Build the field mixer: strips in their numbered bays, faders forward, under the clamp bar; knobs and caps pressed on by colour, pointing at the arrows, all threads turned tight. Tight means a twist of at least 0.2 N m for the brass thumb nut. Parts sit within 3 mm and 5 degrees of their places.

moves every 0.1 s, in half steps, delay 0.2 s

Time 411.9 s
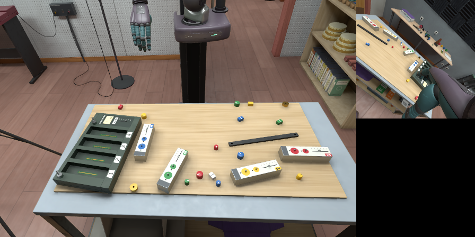C545 R461603466500600500505500400096t515488623i521606624m504606625r487607622l472604602e509501541

hold
B504497500
B513490500
B526480500
R495502493 B536472501
B542467501
B543467500
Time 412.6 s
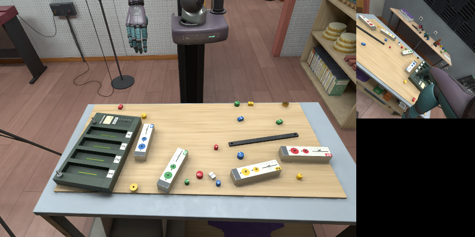C545 R456603459500600500505500400096t515488623i521606624m504606625r487607622l472604602e505501535

B539470500
B530477500
B518486500
hold
hold
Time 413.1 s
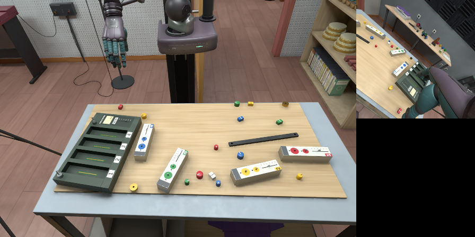C545 R440603436500600500506500400096t515488623i521606624m504606625r487607622l472604602e490501513

hold
hold
hold
hold
hold
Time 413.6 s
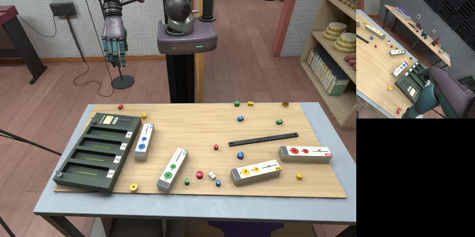C545 R441603437500600500505500400096t515488623i521606624m504606625r487607622l472604602e489501512

R500500502
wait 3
Rr500497501
Ri501500500m501500500r500476499l501488505
Ri502500500m502500500r501442481l505457504
Ri502500500r502441455l507438480
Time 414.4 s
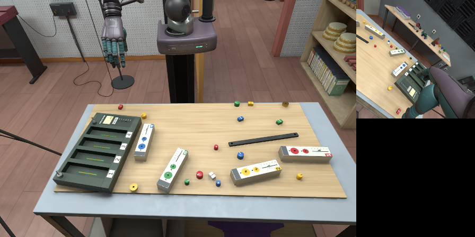C545 R441603436500600500505500400096t515488623i521606624m504606625r487606622l472604602e489501511

Rr503465451l505452456
Rl502481460
Rl501499477
Rl501500495
R500498498500498500500t500508501i500489501m500492500r500501496l500501496
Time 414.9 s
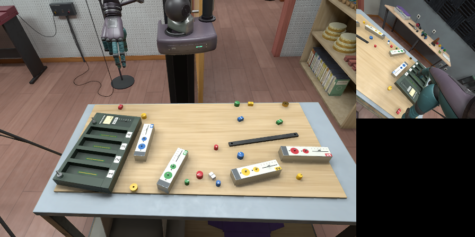C545 R441603436500600500505500400096t515488623i523606624m506606625r490540572l478538568e489501511

R503498490500492500500t500512501i500485501m500488500
R507498481500484500500t500514501i501487500m500488500
R511500465500474500500t500512500i501491500m500488500r500500499
R516500454500464500500t500506500i500495500m500495500
R518500444500456500500t500505500m500495500
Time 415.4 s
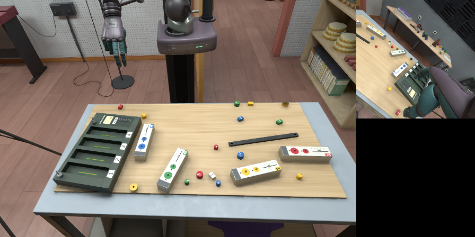C545 R441603435500600500509500400078t515500624i523591625m506595625r490541567l478539560e488501511

R520500438500452500500t500507500i500497500r500500499
R521500436500450500500t500501500i500499500m501499500
R523500436498450500500t500499500m501498500
R523498436498450498500t500498500i500501500
R523498436500450498500r500500501
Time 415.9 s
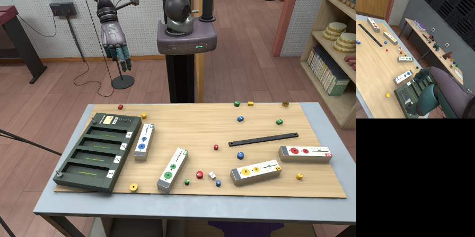C545 R444603424500600500537501407061t515510624i524585625m506587625r490540566l478539560e480502502

R523498436500448500500
R521500436500448500500
R521500436500450500500
R521500436498450500500
R520498438498450500500
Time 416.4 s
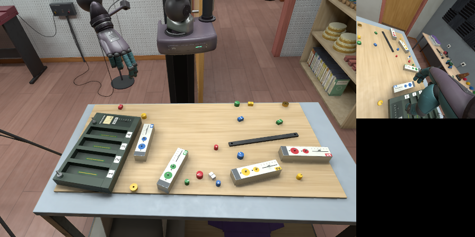C545 R448603411500600500567500425063t515508624i524585625m507586625r490540566l478539560e471506491

R523498436500450500500
R522498438500450500500
R522498438500450500500
R520498440500452500500
R517498446500456500500
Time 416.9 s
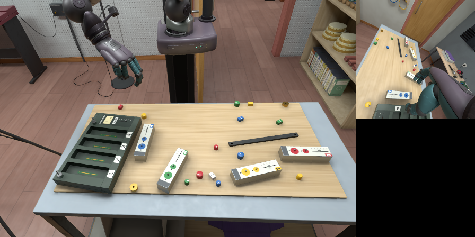C545 R452603398500600500588500452063t515508624i524585625m507586625r490540566l478539560e463513478

R516500452500462500500
R513500461500468500500
R512498471500476500500
R509498481498482500500
R506498489
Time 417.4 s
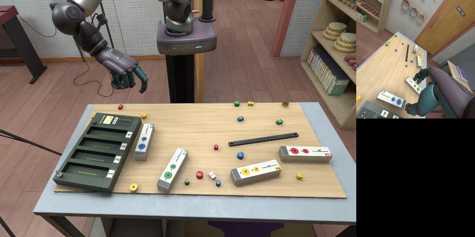C545 R455603387500600501598500480063t515508624i524586625m507586625r490540566l478539560e459522466

hold
hold
hold
hold
hold
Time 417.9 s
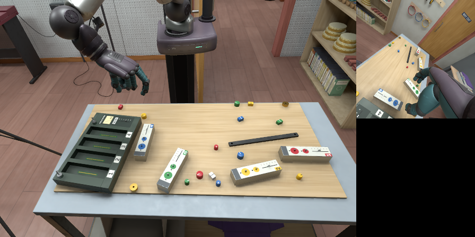C545 R456603384500600500599500488063t515508624i524586625m507586625r490540566l478539560e458525462

hold
R501498504
R501498506
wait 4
R500502502
R500510502e501514496
R500522502e501528496
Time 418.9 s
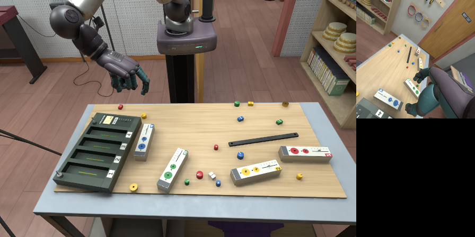C545 R456603384500600500599500488063t515508624i524586625m507586625r490540566l478539560e458525463

R502536502e500542498
R502548502e500552498
R502560502e499560496
R500570502e499564496
R500568502e499564496
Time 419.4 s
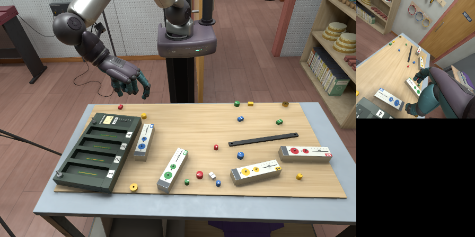C545 R456608384500600500599500488063t515508624i524586625m507586625r490540566l478539560e458530463

R502566502e499562496
R502558502e498560498
R502556502e498560498
R500556502e498560498
R500556502e500560498
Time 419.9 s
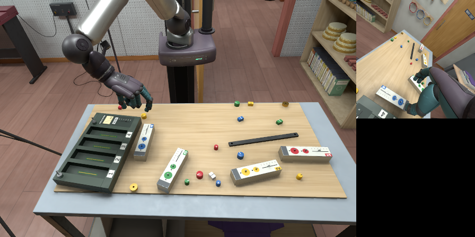C545 R456621384500600500599500488063t515508624i524586625m507586625r490540566l478539560e458542462

R500558502e500560498
R502554502e500560498
R502558502e500560498
R502556502e500560498
R499556504e500560498
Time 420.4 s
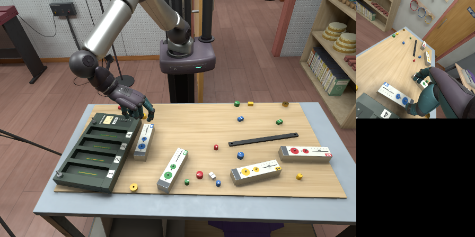C545 R456633384500600500599500488063t515508624i524586625m507586625r490540566l478539560e458554462

R500558502e498562498
R500558502e498562498
R500558502e498562498
R500556502e500560498
R502550502e500558500
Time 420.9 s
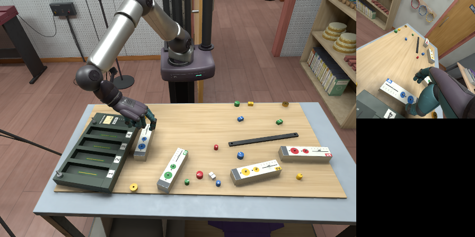C545 R456644384500600500599500488063t515508624i524586625m507586625r490540566l478539560e458565462

R502540502e502552500
R502526502e502538500
Re500520498
hold
hold
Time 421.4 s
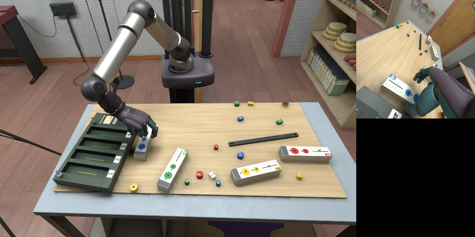C545 R456654384500600500599500488063t515508624i524586625m507586625r490540566l478539560e458576463

R504506503
R505512505500498498500
R507518505
R504522503
R502518502500500500500
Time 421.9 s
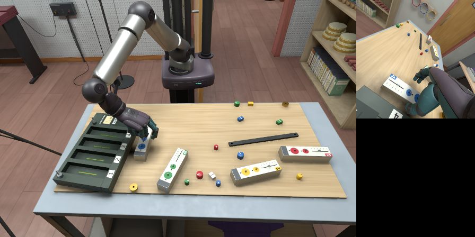C545 R457655385500600500599500488063t515508624i524586625m507586625r490540566l478539560e458577463

hold
hold
hold
hold
hold
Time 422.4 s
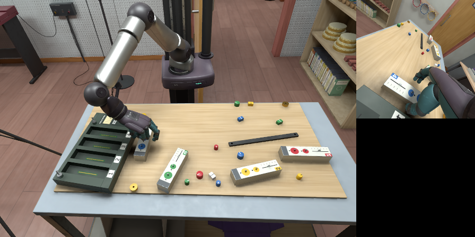C545 R457658385500600500599500488063t515508624i524586625m507586625r490540566l478539560e458577462

hold
R502494502
R501488504
R501486504500502500500
R499490504
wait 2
R500500502
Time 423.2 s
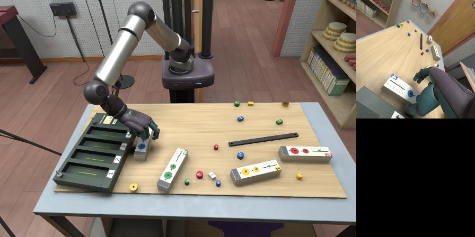C545 R457657385500600500599500488063t515508624i524586625m507586625r490540566l478539560e458577463

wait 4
R502510502t500505500i500495500m500495500
R502520502
R500530502t500505500i500495500m500495500
R499534504t500504500i500495500m500495500
R499528504t500504500i500495500m500495500
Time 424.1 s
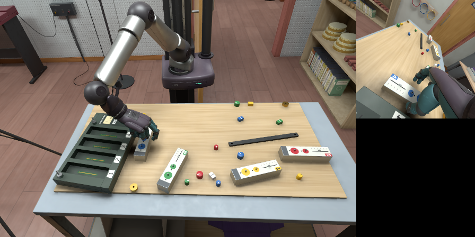C545 R457658385500600500599500488056t515511624i524582625m507582625r490540566l478539560e458577462

R502520502500500502500t500504500i500495500m500495500
Rt500504500i500495500m500495500
Rt500504500i500495500m500495500
R500500502t500499500i500495500m500495500
Ri500495500m500495500
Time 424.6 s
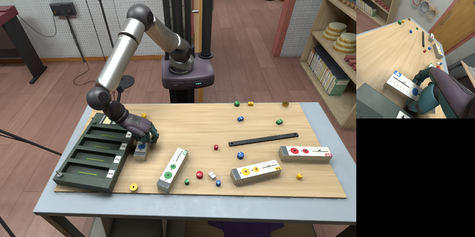C545 R457663385500600500599500488042t515517624i524574625m507574625r490540566l478539560e457578461

Rt500506499i500498499m500498499r500500499
Rt501516498i499496499m499496498r500500497l501500498
Rt502523495i499494498m499494497
Ri499491498m499492497r500500497l501500497
R502496500t501521495i499489498m500490497r500500497
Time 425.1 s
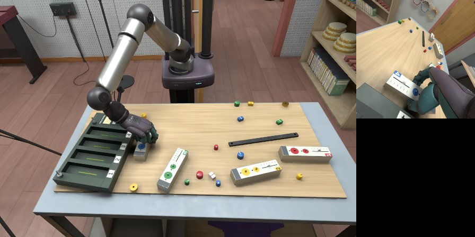C545 R457663385500600500599500488038t515518624i524571625m507571625r490540565l479539559e457578461

R502484502t501520496m500489497r500500497l500500498
R502466502r500500497l500500498
R500438502500502500500r500500497l500501498
R494420503500506500500
R483420504500520500500r500501497l500501498
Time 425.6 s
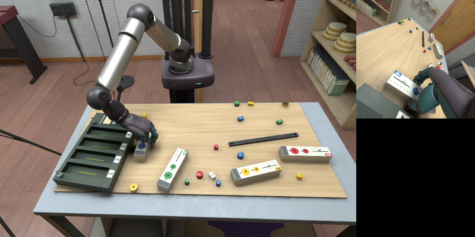C545 R457662385500600500599500488036t515520624i524571625m506571625r490540561l479540555e458578462

R473434508500534500500
R462454509500544500500
R458472511500550500500r499501499l500501498
R458486511500552500500
R458492511500552500500
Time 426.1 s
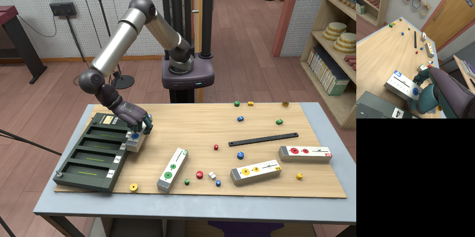C545 R454649386500600500596501473036t515519624i524570625m506570625r490541557l478541553e459573467

R456494510500552500500r500502499
R456496510498552500500
R456496510498552500500
R458496511500552500500
R458496511500552500500
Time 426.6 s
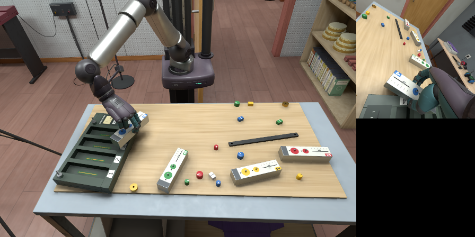C545 R445647388500600501581500441036t515519624i524570625m506570625r490543556l478542551e461568474

R458496511500552500500
R458496511500552502500
R456496510500550502500
R458496511500550500500
R458496511500552500500
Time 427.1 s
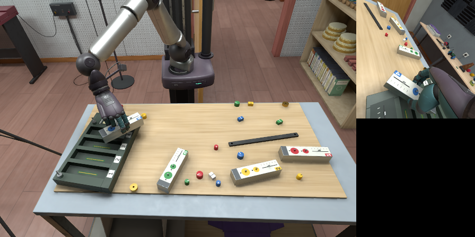C545 R437647389500600501555500416036t515519624i524570625m506570625r490543556l478542551e464564479

R458494511498552500500
R458496511500552502500
R456496510500552502500
R458498511500550502500
R462500509500546500500
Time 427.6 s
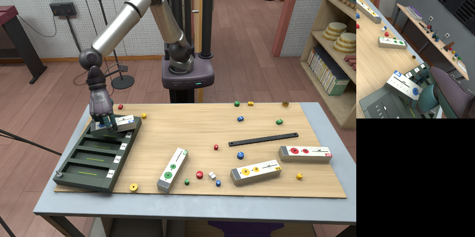C545 R428647391501600500523500403036t515519624i524570625m506570625r490543556l478542551e468562482

R464502509500542500500
R471504508500536500500
R475510507498530502500
R483516506500520502500
R492520503500512500500
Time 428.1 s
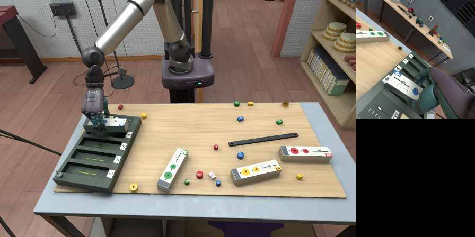C545 R421647393501600501492501400036t515519624i524570625m506570625r490543556l478542551e471561483

R496518503500506500500
R498512502
hold
hold
R500500502
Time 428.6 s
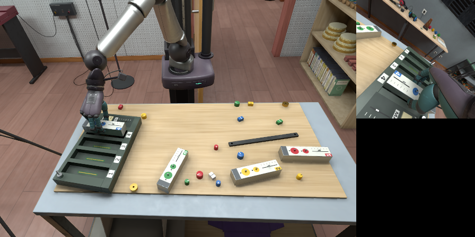C545 R418651393500600500482500402036t515519624i524570625m506570625r490543556l478542551e471561482

hold
hold
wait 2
R502498502499502494500
R502500502498502488500
R500504502
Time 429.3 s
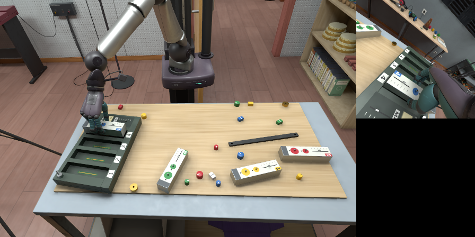C545 R418651393500600500482500402036t515519624i524570625m506570625r490543556l478542551e471561482

R500510502
R497512504e497506492
R496510503
R496510503
R498510502500500502500
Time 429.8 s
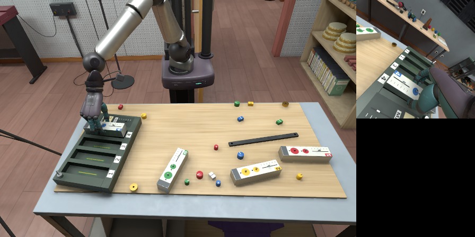C545 R418653393506600499481500402036t515519624i524570625m506570625r490543556l478542551e469562481

R502514502501500506500
R504516503501500510500
R504518503501500510500
R504518503
R504518503501500504500
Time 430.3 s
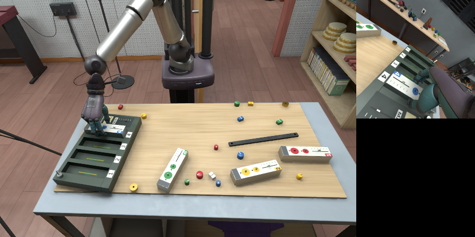C545 R418655393503600499481500402036t515520624i524570626m506571625r490543556l478542551e469562480

hold
hold
hold
hold
hold
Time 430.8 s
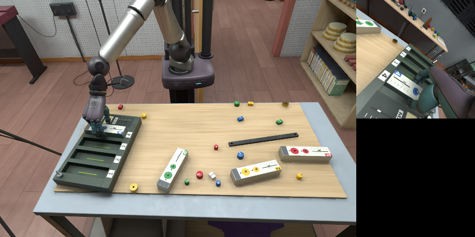C545 R418656393499600499481499402036t515519624i524570625m506570625r490543556l478542551e470562480

R502512502t502527492i498487496m499488496r500500501
R502514502t505545481i497477492m499479491r500499501l501499501
R502520502t508558467i497469487m499471486
R500528502
R497534504t510558466i499468487m500470486r500501499l500501500
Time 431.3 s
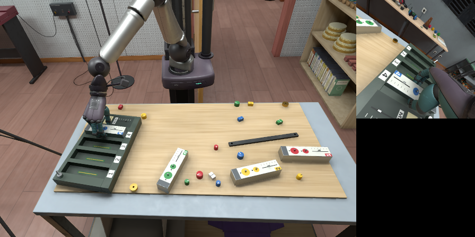C545 R418657393499600499481499402035t514520624i522570625m506570625r490543557l478541551e470562480

R496542503t511558466m504470485
R497548504
R501552504
R501554504
R501552504
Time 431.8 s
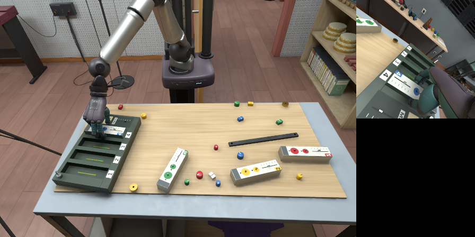C545 R418658393499600499481498402034t513521623i521570625m503570625r490543556l478542551e469563479

R501540504
R501528506
R503516506
R503508506
R503506504
hold
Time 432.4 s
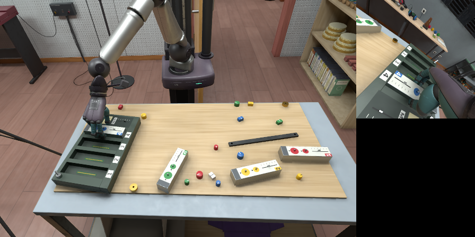C545 R418658393499600499481499402034t513520623i520569625m503570625r490543556l478542551e469563479

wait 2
R502508502
R502514502
R502526502
R502540502
R501552504
R503560504
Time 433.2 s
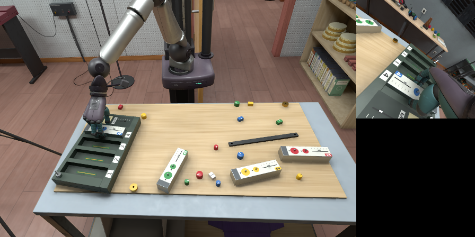C545 R418658393499600499481499402034t513520623i520569625m502569625r490543556l478542551e469562480

R503564504
hold
hold
hold
hold
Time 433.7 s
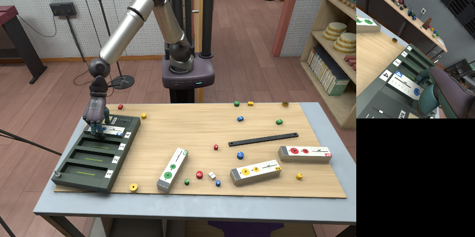C545 R418658393499600498481498402034t512520623i521569624m502569624r490543556l478542551e469563479

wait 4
R507548507
R507532507
R507520507
R507512505
R505510505
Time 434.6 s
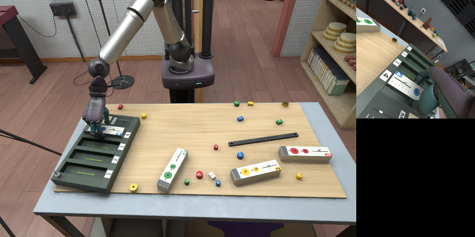C545 R418658393499600499481498402034t512520623i520569624m502569624r490543556l478542551e469563479

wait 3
Rt507548480i500476492m502477490
R504508503t502518496i500492498m501492497
Rt500499500i500501500m500501500
R504506503t500497499i499503500m500503500
Rt500496499i499505500m499504500
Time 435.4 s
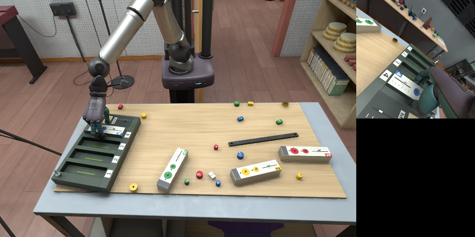C545 R418658393499600499481499402035t513519623i521569625m502569625r490543556l478542551e469562480

R504504503t501495501i501509501m501507501r500498503l501498502
R504496503t502498502i502510501m502508501r500499503l500499502
R502488502t502501501i504511501m502508501r500498506l500498505
R502474500t502503501i504504501m504503501r500498508l500499507
R502462502t502511499i501494500m502494499r500499505l501499505
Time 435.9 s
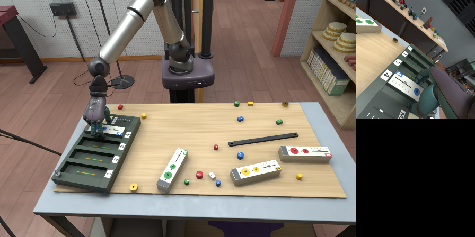C545 R418658393500600499481499402049t513513624i521577625m503576625r490542558l478541553e470562480

R502460502t502524496i499485498m501486497r499500500l501500500
R502466502t500504500i499498500m500498500r500500501l500500501
R502476502t499491501i500503500m500504501l500500501
hold
Rt500493501
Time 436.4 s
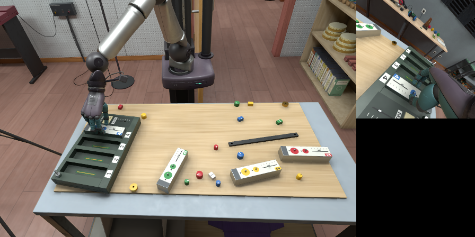C545 R418652393500600500481500402026t516530622i523572625m506571624r490540564l479539558e472561482

R500498502
hold
hold
R500496502t500513500i500489500m500488500
R498494502500498498500
Rt500513500i500489500m500488500
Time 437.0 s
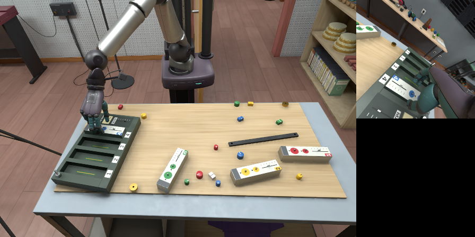C545 R418650393500600500481500402045t515517625i523577625m506577625r490540566l479539559e472561482

Rt501507498i500498500m500497499
R500500502500500500500t503525491i499489497m500489495r500500498l500500498
Rt500505498i500497499m500497499r499500500l501500500
Rt502521491i499488496m499489496r500500498l500500499
R502500502t498488505i501501502m500503503r500500501l500500501
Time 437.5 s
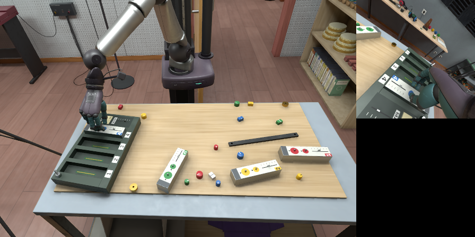C545 R418650393501600500482500402009t516538622i523563624m506561624r490540565l479539559e472561482

Rt500504499i500498499m500497499r500501500l500500499
Rt499486505i501503502m501506503r500500501l500500501
Rr500500501
hold
hold
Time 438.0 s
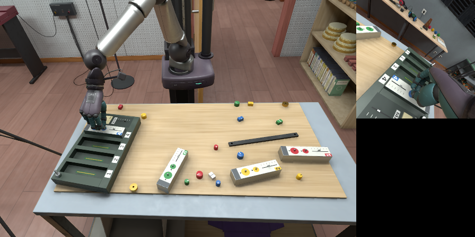C545 R418650393500600500482500402000t516543622i523558624m506557623r490540565l478539559e472561482

R500510502
R500520502
R500528502
R502526502
R502522502
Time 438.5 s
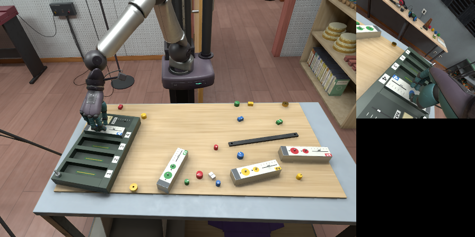C545 R418651393500600500482500402013t515533625i524561625m506561625r490540566l478539559e471561481

R501524504
R499530504
R499534504t500501499i499501500
R500536502
R500540502
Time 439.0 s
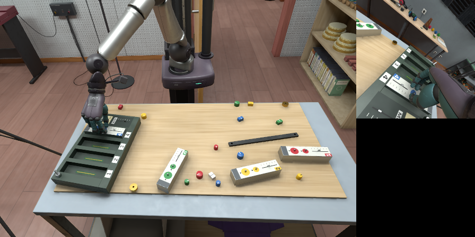C545 R418654393500600500482500402013t515532625i524560625m506561625r490540566l478539559e470562481

R500540502
Rt501505499i500498499m500497499r500500499
Rt502514496i499493498m499493497r500500497l501500498
Rt503524491i498488496m499488495
Rt504530487i497485494m499488494r500500497l501501497
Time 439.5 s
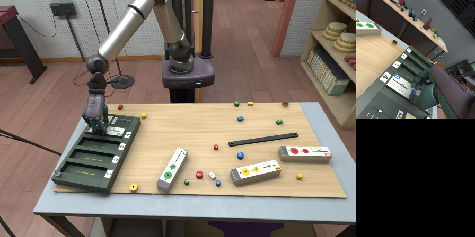C545 R418654393500600499482499402014t515532623i524561625m506561625r490540566l478539559e470562480

Rt502520491i498488496m500493497r500500497
Rt498484506i501505503m501510504r500500502l500500502
R500524514i501507504m501511505r500500502l500499503
R500512512t498486505i501507504r500500502
R500502512t497487504i502508504m500506503r500500502
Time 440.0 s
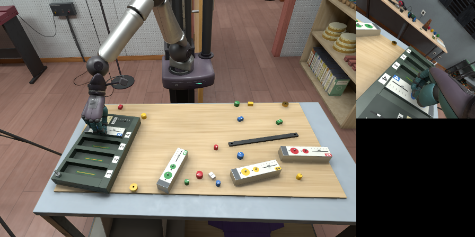C545 R418655392500600498482498402000t517547619i523556622m506552621r490540562l479540557e469562480

R501490508t496488503i502508503m500505502
R499480504t497490502
R500472502
R500468502t500501500i500499500m500499500
R500474502t501504500i499496499
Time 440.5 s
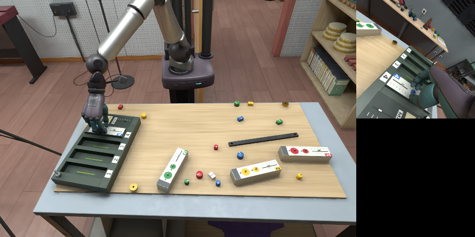C545 R418654393501600500482500402018t514530625i525564627m506562626r490540566l479539559e470562481

R502482502t501504499
Ri499498499
hold
Rt500501500
hold
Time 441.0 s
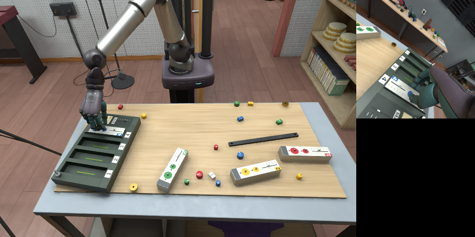C545 R418649393500600500482500402014t515532624i524561626m506561626r490540566l479539559e472561482

R500500502
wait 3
R500500502
hold
hold
R510500497500494500500t500488500i500512500m500511500
R524498489500488500500t500476500i500523500m500523500
R543498477500476500500t500478500i500522500m500522500
R561498468500466500500m500513499
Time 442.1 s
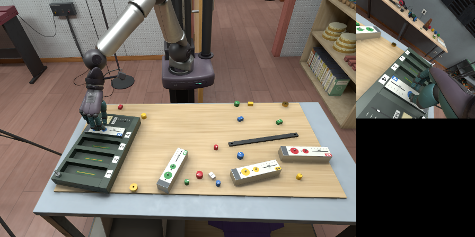C545 R418649393500600500482500402019t515530624i524564626m506564626r490540566l479539559e472561482

R574498459500458500500
R585498455498454500500t500498500
R591498452498452500500e497510473
R593496450498450500500
R593496450500448500500
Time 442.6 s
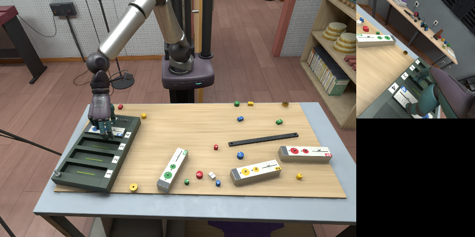C545 R430649386500600501505501400062t515508624i524586626m506586625r490540566l479539559e471562480

R591498452500448500500
R593498450500448500500
R593498450500448500500
R593498450500448498500
R593498450500450498500
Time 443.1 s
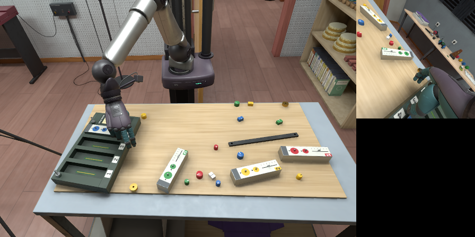C545 R448649376500600500539501408063t515508625i524586626m506586625r490540566l479539559e470565474

R591498452498450500500
R593498450498450500500
R591500450498450500500
R589502451500450500500
R583506454500454498500
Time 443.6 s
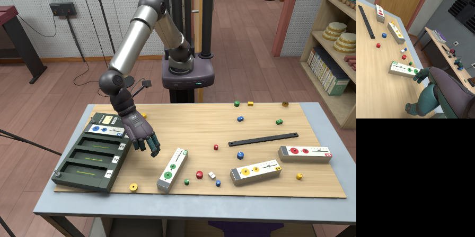C545 R466649365500600500568500427063t515508625i524586626m506586625r490540566l479539559e469571464

R576510462500458498500
R563520468500466500500
R550528474500472500500
R530532484
R515530492
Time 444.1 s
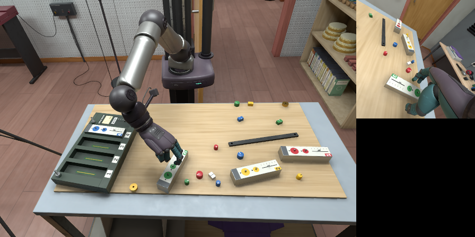C545 R482651356500600500587500451063t515508625i524586626m506586625r490540566l479539559e470582451

R506522499
hold
hold
R500502502
hold
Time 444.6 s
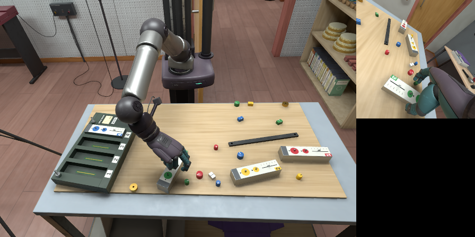C545 R486656353500600501591500458063t515508625i524586626m506586625r490540566l479539559e471587447

hold
hold
R498510502t500505500i500496500m500495500
R498522502498500500500
R498532502i500496500m500495500
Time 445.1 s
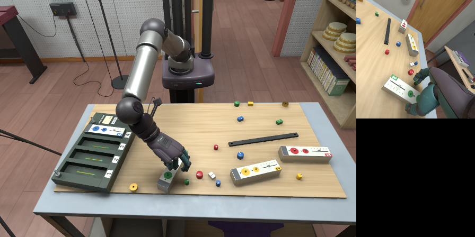C545 R486656353500600500591500458063t515508625i524586626m506586625r490540566l479539559e471587447

R498534502t500504500i500495500m500495500
R498528502t500504500i500495500m500495500
R500518502t500504500i500495500m500495500
Rt500504500i500494500m500495500
Rt500504500i500494500m500495500
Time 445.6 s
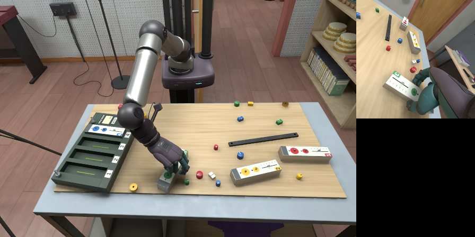C545 R486662353500600500591500458047t515515625i524578626m506577625r490540566l479539559e470588446

R500500502t500504500i500494500m500495500
Rt500499500i500494500m500495500
Rt500504499i500497499m500499499
Rt501513498i499495499m500496499r500500498l500500498
Rt502522496i499493498m500494498r500500497
Rt502522495i499491497m500492497r500500497l501500497
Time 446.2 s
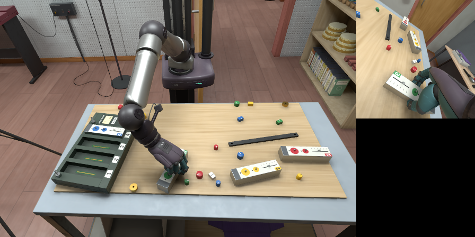C545 R486663353500600500591500458039t515517625i524570626m506570625r490540566l479539559e470588446

Rt502522495i499489497m500490497r500500497
Rr500500497l501501498
Ri499488498r500500497l500501498
Rr500500497l500500498
Rl500500498
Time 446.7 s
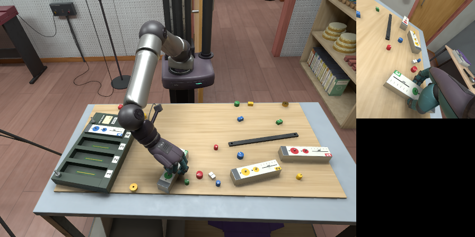C545 R486663353500600500591500458036t515520624i524571625m507571625r490540561l479540555e470588446

R500498502m499490497r500501497l500501498
hold
hold
R502484502r499501499l500501499
R500468502
R487446506500506500500
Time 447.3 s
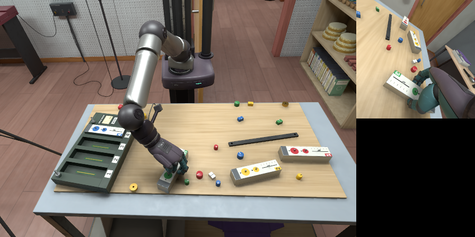C545 R486663353500600500591500458036t515520624i524570626m506571625r490541557l479541552e469588446

R470434512500514500500r500502499l500500499
R447434521500528500500
R430444527500538500500
R417458531500546500500e495450552
R411470533500548500500e497454552
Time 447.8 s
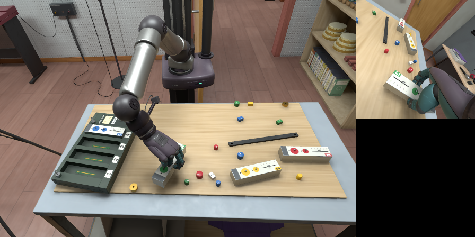C545 R482654355500600500588500452036t515520624i524571626m506571625r490543556l478542551e469584450

R407478534500550500500
R406482536500550500500
R406486536500550500500
R406488536500550500500
R407488534500550500500
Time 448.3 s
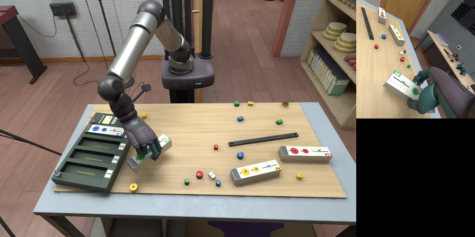C545 R465648361500600500568500427036t515520624i524571626m506571625r490543556l478542551e468574461

R407486534500550502500
R407486534500550502500
R406486536500550502500
R406486536500550500500
R408488536500550500500
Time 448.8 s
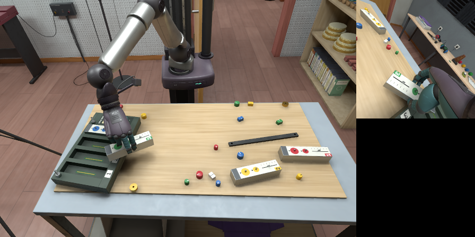C545 R447646368500600500539500408036t515520624i524571626m506571625r490543556l478542551e468569468

R409490534500550500500
R411494533500548500500
R417496531500544500500
R426502528500540502500
R438512524500534502500
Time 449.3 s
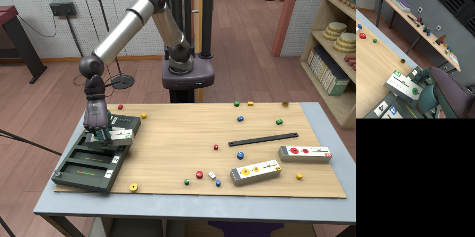C545 R428645374500600500506500400036t515520624i524571626m506571625r490543556l478542551e469566472

R451522518500526502500
R470526512500516500500
R485528508
R495520505500504500500
R499512504
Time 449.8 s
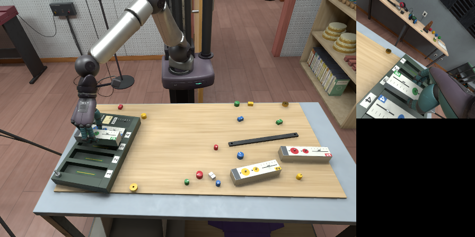C545 R416648379500600500484500401036t515520624i524571626m506571625r490543556l478542551e469566472

R500504502
hold
R500500502
hold
hold
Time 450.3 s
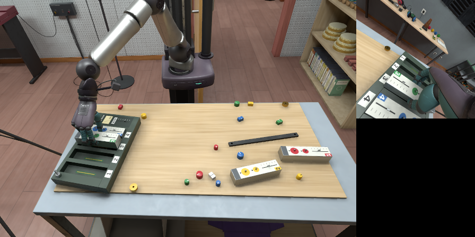C545 R416651379500600500482500402036t515520624i524571626m506571625r490543556l478542551e468567472

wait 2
R497496504499502496500
R493496505499504494500
R491496505497504492500
R494498503497502490500
R498504502
R500508502
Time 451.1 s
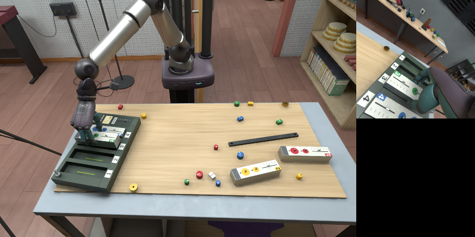C545 R415651380502600499481500402036t515520624i524571626m506571625r490543556l478542551e467567472

R500510502
R498508502
R496508503500500502500
R497510504501500504500
R502514502501500506500
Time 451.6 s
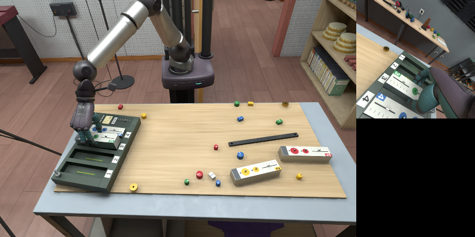C545 R414652379506600499480500402036t515520624i524571626m506571625r490543556l478542551e465568471

R504518503501500508500
R506520503501500508500
R506518503
R506516503501500504500
R504514503
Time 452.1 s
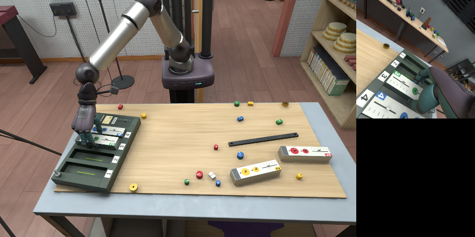C545 R414655379502600499480499402036t515520624i524571626m506571625r490543556l478542551e466568471

hold
hold
hold
Rt504536488i498480494m499483494r500500501l501500501
R503514504t507553473i496470488m499473487
R503522504t508558467i496467486m499470485
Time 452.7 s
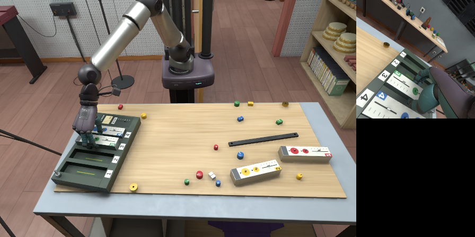C545 R414656379500600499480499402036t515520624i524571626m506571625r490543556l478542551e466568470

R502532502t509558466i497466486m498469485
R502540502r500500499
R499546504l500500499
R499550504
R499556504
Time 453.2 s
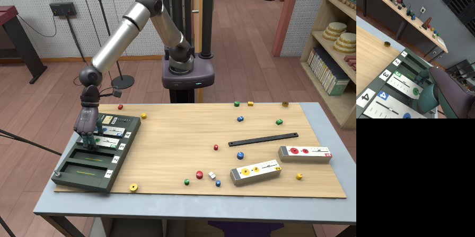C545 R415657379500600499481499402034t514521624i521570625m505570625r490543557l479542552e466568470

R501558506
R501556506
R501542506
R501526506
R501514506e509500495
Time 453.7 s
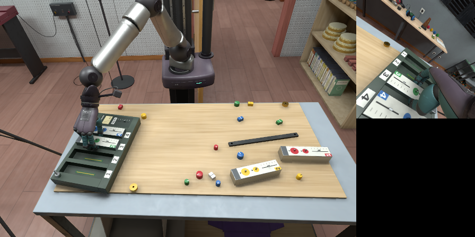C545 R414658379499600498480498402034t514520623i521569625m505569625r490543556l478542551e465569470

R501502506e511498495
R501500504e511498495
Re504498497
R501500504
hold
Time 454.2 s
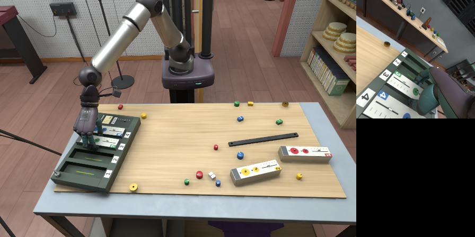C545 R414658379500600499481499402034t514520623i521569625m505569625r490543556l478542551e466569470

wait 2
R501504504
R502510502
R502524502
R502540502
R501554504
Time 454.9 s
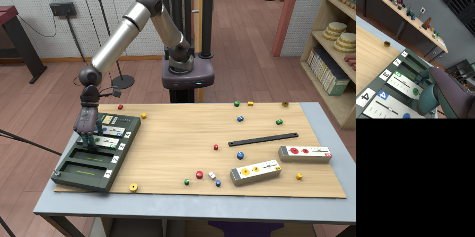C545 R414658379500600499481499402034t514520623i521569625m505569625r490543556l478542551e466568470

R501564504
R501568504
hold
hold
hold
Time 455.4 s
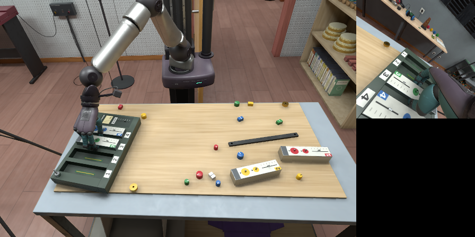C545 R414658379499600498480498402034t514520623i521569625m505569624r490543556l478542551e466569469

hold
R503548504
R497502496500500500500
hold
hold
hold
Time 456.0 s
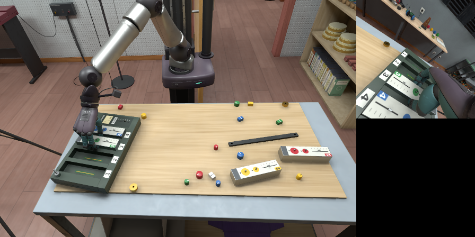C545 R414658379500600498480498402034t514519623i521568625m505568624r490543556l478542551e466569469

hold
Rt507553476i499475491m500478490
Rt502522496i500490498m500491497
R498502500t500499500i500501500m501500500
R498500500t501497499i500503500m501503500
Rt500496499i500505500m500505500
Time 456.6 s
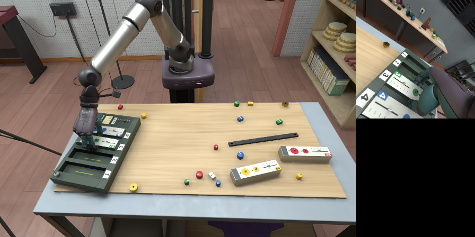C545 R414658378500600498480498402036t514517624i521568625m504568625r490543556l478542551e466569469

R500498502t500495500i501510500m500509500r500499502l500499501
R502490502t500498501i502511500m501506500r500498506l500498505
R502482502t501500502i503510500r500499504l500499504
R502468502t501501501i502500500r500499503l500500504
R500460502t501502501i501496500r500498504l501499504
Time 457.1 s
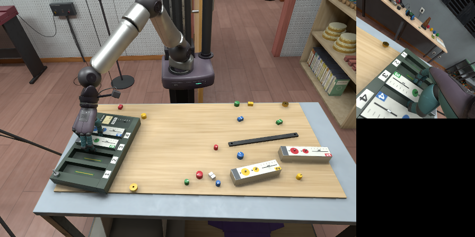C545 R414657378500600498480498402049t515514624i522579625m505577625r490541560l478540554e466569469

R500458502t500503500l501499504
R500464502m501500501
R502476502r500500502
Rr500501501
Rr500501501
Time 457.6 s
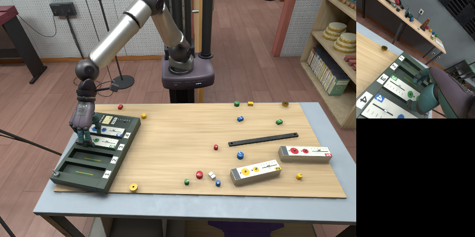C545 R414650378500600498480498402045t515516624i523577625m506577625r490539564l479539559e468567471

hold
R500498502
hold
Rt500506500i500495500m500493500
R499498504502502498500t500512500i500489500m500487500
R499498508504502499500t500512500i500489500m500487500
Rt500510500i500489500m500494499
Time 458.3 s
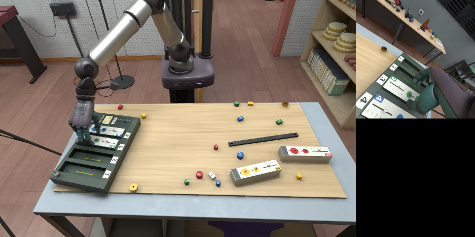C545 R414649378500600498480498402042t515518624i523576625m507575626r490540566l479539559e468567471

Rt500504500i500496500m500496499
Rt500503500i500496500
R502500502t501510497i499495499m499493498r500500499
Rt500501499i500499500m499500500r500500501
Rt501512496i499495498m499495498r500500499l500500499
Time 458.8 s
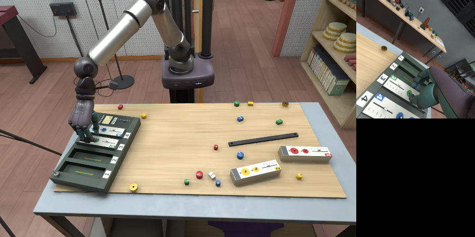C545 R414649379500600500479500402016t515531625i524562625m507562625r490540566l479539559e468567471

Rt499496501i501501500m500502501r500500501l500500501
Ri501502501l500500501
hold
hold
R502510502
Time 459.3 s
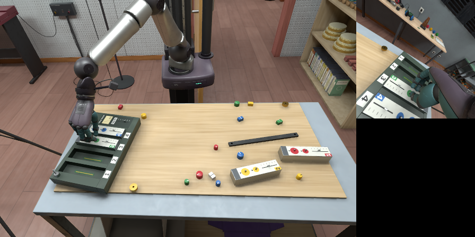C545 R414649379500600500479500402009t515535623i524560625m506560625r490540566l479539560e468567471

R501522504
R501528504
R500526502500502500500
R500522502
R500518502
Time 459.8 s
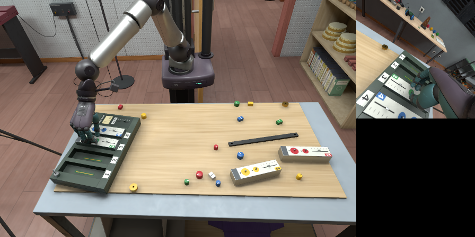C545 R414652379500600500479500402013t515533624i524561626m506560625r490540566l478539560e468567471

R500524502
R500532502t500500501
R502534502
R501536504
R502538502i499501500
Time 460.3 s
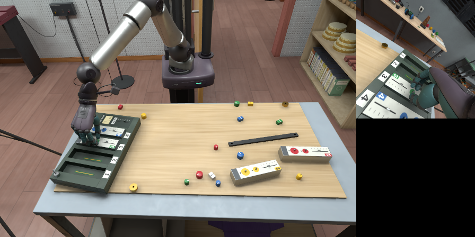C545 R414654379500600500478500402013t515532624i524560625m506560625r490540566l478539560e467568470

hold
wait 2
R500528502
R500516502
R500504502i500499500
R500490502t501498501i501499500
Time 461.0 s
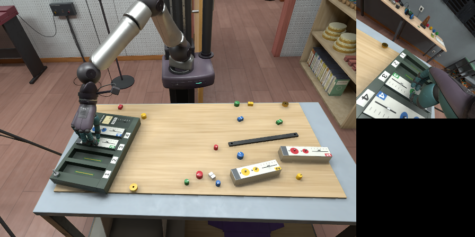C545 R414654379500600500478500402012t515534624i523561625m506560625r490540566l478539560e467568469

R502478502
R502468502
R502466502
R500472502t499500499
hold
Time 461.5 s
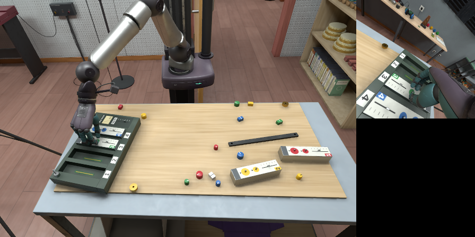C545 R414652379501600500478501402013t516532625i524560625m506560625r490540566l478539560e468567470

hold
hold
R502498502
hold
hold
R516498498500498500500t500488500i500513500m500513500
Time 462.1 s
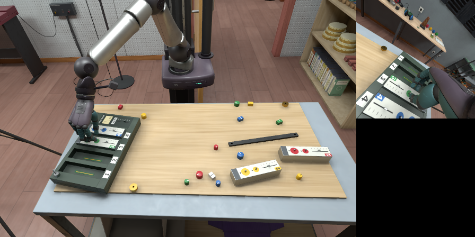C545 R414649379500600500478500402013t515532624i524560625m506560625r490540566l478539560e469567471

R535498495500496500500t500476500i500525500m500525500
R566500489500494500500
R593500484500492500500
R616500479500490500500
R632500477500488500500
R639500474500486500500
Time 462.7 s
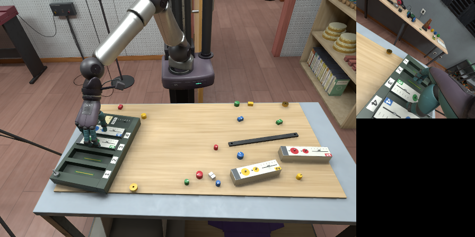C545 R422649377500600500481500402060t515510624i524585625m506585625r490540566l478539560e472565472

R643502474500486500500
R643502473500486500500
R645502475500488500500e557494499
R645500473498488500500e557498495
R645500475498486500500
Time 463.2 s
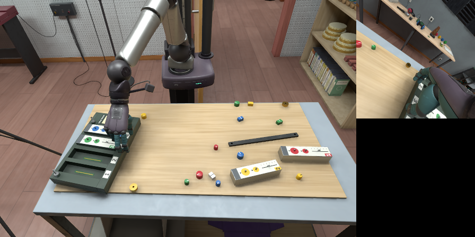C545 R449649372500600501490501401062t515508624i524585625m506585625r490540566l478539560e482563473

R645500475500486500500
R643500474500486500500
R645502473500488500500
R645502473500488500500
R643500473500486500500
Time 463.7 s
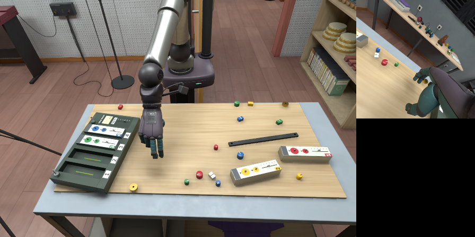C545 R477650366500600500499500400062t515508624i524585625m506585625r490540566l478539560e492563472

R643500473500486500500
R643502473498486500500
R645502475498488500500
R645502475498488498500
R643500474500488498500
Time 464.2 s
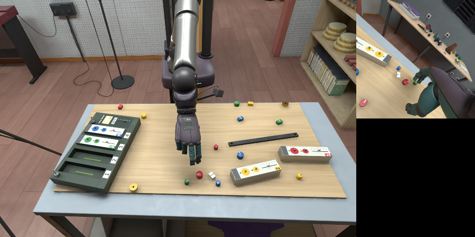C545 R506650359499600500508500400062t515508624i524585625m506585625r490540566l478539560e503566469

R641500474500486500500
R637502474500486500500
R626504476500488500500
R614506479498490498500
R595510484498492498500
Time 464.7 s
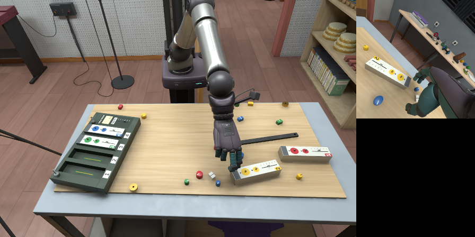C545 R534651353499600500517500401062t515508624i524585625m506585625r490540566l479539560e514572463

R576514488498492500500
R551518493
R529522496e524522489
R512516498
R504510501
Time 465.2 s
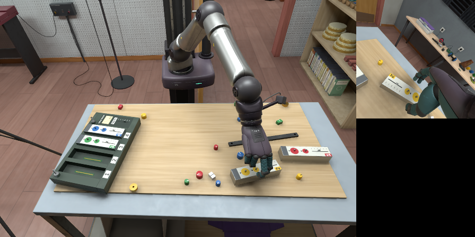C545 R553653349499600500522500403062t515508624i524585625m506585625r490540566l479539560e522579459

R500504502500500498500
hold
hold
hold
hold
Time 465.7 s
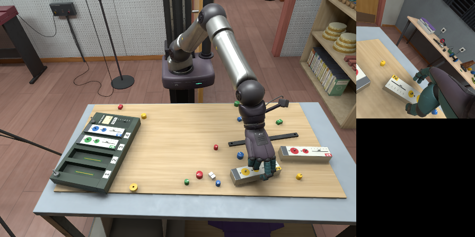C545 R554656349500600500523500403062t515508624i524585625m506585625r490540566l479539560e524581458

hold
hold
R496498501
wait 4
R496508501t500507500i500495500m500495500
R494520501
R494530501t500506500i500495500m500495500
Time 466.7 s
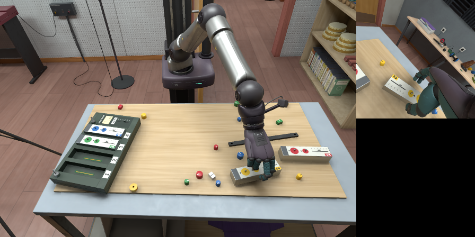C545 R554656349500600500523500403062t515508624i524585625m506585625r490540566l479539560e523580458

R496532501t500504500i500495500m500495500
R498526502t500504500i500495500m500495500
R498518502i500495500m500495500
Rt500504500i500495500m500496500
R498504502i500495500m500496500
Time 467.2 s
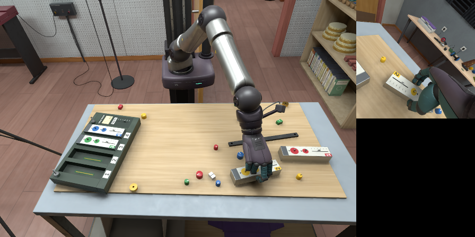C545 R554661349500600500523500403044t515517624i524576625m506576625r490540566l479539560e523582457

Rt500499500i500495500m500496500
Ri499500500m500499500
Rt501508499i499497499m500498499r500500499l500500499
Rt501517498i499495499m500496499r500500497l501500497
Rt502522496i499491498m500493498
Rt502520496i499490498m500492498r500500497l501501497
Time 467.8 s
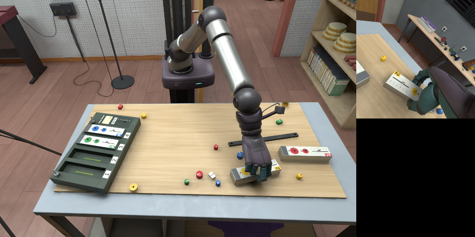C545 R553663349500600500523500403039t515518624i524572625m506572625r490540566l478539560e524582456

R498494502t502520495i499488497m500490497r500500497l501500497
R498484502r500500497l500500498
R494468503t501520495r500500497l500500498
R475452503500502500500i499488498r500500497l500500498
R449446505500506500500
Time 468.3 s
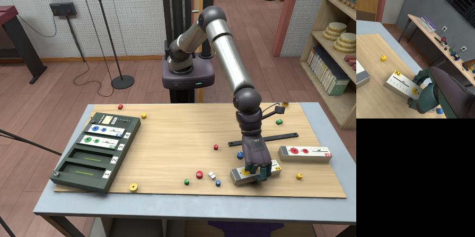C545 R553662349500600500523500403036t515521624i524572625m506572625r491540561l479539555e523582456

R414450509500508500500r499501498l500501498
R387458513500510500500
R369470515500512500500
R361478516500512500500t502520495r500501499l500501499
R356484517500512500500
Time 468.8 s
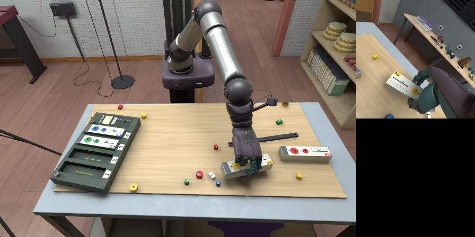C545 R543654350500600500519500402036t515521624i524571626m506572625r490540558l479540552e518576460

R355484517500512500500
R353486517500514500500r500501499
R353486517500514500500
R355486517500514500500
R355486517500512500500
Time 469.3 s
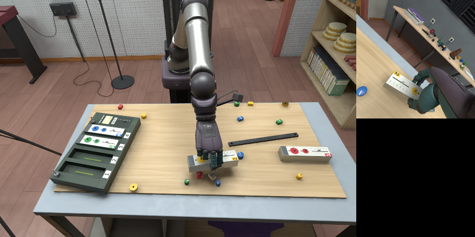C545 R515650353500600500511500401036t515521624i524571626m506572625r490542557l478541551e506569464

R355486517500512502500
R353486517500512502500e453492504
R355486517500514500500
R355486517500514500500
R355486517500514500500
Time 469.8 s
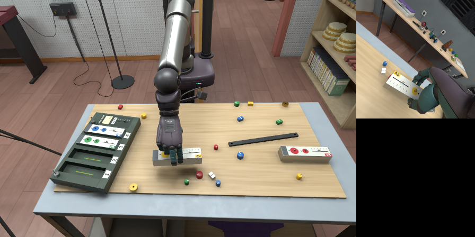C545 R486648356500600500502500400036t515521624i524571626m506572625r490542556l478541551e495566466

R355486517500512500500
R355486517500512500500
R355486517500512500500t503520495r500501500
R355486515500514500500
R355488517500514500500
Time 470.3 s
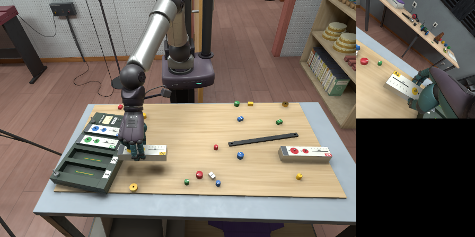C545 R458646360500600500493500400036t515521624i524571626m506572625r490542556l478541551e485566466

R357488515500514500500
R361488516500512502500
R371494515500512502500
R385500515498510502500
R408514512500508500500
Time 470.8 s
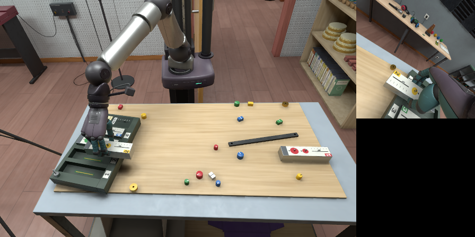C545 R429644363500600500484500401036t515521624i524571626m506572625r490543556l478541551e474569464

R430524509500506500500
R459530507
R479528505
R494520503
R497512504
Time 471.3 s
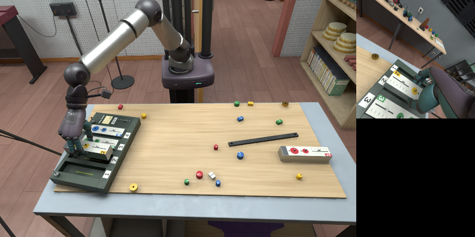C545 R411647365500600500479500402036t515521624i524571626m506572625r490543556l478541551e465574462

R500506502
hold
hold
hold
hold
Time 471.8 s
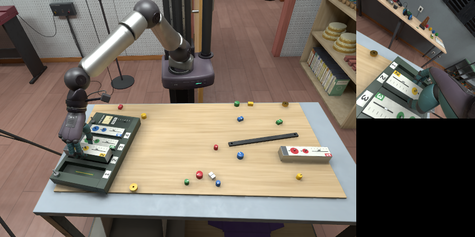C545 R410650365500600500479500402036t515521624i524571626m506572625r490543556l478541551e464575461

hold
hold
hold
R502498502
R504498503
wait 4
R502498502497500494500
R501498504496500487500
R499502504496500487500e488508498
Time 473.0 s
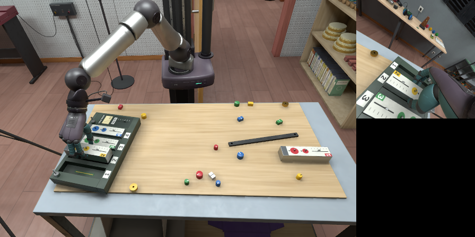C545 R411650365500600500479500402036t515521624i524571626m506572625r490543556l478541551e464575461

R500506502
R498510502
R497510504500500498500
R496508503500500500500
R497510504502500502500
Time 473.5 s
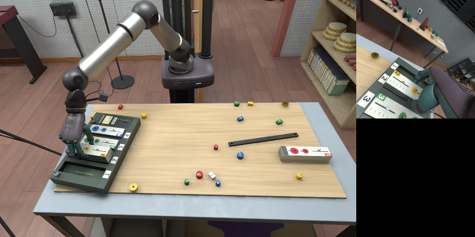C545 R411652365506600498479500402036t515521624i524571626m506572625r490543556l478541551e462576461

R502512502501500506500
R506516501501500510500
R508518501501500508500
R506518503501500506500
R506516503501500504500
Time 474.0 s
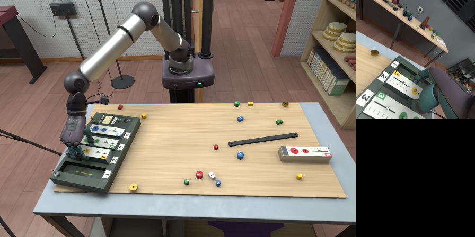C545 R410654365504600499479500402036t516521624i524572626m506572625r490543556l478541551e463576460

hold
hold
hold
hold
Rt501510498i499494499m500496499
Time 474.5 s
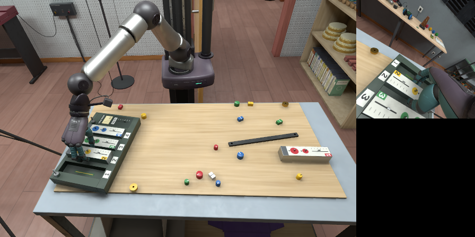C545 R410655365500600499478499402036t515521624i524571626m506572625r490543556l478541551e464576460

Rt500501500i500500501m500499500
R504510503t500498500i500502500m500502500
Rt500496500i500504500m500504500
R501498504
R499492504
R499486504
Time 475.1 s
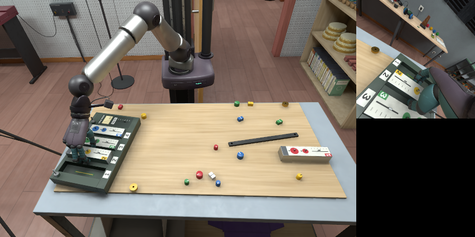C545 R411657365500600500479500402042t515518624i524575626m506575625r490543556l478541551e464576460

R500480502
R502468502t500497500
R502460502t500499500i500501499r500499502l500499501
R502458502t500501500
R502464502r500498506l501498505
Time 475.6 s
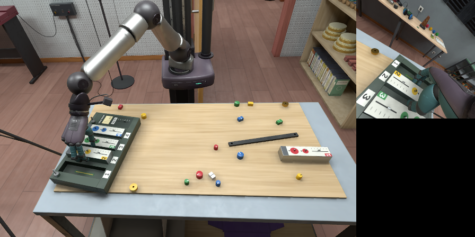C545 R411653365500600500478500402046t515516624i524576626m506576625r490543556l478541551e464576460

Rr500499504
R500486500
Rr500500502l500500502
hold
Rr500500502l500500502
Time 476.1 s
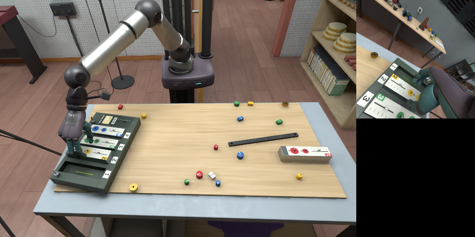C545 R411648365500600499478500402045t515517624i524577625m506576625r490541562l479539556e465574461

Rr500500502
Rt500506500i500495500m500495500r500500503l500500502
R500502502t500512500i500489500m500489500
R500504502i500489500m500489500
Rt500510500i500489500m500490500
R502504502t500505499i499498499m500498499r500500499
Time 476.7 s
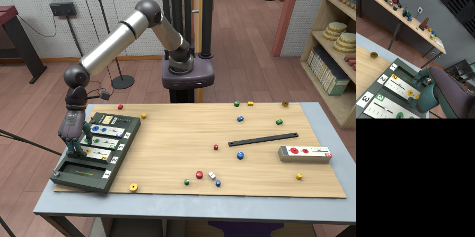C545 R411648365500600499478500402029t515525624i524569625m506568625r490541566l478539559e465575461

Rt502524491i498489496m499489495r500500497l501500498
Rt500501501i500498501m500498501r500499500l501500500
Rt499496503i501500502m500500502
Rt500497502i500502501m500501501r500500501l500500501
Rt500497501i500501500m500501501
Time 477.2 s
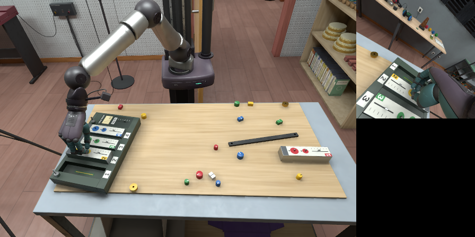C545 R411649365500600500478500402005t516539622i523559625m506559624r490540565l479539559e465575461

hold
Rm500501501
hold
Rt500499500
hold
R500500502
R500510502502502500500
R500520502
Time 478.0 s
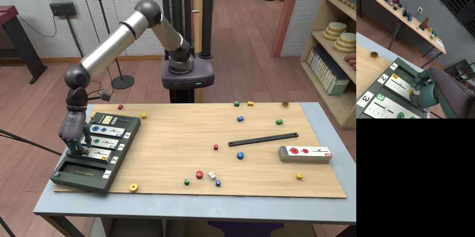C545 R411649365500600500478500402013t515533624i524561625m506561626r490540566l479539560e465575461

R500526502
R500526502
R502526502
R502530502
R502534502m501501500
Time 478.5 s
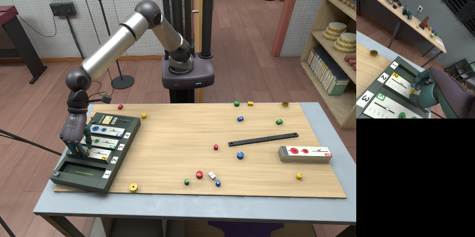C545 R411651365500600500478500403013t515532624i524561625m506560625r490540566l479539560e465575460

R502534502
R502534502t500501500i500500501m501502501
R502534502
R502536502t500501500m499500500
hold
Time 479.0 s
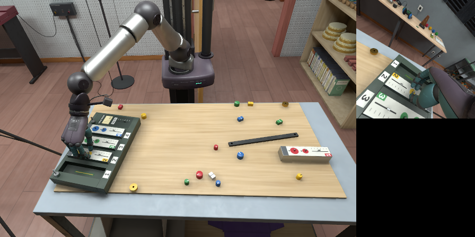C545 R411654365500600500478500403014t515532624i523560625m507561625r490540566l479539560e464576460

hold
Rt500502500i501501500
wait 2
R502524502
R502514502
R502502502
R502488502
R502476502
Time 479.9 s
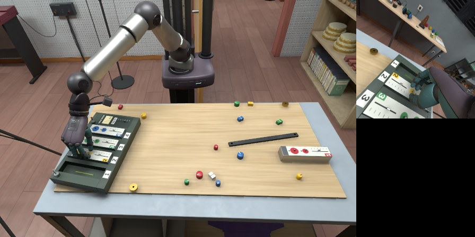C545 R411654365500600500477500403013t515533624i524561625m506561625r490540566l479539560e464576460

R502466502
R502464502t500499500i499500500
R502472502
hold
hold
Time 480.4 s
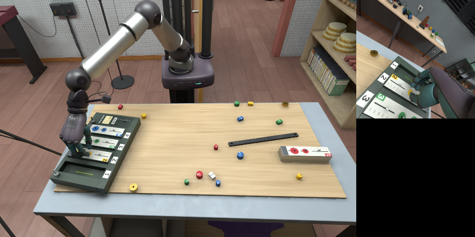C545 R411650365500600501478501403012t515534624i524561626m506561625r490540566l479539560e465575461

R500496502
hold
hold
hold
R518500502t500494500i500506500m500506500
R540500503t500482500i500517500m500518500
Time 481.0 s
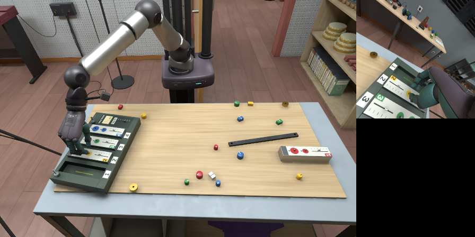C545 R411649365500600500478501403013t515533624i523561626m506561625r490540566l479539560e465575461

R574498504500498500500t500477500i500523500m500523500
R602498503500496500500
R626500505
R643500505500496500500
R651500506500496500500
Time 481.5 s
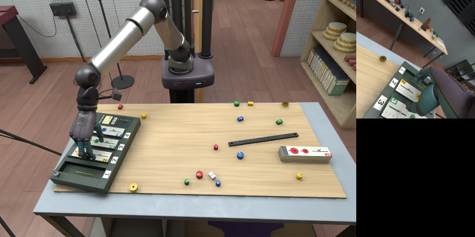C545 R422649365500600500479501402059t515510624i523584626m506584625r490540566l479539560e470572463

R653500506
R655500506500496500500
R655500506500496500500
R655500506500496500500e578484522
R653500506500496500500
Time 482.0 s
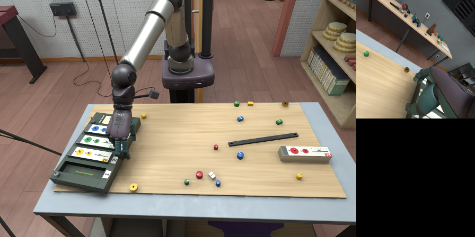C545 R452649365500600500481500402062t515508624i523585626m506585625r490540566l479539560e485565468

R653500506500496500500
R653500506500496500500
R655500504500496500500
R655502506500496500500
R653502504500496500500
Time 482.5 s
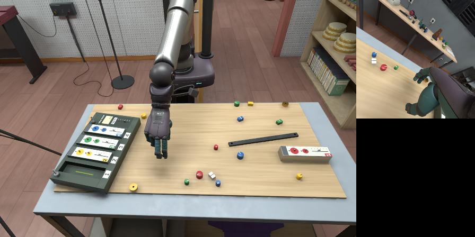C545 R482649365500600500484500401062t515508624i523585626m506585625r490540566l479539560e499563472

R653500506500496500500
R653500506
R653500506500496500500
R653500506
R653500504498496500500
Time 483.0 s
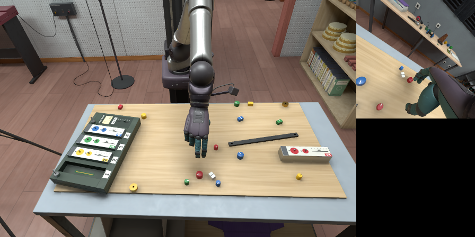C545 R513650366500600501486501401062t515508624i523585626m506585625r490540566l479539560e513564475

R653500506500496500500
R653500506500496498500e574538504
R653500506500496498500
R653500506
R653500506500496500500
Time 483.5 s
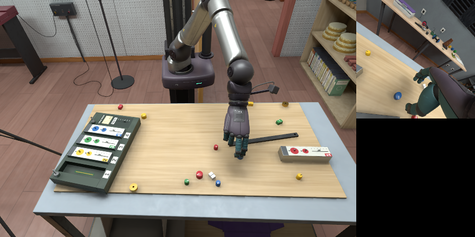C545 R543650365500600501488500401062t515508624i523585626m506585625r490540566l479539560e527569476

R653500506500496500500
R651502506500496500500
R649502506498496500500
R638504506498496500500
R626506505
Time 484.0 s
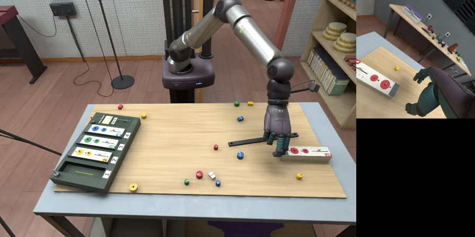C545 R574650366500600501491501400062t515508624i523585626m506585625r490540566l479539560e541579475

R606510506500496498500
R586514505
R556518503
R532520502
R514516502
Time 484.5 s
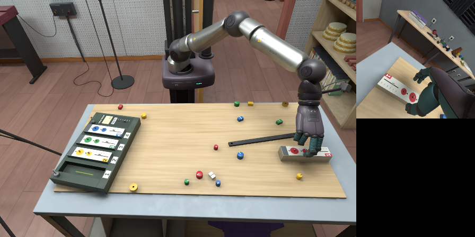C545 R597652366500600500493500400062t515508624i523585626m506585625r490540566l479539560e550592470

hold
R502504502
hold
R498500502
hold
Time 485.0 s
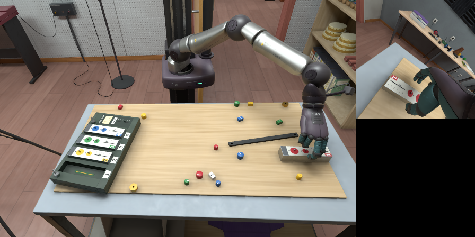C545 R600655366500600500493500400062t515508624i523585626m506585625r490540566l479539560e552595469

hold
hold
hold
R494498501
hold
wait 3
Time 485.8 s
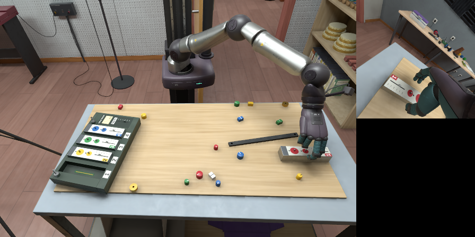C545 R600656366500600500493500400062t515508624i523585626m506585625r490540566l479539560e552595469

R498510502t500506500i500496500m500495500
R498522502
R497532504t500505500i500496500m500495500
R497532504t500504500i500496500m500495500
R498526502t500504500i500495500m500495500
R498518502t500504500i500495500m500495500
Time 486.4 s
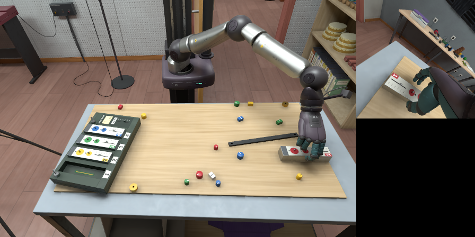C545 R600659366500600500493500400051t515514624i523581626m506580625r490540566l479539560e552596469

R498510502t500504500i500494500m500495500
Rt500504500i500494500m500495500
R498500502t500504500i500494500m500495500
Rt500500499i500499500m500499500
Rt500508499i500497499m500497499l500500499
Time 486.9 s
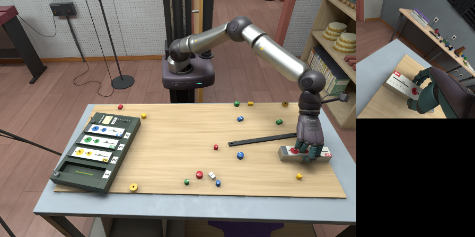C545 R599662366500600500493500400039t515519625i523573626m506573625r490540566l479539560e553597469

Rt501516497i500493498m500494498r500500497l500500497
Rt502522496i499491498m500491497
Ri499491498r500500497l501500497
R498496502t502521495i499490498m500490497r500500497l501501498
R494484501i499489498l501501498
R488472500r499500497l500500498
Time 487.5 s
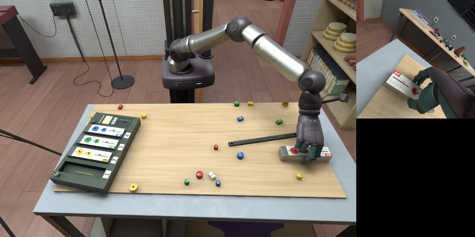C545 R599662366500600500493500400036t515520624i524572625m506572625r491540562l479539556e553597469

R464462499
R434460495r500501497l500500498
R402462493498502500500
R378468492
R364476490500504500500r499501498l500501499
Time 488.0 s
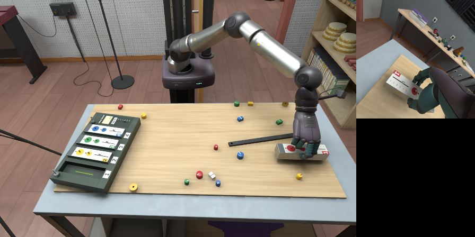C545 R593658365500600500493500400036t515521624i524571626m506572625r490541558l479540553e551593470

R356480489
R352484488500504500500
R352484490500504500500r500502499l500501499e445452505
R352484490
R352484488500504502500
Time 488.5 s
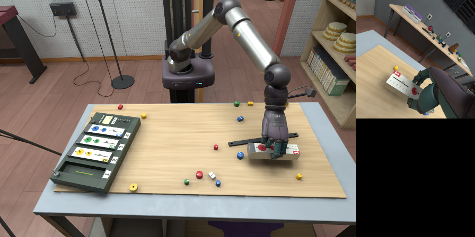C545 R567653363500600500491500400036t515521624i524571626m506572625r490542556l478541552e540580472

R352484488500504502500
R352484488
R352482488500504500500
R352482488500504500500
R350484488500504500500
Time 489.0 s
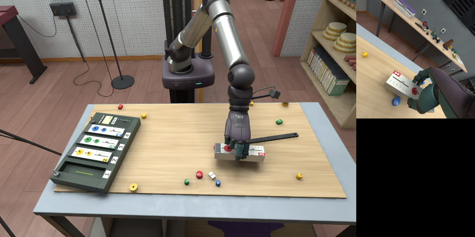C545 R538651361500600500489500401036t515521624i524571626m506572625r490543556l478542551e528572472

R352484490500504500500
R350484488
R352484488500504500500
R350484488
R352484488500504500500
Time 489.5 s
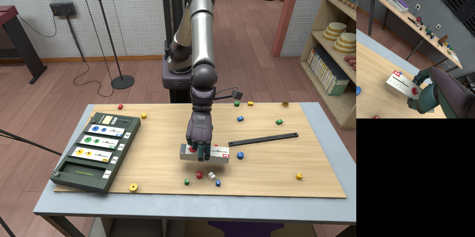C545 R509648359500600500486500401036t515521624i524571626m506572625r490543556l478542551e514567470

R352484490
R352484490498504500500
R350482488498504500500
R352482488
R352484488500504500500
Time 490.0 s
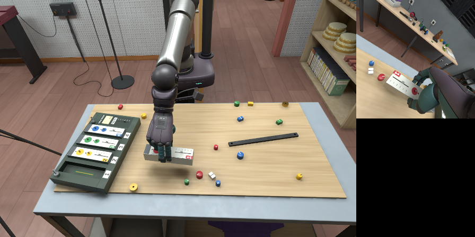C545 R480646357500600500484500401036t515521624i524571626m506572625r490543556l478542551e500566467

R352484488500504500500e436522467
R352484488e436526465
R352484488500504500500
R352484488
R354486489498504500500
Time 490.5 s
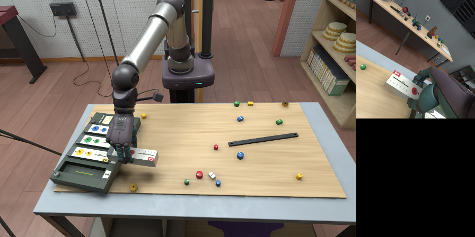C545 R450643354500600500482500402036t515521624i524571626m506572625r490543556l478542551e487569462

R354488491498504500500
R358490491
R368500491
R386512493500502500500
R414528495
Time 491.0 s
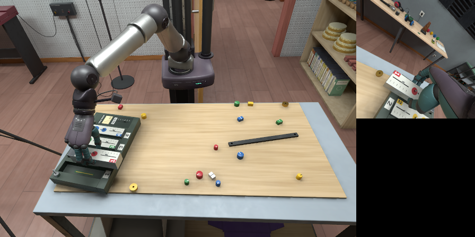C545 R421641352500600500479500402036t515521624i524571626m506572625r490543556l478542551e472577455

R442540498
R470542500
R488536500498502502500
R498524502
R500514502
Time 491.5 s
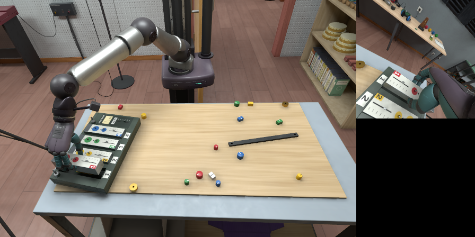C545 R407647351500600500479500402036t515521624i524571626m506572625r490543556l478542551e460587451

R502506502500500500500
hold
hold
hold
hold
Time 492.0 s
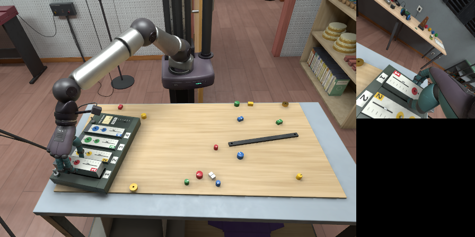C545 R407650351500600500478500402036t515521624i524571626m506572625r490543556l478542551e460587451

hold
hold
hold
hold
R504498503
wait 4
R502496502499500494500
R502498502498502488500
R502502502498502488500
R502508502
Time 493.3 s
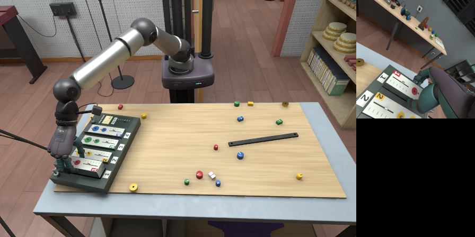C545 R407650351500600500478500402036t515521624i524571626m506572625r490543556l478542551e460587451

R500508502
R497508504
R496508503500500502500
R497510504499500504500
R502514502501500506500
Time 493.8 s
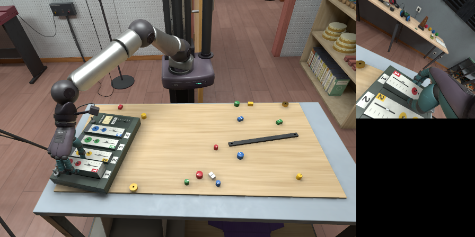C545 R407652351506600499477500403036t515521624i524571626m506572625r490543556l478542551e458588451

R506516501501500508500
R508518501501500508500
R506518503501500506500
R506518503501500504500
hold
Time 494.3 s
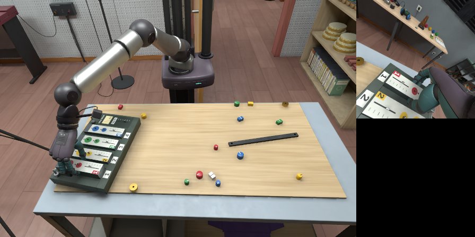C545 R407655351502600499477500403036t515521624i524571626m506572625r490543556l478542551e459588451

Rt503520496
hold
hold
Rt502510498i499494499m500495499
R504510503t500501500i500500501m500500501
Rt500498500i500502500m500502500
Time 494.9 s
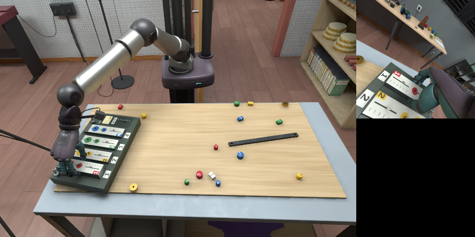C545 R407655351500600499477499403036t515521624i524571626m506572625r490543556l478542551e460588450

R502506502t500496500i500504500m500504500
R502498502
R500494502
R500488502
R500480502t500498500
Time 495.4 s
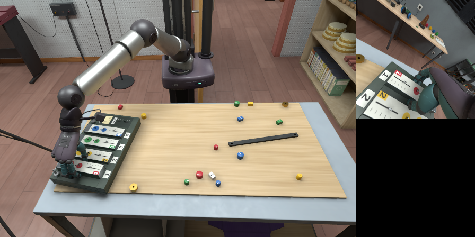C545 R408657351500600500477500403043t515518624i524575626m507576626r490543556l478542551e460588450

R502468502t500498500
R502458502t500499500i500501500r500499502l500499501
R502458502t500501500r500496504l501497503
R502464502r500499505l501498505
R502476502r500499503
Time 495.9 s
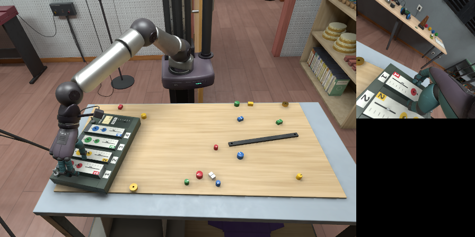C545 R408653351500600500477500403046t515516624i524576626m507576626r490543556l478541551e460587451

Rr500501504l500500502
Rr500501504l500500502
Rr500501503
Rr500500502l501500502
hold
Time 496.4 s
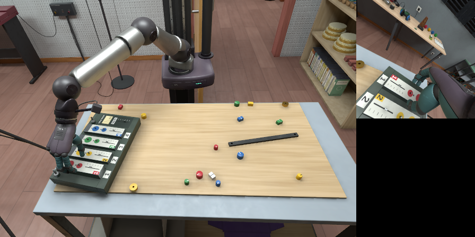C545 R408648351500600500477500403045t515517624i524577626m507576626r490541563l478539556e461586451

Rt500506500i500492499m500493499r500499502l500500502
R500500502500498500500t500512500i500486499m500487499r500499501
R500502502t500511500i500487500m500488500l500500501
Rt500510500i500495500m500496500
R500502502t500503500i500496500m500496500
Rt500503500
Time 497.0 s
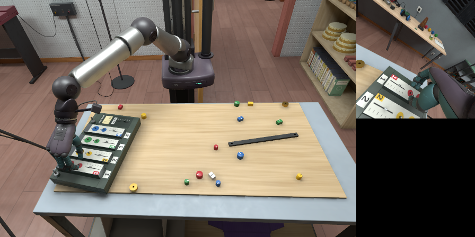C545 R408648351500600500478500402021t515528624i524564626m507564625r490541566l478539559e460587451

Rt500503499i500497499m500498499
R502500502t502519494i498490497m499492497r500500498l500500498
Rt500506498i499497499m500497499r500499500l501500500
Rt501513496i499494498m500493498r500500498l501500498
Rt499491503i501506502m500504502r500500501l500500501
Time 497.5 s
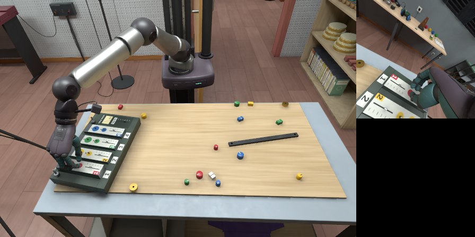C545 R407649351500600500478500402001t516541621i523556624m506558623r490540565l478539558e460587451

hold
Rt499490503m500505502
hold
hold
R500510502
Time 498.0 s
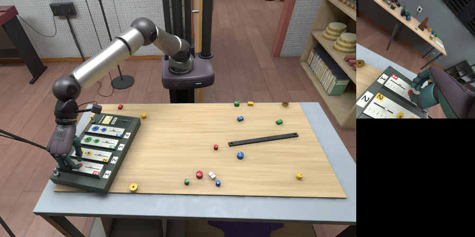C545 R408649351500600500478500402013t515533624i523561625m506561625r490540566l478539559e460587451

R502522502
R502528502
R502526502
R502522502
R502526502
R500532502
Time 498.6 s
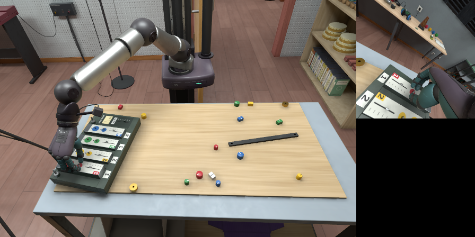C545 R408652351500600500478500402013t515533624i523561625m506561625r490540566l478539559e460587451

R500534502
R499536504
R501534504
R502534502t500501501i501501500
hold
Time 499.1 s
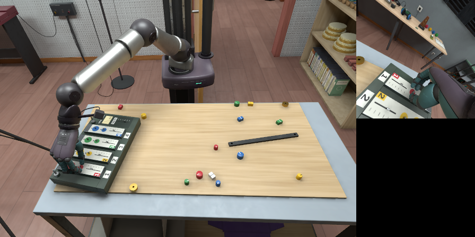C545 R408654351500600499478499402013t515532624i523560625m506561625r490540566l478539559e460588450

hold
hold
R500524500i499500500
R500514500t501499500
R500500500
R500488500t501498501
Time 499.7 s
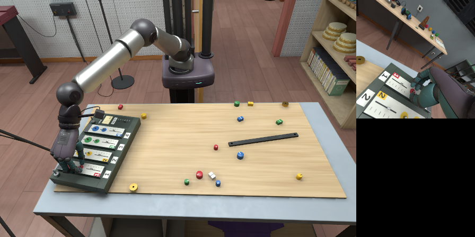C545 R408654351500600500478500402012t515534624i524561625m506561625r490540566l478539559e460588450

R500476502
R500466502
R501462504
R501472504t500501499
R502482502
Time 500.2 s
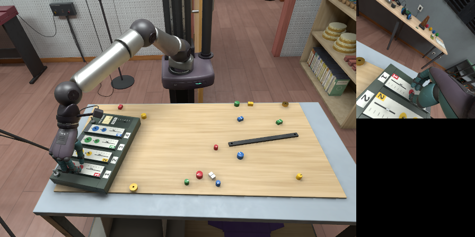C545 R408652351500600500478500402014t515532625i523561625m506561625r490540566l478539559e460588451

hold
hold
hold
hold
R500488502
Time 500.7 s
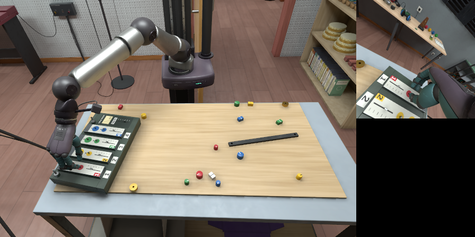C545 R408648351500600500478500402013t515533624i523561625m506561625r490540566l478539559e460587451

R500478502
R500470502
R502470502
R502478502
R502486502
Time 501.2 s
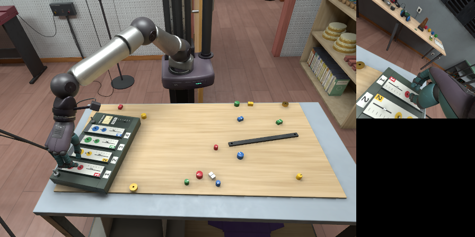C545 R408645351500600500478500402013t515533624i523561625m506561625r490540566l478539559e460586451

hold
hold
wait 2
Rt499498501i500502501
Rt499489502i500513503m499493494
Rt499474502i497529502m499482476
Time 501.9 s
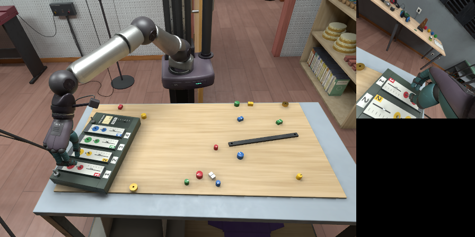C545 R408643351500600500478500402013t515533624i523561625m506561625r490540566l478539559e460586452

Rt500463499i494536498m500485462
Rt501467497i495530496m501494462
Ri495516496m501499478
Rm500499491
Rt500497499m500500495
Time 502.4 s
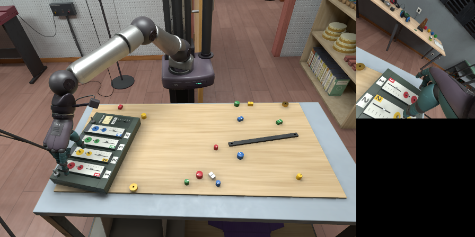C545 R408643351500600500478500402066t515492624i518603625m506544581r490540566l478539559e460586452

Ri499500500
hold
hold
R515500506500498500500t500515502i500488502
R535502511t500516501
R566504517500496500500t500513498i500488500e546460516
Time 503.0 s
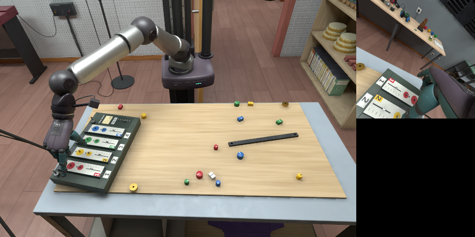C545 R408643351500600500478500402072t515488623i515606624m506544574r490540566l478539559e460586452

R594508525500494500500t500509492i500489491
R615510529500492500500t501511485i500489486
R631512533500492500500t501510485i501489484
R638514536500490500500t501511490i501490491
R642514537502490500500t500511496i501490496
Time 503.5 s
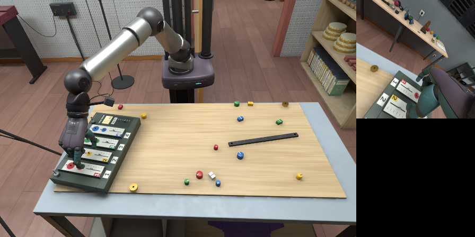C545 R420645354500600500481500402038t516510617i515583617m506544574r490540566l478539559e469578455

R644514537502490500500t500506498i501494499
R644514537500492500500i501495500
R642514537500490500500
R642514537500490500500i500498500
R642514537500490500500t501501501
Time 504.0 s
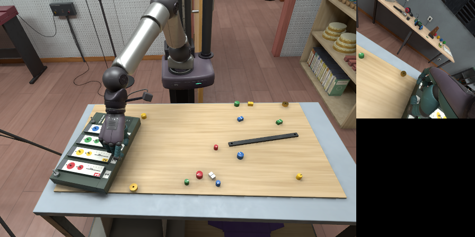C545 R448648360500600500487500401019t517523606i517570608m506544574r490540566l478539559e482568464

R642514537500490500500t501504500i501494498m500500499r500500499l501500499
R642514537500490500500t500503500i500499500m500499500r499500500l501500500
R640514537500492500500t500505498i501496498m500500499r500500499
R641514535500492500500t500500501i500503500m500500501r500500501l500500501
R643514535500490500500t500499501i499503501
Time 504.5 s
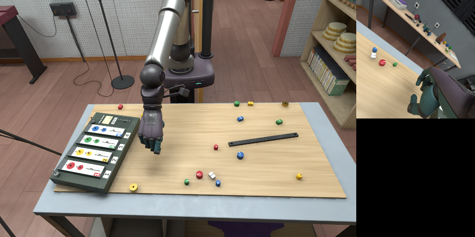C545 R477651366500600500494500400014t517526606i518565607m506543574r490540565l479539559e493562473

R640514537500490500500
R642516537502490498500t500499500e561500524
R640514537500492498500
R642514537500490500500
R640514537500490500500
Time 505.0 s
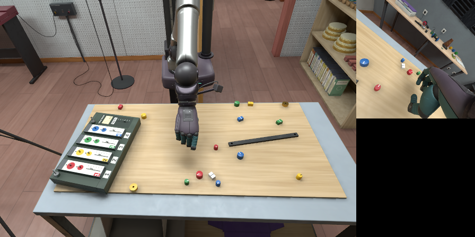C545 R505654372499600500500500400015t517526607i517568608m506543574r490540566l479539560e504561478

R640514537500490500500
R641516535500492500500
R641514535500492500500
R639514535500490500500
R636514536500490500500
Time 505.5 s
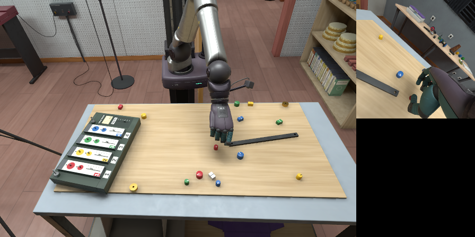C545 R533657379499600500506500400015t517526607i517568608m506543574r490540566l479539560e517562482

R625516533500492500500
R613516531500492498500
R594518525
R574520520500494498500
R550524515
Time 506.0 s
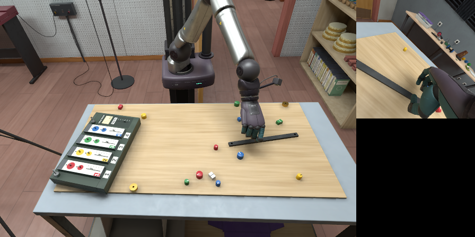C545 R560660384499600500512501401015t517526607i517568608m506543574r490540566l479539560e529566485

R527524510
R513520506
hold
hold
R498502502
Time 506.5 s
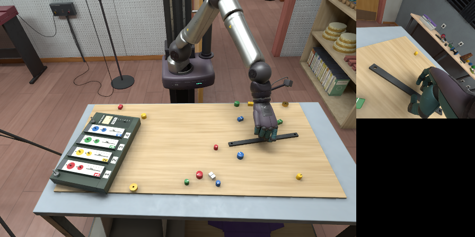C545 R570665387500600501515501401015t517526607i517568608m506543574r490540566l479539560e535570485

hold
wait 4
R496498501
hold
R494498501
hold
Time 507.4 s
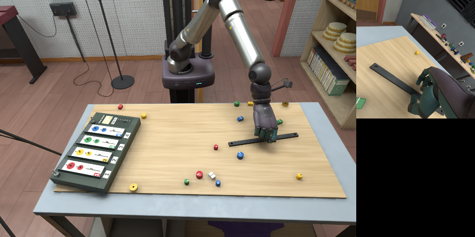C545 R571666387500600501515501401015t517526607i517568608m506543574r490540566l479539560e535570485

hold
hold
hold
R500510500498500500500
R500522500
R500532500
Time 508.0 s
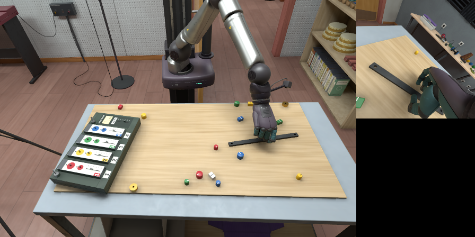C545 R570666387500600501515501401015t517526607i517568608m506543574r490540566l479539560e535570485

R500534502
R498526502
R498518502
R498510502
hold
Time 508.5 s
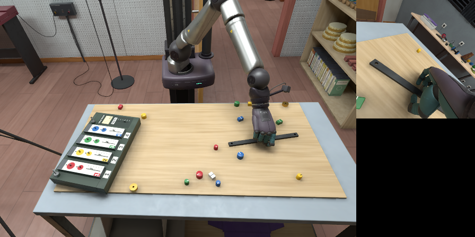C545 R570671386500600500515500401015t517526607i517568608m506543574r490540566l479539560e537572483

hold
Rt500505500i500495500
hold
hold
R497500504i500495501
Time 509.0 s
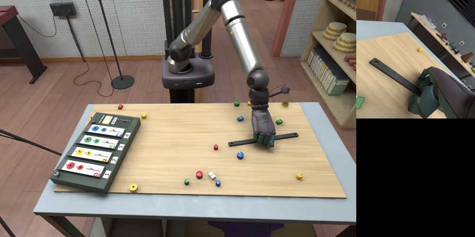C545 R570672386500600500515500401012t517528607i517566607m506543574r490540566l479539560e538572483

hold
Rt500502500i500495500
Rt501503500i501495500
Rt500501500i500499500
Rt500500499i500498499m500500499r500500499l500500499
Rt501503497i501495497m500500497r500500497l500500497
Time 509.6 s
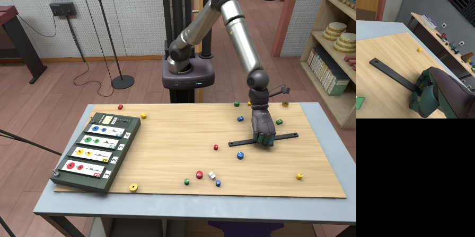C545 R570672386500600500515500401006t517532607i518561608m506543574r490540566l479539560e537572483

Rt501504497l501500497
Rt500505498i501494498m500500497r500500497l501501497
Rm500500497r500500497l501501497
Rm500500497r500500497
Rm500500497r500500497l500500498
Rm500500497r500500497l500500498
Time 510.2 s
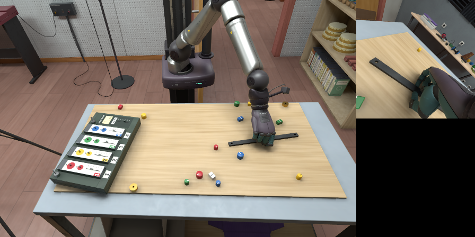C545 R570672386500600500515500401005t518532606i518560608m506543570r490540562l479540555e538572483

hold
Rm500500497r500501498l500501498
R498490502
R494480501500502500500
R482470500500506500500m500501498r500501499l500501499
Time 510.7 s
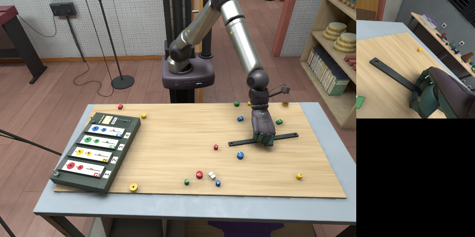C545 R570672386500600500515500401005t518533606i518560608m506544565r490541558l479541552e538572483

R464464499500512500500
R442466498500518500500
R424468496500524500500r499501499
R404472493500530502500
R390476493500534502500
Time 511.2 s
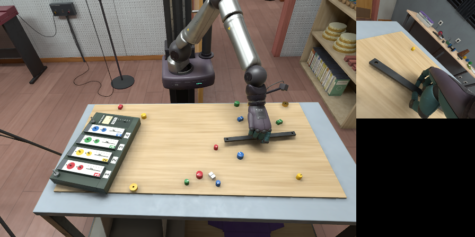C545 R564667386500600500508500400005t518533606i518560608m506545563r490542557l478542551e536570485

R376478492500540502500
R362480492500544502500
R356480491500546500500
R352480490500546500500
R352480492500546502500e497500494
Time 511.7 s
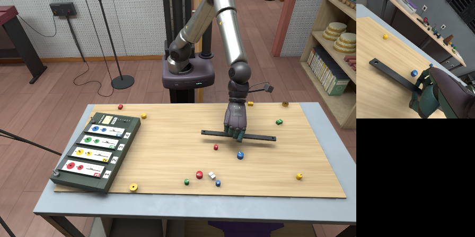C545 R541663385499600500483500402005t517533606i518560608m506545563r490542556l478542551e533568489

R352480492500546502500e500504488
R352480492500546502500
R352480492502548502500
R350480490502548502500
R352480490500548502500
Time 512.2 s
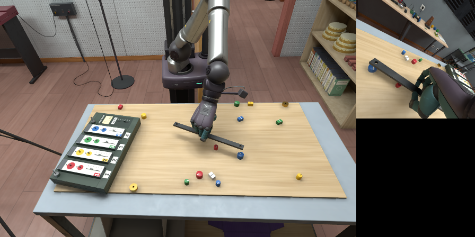C545 R512660383499600500453500412005t517533606i518560608m506545563r490542556l478542551e532567487

R352480492500546500500
R350478492500546500500
R350478490500546500500
R350480490502548502500
R352480490502548502500
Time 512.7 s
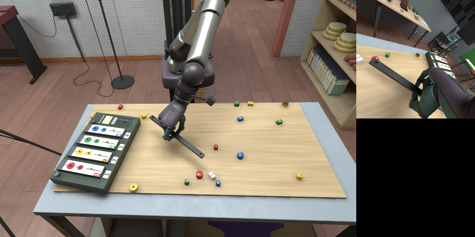C545 R483656382499600502427500431005t517533606i518560608m506545563r490542556l478542551e529569480

R352480492500548502500
R350480492500546502500
R352480492500546500500
R352480490500546500500
R352480492500546500500
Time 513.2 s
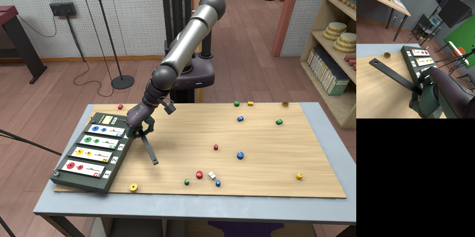C545 R454652380498600503409500458005t517533606i518560608m506545563r490542556l478542551e524574466

R354480493500546502500
R358482493500544502500
R366484492500542500500
R374484493500540500500
R386486495500536500500
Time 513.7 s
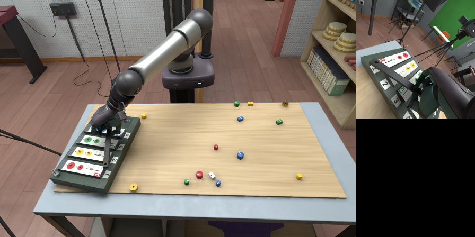C545 R425649378499600504401500489005t517533606i518560608m506545563r490542556l478542551e511582451

R396488496500532500500
R410492496500528500500
R420496497500526500500
R434502497500522500500
R446508499500516500500
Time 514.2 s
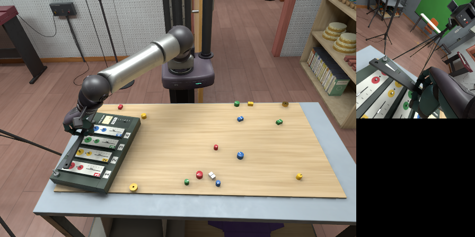C545 R404646377500600504401500512005t517533606i518560608m506545563r490542556l478542551e494592440

R466514500500510500500
R482516502500506500500
R492514501
R498508502
R500504502
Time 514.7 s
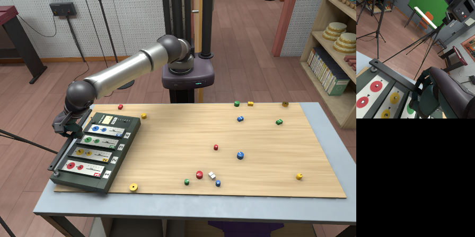C545 R395649377501600504402500521005t517533606i518560608m506545563r490542556l478542551e483598437

hold
hold
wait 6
R502500502
R504500503t500503498i501493496r500501499
hold
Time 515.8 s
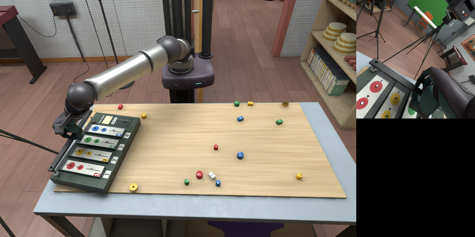C545 R395650377501600504402500522005t517533606i518560608m506545563r490542556l478542551e483599437

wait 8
R500498502
hold
R498500500
R498502500
R500506502
R500508502e503512492
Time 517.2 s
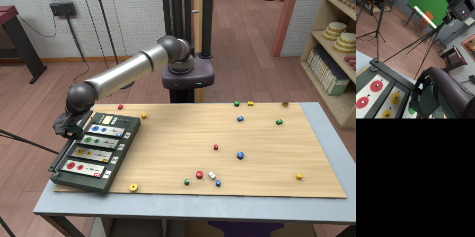C545 R395650377501600504402500522005t518532606i518560608m506545563r490543556l478542551e483599437

R502508502
R502508502
hold
R500502502
hold
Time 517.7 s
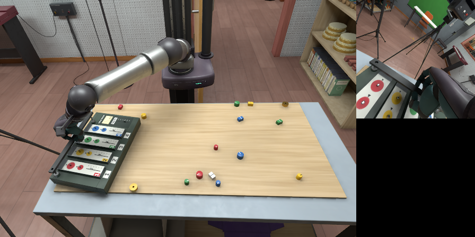C545 R395652377501600504402500522005t518532606i518560608m506545563r490543556l478542551e484600436

hold
hold
R499502504498500502500
R497506504494500501500
R497506504492500501500
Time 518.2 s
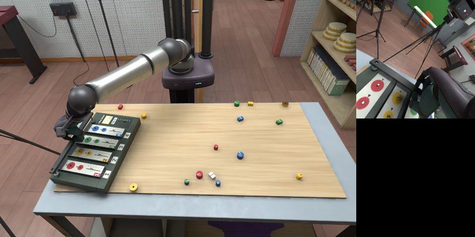C545 R395653377501600504402500522005t518532606i518560608m506545563r490543556l478542551e484600436

R497504504492500501500
R502504502
R504504501
R506504501498500502500
hold
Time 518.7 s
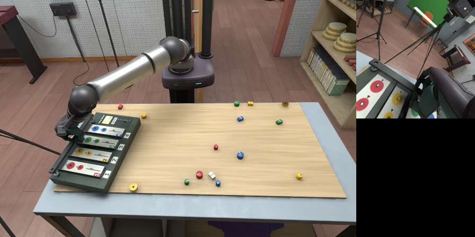C545 R395654377500600500402500522005t518532606i518560608m506545563r490543556l478542551e486599436

R502502502498500502500
hold
R500500502
hold
hold
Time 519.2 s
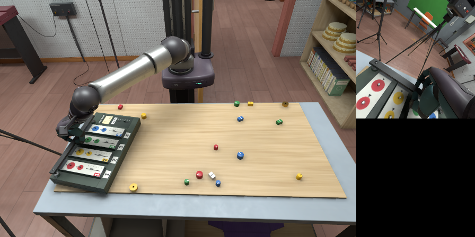C545 R395655377499600499402499522005t518532606i518560608m506545563r490543556l478542551e487599436

R499502504
R499508504
R499512504
R502516502
R502514502
R502512502
R500508502
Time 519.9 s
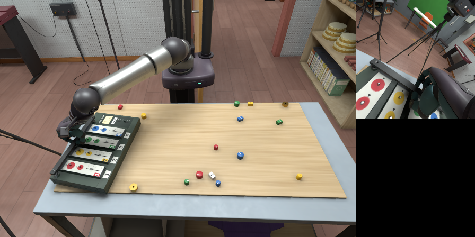C545 R395657377499600499402499522005t518532606i518560608m506545563r490543556l478542551e487600436

hold
hold
hold
hold
Rt500501499i501496498
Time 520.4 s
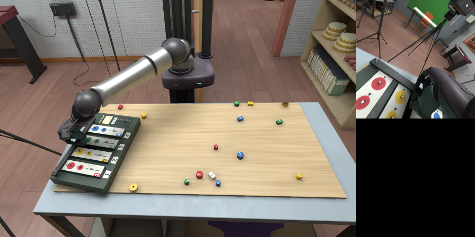C545 R395659377499600499402499522005t518532606i518560608m506545563r490543556l478542551e487600435

R502496502t499500500i500499500
Rt500498500i500502500
R502494502t500495500i499504500
R500494502t500493500i499508499m500499503r500499502l500499501
R500494502t500495500i499506500m500499506r500497503l501497503
R500490502t500498500m500500506r500498506l500499504
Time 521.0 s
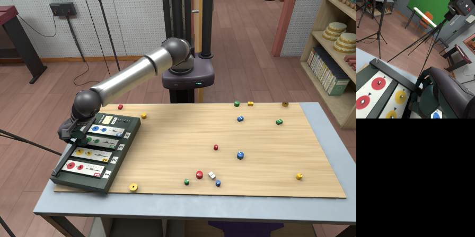C545 R395658377499600499402499522010t517529606i518563608m506544563r490543556l478542551e487600435

R500482502m500500506r500499504l500499503
R500464502t500501500m500500505l500501504
R500448502m500500504r500500502l501499504
R500438502r500500502l501499504
R502436502r500500502
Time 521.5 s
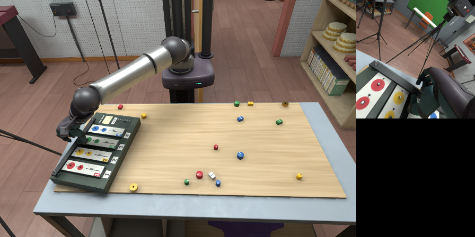C545 R395655377499600499402499522015t517526606i517568608m506543572r490540562l478540556e487599436

R500444502m500500501r500500502
R500456502r500500502
R500474502r500500502
hold
hold
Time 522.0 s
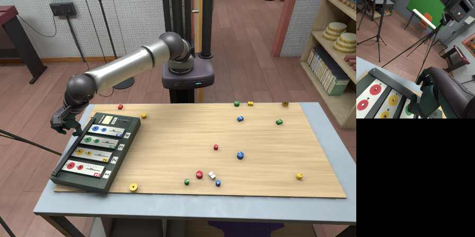C545 R395644377499600499402499522015t517526606i517568608m506544574r490540565l479539560e485596438

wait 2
Rt500499501i500501502
Rt500494509i498508510
Rt501480516i497522516
Rt501469515i499529513
Rt499470507i501523505
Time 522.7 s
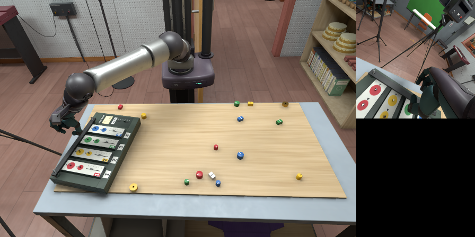C545 R395643377499600499402499522018t517524609i516571613m506544574r490540566l479539560e485596438

Rt497483501i501513499
Rt497492498
Ri500503499
hold
hold
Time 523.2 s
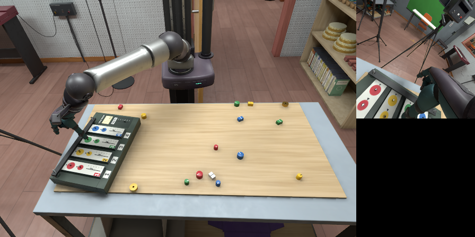C545 R395643377499600499402499522070t516489623i515604624m506544574r490540566l479539560e485596438

R512498502500494500500t500516502i500489502
R524500503500488500500
R544502504500476500500i500487501
R562504504500466500500i500489500
R578506504500458500500i500490500
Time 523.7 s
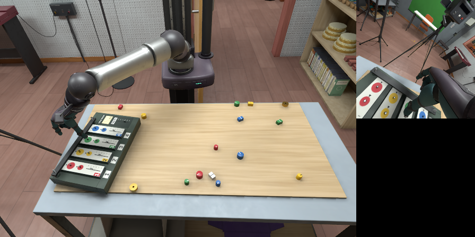C545 R397643377499600499402499518054t515501625i515595626m506544574r490540566l479539560e486594439

R586508505500452500500t500502498i500490500
R590508506500448500500t500508499i500489500
R592508504500448500500t500510500i500490500
R594508504500448500500t500511500i500495500
R594508504500448500500t500501500
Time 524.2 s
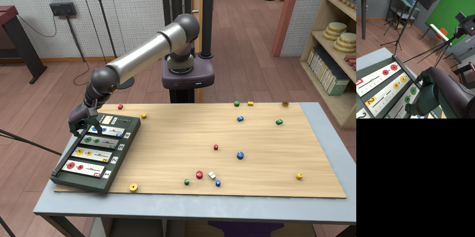C545 R412645377500600499401500488036t515509624i515577626m506544574r490540566l479539560e500584446

R594508504500446500500t501514498i502483496m500500499r500500499l500500499
R594508504500446498500t500503500i500498500m499500500r500500501l500501500
R592508504500448498500t500504500m500500501r500500501
R592508504500448500500m500500501l500500501
R592508504500448500500i499503500e501462557
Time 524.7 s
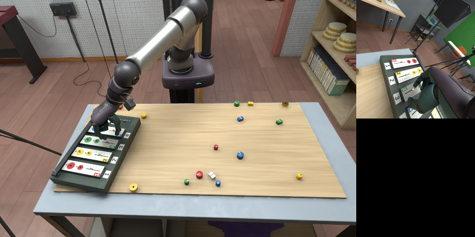C545 R431647377500600499412500453019t516521624i516568625m506544574r490540566l478539559e507573459

R594506504500446500500r500500499e495464556
R594506504500448500500
R592506506500448500500
R592508506500448500500
R592506504500446500500
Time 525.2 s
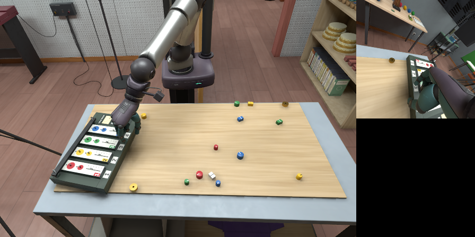C545 R450648377500600499434500425022t515521624i515573625m506544575r490540566l478539560e507565471

R592506504500446498500
R592506504500448498500
R592506504500448498500
R592508504500448500500
R592506504500448500500
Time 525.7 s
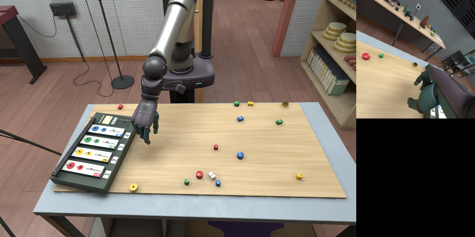C545 R468650377501600500465500406022t515521624i515573625m506544575r490540566l478539560e502560479

R592506504500446500500
R592506504500446500500
R592508504498448498500
R592508504498448498500
R592508506500448498500
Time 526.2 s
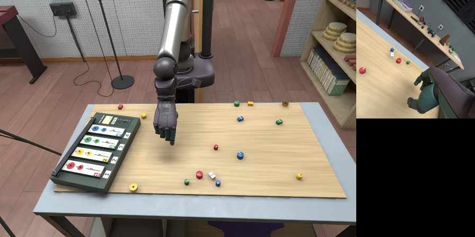C545 R487652377500600501501501400022t515521624i515573625m506544575r490540566l478539560e496558482

R592506506500446500500
R592506504500446500500
R590508504500448500500
R590510504500450498500
R584510505500452498500
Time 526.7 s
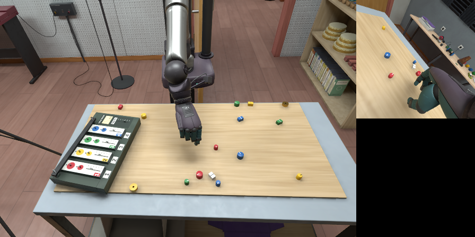C545 R505654378500600501536501407022t515521624i515573625m506544575r490540566l478539560e492559480

R576512504498456498500
R564514504498462500500
R552516503500470500500
R538520503500478500500e505512476
R522522503
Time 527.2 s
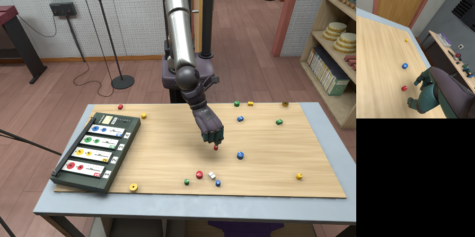C545 R521656378500600500563501422022t515521624i515573625m506544575r490540566l478539560e490562474

R512518504
R504512503
hold
hold
hold
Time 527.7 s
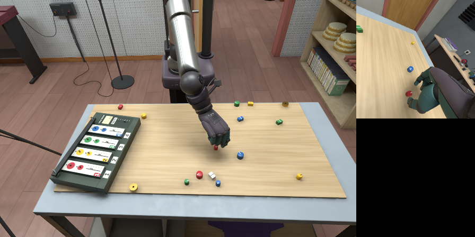C545 R525660378499600501568501427022t515521624i515573625m506544575r490540566l478539560e491563471

hold
hold
hold
hold
R496498499
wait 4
R498512502t500505500i500495500
R498524502
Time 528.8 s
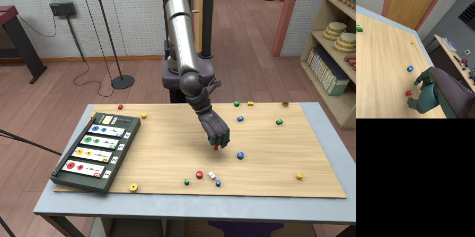C545 R524660378500600501568501427022t515521624i515573625m506544575r490540566l478539560e491564471

R498534502500498498500i500494500
R498536502t499504500i500494500
R498528502t499504500i500494500
R498518502i500494500
Rt500504500i500494500
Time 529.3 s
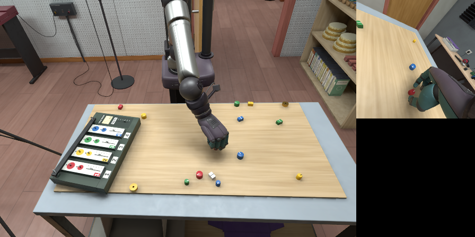C545 R524665378500600501569500427012t515527624i515565626m506543575r490540566l478539560e490565468

R500504502t500504500i501494500
Rt500504500i501494500
Rt501502500i501496499
Rt501507498i501491497m500500498r500500499l501500498
R498500502t502513496i502487495m500500497r500500497
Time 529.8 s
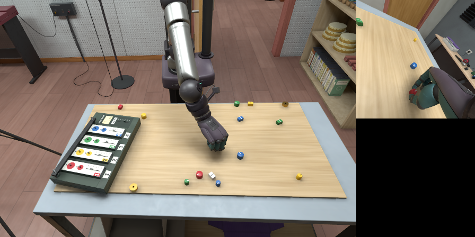C545 R524667378500600501569500427005t515531625i516559627m506543575r490540566l478539560e489566467

Rt501515495i502486494m500500497l501500497
Rt502516495i503485494m500500497r500500497
R498496502m500500497r500500497l501500497
R496486499498502500500t501515496m500500497r500500497
R490474499498506500500m500500497r500500497l500500498
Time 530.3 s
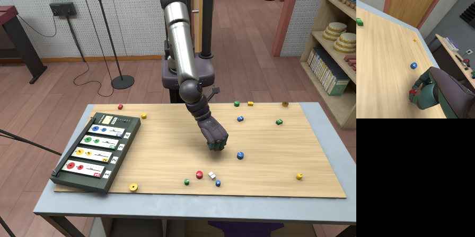C545 R524667378500600501569500427003t515532624i516557625m506544571r490540562l479539557e489566467

R471464494500514500500t501513496i501487495m500500497r500501497l500500498
R447462489500524500500t502508498i500491498m500500497l500501498
R422464482500534500500t502507498i500493498m500500497
R402470479500542500500m500501498r499501499l500501499
R392474476500548500500r499502499l500501499
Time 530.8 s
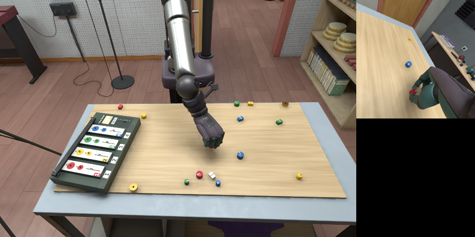C545 R519662376500600500562500422004t515532624i516558626m506544566r490541558l479540553e490564470

R388478475500550500500r500501500l500501500
R386480475500550500500
R386482475500550500500
R384482475500552502500
R384482475500552502500
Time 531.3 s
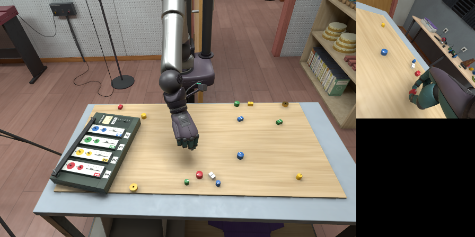C545 R498658372501600501534500406005t516532624i516558626m506545565r490542558l478541553e490562473

R386482475500552502500
R386482475498550500500
R386484475500550500500e522516475
R385482473500550500500
R387484473500552502500
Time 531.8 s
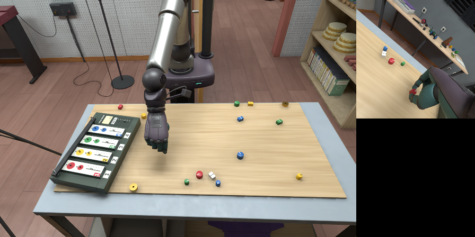C545 R476654367501600500500500400005t516532624i516558626m506545565r490542558l478541553e491563471

R386482475500552502500
R386482475500552502500
R386482475498550502500
R386482475500550502500
R386482475500550502500
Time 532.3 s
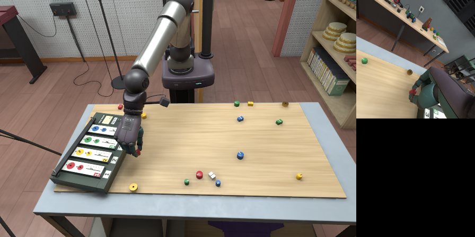C545 R453651361501600500465501406005t516532624i516558626m506545565r490542558l478541553e495568464

R386482475500552500500
R386484475500552500500
R386484475500550502500
R390486475500550502500
R398488476498546502500
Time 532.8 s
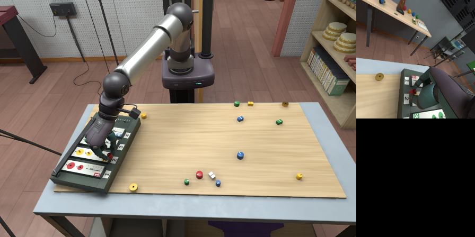C545 R430648356501600500435501424005t516532624i516558626m506545565r490542558l478541553e494577453

R410492480498542500500t499507498m500499501
R421498484498534500500
R437504488500528500500
R457512492500520500500
R474518495
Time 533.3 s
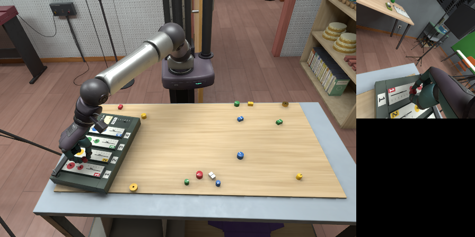C545 R412647352501600500416500446004t514532624i516558626m506544565r490542558l478541553e486589442

R488516498500506502500
R494512501t502508498
R498506502
hold
hold
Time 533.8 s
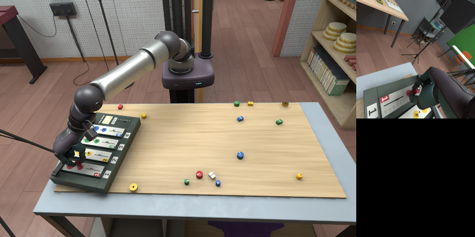C545 R407650351500600500412500452004t515532624i516558626m506544566r490542558l478541553e482595439

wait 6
R502498502
hold
hold
R500502502500502498500
R498504502500504498500
R498510502
R498514502
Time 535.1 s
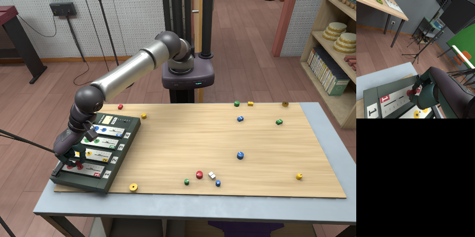C545 R407650351500600500412500452004t515532624i516558626m506544566r490542558l478541553e483595439

R500516502
R500516502
R502512502
hold
hold
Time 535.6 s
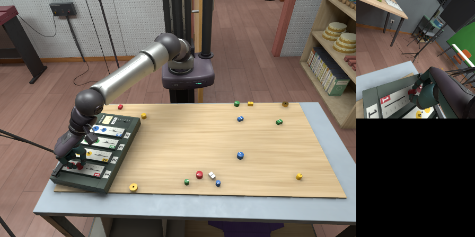C545 R407653351501600500411501454004t515532624i516558626m506544566r490542558l478541553e482597438

R500502502i502492498
Rt501510497i502490497m500501499r500501499
Rt501511497i502489496m500501498l500500499
Rt501513496i501487495
Rt502514496i502486495r499500499
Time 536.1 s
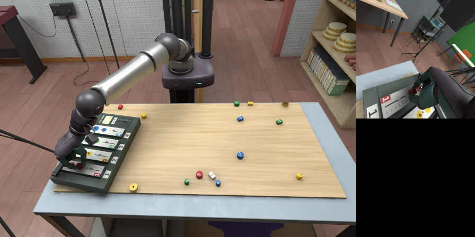C545 R407653351501600500411500453004t515532624i516558626m506545565r490542557l478541553e482597438

Rt501511497i502489497
R500502502t500504499i501496499r500501500
R500504502t500499500i500501500r501500500
R500502502t500497500i499503500
R500496502t500495500i499505500
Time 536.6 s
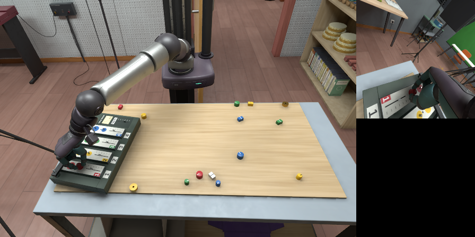C545 R407653351501600500411500453005t515531624i516558626m506545564r490543557l478541552e482597438

R500482502t500494500i499508499m500498504r500498503l500500503
R500470502498500502500t500498500m500499504r500498507l500499503
R496466501497500506500t500501500i499503500m500499507l501497504
R492470501495500509500l501498503
R486480498492500515500t500502500i500499500m500500505r499500502l501499503
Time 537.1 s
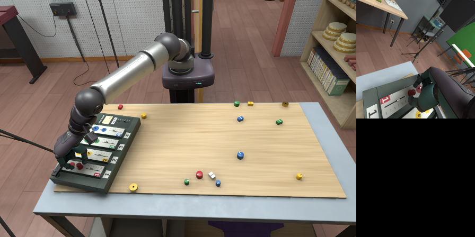C545 R407651351500600500411500454014t515526624i515566625m506544567r491540562l478540554e482596438

R482490498489500519500m500500502r499500502
R486500498m500500502l500500502
R492508499495500509500r500500501
R498518502r500500501
R502526502e513512492
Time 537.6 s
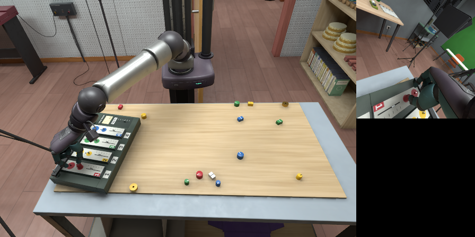C545 R404649350491599495412490454011t515528624i515566625m507543573r490540565l479539558e485595438

R501534504e511514491
R501540504l500500501e511516491
R499538504t500498501
R498536502t501496501
R494524501t501495502
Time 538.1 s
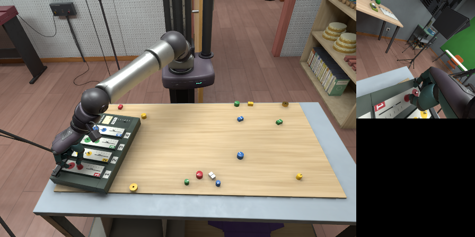C545 R404649350490599493412488454008t515531623i515566625m507543574r490540566l478538559e487596438

R492510499t501494502
R492496499t501493503
R496486499502500500500
R506480503505500493500t501494502
R515476508508500485500
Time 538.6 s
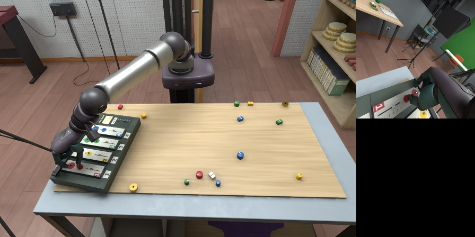C545 R404649350490599494412489454011t515529625i515566625m507543574r490540566l478539560e486596438

R517476508508500483500t500500499
R515484508508500485500t499503499
hold
R506496503503500494500
Rt500501499
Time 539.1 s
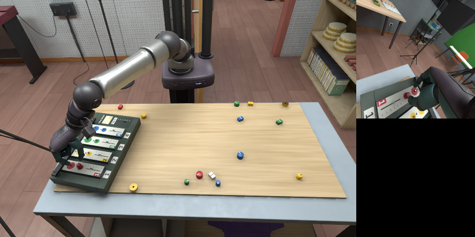C545 R406646351499600499411498453013t515526625i515566625m507543574r490540566l478539560e483595439

hold
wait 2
R503502504t500498500i500502500
R505504505
hold
hold
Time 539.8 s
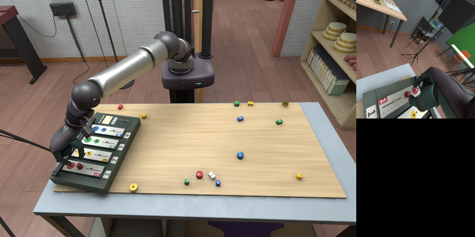C545 R407646351500600500411500454012t515527624i515566625m507543574r490540566l478539560e481595439

Rm500500501
R499500504
hold
hold
R502500502
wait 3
R500508502
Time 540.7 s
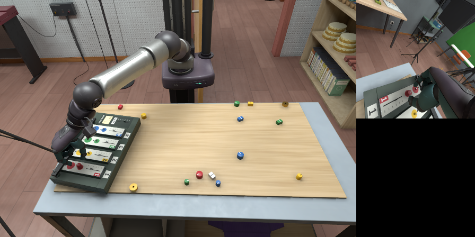C545 R407647351500600500411500453015t515526624i515568625m507543575r490540566l478539560e482595439

R500518502500500502500
R500526502
R502528500
R502526500500500500500
R502522502
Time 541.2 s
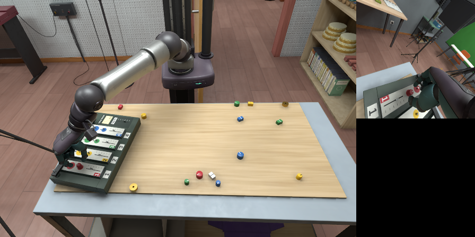C545 R407649351500600500411500453015t515526624i515568625m507543575r490540566l478539560e483595438

R500516502
R500510502
hold
hold
hold
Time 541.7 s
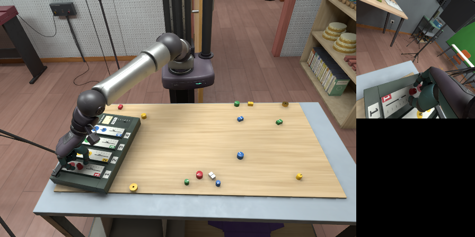C545 R407653351500600500411500453015t515526624i515568625m507543575r490540566l478539560e484597438

hold
Rt500504500i500495500
hold
Rt500504500i500495500
Rt500504500i500494500
hold
Rt500503500i500499499
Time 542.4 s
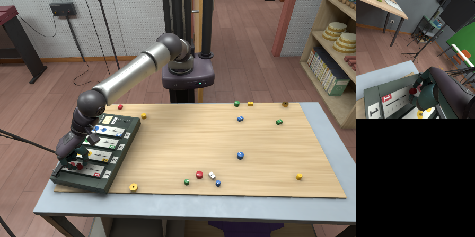C545 R407654351500600500411500454008t515530624i515563626m507543575r490540566l478539560e484597438

Rt500503500i500500499
Rt500501500
Rt501513496i503483495m500500498r500500499l501501499
Rt503526489i506470487m500500497r500500497l501501497
Rt504532484i507465482m500500497
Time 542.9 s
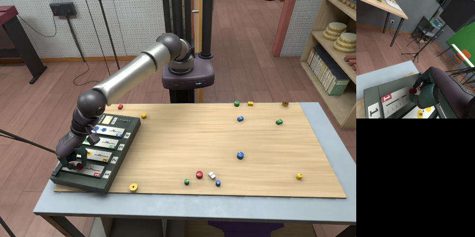C545 R407654351500600500411500454004t515533624i515561625m507543575r490540566l478539560e484597438

Rt504534483i507465480m500500497r500500497l501500497
Rt505536481i508463478m500500497r500500497
Rm500500497l501500498
Rm500500497r500500497l500500498
Rm500500497l500500498
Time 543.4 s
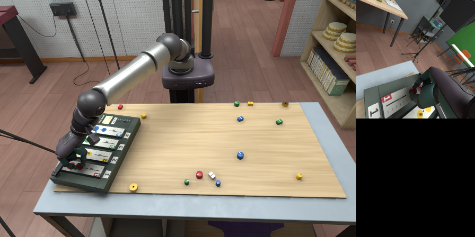C545 R407653351500600500411500453000t516536624i516559625m507543570r490540562l479539556e484597438

hold
Rm500500497r500501497l500501498
hold
R500500502500496500500
R500500502500488500500m500501498r500501499l500501499
R499500504500482500500
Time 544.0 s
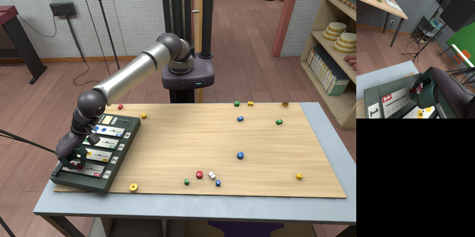C545 R407653351500600500411500453000t516536623i516559625m507544565r490541557l479540552e484597438

R499500504500478500500
R500500502500476500500r499501499
R500500502500476500500
R500500502500480500500
R500500502500486500500
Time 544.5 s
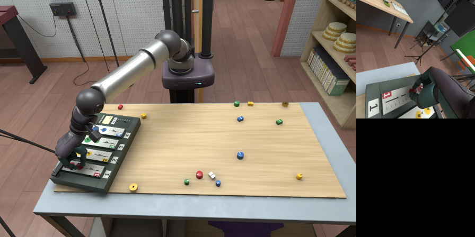C545 R407653351500600500417500444000t517536623i516559625m507545563r490542556l478541551e482594439

R500500502500498500500
R502500502500512500500
R502500502500520500500
R500500502500518500500t501534481i508462477
R500500502500514500500
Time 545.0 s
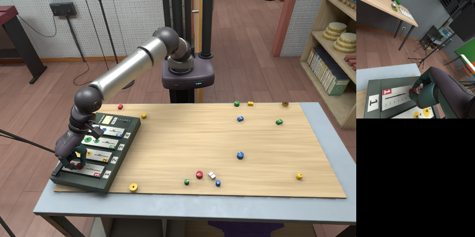C545 R407653351500600500421500439000t518536623i516559625m507545563r489542556l478541551e481593440

hold
hold
hold
hold
R500500502500492500500
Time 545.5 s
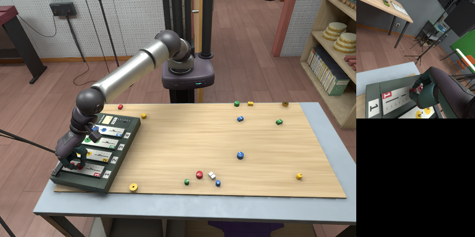C545 R407653351500600500416500446000t518537623i516559625m507545563r489542556l478541551e483595439

R500500502500486500500
R500500502500480500500
R500500502500478500500
R500500502500476500500t501533482
R500500502498476500500
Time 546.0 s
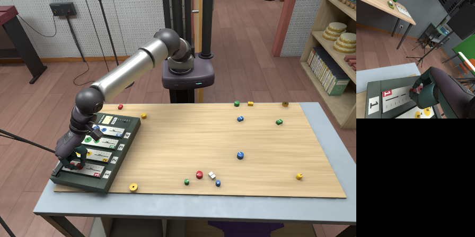C545 R408653351500600500420500440000t518537623i516559625m507545563r489542556l478541551e482593440

R500500502498476500500
R500500502498478500500
R500500502500482500500
R500500502500492500500
R500500502500512500500
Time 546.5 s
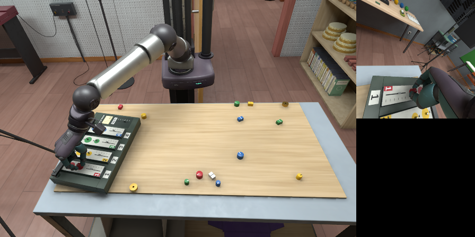C545 R408653351499600500430499429000t518537623i516559625m507545563r489542556l478541551e479590443

R500500502500530500500
R500500502500534500500
R500500502500528500500
R497500504500518500500
hold
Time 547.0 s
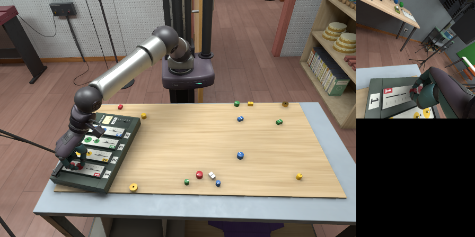C545 R408653351499600500423500437000t516537623i516559625m507545563r489542556l478541551e480591441

hold
hold
hold
R497500504500508500500
R497500504500516500500
R497500504500522500500
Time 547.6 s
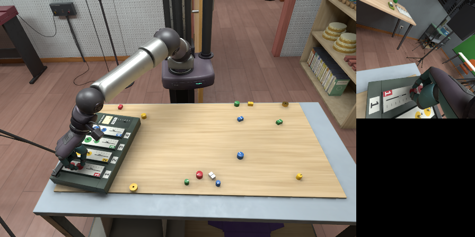C545 R408653351499600500419499441000t515537623i516559625m507545563r489542556l478541551e482593440

R497500504500524500500
R497500504500524500500
R497500504500524500500
hold
R497500506
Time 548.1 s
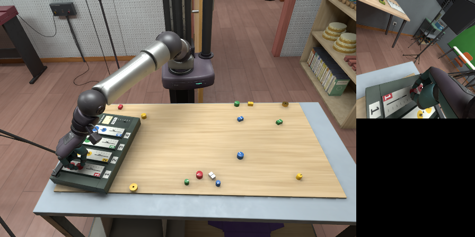C545 R408653351499600500413499452000t513537623i517558625m507545563r489542556l478541551e483596438

R497500506502496500500
R497500506502486500500
R497500506502482500500t508533483e497492504
R497500506500486500500
R497500506500490500500
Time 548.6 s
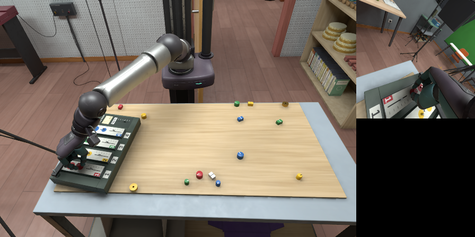C545 R408653351499600500411499455000t512537623i517558625m507545563r489542556l478541551e484597438

hold
hold
hold
hold
R497500506500508498500
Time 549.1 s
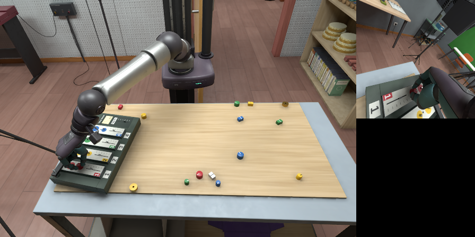C545 R408653351499600500414499449000t514536623i517558625m507545563r489542556l478541551e484596438

R497500506500516498500t507534482
R497500506500522500500
R497500506500524500500
R497500506500526500500
R497500506500526500500
R497500506502528500500t509534482
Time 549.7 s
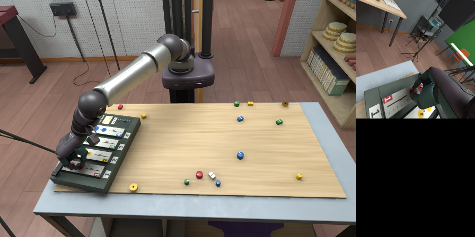C545 R408653351500600500410500457000t513537623i517558625m507545563r489542556l478541551e484598437

R497502506502526500500
R497500506502520500500
R497500506500508500500
R497500506500490500500t511534482
R497500508500472500500
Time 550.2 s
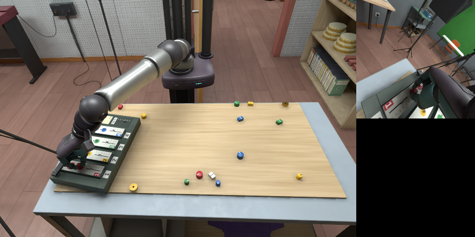C545 R408653350499600500404499472000t513537623i517558625m507545563r489542556l478541551e484602435

R499500506500468500500
R499500506500472500500
hold
hold
R499502504500496498500
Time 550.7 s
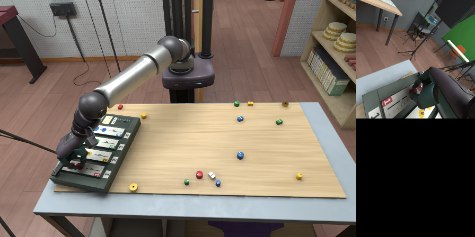C545 R407653351499600500409499460000t516536623i517558625m507545563r489542556l478541551e484598437

hold
hold
hold
R499502506502494500500t498529484i507464478
R505500509502486500500t496520488
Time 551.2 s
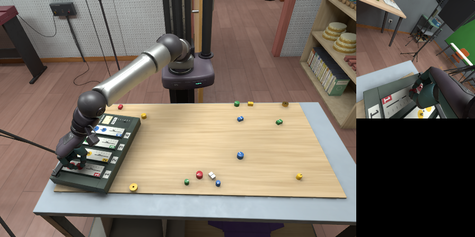C545 R407653350500600499410500456000t523543621i517556624m507545563r489542556l478541551e484597437

R505500509502482500500
R503500508500480500500t496521487i507466479
R503500508500478500500t491491506i499506502m499499511r501498510l501498509
R503500508500478500500
Rt491492505
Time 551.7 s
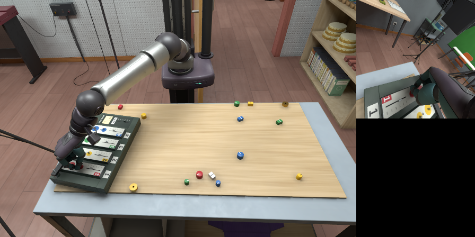C545 R407653350499600500414499449000t524550618i517553624m507545563r489542556l478541551e483596438

Rt493498501i502488496r500500501l500500501
R501504508502508498500t495512493i505472488m500500498r500500497l500500497
R499504508500518498500t497524484i508462478m500500497
Rt497524484i508463477m500500497r500500497
Rm500500497r500500497l501501498
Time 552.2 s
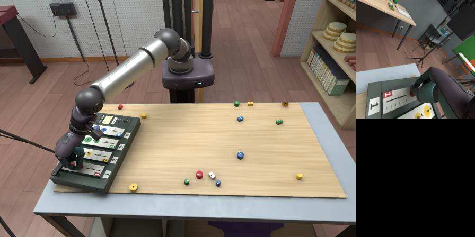C545 R408653350499600500419499441000t524553620i516557625m506544573r490540565l479539559e482593440

Rt491489505i500501501m500500503r499500504l500500503
R503500506502502500500t492502499i502486495m500500502r499500503l500500502
Rt495516491i505473486m500500499r500501500l500500499
Rt497524483i508464477r500500497
Rm500500497r500500497
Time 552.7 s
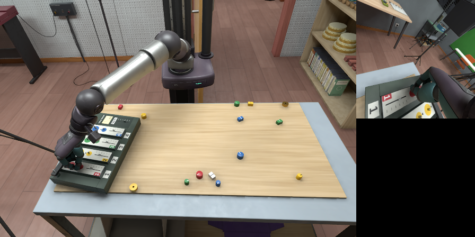C545 R407653350500600499415499447000t524553620i516556625m506544572r490540565l479539558e483595439

Rt496523484m500500497r500500497l501501498
Rt495521486m500500497l501501498
R502498502500500500500m500500497r500501497l500501498
Rm500500497l500500498
Ri507467479m500500497r500501497l500500498
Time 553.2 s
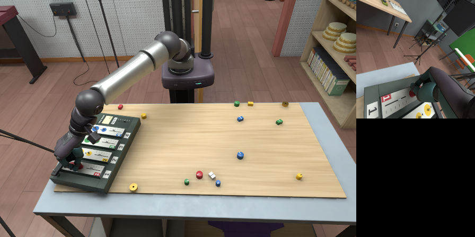C545 R407653350499600500415499447000t526557618i516554624m506544568r490541560l479540554e483595439

Rm500500497l500501498
Rt495519486i507468480m500501498r500501498
R505494507t497517487i506470482
R505482507t494503496i502482492m500500502r500499502l500500501
R507470509t490480504i498504501m500499507r500499504l501498506
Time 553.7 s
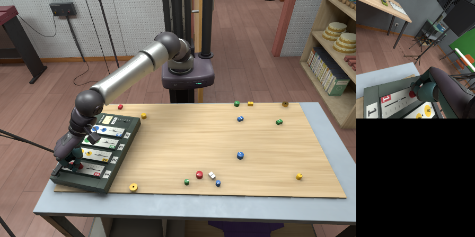C545 R406654350499600500415499447000t527559617i517552623m506545563r490542556l478542551e482596438

R509458509t489468506i495516503r500498508l501498507
R507454509500500498500t490470506i493518504m500499508
R505458507t494481503m500500502r500500504l500499503
R503468504t497494501m500500502r500500502
Rm500500502
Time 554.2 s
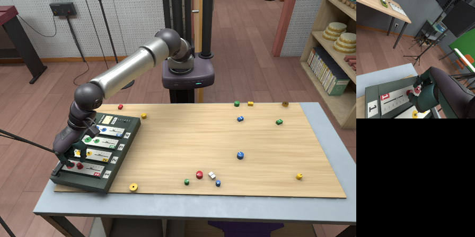C545 R408648351500600500415500447012t519528622i514568628m506543572r490540564l479540558e483593440

R502490502t499500501m500500502
Rt499500501
hold
R500500502
hold
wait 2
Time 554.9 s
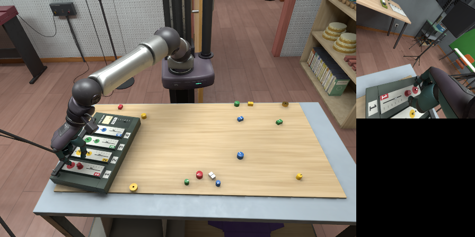C545 R408645351500600500415500447017t516525624i514570628m506544574r490540566l479539559e482592440

Rt499501501
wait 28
R500514502
R500528502
R500536502
R500534502
R500528502
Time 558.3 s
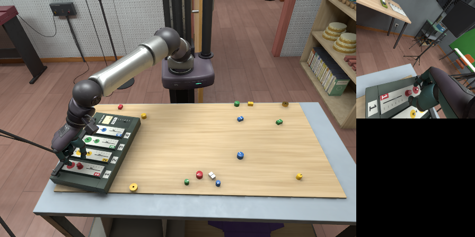C545 R408647352500600500415500447016t515526625i514570628m506544574r490540566l479539559e482593440

R500522502
R502516502
R502510502
hold
hold
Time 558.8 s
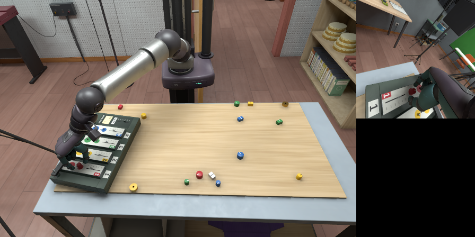C545 R408653351500600500415500447016t515526625i514570628m506544574r490540566l479539559e483594439

hold
Ri499499499
Ri500499498
R500500502i500499497
Ri499500499
Ri499501501
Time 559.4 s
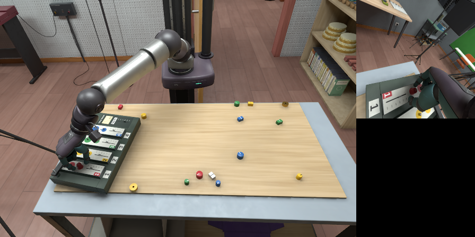C545 R408653351500600500415500447015t515526625i514568626m506544574r490540566l479539559e483594439

Ri498501502
hold
R500500502
Ri499500499
hold
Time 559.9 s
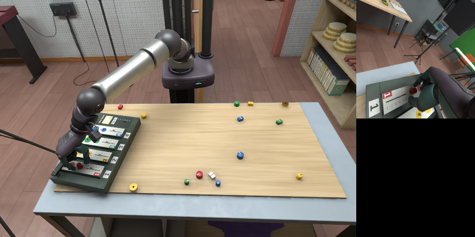C545 R408653351500600500415500447015t515526625i514568628m506544574r490540566l479539559e483594439

Ri499501498
hold
Ri500500498
Rt500506500i499495501
Ri499497502
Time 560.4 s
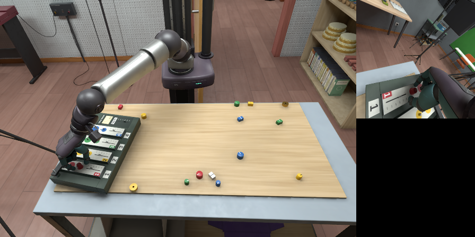C545 R408654351500600500415500447016t515526625i514569626m506544574r490540566l479539559e483594439

Rt500506500i499495502
Rt500505500i500490499
Rt500505500i501487498
Rt500505500
Rt500504499i500491498
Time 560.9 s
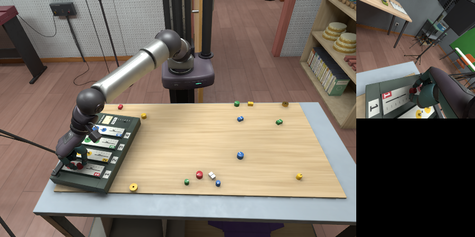C545 R408653351500600500415500447004t515533625i515562627m506544574r490540566l479539559e483594439

Rt500509497i501486497m500500498r500501499l500501499
Rt501514495i502480494m500500497r500500497l501500497
Rt502515494i503479493m500500497l501500497
Rm500500497r500500497l501500497
Rm500500497r500500497l500500498
Ri504480492m500500497l500500498
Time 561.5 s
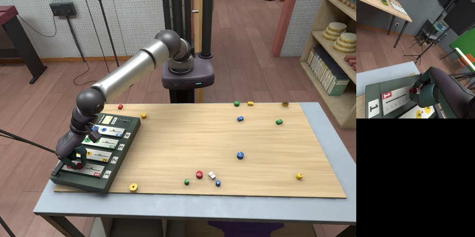C545 R407653351500600500415500447002t515535624i515560627m506544571r491540563l479539557e483594439

Rm500500497r500500497l500501498
hold
Rm500500497r499501497l500501498
hold
R502498502500496500500i502480493m500500497l500501498
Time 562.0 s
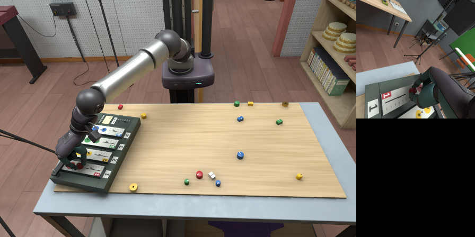C545 R407653352500600500415500447002t516535624i517559627m506544567r491540559l479540553e483594439

R502498502500492500500
R502498502500488500500m500501498r500502499l500501499
R502498502500486500500
hold
hold
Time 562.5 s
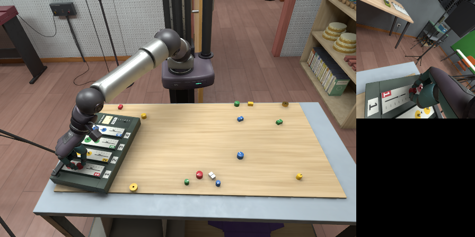C545 R407653352500600500417500444002t516535624i517559627m506545563r490542556l478542551e482594440

R502500502500496500500
hold
hold
hold
R502498502500494500500
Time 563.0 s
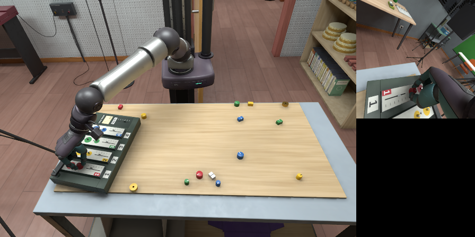C545 R407653352500600500419500441002t517535624i517559627m506545562r490542556l478542551e482592440

R502498502500488500500
R502498502500486500500
R502498502500488498500
R502498500500490500500
hold
hold
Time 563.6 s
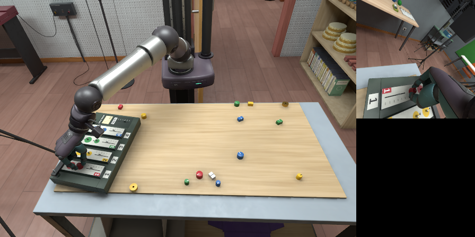C545 R407653352500600500423500436002t517535624i517560627m506545562r490542556l478542551e481591441

hold
hold
R502498502498494498500
R504498503498490498500
R502498502498486500500
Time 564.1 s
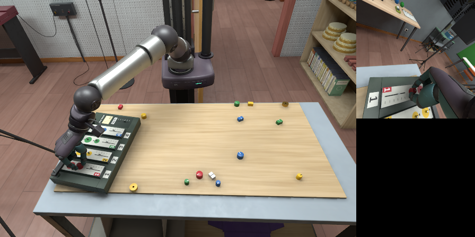C545 R407653352499600500425500434002t517535624i517559627m506545562r490542556l478542551e480591442

R504498503500486500500
hold
hold
hold
hold
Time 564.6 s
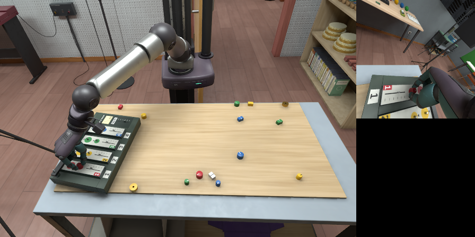C545 R407653352500600500430500429002t517535624i517560627m506545562r490542556l478542551e478589443

hold
R502502500t500507498i501489497
Rt501500500i500499500
Rt500498500i500502500
R502498502t500496500i500504500
R502486502t499492500i499510499m500500502r500499502l500499501
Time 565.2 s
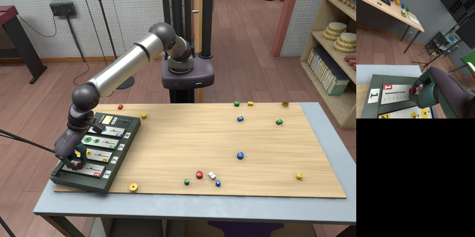C545 R407653352500600500430500428004t517534624i516561627m506545562r490542556l478542551e478589443

R502472500i499509498m500497504r500497503l500500503
R494466499496500503500t499498500i499504498m500500505r500499506l500499503
R488470496491500507500t499501500i499499499m500500506r500499504l501498505
R483480492486500512500i500497500m500500506r500500503l501498504
R481490487484500514500t499501500i500497500m500500506r500500502l500500503
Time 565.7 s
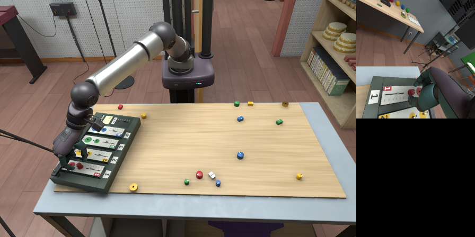C545 R407650351499600499431499428014t516527624i515569625m506544567r490540561l478541554e478589444

R487500490488500513500m500499503r500500502l500500502
R493508495m500500502r500500502l500500502
R498518500r500500502
R501526504r500500502
R501534504
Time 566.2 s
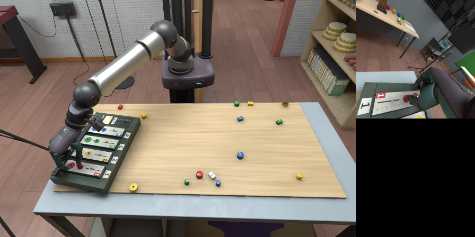C545 R404649349492599492431488428012t515528624i515566625m507543574r490540565l478539559e479588444

R501538504
R500538502
R498536502t500497501
R496524499t500496502
R494512499t500495502
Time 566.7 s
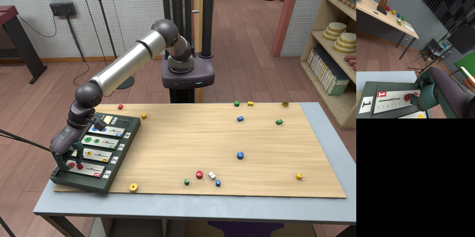C545 R405649349492599491431487428009t515531623i515566625m507543574r490540566l478539559e480587444

R494498497
R496486499502500500500t500495502
R505480507507500495500t499495502
R516476514511500489500
R520476517514500486500t500501500
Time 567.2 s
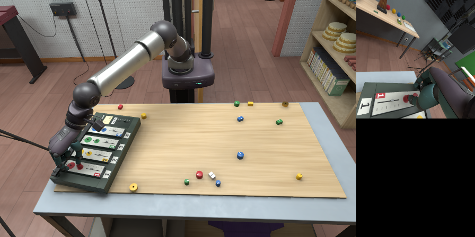C545 R404649349492599492431489428012t515527625i515566625m507543574r490540566l478539559e479588444

R518484515512500487500t500503499
hold
R505496507
R501498504502500498500
hold
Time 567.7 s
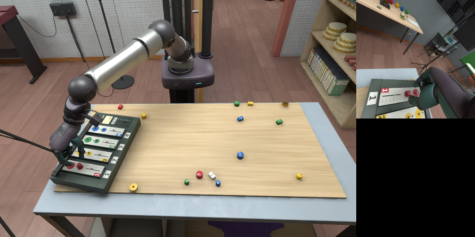C545 R407646351499600499431499428012t515528625i515566625m507543574r490540566l478539559e478587445

hold
hold
R517500508t500494499i500506500
R537500513500502500500t500490499i500510500
R566500523500504500500t500491500e564470517
R591502532500506500500
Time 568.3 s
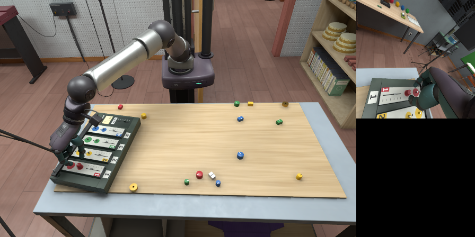C545 R408646352500600500431500428014t515526625i515567625m507543574r490540566l478539559e478587445

R614504539500506500500
R629504545500506500500
R637506548500508500500
R641506549500508500500
R641508549500508500500
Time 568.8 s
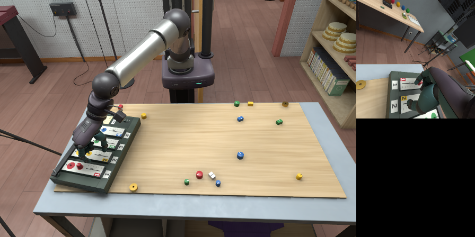C545 R426647357500600500428500430027t515517625i515576625m507543574r490540566l478539559e493579450

R641508549500508500500
R639506549500508500500
R639506549500508500500e595492561
R639506549502508500500e593498561
R641508549502508500500e589502562
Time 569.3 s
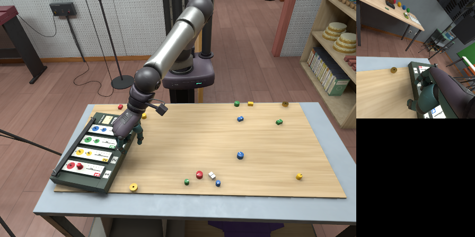C545 R454648366500600499424499434027t515517625i515576625m507543574r490540566l478539559e514573461

R639506549502508498500e582504563
R639506549500508498500
R639506549500508500500
R639506549500506500500
R639508549502508500500
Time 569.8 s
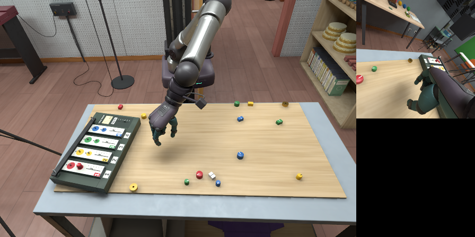C545 R482650374500600500421500439027t515517625i515576625m507543574r490540566l478539559e532573474

R639506549
R639508549500508500500
R639506549500508500500
R639506549500508500500
R639506549500508498500
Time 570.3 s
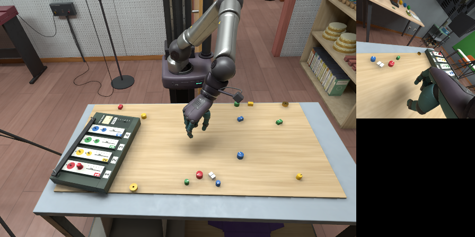C545 R510651383500600500418500443027t515517625i515576625m507543574r490540566l478539559e545576486

R639508549500508498500
R639506549500508498500
R639506549500508500500e544540534
R639506549502508500500e542544530
R639508549502506500500
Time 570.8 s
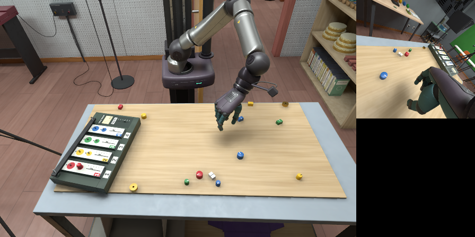C545 R538653392500600499415500448027t515517625i515576625m507543574r490540566l478539559e554582496

R639508549502506500500
R637508548500506498500
R635506548500508498500
R623508543500508498500
R612510539
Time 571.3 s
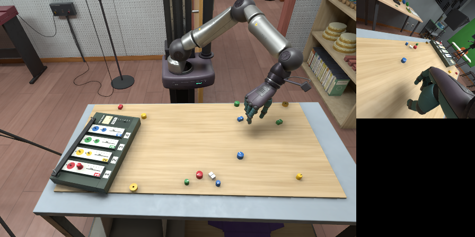C545 R566654400499600500412499452027t515517625i515576625m507543574r490540566l478539559e562590500

R593514532500504500500
R575518528500504500500
R550522519
R529524512
R511518508
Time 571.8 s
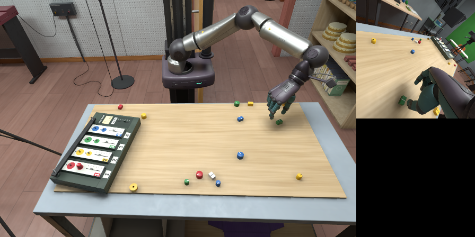C545 R588657407499600500410499455027t515517625i515576625m507543574r490540566l478539559e567598499

R503510504
R500504502
hold
hold
hold
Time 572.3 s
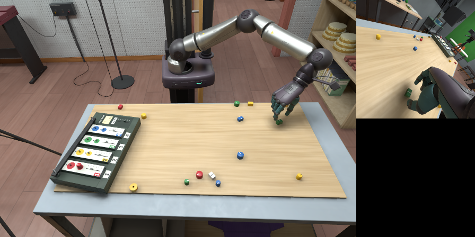C545 R592660409500600500410499456027t515517625i515576625m507543574r490540566l478539559e568601498

hold
hold
hold
R496498501
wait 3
R498510502t500507500i499495500
R498522500500502500500
R498532502t500507500i500495500
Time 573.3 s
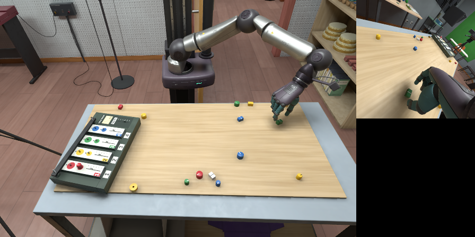C545 R592660408500600500410500456027t515518625i515576625m507543574r490540566l478539559e568601498

R498534500t500505500i500495500
R498528502t500505500i500495500
R500518502t500505500i500495500
Rt500505500i500495500
Rt500505500i500495500
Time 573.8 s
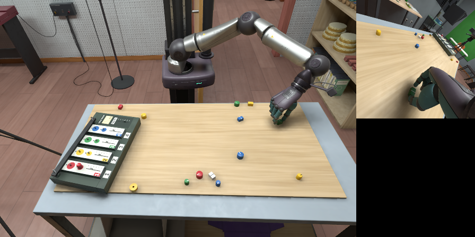C545 R592666408500600500410499457013t515528625i515567625m507543574r490540566l478539559e569603498

Rt500501500i500498500
R498500502t501505498i501495498m500500499r500500499l501500499
Rt500507498i501493498m500500497r500500497l501500497
Rt500508498i501492498
Rm500500497r500500497l500500497
Rt501507498m500500497r500500497
R498498502m500500497r500500497l500500498
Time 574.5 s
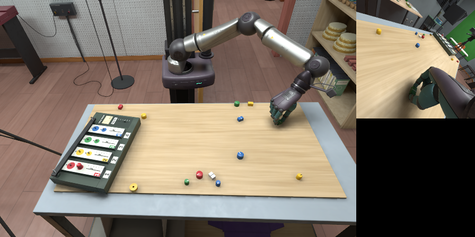C545 R592667408500600500410499457008t515531624i515564625m507543571r490540563l479539557e569604498

R494486501
R486472500500502498500m500500497r500501498l500501498e497492504
R460462495500504498500
R431460489500508500500
R396464480500512500500m500501499r500501499
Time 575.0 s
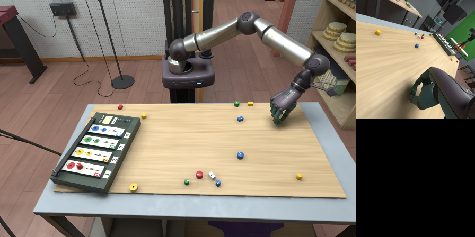C545 R591665408500600500410500457008t515531624i515564625m507544567r490540559l479540554e569603498

R372472475500514500500
R356476473500516500500
R350482472500516500500
R348482472500518500500
R348484474500518500500e476472483
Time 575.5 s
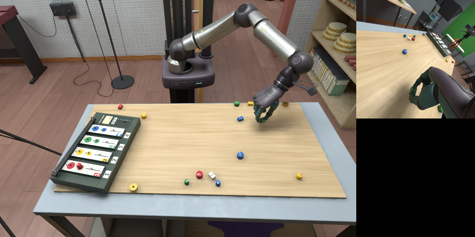C545 R569659404500600500406500465008t515531624i515564625m507544565r490541558l478541553e565595499

R348484474500518502500
R346484474500518502500
R348484472500516502500
R346484472500518500500
R348484474500516500500
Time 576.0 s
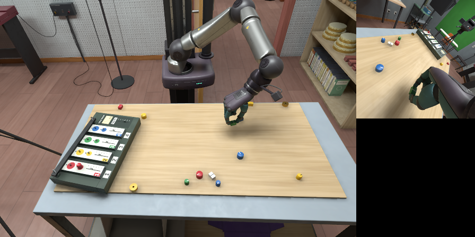C545 R539656399500600500403500477008t515531624i515564625m507544565r490541558l478541553e560589495

R346484474498518500500
R348482474498518500500
R348484472498518502500
R348484472500516502500
R348484472500516500500e459500428
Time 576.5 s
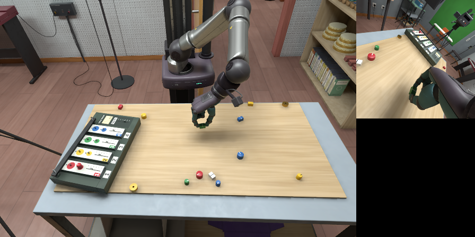C545 R510653393500600500401500488008t515531624i515564625m507544565r490541558l478541553e553584486

R346484472500516500500
R346484472500518500500
R346484472500518500500
R348484474498518502500
R348482474498518502500
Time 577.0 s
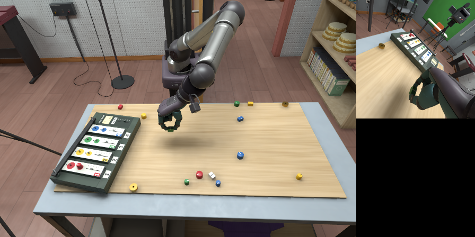C545 R480650387500600500400500500008t515531624i515564625m507544565r490541558l478541553e544584472

R348484474498516500500
R348484472500516500500
R350486474500516500500
R360488475500516500500
R372492477498514500500
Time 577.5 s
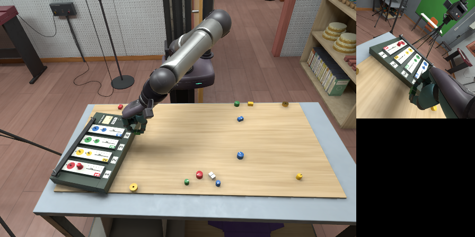C545 R450647382500600500401500511008t515531624i515564625m507544565r490541558l478541553e529585456

R391498482498512500500
R411504486498510502500
R439512492
R464520495500504500500
R482518498500502500500
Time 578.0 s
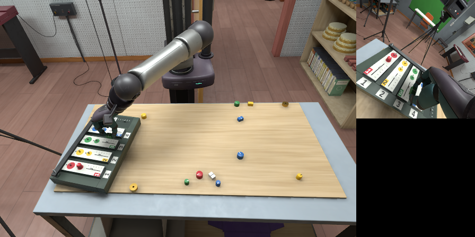C545 R427647378500600500402500520008t515531624i515564625m507544565r490541558l478541553e512590445

hold
R498506502
R500502502
hold
R500500502
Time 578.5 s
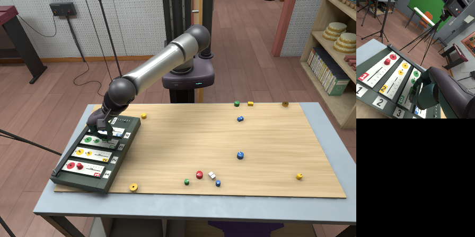C545 R424650377500600500402500522008t515531624i515564625m507544565r490541558l478541553e509592442

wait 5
R500500502
hold
hold
R500502502500502500500
R500504502500504500500
R500510502
R500514502
R500516502
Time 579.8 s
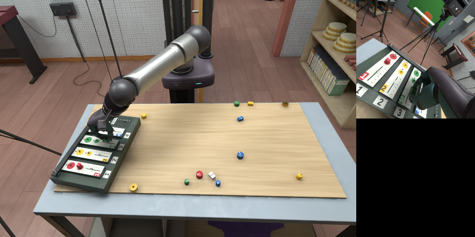C545 R424650377500600500403500522008t515531624i515564625m507544565r490541558l478541553e509593442

R500516502
R500512502
hold
hold
hold
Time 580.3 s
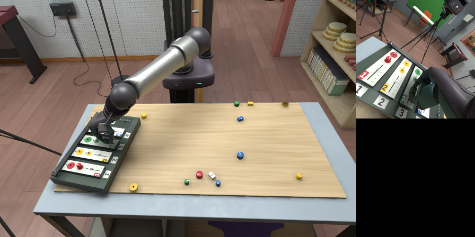C545 R424653377500600500403500523008t515531624i515564625m507544565r490541558l478541553e509594441

R500504502t500503499i501496499
Rt500499500i500499500
R500502502t500498500i500502500
R500496502t500496500i500504500e503506496
R500484502i500504500
R497474504t500497500i500502500m500500501r500500501l500500501
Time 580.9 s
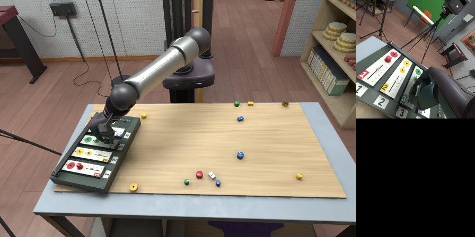C545 R424654377500600500403500523011t515529624i515565626m507544565r490541558l478541553e509594441

R491472505499500504500t500498500m500499505r500500502l500500502
R485474506501500510500m499500506
R477482509504500517500m499500502r500500502l500500502
R474490511505500521500m500500502r500500502
R479502509504500517500m500500502l500500502
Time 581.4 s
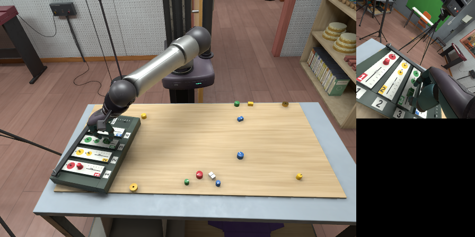C545 R423650378498600500403498523016t515526624i515569625m507544570r490541560l478540555e510594441

R487510506r500500502
R496518503m500500502l500500502
R500526502m500500502r499500502
R502534502m500500502r499500502
R500538502l501499501
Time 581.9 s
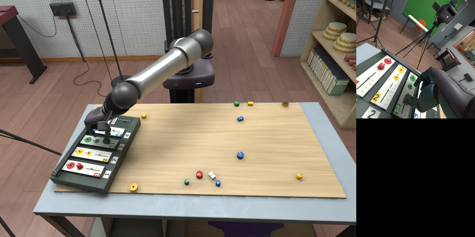C545 R420649379489599502403488523017t515525624i515569625m506544572r490541563l478540557e512596440

R500538502502502500500r500499501
Rt501497502
R494524503r500499501l500499501
R492510503t501495503
R492498503t501494502
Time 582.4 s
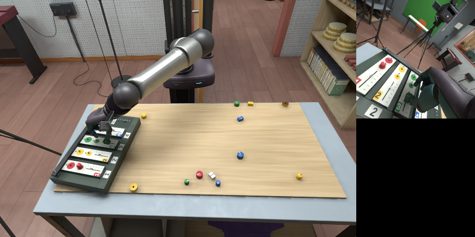C545 R421650379489599501403489523013t515528623i515569625m506544574r490540565l479539559e512596440

R496486503t501495502
R508480499501500494500t501496501
R521476495498500486500
R525478495494500481500t500501499
R523486495496500483500t500502499
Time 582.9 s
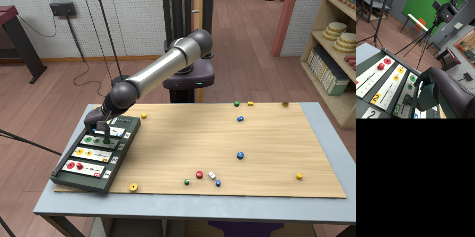C545 R420649379490599502403490524019t515522626i515569625m506544574r490540566l478539560e511596441

R515494496498500488500
Rt500501500
hold
hold
Rt499501500
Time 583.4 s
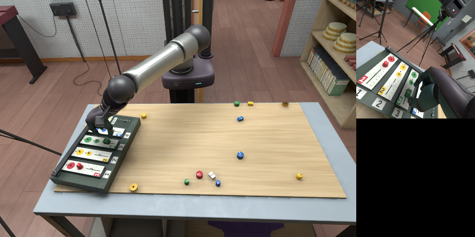C545 R424646377500600500403500524017t516524625i515569625m506544574r490540566l478539560e508592442

hold
R500498502t500496500i500504500
R504492501500496500500
R508488499500490500500
R519488494500478500500
R530492490500468500500
R536496485498460500500
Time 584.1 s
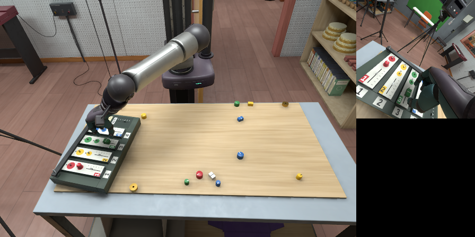C545 R425646377500600500402500522022t515521625i515572626m506544574r490540566l478539560e509591443

R543500481498454500500
R545502480498450500500
R547504480500448500500
R547504480500448500500
R547506480500448500500
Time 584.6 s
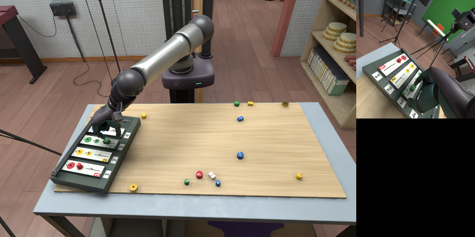C545 R432645374500600500400500495023t515520625i515573626m506544574r490540566l478539560e513586448

R547506480500448500500e506470531
R547506480500448500500
R547506480498448500500
R547506480498448500500
R547506480498448500500
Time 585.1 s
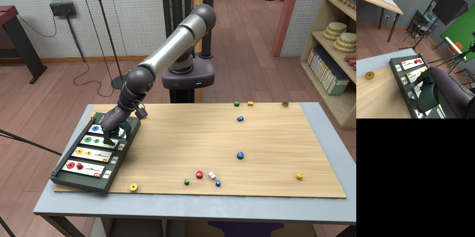C545 R441646369500600501408500461023t515520625i515573626m506544574r490540566l478539560e514579455

R547506482500448500500
R545506482500450500500
R545506480498450500500
R547506480498448500500
R547506480498448500500
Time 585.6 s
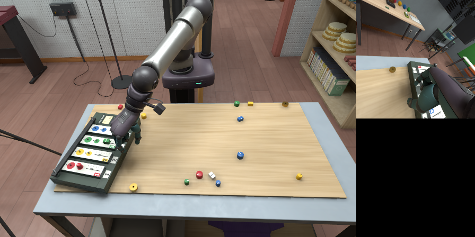C545 R450648365500600501428501431023t515520625i515573626m506544574r490540566l478539560e511573460

R547506480500448500500
R547504480500448500500
R547506480498448500500
R547504480498448498500
R547506480498448498500
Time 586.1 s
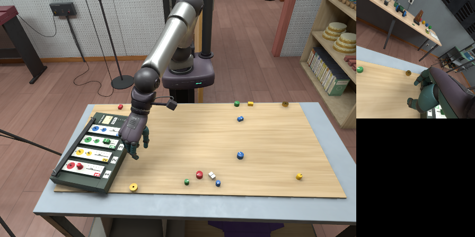C545 R460650360500600501456500410023t515520625i515573626m506544574r490540566l478539560e502569463

R545506480500448500500
R545506480500448500500
R547506480500448500500
R547506480498448498500
R547504480498450498500
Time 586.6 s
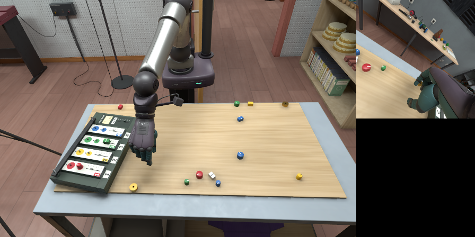C545 R469651356500600501490501400023t515520625i515573626m506544574r490540566l478539560e493568463

R547504480498448498500
R547506480500448500500
R547506480500448500500
R547508480500448500500e478534465
R545508480498448498500
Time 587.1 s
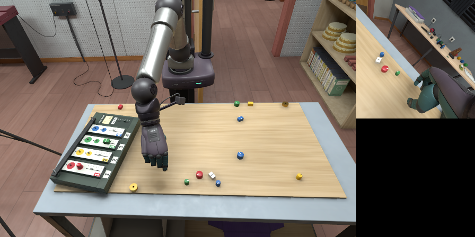C545 R478652351500600500526500403023t515520625i515573626m506544574r490540566l478539560e484571459

R545510480498448498500
R545510482500450498500
R545510482500450498500
R543510483500454500500
R538512485500458500500
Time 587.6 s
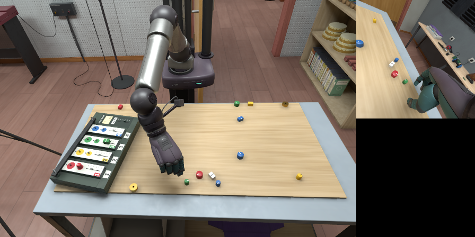C545 R488654347500600500558500418023t515520625i515573626m506544574r490540566l478539560e480579452

R532512488500464500500
R526514489500470500500
R519518492500480500500
R513522496500488498500
hold
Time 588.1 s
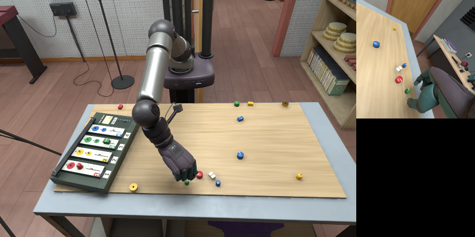C545 R495657343500600501578501438023t515520625i515573626m506544574r490540566l478539560e478588444

R502510500
R500504502
hold
hold
hold
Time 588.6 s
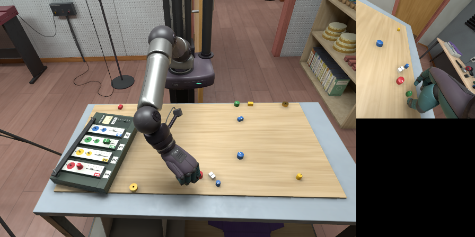C545 R497660343500600501582500442023t515520625i515573626m506544574r490540566l478539560e478591442

hold
R500510502498500502500t500508500i500495500
R499524504
R499534504t500507500i500495500
R500534502t500506500i500495500
R500528502t500505500i500495500
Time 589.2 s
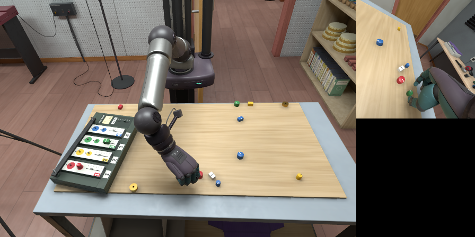C545 R497662343500600500582500442015t515526625i515569626m506544574r490540566l478539560e478591442

R500518502t500506500i500494500
R498510502t499506500i500494500
Rt499506500i500494500
Rt500503499i500497499
Rt501507497i501493497m500500499r500500499l501501499
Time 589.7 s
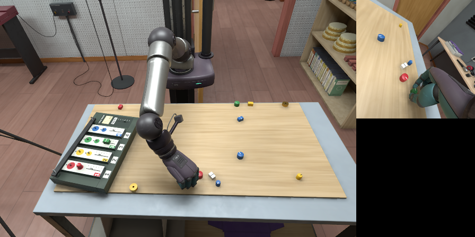C545 R497667343500600500581500442004t515534625i515562626m506544574r490540566l478539560e477592441

Rt502512495i502488495m500500497r500500497l501500497
Rt502515495i503485495l501500497
R500498502m500500497r500500497l501500497
Rt501514495m500500497r500500497l501501497
R500496502t500507498i500493498m500500497
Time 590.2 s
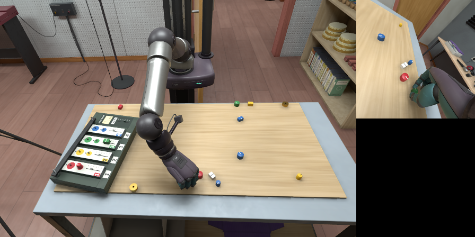C545 R497667343500600500582500442001t515536624i516560625m506544572r490540564l479539557e477593441

R497486504500502500500t501506498i500494498m500500497r500501497l500500498
R493474505500506500500m500500497l500501498
R485468508500516500500m500500497r500501498
R476468511500526500500r500501499l500501499
R468472516500538500500
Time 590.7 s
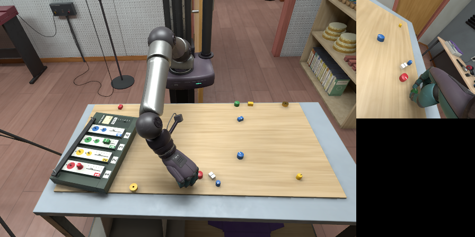C545 R496666343500600500581500441002t515535624i516560625m507544567r490540559l479540554e477592442

R461474519500544500500
R457478521500550500500
R455480520498552500500
R455484520498554500500
R455484522500554500500
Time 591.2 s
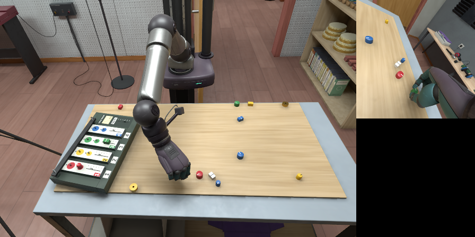C545 R490661346500600500564500424002t516535624i516560625m507544565r490541558l478541553e478583448

R453486522500554500500
R453486522500552500500
R453486522500552500500
R455486522500552500500e547478524
R455486522500554502500
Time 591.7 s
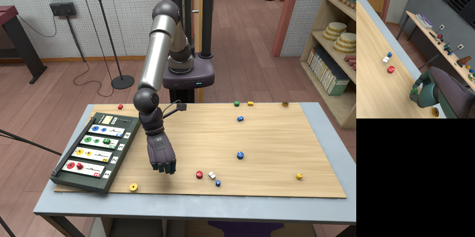C545 R481658350500600500533500405002t516535624i516560625m507544565r490541558l478541553e483574456

R455488520500554502500
R453488520500554502500t501508498r500501499
R453488520500552500500t501507498
R453486522500552500500
R455486522500554500500
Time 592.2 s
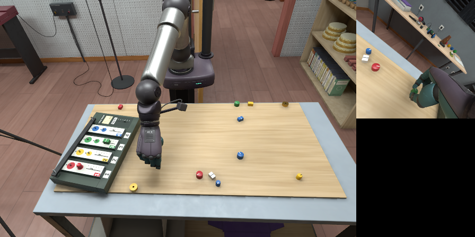C545 R472656354500600500496500400002t516535624i516560625m507544565r490542558l478541553e493571460

R455488522500554500500
R453488520500554502500
R453488520500554502500
R453486520500554502500
R455486520500552500500
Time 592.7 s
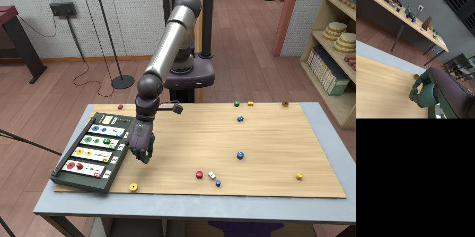C545 R463654358500600500461500408002t516535624i516560625m507544565r490542558l478541553e503571461

R455488520500552500500
R453488522500552500500
R453488522500554502500
R453488522500554502500
R455488520500554500500
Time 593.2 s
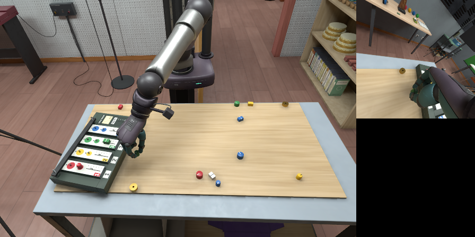C545 R455652362500600500431500428002t516535624i516560625m507544565r490542558l478541553e512575458

R453488520500554500500
R453488520500554500500
R453488520500554500500
R453488522500552500500
R453488522500552500500
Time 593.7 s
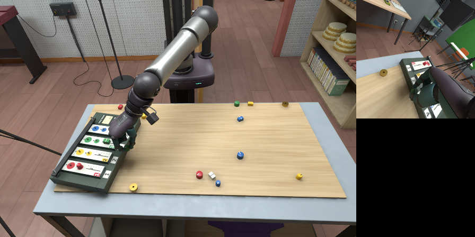C545 R446649366500600500409500458002t516535624i516560625m507544565r490542558l478541553e517582453

R455488522500552500500e491544460
R453488522500554500500e485544460
R453488520500554500500
R453488522502554500500
R453490522502552500500
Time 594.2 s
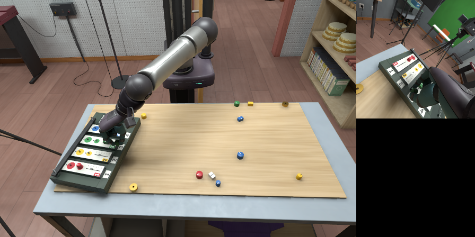C545 R437647370500600500400500493002t516535624i516560625m507544565r490542558l478541553e516589446

R453490522500552500500
R455490520500552500500
R455492522500554500500
R453492522500554500500
R453494522500554500500
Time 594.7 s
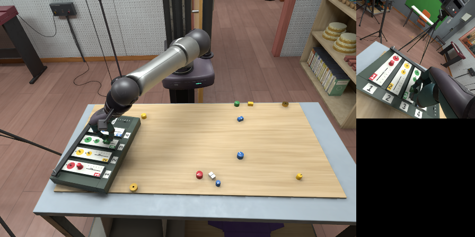C545 R427645374500600500404500529002t516535624i516560625m507544565r490542558l478541553e508596440

R455496520500552500500
R457500521500548500500
R461504519500544500500
R468510516500538500500
R474516513500530500500
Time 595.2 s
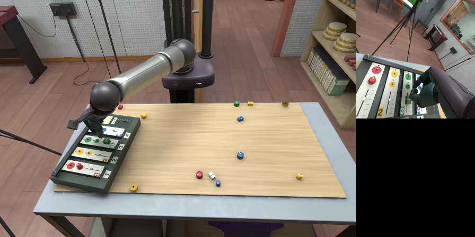C545 R419644377500600500421500561002t516535624i516560625m507544565r490542558l478541553e494602434

R483524510500520498500
R491526507
R497522506
R499514504
R500506502
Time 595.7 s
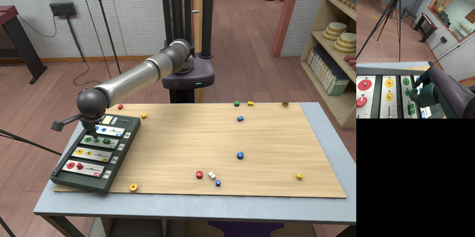C545 R414648380500600500434500575002t516535624i516560625m507544565r490542558l478541553e484607433

hold
R500502502
hold
hold
hold
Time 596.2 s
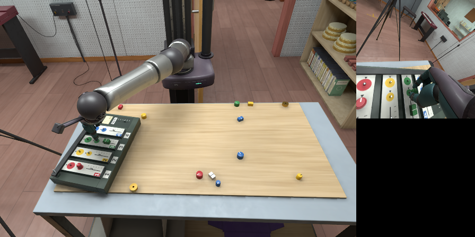C545 R413650380501600500435500576002t516535624i516560625m507544565r490542558l478541553e485608432

hold
R498498498500502502500
R497500496
R497502496
R498504500
R498508502t502507498
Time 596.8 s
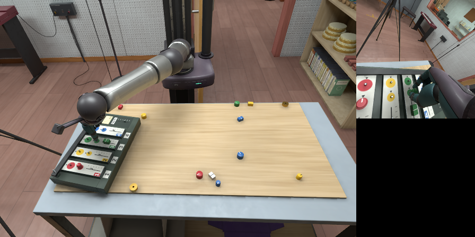C545 R413650379500600500435500576002t516535624i516560625m507544565r490542558l478541553e484608432

R500514502
R500516502
R500516502
hold
R500506502
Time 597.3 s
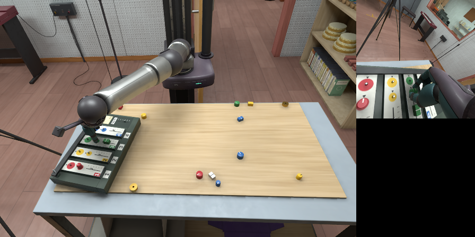C545 R413652379500600500435500576002t517535624i516560625m507544565r490542558l478541553e484609432

hold
hold
R502502502500496500500
R502500502500490500500t500507498i501493498
R502500502500488500500t499508498i501491498m500501499l500500499
R502500502500488500500t499509497i501490497m500501498r500501499l500501499
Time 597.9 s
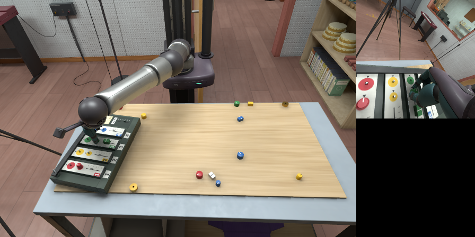C545 R413654379500600500435500576000t517536624i516560625m507544565r490542558l478541553e484610432

Rt499511497i501488496
Rt499512496i502487495r500501499
Ri502487495m500500499l500500499
hold
Rt499513496
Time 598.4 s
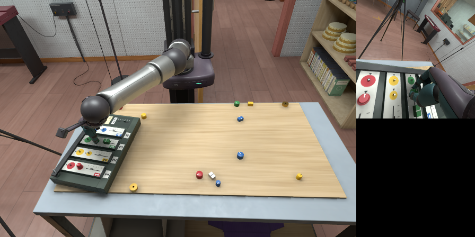C545 R413653379500600500430500572000t517537624i516559625m507545563r490543557l478542551e487608432

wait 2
R501502504t500506498i501494498
Rt500499500i500499500
R501500504t500498500i500502500
R502496502t500496500i500504500
R502484502t499493500i500506500m500500502r500499502l500499501
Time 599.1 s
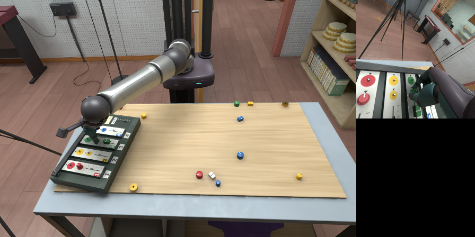C545 R413654379500600500430500572002t518535625i516560625m507545563r490543556l478542551e487608432

R500470502t498493500i499506500m500497504r500498505l501497503
R497466508503500504500t498496500i499502500m500500505r500499504l501498505
R494472515507500507500m500498505
R491482523513500512500m500500507r500498504l500500502
R491490525514500514500l500500502
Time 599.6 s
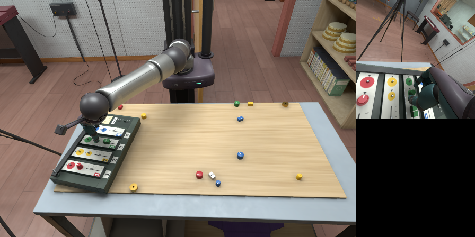C545 R413650379499600501430498572012t516528625i515566625m507544567r490542561l479539555e487607432

R493500521513500512500r500499503
R496510514m499501502r500500502l500500502
R499518506
R500526502l501500502e509518495
R502534500t499499500e511522493
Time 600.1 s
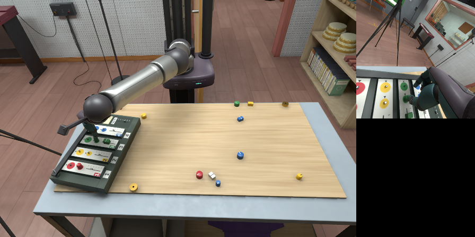C545 R411649383492599508431488571011t516528624i515566625m506543574r490540565l478539558e489608432

R502538498
R500536500t498495501
R498532502t498492502
R496520503t497490503
R493506505t497488504
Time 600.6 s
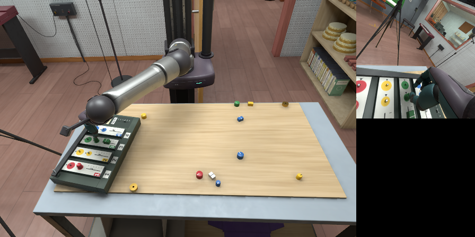C545 R412650382491599507431488571005t516535622i515566625m506544574r490540566l479539559e491609431

R493494507t497487504
R496482503502500498500t497487504
R503478492495500493500t498489502
R510476483487498488500t499491501
R511478481486500486500t501502499
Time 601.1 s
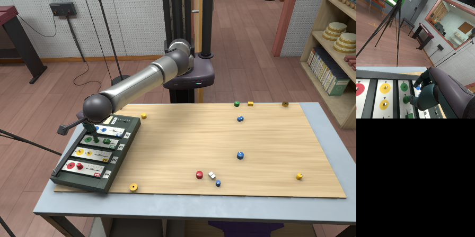C545 R411649383492599508431489571015t514524626i515566625m506544574r490540566l479539559e489609431

R508486483487500488500t502507499
R506492489
Rt501504499
R502498500498500498500
hold
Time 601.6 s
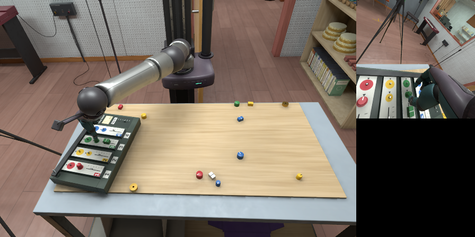C545 R413646379499600501430499572013t515527625i515566625m506544574r490540566l479539559e485606433

R500498502
hold
hold
R501502504t500498500i500502500
R503506508
R503506508498500500500
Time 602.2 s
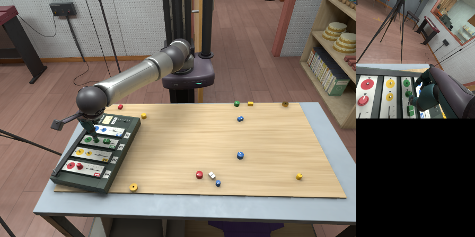C545 R413645379500600500430500572012t515528624i515566625m506544574r490540566l479539559e485606433

hold
R501502504
hold
hold
hold
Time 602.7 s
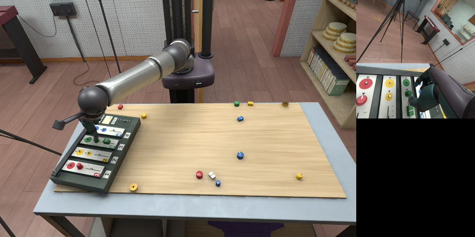C545 R413647380500600500430500572015t515526624i515567625m506544574r490540566l479539559e487605433

hold
R500508502
R500518502
R502526502
R502528502
R502526502
R500522502
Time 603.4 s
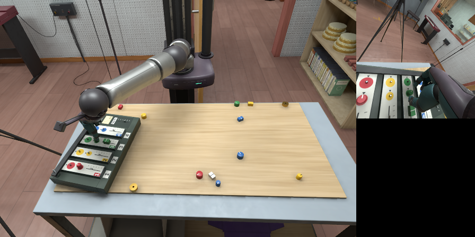C545 R413649380500600500430500572015t515526624i515567625m506544574r490540566l479539559e488606433

R500516502
R500510502
R500506502
hold
hold
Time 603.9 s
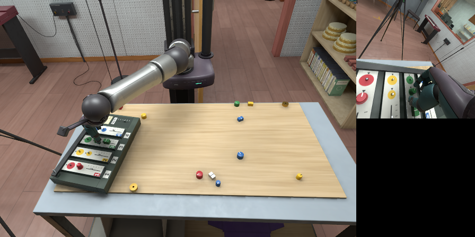C545 R413653380500600500430500572015t515526624i515567625m506544574r490540566l479539559e489607432

hold
Rt500505500i500496500
hold
Ri500496500
Rt500504500i500496500
Ri500496500
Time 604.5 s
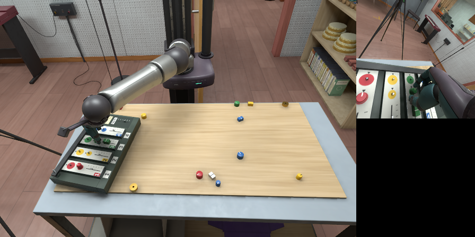C545 R413654380500600500430500572010t515529624i515565625m506544574r490540566l479539559e489607432

Rt500503500i500495500
Ri500497500
Rt501514496i502486495m500500499r500501499l500500499
Rt503528488i505472487m500500497r500500497l500500498
Rt505538479i508463478l500500497
Rm500500497r500500497
Rt505538480i507463478m500500497r500500497l501501498
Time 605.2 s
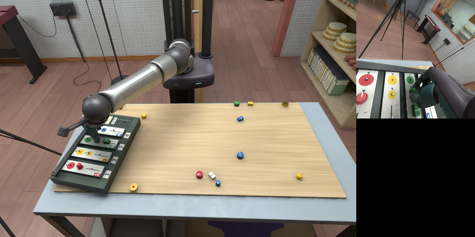C545 R413654380500600500430500572002t515534624i516559625m506544573r490540564l479539558e489607432

Rm500500497r500500497l501501498
Rm500500497r500500497l500501498
hold
Rm500500497r499501497l500500498
hold
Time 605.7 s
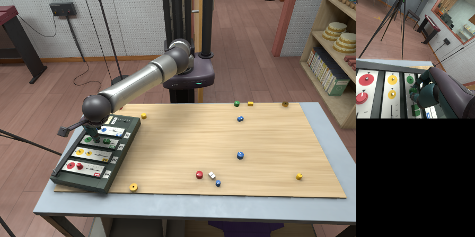C545 R413654380500600500430500572001t515535624i516559625m506544568r491540559l479540554e489607432

R500500502500498498500m500500497l500501498
R500500502500494498500
R500500502500488500500t506537480m500501497r500502499l500501499
R500500502500482500500
R500498502500480500500
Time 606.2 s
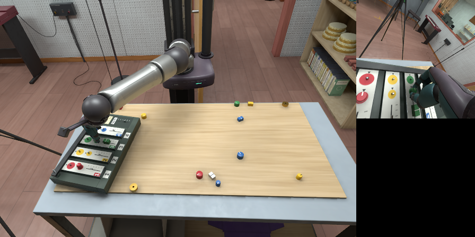C545 R413654380500600500429500570001t515535624i516559625m506544564r490541557l478541552e489607432

R500500502500478500500
R500500502500480500500
R500500502500486500500
hold
R500500502500506500500
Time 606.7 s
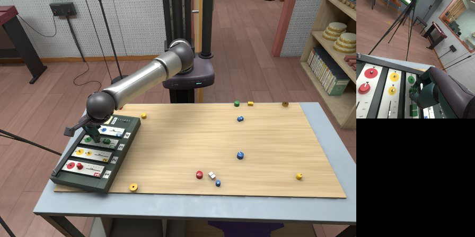C545 R414654380500600500420500561002t516535624i516559625m506545562r490542556l478542551e494605433

R500500502500518500500
R500500502500520500500
R500500502500518500500
hold
hold
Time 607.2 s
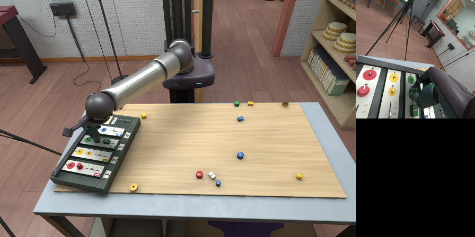C545 R414654380500600500424500565002t516535624i516559625m506545562r490542556l478542551e492605433

hold
hold
R500498502t504529487i506470485
Rt501510497i501489497
R500496502t500499500i500501500
Rt500497500i500503500
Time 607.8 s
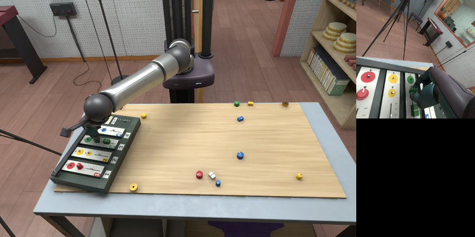C545 R413654380500600500427500568002t515535624i516559625m506545562r490542556l478542551e491606432

R500494502t500496500i500505500
R500492502t500493500i500507500m500499505r500500503l501498502
R500488502t500495500i499504500m500499504r500499504l500499503
R500482502m500499507r500498507l500498506
R500470502m500500504
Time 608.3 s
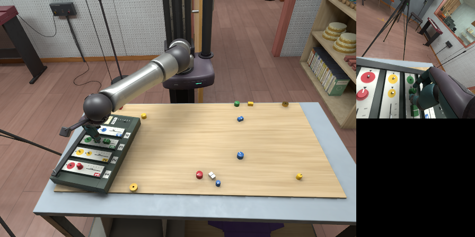C545 R413653380500600500427500568010t515530624i516565626m506545564r490542557l478541552e490606432

R500460502m500501504r500501503l500500503
R500462502m500501503r500500502l501500502
R500468502m500500502r500500502
Rm500500502
Rm500500502l500500501
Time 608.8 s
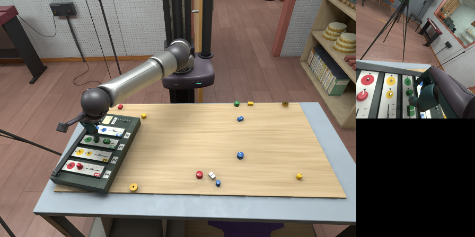C545 R413648380500600500427500568014t515527624i515567626m506544571r490541564l478540558e489605433

hold
Rm500500501r500499501
Rm500499501
hold
R504498503t500494500i500506500
R517500506498496500500t500491500i500509500
R535502511498492500500e554488507
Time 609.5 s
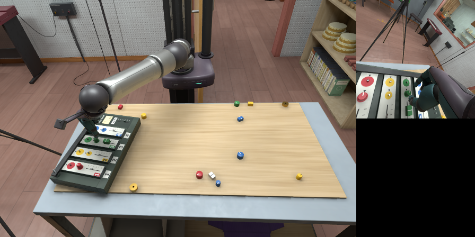C545 R413645380500600500427500568014t515527624i515567626m506543574r490540566l478539560e488604434

R564504521500484500500e592476518
R591504526500478500500e619466532
R615504533500472500500e639456551
R630508537500468500500
R638510540500466500500
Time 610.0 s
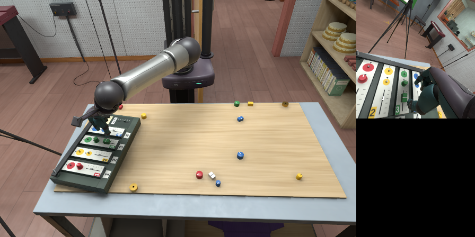C545 R424646382500600500421501561027t515518624i515576626m506543574r490540566l478539560e500600436

R642510543500466500500
R642510543500466500500
R642510543500466500500
R640510541502466500500e596474599
R640510541502466500500
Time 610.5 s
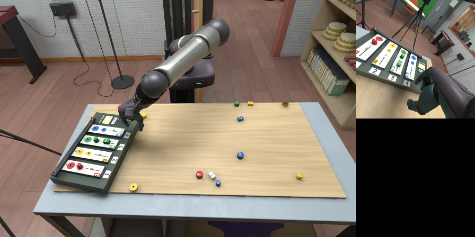C545 R451648389500600499409501541027t515518624i515576626m506543574r490540566l478539560e527591451

R640510541502466500500
R640510541500466500500
R640510541500466500500
R640510541500466500500
R642510541500466498500
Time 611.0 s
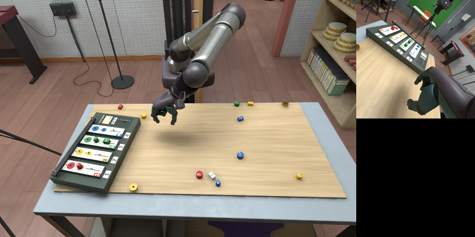C545 R480650396500600500402500519027t515518624i515576626m506543574r490540566l478539560e545585471

R640508541500466498500
R640508541500466498500
R640510541500466500500
R640510541500466500500e525504584
R640510541500464500500e522506578
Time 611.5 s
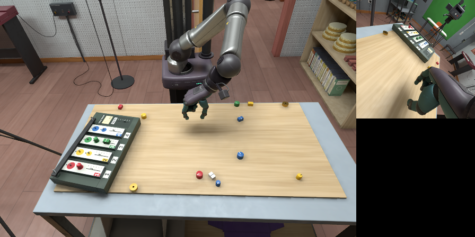C545 R508652403500600500400500495027t515518624i515576626m506543574r490540566l478539560e553582491

R640510541500466498500e519508571
R636510538500466498500
R626510537500468498500
R613512533500472500500
R593516528500476500500
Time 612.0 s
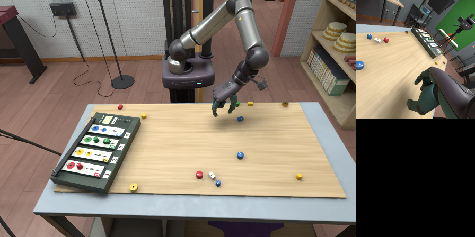C545 R536654410500600499404500472027t515518624i515576626m506543574r490540566l478539560e557583506

R576520522500482500500
R550522515500488498500
R529524510
R511518506
R504512503500498500500
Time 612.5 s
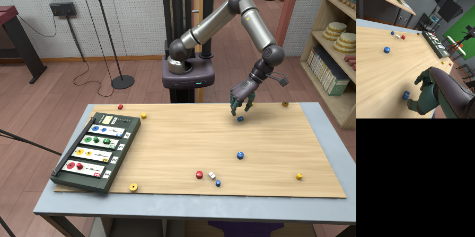C545 R553658415500600500409500459027t515518624i515576626m506543574r490540566l478539560e560585513

hold
hold
hold
hold
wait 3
R496498501
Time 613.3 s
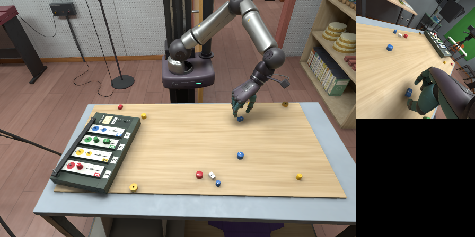C545 R554660415500600500409500458027t515518624i515576626m506543574r490540566l478539560e560587513

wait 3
R498512500t500505501i500495500
R498524500500502500500
R496534499t500505500i500494500
R496536499t500506500i500494500
R498528500t500505500i500494500
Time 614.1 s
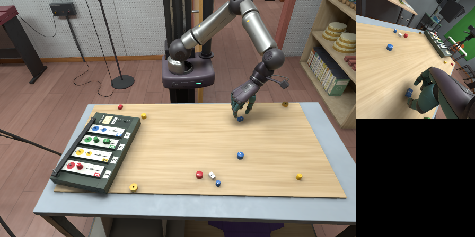C545 R554662415500600500409500458022t515521625i515572626m506543574r490540566l478539560e561587513

R498518502t500505500i500494500
R500510502t500505500i500494500
R498504502t500505500i500494500
Rt500501499i500497499
Rt500505498i501494498m500500499r500501498l500500499
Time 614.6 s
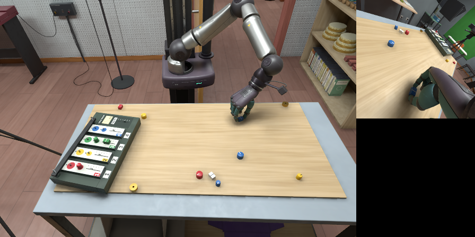C545 R554667414500600500409500459010t515528625i515564626m506543574r490540566l478539560e562589512

Rt501507498i501493498m500500497r500500497l501500497
Rt501508498r500500497
Rm500500497r500500497l501500497
Rm500500497r500500497
R498496502m500500497r500500497l500500498
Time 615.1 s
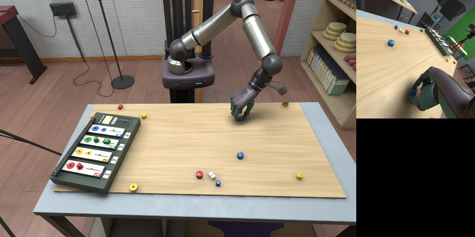C545 R554667414500600500409500459009t515529624i515562626m506543572r490540564l479539557e562589512

R496486501
R488472498500502500500m500500497r500501498l500501498
R464464495500506498500
R435460489500510498500
R401464483500514500500i501493498m500501499r499501499l500501499
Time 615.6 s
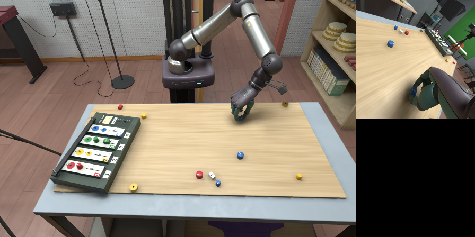C545 R553666414500600500409500459009t515529624i515562626m507544568r490540560l479540554e562589512

R378468476500516500500
R364474474500520500500
R356476473500520500500e482482455
R352478474500522500500
R352480474500522500500
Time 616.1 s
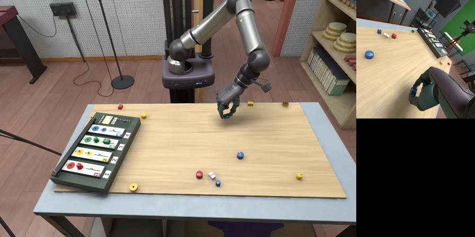C545 R535659411501600500405501467009t515529624i515562626m507544566r490541558l478541553e557583508

R352480474500522500500
R352480472500522502500
R352480472500520502500
R352480472500520502500
R352480474500522500500
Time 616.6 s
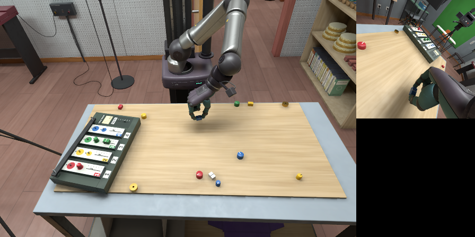C545 R506655406501600500402501482009t515529624i515562626m507545566r490541558l478541553e553580496

R352480474498522500500
R352480474498522500500
R352480474498520502500
R352480474500520502500
R352480472500522500500
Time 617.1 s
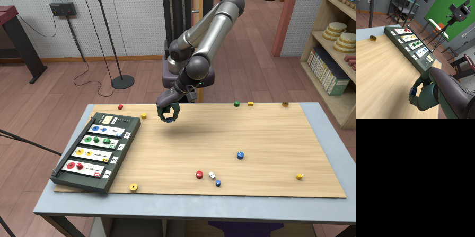C545 R477652400501600500400501496009t515529624i515562626m507545566r490541558l478541553e544578481

R352480472500522500500
R356482475500520500500
R366484476498518500500
R380488480498518500500
R397496482498516502500
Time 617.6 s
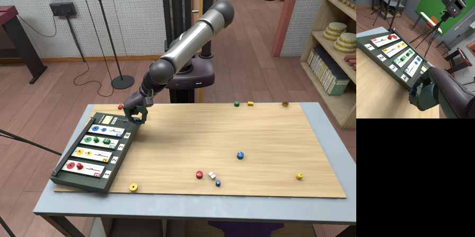C545 R449648395501600500401501511009t515529624i515562626m507545566r490541558l478541553e531580463

R415502487500512502500
R443512492500508500500
R464518495
R484516498
R494512499
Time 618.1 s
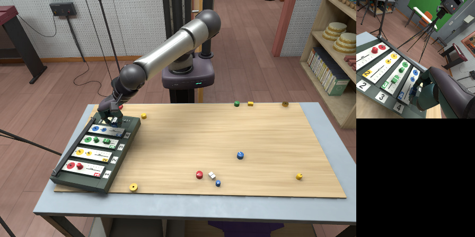C545 R429648392500600500402500521009t515529624i515562626m507545566r490541558l478541553e518584451

R498506502
hold
hold
R500500502
hold
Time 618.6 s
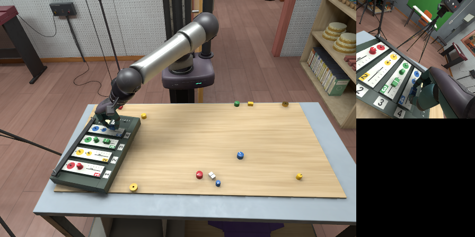C545 R427650391501600500402501522009t515529624i515562626m507545566r490541558l478541553e517585450

hold
R498500502
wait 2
R500502502
R500504502
R500510502
R500514502
R498516502
R498516502
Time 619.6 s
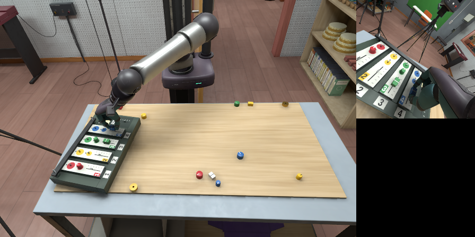C545 R427651391501600500402501521009t515529624i515562626m507545566r490541558l478541553e517585450

R500512502
hold
hold
hold
hold
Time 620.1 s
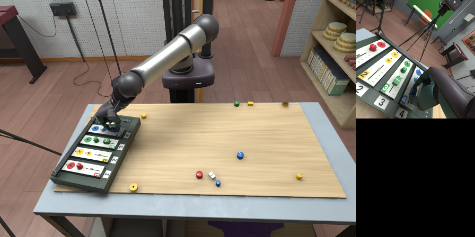C545 R427654391501600500402501521009t515529624i515562626m507545566r490541558l478541553e517586449

R498502502t500505499i501494498
Rt500502500i500498500
R498500502t500499500i500501500
R500496502t500497500i499503500e506506499
R500486502t501495500i500505500
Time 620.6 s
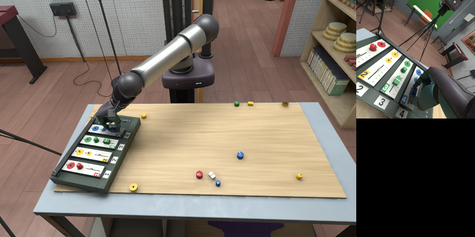C545 R427654391501600500402501521010t515529624i515563626m507545566r490541558l478541553e517586449

R498474502500500502500t500496500i500504500
R493470505501500506500t500499500i500504500m500500502r500500502l500499502
R487474508502500512500i500502500m500501504r500499505l500499504
R479484509502500516500m500499506
R474492511503500521500r500499505l500500503
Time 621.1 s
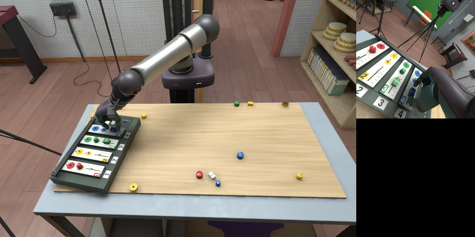C545 R427651391500600500402500522017t515524624i515568626m507545566r490541559l478541553e518587449

R479502509m499499504r500500502
R487510508r500500502
R495518505l501500501
R499526504m500500501
R502534502
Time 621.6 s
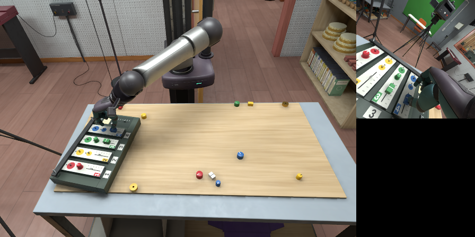C545 R423649393489599502403489521017t515524624i515569626m506543573r490540565l478540558e520589448

R502538502t499501500l500499501
R500538502
hold
R496524503504500503500t500498502
R494510503
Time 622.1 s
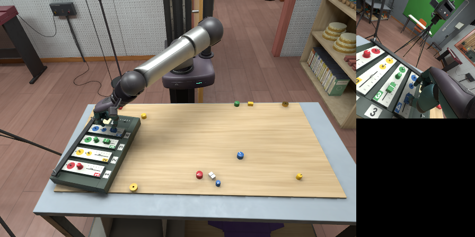C545 R423650393489599500403490521015t515527623i515569626m506543574r490540566l478539559e520589448

R494498503
R496486503504502503500t500498502
R506480499501500494500
R519476494498500486500
R523478493496500481500t500500499
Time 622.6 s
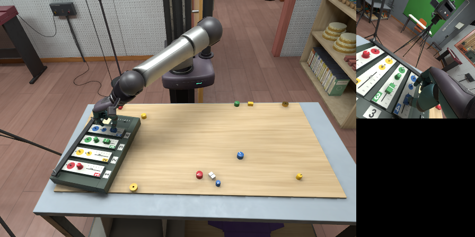C545 R423650393490599502403490521017t515524625i515569626m506543574r490540566l478539559e520589449

R519486494496500483500t500501499
R513494496
R506498499499500494500
hold
hold
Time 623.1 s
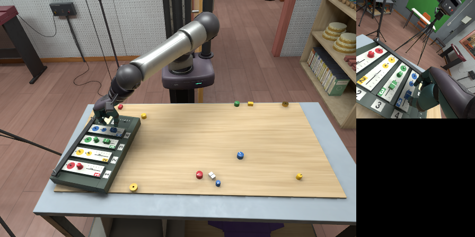C545 R426646391499600500402499521017t515525625i515569626m506543574r490540566l478539559e517585451

hold
hold
R515500494500496500500t500496500i500503500
R532502486500490500500
R560502472500482500500
R582504460500476500500
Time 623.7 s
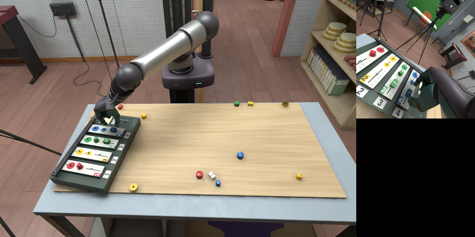C545 R428646391500600500402500520019t515523625i515571626m506543574r490540566l478539559e517585451

R604506449500472500500
R619508441500468500500
R627508436500464500500
R630508434500462500500
R632506435500462500500
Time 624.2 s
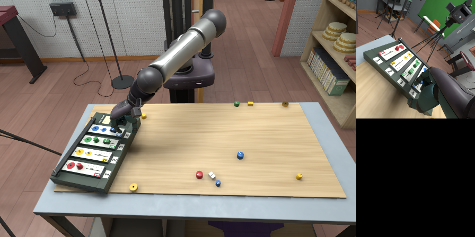C545 R446648381500600500400500503022t515521625i515572626m506543574r490540566l478539559e524584454

R632508435500462498500e537516513
R632508435500462498500
R629508436500464498500
R629506436498464500500
R629506436498464500500
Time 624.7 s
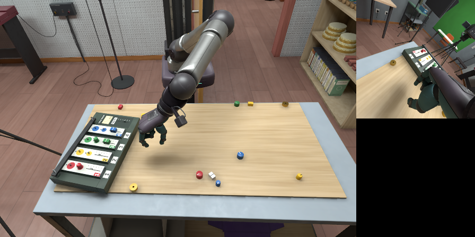C545 R472649367500600501403500477022t515521625i515572626m506543574r490540566l478539559e532586457

R632508435498462500500
R630508434500462498500
R627508436500462498500
R625510438500464498500
R614514445498468500500
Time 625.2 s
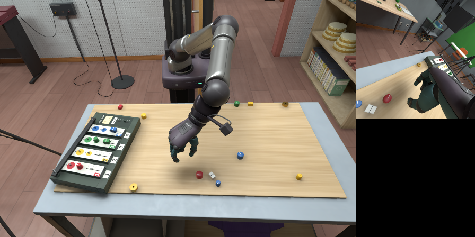C545 R498651354500600500411500453022t515521625i515572626m506543574r490540566l478539559e536591457

R601518451498470500500
R582526460498476500500
R561532470500482498500
R537536483
R517534492
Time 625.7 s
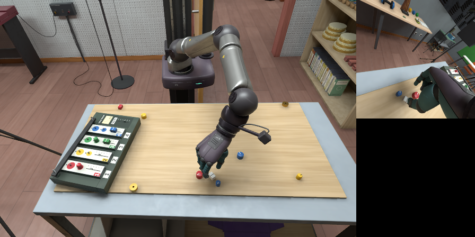C545 R518655343499600500423500436022t515521625i515572626m506543574r490540566l478539559e537598452

R506524499
hold
hold
R498502502
hold
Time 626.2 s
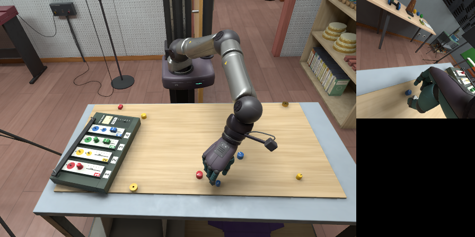C545 R522660341500600501425501434022t515521625i515572626m506543574r490540566l478539559e537601450

hold
hold
R498510500498500500500t500507500i500494500
R500522498
R500532500t500507500i500493500
R500534500t500506500i500493500
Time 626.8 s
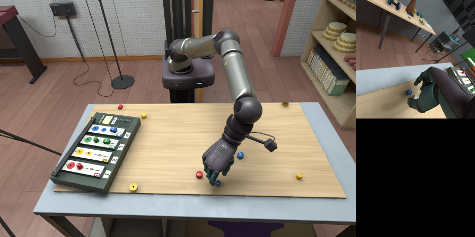C545 R522661341500600500425500434020t515522625i515571626m506543574r490540566l478539559e538602450

R500526502t500505500i500493500
R500518502t500506500i501493500
Rt500506500i501493500
R498504502t500502499i500497499
Rt501506498i501492497m500500499r500500499
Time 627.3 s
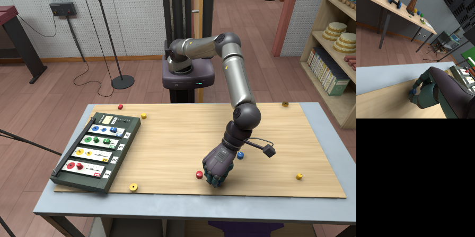C545 R522666340500600500425500434005t515532625i516560626m506543574r490540566l478539559e539604449

Rt501512496i502487495m500500497r500500497l501500497
Rt501515495i502485494
Rm500500497r500500497
Rt502515495i503485495m500500497r500500497l501501498
Rm500500497l501501498
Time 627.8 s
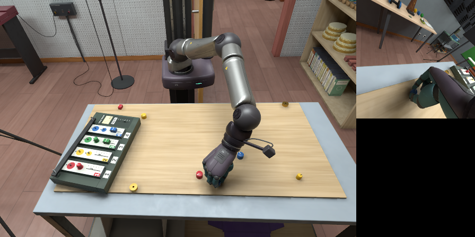C545 R522667340500600500425500434002t515534624i516558626m506543572r490540563l479539557e539604449

R497498504m500500497r500500497l500500498
R498488502t501514495m500500497l500500498
R494472503m500500497r500501497l500500498
R478456511500506500500t501512496i501487495m500500497l500501498
R455444522500516500500t501508498i500491497m500500497r500501498l500501498e498478514
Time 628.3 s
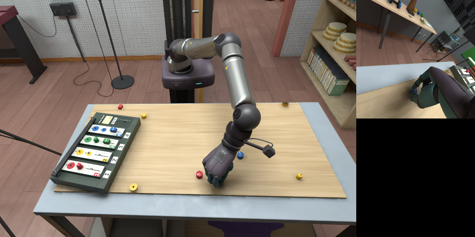C545 R522667341500600500425500434001t515534624i517558626m506544567r490540559l479540554e539604449

R427446537500528500500t501506499i500493498m500501498r500501499l500501499e498472516
R403454550500538500500t502507498m500501500r500502500
R385464557500544500500l500500501
R375470562500548500500m500500501
R371476564500550500500t501508498i501492497
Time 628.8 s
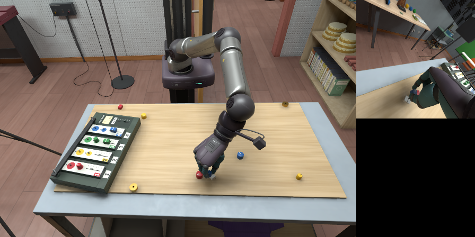C545 R513658345500600500418500443003t515533625i516558626m506545564r490542557l478541551e538599452

R369478563500550500500t500507498
R371478564500550500500r500499500
R371478564500550500500i501493498
R370478566502550500500
R370478566502550500500
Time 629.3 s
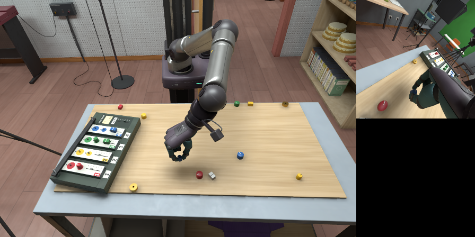C545 R488653357500600499404500474003t516533624i516558626m506545565r490543558l478541552e535593454

R370480566502550500500e469502478
R371480564500550500500e465504475
R371480564500550502500e457504472
R371480564500550502500e450502469
R370478566500550500500e442504466
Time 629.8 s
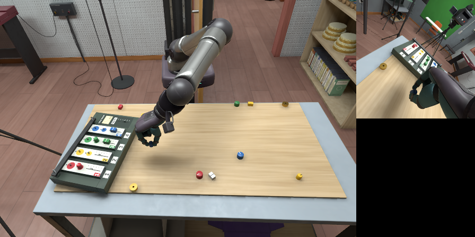C545 R463649370500600500400500508003t515533624i516558626m506545565r490542558l478541552e529591451

R371478564500550500500e436506465
R373480564500550500500e430508463
R375484562500548500500
R385488557500544500500
R396496551500540500500
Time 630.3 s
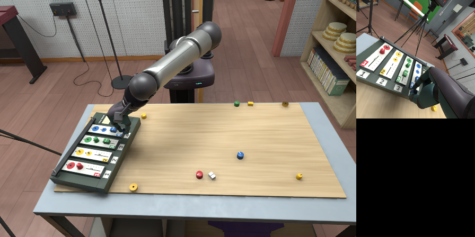C545 R438645383500600500409500541003t515533624i516558626m506545565r490542558l478541552e518592445

R418510542500532500500
R437522532500524500500
R461528523502516500500
R480528513
R491522507
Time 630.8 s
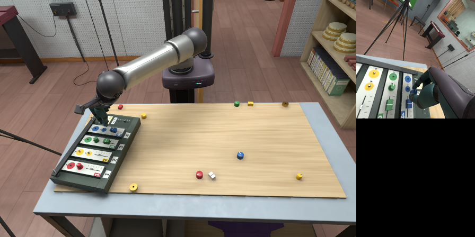C545 R419645392500600500422500563003t515533624i516558626m506545565r490542558l478541552e505594440

R498514502
hold
hold
R500502502
hold
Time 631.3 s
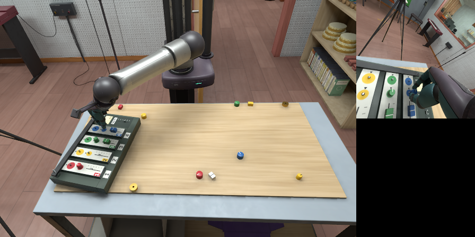C545 R417650394500600500425500566003t515533624i516558626m506545565r490542558l478541552e504596439

R500500502498500500500
hold
hold
hold
hold
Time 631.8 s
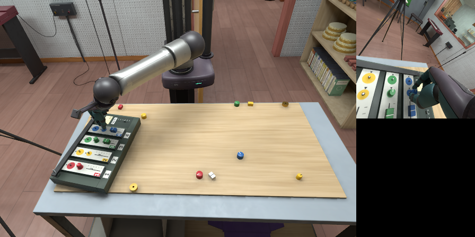C545 R417650394500600500425500566003t515533624i516558626m506545565r490542558l478541552e504596439

hold
hold
R502498502
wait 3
R496502501
R494506501
R494510501
R496514501
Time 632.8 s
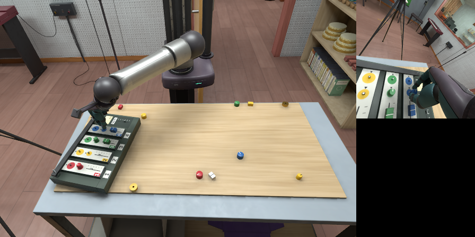C545 R417650394500600500425500566003t515533624i516558626m506545565r490542558l478541552e504596439

R498516502
R500516502
R500512502
hold
hold
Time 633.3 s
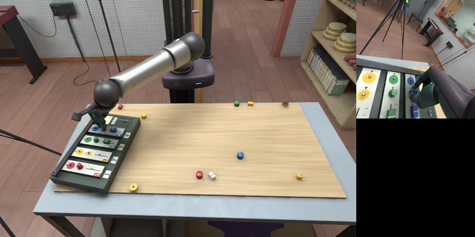C545 R416653394500600500425500566003t516533624i516558626m506545565r490542558l478541552e504597438

Rt500506498i501494498
R500504502t500502499i500498499
R502502502t500499500i500501500
R502498502t500497500i500503500
R502486502t500495500i499505500
R499472504502500500500t500494500i499508500m500498503r500500502l501498502
R495468507503500504500t500498500i499505500m500499505l501498503
R492472513507500509500r500499506l501498503
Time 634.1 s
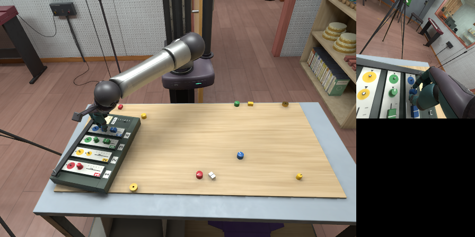C545 R416653394500600500425500566010t515529624i515562626m506544565r490542558l478541552e504597438

R489482519510500513500m500500503l501499503
R489492521514500516500i500499500m500500502r500499505l500500502
R492502517m500500502r500500502l500500502
R495510509507500507500m500500502r500500502
R497518506m500500502l500500502
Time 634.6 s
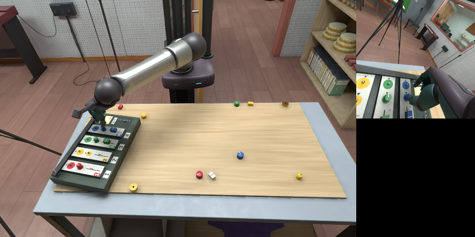C545 R414649396493600506425491566012t515528624i515566626m506543570r490540565l479539557e505597438

R500526502m500500502
R500534502m500500502
R500540502t499500501m500501502
hold
hold
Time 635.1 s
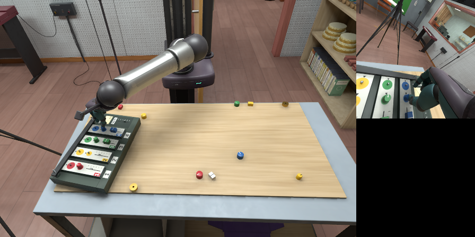C545 R415649397491599507425489565011t516529624i515566626m507543573r490541566l479539559e506599437

R495524505
R493512507t498497502
R493498509t498496502
R495486507e500504498
R502480498497500496500e494494501
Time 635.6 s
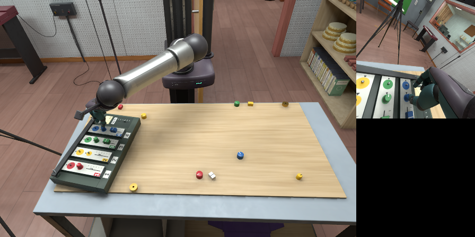C545 R414649396491599506425489565011t515529624i515566626m507544574r490541566l479539559e506599438

R508476489491500489500
R510478485488500486500t500501499
R510486487490500487500t501501499
R507494491491500491500t501501499
hold
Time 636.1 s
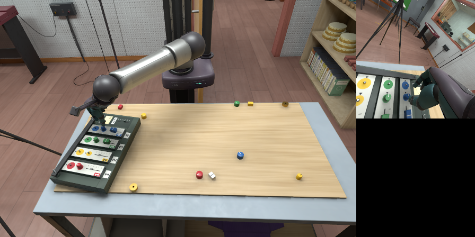C545 R415646395497600503425496566013t514527625i515566626m507544574r490541566l479539559e504597438

hold
hold
hold
R502502500t500498500i500502500
R504504499
R506504499
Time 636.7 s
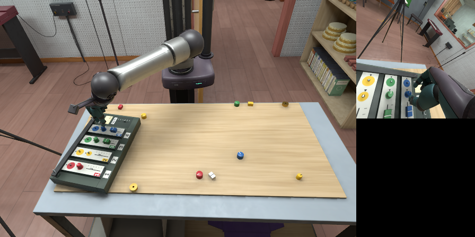C545 R416646394500600500425500566012t515528624i515566626m507544574r490541566l479539559e503595439

hold
R502502500
hold
hold
hold
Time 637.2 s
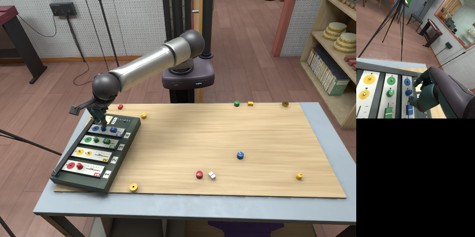C545 R417646393500600500425500566015t515526624i515568626m507544575r490541566l479539559e503595439

hold
R497510504500500498500
R495518505
R495528505
R497528504
R499526504
R499522504
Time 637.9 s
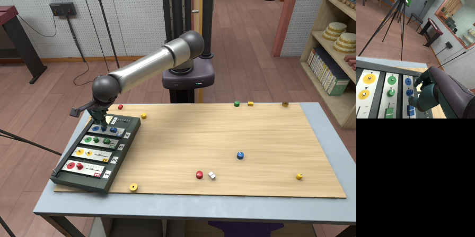C545 R417649394501600500425500566015t515526624i515568626m507544575r490541566l479539559e503596439

R500516502
R500512502
hold
R500502502
hold
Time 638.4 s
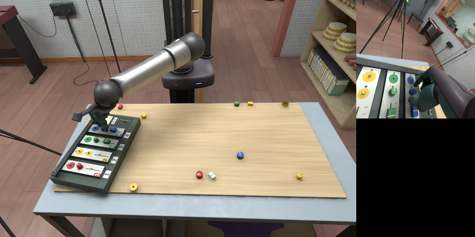C545 R416653394501600500425500566015t515526624i515568626m507544575r490541566l479539559e504597438

hold
Rt500505500i500493500
hold
Rt500505500i500493500
Rt500504500i501493500
Rt500504500i500498499
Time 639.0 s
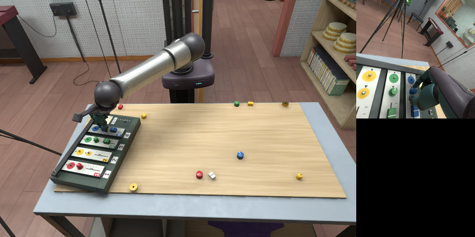C545 R416654394501600500425500566008t515530624i515562626m507544575r490541566l479539559e504598438

Rt500504500
Rt501514496i503482494m500500498r500500499l500501499
Rt503528488i506467485m500500497r500500497l501501498
Rt505538479i509458475m500500497l501501497
Rm500500497r500500497
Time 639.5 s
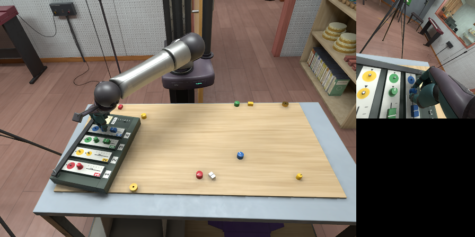C545 R416654394501600500425500566003t515534624i516559626m507544573r490541566l478539559e504598438

Rt505538479i508459475m500500497r500500497l500500498
Ri509459475m500500497l500500498
Rm500500497r500500497l500500498
hold
Rm500500497r499500497l500501498
hold
R502500502500500500500m500500497r500501498l500501498
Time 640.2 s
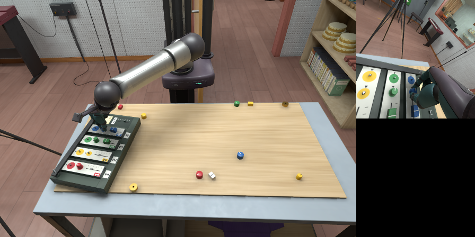C545 R416654394500600500425500566001t515535624i516558626m507544567r491541559l479540554e504598438

R502500502500494500500
R502500502500486500500
R500498502500478500500m500501498r500501499l500501499
R500500502500474500500
R500500502500472500500
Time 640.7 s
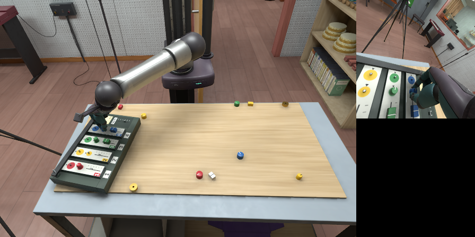C545 R416654394500600500422500563001t515535624i516558626m507544564r490541557l478541552e504597438

R500500502500472500500r499501499
R500500502500476500500
hold
R500500502500496500500
R500500502498512500500
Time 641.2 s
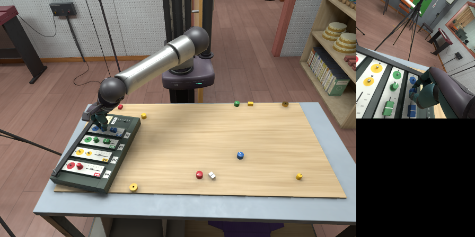C545 R416654394500600501412500548002t517535624i516558626m507545562r490543556l478542551e508594441

R500500502498518500500
R500500502500520500500
R500498502500514500500
hold
hold
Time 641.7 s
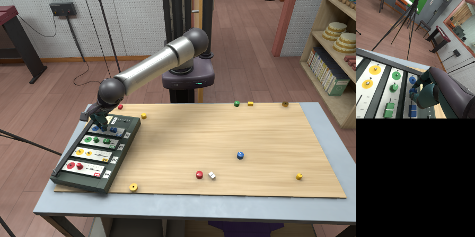C545 R416654394500600500416500554002t516535624i516558626m507545562r490543556l478542551e507594440

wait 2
Rt502520492i505477490
Rt500501500i500499500
R500496502t500498500i500502500
Rt500497500i499504500
R500496502t500493499i499508499m500500502r500499502l500499501
R500494502t500493500i500508499m500497504r501497503l501497503
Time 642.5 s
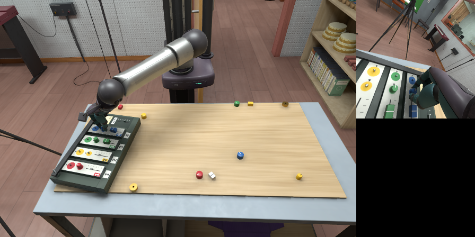C545 R416653394500600500417500556005t515533624i515560626m507545562r490543556l478542551e506595440

R500488502t500496500i500504499m500499505r500498506l500499504
R500480502t500500501m499499507r500499504l500499503
R500470502i500499500m499500506l500501504
R500462502m500500505r500500502l501499504
R500462502r500500502l501499504
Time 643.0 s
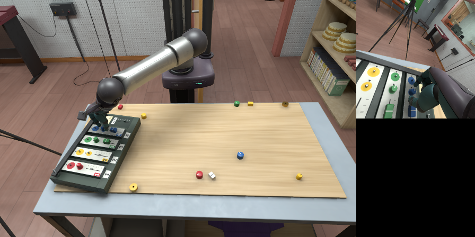C545 R416652394500600500417500556014t515526624i515568625m507543568r490540561l478540555e506594440

R500470502i500499500m500500502r500500502
R500480502r500500502
Rr500500502
Rm500501501
hold
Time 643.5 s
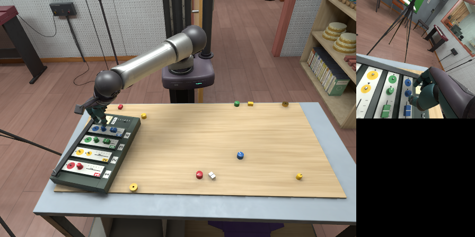C545 R417646394500600500417500556013t515527625i515567625m506543573r490540564l479539559e505592441

hold
R514500500500498500500t500494500i500506500
R535502497500494500500t500490500i500509500
R566504491500488500500i500508500e550496515
R593504484500482500500e569494525
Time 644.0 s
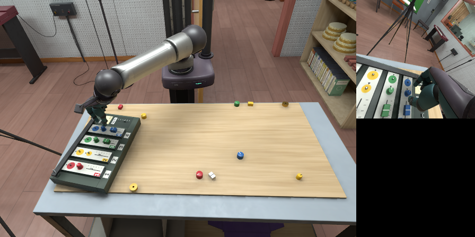C545 R417645394500600500417500556018t515524625i515570625m506544574r490540566l479539560e506592442

R615506481500478500500e580492533
R632506477500476500500
R640506476500474500500
R642506476500474500500
R644508477500474498500
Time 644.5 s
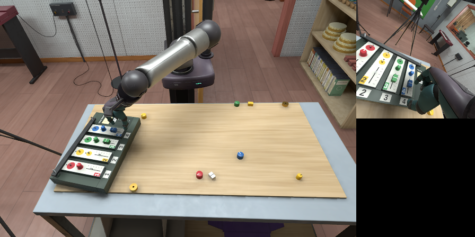C545 R437647389500600500411500545028t515517625i515576625m506544574r490540566l479539560e519590447

R644508477500474498500
R644508477500474498500
R645506475500474500500
R645506475500474500500e557510540
R643506474500474500500e552514535
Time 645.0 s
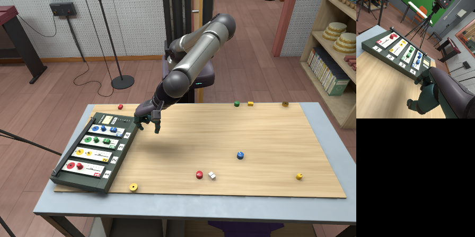C545 R466648384500600500404500528028t515517625i515576625m506544574r490540566l479539560e533589456

R642508476500472500500e548516533
R642508476500472498500e542516530
R644508477500472498500
R645506475500474498500
R643508474500474500500
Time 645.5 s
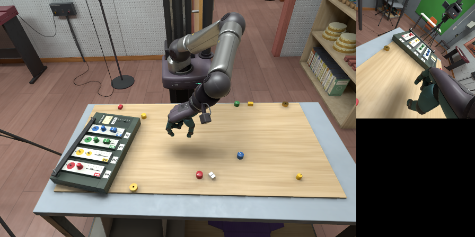C545 R495650378500600501400500510028t515517625i515576625m506544574r490540566l479539560e544591463

R643506474498474500500
R640508476498474498500
R638510478500474498500
R626514478500476498500
R613518483500478500500
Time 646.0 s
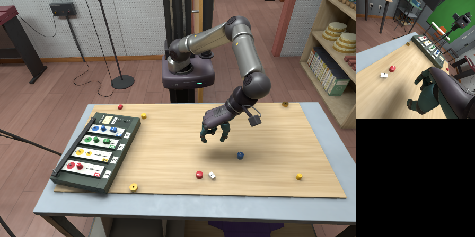C545 R523651372500600500400500492028t515517625i515576625m506544574r490540566l479539560e550595466

R591526486500482500500
R568534491500488500500
R539536493498492498500
R519532496
R506522501
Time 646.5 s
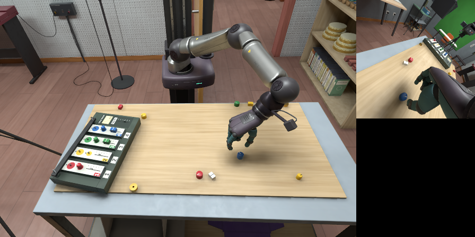C545 R543656368499600501402499479028t515517625i515576625m506544574r490540566l479539560e553602464

hold
R500506502500500500500
hold
hold
hold
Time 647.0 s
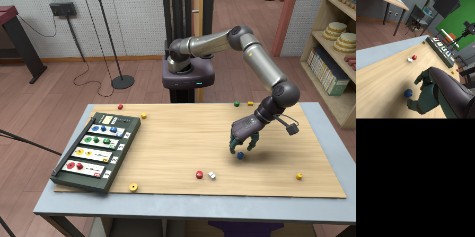C545 R545660368500600500402500478028t515517625i515576625m506544574r490540566l479539560e554604464

hold
hold
hold
R496498501
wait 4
R500510502t500507500i500495500
R500522502
R500532502t500506500i500496500
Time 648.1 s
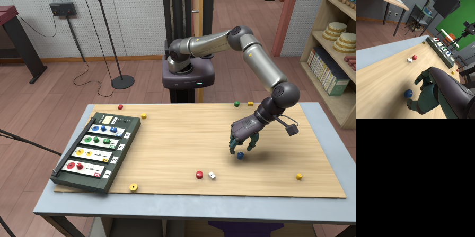C545 R545660368500600500402500478028t515517625i515576625m506544574r490540566l479539560e554604464

R500534502t500505500i500496500
R498528502t500505500i500496500
R498518502t500505500i500496500e506514499
R498510502t500505500i500495500e506512499
Rt500505500
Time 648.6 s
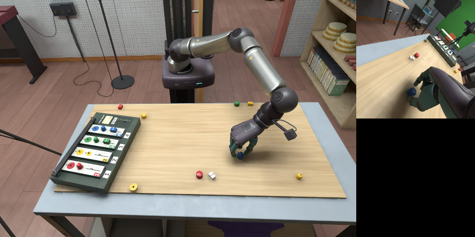C545 R545666368500600500402500478015t515527625i515569625m506544574r490540566l479539560e555606464

Rt500505500i500495500
Rt500504499i500496499
Rt501509497i501491497m500500497r500501498l500500498
Rt501514495i502487496r500500497l501500497
Ri502487496m500500497r500500497
Rt501514495i502486496m500500497r500500497l501501497
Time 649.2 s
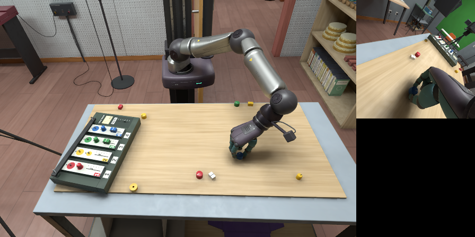C545 R545667368500600500402500478008t515531625i515565625m506544574r490540565l479539559e555607464

R498496502t501514496m500500497r500500497
R494484503m500500497r500500497l500500498
R487472504500498500500m500500497r500501497l500500498
R462462509500492500500
R434458513500486500500m500500497r500501498l500501498
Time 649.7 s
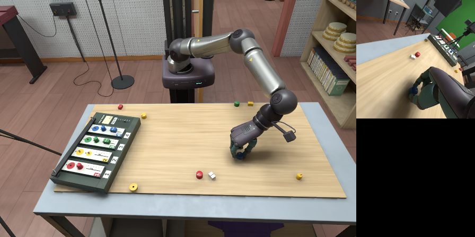C545 R545667368500600500402500478008t515532624i516565625m507544569r490540560l479540555e555607464

R401462519500480500500
R378466524500476500500m500500497r500501498l500501498
R363472528500474500500
R355474529500472500500
R353478531500472500500m500501499r499501499l500501499e458428531
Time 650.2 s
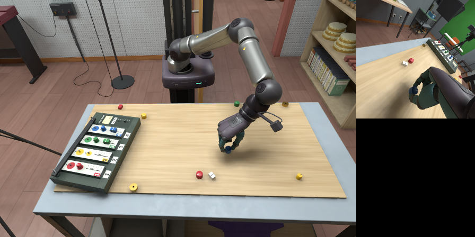C545 R532660370500600500405500469008t515532624i515565625m507544564r490541557l478541552e553597470

R351478531500472500500e450430526
R351480531500472500500
R351478531500472500500
R351478531500472502500
R351478531498472502500
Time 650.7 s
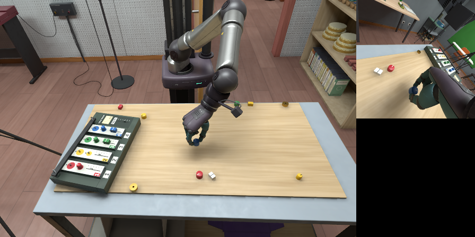C545 R503655376501600501413501451008t515532624i515565625m507545563r490543556l478542550e545582476

R353478531498470502500
R353478531498470500500
R351478531500472500500
R351478529500472500500
R351478529500472500500
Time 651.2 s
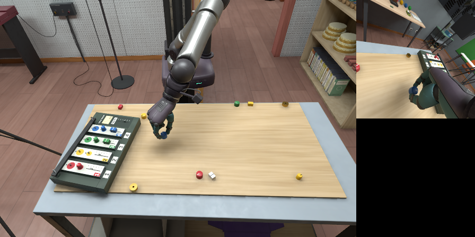C545 R474651382500600500424500435008t515532624i515565625m507545563r490543556l478542550e526568478

R351476531498472500500
R351476531498470502500
R353476531498470502500
R353476529498472502500
R355478529500472500500
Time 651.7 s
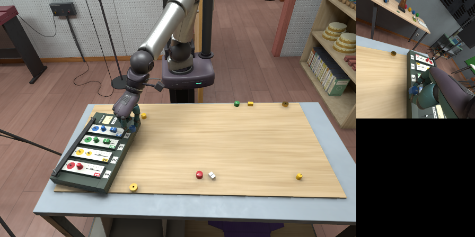C545 R445647388501600501438501421008t515532624i515565625m507545563r490543556l478542550e503560480

R363484528500474500500
R376492526500476500500e421514484
R398506523498480502500
R421518518498484502500
R452528512
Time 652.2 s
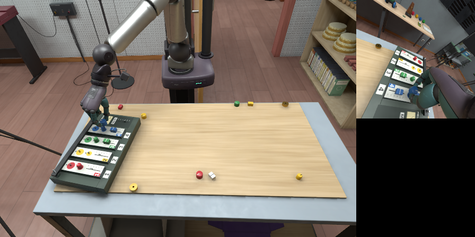C545 R418644393500600501454501411008t515532624i515565625m507545563r490543556l478542550e483560479

R475530507
R491524505
R497514504
hold
R500502502
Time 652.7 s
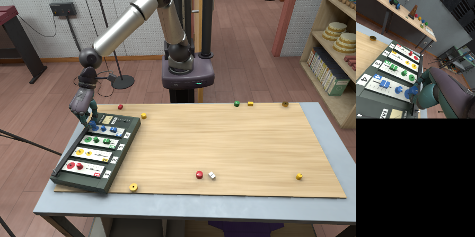C545 R407649395500600500460500408008t515532624i515565625m507545563r490543556l478542550e475562476

hold
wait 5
R502500502
R504500503
hold
hold
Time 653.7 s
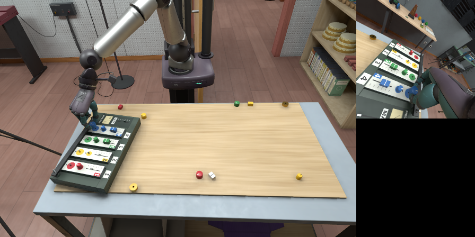C545 R407650396500600500460500408008t515532624i515565625m507545563r490543556l478542550e475562476

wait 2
R501500504500498500500
R503500506500496500500
R503502506
R503504506
R501508504
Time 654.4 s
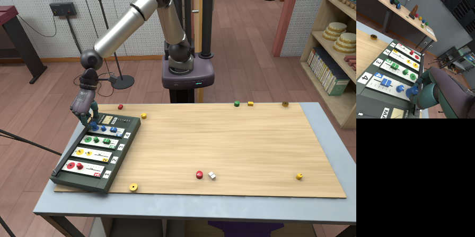C545 R408650396500600500461500408008t515532624i515565625m507545563r490543556l478542550e475562476

R499514504
R500516502
R500516502
R502512502
hold
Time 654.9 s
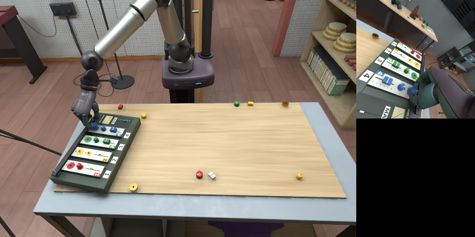C545 R408652396500600500462500408008t515532624i515565625m507545563r490543556l478542550e474562476

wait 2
Rt501507498i501493498
Rt501500500i500499500
Rt500498500i500502500
R500496502t500496500i500504500
R500484502t500496500i500504500
R500470500498500500500t500496500m500500501
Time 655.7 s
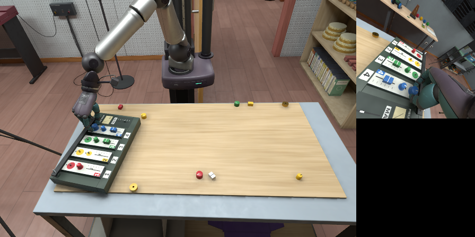C545 R408654396500600500462500408010t515531624i515566625m507545563r490543556l478542550e474563476

R497466496494500501500t500496500i500499500m500499505r500499502l500499501
R493470489490500503500i500499500m500499506r500498506l501498505
R487480480485500506500m500500506r500499504l501497505
R485488476481500508500m500500506r500499506l501499505
R487500480485500506500r500499505l500500504
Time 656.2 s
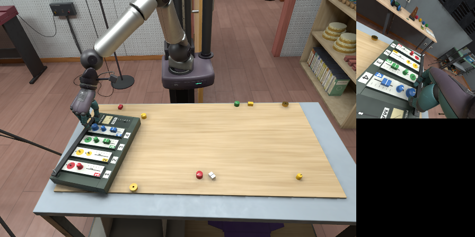C545 R408650395499600498462498408017t515525624i515569625m507544567r490541558l478541552e475562477

R493508489m499499503r500499505l500500504
R498518498r500500502l500500502
R502526502m500500501l501500501
R503534504m500500501
R501540504
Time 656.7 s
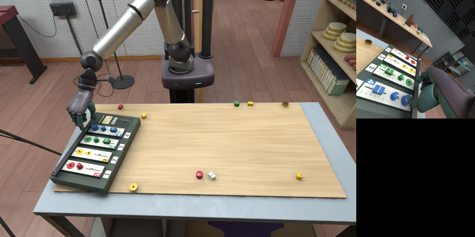C545 R405649391496599490462489408018t515524624i515569625m506543573r490540566l478539559e472562478

hold
R502536500
R500524498t500498502
R501510494t500497502
R501496494t500496502
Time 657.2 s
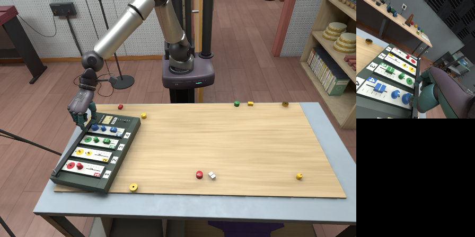C545 R405649393496599490462489408014t515527623i515569625m506543574r490540566l479539559e472562478

R501486496t500496502
R507480509506498499500t500496501
R513476522513500496500
R516478528517500494500t500500499
R512484528515500494500t500502499
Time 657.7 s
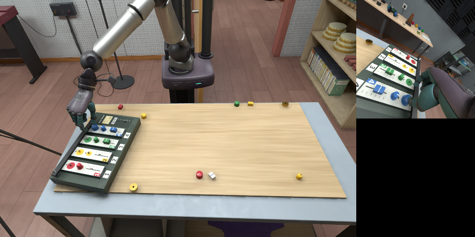C545 R405648392497600491462490408018t515523625i515569625m506543574r490540566l479539559e473562478

R508492519511500495500
hold
hold
hold
hold
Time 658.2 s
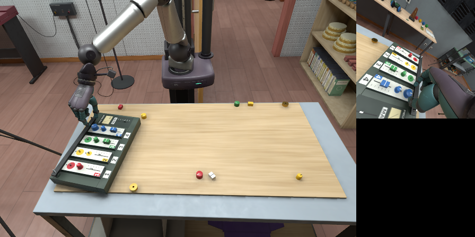C545 R408646396500600500462500407017t515524624i515569625m506543574r490540566l479539559e476561479

R503492506500504500500t500497500i500503500
R504488513500510500500
R507488523500520500500t500498500
R509494536500530500500
R512498544500540500500
R515504552500546500500
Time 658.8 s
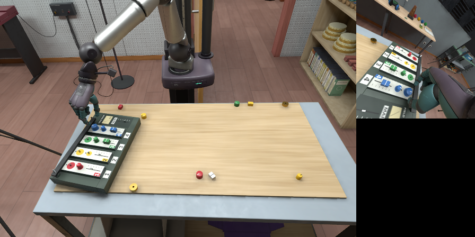C545 R408644398500600500458500409021t515521624i515572625m506543574r490540566l479539559e477560480

R515506554500548500500
R517508557500550500500
R515510556500550500500e564496506
R515510556500550500500e566500501
R515510556500550500500e567504497
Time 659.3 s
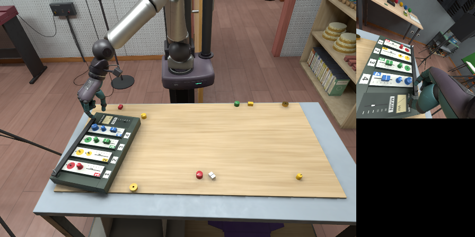C545 R411645407501600500433500426021t515521624i515572625m506543574r490540566l479539559e487558484

R515510556502550500500e565506495
R515512556502552500500
R515512556502552500500
R515512556500552502500
R515510556500550502500
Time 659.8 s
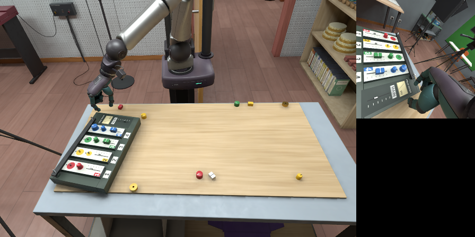C545 R415648418501600500412501453021t515521624i515572625m506543574r490540566l479539559e500558483

R514512558500550500500
R515514556500550500500
R515516556500550500500
R515518554500550500500
R514520550500546500500
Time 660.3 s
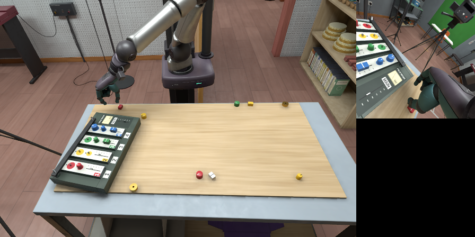C545 R418650429500600500401500486021t515521624i515572625m506543574r490540566l479539559e513563479

R510522546502540500500
R509528540502534500500
R506532531500528500500
R505534521500518500500
R502532512
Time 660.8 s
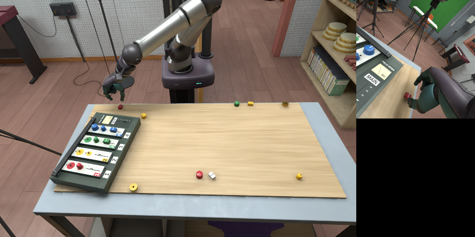C545 R421655438500600500401500516021t515521624i515572625m506543574r490540566l479539559e522569472

R499522506
R497512504
R500506502
hold
hold
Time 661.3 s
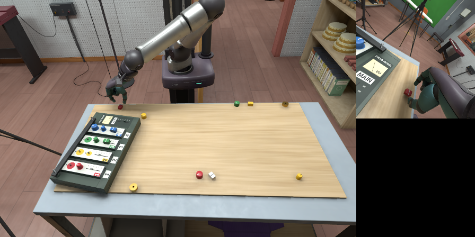C545 R421660441500600500403500524021t515521624i515572625m506543574r490540566l479539559e523573468

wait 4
R498500502
hold
hold
R498500502
hold
hold
R498512502t500505500i500495500
R496524499
R496534499t500505500i500495500
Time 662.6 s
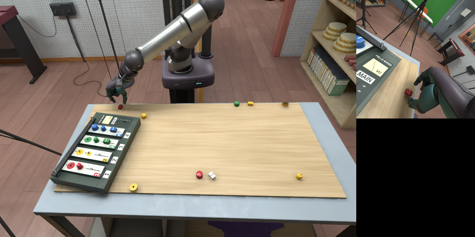C545 R421661441500600500403500524021t515522624i515572625m506543574r490540566l479539559e523573468

R498536500t500504500i500495500
R498528502t500504500i500495500
R500520502t500504500i500495500
Rt500504500i500495500
Rt500504500i500495500
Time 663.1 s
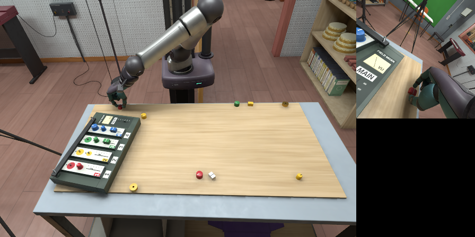C545 R421667440500600500403500524009t515529624i516564626m506543574r490540566l479539559e522574464

Rt500504500i501494500
Rt499500500i500498500
Rt500504499i501495498m500500499l500500499
Rt501507498i501493497m500500497r500500497l500500497
Rt501508498i501493498
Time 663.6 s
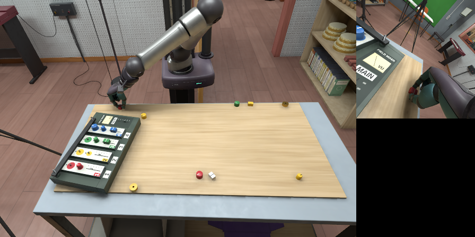C545 R421667440500600500403500524005t515532625i516559626m506543574r490540566l479539559e522575464

Rt501508498m500500497r500500497l501500497
R498496502m500500497r500500497
R498484502i501493498m500500497l500501498
R498468502
R500442500500498500500m500500497r500501498l500501498
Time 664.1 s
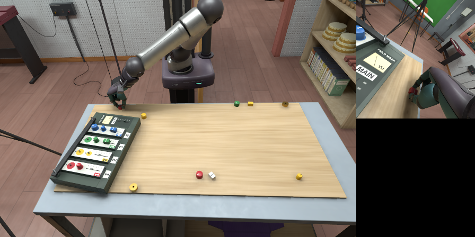C545 R421667440500600500403500524003t515533624i516559626m506544570r490540561l479539555e522575464

R499422492500494500500
R498410467500482500500
R498408441500470500500m500501499r500501499
R496424421500460500500
R496444409500454500500
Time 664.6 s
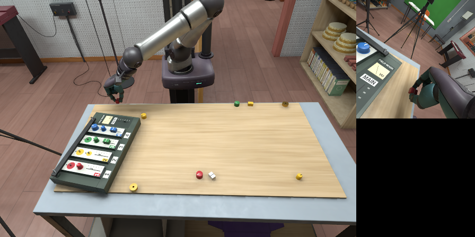C545 R421655437500600500402500518004t515533624i516558626m506544566r490541559l479541553e523571469

R497466403500450500500
R497480399498448500500
R498488397498448500500
R498492397498448500500
R498494397498448500500
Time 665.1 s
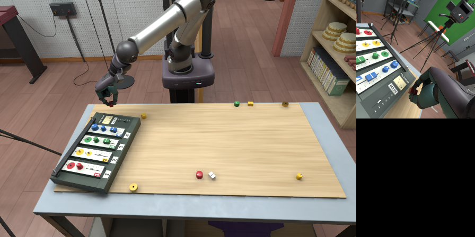C545 R420646419500600501401500486004t515533624i516558626m506545566r490541559l479541553e516566474

R497494399498448500500
R497492399498448500500
R499492399498448500500
R499494399498448500500
R497494399498448500500
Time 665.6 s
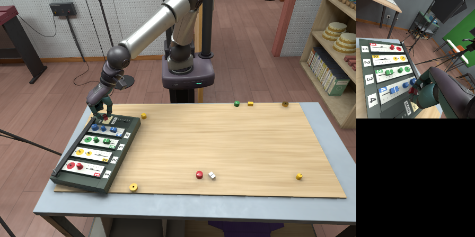C545 R419645398500600501412501453004t515533624i516558626m506545566r490541559l479541553e504564471

R497494399498448500500
R497494399498448500500
R497494399498448500500
R497494399498448500500
R497496401498450500500
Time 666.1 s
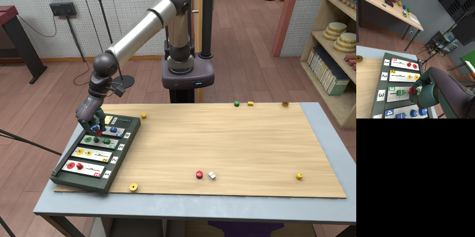C545 R419644377500600501434501425004t515533624i516558626m506545566r490541559l479541553e491567466

R499498401498450500500t502507498
R498504409498454500500
R499508417498458500500
R499518433498464498500
R499526447498472498500
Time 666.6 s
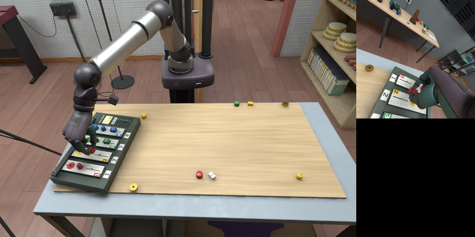C545 R418643358500600501463501407004t516533624i516559626m506545566r490541559l479541553e476575457

R498530467498482500500
R500530484
R501522494
R502514500
hold
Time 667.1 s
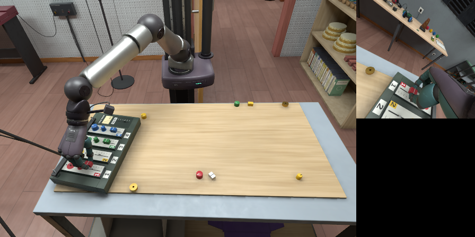C545 R417649349500600500478500402004t516533624i516559626m506545566r490541559l479541553e468584450

hold
R502500502
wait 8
R502500502
R500502502500498500500
R500508502
R500514502
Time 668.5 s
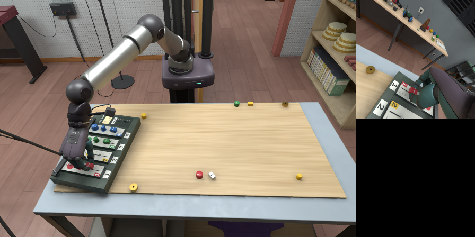C545 R418650349500600500478500402004t516533624i516559626m506545566r490541559l479541553e467584450

R502516502
R502516502
hold
R500506502
hold
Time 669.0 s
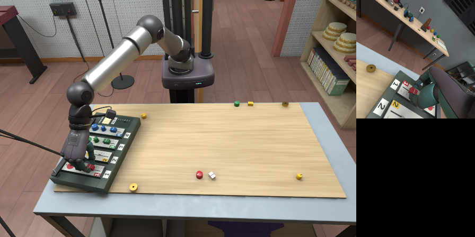C545 R418653349500600500479500402004t516533624i516559626m506545566r490541559l479541553e467585450

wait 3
R500502502
hold
Rt500507498
hold
hold
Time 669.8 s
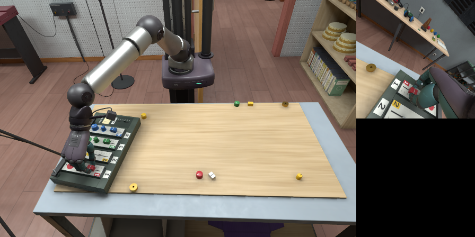C545 R417654349500600500479500402004t516533624i516558626m506545566r490541559l479541553e467585450

Rt500503499i500496499
Rt501500500i500500501
Rt500498500i500502500
R500496502t500496500i500504499
R502486502t500496500i500505499
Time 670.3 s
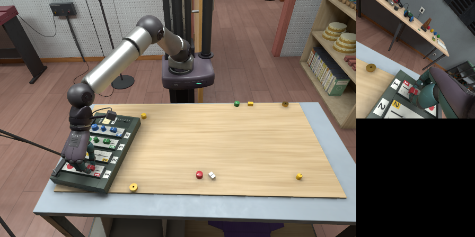C545 R417654349500600500479500402005t516532624i516559626m506545566r490541559l479541553e467585450

R502474500
R501468496496500501500t499500500i499503500m500500502r500500502l500499502
R497472492490500503500m500501503l500499504
R496482485483500504500m500499506
R494490483479500503500m500499505r500500502l501499504e499492506
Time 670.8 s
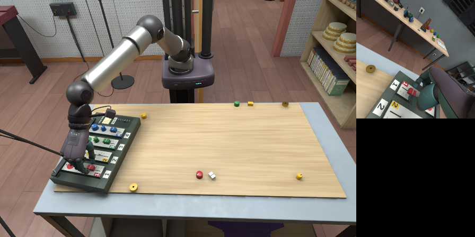C545 R417651348500600500479500402012t516528624i516564625m506545566r490541559l479540554e467585450

R496500487484500502500m500499504
R497508494r500500502l500500502
R498518500m500500502r500500502l500500501
R499528504r500500502
R499534504r500500502
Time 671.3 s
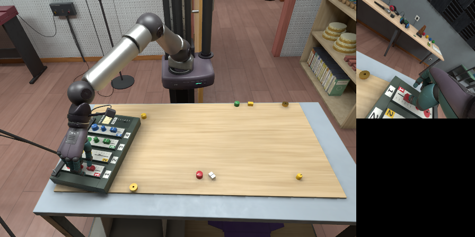C545 R416649345498599489479489403011t515529624i515565625m506544573r490541562l479539559e467583451

R499540504500500500500
R499540504r500499501
R500538502r500499501
R500526498t499497501
R501512496t498496502
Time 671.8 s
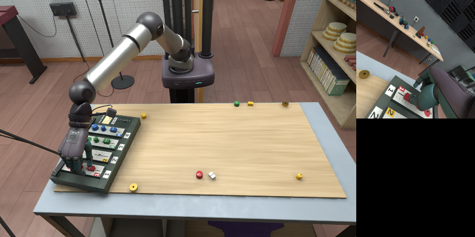C545 R416650346498599488479488403009t516530623i515565625m506544574r490541565l479539559e466583451

R499498494
R500488498502500500500t498496502
R501480508508500499500
R504476519516500498500
R505476521519500496500t500500499
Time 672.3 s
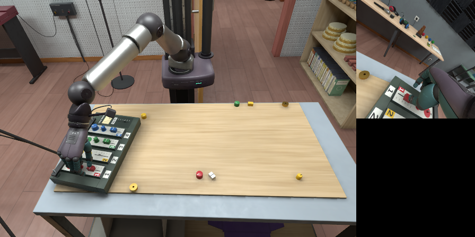C545 R416650345498599489479489403011t515529625i515565625m506544574r490540566l479539559e467583451

R508484519517500496500t501502499
hold
hold
R501498504502500500500
hold
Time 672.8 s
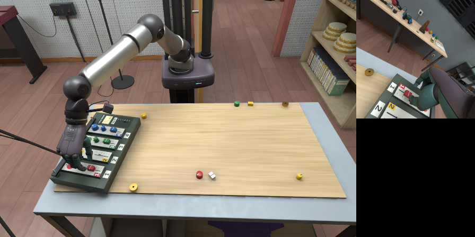C545 R417647348500600499479499402011t515528625i515565625m506544574r490540566l479539559e467584450

hold
R517498510500496500500t500494500i500506500
R535500523500490500500t500489500i500511500
R563500539500480500500
R587504556500474500500
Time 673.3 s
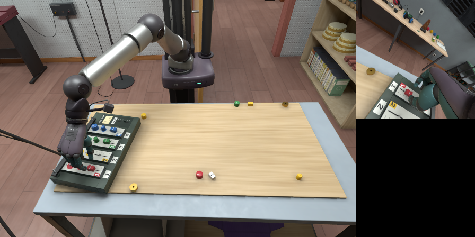C545 R418647349500600500480500402016t515525625i515569625m506544574r490540566l479539559e468584450

R606504569500466500500
R621506577500462500500
R629506580500460500500
R632508582500460500500
R634508582500458500500
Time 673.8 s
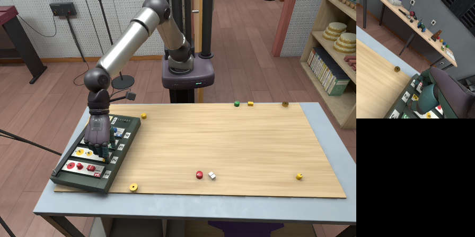C545 R437648360500600500499500400028t515517624i515576625m506544574r490540566l479539559e473572461

R632508582500458500500
R632506582500458500500e530464566
R632506582502458498500
R632506582502458498500
R630506584502460498500
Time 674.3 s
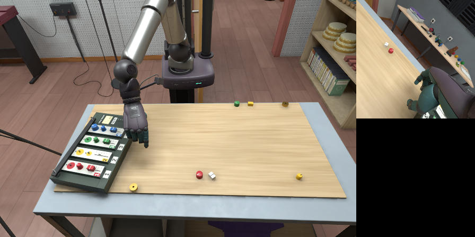C545 R463649375499600500527500404028t515517624i515576625m506544574r490540566l479539559e479562476

R630506584500460500500
R630508584500458500500
R630508582500458500500
R630508582500458498500
R630506582500460498500
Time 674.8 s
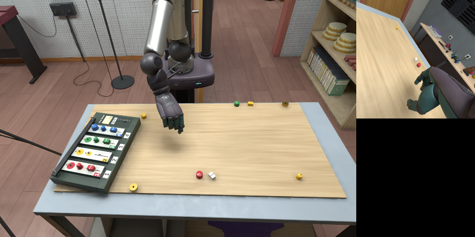C545 R490651391499600500553500415028t515517624i515576625m506544574r490540566l479539559e484557488

R628506584500460500500
R630506584500458500500
R630508584500458500500
R630508582502458498500
R628506582502460498500
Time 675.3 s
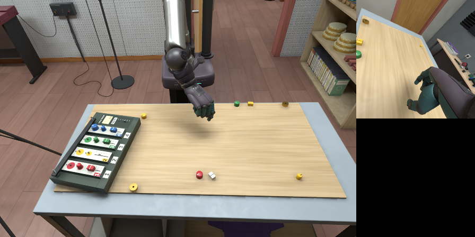C545 R516652406499600499575500434028t515517624i515576625m506544574r490540566l479539559e488554496

R628506582502460498500
R628506584500460500500
R628506582500458500500
R626508581500460500500
R617510576500462498500
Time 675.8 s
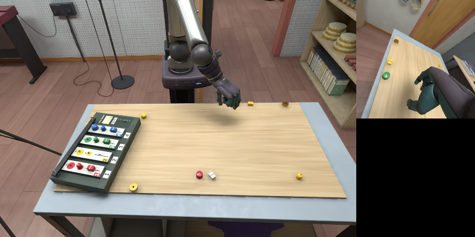C545 R542654422499600500590501457028t515517624i515576625m506544574r490540566l479539559e490554499

R608510569500466498500
R589514558500472498500
R572516548500476498500
R548522533
R528524520500490500500
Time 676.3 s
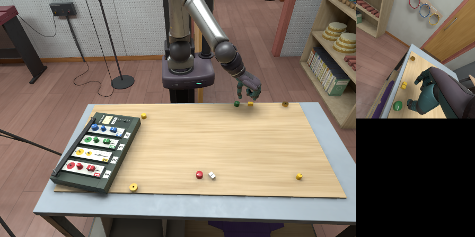C545 R565656435499600500598501480028t515517624i515576625m506544574r490540566l479539559e493554496

R513518510
R503512504
hold
hold
hold
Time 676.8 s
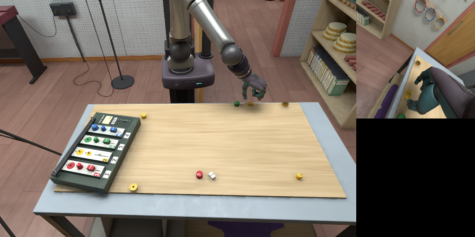C545 R570660438499600500599501485028t515517624i515576625m506544574r490540566l479539559e495556491

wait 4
R496498501
hold
hold
hold
R496510501t500506500i500495500
R496524503500500498500
R496534503t500505500i500495500
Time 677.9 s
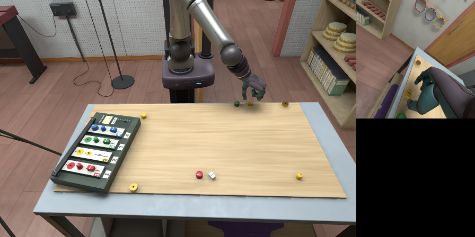C545 R570660438499600500599501485028t515517624i515576625m506544574r490540566l479539559e495556491

R496534501t500505500i500495500
R498526502t500504500i500495500
R498518502t500505500i500495500
Rt500505500i500495500
R498504502t500505500i500495500
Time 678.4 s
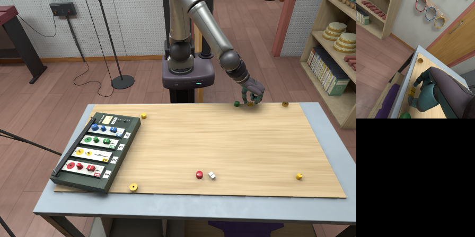C545 R569666438500600500599500485016t515526625i515568626m506544574r490540566l479539559e495557486

Rt500505500i500494500
Rt500502499i500497499
Rt501506498i501493498m500500498r500500498l500501498
Rm500500497r500500497l501500497
Rt500508498i501493498m500500497l501500497
Rm500500497r500500497l501500498
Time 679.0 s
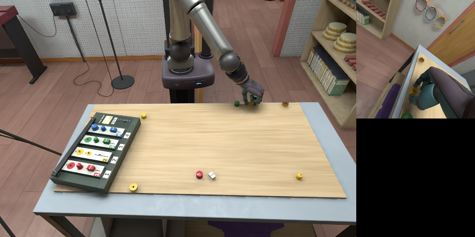C545 R569667438500600500599500485009t515530624i515563626m506544574r490540565l479539559e495557485

R498496502m500500497r500500497l500500498
R498484502m500500497r500500497l500500498
R494468499498502500500
R479456491498512500500t501507498m500500497r500501498l500501499
R462452483500524500500
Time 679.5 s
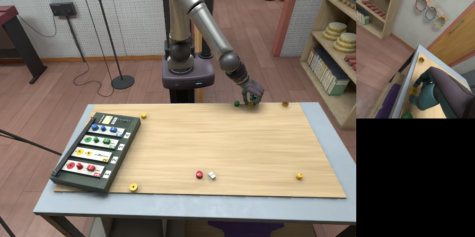C545 R569667438500600500599500485009t515530624i515563625m507544569r490540560l479539555e495557486

R441458472500536500500
R428464464500544500500m500500499r499501499l500501499
R420474461500548500500
R415482458500552500500
R415486458500552500500
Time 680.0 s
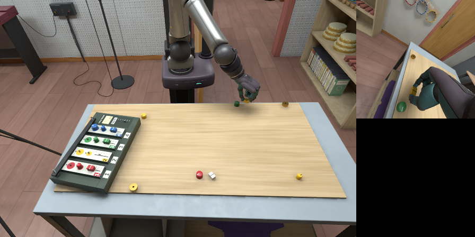C545 R562659434500600500595500469009t515530624i515563625m507544566r490541559l479540553e493554496

R413490458500554500500
R413490456500554500500
R413490458500552500500
R413490456500552502500
R413492456500552502500
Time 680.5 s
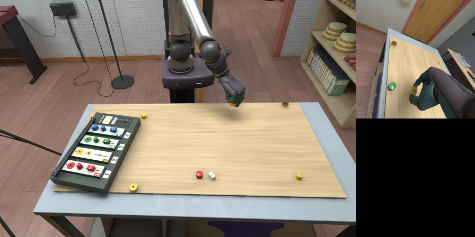C545 R545656426500600500578500438009t515530624i515563625m507544565r490542558l478541553e491553505

R415492456498554502500
R415492458498554500500
R415490458498554500500
R413490458500552500500
R415490456500552500500
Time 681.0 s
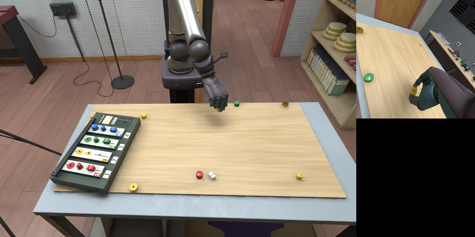C545 R528655417500600500551500414009t515530624i515563625m507544565r490542558l478541553e491553509

R415492456500552500500
R415492456500554500500
R413492456500554502500
R413490456500554502500
R413490456498554502500
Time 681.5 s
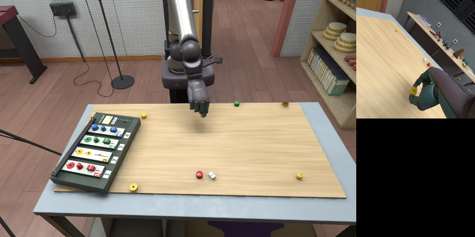C545 R512653409500600500517500402009t515530624i515563625m507544565r490542558l478541553e491553508

R413490456498554500500
R413490456498554500500
R413490458500554500500
R413492458500554500500
R415492456500554502500
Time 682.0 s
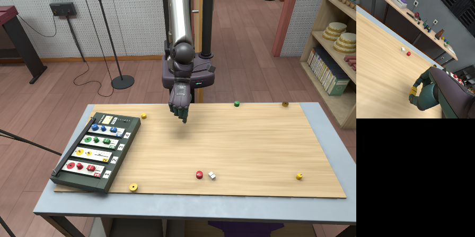C545 R495651400500600500481500402009t515530624i515563625m507544565r490542558l478541553e492553503

R415492456500554502500
R415490456500552502500
R415490458498552500500
R415490458498552500500
R415492458500554502500
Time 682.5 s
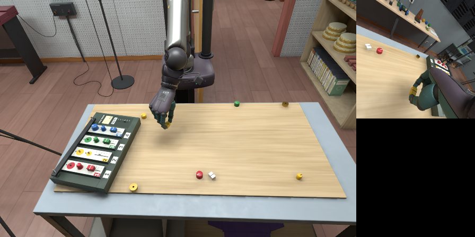C545 R478650392500600501447500415009t515530624i515563625m507544565r490542558l478541553e494555494

R415492458500554502500
R415492458500554502500
R415490458500554500500
R415490458500552500500
R415492456500552500500
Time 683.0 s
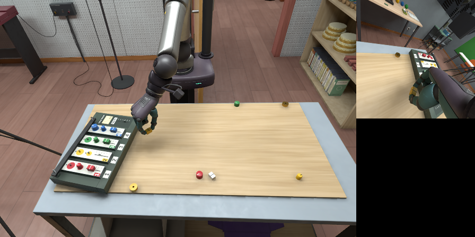C545 R461649384500600500420500440009t515530624i515563625m507544565r490542558l478541553e495559481

R415492456500552502500
R415492458498554502500
R415492458498554500500
R415492458500552500500
R417494459500550500500
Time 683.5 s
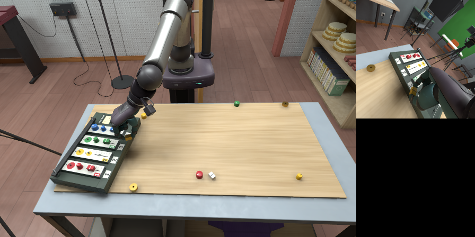C545 R444647375500600500404500472009t515530624i515563625m507544565r490542558l478541553e494567466

R422496461500548500500
R430500466500544500500
R441504472500538500500
R453508478500530500500
R466514485500522502500
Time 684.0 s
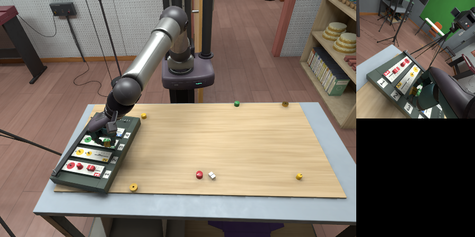C545 R428646367500600500400500507009t515530624i515563625m507544565r490542558l478541553e488580449

R479520491
R488518496
R496512499498502500500
hold
hold
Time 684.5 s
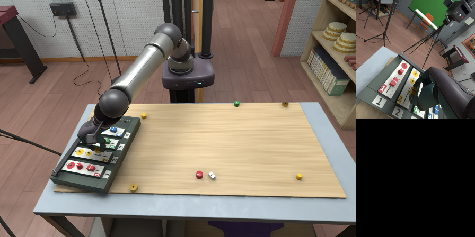C545 R421649364500600501402499521009t515530624i515563625m507544565r490542558l478541553e483590442

hold
hold
R500500502
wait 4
R502500502
hold
hold
hold
R500500500502502502500
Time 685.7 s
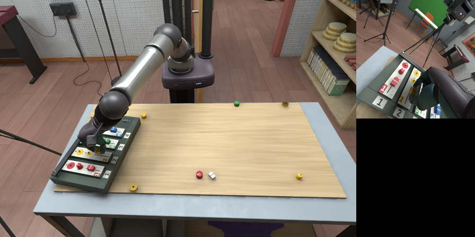C545 R421650363500600500402500522009t515530624i515563625m507544565r490542558l478541553e483590442

R500504498502506502500
R500510498
R500512500
R500516502t502507499i501493498
R500516502
hold
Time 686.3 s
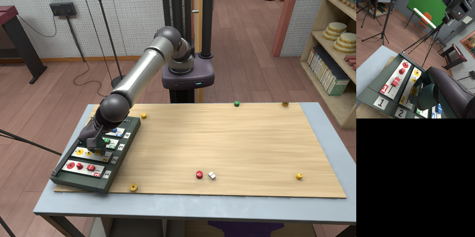C545 R421651363499600501403499524009t515530624i515563625m507544565r490542558l478541553e483592441

hold
R502502502
hold
hold
hold
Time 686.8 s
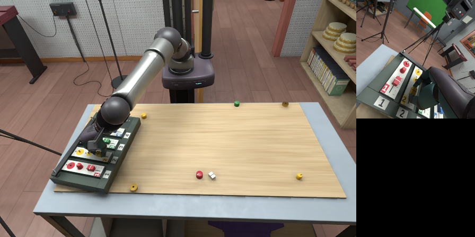C545 R421653363499600501403499524009t516530625i515563625m507544565r490542558l478541553e483592440

R500500502500498500500
R500500502500494500500
hold
R500500502500494500500t499507498i501492498
hold
hold
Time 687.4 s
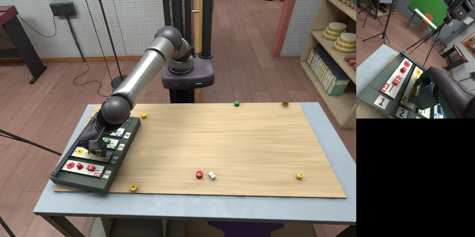C545 R421653363499600501402499522009t516530625i515563625m507544565r490542558l478541553e483592441

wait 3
R500502502t500503499i500496499
Rt501500500i500499500
R500500502t500498500i500502500
R500496502t500496500i500504500
R500484502t500496500i500504500
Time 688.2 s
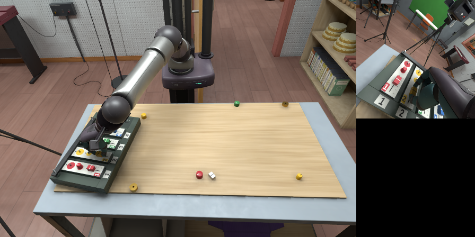C545 R421654363499600501402499521010t515529624i515564625m507544565r490542558l478541553e484591441

R500474502m500500501r500500501l500500501
R493470505499500504500m500498503r500498503l500500502
R485474508501500508500m500500506r500497504l500500503
R478482511502500514500m500500503l501498504
R474490513504500519500m500500502r500500502
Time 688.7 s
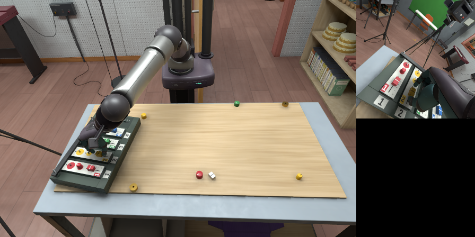C545 R421651363498600501402498521016t515525624i515568626m507543567r490541559l478541554e483591441

R478500511502500516500m499500502r500500502l501499503
R487510506
R496518503m500500502r500500502
R502526502m500500502r500501501l500500501
R502534502502500500500r500501501
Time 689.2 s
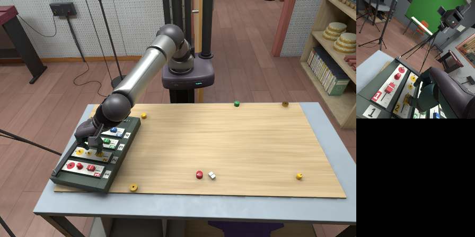C545 R416649365489599502403489521016t515525624i515569626m506543572r490539564l479539559e485590442

R502538502m500501502r500501501
R500538502t499499501
Rt499497501
R494524503
R491510505t500494502
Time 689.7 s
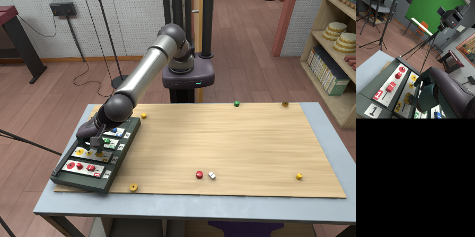C545 R417650365488599501403489520013t515528623i515569626m506544574r490540566l479539560e486590441

R491496505
R496484503502500500500t500494502
R508478499501500494500
R521474495498500486500t499497501
R525478493496500481500t500501500
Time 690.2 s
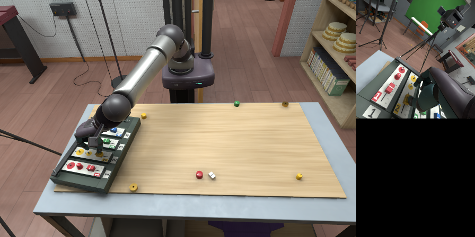C545 R416650365489599502403489520017t515524625i515569626m506544574r490540566l479539560e485591441

R523486493496500481500t500503499
hold
hold
hold
hold
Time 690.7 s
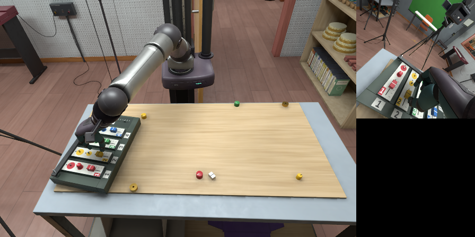C545 R420646363499600500402499521017t515524625i515569626m506544574r490540566l479539560e483590442

hold
R500494502
R500488502
R500484502
R500484502
R500488502
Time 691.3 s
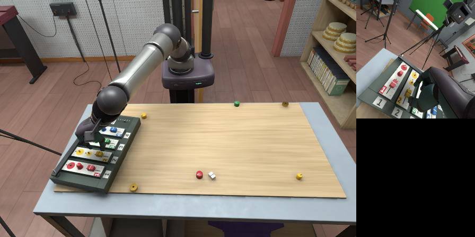C545 R421645363500600500402500520017t515524624i515569626m506544574r490540566l479539560e483590442

hold
hold
hold
hold
B500503500
B502513500
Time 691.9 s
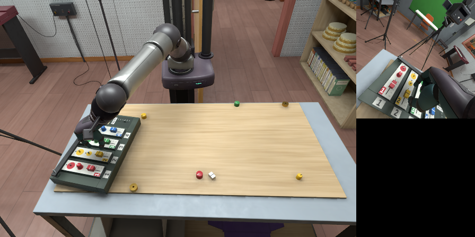C545 R421643363500600500402500521017t515524624i515569626m506544574r490540566l479539560e482590442

B504528500
B505541500
B506551501
B507557501
B507560501
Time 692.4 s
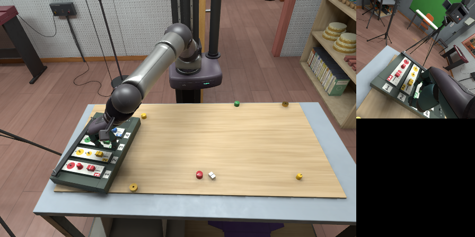C545 R434644362500600500402500520017t515524624i515569626m506544574r490540566l479539560e493590441

B507558500
R499498504 B506552500
B505543501
B503531501
B502517500
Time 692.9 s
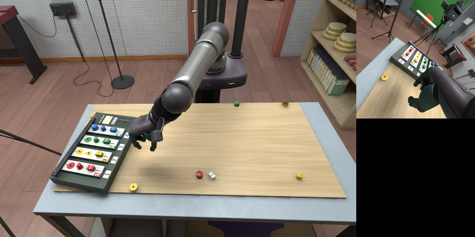C545 R466643360500600500402500520017t515524624i515569626m506544574r490540566l479539560e524590439

hold
hold
hold
hold
hold
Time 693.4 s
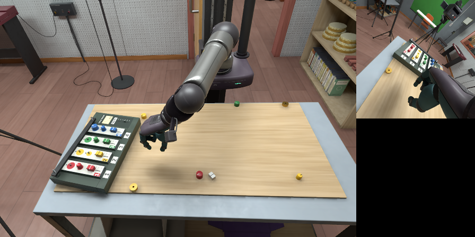C545 R472644360500600500402500520017t515524624i515569626m506544574r490540566l479539560e533590439

hold
hold
hold
R516500500500496500500t500496500i500504500
R534502499500492500500
R565504497500488500500
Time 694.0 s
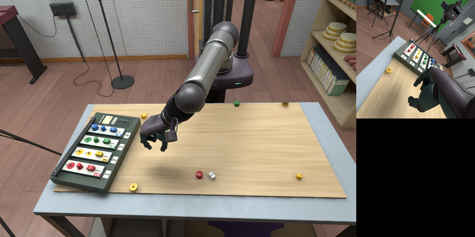C545 R472643359500600500402500520017t515524624i515569626m506544574r490540566l479539560e533590439

R590508494500482500500t500499500
R614510491500478500500
R631512489500474500500
R639512488500472500500
R641512488500470500500
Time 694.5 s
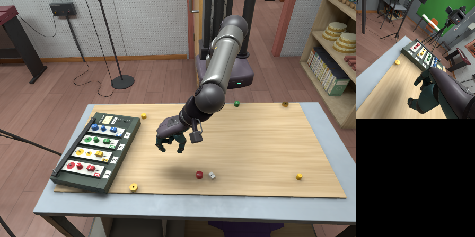C545 R487645358500600500400500510023t515521624i515573626m506544574r490540566l479539560e541586441

R643512489500470500500
R643514489500470500500
R643514489500472500500
R643514489500472498500
R643514487500470498500
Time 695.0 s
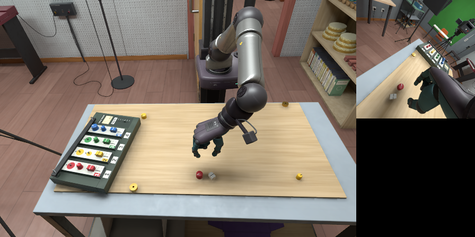C545 R515648354499600500401499490023t515521624i515573626m506544574r490540566l479539560e554581446

R641514486500470498500
R641514488498470500500
R641514488498470500500
R643514489498470500500
R641512486500472500500
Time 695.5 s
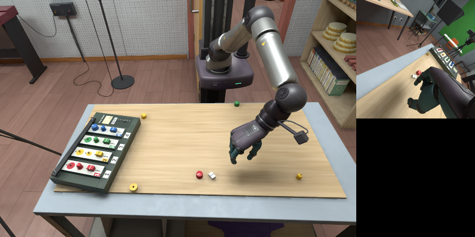C545 R544651351500600500405500470023t515521624i515573626m506544574r490540566l479539560e564581449

R639512486500472498500
R635514488500472498500
R624514490500474498500
R612516493500476500500
R592518494500480500500
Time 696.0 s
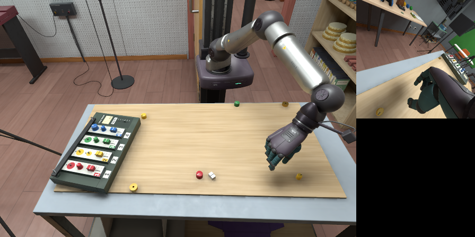C545 R572654347500600500412500452023t515521624i515573626m506544574r490540566l479539560e573586449

R573522496500484500500
R549524496
R529524498498494498500
R510518499
R502510502
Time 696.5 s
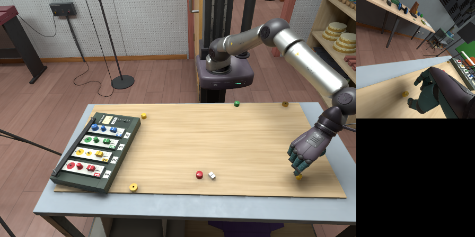C545 R588658346499600501419500442023t515521624i515573626m506544574r490540566l479539560e579592447

hold
R498502502500500500500
hold
hold
R498498502
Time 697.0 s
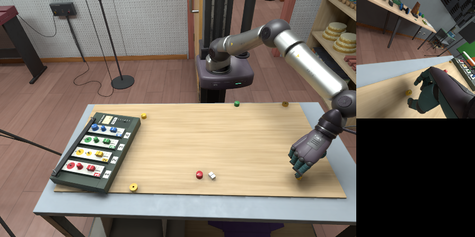C545 R589660345500600500419500441023t515521624i515573626m506544574r490540566l479539560e580593447

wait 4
R496498501
hold
hold
R498510502t500506500i500494500e495504493
R498522500
R498532500t500505500i500494500
R498534500t500504500i500494500
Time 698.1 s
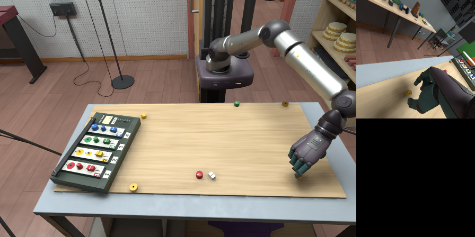C545 R589661345500600500419500441021t515522624i515571626m506544574r490540566l479539560e580593447

R498528502t500504500i500494500
R500518502t500504500i500494500
Rt500505500i501494500
Rt500505500i501494500
R498500502t500502500i501495500
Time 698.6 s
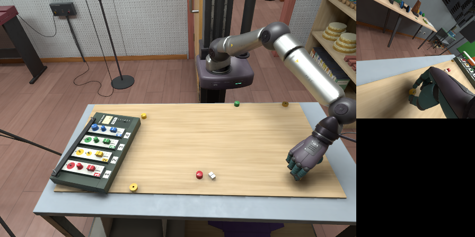C545 R589667345500600500419500441008t515530624i515561626m506544574r490540566l479539560e580595445

Rt501505498i501493497m500500499
Rt501510496i502488495m500500497r500500497l500500497
Rt501515495i502486494l501500497
Rm500500497r500500497
Rm500500497r500500497l501501498
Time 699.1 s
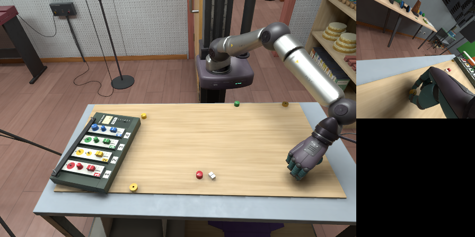C545 R589667345500600500419500441004t515532624i516557625m506544573r490540565l478539559e580595445

R497496504m500500497l501500498
R497484504m500500497r500500497l500500498
R498466502m500500497r500500497l500500498
R498436502
R498414502t502515495m500500497r500501498l500501498
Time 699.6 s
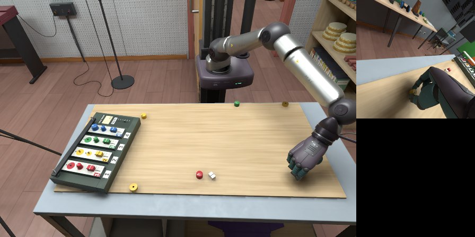C545 R589667345500600500419500441003t515532624i516557625m506544569r490540560l479540555e580595446

R498398502
R498396502m500500497r500501498l500501498
R498412502
R498432502
R498458502m500501499r499502499l500501499
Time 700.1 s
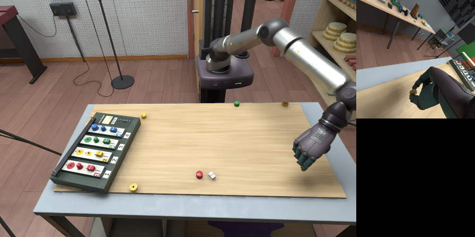C545 R589651345500600500419500441003t515533624i516557625m507544564r490541557l478541552e578591447

hold
hold
Rt503514496r500501500
hold
hold
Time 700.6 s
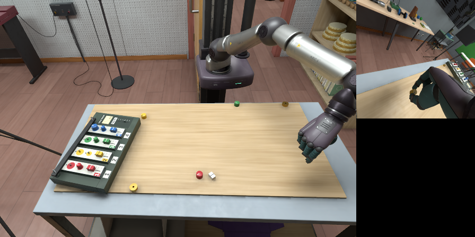C545 R589643345500600500419500441004t515533624i516557625m507545563r490543556l478542551e577591447

B500498500
B499491500
B498482500
R494496503 B497473500
B496465500
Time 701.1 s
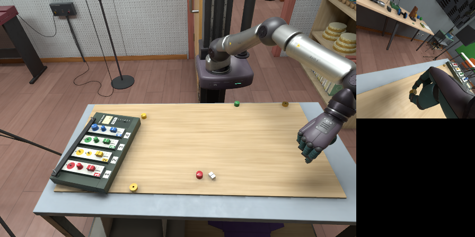C545 R588643345500600500419500441004t516532624i516557625m507545563r490543556l478542551e576591447

B496457500
B495450500
B494444501
B493440501
B493436500
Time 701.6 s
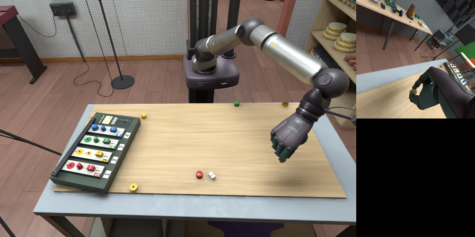C545 R567642346500600500419500441004t516532624i516557625m507545563r490543556l478542551e555591448

B493434500
B493432500
B493432500
B493433500
B493435501
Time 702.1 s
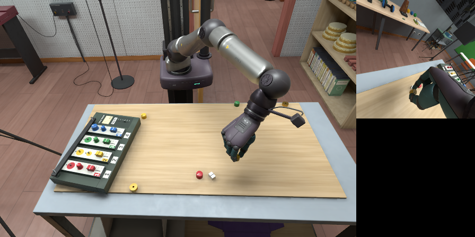C545 R532642348500600500419500441004t516532624i516557625m507545563r490543556l478542551e520591450

B493439501
B494443500
B494449500
B495456500
B496464500
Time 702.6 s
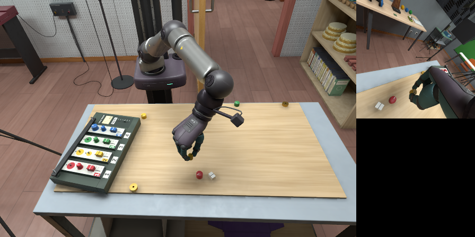C545 R497642350500600500419500441004t516532624i516557625m507545563r490543556l478542551e485591451

B497472500
B498480500
B499489500
hold
hold
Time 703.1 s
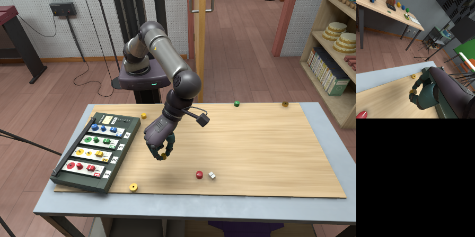C545 R478642351500600500419500441004t516532624i516557625m507545563r490543556l478542551e467591452

hold
hold
hold
R496486503500498500500
R492476503500494500500
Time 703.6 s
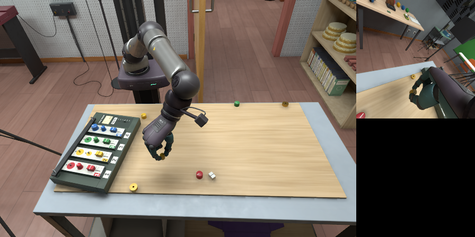C545 R478643351500600500419500441004t516532624i516557625m507545563r490543556l478542551e466591452

R483472504500484500500
R475476507500474500500
R466484510500464500500
R460488511500456500500
R456494512498450500500
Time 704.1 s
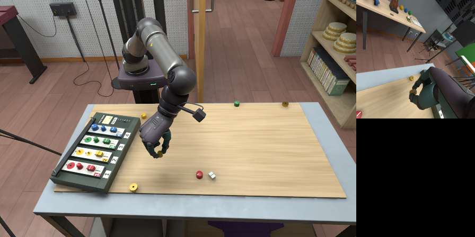C545 R476639351500600500423500436004t516532624i516557625m507545563r490543556l478542551e464587455

R454496512498448500500
R452498514498448500500
R454500514500448498500
R452502512500448498500
R452502512500448500500
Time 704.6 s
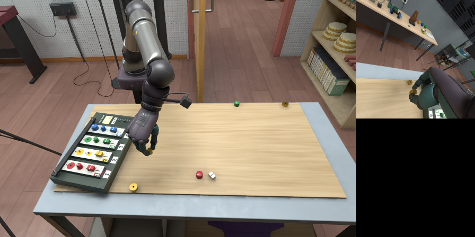C545 R468638353500600500448500415004t516532624i516557625m507545563r490543556l478542551e455574463

R452502512500448500500
R452502512498448500500
R452502512498446500500
R452502512498446500500
R452502512500446500500
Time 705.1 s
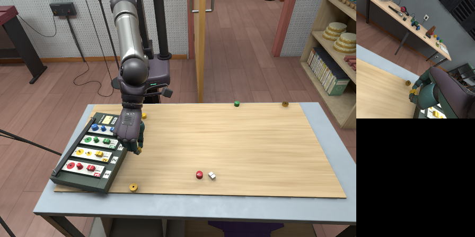C545 R459639355500600501481501402004t516532624i516557625m507545563r490543556l478542551e442568467

R452504512500448500500
R452502512500448498500
R452502512500448498500t501514495
R452502512500446498500
R452504510498446500500
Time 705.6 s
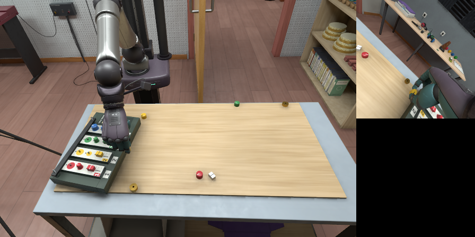C545 R450640357500600500518501402004t516532624i516557625m507545563r490543556l478542551e426566468

R452504510498446500500
R452504512498448500500
R452504512500448498500
R452504512500448498500
R452504512500446498500
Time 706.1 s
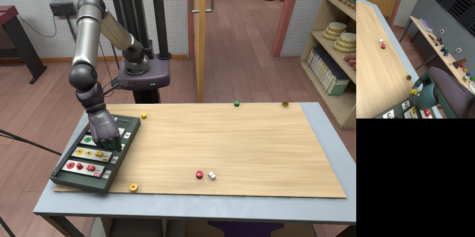C545 R440641359500600500551500414004t515532624i516557625m507545563r490543556l478542551e411570467

R454504512500446500500
R454504512500446500500
R454504512500448500500
R452504512500448500500
R454506512500448500500
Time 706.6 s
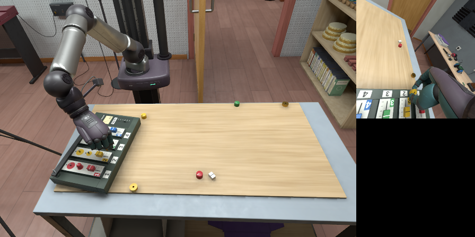C545 R431642361500600500579500438004t515532624i516557625m507545563r490543556l478542551e399577463

R454506510500448500500
R454508510500448500500
R454508512500448500500
R456508512500448500500
R458510511500452498500
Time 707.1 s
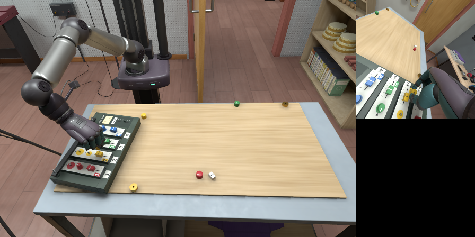C545 R422643363500600500595500470004t515532624i516557625m507545563r490543556l478542551e394587456

R462512511502456500500
R468512510502462500500
R475512509502470500500
R483518506500478500500
R489520505500486500500
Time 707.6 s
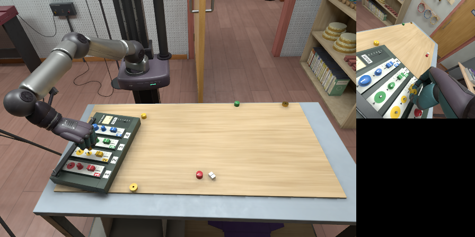C545 R414646365500600500600500502004t515532624i516557625m507545563r490543556l478542551e393597449

R494518503
hold
R500506502
hold
hold
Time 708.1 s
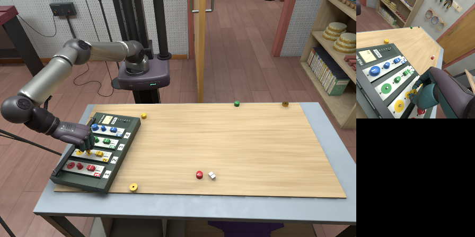C545 R412649366500600500599500512004t515532624i516557625m507545563r490543556l478542551e394601446

hold
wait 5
R504500503
hold
hold
hold
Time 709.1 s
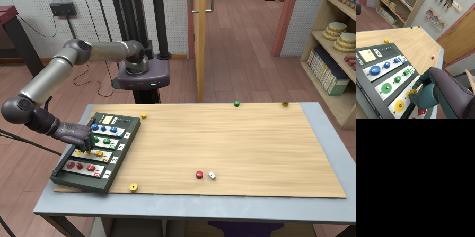C545 R412650366500600500599500512004t515532624i516557625m507545563r490543556l478542551e393601446

hold
R496500503500504500500
R491502505500508500500
R491502505500508500500
R495504505
R499508504
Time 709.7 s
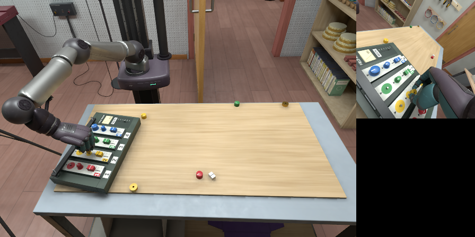C545 R411650366500600500600500509004t515532624i516557625m507545563r490543556l478542551e393601447

R500512502
R500514502
R500514502
R502512502
hold
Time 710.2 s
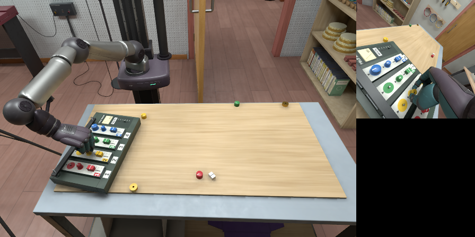C545 R411652366500600500600500508004t515532624i516557625m507545563r490543556l478542551e392600448

Rt503514496
hold
hold
R500502502t501507498i501494498
Rt499500500i500501500
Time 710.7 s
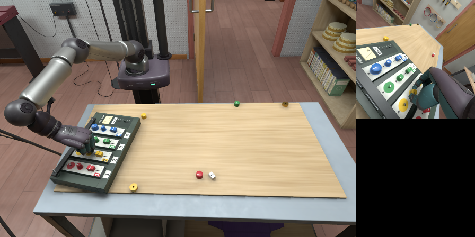C545 R411653366500600500600500508004t515532624i516557625m507545563r490543556l478542551e391601448

R500500502t500498500i500502500
R500496502t500496500i500504500
R502484502t500496500i499504500
R502472502i499504500m500500501
R506468503499500496500t500501500i499504500m500501503r500499502l500499501
R510472501499500490500t500501500m500499506r500498506l501498505
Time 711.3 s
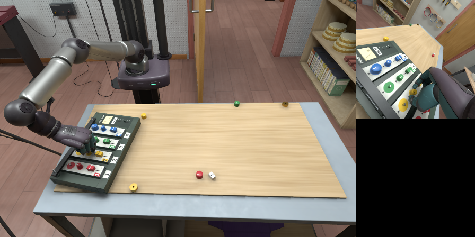C545 R411653366500600501600500508011t515527624i515562625m507545563r490543556l478542551e391601447

R516482500502500482500i500502500m500498508r500499504l501497505
R520490499503502480500r500497504l501499505
R516500498502500484500m499500502r500498504l500499504
R510510501501500490500m499500502l500500504
R502518502m500500502l500500502
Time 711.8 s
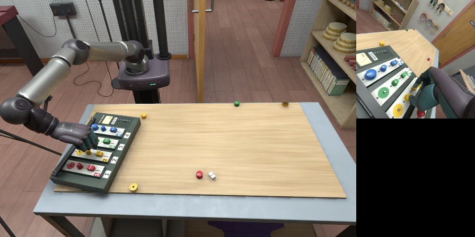C545 R414648366509600501599491507012t515528624i515566625m507543571r490540562l479539557e392602447

R500524502r500501502
R500532502m500500502
R500538502t500499501
Rt500498502
Rt500497502
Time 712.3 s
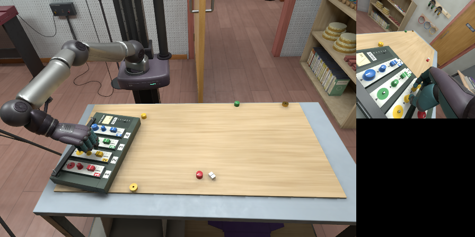C545 R414650366511599501599489507010t515530623i515566625m506543574r490540566l478539559e391603447

R506522501t500495502
R508510501
R508496501t501493503
R506484501500500498500
R496478503499500506500t501494502
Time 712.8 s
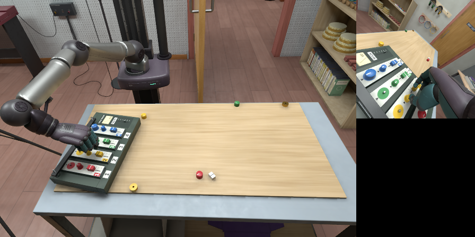C545 R414649366511599501599489507009t515530624i515566625m506543574r490540566l478539559e391603446

R485476506498500516500
R481478508497500520500t500501499
R483486506498500518500t500503499
hold
hold
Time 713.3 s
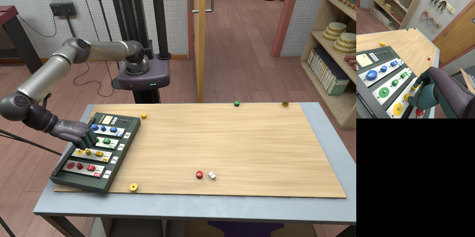C545 R412646366503600501600496508014t516525625i515566625m506543574r490540566l478539559e392600447

hold
R500498502
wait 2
R512492500500504500500t500490499i500511500
R529486498500508500500
R559488494500518500500
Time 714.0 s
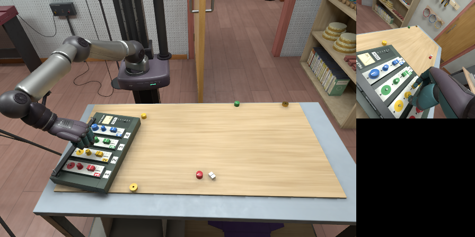C545 R411646366500600500600500508013t516527625i515566625m506543574r490540566l478539559e393599447

R590496490500526500500e512468516
R617504485500534500500
R633512483500538500500
R644514483498542500500
R648516481498542500500
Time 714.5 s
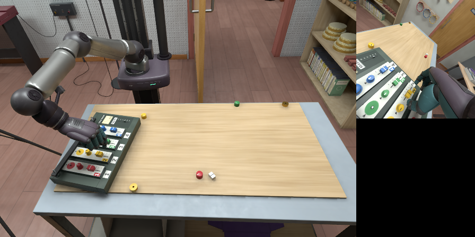C545 R423645364500600501600500495028t516517624i515577625m506543574r490540566l478539559e395594449

R648518481498544500500
R648518481498544500500
R648518481498544500500
R646518481498544500500
R646518479498544500500
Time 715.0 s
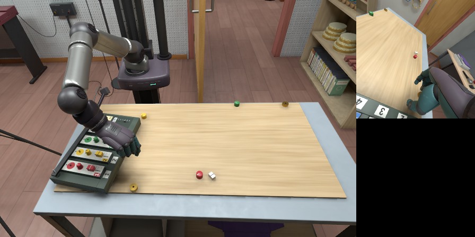C545 R452648359499600501594501467028t516517624i515577625m506543574r490540566l478539559e405587450

R646518479498544500500
R646518481498542500500
R642516480498542500500
R633516483498538500500
R619518484498534500500
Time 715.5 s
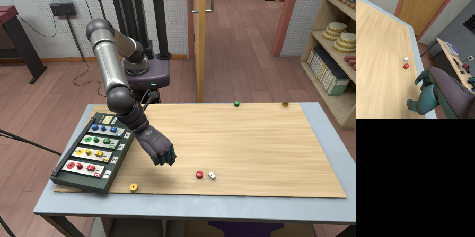C545 R480652354499600501580501440028t516517624i515577625m506543574r490540566l478539559e423585448

R600522489498530500500
R580522490498524498500
R551524495498516500500
R529526498
R512518500
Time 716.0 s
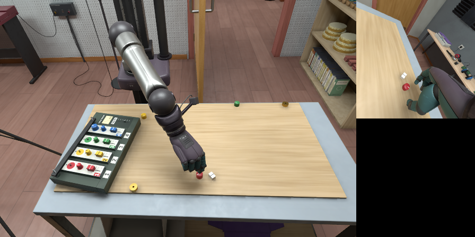C545 R503656351499600501565501424028t516517624i515577625m506543574r490540566l478539559e442588446

R504510501500502500500
R500504502
R498502502
hold
hold
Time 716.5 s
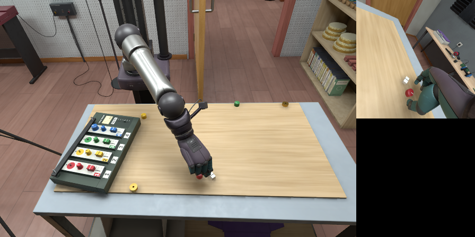C545 R507660350499600500561501421028t516517624i515577625m506543574r490540566l478539559e446590446

hold
hold
hold
R496498501
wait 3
R498510498t500505500i500495500
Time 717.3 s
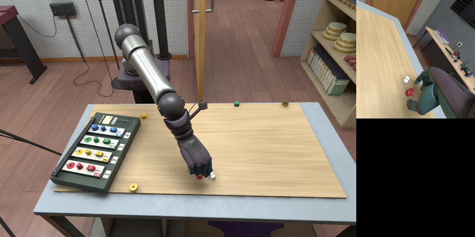C545 R507660350499600500561501421028t516517624i515577625m506543574r490540566l478539559e446590446

R499522496498500498500
R499532496t500505500i500495500
R498534498t499504500i499495500
R498526500t499503500i499495500
R500518502t500503500i500495500
Rt500503500i500494500
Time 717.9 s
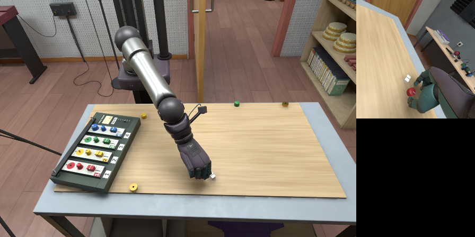C545 R507665349500600500561500421019t516523624i515571626m506543574r490540566l478539559e446591444

Rt500504500i501494500
R498500502t500504500i501494500
Rt500504500i501494500
Rt500503499i500495498
Rt501508498i501491497m500500497r500500498l501500498
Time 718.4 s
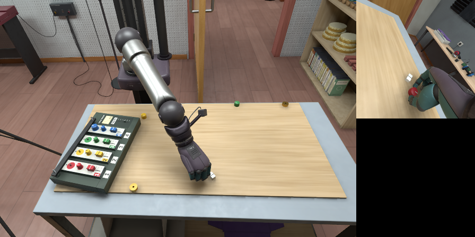C545 R507667349500600500561500421011t515527624i516563626m506543574r490540566l478539559e446592444

Rt501514496i502486495r500500497
Rm500500497r500500497l501500497
R498496502t501515496i502486495m500500497r500500497
R498484502m500500497r500500497l501500498
R494470501m500500497r500500497l500500498
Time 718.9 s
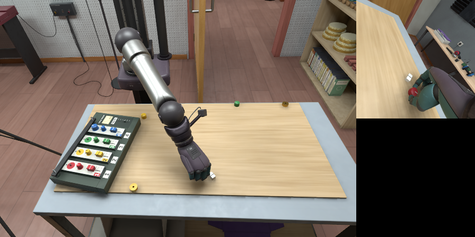C545 R507667349500600500561500421009t515528624i516561625m506544572r490540563l479539557e446592444

R475452503500504500500
R451444504500510500500m500500497r500501497l500500498
R417444505500518500500
R388452505500522500500m500500497r500501498l500501498
R368462505500526500500
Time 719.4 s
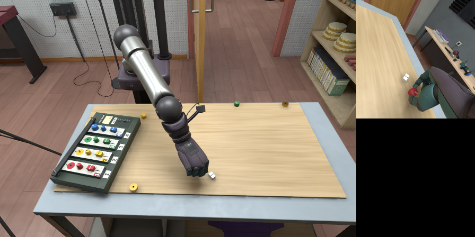C545 R504662349500600500560500420009t515528624i515561625m506544567r490540559l479539554e445589446

R358470505500528500500m500501497r499501499
R356474505500528500500
R354476505500528500500r500501499l500501499
R352476505502528500500
R352476505500528500500
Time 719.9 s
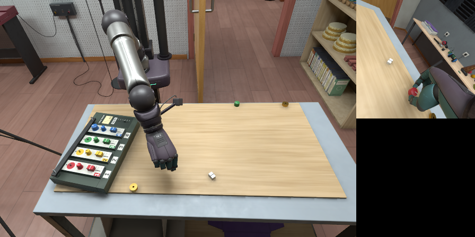C545 R480654350500600499545499411010t515528624i515561625m506545563r490542557l478540552e435578453

R352476507500530500500
R354476507500530500500
R354476507500530500500
R354476505500528500500
R354478505502528500500
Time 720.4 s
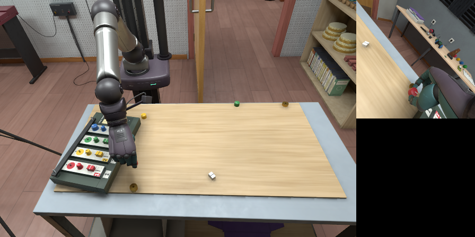C545 R451650351500600500527500404010t515528624i515561625m506545563r490542556l478541551e426572461

R354478507502528500500
R356478507500528500500
R358480505500528502500
R368486505500526502500
R382494505500524502500e467504502
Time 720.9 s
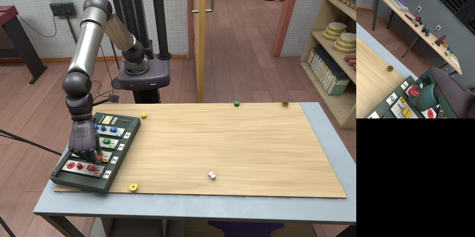C545 R423646352501600500508500400010t515528624i515561625m506545563r490542556l478541551e418570465

R404508506500520500500
R427520504500514500500
R455528504500510500500
R477528503
R492520503
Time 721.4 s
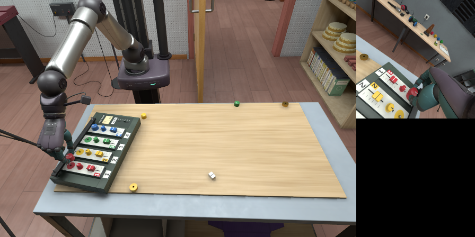C545 R401645353500600500492500400010t515528624i515561625m506545563r490542556l478541551e412570466

R498512502
hold
hold
hold
R500500502
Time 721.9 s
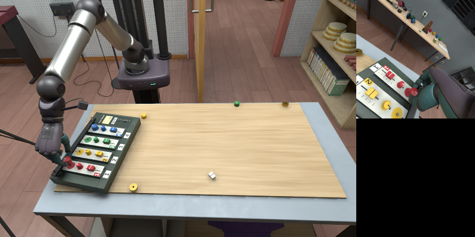C545 R398649353500600500490500401010t515528624i515561625m506545563r490542556l478541551e411571465

hold
R500500502
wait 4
R502498502
hold
hold
R502502498
R503504496
R503504496
R502504498
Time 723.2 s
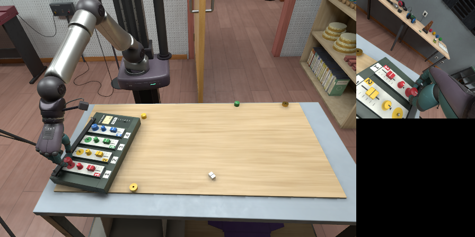C545 R398650353500600500490500401010t515528624i515561625m506545563r490542556l478541551e412571464

R500508500
R500512502
R500516502
R500516502
hold
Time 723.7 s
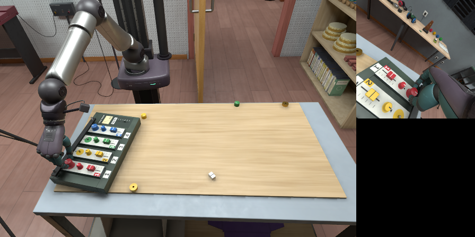C545 R398652353500600500490500401010t515528624i515561625m506545563r490542556l478541551e412572463

R500506502
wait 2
R500504502t501508498i501494498
Rt500501500i500500501
R500502502t500498500i500502500
R500498502t500496500i500504500
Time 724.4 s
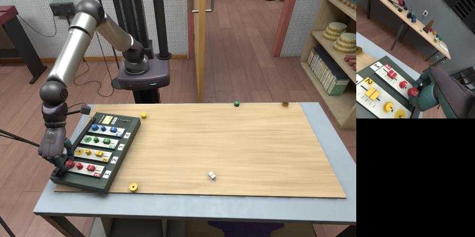C545 R398654353500600500490500401010t515528624i515561625m506545563r490542556l478541551e411572463

R500482502t500496500i500504499
R500468502498500500500t500497500
R499464496494500499500t500501500i500504500m500500502r500499502l501498502
R497470490488500500500t500501500m500498507r500498506l501498505
R496480481482500502500m500498508r500500505l501498505
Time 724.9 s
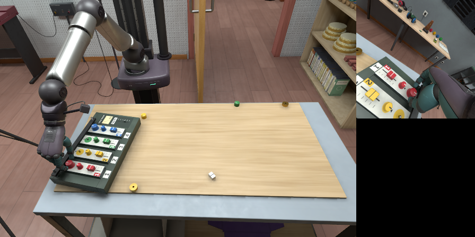C545 R398651353500600500490500401017t515523624i515566625m506545563r490542556l478541551e412572463

R495490477480500501500m500499507r500500503
R496500483484500502500m500501505r500500502l500500502
R497510492m500500502r500500502l500500502
R500518498m500501502
R499526504r500500502l500500502
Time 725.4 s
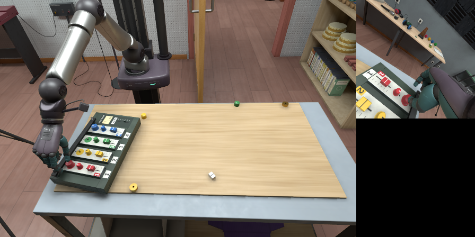C545 R397649349499599489490489401017t515524624i516569625m507543573r490541563l479539557e411571465

R499534506
R499540506r500500502
Rt500498501
R500536502t499497501
R500524500t499496502r500499500
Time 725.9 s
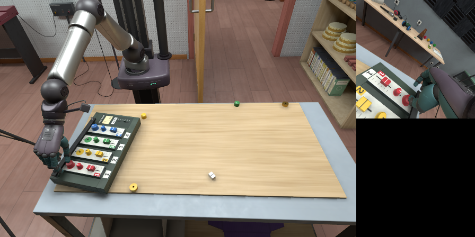C545 R397649349499599487490487401015t515527623i516569625m507544574r490541565l479539559e411571464

R500510498t499495502
R499498496t500494502
R498486498t500494502
R501480510508500499500t500494502
R503476523516500498500
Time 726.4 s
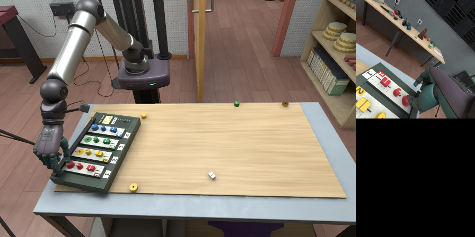C545 R397649348499599489490489401016t515525624i516569625m507544574r490540566l479539559e411572464

R505476527518502498500t500501500
R505484525516502498500t500503499
R502492516510500499500t500503499
R501496508t500502499
hold
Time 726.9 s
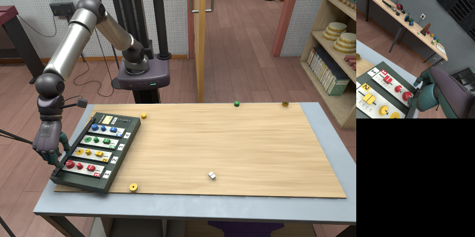C545 R398646352500600498489498401019t515523625i516569625m507544574r490540566l479539559e412571465

hold
hold
R507490511500496500500t500494500i499506500
R515484524500492500500t500493500i499507500
R532484549500482500500
R549490571500472500500
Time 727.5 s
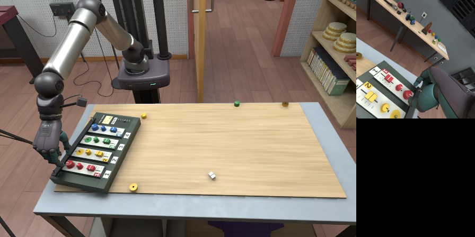C545 R398645353500600500490500400019t515523625i515571625m507544574r490540566l479539559e412570465

R564498593500462500500i500501500
R573502606500456500500
R578508615502452500500
R581508618502450500500
R583510620502450500500
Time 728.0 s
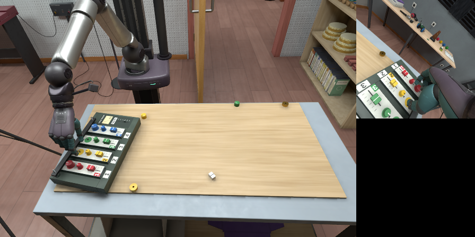C545 R408644366500600499509499400028t515518624i515576625m507544574r490540566l479539559e411564477

R583510620500450500500
R583510620500450500500
R583510620500450498500
R583510620502450498500
R581512618502450498500
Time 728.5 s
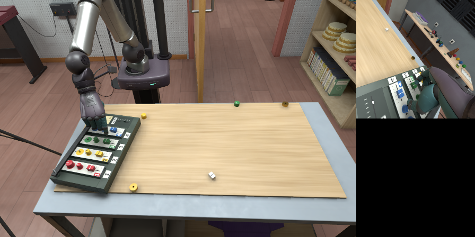C545 R425646389499600499542500409028t515517624i515576625m507544574r490540566l479539559e412557493

R580514615502450500500
R578518613500452500500
R571524602500456500500
R561534589500464498500
R542544564502474498500
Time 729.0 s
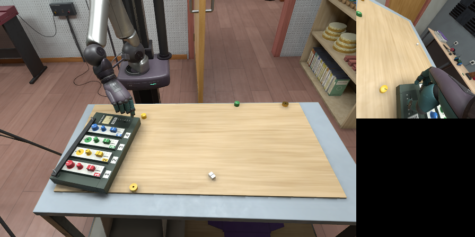C545 R441648411499600500569500428028t515517624i515576625m507544574r490540566l479539559e418554506

R526550544502482498500
R513546524
R507538511
R501526506500498500500
R500514502
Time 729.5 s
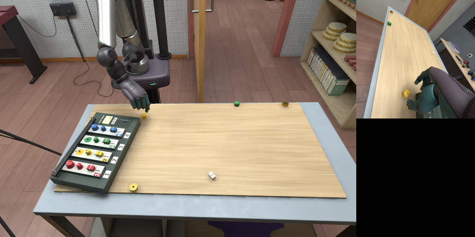C545 R450657424500600500581500442028t515517624i515576625m507544574r490540566l479539559e420553508

hold
hold
hold
hold
R500500502
hold
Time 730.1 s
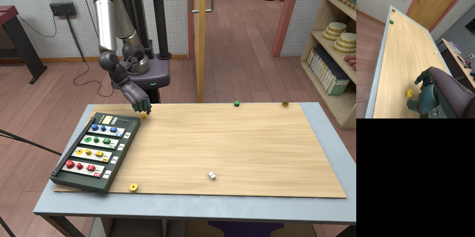C545 R450660424500600500582500443028t515517624i515576625m507544574r490540566l479539559e417554506

hold
R500512500t500506500i500495500
R500524500
R500534500t500505500i500495500
R500536502t500504500i500495500
R500528502t500504500i500495500
R500520502t500504500i500495500
Rt500505500i500495500
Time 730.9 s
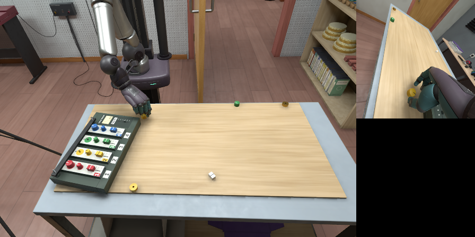C545 R451665424500600500582500443019t515524625i515570625m507544574r490540566l479539559e414555502

Rt500505500i500495500
Rt500505500i501495500
Rt500502499i501497499
Rt500507498i501492498m500500498r500501499l500501499
Rt501513496i502487496m500500497r500500497l501500497
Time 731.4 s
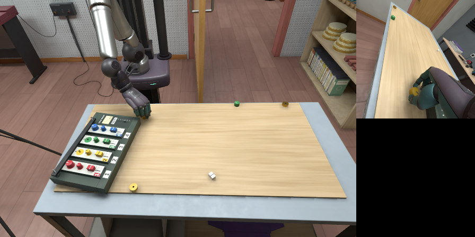C545 R451667424500600500582500443010t515529625i515564626m507544574r490540566l479539559e412556500

Rt501514496i502486496m500500497l501501497
Rt501515496i502486496m500500497r500500497
R500496500m500500497r500500497l500500498
R500484500t501513496i501489496m500500497l500500498
R498468500t501508498i501493498m500500497r499500497l500500498
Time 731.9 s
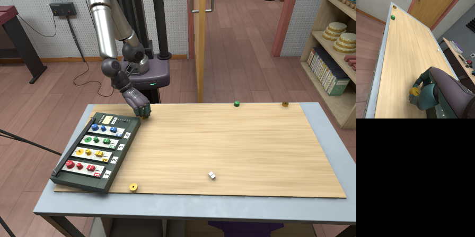C545 R451667424500600500582500443008t515530624i516562625m507544571r491540563l479540556e412556500

R493444495500504500500t501506498i501494498m500500497l500501498
R486426486500508500500m500500497r500501498l500501498
R467418463500520500500
R446420438500532500500r500502499
R428434418500542500500
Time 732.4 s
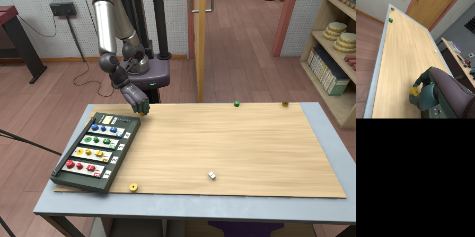C545 R450660423500600500581500441009t515530624i516563625m507544566r490540559l478541553e417554505

R420450407500548500500
R414464402500550500500
R412472400500550500500
R412476400498550500500t501508498
R412476400498552500500t501509498i501492498m500500499
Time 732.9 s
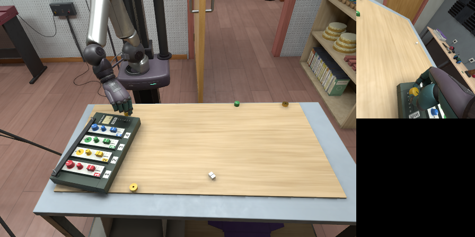C545 R437648408500600501563501422009t515530624i516563625m507544565r490542558l478541552e417554505

R412476400498552500500t501510498i501491498r500501499l500501499
R412476400500552500500t501511497i501489497m500501498
R414478402500552502500t502512497i502487496r500501498
R416482404498550502500t501513496i502486495l500500499
R423492411498546502500t501514496
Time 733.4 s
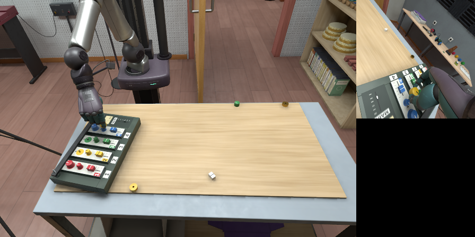C545 R419643388501600501532500405009t515530624i515563626m507545564r490543557l478542552e412557494

R432504420498542502500
R448524439500532502500
R463538459500522502500
R479542477t502512497i502489497
R489536490498506500500t501508498i501493498
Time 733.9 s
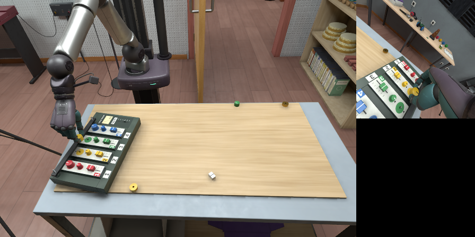C545 R404643371500600501502501400009t516530624i515562625m507545563r490543556l478542551e412561481

R496526497t501506499i501494499m500500501r499500501l501500501
R500516502m500499501
Rm500499502r500499501
Rr500499501
hold
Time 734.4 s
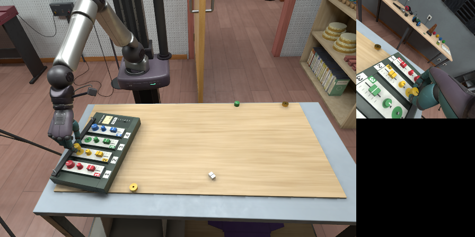C545 R401649368500600500496500400009t516530624i515563626m507545563r490543557l478542552e411564477

R500500502
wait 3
R502500500500496500500
R504502499500494500500
R502502498500494500500
R502504498
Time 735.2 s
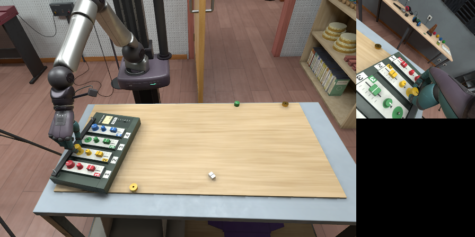C545 R402650368500600500497500400009t516530625i515563626m507544565r490542557l479542552e411564476

R500508500
R500512502
R500516502
R500514502
R500510502
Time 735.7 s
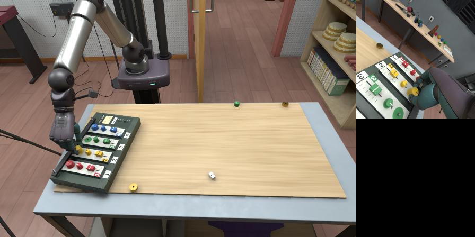C545 R402652367500600500500500400009t516530625i515563626m507544565r490542557l479542552e410565475

R500506502
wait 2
R500504502t500505499i501495499l500500501
Rt500502500i500498500l500500501
R500502502t500499500i500501500l500500499
R500496502t500497500i500503500l500500499
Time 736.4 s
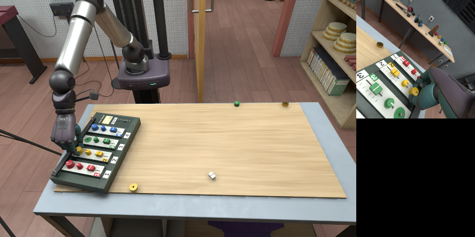C545 R402653367500600500500500400009t516530625i516563626m507544565r490542558l478542552e410565475

R500482502t500495500i500505500
R500470502t500495500i500506500m500499503r500498503l500500502
R499466496494500501500t499497500i499503500m500500506r500497504l501498505
R496470487488500500500t499499500m499500506r500499506l501499503
R495480479482500500500m499500505l500500502
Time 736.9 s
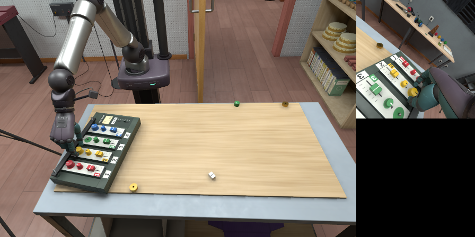C545 R402651367500600500500500400017t516524625i515569626m507544567r490541559l478541553e410565475

R494490473480500499500t500501500r500501503l501499503
R495502479484500500500m500500502r500500502
R497510490m500500502r500500502l501499503
R498518498
R499528504l500500501
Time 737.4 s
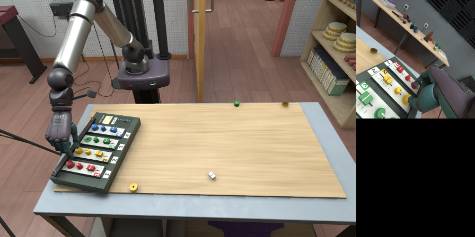C545 R401649363500599489499489401017t515524625i515570626m506543573r490540565l479539558e409565476

R499534506t499499500
R499540506t499497500
R499540504t498495500
R500536502t498494501
R500524500t498493502
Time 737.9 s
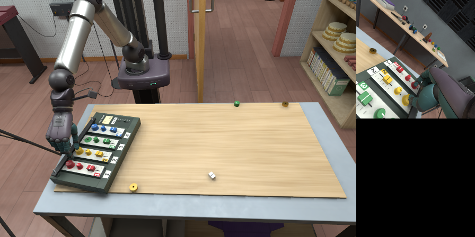C545 R401649363500599488499488401013t516528623i515570626m506543574r490540566l479539559e408565476

R500510498t498492503
R500496498t498491503
R500484500t498491503
R502480514508500501500
R505476527516500500500t499494501
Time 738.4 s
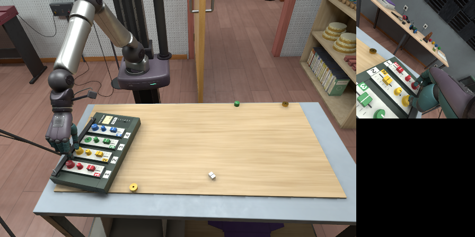C545 R401649362500599489499489401015t515526624i515570626m506543574r490540566l479539559e408565476

R506478531518500500500t500501499
R505484527516500500500t501504499
R502492516512500502500t501504499
hold
R501498504
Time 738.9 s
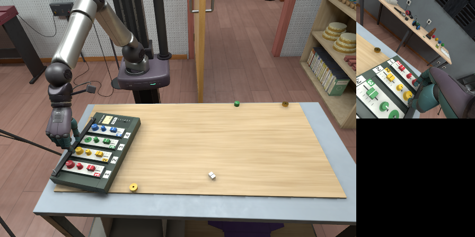C545 R402646367500600498499498400019t514522625i515570626m506543574r490540566l479539559e411564477

hold
hold
R509492507t500495500i500505499
R524486515t500494500i500507499
R553484529
R581490543
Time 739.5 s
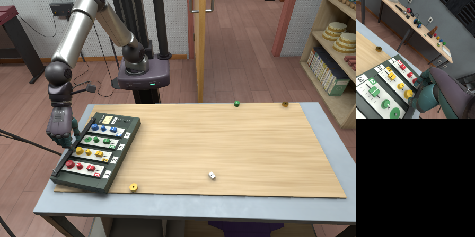C545 R402645367499600500499500400020t515523624i515571626m506543574r490540566l479539559e412563477

R606498554
R621504562
R629508565
R630510568
R632510568500502498500
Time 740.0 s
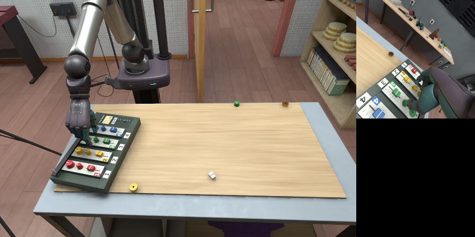C545 R418644375499600500499500400027t514518624i515577625m506543574r490540566l479539559e420559484

R632510568
R632510568
R632510568
R630510568
R630510568
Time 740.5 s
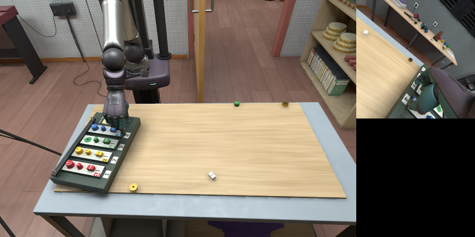C545 R445646387500600500499500400027t514518624i515577625m506543574r490540566l479539559e430555494

R630510570
R630510570
R632510570500502500500e522502503
R632510568
R632510568
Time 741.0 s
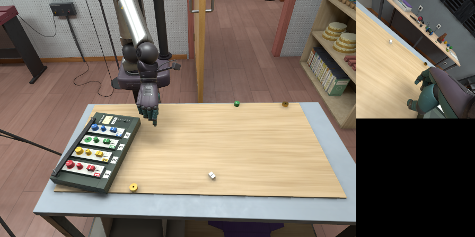C545 R471649400500600500499500400027t514518624i515577625m506543574r490540566l479539559e436554499

R630508568
R630510568
R630510568
R632510568500502498500
R632510568
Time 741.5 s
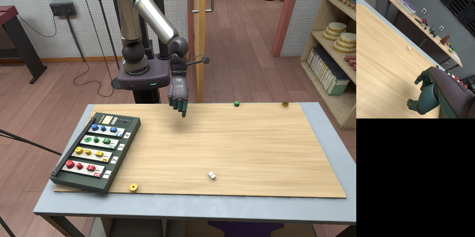C545 R498651413499600500498500400027t514518624i515577625m506543574r490540566l479539559e442555497

R630510568
R630510568
R630510570
R626510567
R617512562
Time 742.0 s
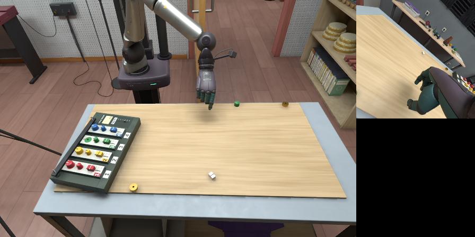C545 R524653425500600500497500400027t514518624i515577625m506543574r490540566l479539559e454559492

R606514556
R588516548
R571520540
R547524526
R526524516
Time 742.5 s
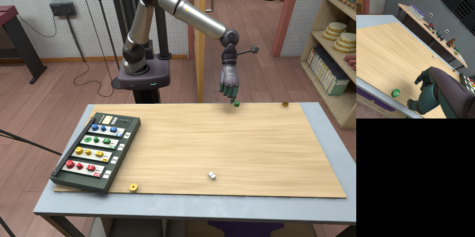C545 R548656436500600500497500400027t514518624i515577625m506543574r490540566l479539559e469566490

R509518507
hold
R500504502
hold
hold
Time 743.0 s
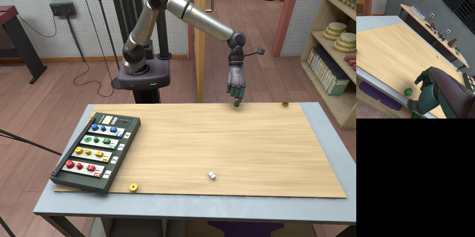C545 R554660440500600500497500400027t514518624i515577625m506543574r490540566l479539559e475569490

hold
hold
hold
hold
R496498501
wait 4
R498512498498502500500t500507500i500496500
R501524496
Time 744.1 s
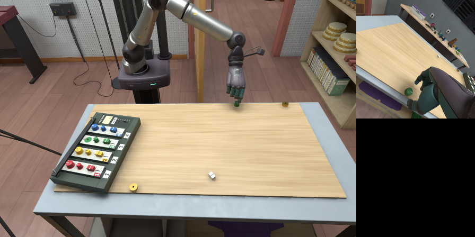C545 R554660440500600500497500400027t514518624i515577625m506543574r490540566l479539559e475569489

R501534496i500496500
R500534498t500505500i500496500
R498528500i500496500
R498518500t500504500i500496500
Rt500504500i500496500
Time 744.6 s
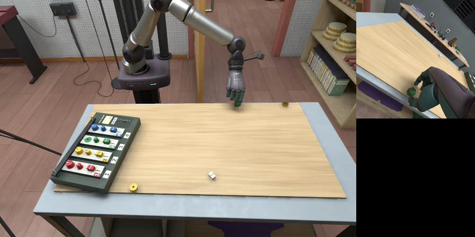C545 R554665439500600500496500400017t515526624i515572625m506543574r490540566l479539559e477571489

Rt500504500i500496500
Rt500504500i500496500
Rt500504500i500496500
Rt500502499i500498499
Rt501507498i501493498m500500498r500500498l500500499
Rt502512496i502488497m500500497r500500497l501500497
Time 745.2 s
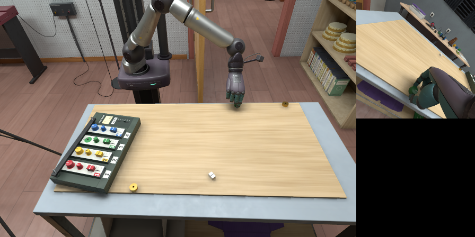C545 R554667439500600499496499400009t515531625i515567626m506543574r490540566l479539559e478572489

Rt502514496i502487497m500500497r500500497
R498496502m500500497r500500497l501501497
R496486501t501513496i501487496m500500497r500500497
R488472498m500500497r500500497l500500498
R467464490m500500497r500500497l500500498
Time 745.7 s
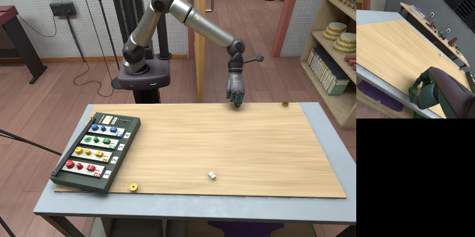C545 R554667439500600499496499400007t515533624i516566625m506543571r490540563l479539556e478572489

R440460478500502500500e450470497
R410464464m500500497r500501497l500501498
R387468457
R371474451500502500500m500500497l500501498
R365476450
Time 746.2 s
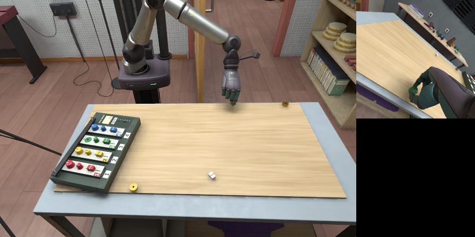C545 R547661436500600500495500400007t515533624i515565625m506544566r490540559l479540553e471567489

R362480447500504500500m500501498r500501499l500501499
R362480447
R361480449
R361480449m500501500r499501499
R362480447500502502500
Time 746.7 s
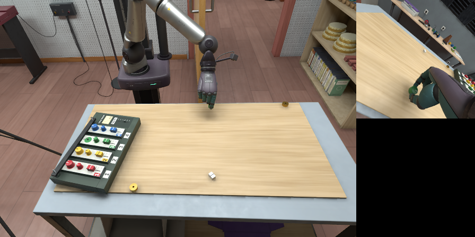C545 R521657426500600500494500400007t515533624i515565625m506544563r490542557l478542551e454559493

R362482447
R362482447500504500500
R362480447
R362480447500504500500
R362480447
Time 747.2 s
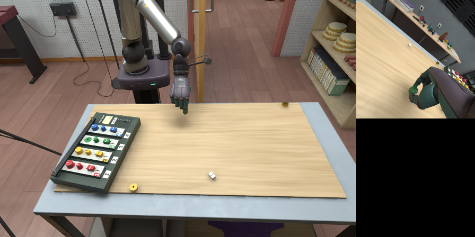C545 R494654416500600500493500400008t515533624i515565625m506545563r489542556l478542551e442555499

R362480447
R359480449
R359480449498502500500
R360480447498504500500
R362480447t500513496r500501500
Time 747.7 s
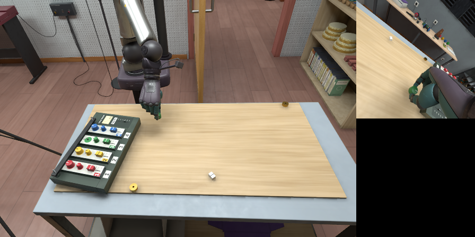C545 R467650405500600500491500400008t515533624i515565625m506545563r489542556l478542551e435554503

R362482447
R362480447
R362480447500502502500
R362480447
R365484450500502500500
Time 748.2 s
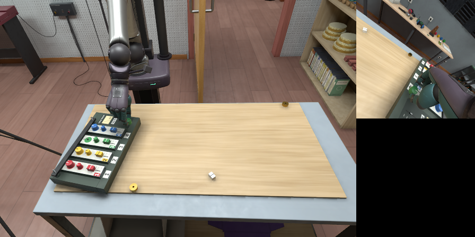C545 R439647395501600500489500401008t514533624i515565625m506545563r490543556l478542551e431554501

R375490453498502500500
R388496459498502500500
R409510468
R431520475
R455528486
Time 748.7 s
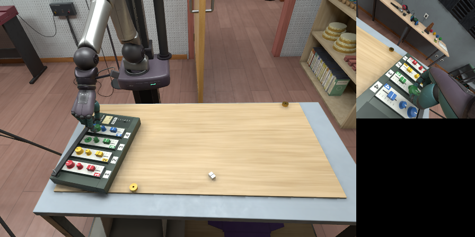C545 R414644385500600500488500401008t514533624i515565625m506545563r490543556l478542551e425556493

R477530493
R490522499
R498514502
R500506502
hold
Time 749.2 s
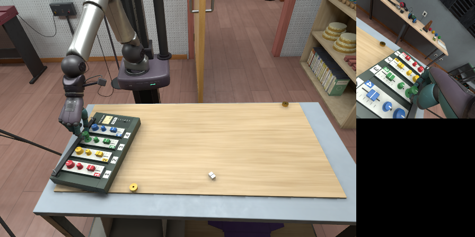C545 R405649382500600500487500401008t514533624i515565625m506545563r490543556l478542551e421558487

R500502502
hold
hold
hold
hold
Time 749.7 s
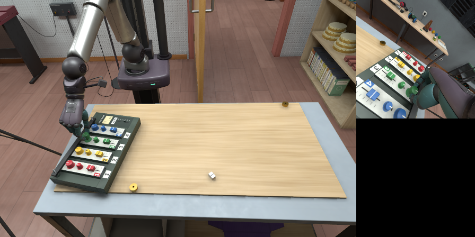C545 R405650382500600499487499401008t514533624i515565625m506545563r490543556l478542551e421558487

hold
hold
R502498502
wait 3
R500502502
R497506504502498500500
R497512504
R497516504
R500518502
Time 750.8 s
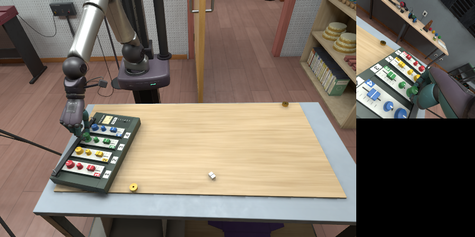C545 R405650382500600500488500401008t514533624i515565625m506545563r490543556l478542551e421558487

R500516502
R500512502
hold
hold
hold
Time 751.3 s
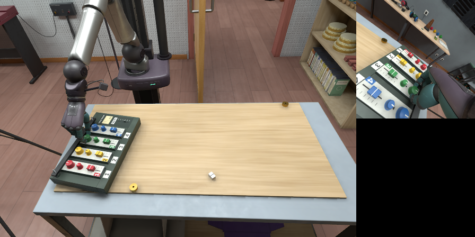C545 R405654382500600500488500401008t514533624i515565625m506545563r490543556l478542551e420558486

Rt501507498i501493498
R500504502t500501500i500500501
R500502502t500498500i500502500
R500496502t500496500i500504500
R500482502
R499468504
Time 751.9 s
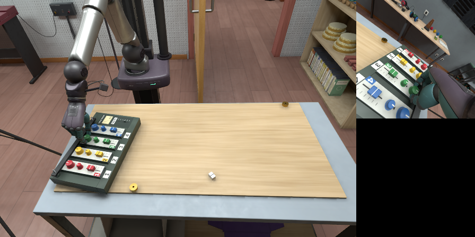C545 R405654382500600500488500401011t514531624i515567625m506545563r490543556l478542551e420559485

R499466508504500499500t501496500i500499500m500499505r500498503l500498504
R500472514510500499500m500498507r500497504l500499503
R499482522516500498500t501497500i500499500m500498507r500498506l501498505
R499490526520500499500m500498504l501500503
R497500522516500498500m500499503l500500503
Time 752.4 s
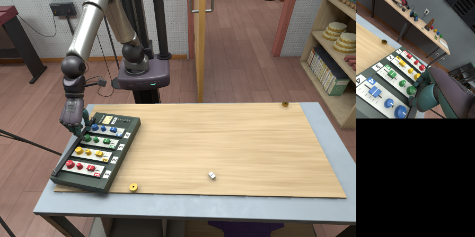C545 R405649384501600503488503401016t515525624i515569625m506543568r490540560l478540554e421558487

R498508514m500500502r500500502l500500502
R499518506r500500502
R499528504m500501502r500500502l501500501
R500534502r500500502l501500501
R499540504i500501501
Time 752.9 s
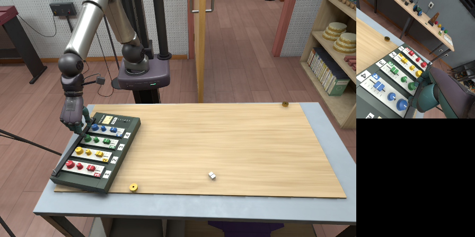C545 R405649386501599511488511401016t515525624i515569625m506542572r490540564l478540558e421558487

R499540506m500501501
R501536508i500503502
R500524512i500505502
R502510514i499507502
R502498514i499508502
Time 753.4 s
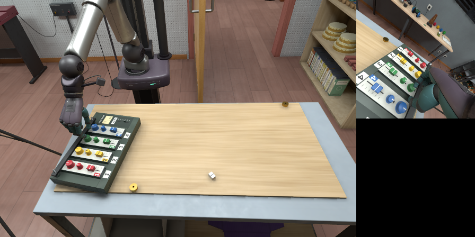C545 R404650385501600508488508401015t515525624i515565624m507543574r490540566l479540559e421558486

R501486510506500501500i499507502
R501480496496500501500i500505502
R500476482486500502500
R499478478482500502500i500498499
R498486482484500502500i500496499
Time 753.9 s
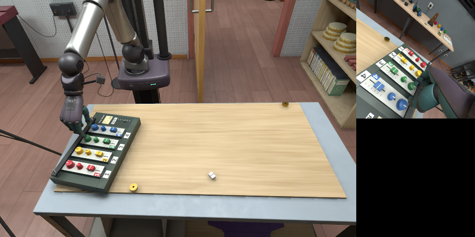C545 R405648386501600509488509401019t515525624i515574627m507544574r490540566l479540559e421558488

R500494488488500500500l500499501
hold
R500498500
hold
hold
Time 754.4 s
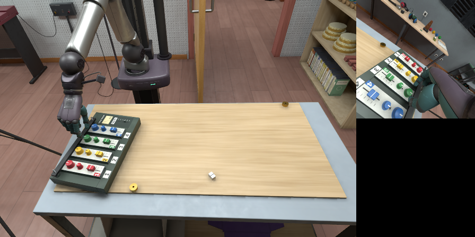C545 R405646382500600500488500401018t515524624i515570626m507544574r490540566l479539560e421557489

R514500498500496500500t500494500i500505499
R533502492500494500500t500493500i500506499
R563506482500488500500i500505500
R588508475500484500500
R611510470500480500500
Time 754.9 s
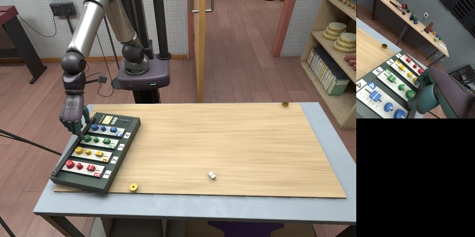C545 R407646382500600500490500400025t515519624i515575625m507544574r490540566l478539560e421557489

R626510466500478500500
R634510465500476500500
R636510464500474500500
R638510464498474500500
R640512464498474500500
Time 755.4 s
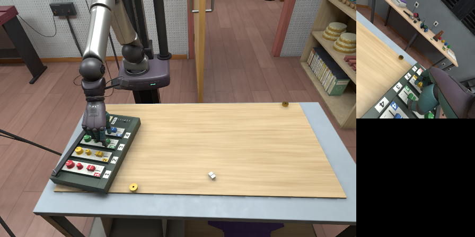C545 R430648374500600501504501400027t515518624i515576626m507544574r490540566l478539560e425559483

R640512462498476500500
R640510462500476500500
R638510462500476500500
R638510462498474500500e532538440
R638512464498474498500
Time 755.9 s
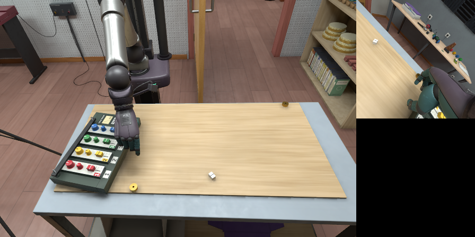C545 R457650366500600500521500402027t515518624i515576626m507544574r490540566l478539560e431563473

R638512464498474498500
R638510464500476498500
R638510464500476500500
R636510464500476500500
R632512463498476500500
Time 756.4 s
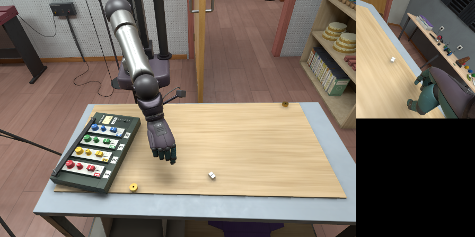C545 R485653358500600500538500408027t515518624i515576626m507544574r490540566l478539560e439572461

R621512468498476500500
R609514472498480498500
R588516477498484498500
R571520481498486498500
R548524488
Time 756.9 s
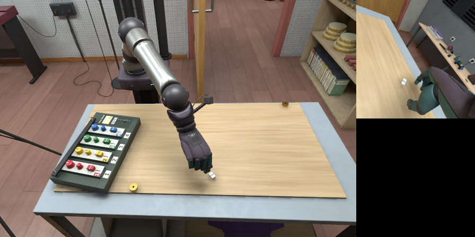C545 R510656350500600500552500415027t515518624i515576626m507544574r490540566l478539560e450586450

R527524494
R510518497500498500500
hold
hold
R498500502
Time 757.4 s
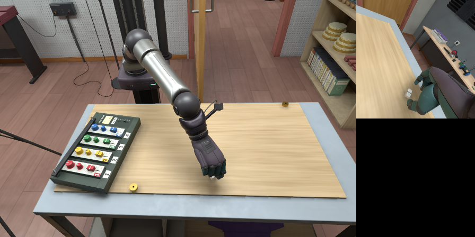C545 R518660348500600500556500417027t515518624i515576626m507544574r490540566l478539560e455594445

hold
hold
R498498502
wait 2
R500510502t500505500i500494500
R500522502
R500534502t500505500i500494500
R500534502t500504500i500494500
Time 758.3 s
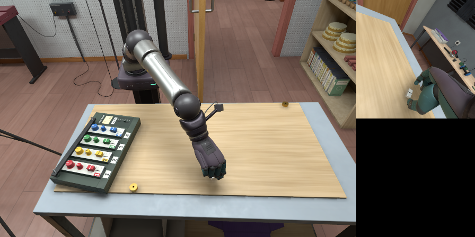C545 R518661348500600500556500417023t515520624i515573626m507544574r490540566l478539560e455595445

R497528504t500504500i500494500
R498518502i500494500
Rt500504500i500494500
R498504502t500504500i500494500
Rt500504500i501493500
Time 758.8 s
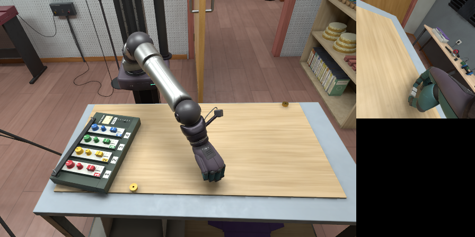C545 R518667348500600500557500417013t515526624i515564626m507544574r490540566l478539560e456597444

Rt500503499i501495498l500501499
Rt500506498i501493497m500500497r500500497l501501498
Rt501507498l501500497
Rt501509498i501492498m500500497r500500497l501500497
Rt501508499m500500497r500500497
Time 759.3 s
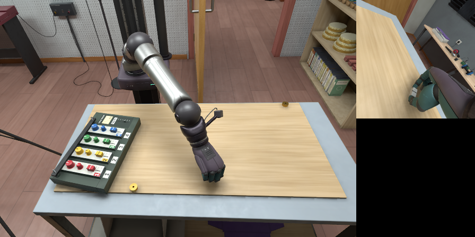C545 R518668348500600500556500417010t515527624i516560625m507544572r490540564l479539558e456597444

R498496502m500500497r500500497l500500498
R496484503
R489472507500498500500m500500497r500501498l500501498
R471462520500494500500
R447460537500488500500
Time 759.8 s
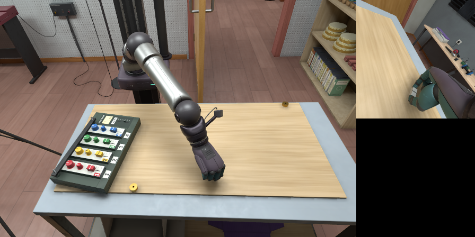C545 R518667348500600500557500418010t515527625i515560626m507544568r490540560l479539555e456597444

R420462554500480498500m500500498r500501499l500501499
R400466567500474498500
R389472576500472500500
R384476583500470500500
R380478585500470500500
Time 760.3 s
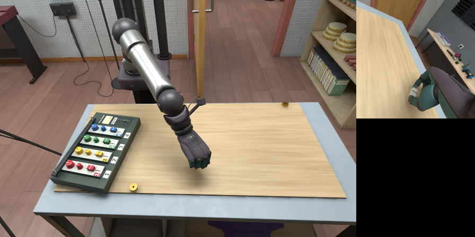C545 R505660356500600500565500424010t515527625i515560626m507544565r490541559l478541553e444585448

R378478585500468500500
R378478585500468500500
R380480585502468500500
R380480585502468500500
R378480583502468500500
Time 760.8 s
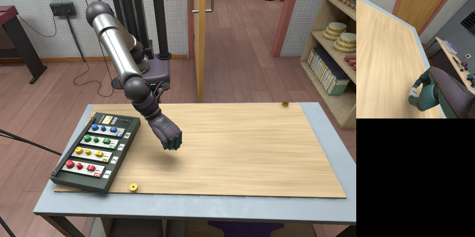C545 R482656373500600499579499439010t515527625i515560626m507544565r490542559l478541553e421573459

R378480583502468500500
R378480583502468500500
R380480583502470498500
R382480581500470498500
R391484574500472498500
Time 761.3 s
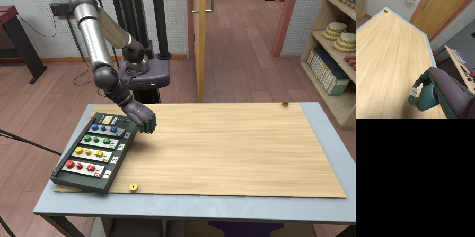C545 R459652390500600499591500458010t515527625i515560626m507544565r490542559l478541553e403568473

R402488568502474500500
R416496557502478500500
R431502547502482500500
R453512532
R473518519500492500500
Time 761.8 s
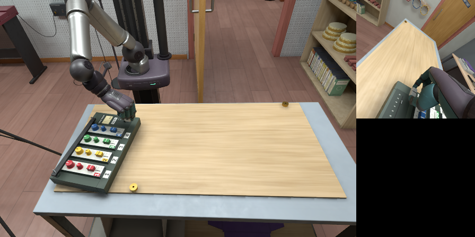C545 R439650403500600499597500474010t515527625i515560626m507544565r490542559l478541553e394566486

R487516510
R493512505
R497506504
hold
hold
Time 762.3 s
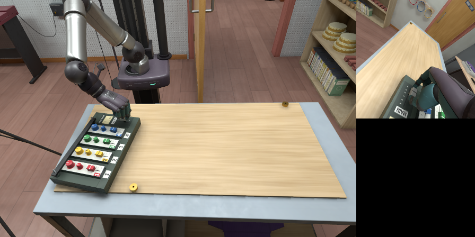C545 R434653407500600500598500479010t515527625i515560626m507544565r490542559l478541553e391567488

R500500502
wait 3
R502502502500504500500
R501506504500506500500
R501512504
R501514504
R500516502500502500500
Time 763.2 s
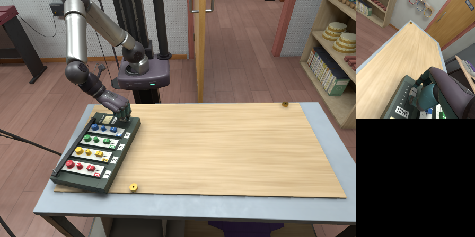C545 R435654407500600500597500477010t515527625i515560626m507544565r490542559l478541553e391567488

R500516502
R500512502
hold
hold
hold
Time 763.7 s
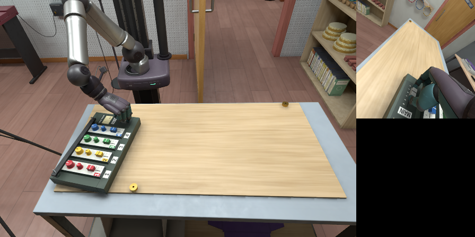C545 R435657407500600500597500476010t515527625i515560626m507544565r490542559l478541553e390567488

R500502502t501504499i501497499
Rt501500500i500499500
Rt500498500i500502500
R500496502t500496500i499504500
R500484502t499495500i499509500m500500502r500500502l500500501
R500474502t500497500i500509500m500499505r500499504
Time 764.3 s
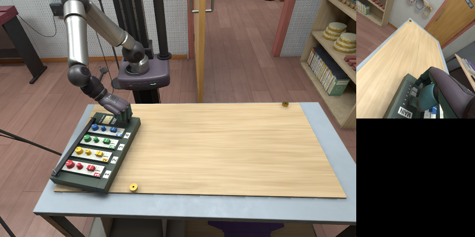C545 R435657407500600500597500476012t516526625i516561626m507544565r490542559l478541553e390567488

R506470501499500496500t500501500i500504500m500500504r500499505l501497503
R512474498497500490500m499501504r500499505l501498503
R519482494496500483500t500502500i500499500m499500505r500500502
R523490491495500479500m500500502r500500502l500500502
R517500494496500483500m500500502
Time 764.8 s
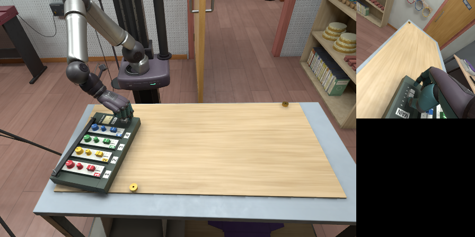C545 R436653407502600499597498476019t515523625i515570626m507544570r490540564l479539556e390567489

R510508497m500500502l500500502
R504518501
R500526502
R498534502t499502500l500500501
R498538502t499501500
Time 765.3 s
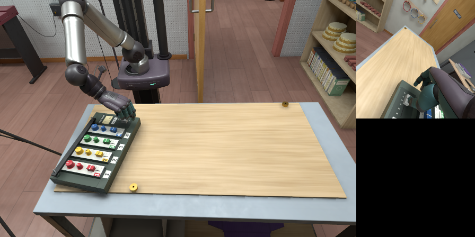C545 R439653405511599497596488476018t516523625i515570626m506543574r490540566l479539559e387569488

R500538502
hold
R506524501
R508510501t499496502
R510496499t499495503
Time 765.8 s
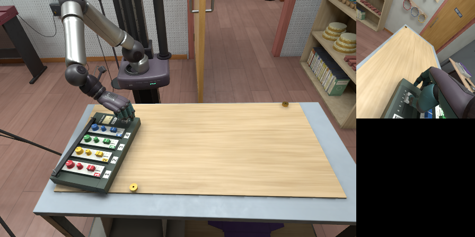C545 R438654405510599497596490475014t516528623i515570626m506543574r490540566l478539560e387569487

R506484501t499496503
R493480505501500504500t499497502
R481476510502500512500
R478480511504500519500t500501499
R480486512504500517500t501502499
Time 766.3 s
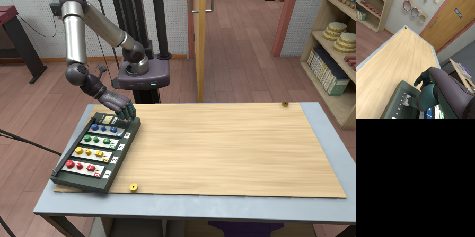C545 R439652405510599498597490476019t515523626i515570626m506543574r490540566l478539560e388569488

hold
R493496505501500506500t500501499
hold
hold
hold
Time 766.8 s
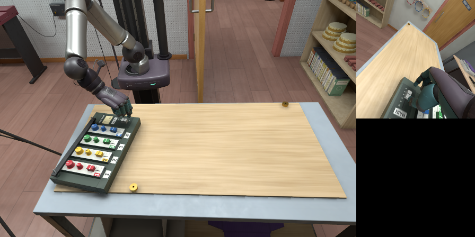C545 R435650407501600500597499476017t515525625i515570626m506543574r490540566l478539560e392565490

R500486502
R500474502
R500464502
R500464502
R500474502
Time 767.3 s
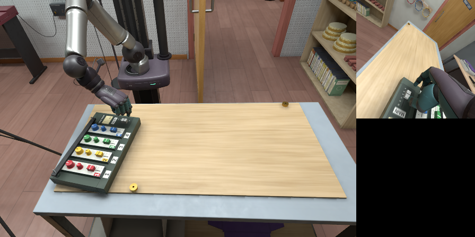C545 R435647407500600500597500476017t515525624i515570626m506543574r490540566l478539560e393565491

hold
hold
R500496502
hold
hold
hold
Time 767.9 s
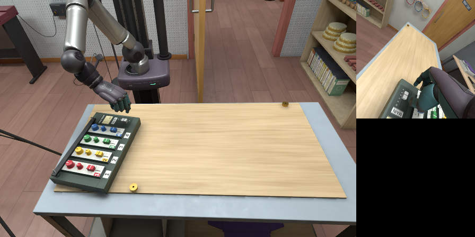C545 R435643407500600500597500476017t515525624i515570626m506543574r490540566l478539560e394563492

Rt500496501i500505501m500500504
Rt500485502i502517502m499502521
Rt500473501i505527500m498522541
Rt500470498i505526498m497555543
Rt500478497i506519497m501557527
Rm502536507
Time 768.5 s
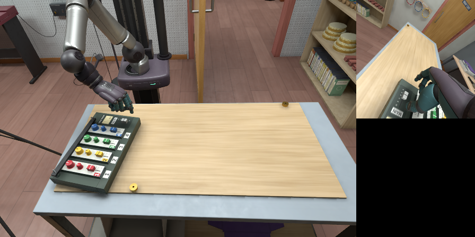C545 R435643407500600500597500476055t515504626i519592627m505555609r490540566l478539560e394563493

Rm502515500
Rm501506499
hold
hold
hold
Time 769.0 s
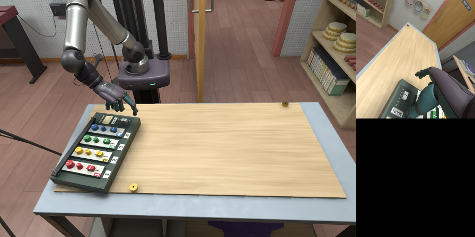C545 R435643407500600500597500476096t515488623i523604625m506606625r490540566l478539560e394563493

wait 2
R504500486500504500500t500508501i501496500m500495500
R510504467500510500500t500516501i501488500m500487500
R518508438500518500500t500515501i500490500m500487500
R525512415500524500500t500512500i500493498m500488500
R531514391500530500500t500513500i500491499m500488500
R537516376498536500500t500513500i500488500m500488500
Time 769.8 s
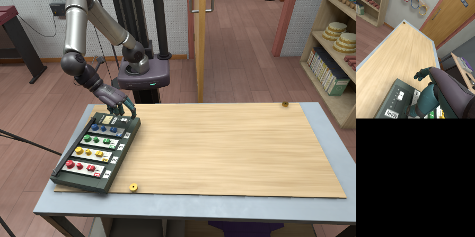C545 R436644401500600500595500470074t515504624i524592626m506594625r490540566l478539560e394565489

R540516366498538500500t500506500i500487500m500488500
R540516364498540500500t500503500i500495500m500495500
R540518362498540500500t500498500m500499500
R540518362498540502500t501513498i499494499m500494499r500500499l501500499
R540518364498540502500t500502500i500498500m500497500r499500500l501500500
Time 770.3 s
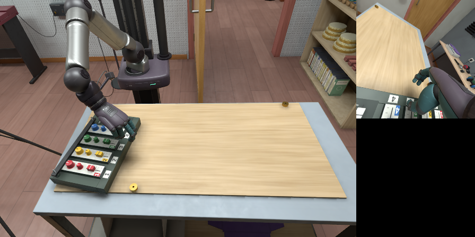C545 R443648376500600501585500448047t515516624i524578625m506578625r490540566l478539560e398572472

R540518366498538502500t501516497i499491499m500491498r500500499l500500499
R536522378498536500500t500496501i501501501m500501501r500500501l500500501
R533526391498532500500
R523534414498526500500
R516538438498518502500
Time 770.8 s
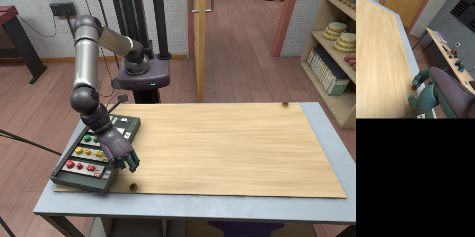C545 R450652349500600501569500428034t516524624i524573625m506573625r490540566l479539559e409582453

R509538463
R504534482498506500500t500499500
R501524494
hold
hold
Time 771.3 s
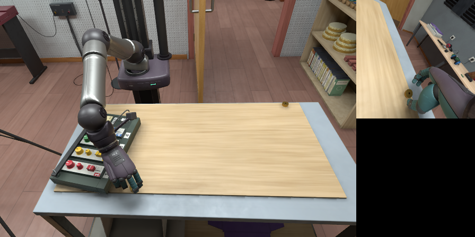C545 R453659339500600500562500421042t515518625i524575626m506575626r490540567l479539560e416591444

R500502502
hold
hold
hold
R500510502t500506500i500494500m500494500
R498522502
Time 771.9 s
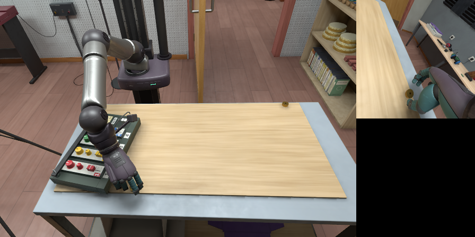C545 R453660338500600500561500421042t515518625i524575626m506575626r490540567l479539560e416592444

R498534502t500506500i500494500m500494500
R498534502t500505500i500493500m500494500
R500526502t500505500i500494500m500494500
R500518502t500505500i500493500m500494500
R500510502t500505500i500493500m500494500
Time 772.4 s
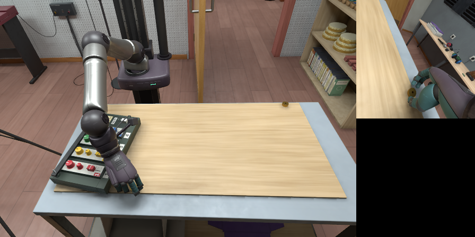C545 R453665338500600500561500421028t515525625i524567626m506568626r490540567l479539560e415593443

Rt500500499i499493499m500499499
Ri499493499
Rt500507498i499498499m500496498r500500499l500500499
Rt501513498i499498499m500494499r500500497l500500498
Rt501513498l501500497
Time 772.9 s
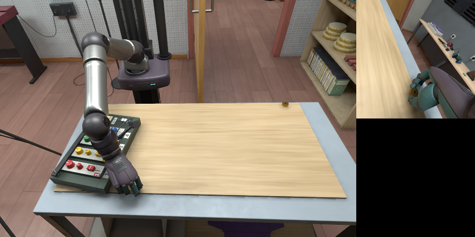C545 R453667338500600500561500421019t515526624i524558626m506563625r490540567l479539560e415594442

Ri500496499r500500497
Rm500494498r500500497l501501497
R500498502r500500497
R500486502m499493497r500500497l500500498
R500470502r500500497l500500498
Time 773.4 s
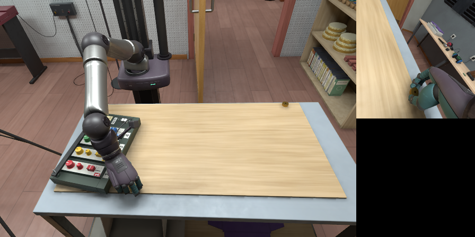C545 R453667338500600500561500421017t516529625i524559626m507563626r490540562l479539556e415594442

R498446502l500500498
R492426503t500511497m500493497r500501497l500501498
R467414504t500512497l500501498
R438416508500498500500
R404434511r500501499l500501499
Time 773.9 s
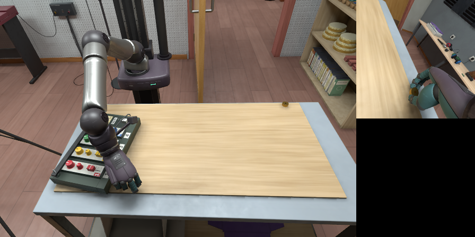C545 R453661338500600500561500421017t516529625i524558626m506562626r490540558l479540553e416592444

R379452514500496500500m500492497
R367466517
R362472518500496500500t500513497r499501499
R360474518i499495498
R360476518r499501499
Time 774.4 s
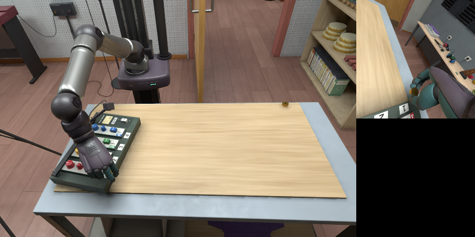C545 R435649340500600500562500422016t516529625i524558626m506562626r490542557l478541551e408589448

R362476518500498500500
R369478517500496500500
R379480516
R391484514
R409494514500498500500
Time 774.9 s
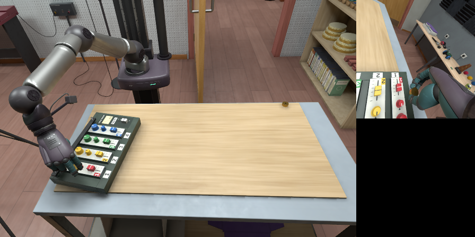C545 R408644344500600500564500423016t515529625i524558625m506562626r489542556l478542551e397591451

R428504511
R453514508
R473518505
R489516505t501513496i499496499m499491496r500501500
R496512503
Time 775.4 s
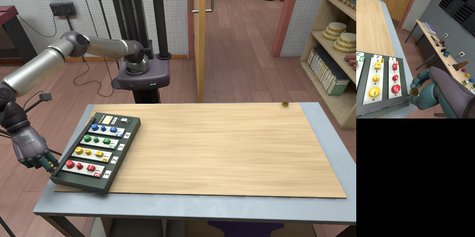C545 R390643346500600500565499424016t515529625i524558625m506562626r489542556l478542551e391596451

hold
hold
hold
R502500502
hold
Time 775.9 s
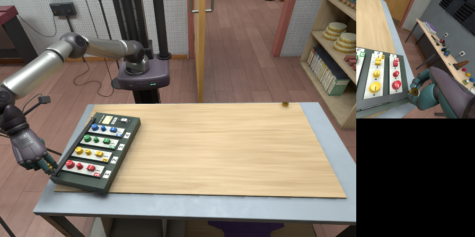C545 R389646346500600500565500424016t516529625i524558626m506562625r490543556l478542551e390597451

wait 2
R504502503
R504506501
R504508501
R502510502
R502508502
R500506502
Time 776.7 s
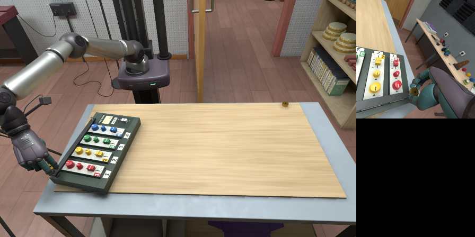C545 R389647346500600500565500424016t516529625i524558626m506562625r490543556l478542551e390597451

R499502504
R501502504
R503500504
hold
R504500501
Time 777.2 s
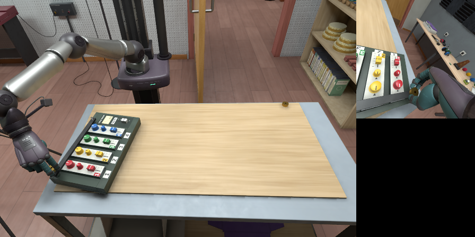C545 R389649346500600500565500424016t516529625i524558626m506562625r490543556l478542551e389597451

R502500498
R502502500
R500502502
Rt499513497
hold
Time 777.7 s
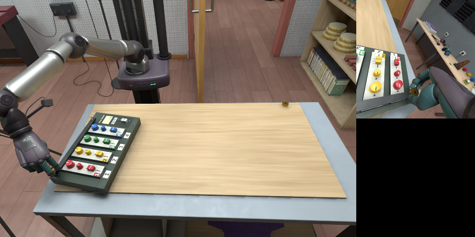C545 R390649346500600500565500424016t516529625i524558626m506562625r490543556l478542551e389597451

hold
R500500502500502500500
R502500502500508500500
R502502502500514500500e496488512
R502502502500522500500
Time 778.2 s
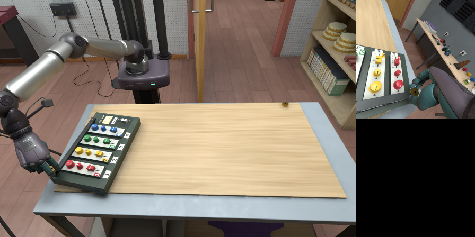C545 R389649346500600500565500424016t515529625i524558626m506562625r490543556l478542551e389597451

R502502502500532502500
R502500500500542502500
R500500500500548500500
R500500500500550500500
R500498500500550500500
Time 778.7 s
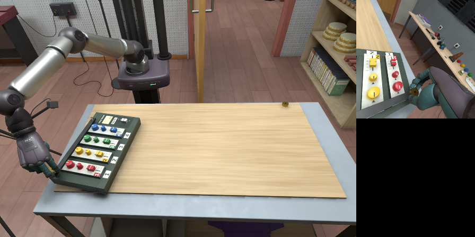C545 R390650346500600500551500414016t515529625i524558625m506562625r490543556l478542551e390592455

R502498500500550500500
R502498500500550502500
R500498500498550502500
R500498500498552502500
R500498500498552500500
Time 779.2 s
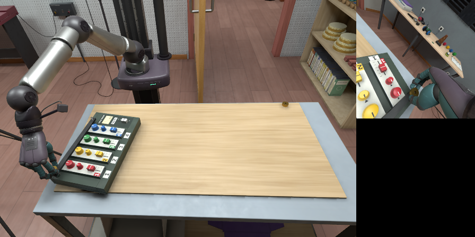C545 R390651346500600501520501402016t514529625i524557625m506562625r490543556l478542551e396584458

R500498500500552500500
R500498502500550500500t502513497i499498499
R500498502500550500500
R500498502500548500500
R500498502500536500500
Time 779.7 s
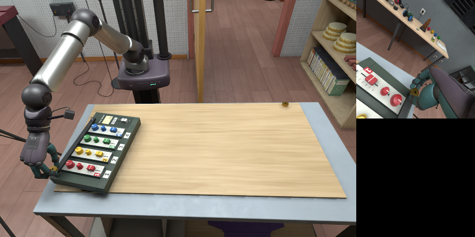C545 R389651345500600500485500401016t514529625i524557625m506562625r490543556l478542551e407578458

hold
R500498502
hold
hold
hold
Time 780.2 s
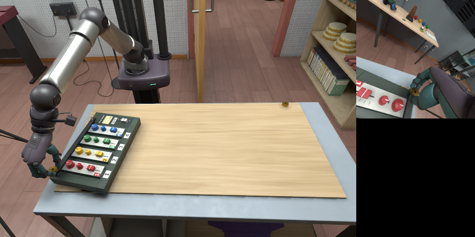C545 R389650345500600500463500407016t515529625i524558625m506563625r490543556l478542551e415577456

R500500502500502500500t501509498m500492497
R497500504500506500500t500503499i500499500m500497499
R497502504t500499500i500501500m500501500
R497504506500508500500t500497500i500503500m500503500
R495504505500508500500t500495500i500505500m500505500
R496504503t500492500i500513500m500509500r500498503l500499501
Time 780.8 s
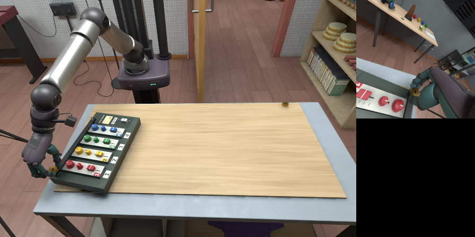C545 R389651345500600500461500408018t515528625i524559626m506564626r490543556l478542551e416577456

R493500495t500495499i499513499m500506499r500499503l501498505
R492498487500502500500t500499500i500507500r500498507l500499504
R497496479i500501500m501500500r500500504l500499503
R507496477i500498500r500500502l500500502
R509496475r500500502
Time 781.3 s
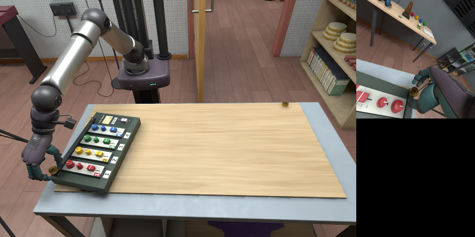C545 R388651345500600501458501409036t515521624i524573625m506572625r490541560l478540555e417578455

R506498473t501504499m500499500l501500502
R494498471t502506499r500500502
R483498474t502509498r500500502l500500502
R474498482t500511498l500500502
R467498494t498511498r500499501
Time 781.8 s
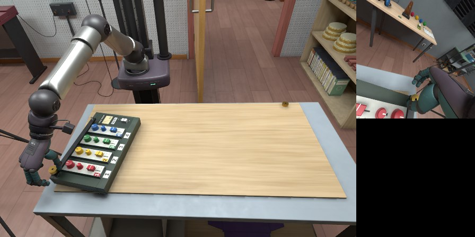C545 R389651340500600501458501409041t516515625i524571625m506571625r490541564l478540558e417582451

R465498507t495509499
R465498518t492506499
R472500529500500502500t490501500
R483502536t489495501
R499502536t491490502
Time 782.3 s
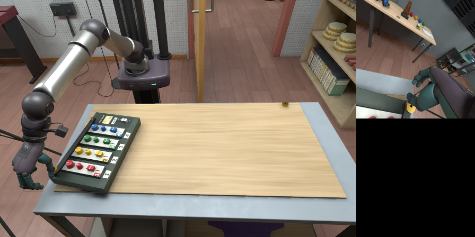C545 R385651338500600500457500410024t522532622i524571625m506571625r490540566l478539560e414585449

R514502532t495487502
R525502522t498486502
R531500510t502490501
R531498498t504494501
R526498487t505497501
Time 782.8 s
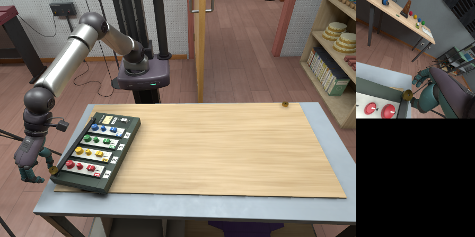C545 R384651343500600500457500410033t508523623i524571625m506571625r490540566l478539560e415580454

R517498478t505500501
R506500473t504503500
R494498473t503505500
R485498476t502508500
R474498484t501510499
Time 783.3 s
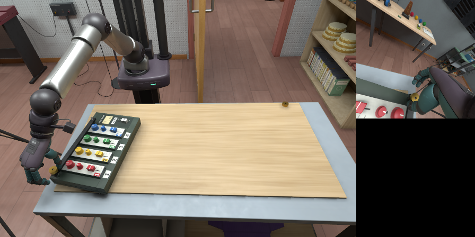C545 R389651341500600501457500409042t514514625i524571625m506571625r490540566l478539560e417581452

R467500494t498511499
R463498507t496511499
R465500518t493509499
R470500528t489506499
R481502536t486499499
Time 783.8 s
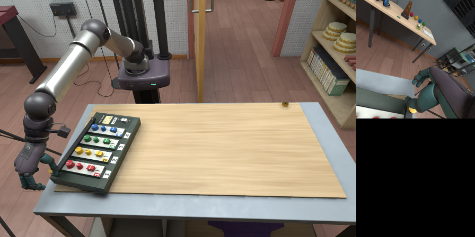C545 R387651337500600500457500410034t524522625i524571625m506571625r490540566l478539560e415585449

R495504538t486492501
R512504534t490487502
R523502523t495485502
R531500510t500488502
R529498498t503492501
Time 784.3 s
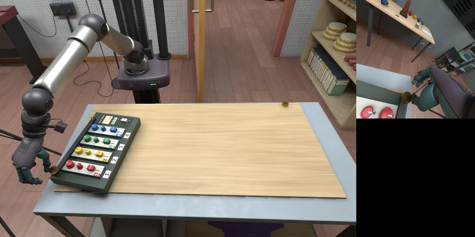C545 R383651343500600500457500410026t509531623i524571625m506571625r490540566l478539560e414581453

R526498487t505496501
R517500480t505499500
R507500475t506503500
R495500473t504505500
R485498476t504508500
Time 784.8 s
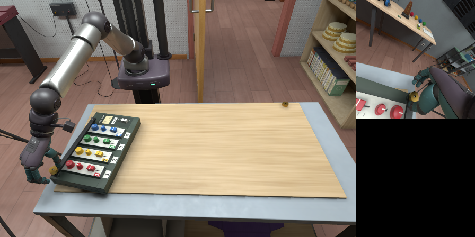C545 R389651342500600500458500409041t511515625i524571625m506571625r490540566l478539560e417580453

R474498482t502511499
R467498492t500512499
R463498505t497512499
R463498517t493510499
R470500528t490507499
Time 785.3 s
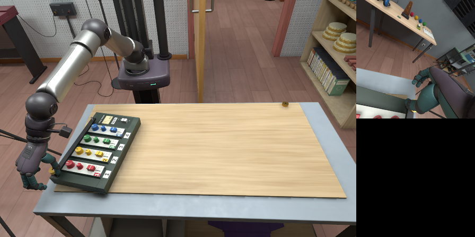C545 R388652337500600500457500410038t521518625i524571625m506571625r490540566l478539560e416585449

R481502536t487500500
R497504538t487493501
R512504534t491488502
R523504523t495485502
R530502514t500486502
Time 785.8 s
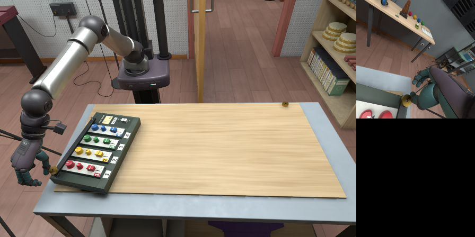C545 R383651341500600500457500410020t513536622i524571625m506571625r490540566l478539560e414582452

R528498514t503490501
R524498517t506494501
R514498518t506500501
Rt504504500
hold
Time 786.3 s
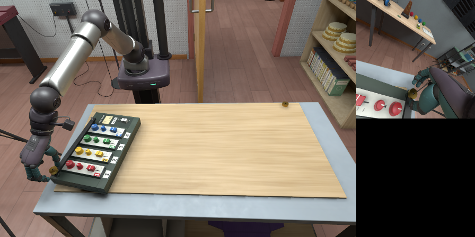C545 R388652345500600500457500409039t511518624i524571625m506571625r490540566l478539560e417578455

Rt501503500
hold
hold
R495498493
R492496485
R497498479
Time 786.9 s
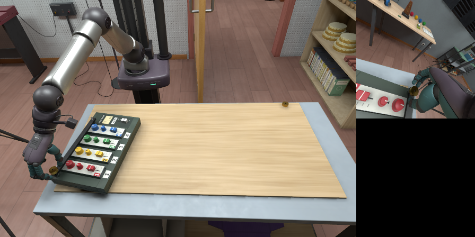C545 R389652346500600500457500410034t515522625i524571625m506571625r490540566l478539560e418577456

R505498476
R509498475
R504498472t501504499
R494498473t501506499
R485498474t501509499
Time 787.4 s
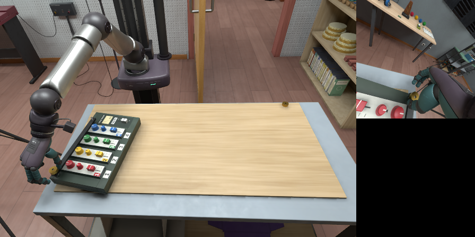C545 R389651342500600501457501410039t514517625i524571625m506571625r490540566l478539560e417580453

R474498482t499511498
R467498492t497511498
R463498505t495509498
R463498517t493506499
R472500529t491500500
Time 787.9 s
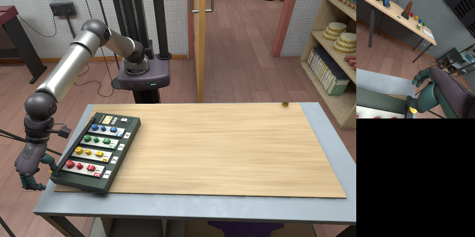C545 R387651337500600500457500410031t521525623i524571625m506571625r490540566l478539560e416585449

R485502534t491495501
R501502534t493491502
R512502532t496489502
R523502523t498487503
R530502514t502488502
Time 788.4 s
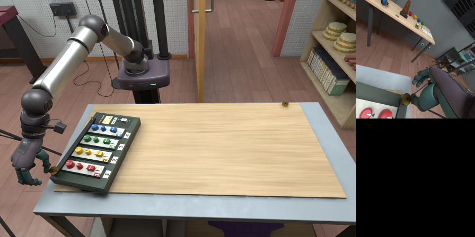C545 R383651342500600500457500410025t510532622i524571625m506571625r490540566l478539560e414582452

R532500500t504491502
R528498490t506496501
R519498480t505499500
R509500475t504502500
R497500473t503505499
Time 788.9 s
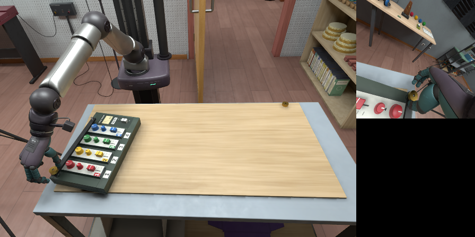C545 R388651343500600500457500409041t512515625i524571625m506571625r490540566l478539560e417580453

R487500476t502506499
R476498483t501509499
R469498490t499511499
R465498503t496511499
R464498515t493510499
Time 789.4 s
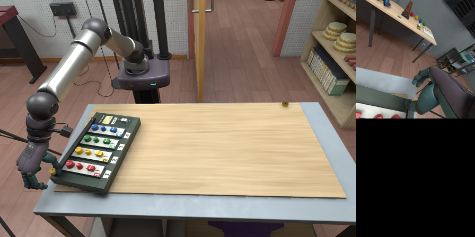C545 R388652338500600501457501410040t521516625i524571625m506571625r490540566l478539560e417584449

R468500526t490507499
R477500535t487501500e485478522
R493504537t487494501
R507504535t490488502
R521504525t495486502
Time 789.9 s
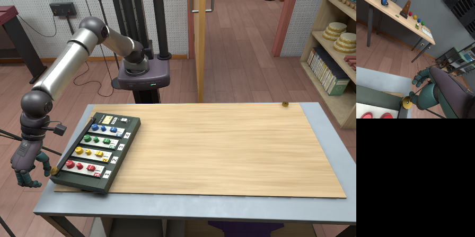C545 R383651340500600500457500410021t516535622i524571625m506571625r490540566l478539560e414583451

R528502514t499487502
R530498502t502492501
R527498492t504495501
R521498481t505499500
R515498478t506502500
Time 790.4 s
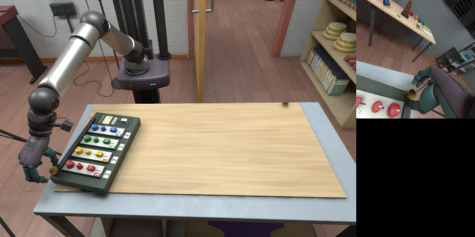C545 R387652343500600500457500410038t509518624i524571625m506571625r490540566l478539560e415580454

R518498488t505505500
R521498507t504507500
R515498522t503508499
R502498531t501504499
R488498529t499501500
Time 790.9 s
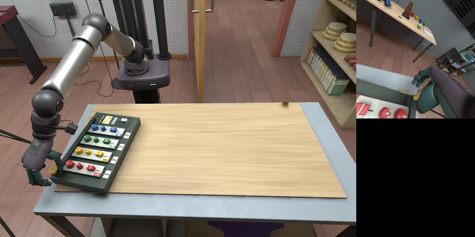C545 R391652341500600500457500409036t516520625i524571625m506571625r490540566l478539560e418581452

R479498523
R482498516
hold
hold
hold
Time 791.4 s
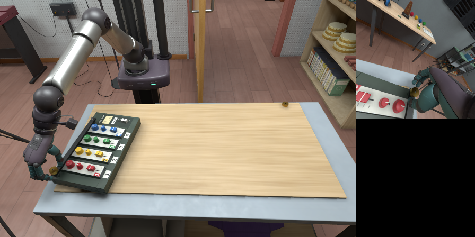C545 R389652345500600500457500410034t515522625i524571625m506571625r490540566l478539560e417578455

hold
R495500495
R492500487
R497500479
R507498477
R509498475
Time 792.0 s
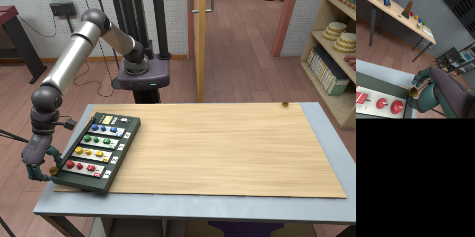C545 R388652345500600501457500410035t515522625i524571625m506571625r490540566l478539560e417578455

R506498473t500504499
R495498473t501506499
R485498474t501509499
R476498483t500511499
R467498492t498511498
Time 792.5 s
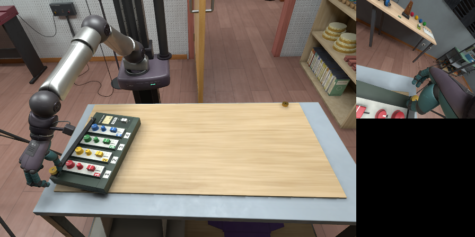C545 R389652339500600501457501409041t516516625i524571625m506571625r490540566l478539560e417582451

R463498503t495510498
R464500515t492506499
R472500527t491501500
R484502532t491495501
R496502534t493491502
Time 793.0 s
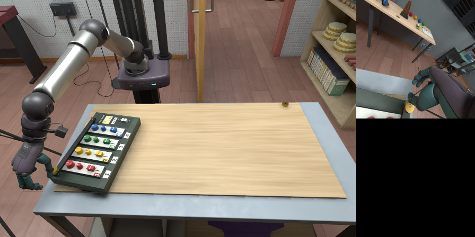C545 R384651338500600500457500410024t519533622i524571625m506571625r490540566l478539560e414585449

R508502531t495488502
R521502525t498487502
R528500518t501488502
R530498518t503493501
R528498520t505496501
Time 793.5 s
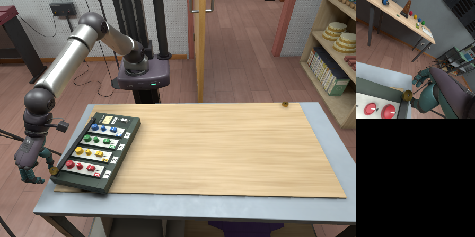C545 R384652343500600500457500410034t509522624i524571625m506571625r490540566l478539560e414581453

R518498517t504501500
Rt503504500
R503498506
hold
hold
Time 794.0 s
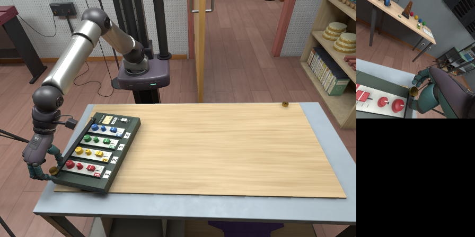C545 R389652346500600500457500410036t514520625i524571625m506571625r490540566l478539560e417578456

hold
R500488502
R500476502
R500464502
R500456502
R500458502
R500464502
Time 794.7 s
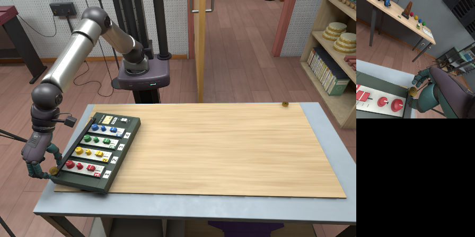C545 R389649346500600500457500410035t515522625i524571625m506571625r490540566l478539560e417577456

R500474502
R500486502
hold
hold
hold
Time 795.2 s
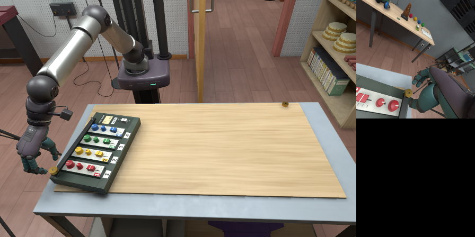C545 R389643346500600500457500410035t515522625i524571625m506571625r490540566l478539560e417576457

R515500508500496500500t500496499i500504500m500505500
R536500517500492500500
R567502531500488500500
R591504542500482500500
R614504551500478500500i500501500
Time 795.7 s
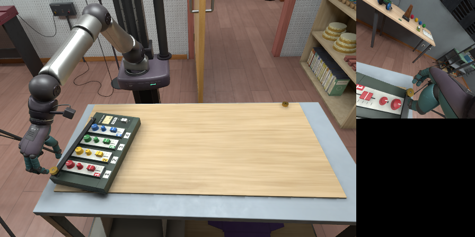C545 R392643347500600500460500409042t514518624i524575625m506576625r490540566l478539560e418575458

R628506557500474500500
R635506562500472500500t501500501
R639508565500472500500
R641508565500472498500
R641508563500472498500
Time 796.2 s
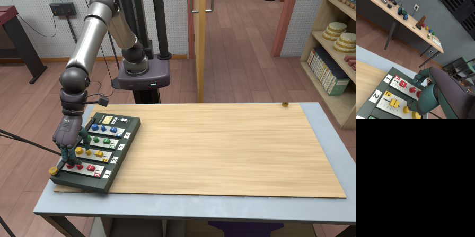C545 R415644357499600500474500403044t515518624i524576625m506576625r490540566l478539560e425567468

R639506563500472500500
R639506563500472500500
R639506563500472500500
R639506565500472500500
R639508563500472498500
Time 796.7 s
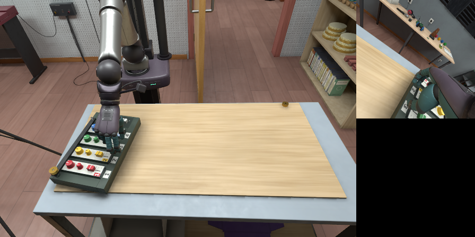C545 R443646368500600500493500400043t515518625i524576625m506576625r490540566l478539560e432561477

R639508565500472498500
R639508563500472500500
R639506563500472500500
R639506563500472500500
R639506563500472498500
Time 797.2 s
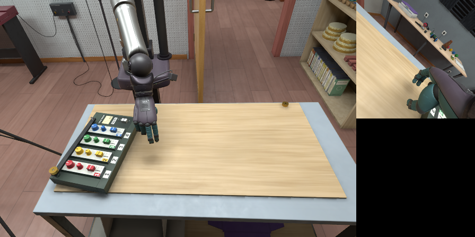C545 R471648380500600500513500401043t515518625i524576625m506576625r490540566l478539560e437559483

R639506565500472498500e524504499
R637508565500472498500
R637508565500472500500
R639506563500472500500
R639506563500472500500
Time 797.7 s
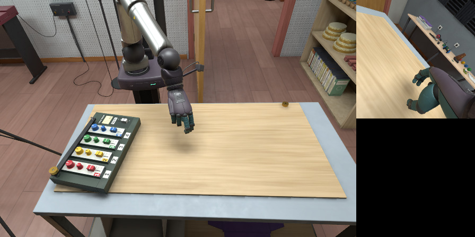C545 R499649392500600500531500405043t515518625i524576625m506576625r490540566l478539560e443559484

R639506563500472500500
R637506563500472498500
R637506565500472498500
R639506565500472498500
R639506565500472500500
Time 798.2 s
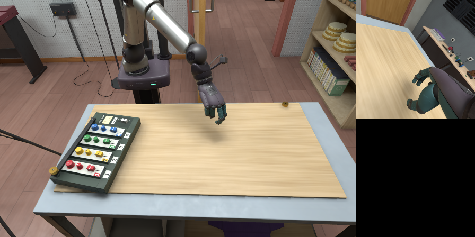C545 R527651403500600500549500413043t515518625i524576625m506576625r490540566l478539560e451562482

R639506563500472500500
R637506565500472500500
R637506563500472498500
R637506563500472498500
R639506563500472498500
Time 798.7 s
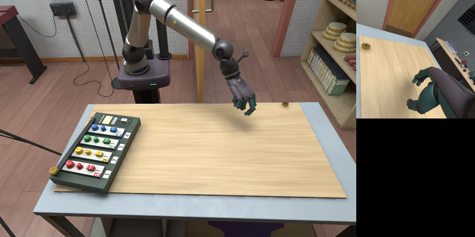C545 R555653415499600500565501424043t515518625i524576625m506576625r490540566l478539560e463568478

R639508563500472498500
R637508565500472498500
R633508562500472498500
R623508559498474498500
R612510553498478500500
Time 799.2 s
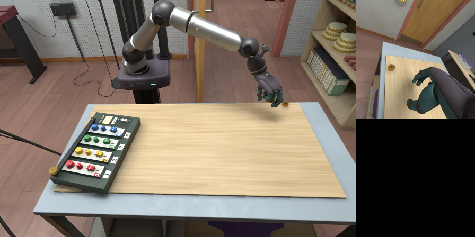C545 R583654426500600501578501438043t515518625i524576625m506576625r490540566l478539560e478580474

R593514545498482500500
R576518536500484500500
R551522525
R528524516500494498500
R513518508
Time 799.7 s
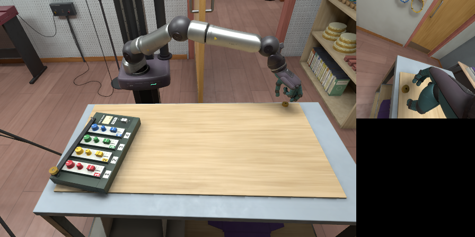C545 R604657435499600500586501449043t515518625i524576625m506576625r490540566l478539560e494596475

R503510504
hold
hold
hold
hold
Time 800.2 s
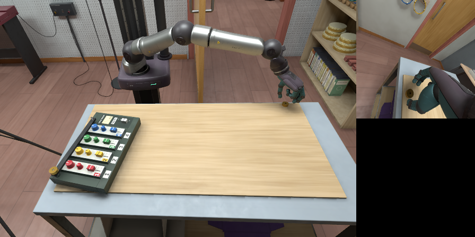C545 R607660436500600500587500451043t515518625i524576625m506576625r490540566l478539560e497600475

hold
hold
hold
R496498501
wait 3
R498510500t500506500i500495500m500495500
R498522500
R498532500t500506500i500496500m500495500
R498534500t500505500i500496500m500495500
R498528500t500505500i500496500m500495500
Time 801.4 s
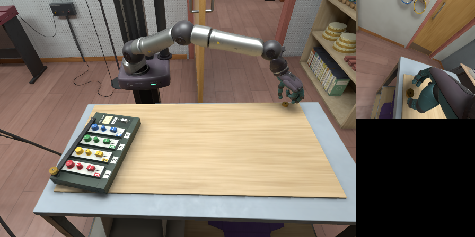C545 R607662436500600500587500451035t515522625i524572625m506572625r490540566l478539560e497601475

R496518499t500505500i500496500m500495500
R498510502t500506500i500496500m500495500
Rt500505499i500496500m500495500
Rt499500499i500496500m500500499
R498500502i500496500m500500499
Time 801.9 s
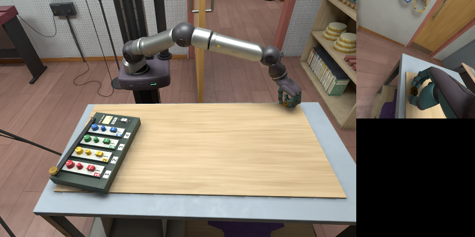C545 R607667436500600500587500451022t516529625i524566625m506565626r490540566l478539560e497602474

Ri500495500
Ri500495500
Rt500503500i500499500
Rt501508498i499499499m500497499r500500498l501500498
R496496501t501507499i499500499m500498500r500500497
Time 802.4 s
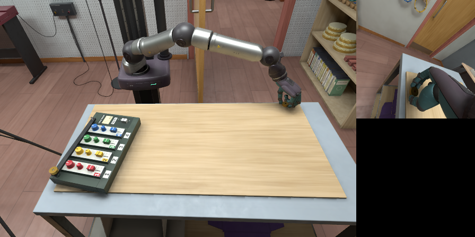C545 R607667436500600500587500451020t515528624i524561626m506565625r490540566l478539560e497602474

R494484501t501507499i499497499m500497499r500500497l501500497
R486470500i499495499m500496499r500500497
R460460497500502500500t501507498m500495498r500500497l500500498
R431460491500506500500r500500497l500500498e443428488
R395462484500508500500t501508498r500500497l500501498
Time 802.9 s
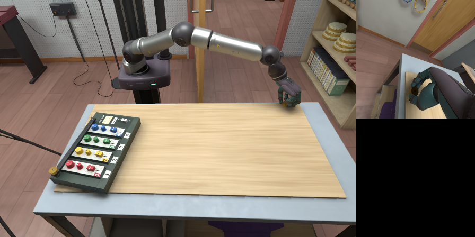C545 R606666436500600500587500451018t515530624i523562625m507565625r490540562l479540557e497601474

R371470483500510500500r500501497l501501498
R357476481500510500500
R349480480500512500500l500501498
R347482480500512502500t501509498r500501498
R345484480500512502500l500501498
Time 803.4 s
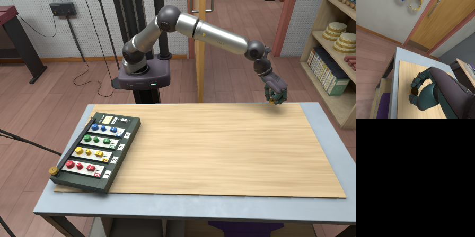C545 R587659433500600500584500447018t515530624i523561626m507564625r490541558l479541553e481583473

R345484480502512502500m499496499r500501499
R346484478502512500500t501511497i500495498m499495499r499502499
R346484478500512500500t500509497
R346484478500512500500t500510497m500495498
R347484480500512502500t501511497
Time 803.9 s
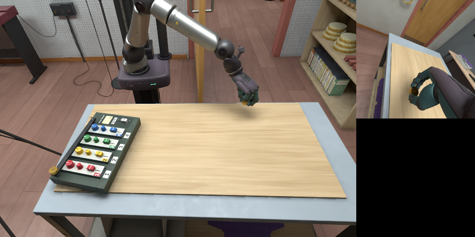C545 R557656429500600500580500440018t515530624i524561625m506564625r490542556l478542551e461567478

R348484478500512502500t501507498i499497499m500496498
R347484480500512502500
R348484478500512500500t500508498i499496499
R347484480500512500500t500508498i499497499
R348484478502512500500
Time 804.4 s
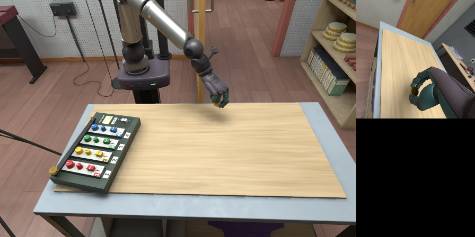C545 R527653424500600500575500433018t515530624i524561625m506564625r490543556l478542551e442558487

R348484478500512502500
R348484478500512502500i499496499
R347484480500512502500
R345482480500512500500
R346482478500512500500
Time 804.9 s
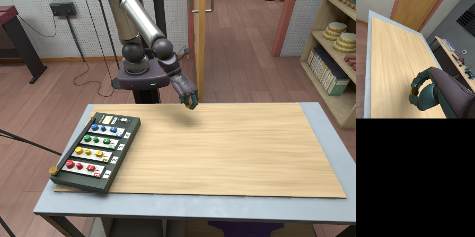C545 R497650420500600500569500427018t515530624i523561625m506564625r490543556l478542551e429554499

R348484478500512500500
R348484478500512500500
R348484478500512500500
R348482478500512500500
R348482478500512500500
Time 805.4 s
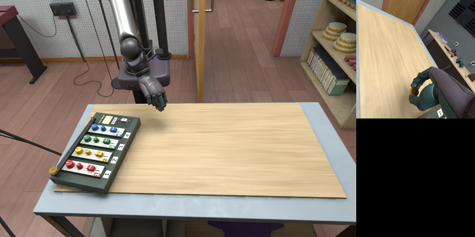C545 R467647416500600500562500422018t515530624i523561625m506564625r490543556l478542551e427553510

R348482478500512500500
R348484478500512502500
R347486480500512502500
R349486480500512502500
R359488481500510500500
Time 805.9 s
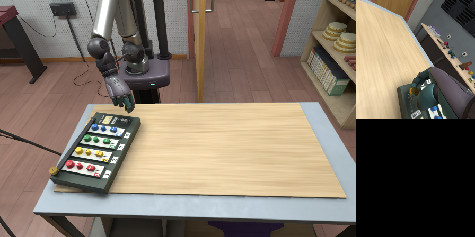C545 R437644412500600500556500417018t515530624i523561625m506564625r490543556l478542551e426553511

R373492483500510500500e455506474
R391498486500508500500
R411504488500508500500
R439512492
R464520495
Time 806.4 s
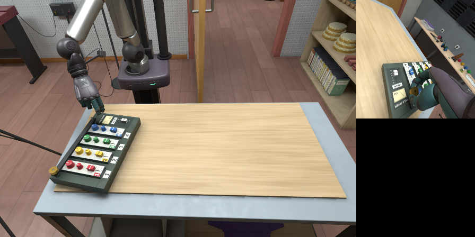C545 R410642408500600500549500413018t515530624i523561625m506564625r490543556l478542551e419554506

R484518500
R494512501
R498506502
hold
hold
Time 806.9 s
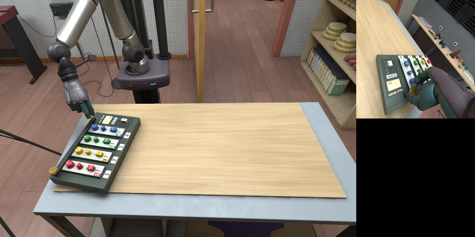C545 R402645407500600500548500412018t515530624i523561625m506564625r490543556l478542551e415555503

hold
hold
Rt499507499
hold
hold
hold
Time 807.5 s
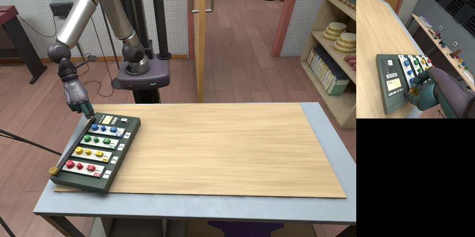C545 R402646407500600500547500412018t515530624i523561625m506564625r490543556l478542551e414555503

hold
hold
R502500502t501508498i500497499
hold
hold
R502500500
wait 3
R499502504
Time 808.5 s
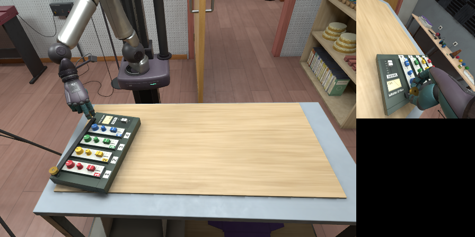C545 R403646407500600500547500412018t514530625i524560625m506564625r490543556l478542551e414555503

R501508504
R501510504
R500510502
R498508502
R498506502
hold
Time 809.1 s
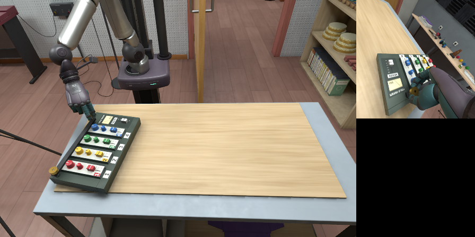C545 R403648407500600500547500412018t514530625i524560625m506564625r490543556l478542551e414555503

R499502504
R501502504t502508498
R504502503
hold
R502500498
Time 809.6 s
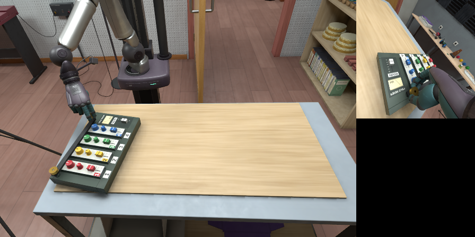C545 R403649407500600500547500412018t515530624i524560625m506564625r490543556l478542551e413555502

R500502500
hold
hold
R500500502
hold
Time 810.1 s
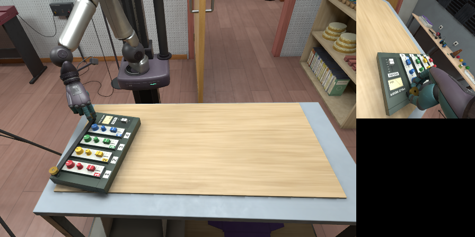C545 R403649407500600500547500412018t515530625i524560625m506564625r490543556l478542551e413555502

hold
R500502502500504500500
R500504502500508500500
R500506502500514500500
R500506500500522502500
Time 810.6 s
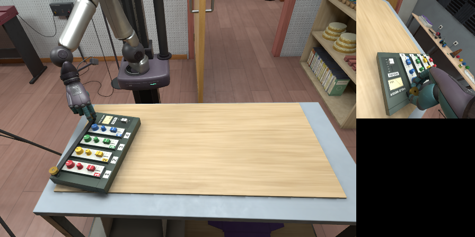C545 R403649407500600500547500412018t515530624i524561625m506564625r490543556l478542551e413555502

R500506500500532502500
R500504500500540500500
R500502500500548500500
R500500500500550500500
R500500502500550500500
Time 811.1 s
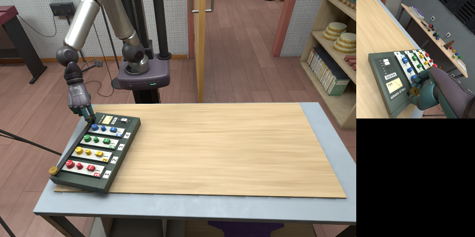C545 R403651407500600500529500404018t515530624i524560625m506564625r490543556l478542551e416554503

R500502502500550500500t500509497
R500502502500552500500
R500500500500552502500t501509498
R500500500500552502500t502509498i499496499m500494499
R500500500498550500500t502511497m500494498
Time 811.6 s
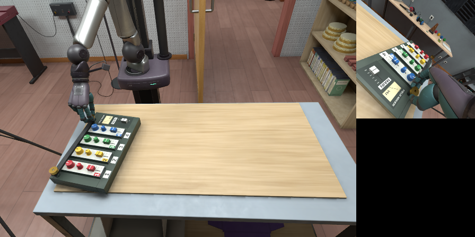C545 R403651407500600501495501400017t514531624i524560625m506565625r490543556l478542551e422553506

R498500500498550500500i499495499
R498502500500550500500
R498500500500552500500m500494498
R498500500500550500500
R498500502500538500500
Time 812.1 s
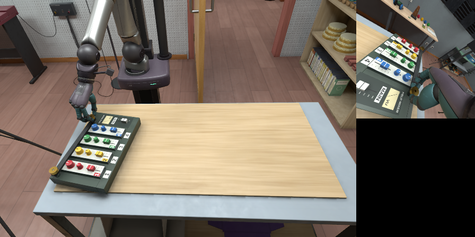C545 R403651407500600501462501408017t514531624i524560625m506565625r490543556l478542551e427553507

hold
hold
hold
hold
hold
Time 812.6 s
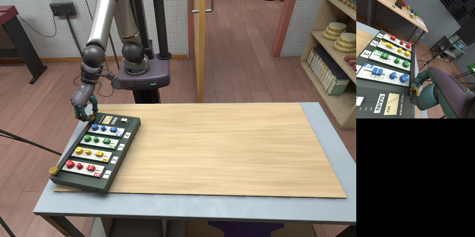C545 R403651407500600500444500417017t514531624i524560625m506565625r490543556l478542551e428553506

R498502502500502500500t501508498i499496499m500495499
R498502502500506500500t500503500i500499500m500498500
Rt500499500i500501500m500501500
R497504504500508500500t500497500i500503500m500503500
R496504503500508500500t500495500i500505500m500505500
Rt500493500i500511500m500507500r500498504l501498502
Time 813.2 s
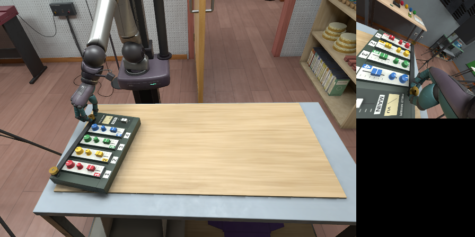C545 R403651407500600500442500418020t514529624i524562626m507566625r490543556l478542551e428553505

R491498495500504500500t501495500m500503500r500499503l500499503
R487494488i500505500r500498507l501498506
R492496481i499500500r500500504l500499504
R501496476r500500504
R504498472i500499500r500500502l500500502
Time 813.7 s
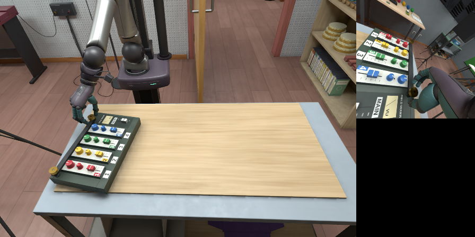C545 R401651406500600501439501420035t515522624i524572626m507572625r490541562l479540556e428553504

R498498469r500500502
R488498472t501505500r500500502l501500502
R479500477t501508499
R469500488t500510499r500499501
R464500499t497513499
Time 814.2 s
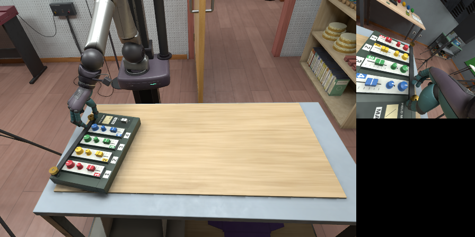C545 R401651401500600501439501420042t517515625i524571626m507571625r490541565l479539559e427554500

R464500511t494513499
R469500522t491511498
R476500531t487512498
R483500536500500502500t486511498
R493500537t480510498
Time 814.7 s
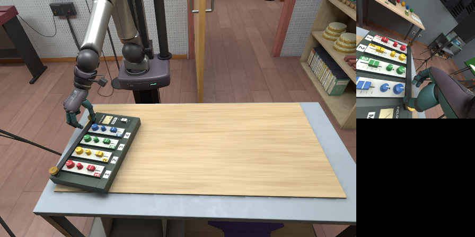C545 R398651400501600500439501421037t529520625i524571626m507571625r490540566l479539559e426554498

R501500534t477507498
R507500525t474503499
R512500518t472498499
R511500506t470494499
R508502497t471491499
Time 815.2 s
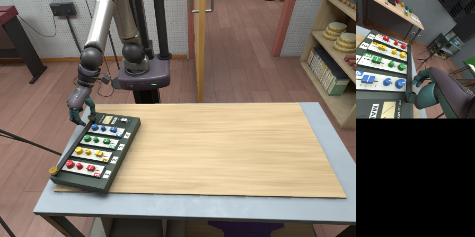C545 R400651403500600499439499421022t529535622i524571626m507571625r490540566l479539559e427553502

R498502486t472492498
R489502476t479499497
R483500474t492504498
R477500477t500508499
R472498486t506512500
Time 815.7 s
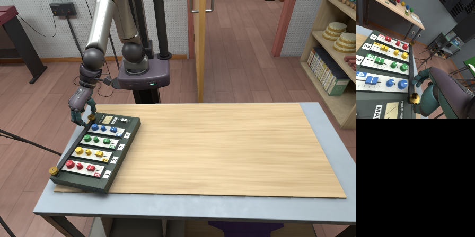C545 R401651402500600501439500421042t496515622i524571626m507571625r490540566l479539559e427554501

R469498494t510516501
R473498506t518514502
R480500517t519509502
R488500527t514502502
R498500532t511498502
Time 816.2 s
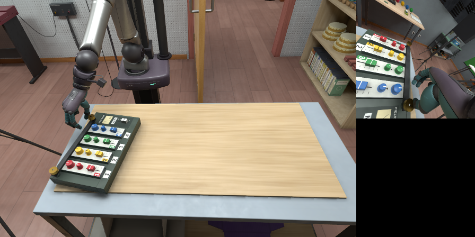C545 R396651400500600500439500421029t505528622i524571626m507571625r490540566l479539559e426554498

R510500530t508495502
R521500525t507492502
R530502514t506489502
R536500503t507487502
R538500489t509487502
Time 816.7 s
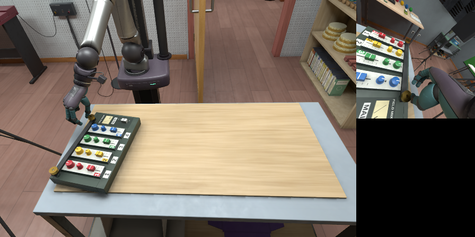C545 R396651405500600500439500421024t513532623i524571626m507571625r490540566l479539559e427553502

R531500478
R516500472t507499500
R502500472t498503500
R489498474t494505499
R478500481
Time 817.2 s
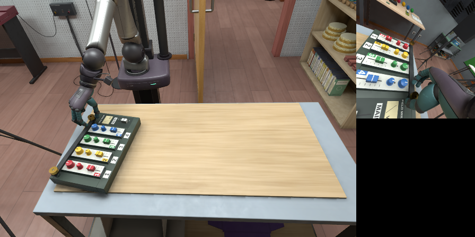C545 R402651402500600500439500421039t521517625i524571626m507571625r490540566l479539559e427554501

R471498490t496504499
R466498501t495506499
R466498514t493507499
R469500524t489508499
R473500533t486509499
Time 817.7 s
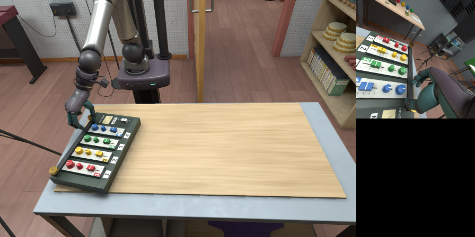C545 R399651399500600500439500421039t524517625i524571626m507571625r490540566l479539559e426554498

R481502538t485508499
R491502539t480507499
R499502536t477503499
R508502527t474499499
R513502522t471495500
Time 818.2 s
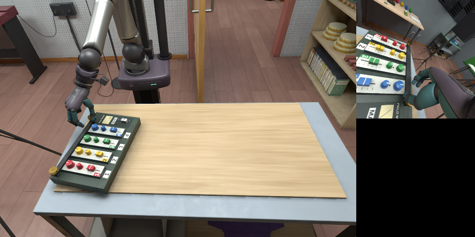C545 R398651402500600499438499421027t533529623i524571626m507571625r490540566l479539559e427554501

R513502522t470494500
R511502522t471500497
R513500512
Rt508499501
R503498504t516498503
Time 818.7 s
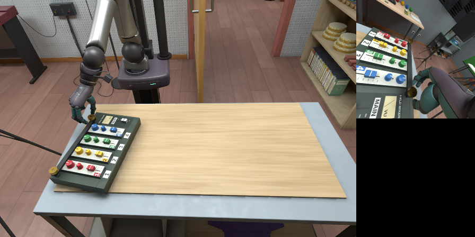C545 R401652407500600500438500421032t499524622i524571626m507571625r490540566l479539559e428553504

Rt514499502
Rt507500501
hold
hold
R493498495
R488496486
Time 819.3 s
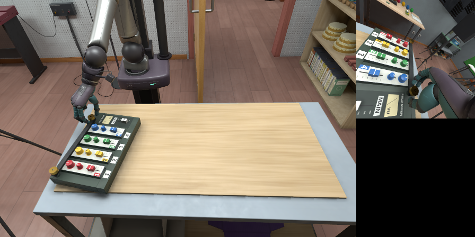C545 R402651407500600500439500421034t515522624i524571626m507571625r490540566l479539559e428553505

R493496479
R501496476
R504498472
R498498469
R488498472t502506499
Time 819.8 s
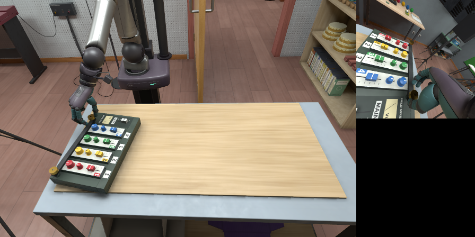C545 R401651404500600500439500421038t514519625i524571626m507571625r490540566l479539559e428553503

R477500479t501508499
R469498488t500510499
R466500500t497511498
R466500514t495509498
R469500524t491510498
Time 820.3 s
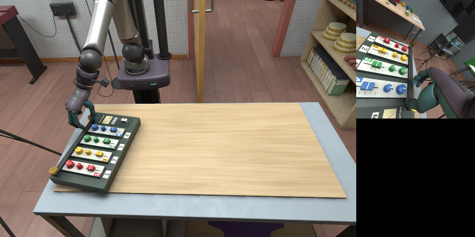C545 R399651399500600500439500421037t521519625i524571626m507571625r490540566l479539559e427554498

R475500533t487508499
R485500538t486504500
R503502537t484495501
R518504529t489489502
R528504516t493487502
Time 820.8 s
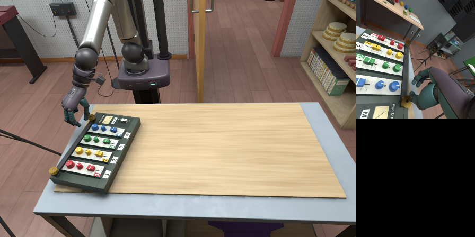C545 R395651403500600500439500421020t516536622i524571626m507571625r490540566l479539559e426554501

R532502504t499487502
R527500492t502491501
R522500483t505494501
R511500475t506498500
R502498472t507501500
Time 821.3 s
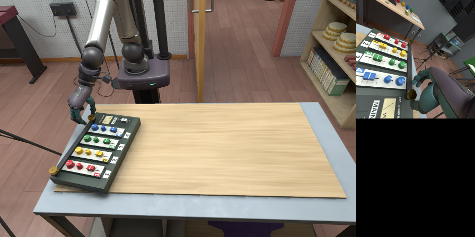C545 R400651405500600500439500421038t507519624i524571626m507571625r490540566l479539559e428553503

R487498474t506504500
R479500479t505508500
R469498488t503511500
R466500500t500513499
R466500512t497513499
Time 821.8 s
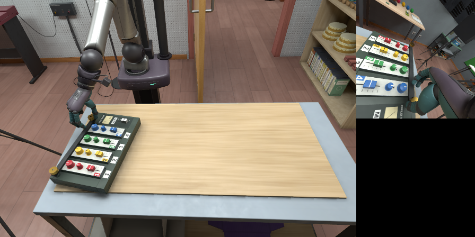C545 R400651400500600500439500421044t518513625i524571626m507571625r490540566l479539559e427554499

R469500522t493511498
R476500531t490513498
R483500536t488512498
R493500537t484511498
R502500533t481508499
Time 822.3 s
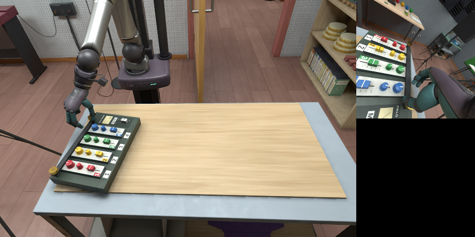C545 R398651401500600500439500421036t530521624i524571626m507571625r490540566l479539559e426554499

R509502525t478504499
R512500516t475500500
R514500504t473495500
R509502493t470494499
R498502484t472497497
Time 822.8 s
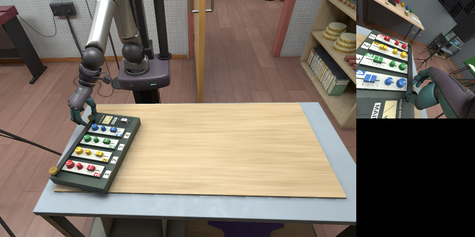C545 R401651404500600499439500421026t526531623i524571626m507571625r490540566l479539559e428553503

R491502475
R483500474t493507498
R477498477t501510499
R470498486t507514500
R467498494t511519501
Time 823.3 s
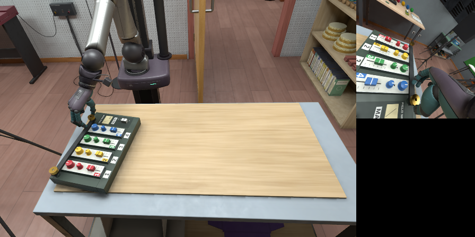C545 R401652401500600501439500421044t494513621i524571626m507571625r490540566l479539559e427554499

R471498504t515521501
R478500515t518516501
R489500525t517508500
R498500532t514501501
R510500530t511497501
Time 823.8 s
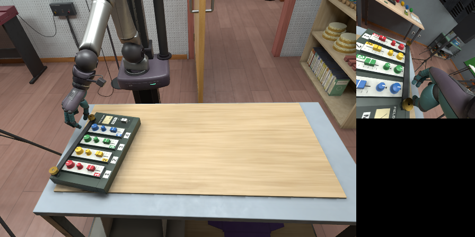C545 R396651401500600500439500421024t508533622i524571626m507571625r490540566l479539559e426554499

R521500525t508491502
R530500516t506486503
R537500507t506481505
R541500507t507476505
R541500511t510473505
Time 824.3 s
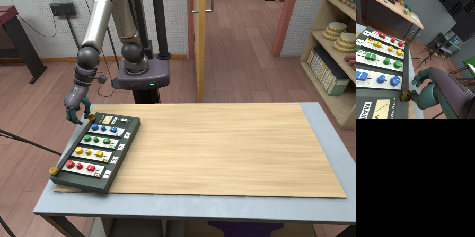C545 R396651405500600500439500421016t514541620i524571626m507571625r490540566l479539559e427553503

R535502513t514474504
hold
Rt496504500
Rt493509499
R500498502t494509499
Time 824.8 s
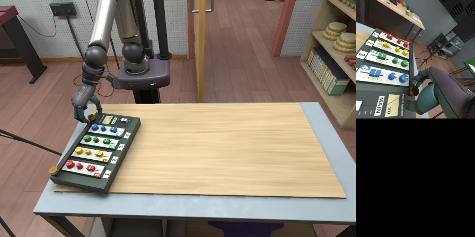C545 R402651407500600500439500421045t523512625i524571626m507571625r490540566l479539559e428553505

hold
R498498500
R493498493t499501500
R488496486
R492496481
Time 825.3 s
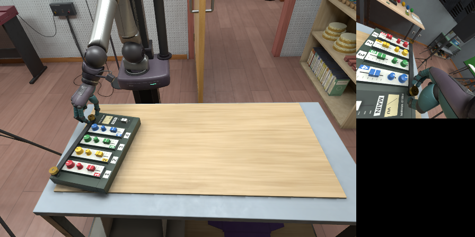C545 R402651407500600500439500421035t516521624i524571626m507571625r490540566l479539559e428553505

R499498476
R501500474
R498500469t501504500e487506474
R488498472
R477500477t502509499
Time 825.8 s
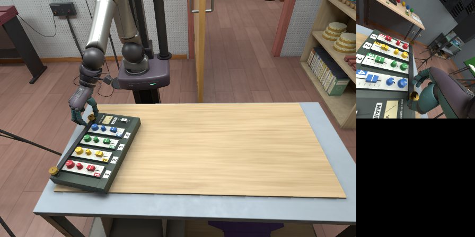C545 R401651403500600500439500421040t514517625i524571626m507571625r490540566l479539559e428554502

R469498488t500511499
R466500500t497513498
R466500514t494511498
R469500524t491508498
R479500534t489502500
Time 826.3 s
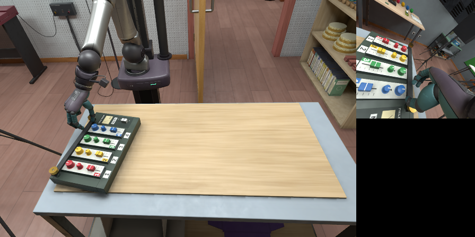C545 R399651399500600500439500421032t523524624i524571626m507571625r490540566l479539559e425554498

R493502537t489495501
R508502533t492491502
R519504527t495488502
R528502516t499487502
R531502506t502488502
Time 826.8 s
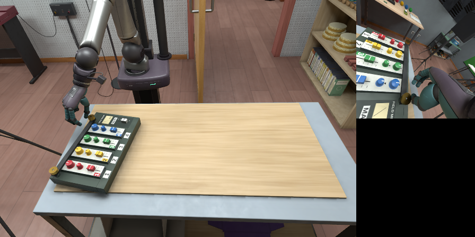C545 R396651404500600500439500421024t510532622i524571626m507571625r490540566l479539559e426554502

R529500492t505492501
R522500483t507496501
R511500475t506499500
R502498472t505502500
R487500474t503504500
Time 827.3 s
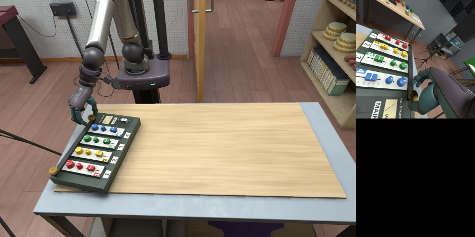C545 R401651404500600500439500421040t513516625i524571626m507571625r490540566l479539559e427554502

R479500479t501506500
R469500490t499508499
R466500501t497508499
R466500514t495510499
R469500524t491510499
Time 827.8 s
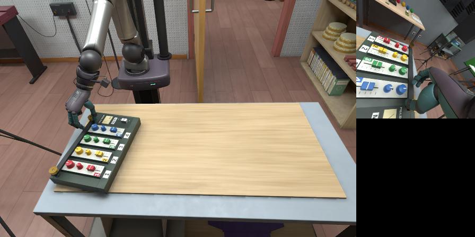C545 R399651399500600500439500421040t522517625i524571626m507571625r490540566l479539559e426554498

R475500533t488508499
R485500538t486502500
R503504539t483494501
R518504531t487488501
R528504518t493486502
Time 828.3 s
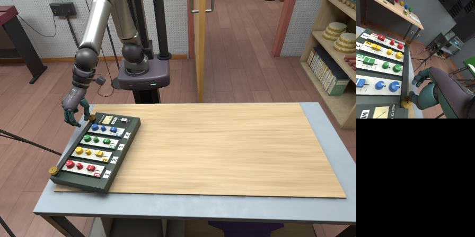C545 R395651403500600500439500421020t517536622i524571626m507571625r490540566l479539559e426554500

R532502504t499487501
R527500492t503492501
R522500483t505496501
R511500475t506500501
R502498472t507503501
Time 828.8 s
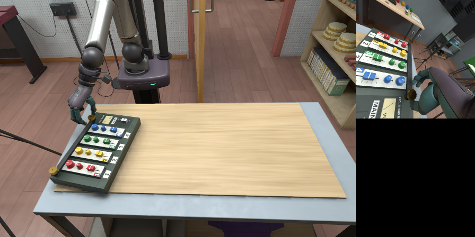C545 R400651405500600500439500421038t508518624i524571626m507571625r490540566l479539559e427553503

R487498474t506506500
R479500479t505509499
R469498488t503511499
R466500500t499512499
R466500512t496511499
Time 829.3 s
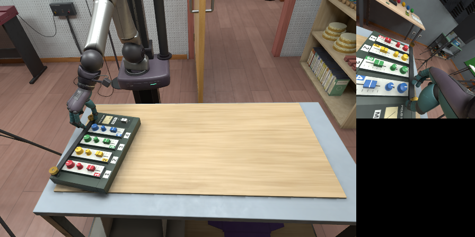C545 R400651400500600500439500421041t519515625i524571626m507571625r490540566l479539559e426554499

R469500524t492509498
R477500533t489506499
R489502539t486499500
R505504535t487492501
R518504529t491488502
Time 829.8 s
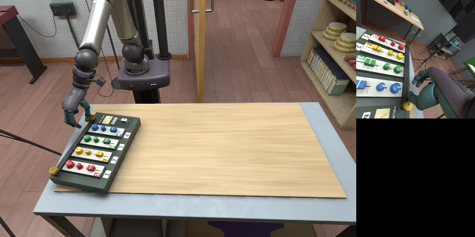C545 R395651401500600500439500421021t520536622i524571626m507571625r490540566l479539559e425554499

R528504516t496486502
R531502508t500486503
R529500508t504490502
R524498513t506494501
R516498514t506500500
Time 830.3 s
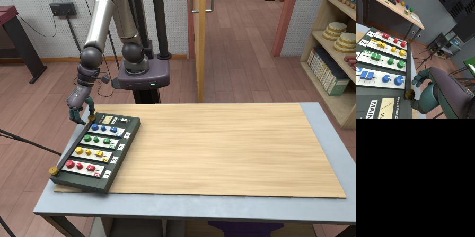C545 R399652405500600500439500421036t507520624i524571626m507571625r490540566l479539559e427553503

Rt504504500
hold
Rt501503500
hold
hold
R493500495
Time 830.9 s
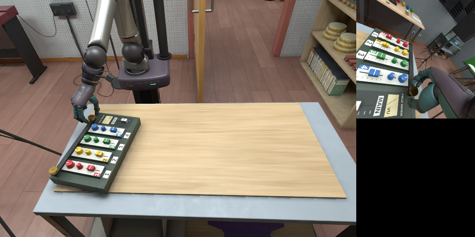C545 R402651407500600500439500421035t514522625i524571626m507571625r490540566l479539559e428553505

R488500486
R493500479
R501500476
R503500474t501502500
R498498471
R488498472t501505499
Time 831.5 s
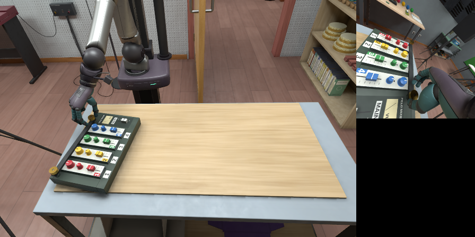C545 R401652404500600500439500421038t514519625i524571626m507571625r490540566l479539559e427554502

R479500477t501508499
R472500486t499510499
R466500498t497511498
R466500512t494510498
R469500522t491507498
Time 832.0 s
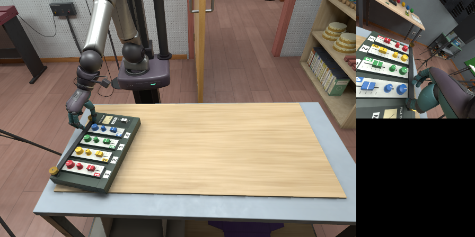C545 R400652399500600500439500421036t521520625i524571626m507571625r490540566l479539559e426554498

R478500531t489501500
R489502535t490495501
R503502535t492491502
R516502530t495489502
R525502522t499488502
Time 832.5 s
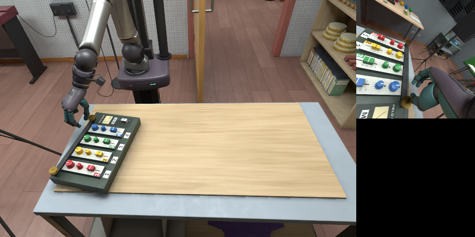C545 R395651402500600500439500421023t513533622i524571626m507571625r490540566l479539559e425554500

R531502510t502489502
R529500498t504493501
R524500487t506496501
R517500478t505499500
R508500473t504502500
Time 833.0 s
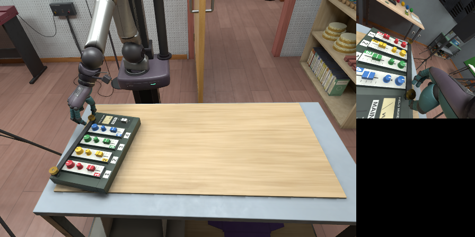C545 R400652405500600500439500421038t511518625i524571626m507571625r490540566l479539559e427553503

R495500473t503503500
R485500476t502505500
R476498483t502508499
R469498492t500510499
R465500503t497512499
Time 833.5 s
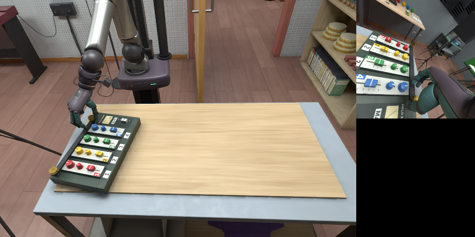C545 R401652400500600500439500421042t517514625i524571626m507571625r490540566l479539559e426554499

R466500514t494511499
R471500524t490509498
R477500535t487505499
R480502544t486498500
R486504547t489492501
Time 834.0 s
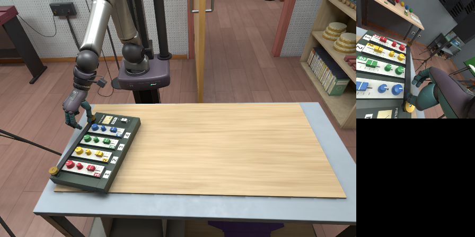C545 R396651400500600500439500421024t522533622i524571626m507571625r490540566l479539559e425554498

R501502540t493489502
R514500532t501492501
R525500522t505495501
R531500512
R534498500
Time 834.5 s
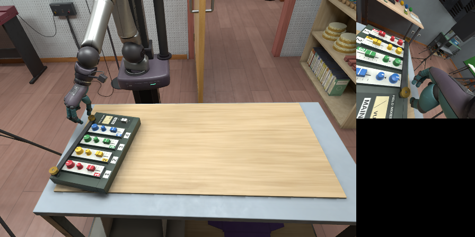C545 R396652408500600500439500421033t511523624i524571626m507571625r490540566l479539559e427553504

R533498492t501500500
R525498491t501500500
hold
hold
hold
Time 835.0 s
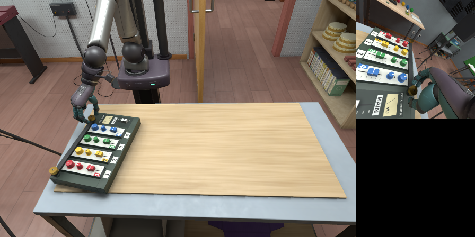C545 R402652407500600500439500421034t515522624i524571626m507571625r490540566l479539559e428553505

hold
R500498500500488500500
R500500500500476500500
R500500502500458500500
R498500502500446498500e478500511
R498498502500438500500
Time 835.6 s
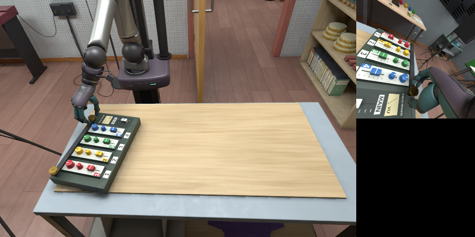C545 R402652407500600500443500418034t515522624i524571626m507571625r490540566l479539559e427553505

R498498502498432500500e457502508
R498498500498430500500
R498498500498428500500
R498498500498422500500
R500498500498408500500
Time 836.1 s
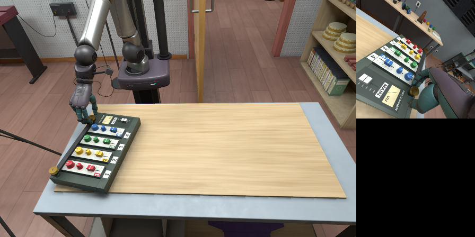C545 R403652407500600501479501402034t515522624i524571626m507571625r490540566l479539559e422553507

R500498500498392498500
R500496500498374498500
R498496502496364497500
R498496502496356497500
R496498503498354498500
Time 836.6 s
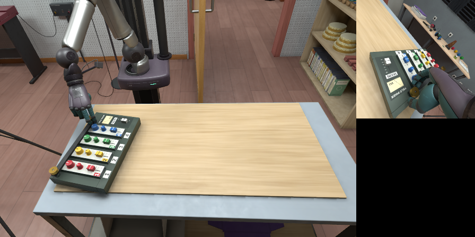C545 R403652407499600502542502409034t515522624i524571626m507571625r490540566l479539559e404557505

R496500503500354500500
R496502503500358500500
R497502504500380500500
R497502504502408500500
R499502504502440500500
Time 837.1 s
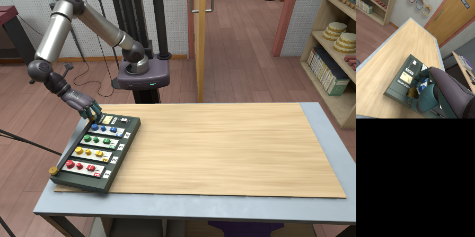C545 R403651407500600499599500485034t515522624i524571626m507571625r490540566l479539559e381572491

R500500502502464502500
R500500502500480502500
R502500502500488500500
R500500502500492500500
hold
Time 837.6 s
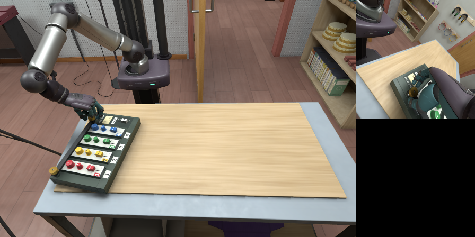C545 R402652407500600500596500529034t515522624i524571626m507571625r490540566l479539559e377579481

hold
hold
Rt500504500i500494500m500495500
Rt500511500i500488500m500489500
Rt500505499i499496499m500497499
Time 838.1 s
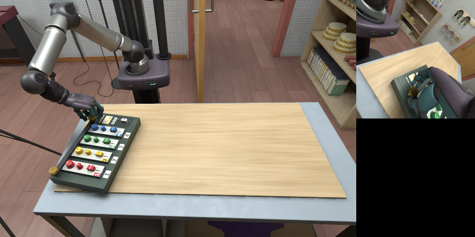C545 R402652407500600500595500532034t515522624i524571626m507571625r490540566l479539559e377580480

R502498502500502500500t502524492i498488496m499489495r500500498l500500499
R502498502500504500500t506543479i497480491m499481490r500500497l500500497
R504498503500506500500t509553464i496472486m498474485r500500497
R504496503500512500500t509552465i496474487m498476486r500500497l501501497
R503496504500520500500t509553463i495472486m497473485r500500497
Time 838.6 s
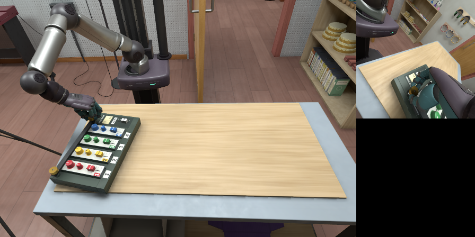C545 R402652407500600500595500531016t515531623i524561624m507562624r490540564l478539557e377580480

R506496503500532500500t509552464i495472486m498473485r500500497l501501498
R506498503500546500500t509550467i496473487m498474486r500501497l500500498
R506498503500566500500t508547472i496476489m499477488l500500498
R506498501500586500500t507543476i497479491m499480490r500501497l500500498
R504498501500600500500t506539480i496482493m500482492l500501498
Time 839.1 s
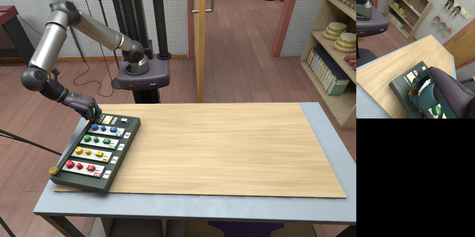C545 R402652407500600500599500512015t515531623i524560624m506562624r490541559l479540554e378577484

R506498501498608500500t505535484i494487495m502485494r500501498
R506498501498610500500t504531487i494490496m502488495l500501499
R504498501500610500500t504527490i496490496m500489495r500501499
R504498501500612500500t504524491i496491496m500491496r500501499
R502500500500612500500t504522493i497492497m501492497
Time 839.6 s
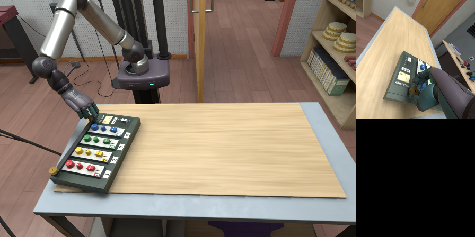C545 R402652407500600500585501448015t514530624i525559625m505561624r490542556l478542551e386566497

R502500500498612500500t503523492
R502500500498610500500t504530488i497488495m500489495
R502500502498602500500t505533485i497486494m500487493
R500500502498590500500t506536484i496485494m500485493
R500498502498582500500t506538481i496483493m500483492
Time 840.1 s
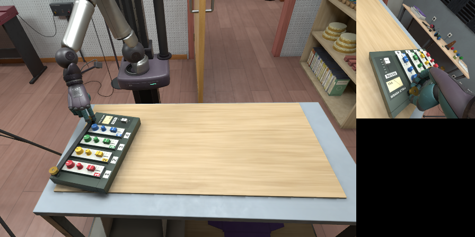C545 R402652407500600501527501404015t514530624i524559624m505561624r490543556l478542551e407556505

R500498500498576500500t507540479i496481492m499481491
R500498500498572500500t507539480
R500498500498570502500t506537481i496481492m501482491
R500498500500572502500t506536483i495482492
R500498500500576502500t505534484i495483492m502484492
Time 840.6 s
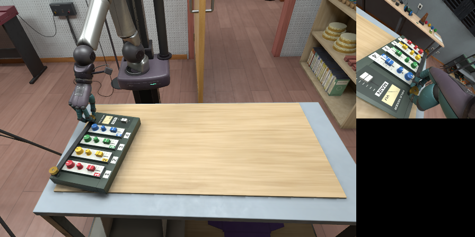C545 R402652407501600501474501404013t515532623i525560625m502561624r490543556l478542551e422553507

R500498500500582502500t505532486i495484493m499484493e522502475
R498498500498590502500t505531486m499485493
R498498502498598502500t505530487m500484493
R496498501498594502500t505530487i497483493
R496498501500586502500t506533485i497481492m501483492
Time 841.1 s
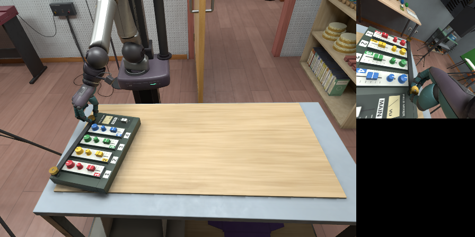C545 R402652407501600501428501431015t514532623i523561625m505563625r490543556l478542551e427553504

R498498502500576502500t505530487i497483493m500484493r499501500
R498498502500572502500t503524491i497487495m500488495
R497498504500570500500
R497498504500570500500
R497498504502568500500i497486495
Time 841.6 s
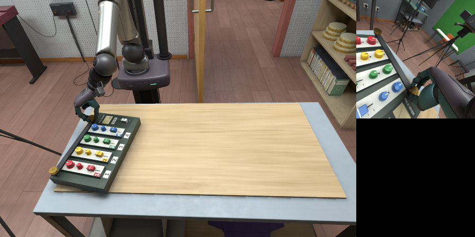C545 R402652407500600500402500480015t515531624i524561625m505562624r490543556l478542551e428555493

R497498504502568500500t503527489i497485494m501487494
R497498504502568500500t504533486i497482493m500485493
R497498504500570500500t504537482i496480491m500483491
R497498504500570500500t504533486i496482493m500485493e497526445
R499498506500570500500t504536483i495481492m500483492
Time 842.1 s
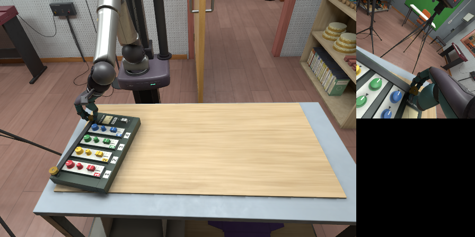C545 R402652407500600500404500527015t515531624i525560625m505562624r490543556l478542551e430559482

R499498506500570500500t505539480i495479491m499482491
R499498506500564498500t505537482i496480491m499483492
R499498506500548498500t504536483i497481492m500484492
R499498506500530498500t503535484
Rt503533485m500486493
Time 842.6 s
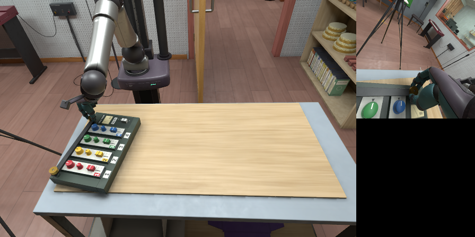C545 R402652407500600500426500567015t516531624i525560625m505561624r489543556l478542551e429564472

Rt503532486i497483493m499487494
Rt502531486i498484493m499488494
Rt502531487m499488495
Rt501530487
hold
R500498502500500500500t502531487i496483493m500487494
hold
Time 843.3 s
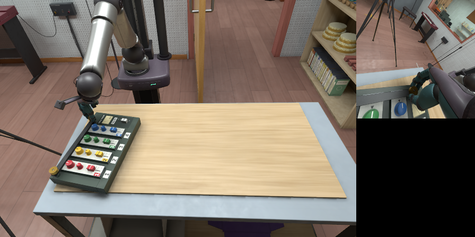C545 R402652407500600500433500574015t516531624i525561625m506561624r489543556l478542551e429566469

hold
hold
R500498502500500500500
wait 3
Rt501528489i496484494m500488495
R499498504500496500500t500513496i498493498m500495498
Rt500499500i501500500m500501500
R499500504500494500500t500498500i501502500m500502500
R499500504500492498500t500496500i500504500m500504500
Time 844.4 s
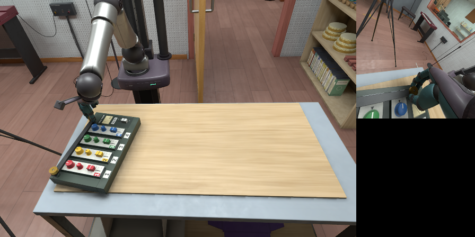C545 R402652407500600500434500575016t516530624i524561625m506562625r489543556l478542551e429566469

R500500502500492498500t499493500i500509500m500509500r500499502l500499501
R500500502498488500500t499493500i499509500r500498506l500500503
R500498500498482500500t499497500i499505500m500504500r500499504l500499504
R500498500500468500500i499501500r501497504l501498506
R500498500500452500500r501498504
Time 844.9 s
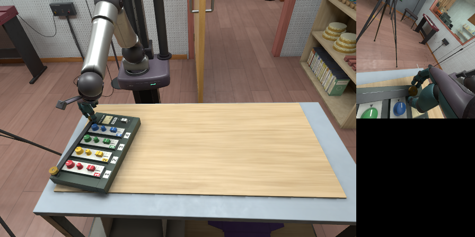C545 R402652407500600500430500572033t516522624i525570625m506570625r490542558l478541552e429565470

R500498502500422500500
R500498502500392500500r500500502l500500502
R500498502500370500500r500500502
R500498500500360500500
R502498500500354500500r499501501
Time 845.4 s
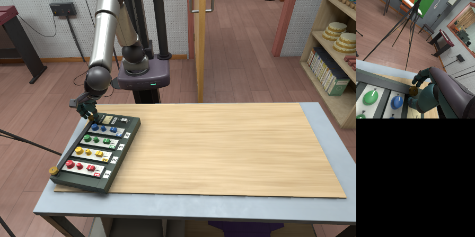C545 R402652407500600500408500540034t515522624i524571625m506571625r491539564l478539559e430561478

R502498502498356500500
R504498503498370502500
R502498502498386502500
R502498502498400500500l501500500
R502498500498414500500
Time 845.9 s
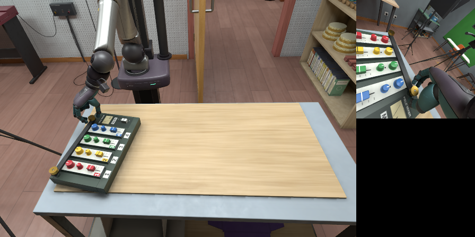C545 R402652407501600501415501448035t515522624i524572625m506571625r490540566l478539560e428554499

R498498502498426500500
R496498501498436502500i500499500
R496496501498444502500
R498496500498458502500
R498496500498472500500
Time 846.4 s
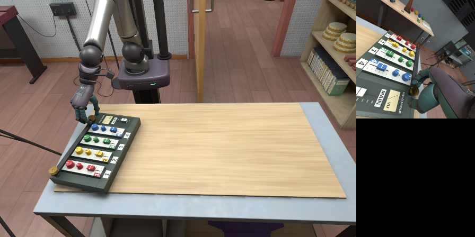C545 R403652407501600501458502409034t515522624i524571625m506571625r490540566l479539560e426553506

hold
hold
hold
hold
hold
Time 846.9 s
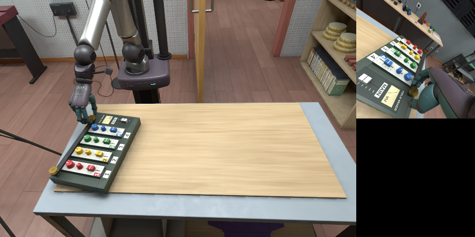C545 R402652407500600500476501403034t515522624i524571625m506571625r490540566l479539560e425553507

Rt500503500i500497500m500497500
Rt500509500i500491500m500492500
Rt501515497i499494499m500494499r500500499l500500499
Rt500503500i500497500m500497500r501500500l500499500
R500500502500502500500t500498500i500497500m500501500
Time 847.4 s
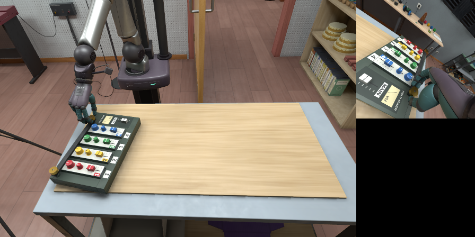C545 R402652407500600501477501403023t515527624i524565625m506566625r490540566l479539560e425553507

R498500500500506500500t502520494i499490498m500490497r500500499l500500499
R500500502500512500500t505542479i497480492m499480490r500500497l501500497
R500500502500520500500t506546474i497478490m499478489
R498498502500532500500t506542477i497481491m499480490r500500497l501501497
R496498501500542500500t504544473i495481491m498476487r500500497
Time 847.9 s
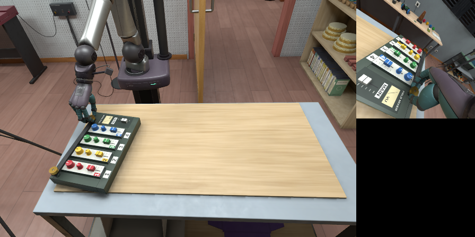C545 R403652407500600501473501404016t516531623i524561624m506564624r490540564l479539557e425553507

R496498501500554500500t504546469i494482491m497472485l500500498
R494498501500562502500i496480490m499472484r500500497l500500498
R489498505500568502500t502545470i499475488m500469483l500500498
R490498513500572502500t499525482i498477489m499475486r500501497l500501498e501504476
R494500511500572502500t497522486i493480492m499477489l500501498
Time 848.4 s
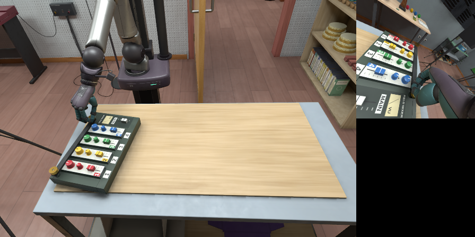C545 R403652405501600500445501417000t525553615i525557623m506561624r491540559l479540554e427553505

R496500512500572502500t495516491i495481493m499481491r499501498
R498500512502572502500t494510496i496483494m499483493r499501498l500501498
R498500512502572500500t492505499i497486495m499486494
R498502514502572500500t491498502i498490497m498489496r500501499
R498504514502572500500t491493504i500494498m498491497r500502499l500501499
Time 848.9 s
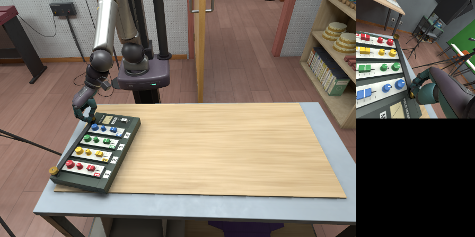C545 R402651405500600499413500451000t526553617i523558625m508561626r490541556l478541551e427554499

R500504516504572501500t490491504i500495499m499492497l500501500
R500506516504572499500t490490504i500496499m499493497r500501500l500500501
R502508514504572499500t489490504i499497499r500500502l501499502
R502508512504572499500t488490504i499498499m500494498r500499503l501499502
R502508512504572499500i499499499r500499503l501499503
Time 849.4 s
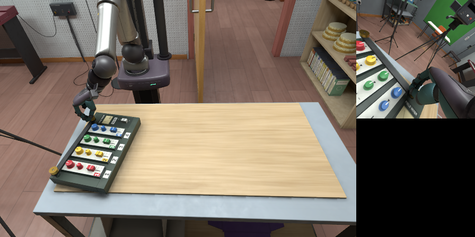C545 R401651405500600498400500497000t527548620i524558626m506563627r490543555l478542551e428556489

R504510513504570499500t488491503m500495498r500499503l501499503
R506510513504570499500r500499503l500499503
R507510511504570499500r500499503
R509510511504570499500t489494502l500499502e493530445
R509510509504566497500r500500502
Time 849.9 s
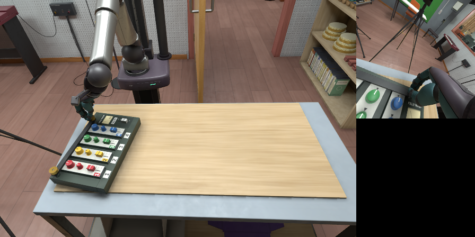C545 R401650406499600498410500543004t526541622i523557625m507563627r490541561l479540555e429561479

R509510509503552496500
R509510509503534496500r500500501l501500501
Ri500499500
R509510507t491501500
Ri500498500m499494498r500500499l500500499
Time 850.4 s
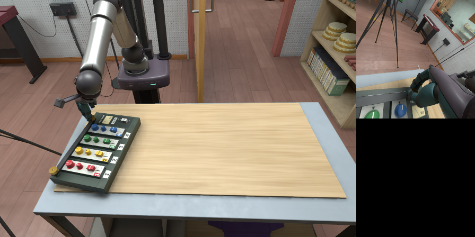C545 R401651406499600499431500573009t525537623i523558625m507562627r490541563l479539557e428565471

hold
Rt491501500m499495498
Ri500499499
Rt491500500
R509504507r500500501l500500501
R509498507t491502500
R509488505t491506499i499497500m500494498r500500499l500501500
R509480505t492508498i499496499m500493497r500500497l501501498
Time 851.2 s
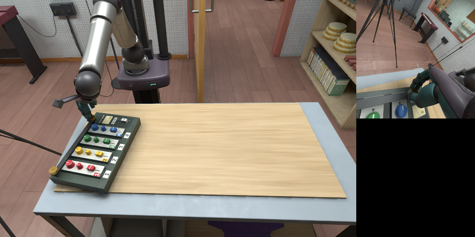C545 R401651407499600499433500574010t524535624i524558625m506562626r490541563l479539557e428565470

R509474505t492506498i499497499
R507472505t492504499m500496499r500500497l500501498
R505474505t493502500i500502501r499501498
Rt498494502i501505501m500503501r500500502l500499502
Rl500499503
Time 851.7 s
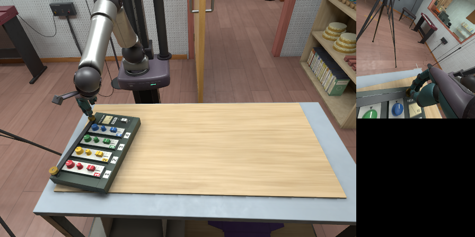C545 R402646407500600500433500574000t516540623i523554624m506556624r490541559l479541555e428565471

hold
Rt500498500r500500502l500500502
Rt500498500i500502500m500502500
R498500502t500488500i500512500m500512500r500500502l500500502
R496500499r500500502
hold
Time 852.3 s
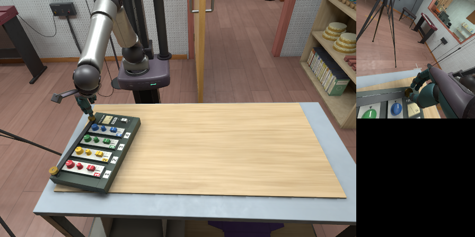C545 R402645407500600500433500574013t515533625i524561625m506561625r490541563l478540558e428564472

Rr500500502l501499501
R498500502r500499501
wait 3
R500500502
hold
hold
R500512502
R500524502
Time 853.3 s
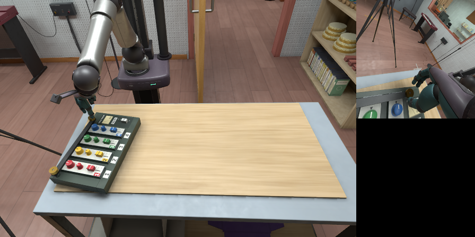C545 R402646407500600500433500574034t515523625i524571625m506571625r490540566l479539560e428565471

R500532502
R500530502
R500520502
R500512502
hold
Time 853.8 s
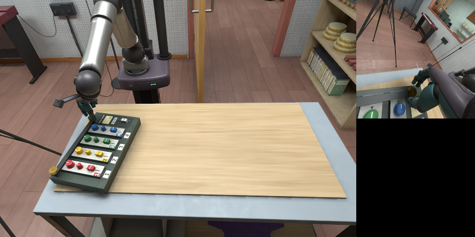C545 R402650407500600500433500574034t515523625i524571625m506571625r490540566l479539560e428565470

hold
hold
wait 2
R498502502t500511500i500489500m500488500
hold
Rt500507499i499498500m500497499l500500499
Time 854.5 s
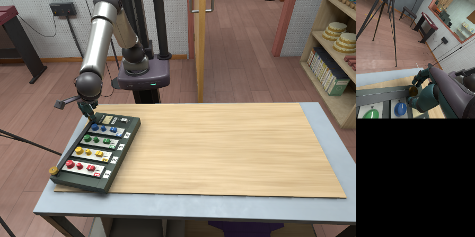C545 R402652407500600500433500574033t515523625i524571625m506571625r490540566l479539560e428566469

Rt503526490i498492496m499490494r500501498l500501498
Rt506545476i497481492m499480489r500500497l501500497
Rt508552465i497474488m499474485l501500497
Rt508552464i496474488m499473485r500500497
Rt509553463i497472487m499471484r500500497l500500497
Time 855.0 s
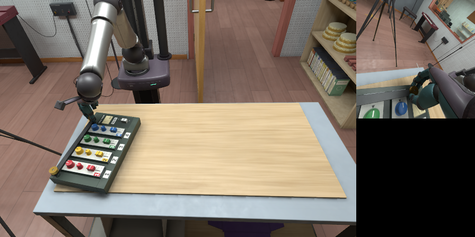C545 R402652406500600500432500574016t516532624i523562624m506564624r491540563l479539558e428566469

Rt508551464i498473487m499472484
Rt507548469i496477489m500474486r499500497l500500498
Rt505543475i497480491m500478489l500501498
Rt504538480i497483493m500481491r500501497l500501498
Rt503534484i497485495m503486494r500501498l500501498
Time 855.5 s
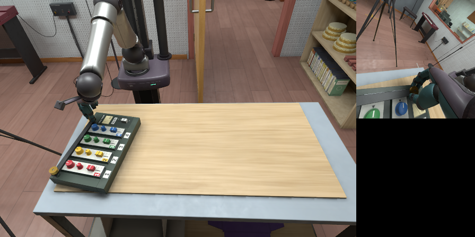C545 R402652406500600500432501574015t516532624i524561624m505563624r490540559l479539554e428566469

Rt501530486i496487495m504491496
R494500501500500502500t499528488i497487495m501491496r500501499l500501499
Rt498525490i497488496m501492496
Ri497486495r500502499l500501499
R498500502500500500500t499529487i496485494m501490495
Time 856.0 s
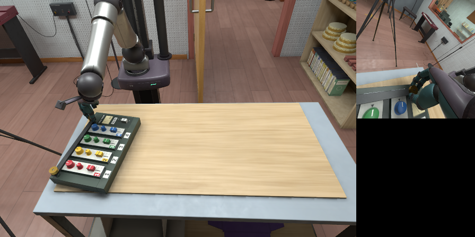C545 R402652407500600500433500574015t517532624i525563625m505560624r490541557l478541551e429566469

hold
Rm501490496r499501500
Rt499529488
R498498502
hold
hold
R498500502
Rt498528487i497483494
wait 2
R498498502
hold
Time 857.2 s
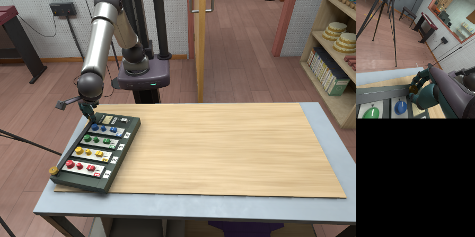C545 R403652407500600500433500574014t517533624i525563625m505561624r490543556l478542551e429566469

Rt498516495i497491497m501494498
R494500503t500501500i500499500m500499500
Rt500498500i500502500m500502500
R494500501500498500500t500497500i500504500m500504500
R494500501500496500500t499493499i500508500m500509500r500499502l500499501
R496500501500494500500t499492499i499506500m501509500r500498503l500499504
R500498502500492500500t499494500r500498506l500499503
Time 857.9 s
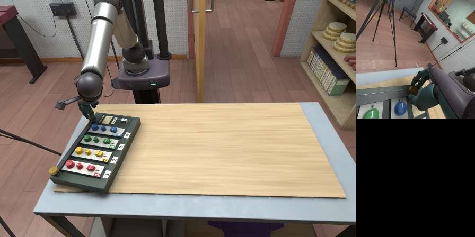C545 R402652407500600500432500574022t517528624i525567625m505565625r490543556l478542551e429566469

R502498502500486500500t499498501m501502501r500500504l501499505
R502498502500478500500r500500504l501500503
R500500502500464500500l500500503
R498498500498442500500i499500501m501499500r500500502l500500502
R498498502498408500500r500500502
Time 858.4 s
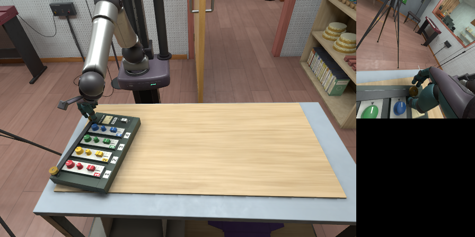C545 R402652407500600500426500567035t515522624i524571625m506572625r490541563l478540557e429565470

R500498502500382500500l501500501
R500498502500364500500r500499501
R502498500500358500500r500499501
R502498500500354500500l500499501
R504498503498362502500
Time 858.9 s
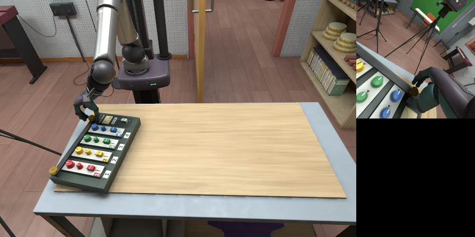C545 R401652406501600500400501505034t515522625i524571626m507571625r490541565l479540559e429559484

R502498502498376502500
R501498504498392502500
R502496502498404500500
R504496499496418499500i501497499
R506496497496430499500
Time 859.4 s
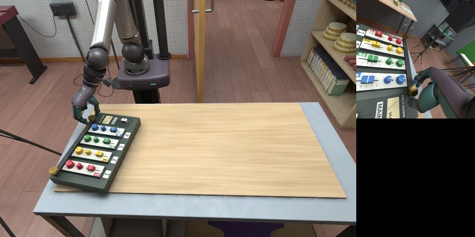C545 R401652407500600501432501427036t515522625i522574626m507571625r490540566l478539559e427554502

R509496493496438499500i503494499
R513496494496446499500i504493499
R515494492496460497500i505492499
R519494492496474497500i505492499
R523494493i505491499
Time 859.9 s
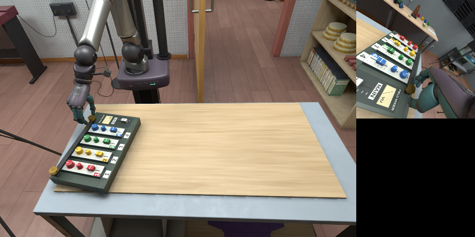C545 R399652408499600501468501405036t515522625i519575626m506571625r490540566l478539559e425553506

R525494493498490498500i506491498
hold
Ri506493498
hold
Ri501501501
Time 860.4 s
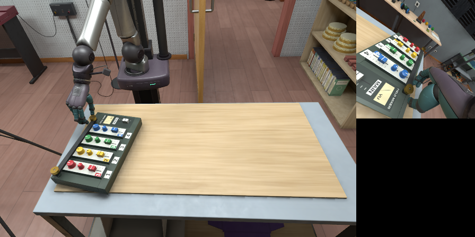C545 R400652407499600500475500403033t515522625i522570625m507571625r490540566l478539559e425553506

Ri498505502
Ri498505501
hold
R500500502
R498500502
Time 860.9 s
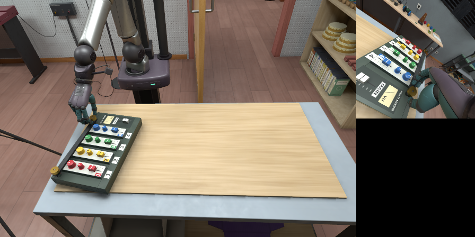C545 R402652406500600500477500403034t515522625i524570625m507571625r490540566l478539559e425553506

R496500501
hold
hold
hold
hold
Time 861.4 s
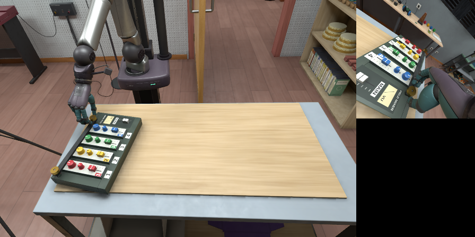C545 R402652406500600500477500403034t515522625i524571625m507571625r490540566l478539559e424553506

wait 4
R500498502
R500486502
R500472502
R500462502
R500462502
R500472502
hold
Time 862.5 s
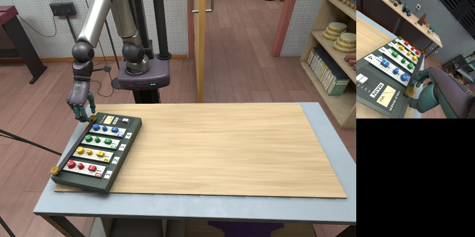C545 R402648406500600500477500403034t515522625i524571625m507571625r490540566l478539559e425553508

hold
hold
hold
R508500503
R514502504
R514502504
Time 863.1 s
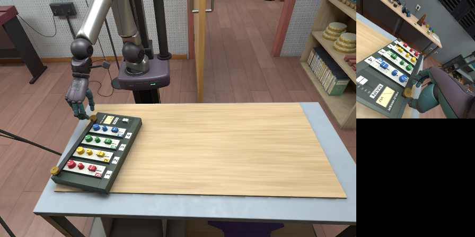C545 R402645407500600500477500403034t515522625i524571625m507571625r490540566l478539559e426553510

R510502503
hold
hold
hold
hold
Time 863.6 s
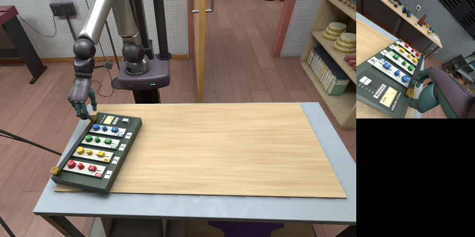C545 R404646407500600500477500403034t515522625i524571625m507571625r490540566l478539559e427553510

R498500502
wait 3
R500512502
R500524502
R500530500
R498528500
R500520502
R500512502
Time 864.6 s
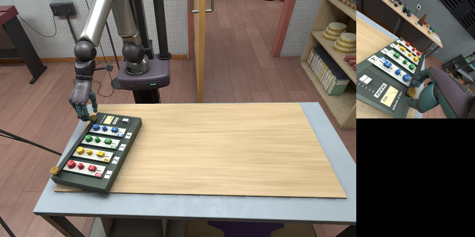C545 R404649407500600500477500403034t515522625i524571625m507571625r490540566l478539559e426553509

R500506502
hold
hold
hold
hold
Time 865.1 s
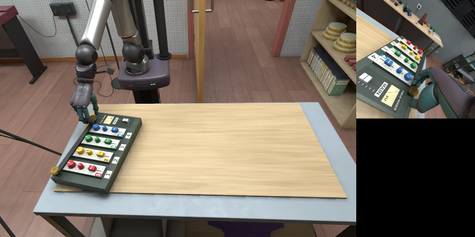C545 R404652407500600500477500403034t515522625i524571625m507571625r490540566l478539559e425553507

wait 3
R502500500
hold
hold
R500498502
hold
hold
Rt500512500i500489500m500489500
Rt501516497i499494499m499493498r500500499l501500499
Rt500504500i500497500m500496500r501500500l501500500
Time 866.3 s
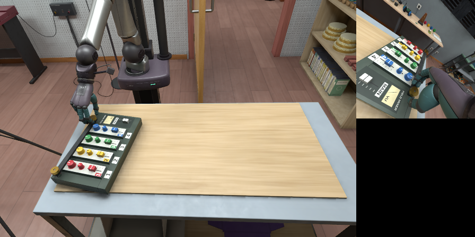C545 R404652407500600500477500403034t515522625i524571625m507571625r490540566l478539559e425553507

Rt500506498i499497499m500495498
R498498500500504500500t503529488i498485495m499483493r500500498l500500499
R500500500500506500500t507548471i496475489m498474486r499500497l500500497
R500500502500512500500t509554462i496473487m498470482
R498498502500520500500m498470483r500500497l501501497
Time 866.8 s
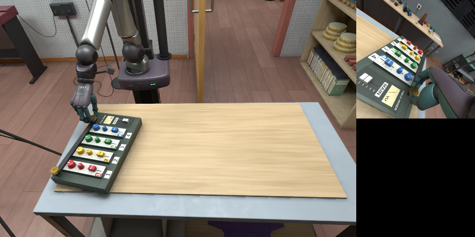C545 R404652407500600500476500403018t515531624i523562624m506565625r491540565l479539559e425553507

R496498503500532500500i500473487r500500497
R494498501500544500500t509550466i497477489m498471484l501501498
R494500501500556500500t509546471i497482491m498474486r500500497l500500498
R494500501500562500500t508540478i497486494m499477489l500500498
R494498501500556500500t508535483i497490496m498480491r500501497l500500498e500502486
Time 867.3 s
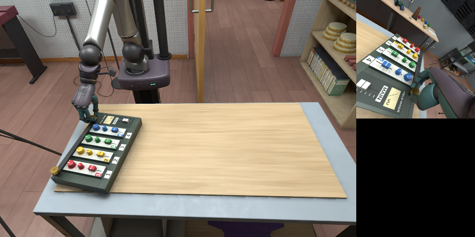C545 R405652407500600500463500407014t513533623i524558623m506565625r490540561l479540555e427553507

R494498501500542502500t509530486i497493497m495481492l500501498
R492498503500532502500t511526489i498494498m494483493
R492498503500528502500t511524490i498495498m496483493r500501499l500501499
R492498503500526500500t510528488i498493497m497480491l500501499
R491498505500526500500t510532486i498490496m498478490r500501499
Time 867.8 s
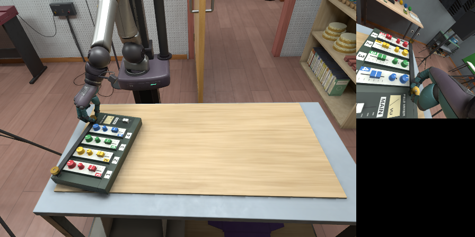C545 R405652406500600500435500424015t511533623i524558624m508567626r490541557l478541551e427553505

R493498505500526500500t510536482i497487495m498476489r499501499
R493498505500526500500t511539479i497486494m498475487r499501499
R493498505500526500500m500476488
R494498503500524500500i497485493m504481490r500501500
R494498503500524500500t510538480m502480490
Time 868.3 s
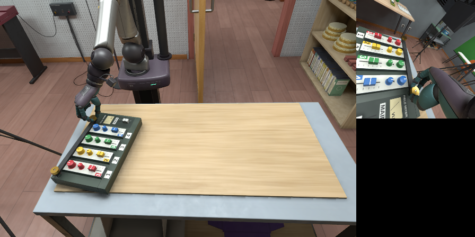C545 R404652406500600499423500436013t514533623i524559624m501563625r490542556l478542551e427554502

R496500503502528500500t509537481i496485494
R496500503502540500500t510536482m500480490
R496500503502550500500
R495500505500550500500t511534483i496486494m500480490
R495500505500542500500
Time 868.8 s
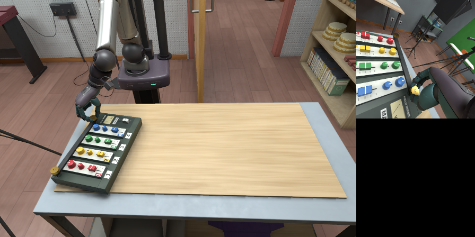C545 R404652406500600499413499450015t512532623i525560624m505564625r490543556l478542551e427554499

R493500507500534498500t508532485i497488495
R495498509502528498500t502531485i497488495m498477489
R494500511502526498500t500532484i497487495m498476488
R498500514502526498500t494521489i498486495m500479491
R502500514502538500500t494517491i498486495m504483493
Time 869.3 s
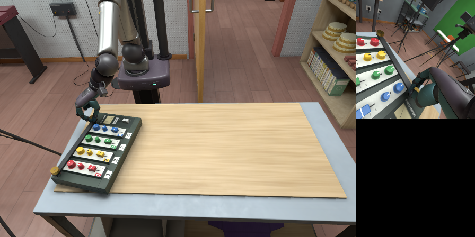C545 R404652405500600499403499475000t526548618i523556623m505563625r490543556l478542551e428556493

R506502513502552498500t493513493i498487495m504486494
R507502511502562498500t492508497i498490497m503487495
R507504511502568498500t491501500i499494498m502490496
R509504511502570498500t490497502i500497499m501492497
R509506511502568498500t489494502i500499499m500493497e498524441
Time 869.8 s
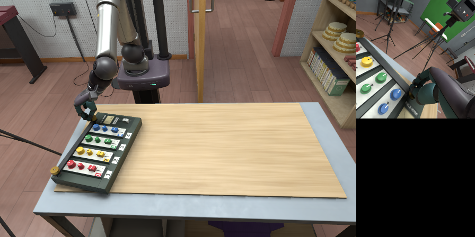C545 R402651406500600498400500502000t527551618i523555624m505560625r490543556l478542551e428557487

R509506511504556499500t489493503i500499500m500494498
R509506511504542499500t488492504i500499500m500494498l500500501
R509506509504532499500t488491504i499500500m500495498r500499501l501499502
R511508510503526496500t488491504r500499503
R511510510503524496500i500500499r500499503l501499503
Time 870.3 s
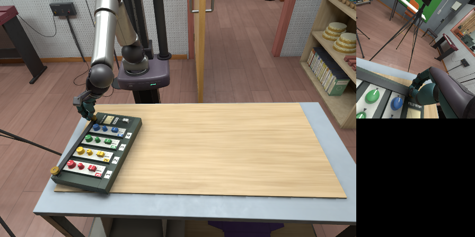C545 R402651406498600499409499542000t528547620i524557625m507562626r490543556l478542551e428561478

R511510510503526496500t488491504i501500500m500496499r500499503
R511510510503536496500r500499503l500499503
R511510508503546496500t488491503
R511512508503542496500r500499502l500499502
R511512508504530497500m499496498r500500502
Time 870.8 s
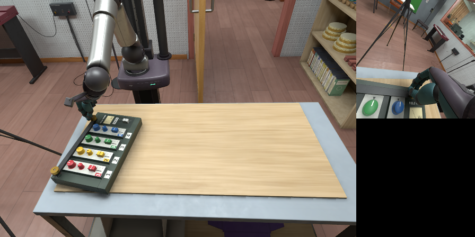C545 R402650406498600498419500559000t528545621i524558625m507562627r490541560l479540555e428563474

Rl501500501
Rr500500501l501500501
Rt488493502
hold
Rr500500501
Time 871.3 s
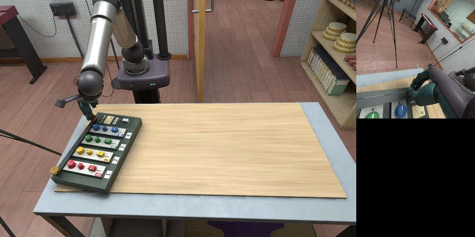C545 R402650407498600499433500574003t527542622i524558625m506562626r490541563l479539557e428565470

R511510506
Rt488497502i499499500m500495498r500500499
R511504506t489498502i499498500m500494498r500500497l500501498
R511498506
R511490506t488496502i500499500m499495498r500500497l500501498
R511482506i500500499r500501498
R511474506t488495501r500501500
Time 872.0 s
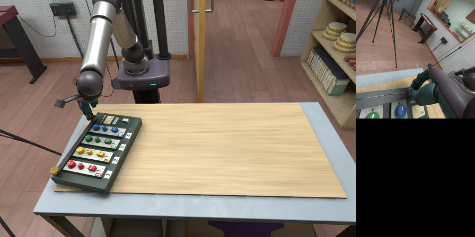C545 R402650407498600500433499574002t527542622i523557625m507562627r490541561l479540556e428565470

R511468506i500501500m500497499r500500501l501500501
Rt494498500i500502501m501500500r500499502
R500486502t498496501i501503501m500502501r500499505l500499504
Rl500499504
Rm500501500r500500502
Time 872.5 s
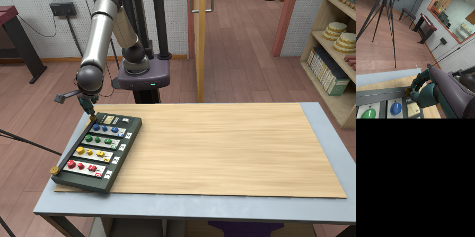C545 R404646407499600500433499574007t516537624i523558625m506558625r490541562l479540556e428565471

Rt500499500r500500501
Rt500498500i500502500m500502500
R498500500t500488500i500511500m500512500
R494500499t500489500
R494502499
hold
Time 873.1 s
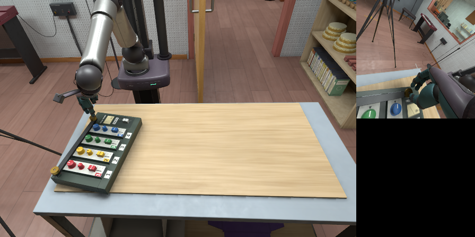C545 R403645407500600500433500574018t515530624i524564625m506563625r490540566l479539560e428564471

hold
hold
hold
R500500502
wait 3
R500512502498500500500
R500524502
R502532502
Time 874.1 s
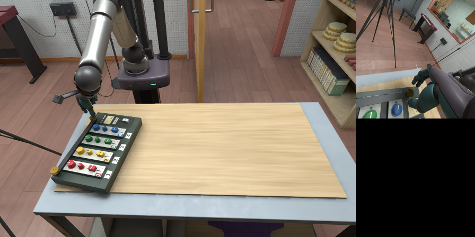C545 R403646407500600500433500574034t515523624i524571625m506571625r490540566l479539560e428565471

R502530502
R500522502
hold
hold
R500502502
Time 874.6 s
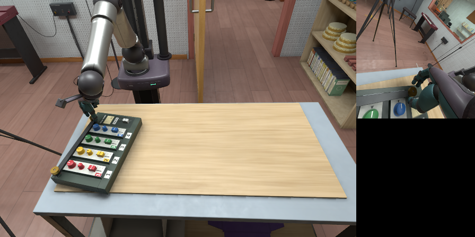C545 R403651407500600500433500574034t515523624i524571625m506571625r490540566l479539560e428565470

hold
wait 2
R500500502t500506500i500494500m500494500
R498502502t501506499i499496499m500497499
Rt502525493i498487497m500488496r500500498l500500498
Rt500503500i500495500m500495500r500500501l501500500
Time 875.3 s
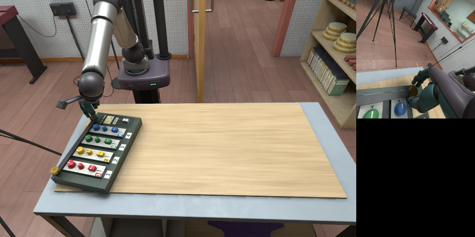C545 R403652407500600500433500574031t515524624i524570626m506570625r490540566l479539560e428566469

R498500502t500496501i501503501m500501501r500500501l500500501
Rt502520493i499492497m499493497r500500499l500500499
Rt506543478i497480492m499482491r500500497l500500497
Rt506545475i497479491m499480490
Rt506542476r500500497l501501497
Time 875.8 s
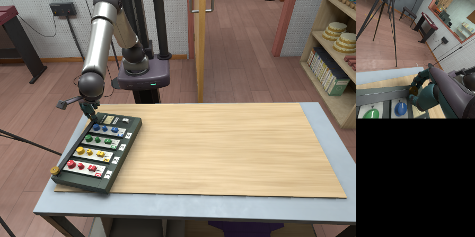C545 R403652407500600500433500574018t515531623i524563624m506563624r490540565l479539559e428566469

Rt507546471i496477489m500478488r500500497
Rt508549466i495475488m500476486r500500497l501501498
Rm502477487r500500497l500500498
Rt508546469i493478490m502479488l500500498
Rt507544471i493479490m501480489r500501497l500500498
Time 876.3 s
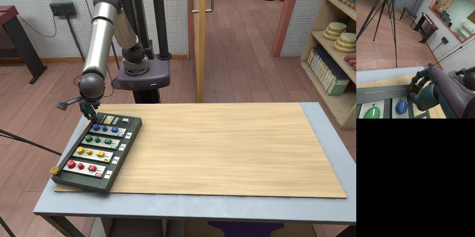C545 R404652406500600500432500574012t515534622i527560623m503561623r491540560l479540554e428566469

Rt507542474i496478490m501481490l500501498
Rt505543475m498482491r499501498
R498500502m499483491r499501499
Ri499474489m503487493l500501499
hold
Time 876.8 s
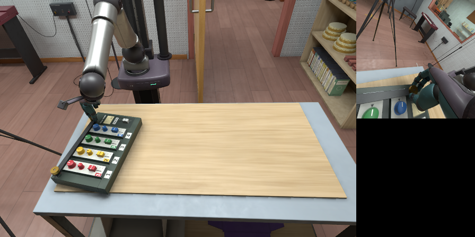C545 R404652407500600500433500574014t517532623i522565625m502558622r490541557l479541551e428566469

Rt502543475i494475489r500502499
Rt502542475i488483492m499484492
Rt502541476m499485492
R494498501t501521492i496491497m499492497r500499500
R494498501t501500500i505496499m501499500
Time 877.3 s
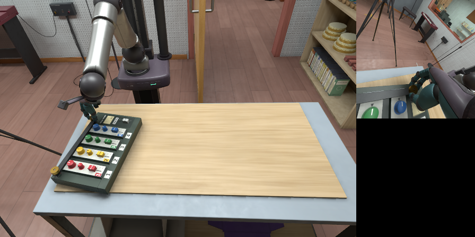C545 R404652407500600500433500574013t517533623i527562624m506561623r490543556l478542551e428566469

Rt502498500i506498499m501501500
R492498501500498500500t501497500i504502499m501504500
R494498499500496500500t500492500i501509500m500510500r500499502l500498502
R496498499500494500500t498491500i497509501m500511501r500498506l500499503
R500498502500490500500t498494501i494506502r500499506l501498506
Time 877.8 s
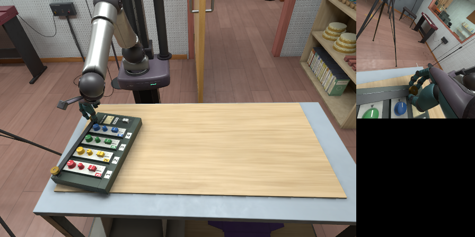C545 R403652407500600500432500574021t518528623i532563623m506565623r490542556l478542551e428566469

R500498502500486500500t498498501m500500501l500500504
R500498502500474500500t499501501i496501501r500500502l500500502
R500500502500462500500r500500502l500500502
R500500502500434500500i498500500r500500502
R500498502500402500500r500500502
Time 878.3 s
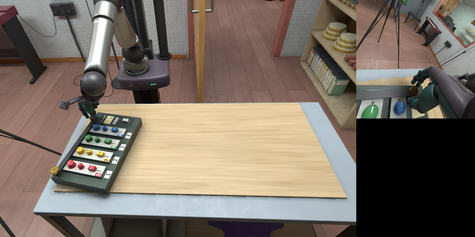C545 R403652407500600500425500566035t515522624i525571626m506572625r490540563l478540556e428565471

R500498500500378500500r500500502l500500501
R500496500500362500500
R500498500500356500500
R502498502500354500500l501499501
R502498502498362500500
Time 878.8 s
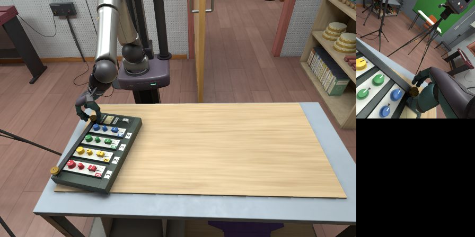C545 R403652406501600500400501501034t515522625i524571626m506571625r490540566l478540558e429558484

R501498504498376500500
R502498502498388500500
R504496501496404501500
R506496497496420501500
R509496495496432499500i502495499
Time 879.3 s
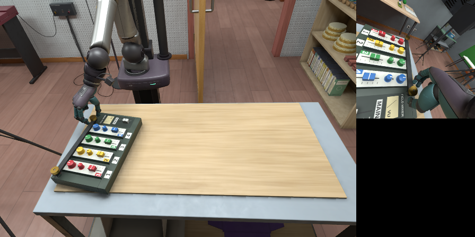C545 R402652407501600502435502424036t515522625i522575626m506571625r490540566l479539559e427554503

R513496494496440499500i503494499
R515496492496452497500i504493499
R517494492496468497500i505492499
R521494493496480497500i506491499
Ri506491498
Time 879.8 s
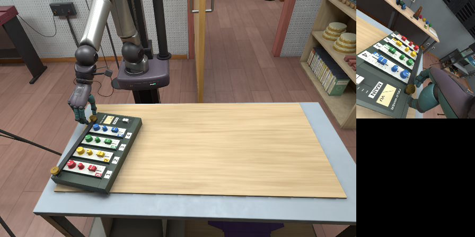C545 R400652408499600501470501405036t515522625i519575626m506571625r490540566l479539559e425553507

Ri506492498
Ri506493498
Ri506493499
Ri506494499
Ri506494499
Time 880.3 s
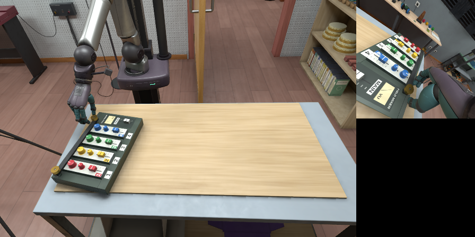C545 R401652407498600500475500403034t515522625i521571625m506571625r490540566l479539559e425553507

Ri503499500
R500500500500498498500i499505501
Ri497505501
Ri498504501
hold
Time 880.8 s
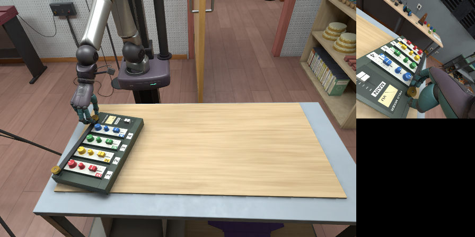C545 R404652406499600500477500403033t515522625i526569625m506571625r490540566l479539559e425553507

hold
hold
R506500503
R511500506
R511500506
R507500505
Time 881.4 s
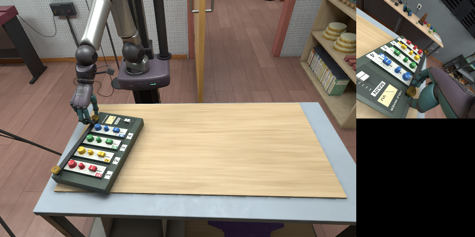C545 R404652406500600500477500403034t515522625i524571626m506571625r490540566l479539559e425553507

hold
hold
hold
Rt500512500i499488500m500489501
hold
Rt500508498i499495498m500497499
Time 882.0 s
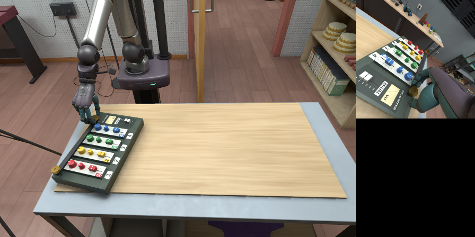C545 R405652407500600500477500403033t515523625i524571626m506571625r490540566l479539559e425553507

R500500502500502500500t502524491i498490496m499492495r500500498l500500498
R500500500500504500500t505538481i497482492m499485491r500500497
R500498500500506500500t508549470i496474488m499477487r500500497l501500497
R498498500500512500500t509551465i496471486m499476486r500500497
R498498498500520500500t510553463i493472487m499473485r500500497l501501498
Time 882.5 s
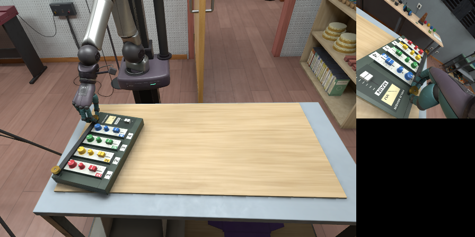C545 R405652407500600500476500403016t514532624i524563625m506563624r490540564l479539558e425553507

R498498498500532500500t510550466i492478490m499473486r500500497l500500498
R496498497500544500500t511546471i494480490m499477488r500500497l500500498
R494498499500556500500t511542477i495483492m499479490l500500498
R494498499500564500500t512535483i496486494m499482492r500501497l500501498
R492498499498568500500t514529488i497490497m500485494l500501498e499502478
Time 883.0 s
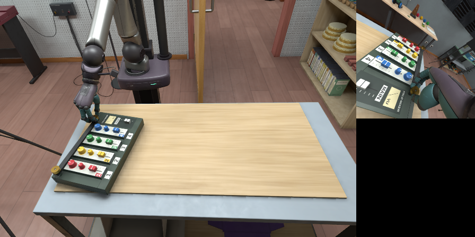C545 R406652407500600501459501409014t509533623i525558624m506565625r490540559l479539554e427553507

R490498501498570502500t516526490i497493497m501486494
R488498500500558502500t516525491i497494498m500486495r499501499l500501499
R487498504500546502500t505521492i498496498m500483493
R485498508500536500500t497518492i498494497m500478490r499501499l500501499
R488498513500530500500t495517491i499492496m500485493r500502499
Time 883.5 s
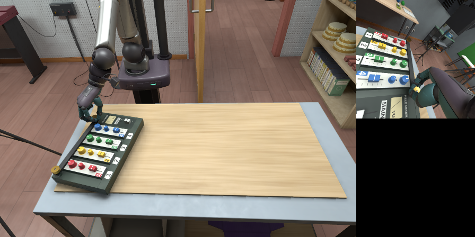C545 R407652406500600500427500432002t524543621i523554623m505565625r490541557l478541551e427553503

R492498513502528500500t494513494i499490497m499485494
R494498513502528500500t493510495m498486495
R494500513502540500500t493509497i498490497m498486495
R494500513502554500500t492504499i498492497m498488495
R494502513502564500500t491499501i499494498m498490496
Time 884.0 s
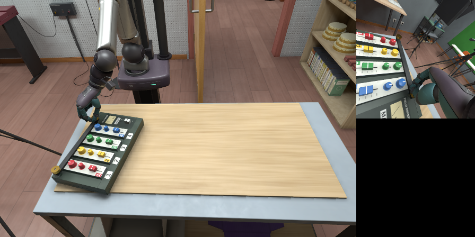C545 R406652405500600499415500448000t526551618i523556624m508563625r490543556l478542551e427554500

R494502513504570501500t490496502i500495499m499492497
R496504514504572501500t490494503i500497499m499493498
R496504514504572501500t489493503i500498499m500494498
R498504514502572500500t489492503i500499499m500495498r500499501l500500501
R498506514502572500500t489493503r500499502l501499502
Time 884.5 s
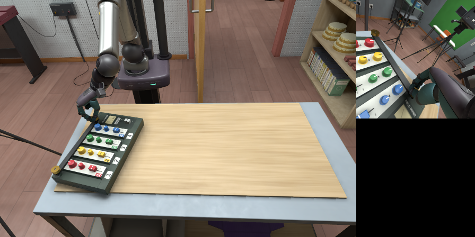C545 R405651406500600499401500487000t527547620i524558625m506563626r490543556l478542551e427556491

R500506512502572500500t489493502r500499503l501499503
R502506512504572501500t489494502i499500500m499496499r500499504l501499503
R502508512504572499500m499497499l500499503
R505508511504570499500r500499503e495528445
R505508511502570498500t490500500i500499500m500495498r500500501e493528447
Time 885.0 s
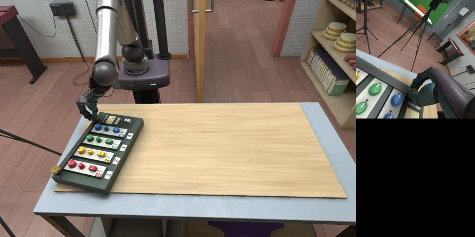C545 R404651406500600499406500535006t526540623i523557625m507564626r490542560l479540554e428560480

R505506511502566498500e492528453
R505504509502552498500t490504499r500500499l501501499
R505504509502534498500i500497499m500495498r500500498
Rt492507498r500500497l500501498
hold
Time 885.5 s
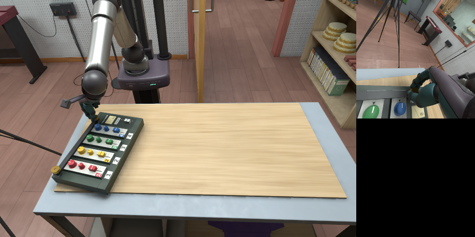C545 R404651406500600499429501570011t524535624i524558625m507563626r490541561l479540555e427565471

Rt493507498i499499500r500501498l500500498
R505504507502502500500
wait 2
R507498507t494507498
R507492507m499495498
R505482509
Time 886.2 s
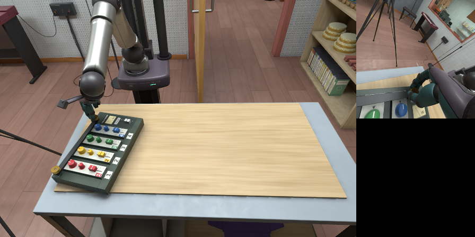C545 R404651406500600499433501574011t524535624i523558625m507563626r490542558l478541552e427566470

R505474509t495506498l500500501
R505466507r500500501
R505466507t492505499
R502476502
Rt497494501i501503500m500501501r500498508l501498506
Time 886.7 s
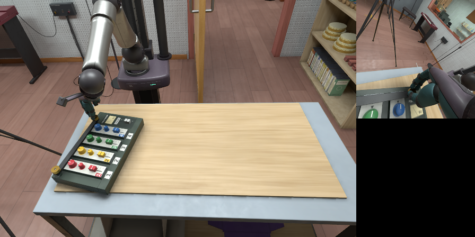C545 R405648407500600500433500574006t521537623i523557625m506560625r490542558l478541553e427565471

Rt499494501
hold
hold
Rt500496500i500503500m500503500
R498498500t500488500i500512500m500512500
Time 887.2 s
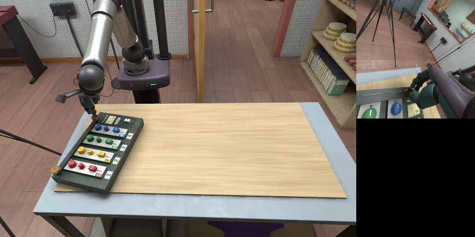C545 R405646407500600500433500574011t515534624i524560625m506560625r490540566l479539559e428564472

R498500500
hold
hold
hold
hold
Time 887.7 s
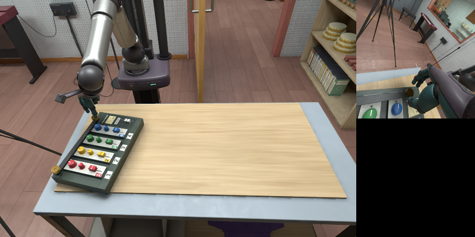C545 R405646407500600500433500574034t515523624i524571625m506571625r490540566l479539559e428565471

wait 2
R500512502
R500524502
R500532502
R498530502
R498522502
hold
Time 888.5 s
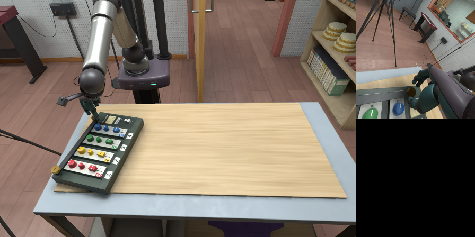C545 R405649407500600500433500574034t515522624i524572625m506571625r490540566l479539559e428565470

R500506502
hold
hold
hold
hold
R500500502t500511500i500489500m500489500
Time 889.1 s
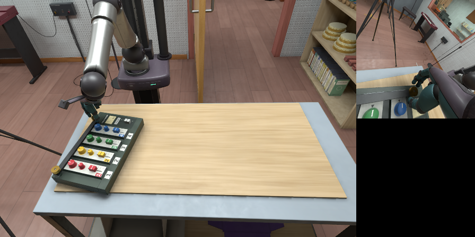C545 R405652407500600500433500574034t515522624i524572625m506571625r490540566l479539559e428566470

R500502502
Rt500502500i500498500m500499500
Rt502516495i498495498m500494497r500500498l500501499
Rt505538482i497484493m499482491r500500497l500501498
Rt507547472i496476489m499476487l501500497
Rt508549467i496475488m499475485r500500497l501500497
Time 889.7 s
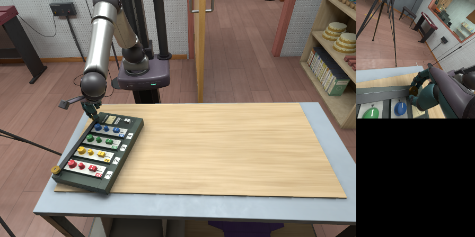C545 R405652407500600500433500574020t515530624i524564625m506565625r490540566l479539559e428566469

Rt508550466i498473487m501476486r500500497
Rr500500497l500500498
Rt507548467i494475488r500500497l500500498
Rt507546470i496476489m502478488l500500498
Rt507544472i497477489m502479489r500501497l500501498
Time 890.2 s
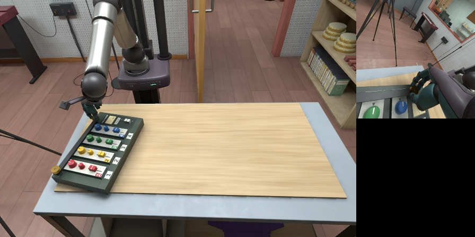C545 R405652406500600500433500574014t515533623i524562624m503562623r491540561l479539555e428566469

R495498505502500500500t506542474i495479490m502481490
Rt505540477i492484493m502482491r499501498l500501499
R495498507t504536480i492486494m503483491r499501499l500501499
hold
R498498502500500500500i495483493r500501499l500501499
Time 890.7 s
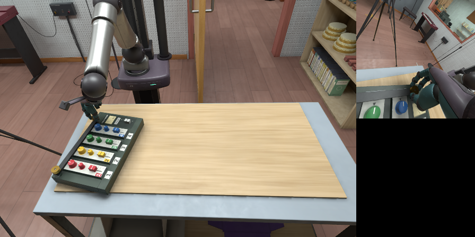C545 R405652406500600500432500574012t514534622i525560624m501561623r490541557l479540552e428566469

Rm501483491r500501499
hold
hold
hold
R498500502t505536481i496481492m503482491r500501500
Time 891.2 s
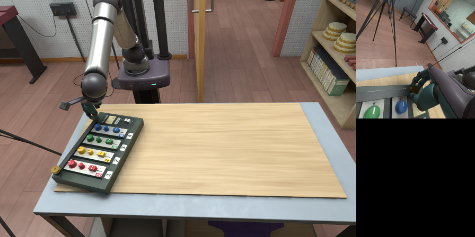C545 R405652406500600500432500574013t515534622i525562624m503562624r490542556l478542551e428566469

hold
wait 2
Rt503537480i495480491m499482492
Rt502532485i495482493m499485494
R496498501t500514495i498492497m500493497
R495498505t501499500i500501500m501500500
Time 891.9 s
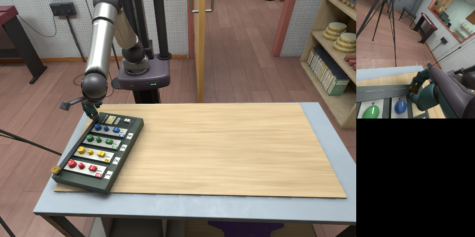C545 R406652407500600501433499574014t516533623i525562624m506563624r490543556l478542551e428566469

Rt501497500i501503500m501503500
R495498505500498500500t500496500i500505500m501505500
R496498503500496500500t499491500i499508500m501509500r500498503l500499503
R497498504500494500500t499491501i499505501m501508501r500497504
R500498502500490500500t499494501i499503501m500502501r500498506l501498506
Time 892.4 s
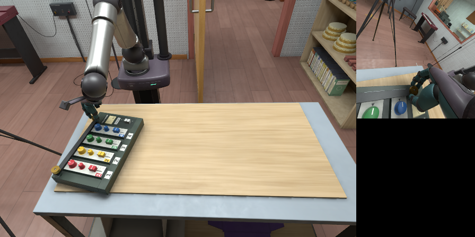C545 R405652407500600500432500574022t516529623i526566624m506566624r490543556l478542551e428566469

R500498502500484500500t500499501r500500504l500499503
R500498502500472500500i499500500r500500502l500500503
R500498502498458500500r500500502l500500502
R500498502498428500500r500500502
R500498500500398500500r500500502
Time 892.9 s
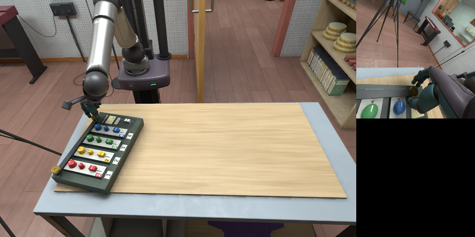C545 R405652407500600501426499567035t515522624i524571625m506571625r490541563l478540557e428565471

R500498500500374500500r500500502l501500501
R500498500500360500500
R502498502500356500500
R502498502500354500500l500499501
R504498503498364502500
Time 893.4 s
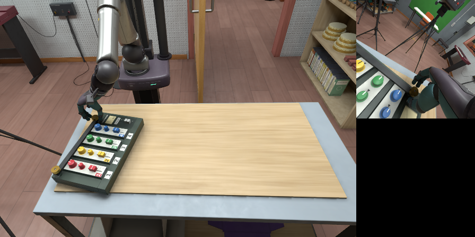C545 R405652407501600500400500507034t515522624i524571625m506571625r490540566l479540559e428558485

R502498502498376502500
R502498502498388500500
R504496501496406499500
R506496497496422499500i502496500
R511496493496434499500i502494499
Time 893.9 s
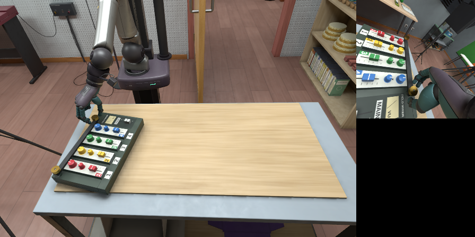C545 R404652407500600502432502426036t515522624i522575626m506571625r490540566l479539560e427553504

R513496492496442499500i504493499
R515496492496456499500i505492499
R519496492496472497500i506491499
Ri506491499
R525496493499488496500i506491499
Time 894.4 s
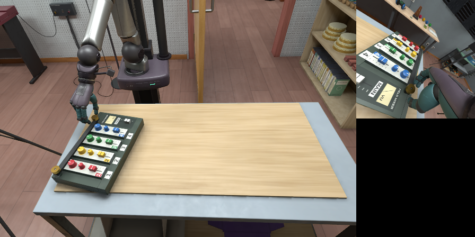C545 R402652408499600501469501405036t515522624i519575626m506571625r490540566l479539560e426553507

Ri507491498
Ri507491498
Ri506491498
Ri504495499
Ri499504501
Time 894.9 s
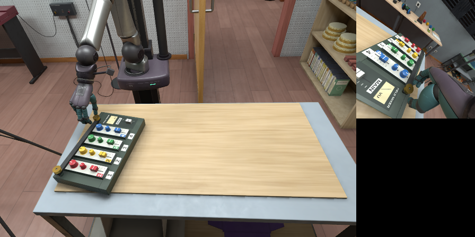C545 R403652407498600500475500403034t515522624i522570625m506571625r490540566l479539560e425553507

Ri498506501
Ri498505501
hold
R498498502
hold
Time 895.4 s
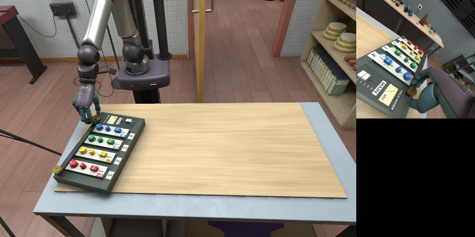C545 R406652407500600500477500403033t515522624i524570625m506571625r490540566l479539560e425553507

hold
R498500502
hold
hold
hold
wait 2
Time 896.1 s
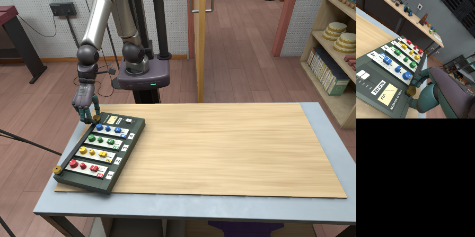C545 R405652407500600500477500403034t515522624i524571625m506571625r490540566l479539560e425553507

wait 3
R500484502
R500472502
R500460502
R500462502
R500470502
hold
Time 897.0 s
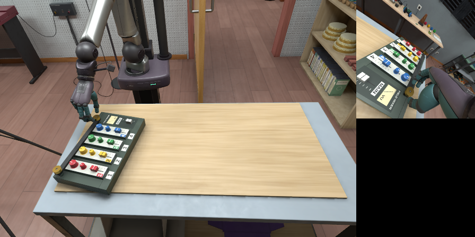C545 R405648407500600500477500403034t515522624i524571625m506571625r490540566l479539560e426553509

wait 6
R500500500
hold
hold
hold
R508500503
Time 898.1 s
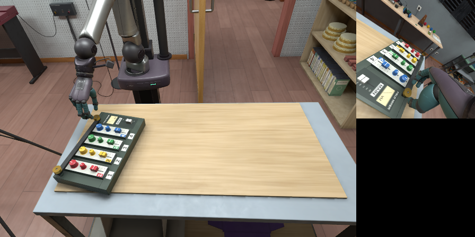C545 R405645407500600500477500403034t515522624i524571625m506571625r490540566l479539560e427553511

R514502502
R516502502
hold
R504500503
hold
R500500502
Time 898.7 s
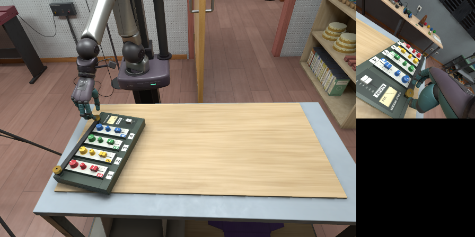C545 R407646407500600500477500403034t515522624i524571625m506571625r490540566l479539560e427553511

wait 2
R498514502
R498524502
R497532504
R500530502
R500522502
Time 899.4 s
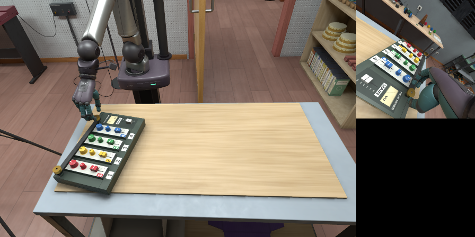C545 R407648407500600500477500403034t515522624i524571625m506571625r490540566l479539560e427553510

R500512502
hold
R500502502
hold
hold
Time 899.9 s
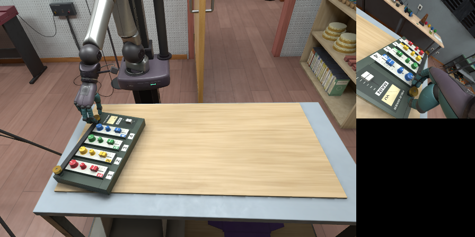C545 R408652407500600500477500403034t515522624i524571625m506571625r490540566l479539560e426553508

hold
Rt500506500i500495500m500494500
R498500502498502500500t500506499i500497500m500498499
Rt502525492i498488497m500489496r500500498l500501498
Rt500504500i500495500m500496500r499500500l500501500
R498498500500504500500t500495501i500500501m500503501r500500501
R498498500500506500500t502520494i499492498m500492497r500500499l501500500
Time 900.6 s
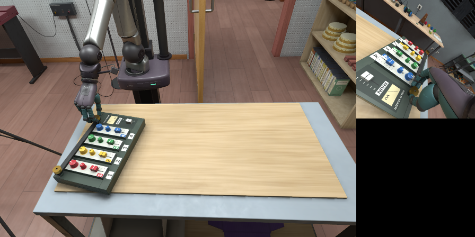C545 R407652407500600500477500403019t515531623i523564624m506565624r490540565l479539559e426553508

R500500500500512500500t505543478i497481492m499481491r500500497l500500497
R500500500500520500500t507548471i497476489m499477488l501500497
R498498500500532500500t509549468i496475488m499477487r500500497
R498498498500542500500t510549466m500475486r500500497l501501498
R496498497500554500500t511548466i492484491l500500498
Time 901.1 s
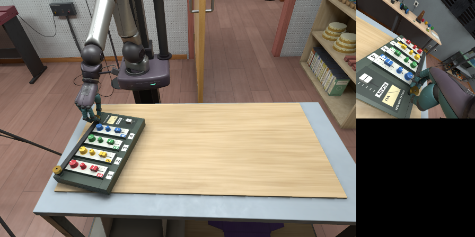C545 R408652407500600500470500405012t513533623i528557623m504564624r490540563l479540557e426553508

R496498497500562500500t512546469i492484492r500500497l500500498e498502484
R494498497498568502500t513543473i493486493m499474487l500500498
R492498497498572502500t515540476i495486494m499474488r500501497l500501498
R488498500500572502500t508536478i497489494m500474487l500501498
R485498504500572502500t506535479i497492496l500501498
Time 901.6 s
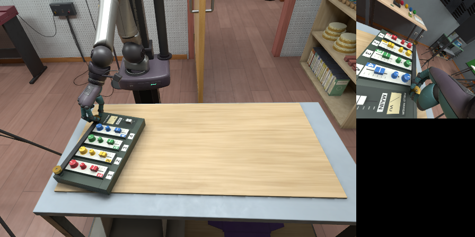C545 R409652407501600500437500422010t516536622i524555622m504567624r490540559l479540553e427553506

R489500511502574502500t498524485i497485493m504476489r500501499
R494500515502574502500t497521488
R494500515502574500500t497521487i497482493r500501499
R496502512502572500500t495519489i495484494m504481492r499501499
R496502512502572500500t493515493i496486495m505484494
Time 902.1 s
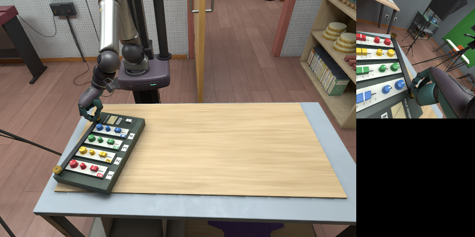C545 R407652406500600499409499459000t527552616i525556623m500560623r490542557l478541551e427555498

R498502514502570500500t492508497i498488496m506487495r500501499
R504504513502558500500t492502501i500489497m505492497
R507506511502544500500t491497502i499492497m502493497
R507506511504534499500t490494503i499494498m501494498
R507508511504528499500t489492504i499495499m501494498
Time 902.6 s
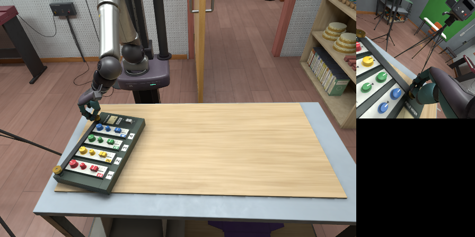C545 R406651406499600499400499502000t527552618i524558625m505560625r490543556l478542551e427557488

R507508511502526498500t489490504i500497499m500495498
R507508511502526498500t488489504r500500501
R507508509502538498500t488489505i500498499m499496499r500499502l501499502
R507508511502552498500t488488505r500499503l501499503
R507508511504562499500r500499504l501499503
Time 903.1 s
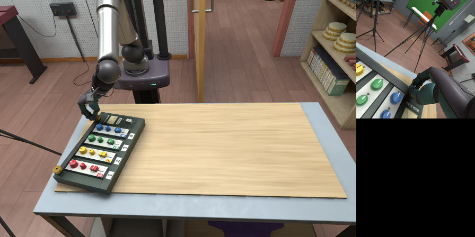C545 R406651406499600499402500522000t527549619i524558625m506562626r490543556l478541551e428559483

R509510511504568499500m500496498l500499503
R509510509504568499500t488489504i500499500r500499503e493528445
R509512509502566498500l500500502
R509512509502552498500r500500502
R509512507503534496500m500496499
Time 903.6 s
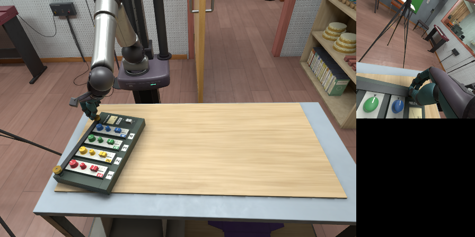C545 R406650406499600499420500560000t527545620i524558625m506562626r490541561l478540556e428563474

Rr500500501l501500501
hold
hold
Rr500500501
R509512507504500499500t488493503
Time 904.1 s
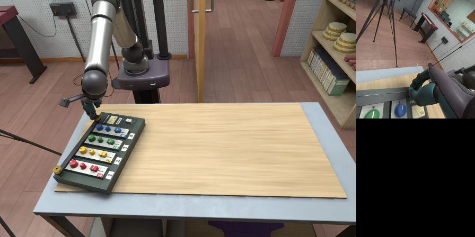C545 R406650407499600499433500574002t527543621i524558625m507563627r490541563l479540557e427565470

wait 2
R509508507
R509502507
R509492505
R511484506
R511474506
R509470505
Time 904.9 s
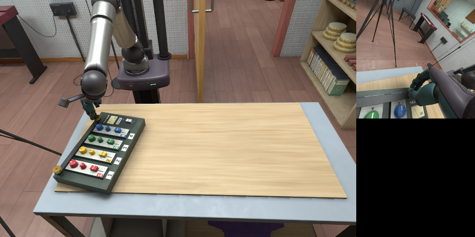C545 R405650407499600500433499574003t527541622i524557625m507561626r490541564l479540557e427565470

R503476504t494499500i500502500m500499499
Rt499497500m500501500r500500502l500500502
hold
hold
Rr500499501l500499501
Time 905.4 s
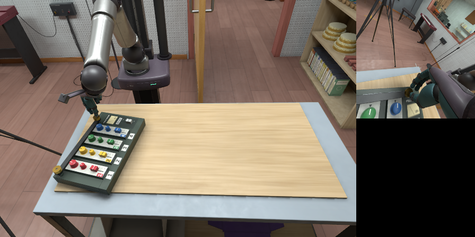C545 R407646407500600501433499574010t515535624i524559625m506559625r490541565l479540559e427565471

Rt500497500i500503500m500503500
R500500502500496500500t500487500i500513500m500513500
R500500502500490500500i500513500
R500498502500482500500
R498498502500472500500
R498498502500464500500
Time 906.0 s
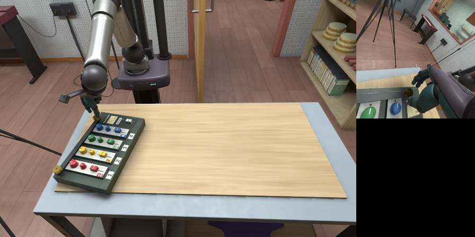C545 R407646407499600501431499572034t515522624i524571625m506571625r490540566l479539560e427564472

R498500500500458500500
R498498500498454500500
R500500500500452500500
R498498502500450500500
R498498502500450500500
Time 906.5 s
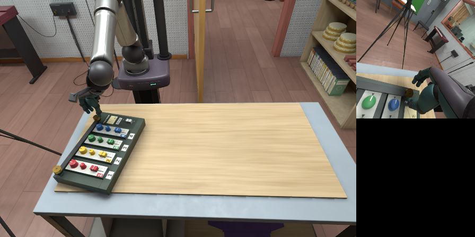C545 R407646407500600500414499552037t515521624i524573625m506573625r490540566l479539560e428562476

R498498502498452500500
R500498502498452500500
R500498500500456500500
R498498500500460500500
R498500500500466500500
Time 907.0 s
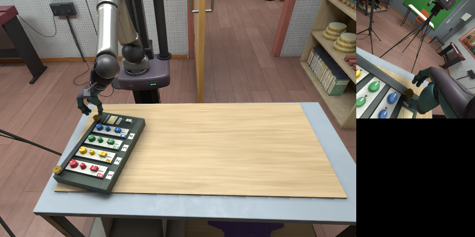C545 R407645407500600500402500521037t515521624i524573625m506573625r490540566l479539560e428558484

R498500502500472500500
R498500502500478500500
R500498502500484498500
R500498502500488498500
R500500502
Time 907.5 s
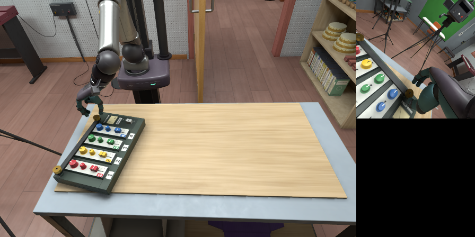C545 R407646407500600500400500500037t515521624i524573625m506573625r490540566l479539560e428557489

hold
hold
R498500502
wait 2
R500506502
R502512502498500502500
R502520502
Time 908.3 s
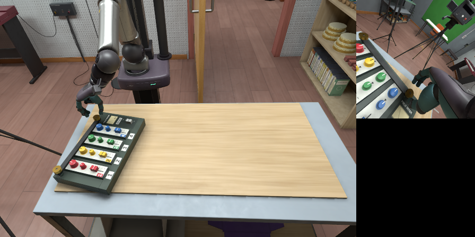C545 R407646407500600501400500495037t515521624i524573625m506573625r490540566l479539560e428556490

R500526502
R500528502
R498524502
R500518502
hold
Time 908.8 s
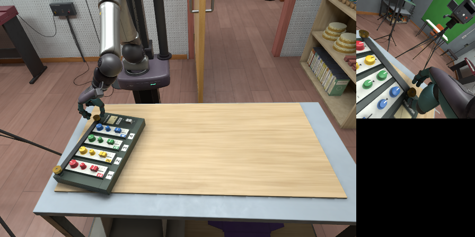C545 R407650407500600500400499495037t515521624i524573625m506573625r490540566l479539560e428557489

R497506504
hold
hold
hold
hold
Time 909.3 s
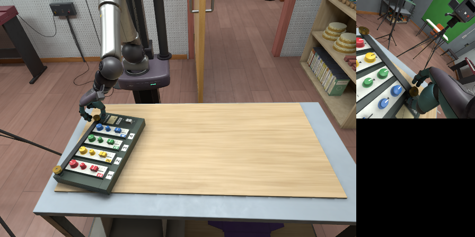C545 R407652407500600500400500495037t515521624i524573625m506573625r490540566l479539560e428557488

Rt500512500i500488500m500488500
hold
Rt500511500i500487500m500487500
Rt500498500i500494500m500499500
Rt501511497i499495498m499493497r500500499l500500499
Rt504535485i497485493m499483491r500500497l500500498
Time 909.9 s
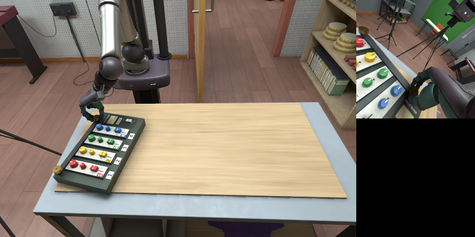C545 R407652407500600500400499495019t515528625i524562626m507563626r490540566l479539560e428557488

Rt508552468i495475487m498473484l501500497
R500498502t509555461i494473485m498471481r500500497
Rt509555462i494471485m497469481r500500497l501501497
hold
Rr500500497l500500498
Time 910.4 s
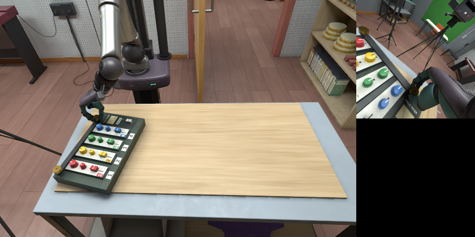C545 R407652407499600500400499495015t516531624i524560625m506562625r491540563l479539557e428557488

Rt507552466i494472486m498471483r499500497l500500498
Rt506549469i495475487m498473484l500500498
Rt506546473i495476488m498474486r500501497l500501498
Rt505544476i495478490m499476487l500501498
R500498502500504498500t505542478i496479491m499477488
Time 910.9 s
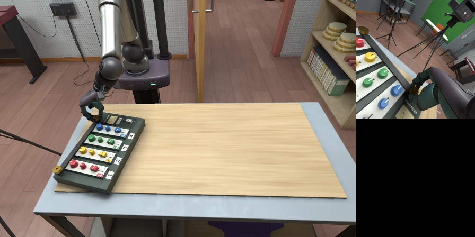C545 R407652407499600500400499496015t516531624i524559625m506562625r490540559l479540554e428557488

R500498500500508498500t503542479m499479489r499501499l500501499
R499498494498512498500t499538482i490480491m501489495
R498498498498514500500t500536483m502488494r500502499l500501499
R498500498498518500500t500535483
R498500500500518500500t501536483i496477490
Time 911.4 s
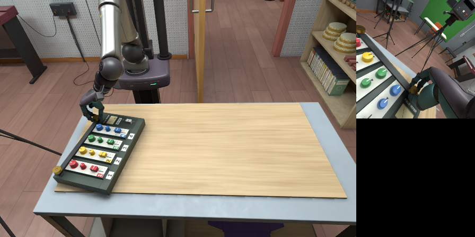C545 R407652407500600500400500500013t517531624i526561626m504557624r490541557l478541551e428557487

R500500500500518498500t502538481i497476489m500485492
R500500500500518498500t503540479i497475488m500483491r499501500
R500498500498518500500e494506483
R498498498498518500500t503541479i491480491m499482491
R500498498500518500500t504542478i493477490
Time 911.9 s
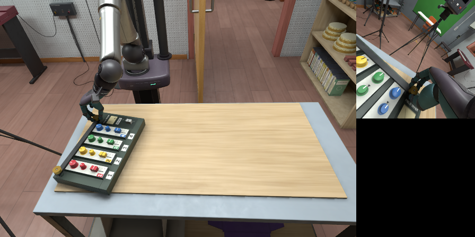C545 R407652407500600500401500512013t515531624i529558625m506559625r490543556l478542551e428558484

R500500498500518498500t505545476i494475488m496480490
R501500494498516500500t505544476m495481491
R501498494498516500500t505543477m495482491
R501498496498516500500t506541479i491478490
R501498496498516500500t506540480i491479490m495483491
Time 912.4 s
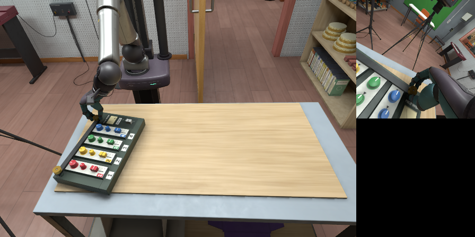C545 R407652408500600501403499524015t514530624i528560625m510560625r490543556l478542551e427560481

R499498496498518500500t507539481i490482492m494482492
R500500498500518498500t508537483m495483492
R500498500500518498500t511542478i498475489m497480490
R500498500500518498500t511541479
R500498500498514500500t512545475i496474487m497479489
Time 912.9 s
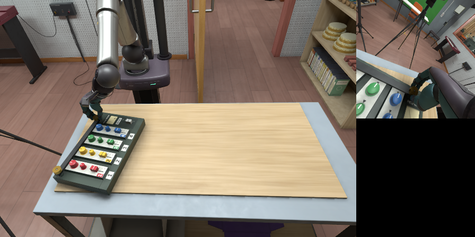C545 R407652407499600500407499536015t511531624i523561626m506560625r490543556l478542551e428561478

Ri496474488
Rt513544476i496475488
hold
Rt513543477
Rt513542478i493477489m496480490
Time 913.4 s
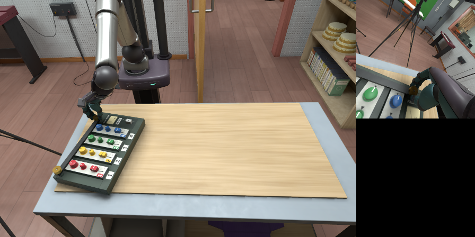C545 R407652407499600500410499544014t511531624i526560625m509560625r490543556l478542551e428562476

Rt514541478
R498498502500500500500t514541479m499482491
R496498499i490474488m503493497
Ri490473487m501495497
Rt504539480i491478491m498489493
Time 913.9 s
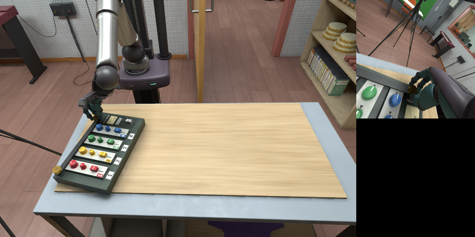C545 R407652408499600501410499544010t515532624i530561625m507552622r490543556l478542551e428562477

hold
hold
hold
R493498489t507534483i491479491
Rt503517494i495491497m498495497
R494496487t500499500i501500500m500501500
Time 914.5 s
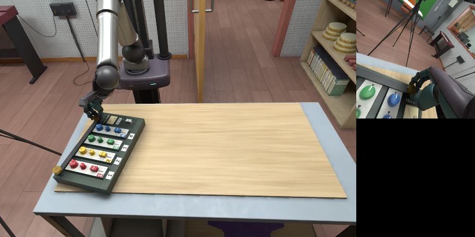C545 R407653409499600501411499545009t513533623i529561626m508552622r490543556l478542551e428562477

Rt500497500i502502500m501503500
Rt501496500i502504499m501505500
R495498491498498500500t502489500i500511499m502517501r500499502l500499501
R493496491498496500500i497510499m501521502r500498506l501498505
R493496493498492500500t502494501i496505500m500522503r500499504l500499504
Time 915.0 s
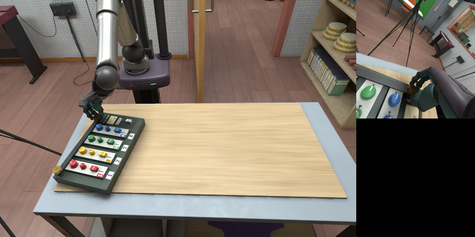C545 R407653408500600501410499545015t512530623i529565626m507554622r490543556l478542551e428562476

R498500500500478500500i496500500m498508502r500498506l501498504
R500498502498462500500t501501501m499499501l501498503
R499498504500444500500m499495500l501499503
R500498502500434500500r500500502
R500500502500440500500r500500502l500500501
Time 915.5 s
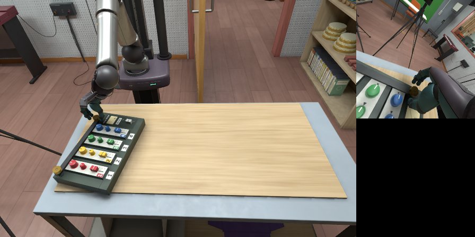C545 R407652407500600500407500536039t514521624i524573625m507576625r490540564l479539557e428561478

R500500502500452500500l500500501
R500498502500470500500
R500498502500482500500l500501501
hold
hold
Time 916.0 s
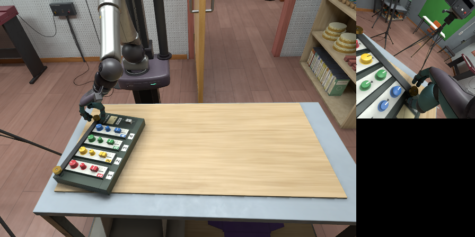C545 R407652407500600500400500500037t515521625i524573625m506573625r490540566l478538559e428557486

hold
hold
Rt500506500i500496500m500496500
hold
R498498502t500506499i500496500m500496500
Rt500505499i500496500m500496500
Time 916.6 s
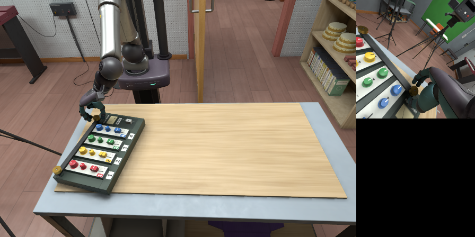C545 R407652407500600500400500496034t515523625i524572625m506572625r490540566l478539560e428557487

R500498502500504500500t500504500i500496500m500496500
R500498502500506500500t500498500i500496500m500496500
R500498502500512500500i500496500m500496500
R498498502500520500500i500495500m500501500
R500498502498534500500i500495500m500501500
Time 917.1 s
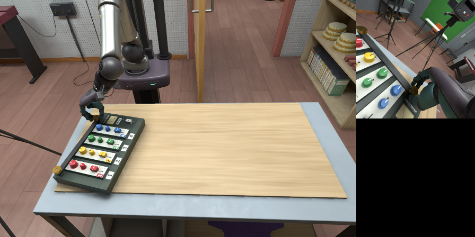C545 R407652407500600500400500498022t515528624i524565625m506565625r490540566l478539560e428557487

R500498502498546500500t501506499i499498499m500497499
R500500502500556500500t502517496i498493497m500491497r500500497l501500498
R499500504500560500500t503526492i497489496m499487495
R499500504500562500500t502518494i498491496m499491496r500500497l501500497
R499498506500560500500t504519494i498490497m500490496r500500497
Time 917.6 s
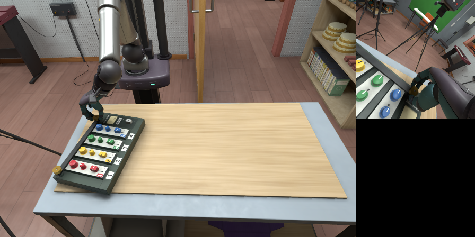C545 R407652407500600500402500521019t515530624i524562625m506564625r490540565l478539559e428559482

R499498506500550500500t506521493i498488496m500489496r500500497l501500498e493520463
R499498504500538500500t507524491i497487495m500489495r500500497l501500498
Rr500500497l500500498
Rt509525491l500500498
Rt510524491i498488496m499488495r500501497l500500498
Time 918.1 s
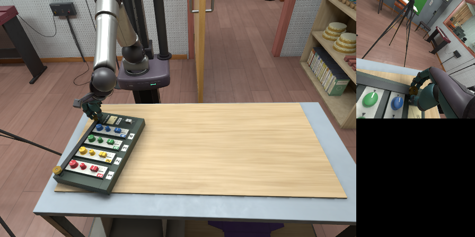C545 R407652407499600500416500555016t511531623i524561625m506562625r490540561l479539555e428563474

hold
Rt511525491l500501499
hold
R498498502500504498500t511525490r500501499l500501499
R498498502500524498500
R498500502500542500500
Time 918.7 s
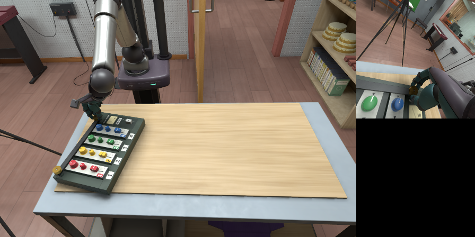C545 R407652407499600500419500558016t511531623i524562625m506562625r490541557l478540552e428563473

R498500502500540500500t512525490i497487495r499502499l500501499
hold
hold
R496498501500506500500t515524491i496485495m500491496
hold
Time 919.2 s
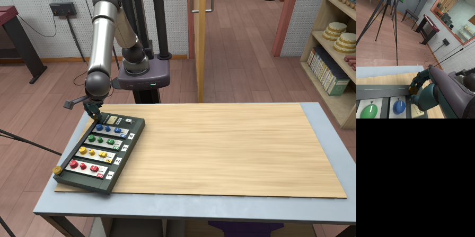C545 R407652407500600500430500572015t510532623i525562625m506561624r490543556l478542551e427565470

hold
Rt512519494i497488496m500493497
Rt504507499i499496499m500498499
Rt500499500i500501500m500501500
Rt500497500i500503500m500503500
Rt501496500i500505500m500505500
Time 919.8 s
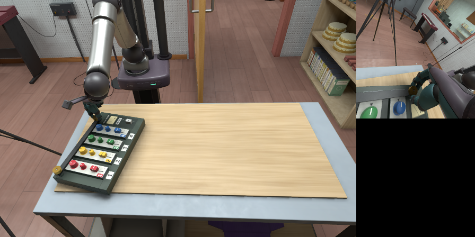C545 R407652407500600500432500573017t509530624i524563625m506561624r490543556l478542551e427566469

Rt504493500i500508499m500509500r500498504l501499504
Rt506493501i500506500m500508501r500499504l500499503
Rt504496501m500504501r500498507l501498505
Rt502499501l500500503
Rt501501500i499499500r500500503l500500503
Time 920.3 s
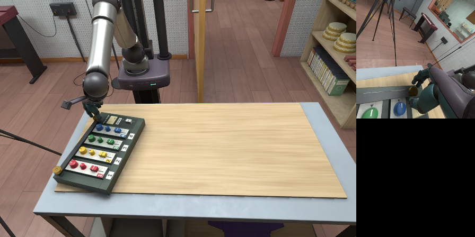C545 R407652407500600500432500574035t513522624i524571625m506571625r490542559l478541554e427566469

R500498502r500500502l500500502
Rr500500502
R500496502l501500501
Rr500500501l501500501
R500494502r500500501
R500488502
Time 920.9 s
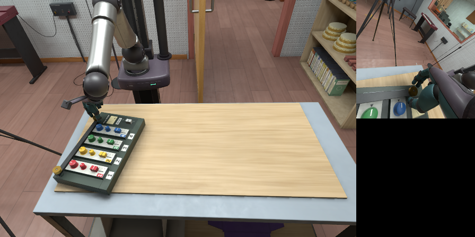C545 R407652407500600500432500574034t515522624i524571625m506571625r490541565l478540558e427566469

R500480502l500499501
R500468502
R500460502
R498460502
R498464502
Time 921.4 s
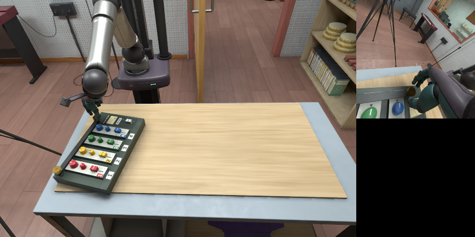C545 R407648407500600500432500574034t515522624i524571625m506571625r490540566l478539559e427565470

R498476502
hold
hold
hold
hold
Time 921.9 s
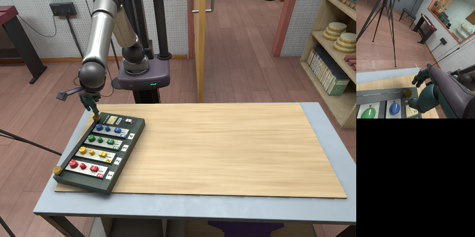C545 R407643407500600500432500574034t515522624i524571625m506571625r490540566l478539559e428564472

R498498498500494500500t500499500i500501500m500501500
R497500494500486500500
R496500485500476500500m500501500
R495500479500466500500
R494498473500456500500
R492498469500452500500
R490498466500448500500
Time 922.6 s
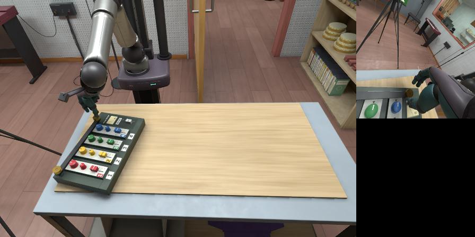C545 R406643405500600500425499566036t515521624i524572625m506572625r490540566l478539559e428564472

R490500466498448500500
R490500466498446500500
R492498467498446500500
R492498467500446500500
R490498466500448500500e486492514
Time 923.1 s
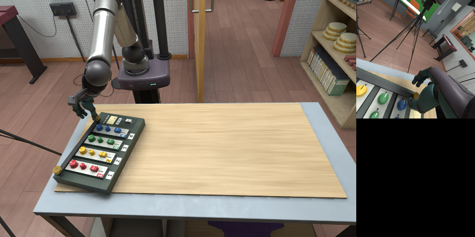C545 R404643398500600500407500537036t515521624i524572625m506572625r490540566l478539559e428563474

R490498466500448500500
R490498466500446500500
R490500466498446500500
R492498467498446500500
R492500469498448500500
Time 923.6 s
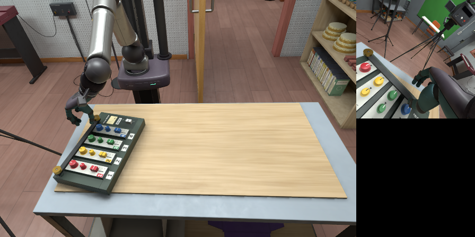C545 R403643391500600500400500501036t515521624i524572625m506572625r490540566l478539559e426561477

R490498468500448500500
R490498466500448500500
R490498466500446500500
R490498466498446500500
R490498466498446500500
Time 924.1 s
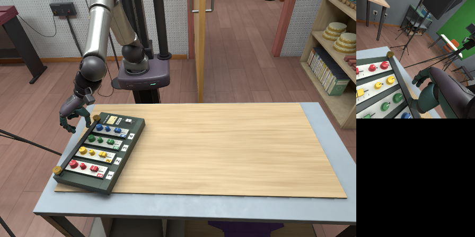C545 R401643384500600501406500465036t515521624i524572625m506572625r490540566l478539559e423560480

R492498467498448500500
R490498466498448500500
R490500466498448500500
R490498466498446500500e456508496
R490498466498446500500
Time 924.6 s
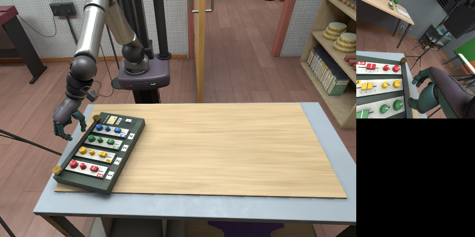C545 R399643377500600501425500434036t515521624i524572625m506572625r490540566l478539559e419560481

R490498466500446500500
R490498466500446500500
R490498466498448500500
R490498466498448500500
R490498466498448500500
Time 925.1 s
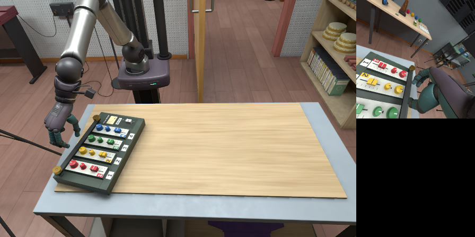C545 R398643370500600501454501411036t515521624i524572625m506572625r490540566l478539559e410563480

R490498466498446500500
R490498466500446500500
R490498466500446500500
R490498466498446500500
R490500466498446500500
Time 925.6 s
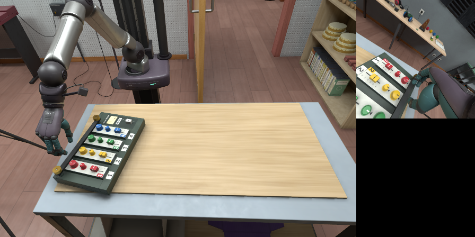C545 R396643363500600501489501401036t515521624i524572625m506572625r490540566l478539559e397569476

R490500468498446500500
R490500468500446500500e444578454
R490500468500448500500
R490500466500448498500
R492500467500448500500
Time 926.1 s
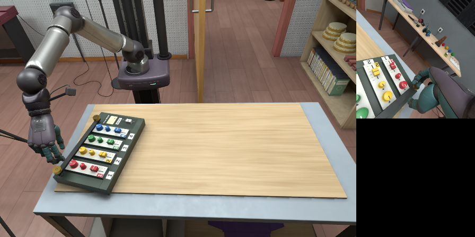C545 R394643356500600500526501403036t515521624i524572625m506572625r490540566l478539559e384581470

R494502469500452500500
R494502473498456500500
R495504479498462500500
R496504483500468500500
R498506488500476500500
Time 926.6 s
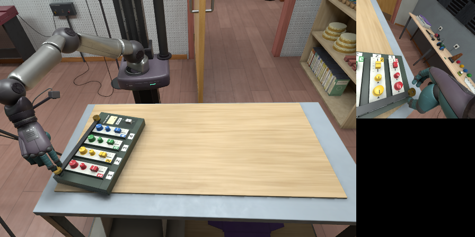C545 R392644349500600500556501417036t515521624i524572625m506572625r490540566l478539559e380596458

R499508492500484500500
hold
R500504500500496500500
hold
hold
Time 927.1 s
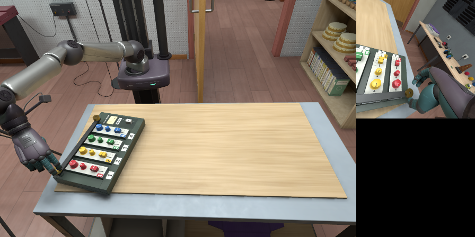C545 R391645346500600500569500428036t515521624i524572625m506572625r490540566l478539559e383604451

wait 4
R502498502
R504498503
hold
hold
hold
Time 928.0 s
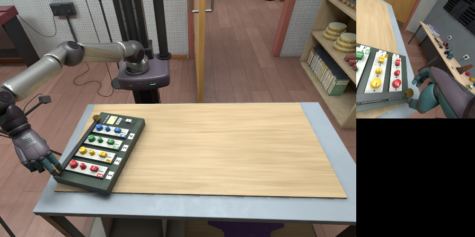C545 R391646346500600500570500428036t515521624i524572625m506572625r490540566l478539559e384605450

R503506504
R505516507
R505524507
R503528504
R504524503
R502520502
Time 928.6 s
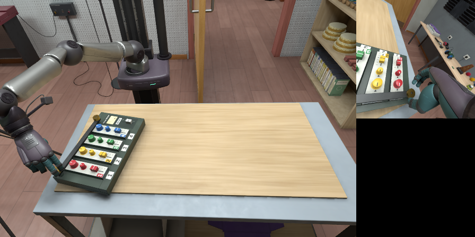C545 R392648347500600500570500428036t515521624i524572625m506572625r490540566l478539559e383604451

hold
R500506502
hold
hold
R502498502
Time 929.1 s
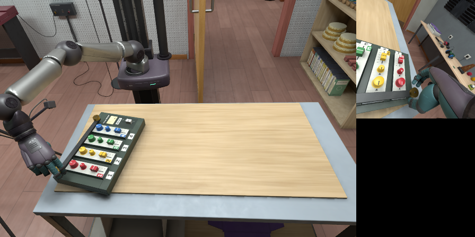C545 R392651347500600500570500428036t515521624i524572625m506572625r490540566l478539559e381605452

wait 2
R500498502t500505500i500495500m500495500
R500500502
Rt500505500i500495500m500495500
Rt500504500i500495500m500495500
R500500502500504500500t500504500i500495500m500495500
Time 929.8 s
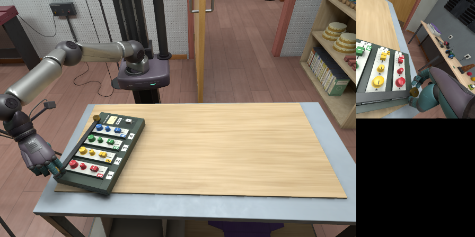C545 R392652347500600500570500428027t515526624i524567625m506568625r490540566l478539559e381605452

R500498502500506500500t500499500i500495500m500495500
R500498502500512500500i500495500m500500499
R500498502500522500500i500495500m500500499
R500498502500544500500t500501500i500497500m500499500
R500498502498566500500t501513497i499495498m500492498r500500499l501500499
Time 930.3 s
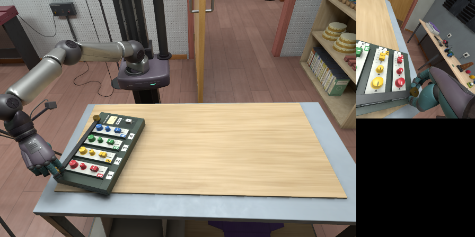C545 R392652347500600500567500425022t515526624i524560626m506564625r490540566l478539559e381605452

R500498502498582500500t502522494i498492496m500489496r500500497l501500497e514420548
R500498502498590500500t503519495
R500498502500594500500t504521494i498492497m499489495r500500497l501501497
R498498502500596500500t503522492i498491497m499486494r500500497l501501497
R496498501500596500500t503525490i498490496m499484493
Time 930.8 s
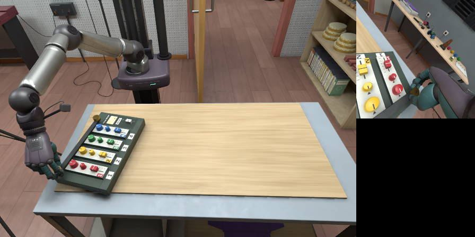C545 R392652347500600501525501403015t515530624i523557624m507564625r490540563l479539557e382592460

R496498503498596502500t502522491m499485493r500500497l500500498
R494498503498596502500t502524490i498489495m499483492l500500498e607464482
R493496505498596502500t502527489i498488495m499481491r500501497l500500498
R493496505500596502500t503528488i498487495m499480491l500501498
R493496507500596502500t502529487i497486494m499478490r500501498
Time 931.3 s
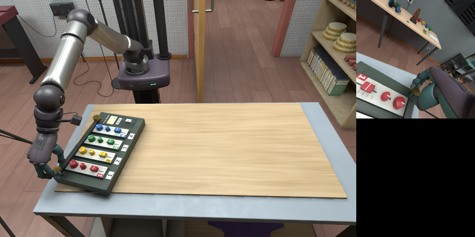C545 R393652346501600500462500407013t516532623i523557624m506564625r490540559l479540553e401579460

R493496507502598502500t502530487r500501498l500501499
R495498507502598500500m499477489l500501499
R495498509502598500500
R494498511502594500500m495476489r500502499
R496498512502572502500
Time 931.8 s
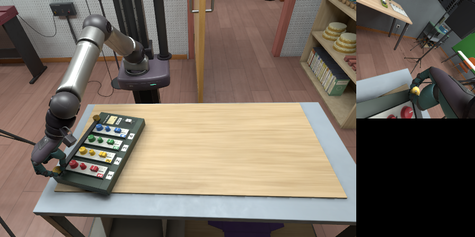C545 R392652345501600499414500449013t514532623i524555624m512565626r490542556l478541551e418582451

R496498514504546501500t507531487i497489496m493475488
hold
hold
Rt502530487i496486494m499477488
hold
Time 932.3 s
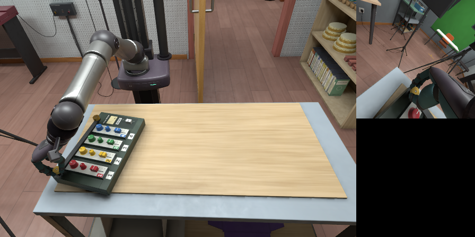C545 R391652345500600499401500485012t518533624i525556625m505563626r490543555l478542551e424592442

Rt498530486m500479489
hold
R499498504500500500500t497530487i496485493m503481490
hold
Rt495530487
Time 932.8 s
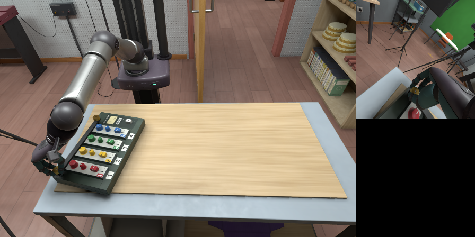C545 R391652345500600499401500485010t520533624i524557625m499559624r490543555l478542551e424593442

hold
R500498502500500500500
Rt494530486
hold
hold
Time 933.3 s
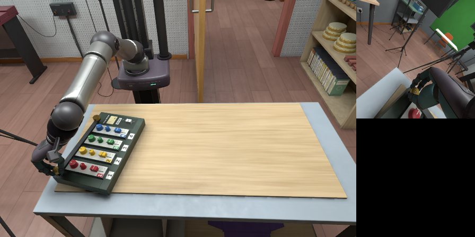C545 R391652345499600498401499486011t519532624i524556625m502560625r490543555l478542551e424593442

R500498502500500500500t494531486i497486494m503481490
hold
Rt493530486m505480489
hold
hold
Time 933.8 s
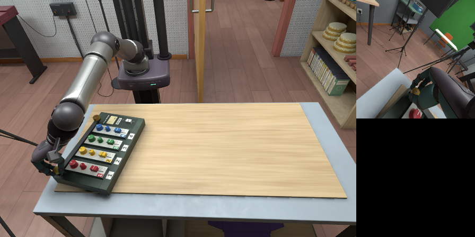C545 R391652345499600498401498486010t517532624i523554624m499560625r490543555l478542551e425593442

Rt496532485i498491496m497481490
Rt501533486i499495498
Rt504532486i499497498m496479489
Rt504528489i499498499m500480490
R498498514504500499500t501512497i500499500m501490497
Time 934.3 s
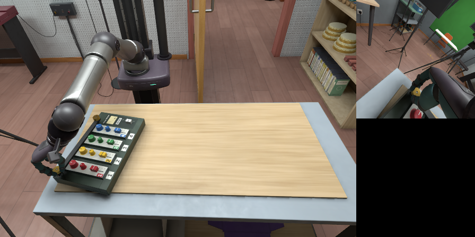C545 R392652344499600497401498486011t508531623i523550623m504564626r490543555l478542551e425594441

R500498518506500497500t499499500i501500500m501501500
Rt498497500i500502500m500503500
Rt498496499i500504499m501504499
R498502514504498499500t502490500i501516501m501510499r500498504l500499503
R496502512504496499500t504492501i499520501m501510499
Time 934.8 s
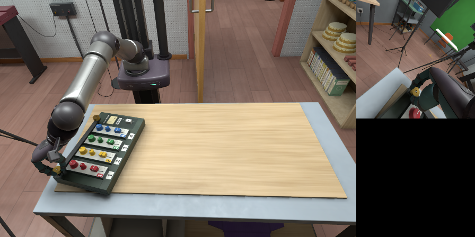C545 R392651345500600498401499485017t509529624i524554624m505567626r490543555l478542551e425593442

R497500510502494498500t505496501i498519501m501504500r500498507l501498506
R502502502500488498500i498507501m500498500r500500504l501499503
R502502500500476500500t502501500i500499501m500496500r500500504
R502500502500460500500l500500502
R500498502500430500500t501500500r499500502
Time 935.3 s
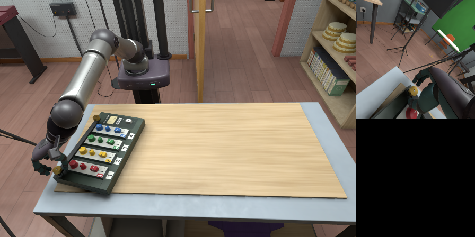C545 R391652346500600500402500481039t514521624i523576625m506574625r490541563l479540556e424592443

R502498502500398500500
R502498502500374500500r500499501l500500502
R503498504500360500500e386458570
R504498503498358500500r500499501
R504494503496360499500
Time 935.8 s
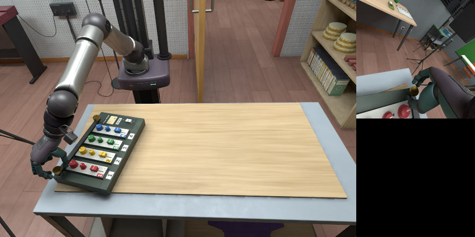C545 R391652346501600501428501430036t515521624i524573626m506572625r490541565l478539559e417581452

R498492502496380499500
R492490503494406499500t495500500
R488490502494430499500t492499500
R487492504496446499500t488499500
R496496501498460498500t497500500
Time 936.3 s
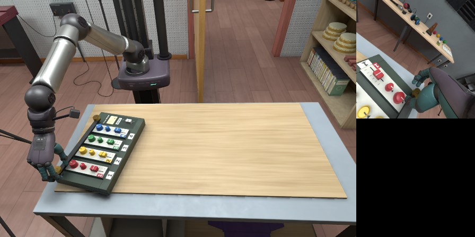C545 R393652346499600501503501400036t520522624i524573626m506572625r490540566l478539559e393583460

R500498502500474498500t501500500
hold
R500498502500494500500
hold
R502500502500498500500
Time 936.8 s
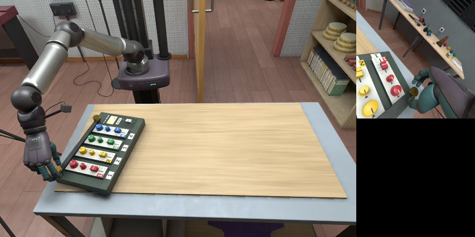C545 R392652346500600500525500403036t514521624i524573626m506572625r490540566l478539559e385589460

hold
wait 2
Rt500505500i500494500m500495500
R502500502
Ri500494500m500495500
R502500502500502500500t500504500i500494500m500495500
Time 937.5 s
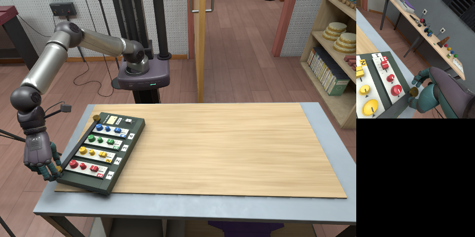C545 R392652346500600500526500403031t515524624i524569626m506570625r490540566l478539559e384590460

R502498502500504500500t500504500i500494500m500495500
R502498502500506500500t500504500i500493500m500495500
R500498502500512500500t500499500i500493500m500499500
R500498502500520500500t501506498i499497498m500496498
R500498502500534500500t502519494i498492496m500491496r500501498l501500498
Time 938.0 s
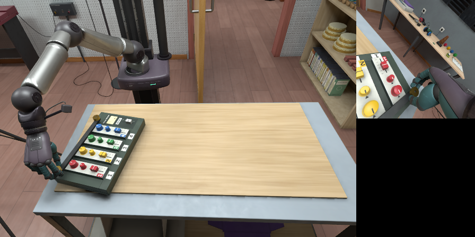C545 R392652346500600500523500403019t514528625i524560626m506564626r490540566l478539559e385589460

R500498502500546500500t504529490i497488495m499486494r500500497
R500496502498556502500t503522493i498491497m499489495r500500497l501500497
R498496502500560502500t504523492i498491496m499488494r500500497e563460498
R498496502500562502500t505526491i498489496m499486494r500500497l501500498
R498496502500562500500t506528489i498488495m499484493r500500497l501501498
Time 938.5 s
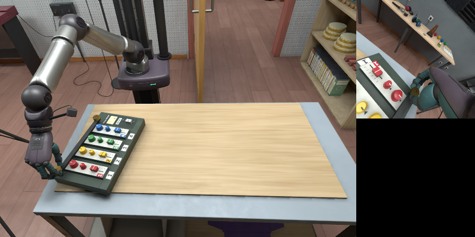C545 R392652346500600500497500400016t513530624i523558625m506564625r490540563l479539557e391584461

R497496504498562500500t506529488i498487495r500500497l500500498
R496496503498562500500m500483492l500500498
R497496504500558502500r500501497l500500498
R497496504500552502500
R497496504500536502500
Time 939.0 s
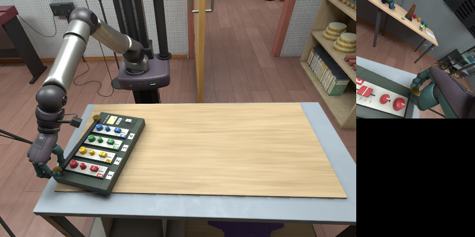C545 R392652346501600500457500410015t513531624i524558625m507564625r490540559l479540553e405578459

Rt507528488m498481491r500501499l500501499
hold
hold
Rt508528488r499501499l500501499
hold
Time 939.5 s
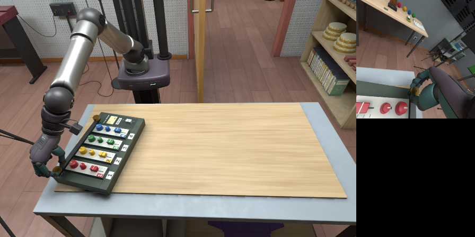C545 R392652346500600500441499419015t513532624i524558625m507565625r490542557l478541552e412578456

R497496504500504498500
R497496504500520498500
R497498504500538500500
R497498504502552500500
R497498506502556500500
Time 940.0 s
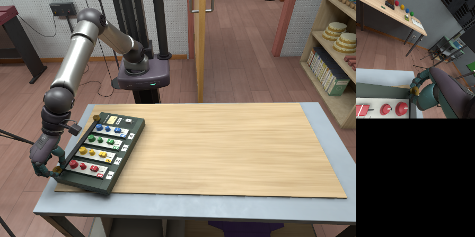C545 R392652346500600499437500423015t515532624i524559625m507564625r489542556l478542551e413578456

R497496506502544500500
hold
hold
hold
R499498506500502500500
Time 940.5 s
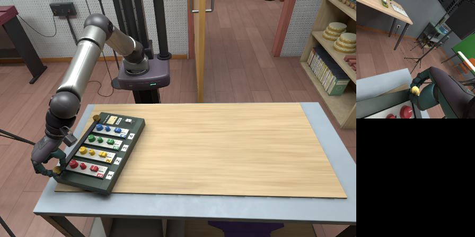C545 R392652346500600500418500443015t515532624i524559625m507565625r489542556l478542551e420581451

hold
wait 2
R497498506502518498500
R497498506502534498500
R497498504502548500500
R497498506502552500500
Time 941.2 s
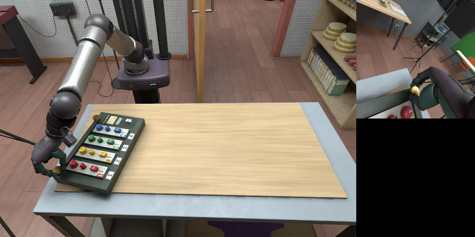C545 R392652346500600499416499446015t515532624i524559625m507565625r489542556l478542551e420581451

R499498506500554500500
R499498506500552500500
R499498506500540500500
hold
R499498508502512498500
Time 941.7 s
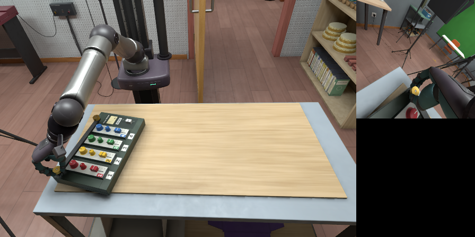C545 R392652346500600499403500476015t514532624i524559625m507565625r489542556l478542551e425589444

hold
hold
hold
R499498504500500500500
hold
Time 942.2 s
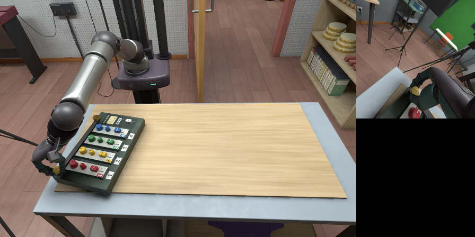C545 R392652346500600499401500486015t514532624i524558625m507565625r489542556l478542551e426593442

hold
hold
R500498502500500500500t508528488m498480490r500501500
hold
hold
hold
R500498502500500500500
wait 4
R499498508502502498500t504516495i498493498m500489496
R499496510t500502500i500499500m500499500
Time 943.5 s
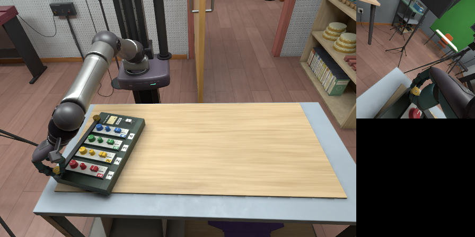C545 R392652345499600499401499485015t515531624i524558625m506564625r490543556l478542551e426593442

R499498510502502498500t500498500i500502500m500502500
R501498510t500497500i500503500m499504500
R501498508500498498500t500492499i500511499m500508499r500499502l500499501
Rt500491500i500513499r500497503l500498504
R499500504500492498500t500494500i499512499m501503499r500498506l501497504
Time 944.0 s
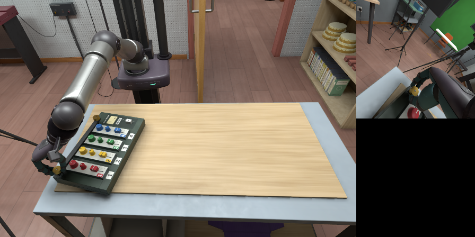C545 R391652346499600500401499485022t515528624i525563626m506568626r490543556l478542551e426593442

R500500502500488500500i499504500r500500504l501499505
R500500502500474500500i500499501r500500503
R500498502500456500500t500500501i500497501m500499501r500500502l501500503
R500498502500422500500r500500502
R500498502500392500500r500500502l500500502
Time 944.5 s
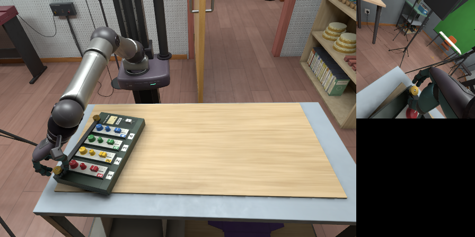C545 R392652346500600500403500476038t515521624i524573625m507573625r490541562l478539557e425590443

R501496504500374500500r500500502
R503496504498372500500l500500501
R504494503498392500500r500500501
R502494500496418499500e411498533
R500494500496448499500
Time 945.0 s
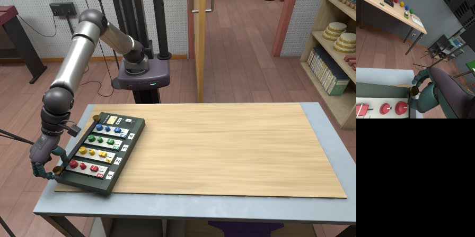C545 R392652347500600502444502418036t515521625i524572626m506572626r490541565l478539559e414578455

hold
R500496502498486500500
hold
hold
hold
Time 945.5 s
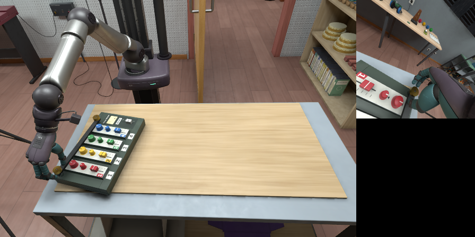C545 R392652346500600500471500404036t515521625i524572626m506572626r490541566l478539560e403578460

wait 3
R500500502t500506500i500494500m500494500
hold
Rt500506500i500494500m500494500
R500500502500502500500t500506500i500494500m500494500
R500500502500504500500t500505500i500494500m500494500
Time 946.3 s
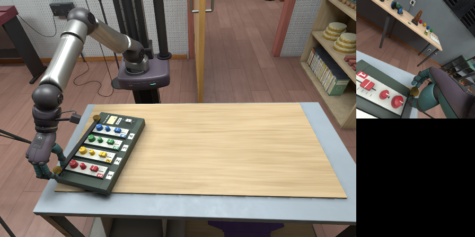C545 R392652346500600500471500404027t515525625i524567626m506568626r490541566l478539560e402578460

R500498502500506500500t500503500i500494500m500499500
R500500502500512500500i500498500m500497499
R500500502500520500500t501515495i499493497m499491496r500500499l501500499
R500498502500534500500t503527490i498488495m499485494r500500497l501500497
R499498504500546500500t503527490m499485494
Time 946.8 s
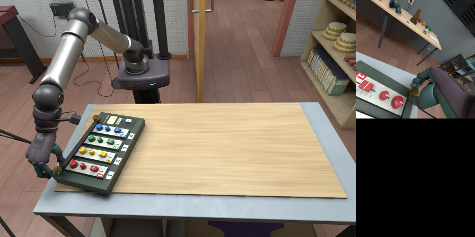C545 R392652346500600500468500405020t515528625i524561626m507565626r490541566l478539560e403578459

R500498502500556500500i498489496r500500497l501500497
R499498504500560502500t505528489i497488496m499483493r500500497
R497498504500562502500t507531487i497487495m499481491l501501498
R497498504500562502500t509534484i497486494m499479489r500500497l500500498
R495498505500564500500t510534485m498478489l500500498
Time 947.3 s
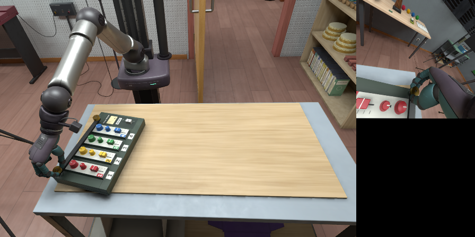C545 R392652346501600500442500419015t512531624i524559625m507565626r490541561l479539556e413578456

R495498505500562500500m497477489r500501497l500500498
R495496505502546500500t513533485l500501498
R495496507502528500500
R497496508502514500500t515533485m494476488r500501499l500501499
R495498507500508500500
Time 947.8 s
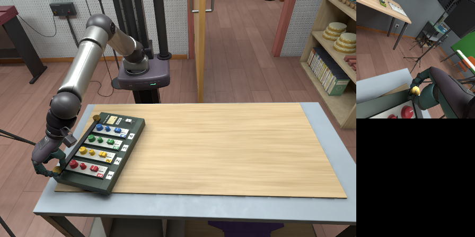C545 R392652346500600499415500447014t509533624i524557624m511566626r490541558l479540552e422582450

R495498507500506500500
R497496506500504500500t512533484i496485494m503481491r499501499l500501499
hold
hold
R498498502t510532485i495482493
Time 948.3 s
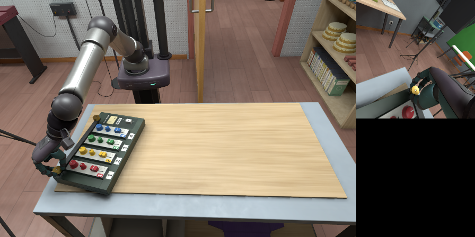C545 R392652346500600499412500453013t513533624i525559625m501562625r490542556l478541551e423583449

hold
hold
R498498502500522500500
R498498502500544500500t510533485i494482492
R498498502500560500500
R498498502500566500500
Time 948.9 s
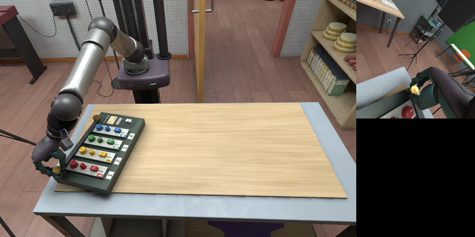C545 R392652346500600500409500458013t514533624i526559625m504563625r490543556l478542551e424583449

R499498504500556500500
R499498506500542500500
R499498506500530500500t514534484i495482492
R499498504500496500500
hold
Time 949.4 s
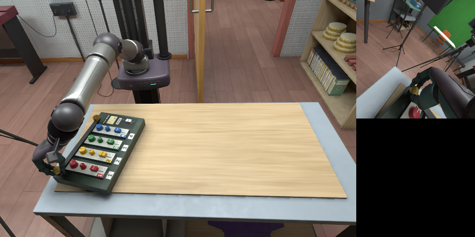C545 R392652346500600499400500492014t511533624i526559625m504563626r490543556l478542551e427594441

hold
Rt515534484i494481492
hold
R498498502500502500500
R497498504500512498500
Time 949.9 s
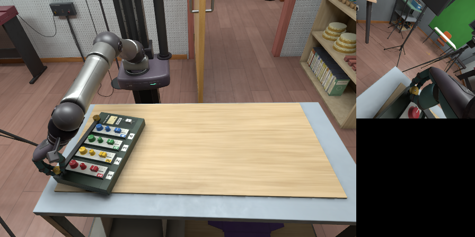C545 R392652346499600499401499488014t512532624i526559625m504563626r490543556l478542551e427594441

R495498505500522498500
R495498505500524498500
R495498505500522500500
R497498506500518500500t516534483i494480490
R499498504500498500500
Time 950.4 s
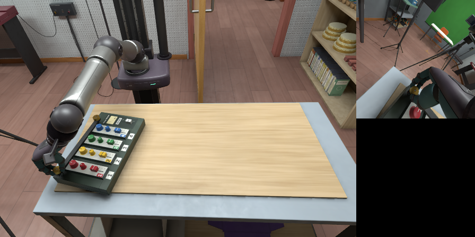C545 R392652346500600499400500497014t512532624i526559625m504563626r490543556l478542551e427597439

Ri496480491
Rt495523488i501485494m501481491
Rt491508497m500489495
Ri499487495
Rt489509497i498486495m500489495
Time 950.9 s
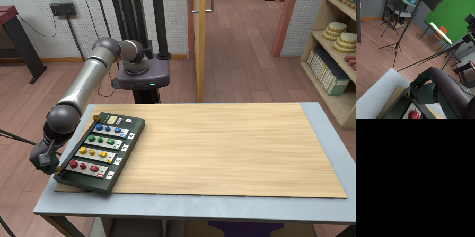C545 R389652346500600499400500498000t530555614i522556624m505554622r490543556l478542551e426597439

Rt489507498i498486495r500501499l500501499
Rt488499501i498490497m501493497r500501498l500501498
R514496500t487492503i499495499m500497499r500501498
R512490500t486484506i500499501m500500501r500501498l500501498
R512484500t487487505i501498500m500499500r500500501l501499501
R512476502t489500501i499490496m500492496r500499503l501498503
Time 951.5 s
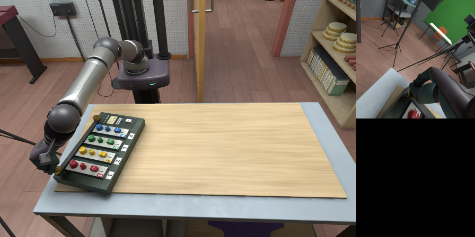C545 R390651346500600500400500497000t530554616i522557625m506555624r490544554l477543549e427598439

R512474504500496498500t493512495i497484493m499485492
R510472501500494498500t499519490i497483492m499484491
R510476499t501518491i498484493m499483491
R504484503500496500500t501516492m500494497r500500499l500501500
R500494502t497487506i502499500m501510506r500498507l501498506
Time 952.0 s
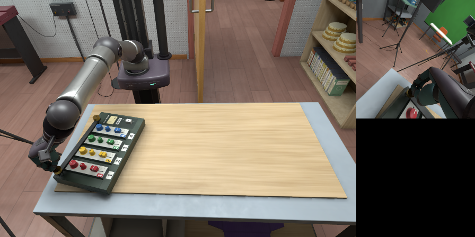C545 R391648346500600500400500496000t518550618i521556625m505548621r490543557l478541551e427597439

Ri502499500r500498506l501498505
hold
Rr500500502l500500502
Rr500500502
Rr500500502l500500502
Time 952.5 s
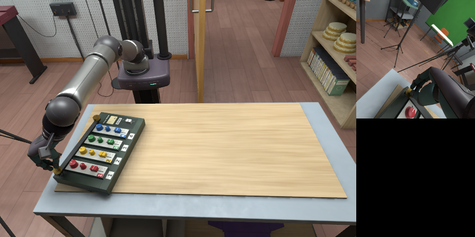C545 R392646346500600500400500494000t515540624i523556626m506554625r490541562l479539556e427597439

Rr500500502
Rl501500501
Rl501500501
hold
R498500502
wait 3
R499496504500494500500t500489500i501511500m500511500
R501494504500490500500t500483500i501516500m500517500
R504492503500482500500i500514500
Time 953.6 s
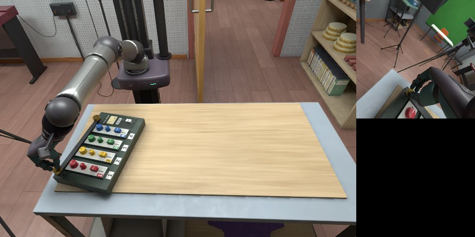C545 R391646346500600500400500494003t515538624i523556625m506555625r490541566l479539559e427597439

R506492501500476500500
R508490501500472500500
R508490503500472500500
R506490503500476500500
R506492503500480500500
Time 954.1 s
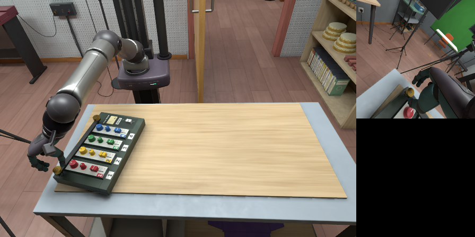C545 R392645346500600500402500482036t515521624i523572626m506572625r490541566l479539559e427592442

R504494503500484500500
R502494502500488500500
R500496502498492500500
hold
R500500502
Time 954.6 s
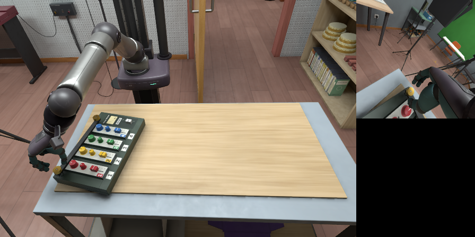C545 R393644346500600500405500469036t515521624i523572626m506572625r490541566l479539559e427587446

hold
hold
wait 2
R504498517500494500500
R507498535500488500500
R513498566500480500500
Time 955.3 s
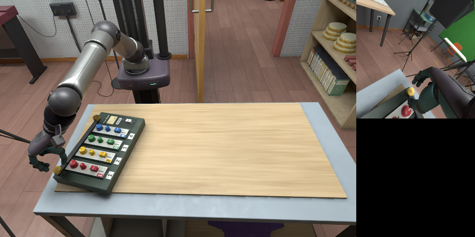C545 R393644346500600500406500467036t515521624i523572626m506572625r490541566l479539559e427586446

R520498591500472500500
R527498617500464500500
R531498631500458500500
R534498640502454500500
R533500644502454498500
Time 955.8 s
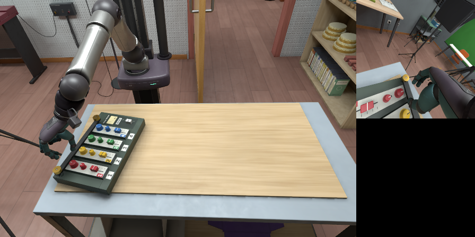C545 R397644360500600500412500452036t515521624i523572626m506572625r490541566l479539559e428572460

R531500643502454498500
R530500639500456500500
R529502629500458500500
R527502617502462500500
R521504598502468500500
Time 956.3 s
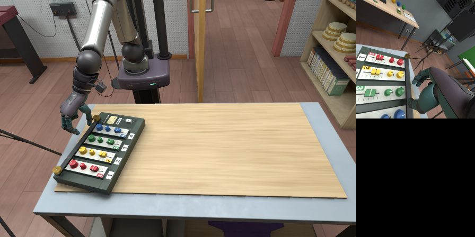C545 R404643388500600500432500427036t515521624i523572626m506572625r490541566l479539559e428557488

R518504581502474500500
R512508560500482500500
R509510541500488498500
R503510523
R501506510
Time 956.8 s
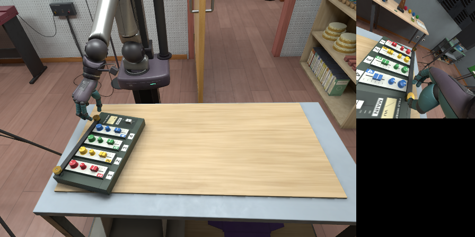C545 R408644405500600500447500415036t515521624i523572626m506572625r490541566l479539559e429553507

hold
R500502502
hold
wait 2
R496508501
R492516503500500502500
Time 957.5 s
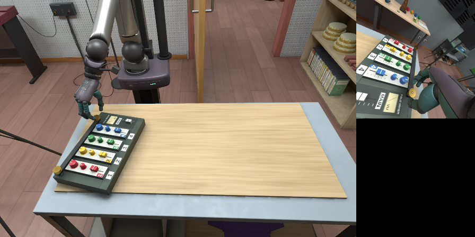C545 R409646406501600500449501414036t515521624i523572626m506572625r490541566l479539559e429552509

R492526503
R496528503
R498526502
R500520502
hold
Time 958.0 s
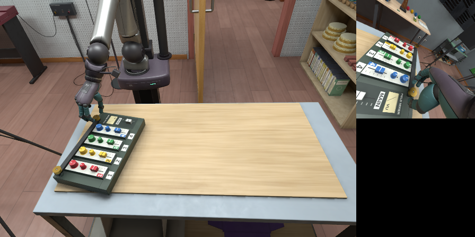C545 R408650407500600500449500414036t515521624i523572626m506572625r490541566l479539559e429552507

R500506502
hold
hold
hold
R498500500t500505500i500495500m500496500
hold
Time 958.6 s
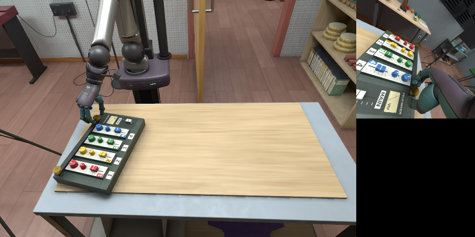C545 R408652407500600500449500414036t515521624i523572626m506572625r490541566l479539559e429553506

Rt500505500i500494500m500496500
R500500502500502500500t500504500i500494500m500496500
R500500502500504500500t500504500i500494500m500496500
R500500502500506500500t500504500i500494500m500496500
R500500502500512500500t500504500i500494500m500501500
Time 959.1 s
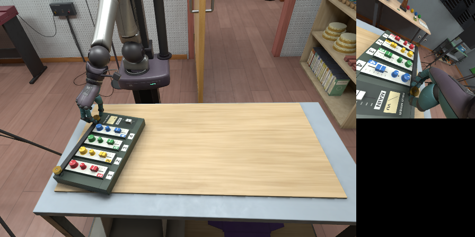C545 R408652407500600500448500414023t515527624i524564626m506567625r490541566l479539559e429553506

R500500502500520500500t500499500i500498499m500499500
R500500502500534500500t501512496i499493497m500493497r500500499l500500499
R497500504500546500500t503525491i498487495m499487495r500500497l500500497
R497498504500556500500t504533486i497482493m499483493
R497498504500560500500t504531486r500500497l501500497
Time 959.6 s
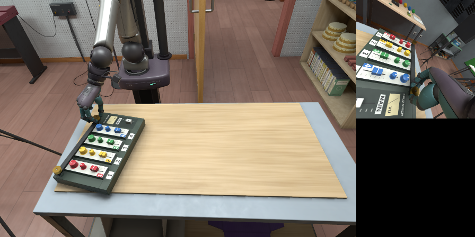C545 R408652406500600500437500422017t515531624i524560625m506565625r490541565l479539559e429553505

R496498503500562500500m499481492r500500497
R495498505500560500500t507530487l501501498
R495498505500546500500t509530486m499480491r500500497l500501498e500506470
R495498507500530500500t511531486i496487494l500500498
Rt513531486m498479490r500501497l500500498
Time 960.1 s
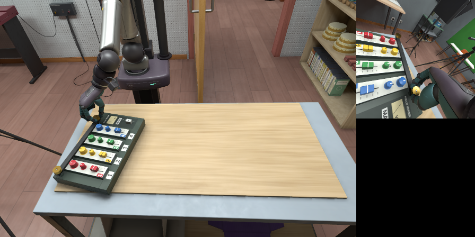C545 R408652406500600500413500451014t509533623i525557624m507567626r490541561l479540555e431554499

hold
R497498504500496500500
Rt515531486r500501498l500501499
R498498502
hold
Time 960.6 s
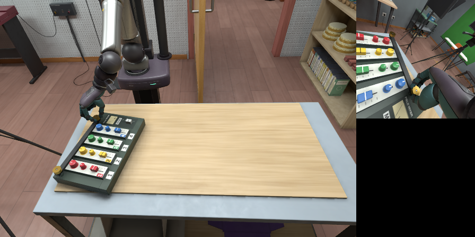C545 R408652406500600499409500458014t509533623i524557625m504567625r490541557l479540552e430554496

hold
Rt516544473i496478489m501472485r499501500l500501500
Rt517551463i495473485m501468481e516500498
Rm501467481e526500499
Rt518551463i495472485e534502500
Re534502500
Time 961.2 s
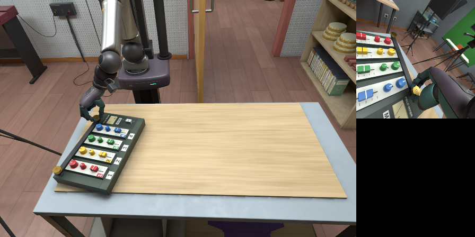C545 R408652406500600499410500456013t510534623i523557625m504566625r490543556l478542551e431554497

Re536504499
Re536504499
Re538504499
Re541506497
Re543506498
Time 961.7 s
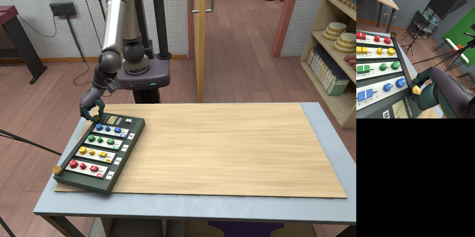C545 R408652406500600500410500456012t510534623i525556625m504566625r490543556l478542551e437555497

Re547508498
Rt519550463e549510496
R498498502500502500500e553512495
Re557514495
Re559518494
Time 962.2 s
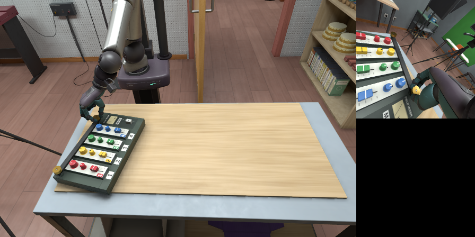C545 R408652406500600500410500456012t511534623i525557625m504566625r490543556l478542551e446556496

Re564522492
Re566524491
Re568528489
Re568532489
Re568536487
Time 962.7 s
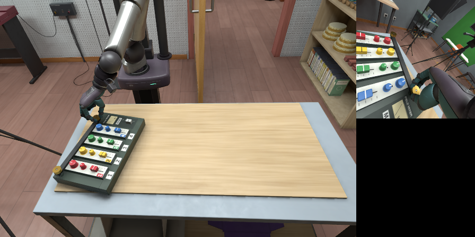C545 R408652406500600500410500457012t511534623i525557625m504566625r490543556l478542551e457559495

Re569538485
Re569542483
Rt519549464i494472484m501468481e569544481
Re567548481
Re565552478
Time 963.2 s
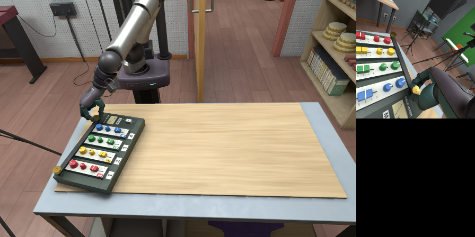C545 R408652406500600500410500457012t511534623i525557625m504566625r490543556l478542551e471566492

Rt498532475i494473485m501470483e563556480
Rt495530477m500477486e565562480
Rt494520486i496477488m500480488e559560482
Rt490507497i498489495m500491495r500500502l500500501
Rt487479509i501508501m500507501r500498507l501498505
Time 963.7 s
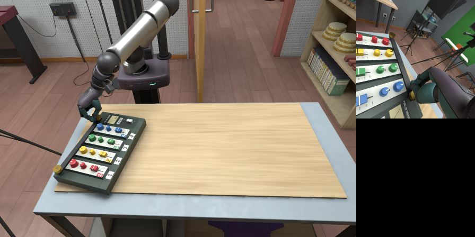C545 R406652405500600499410499457000t532559612i522551623m505554622r490543556l478542551e483576488

Rt485465511i502519502m501517503r500498508l501497507
Rt485466510m501517502l500499503
Rt488473506r500499503l500500502
Rt488481502m500503500r500500502l500500502
Rt494493500i500501500m500499500r500500501
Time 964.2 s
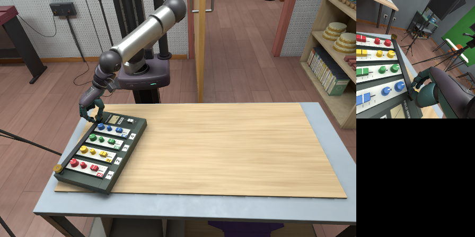C545 R408651405500600499410499457017t524536622i523567625m506569625r490541564l478539557e488581486

Rt499500500
Rt502503500l501500501
hold
R498498502
hold
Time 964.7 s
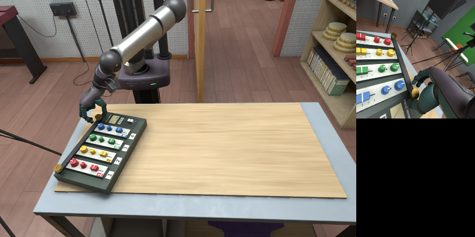C545 R408652406500600500410500457035t514521624i524571625m506571625r490541566l478539559e488581486

hold
R498496502
hold
R498492502
R498484502
R498470502
R499446506500498500500
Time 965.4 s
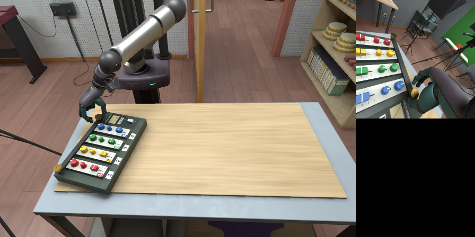C545 R408651406500600500410500457034t515522624i524571625m506571625r490541566l479539560e488581486

R502426514500494500500e492478533
R506406533500482500500e483462564
R509400554500472500500e475450594
R510406574500462498500e466444619
R511420584500458498500e461448630
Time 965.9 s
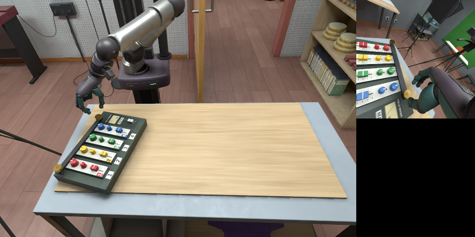C545 R409639408500600499412499452034t515522624i524571625m506571625r490541566l479539560e487577492

R512436590502456498500e463462630
R513450586502456500500e474480618
R510460580502460500500e485494597
R509466566502464500500e496504572
R505474551500472498500e506508547
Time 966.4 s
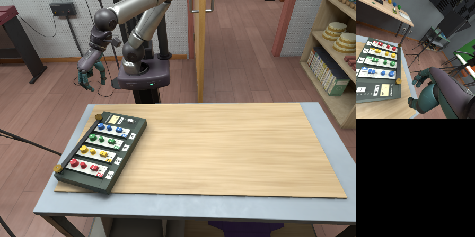C545 R412624425500600500429500429034t515522624i524571625m506571625r490541566l479539560e481569516

R505482537500480498500
R501488520
hold
hold
hold
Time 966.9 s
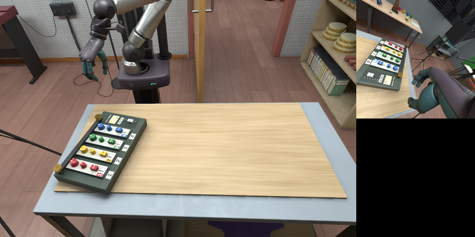C545 R414620433501600500441500419034t515522624i524571625m506571625r490541566l479539560e482570527

hold
hold
hold
hold
R496500499
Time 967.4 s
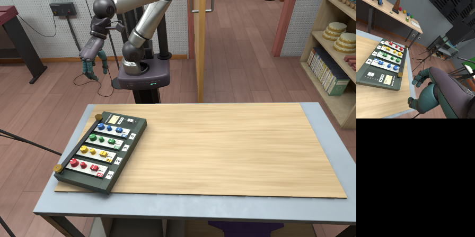C545 R414619433501600500441500419034t515522624i524571625m506571625r490541566l479539560e482570527

hold
hold
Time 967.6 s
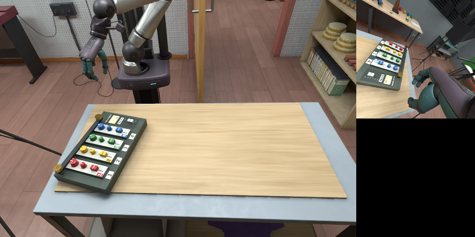C545 R414619433501600500441500419034t515522624i524571625m506571625r490541566l479539560e482570527

hold
hold
hold
hold
hold
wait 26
done
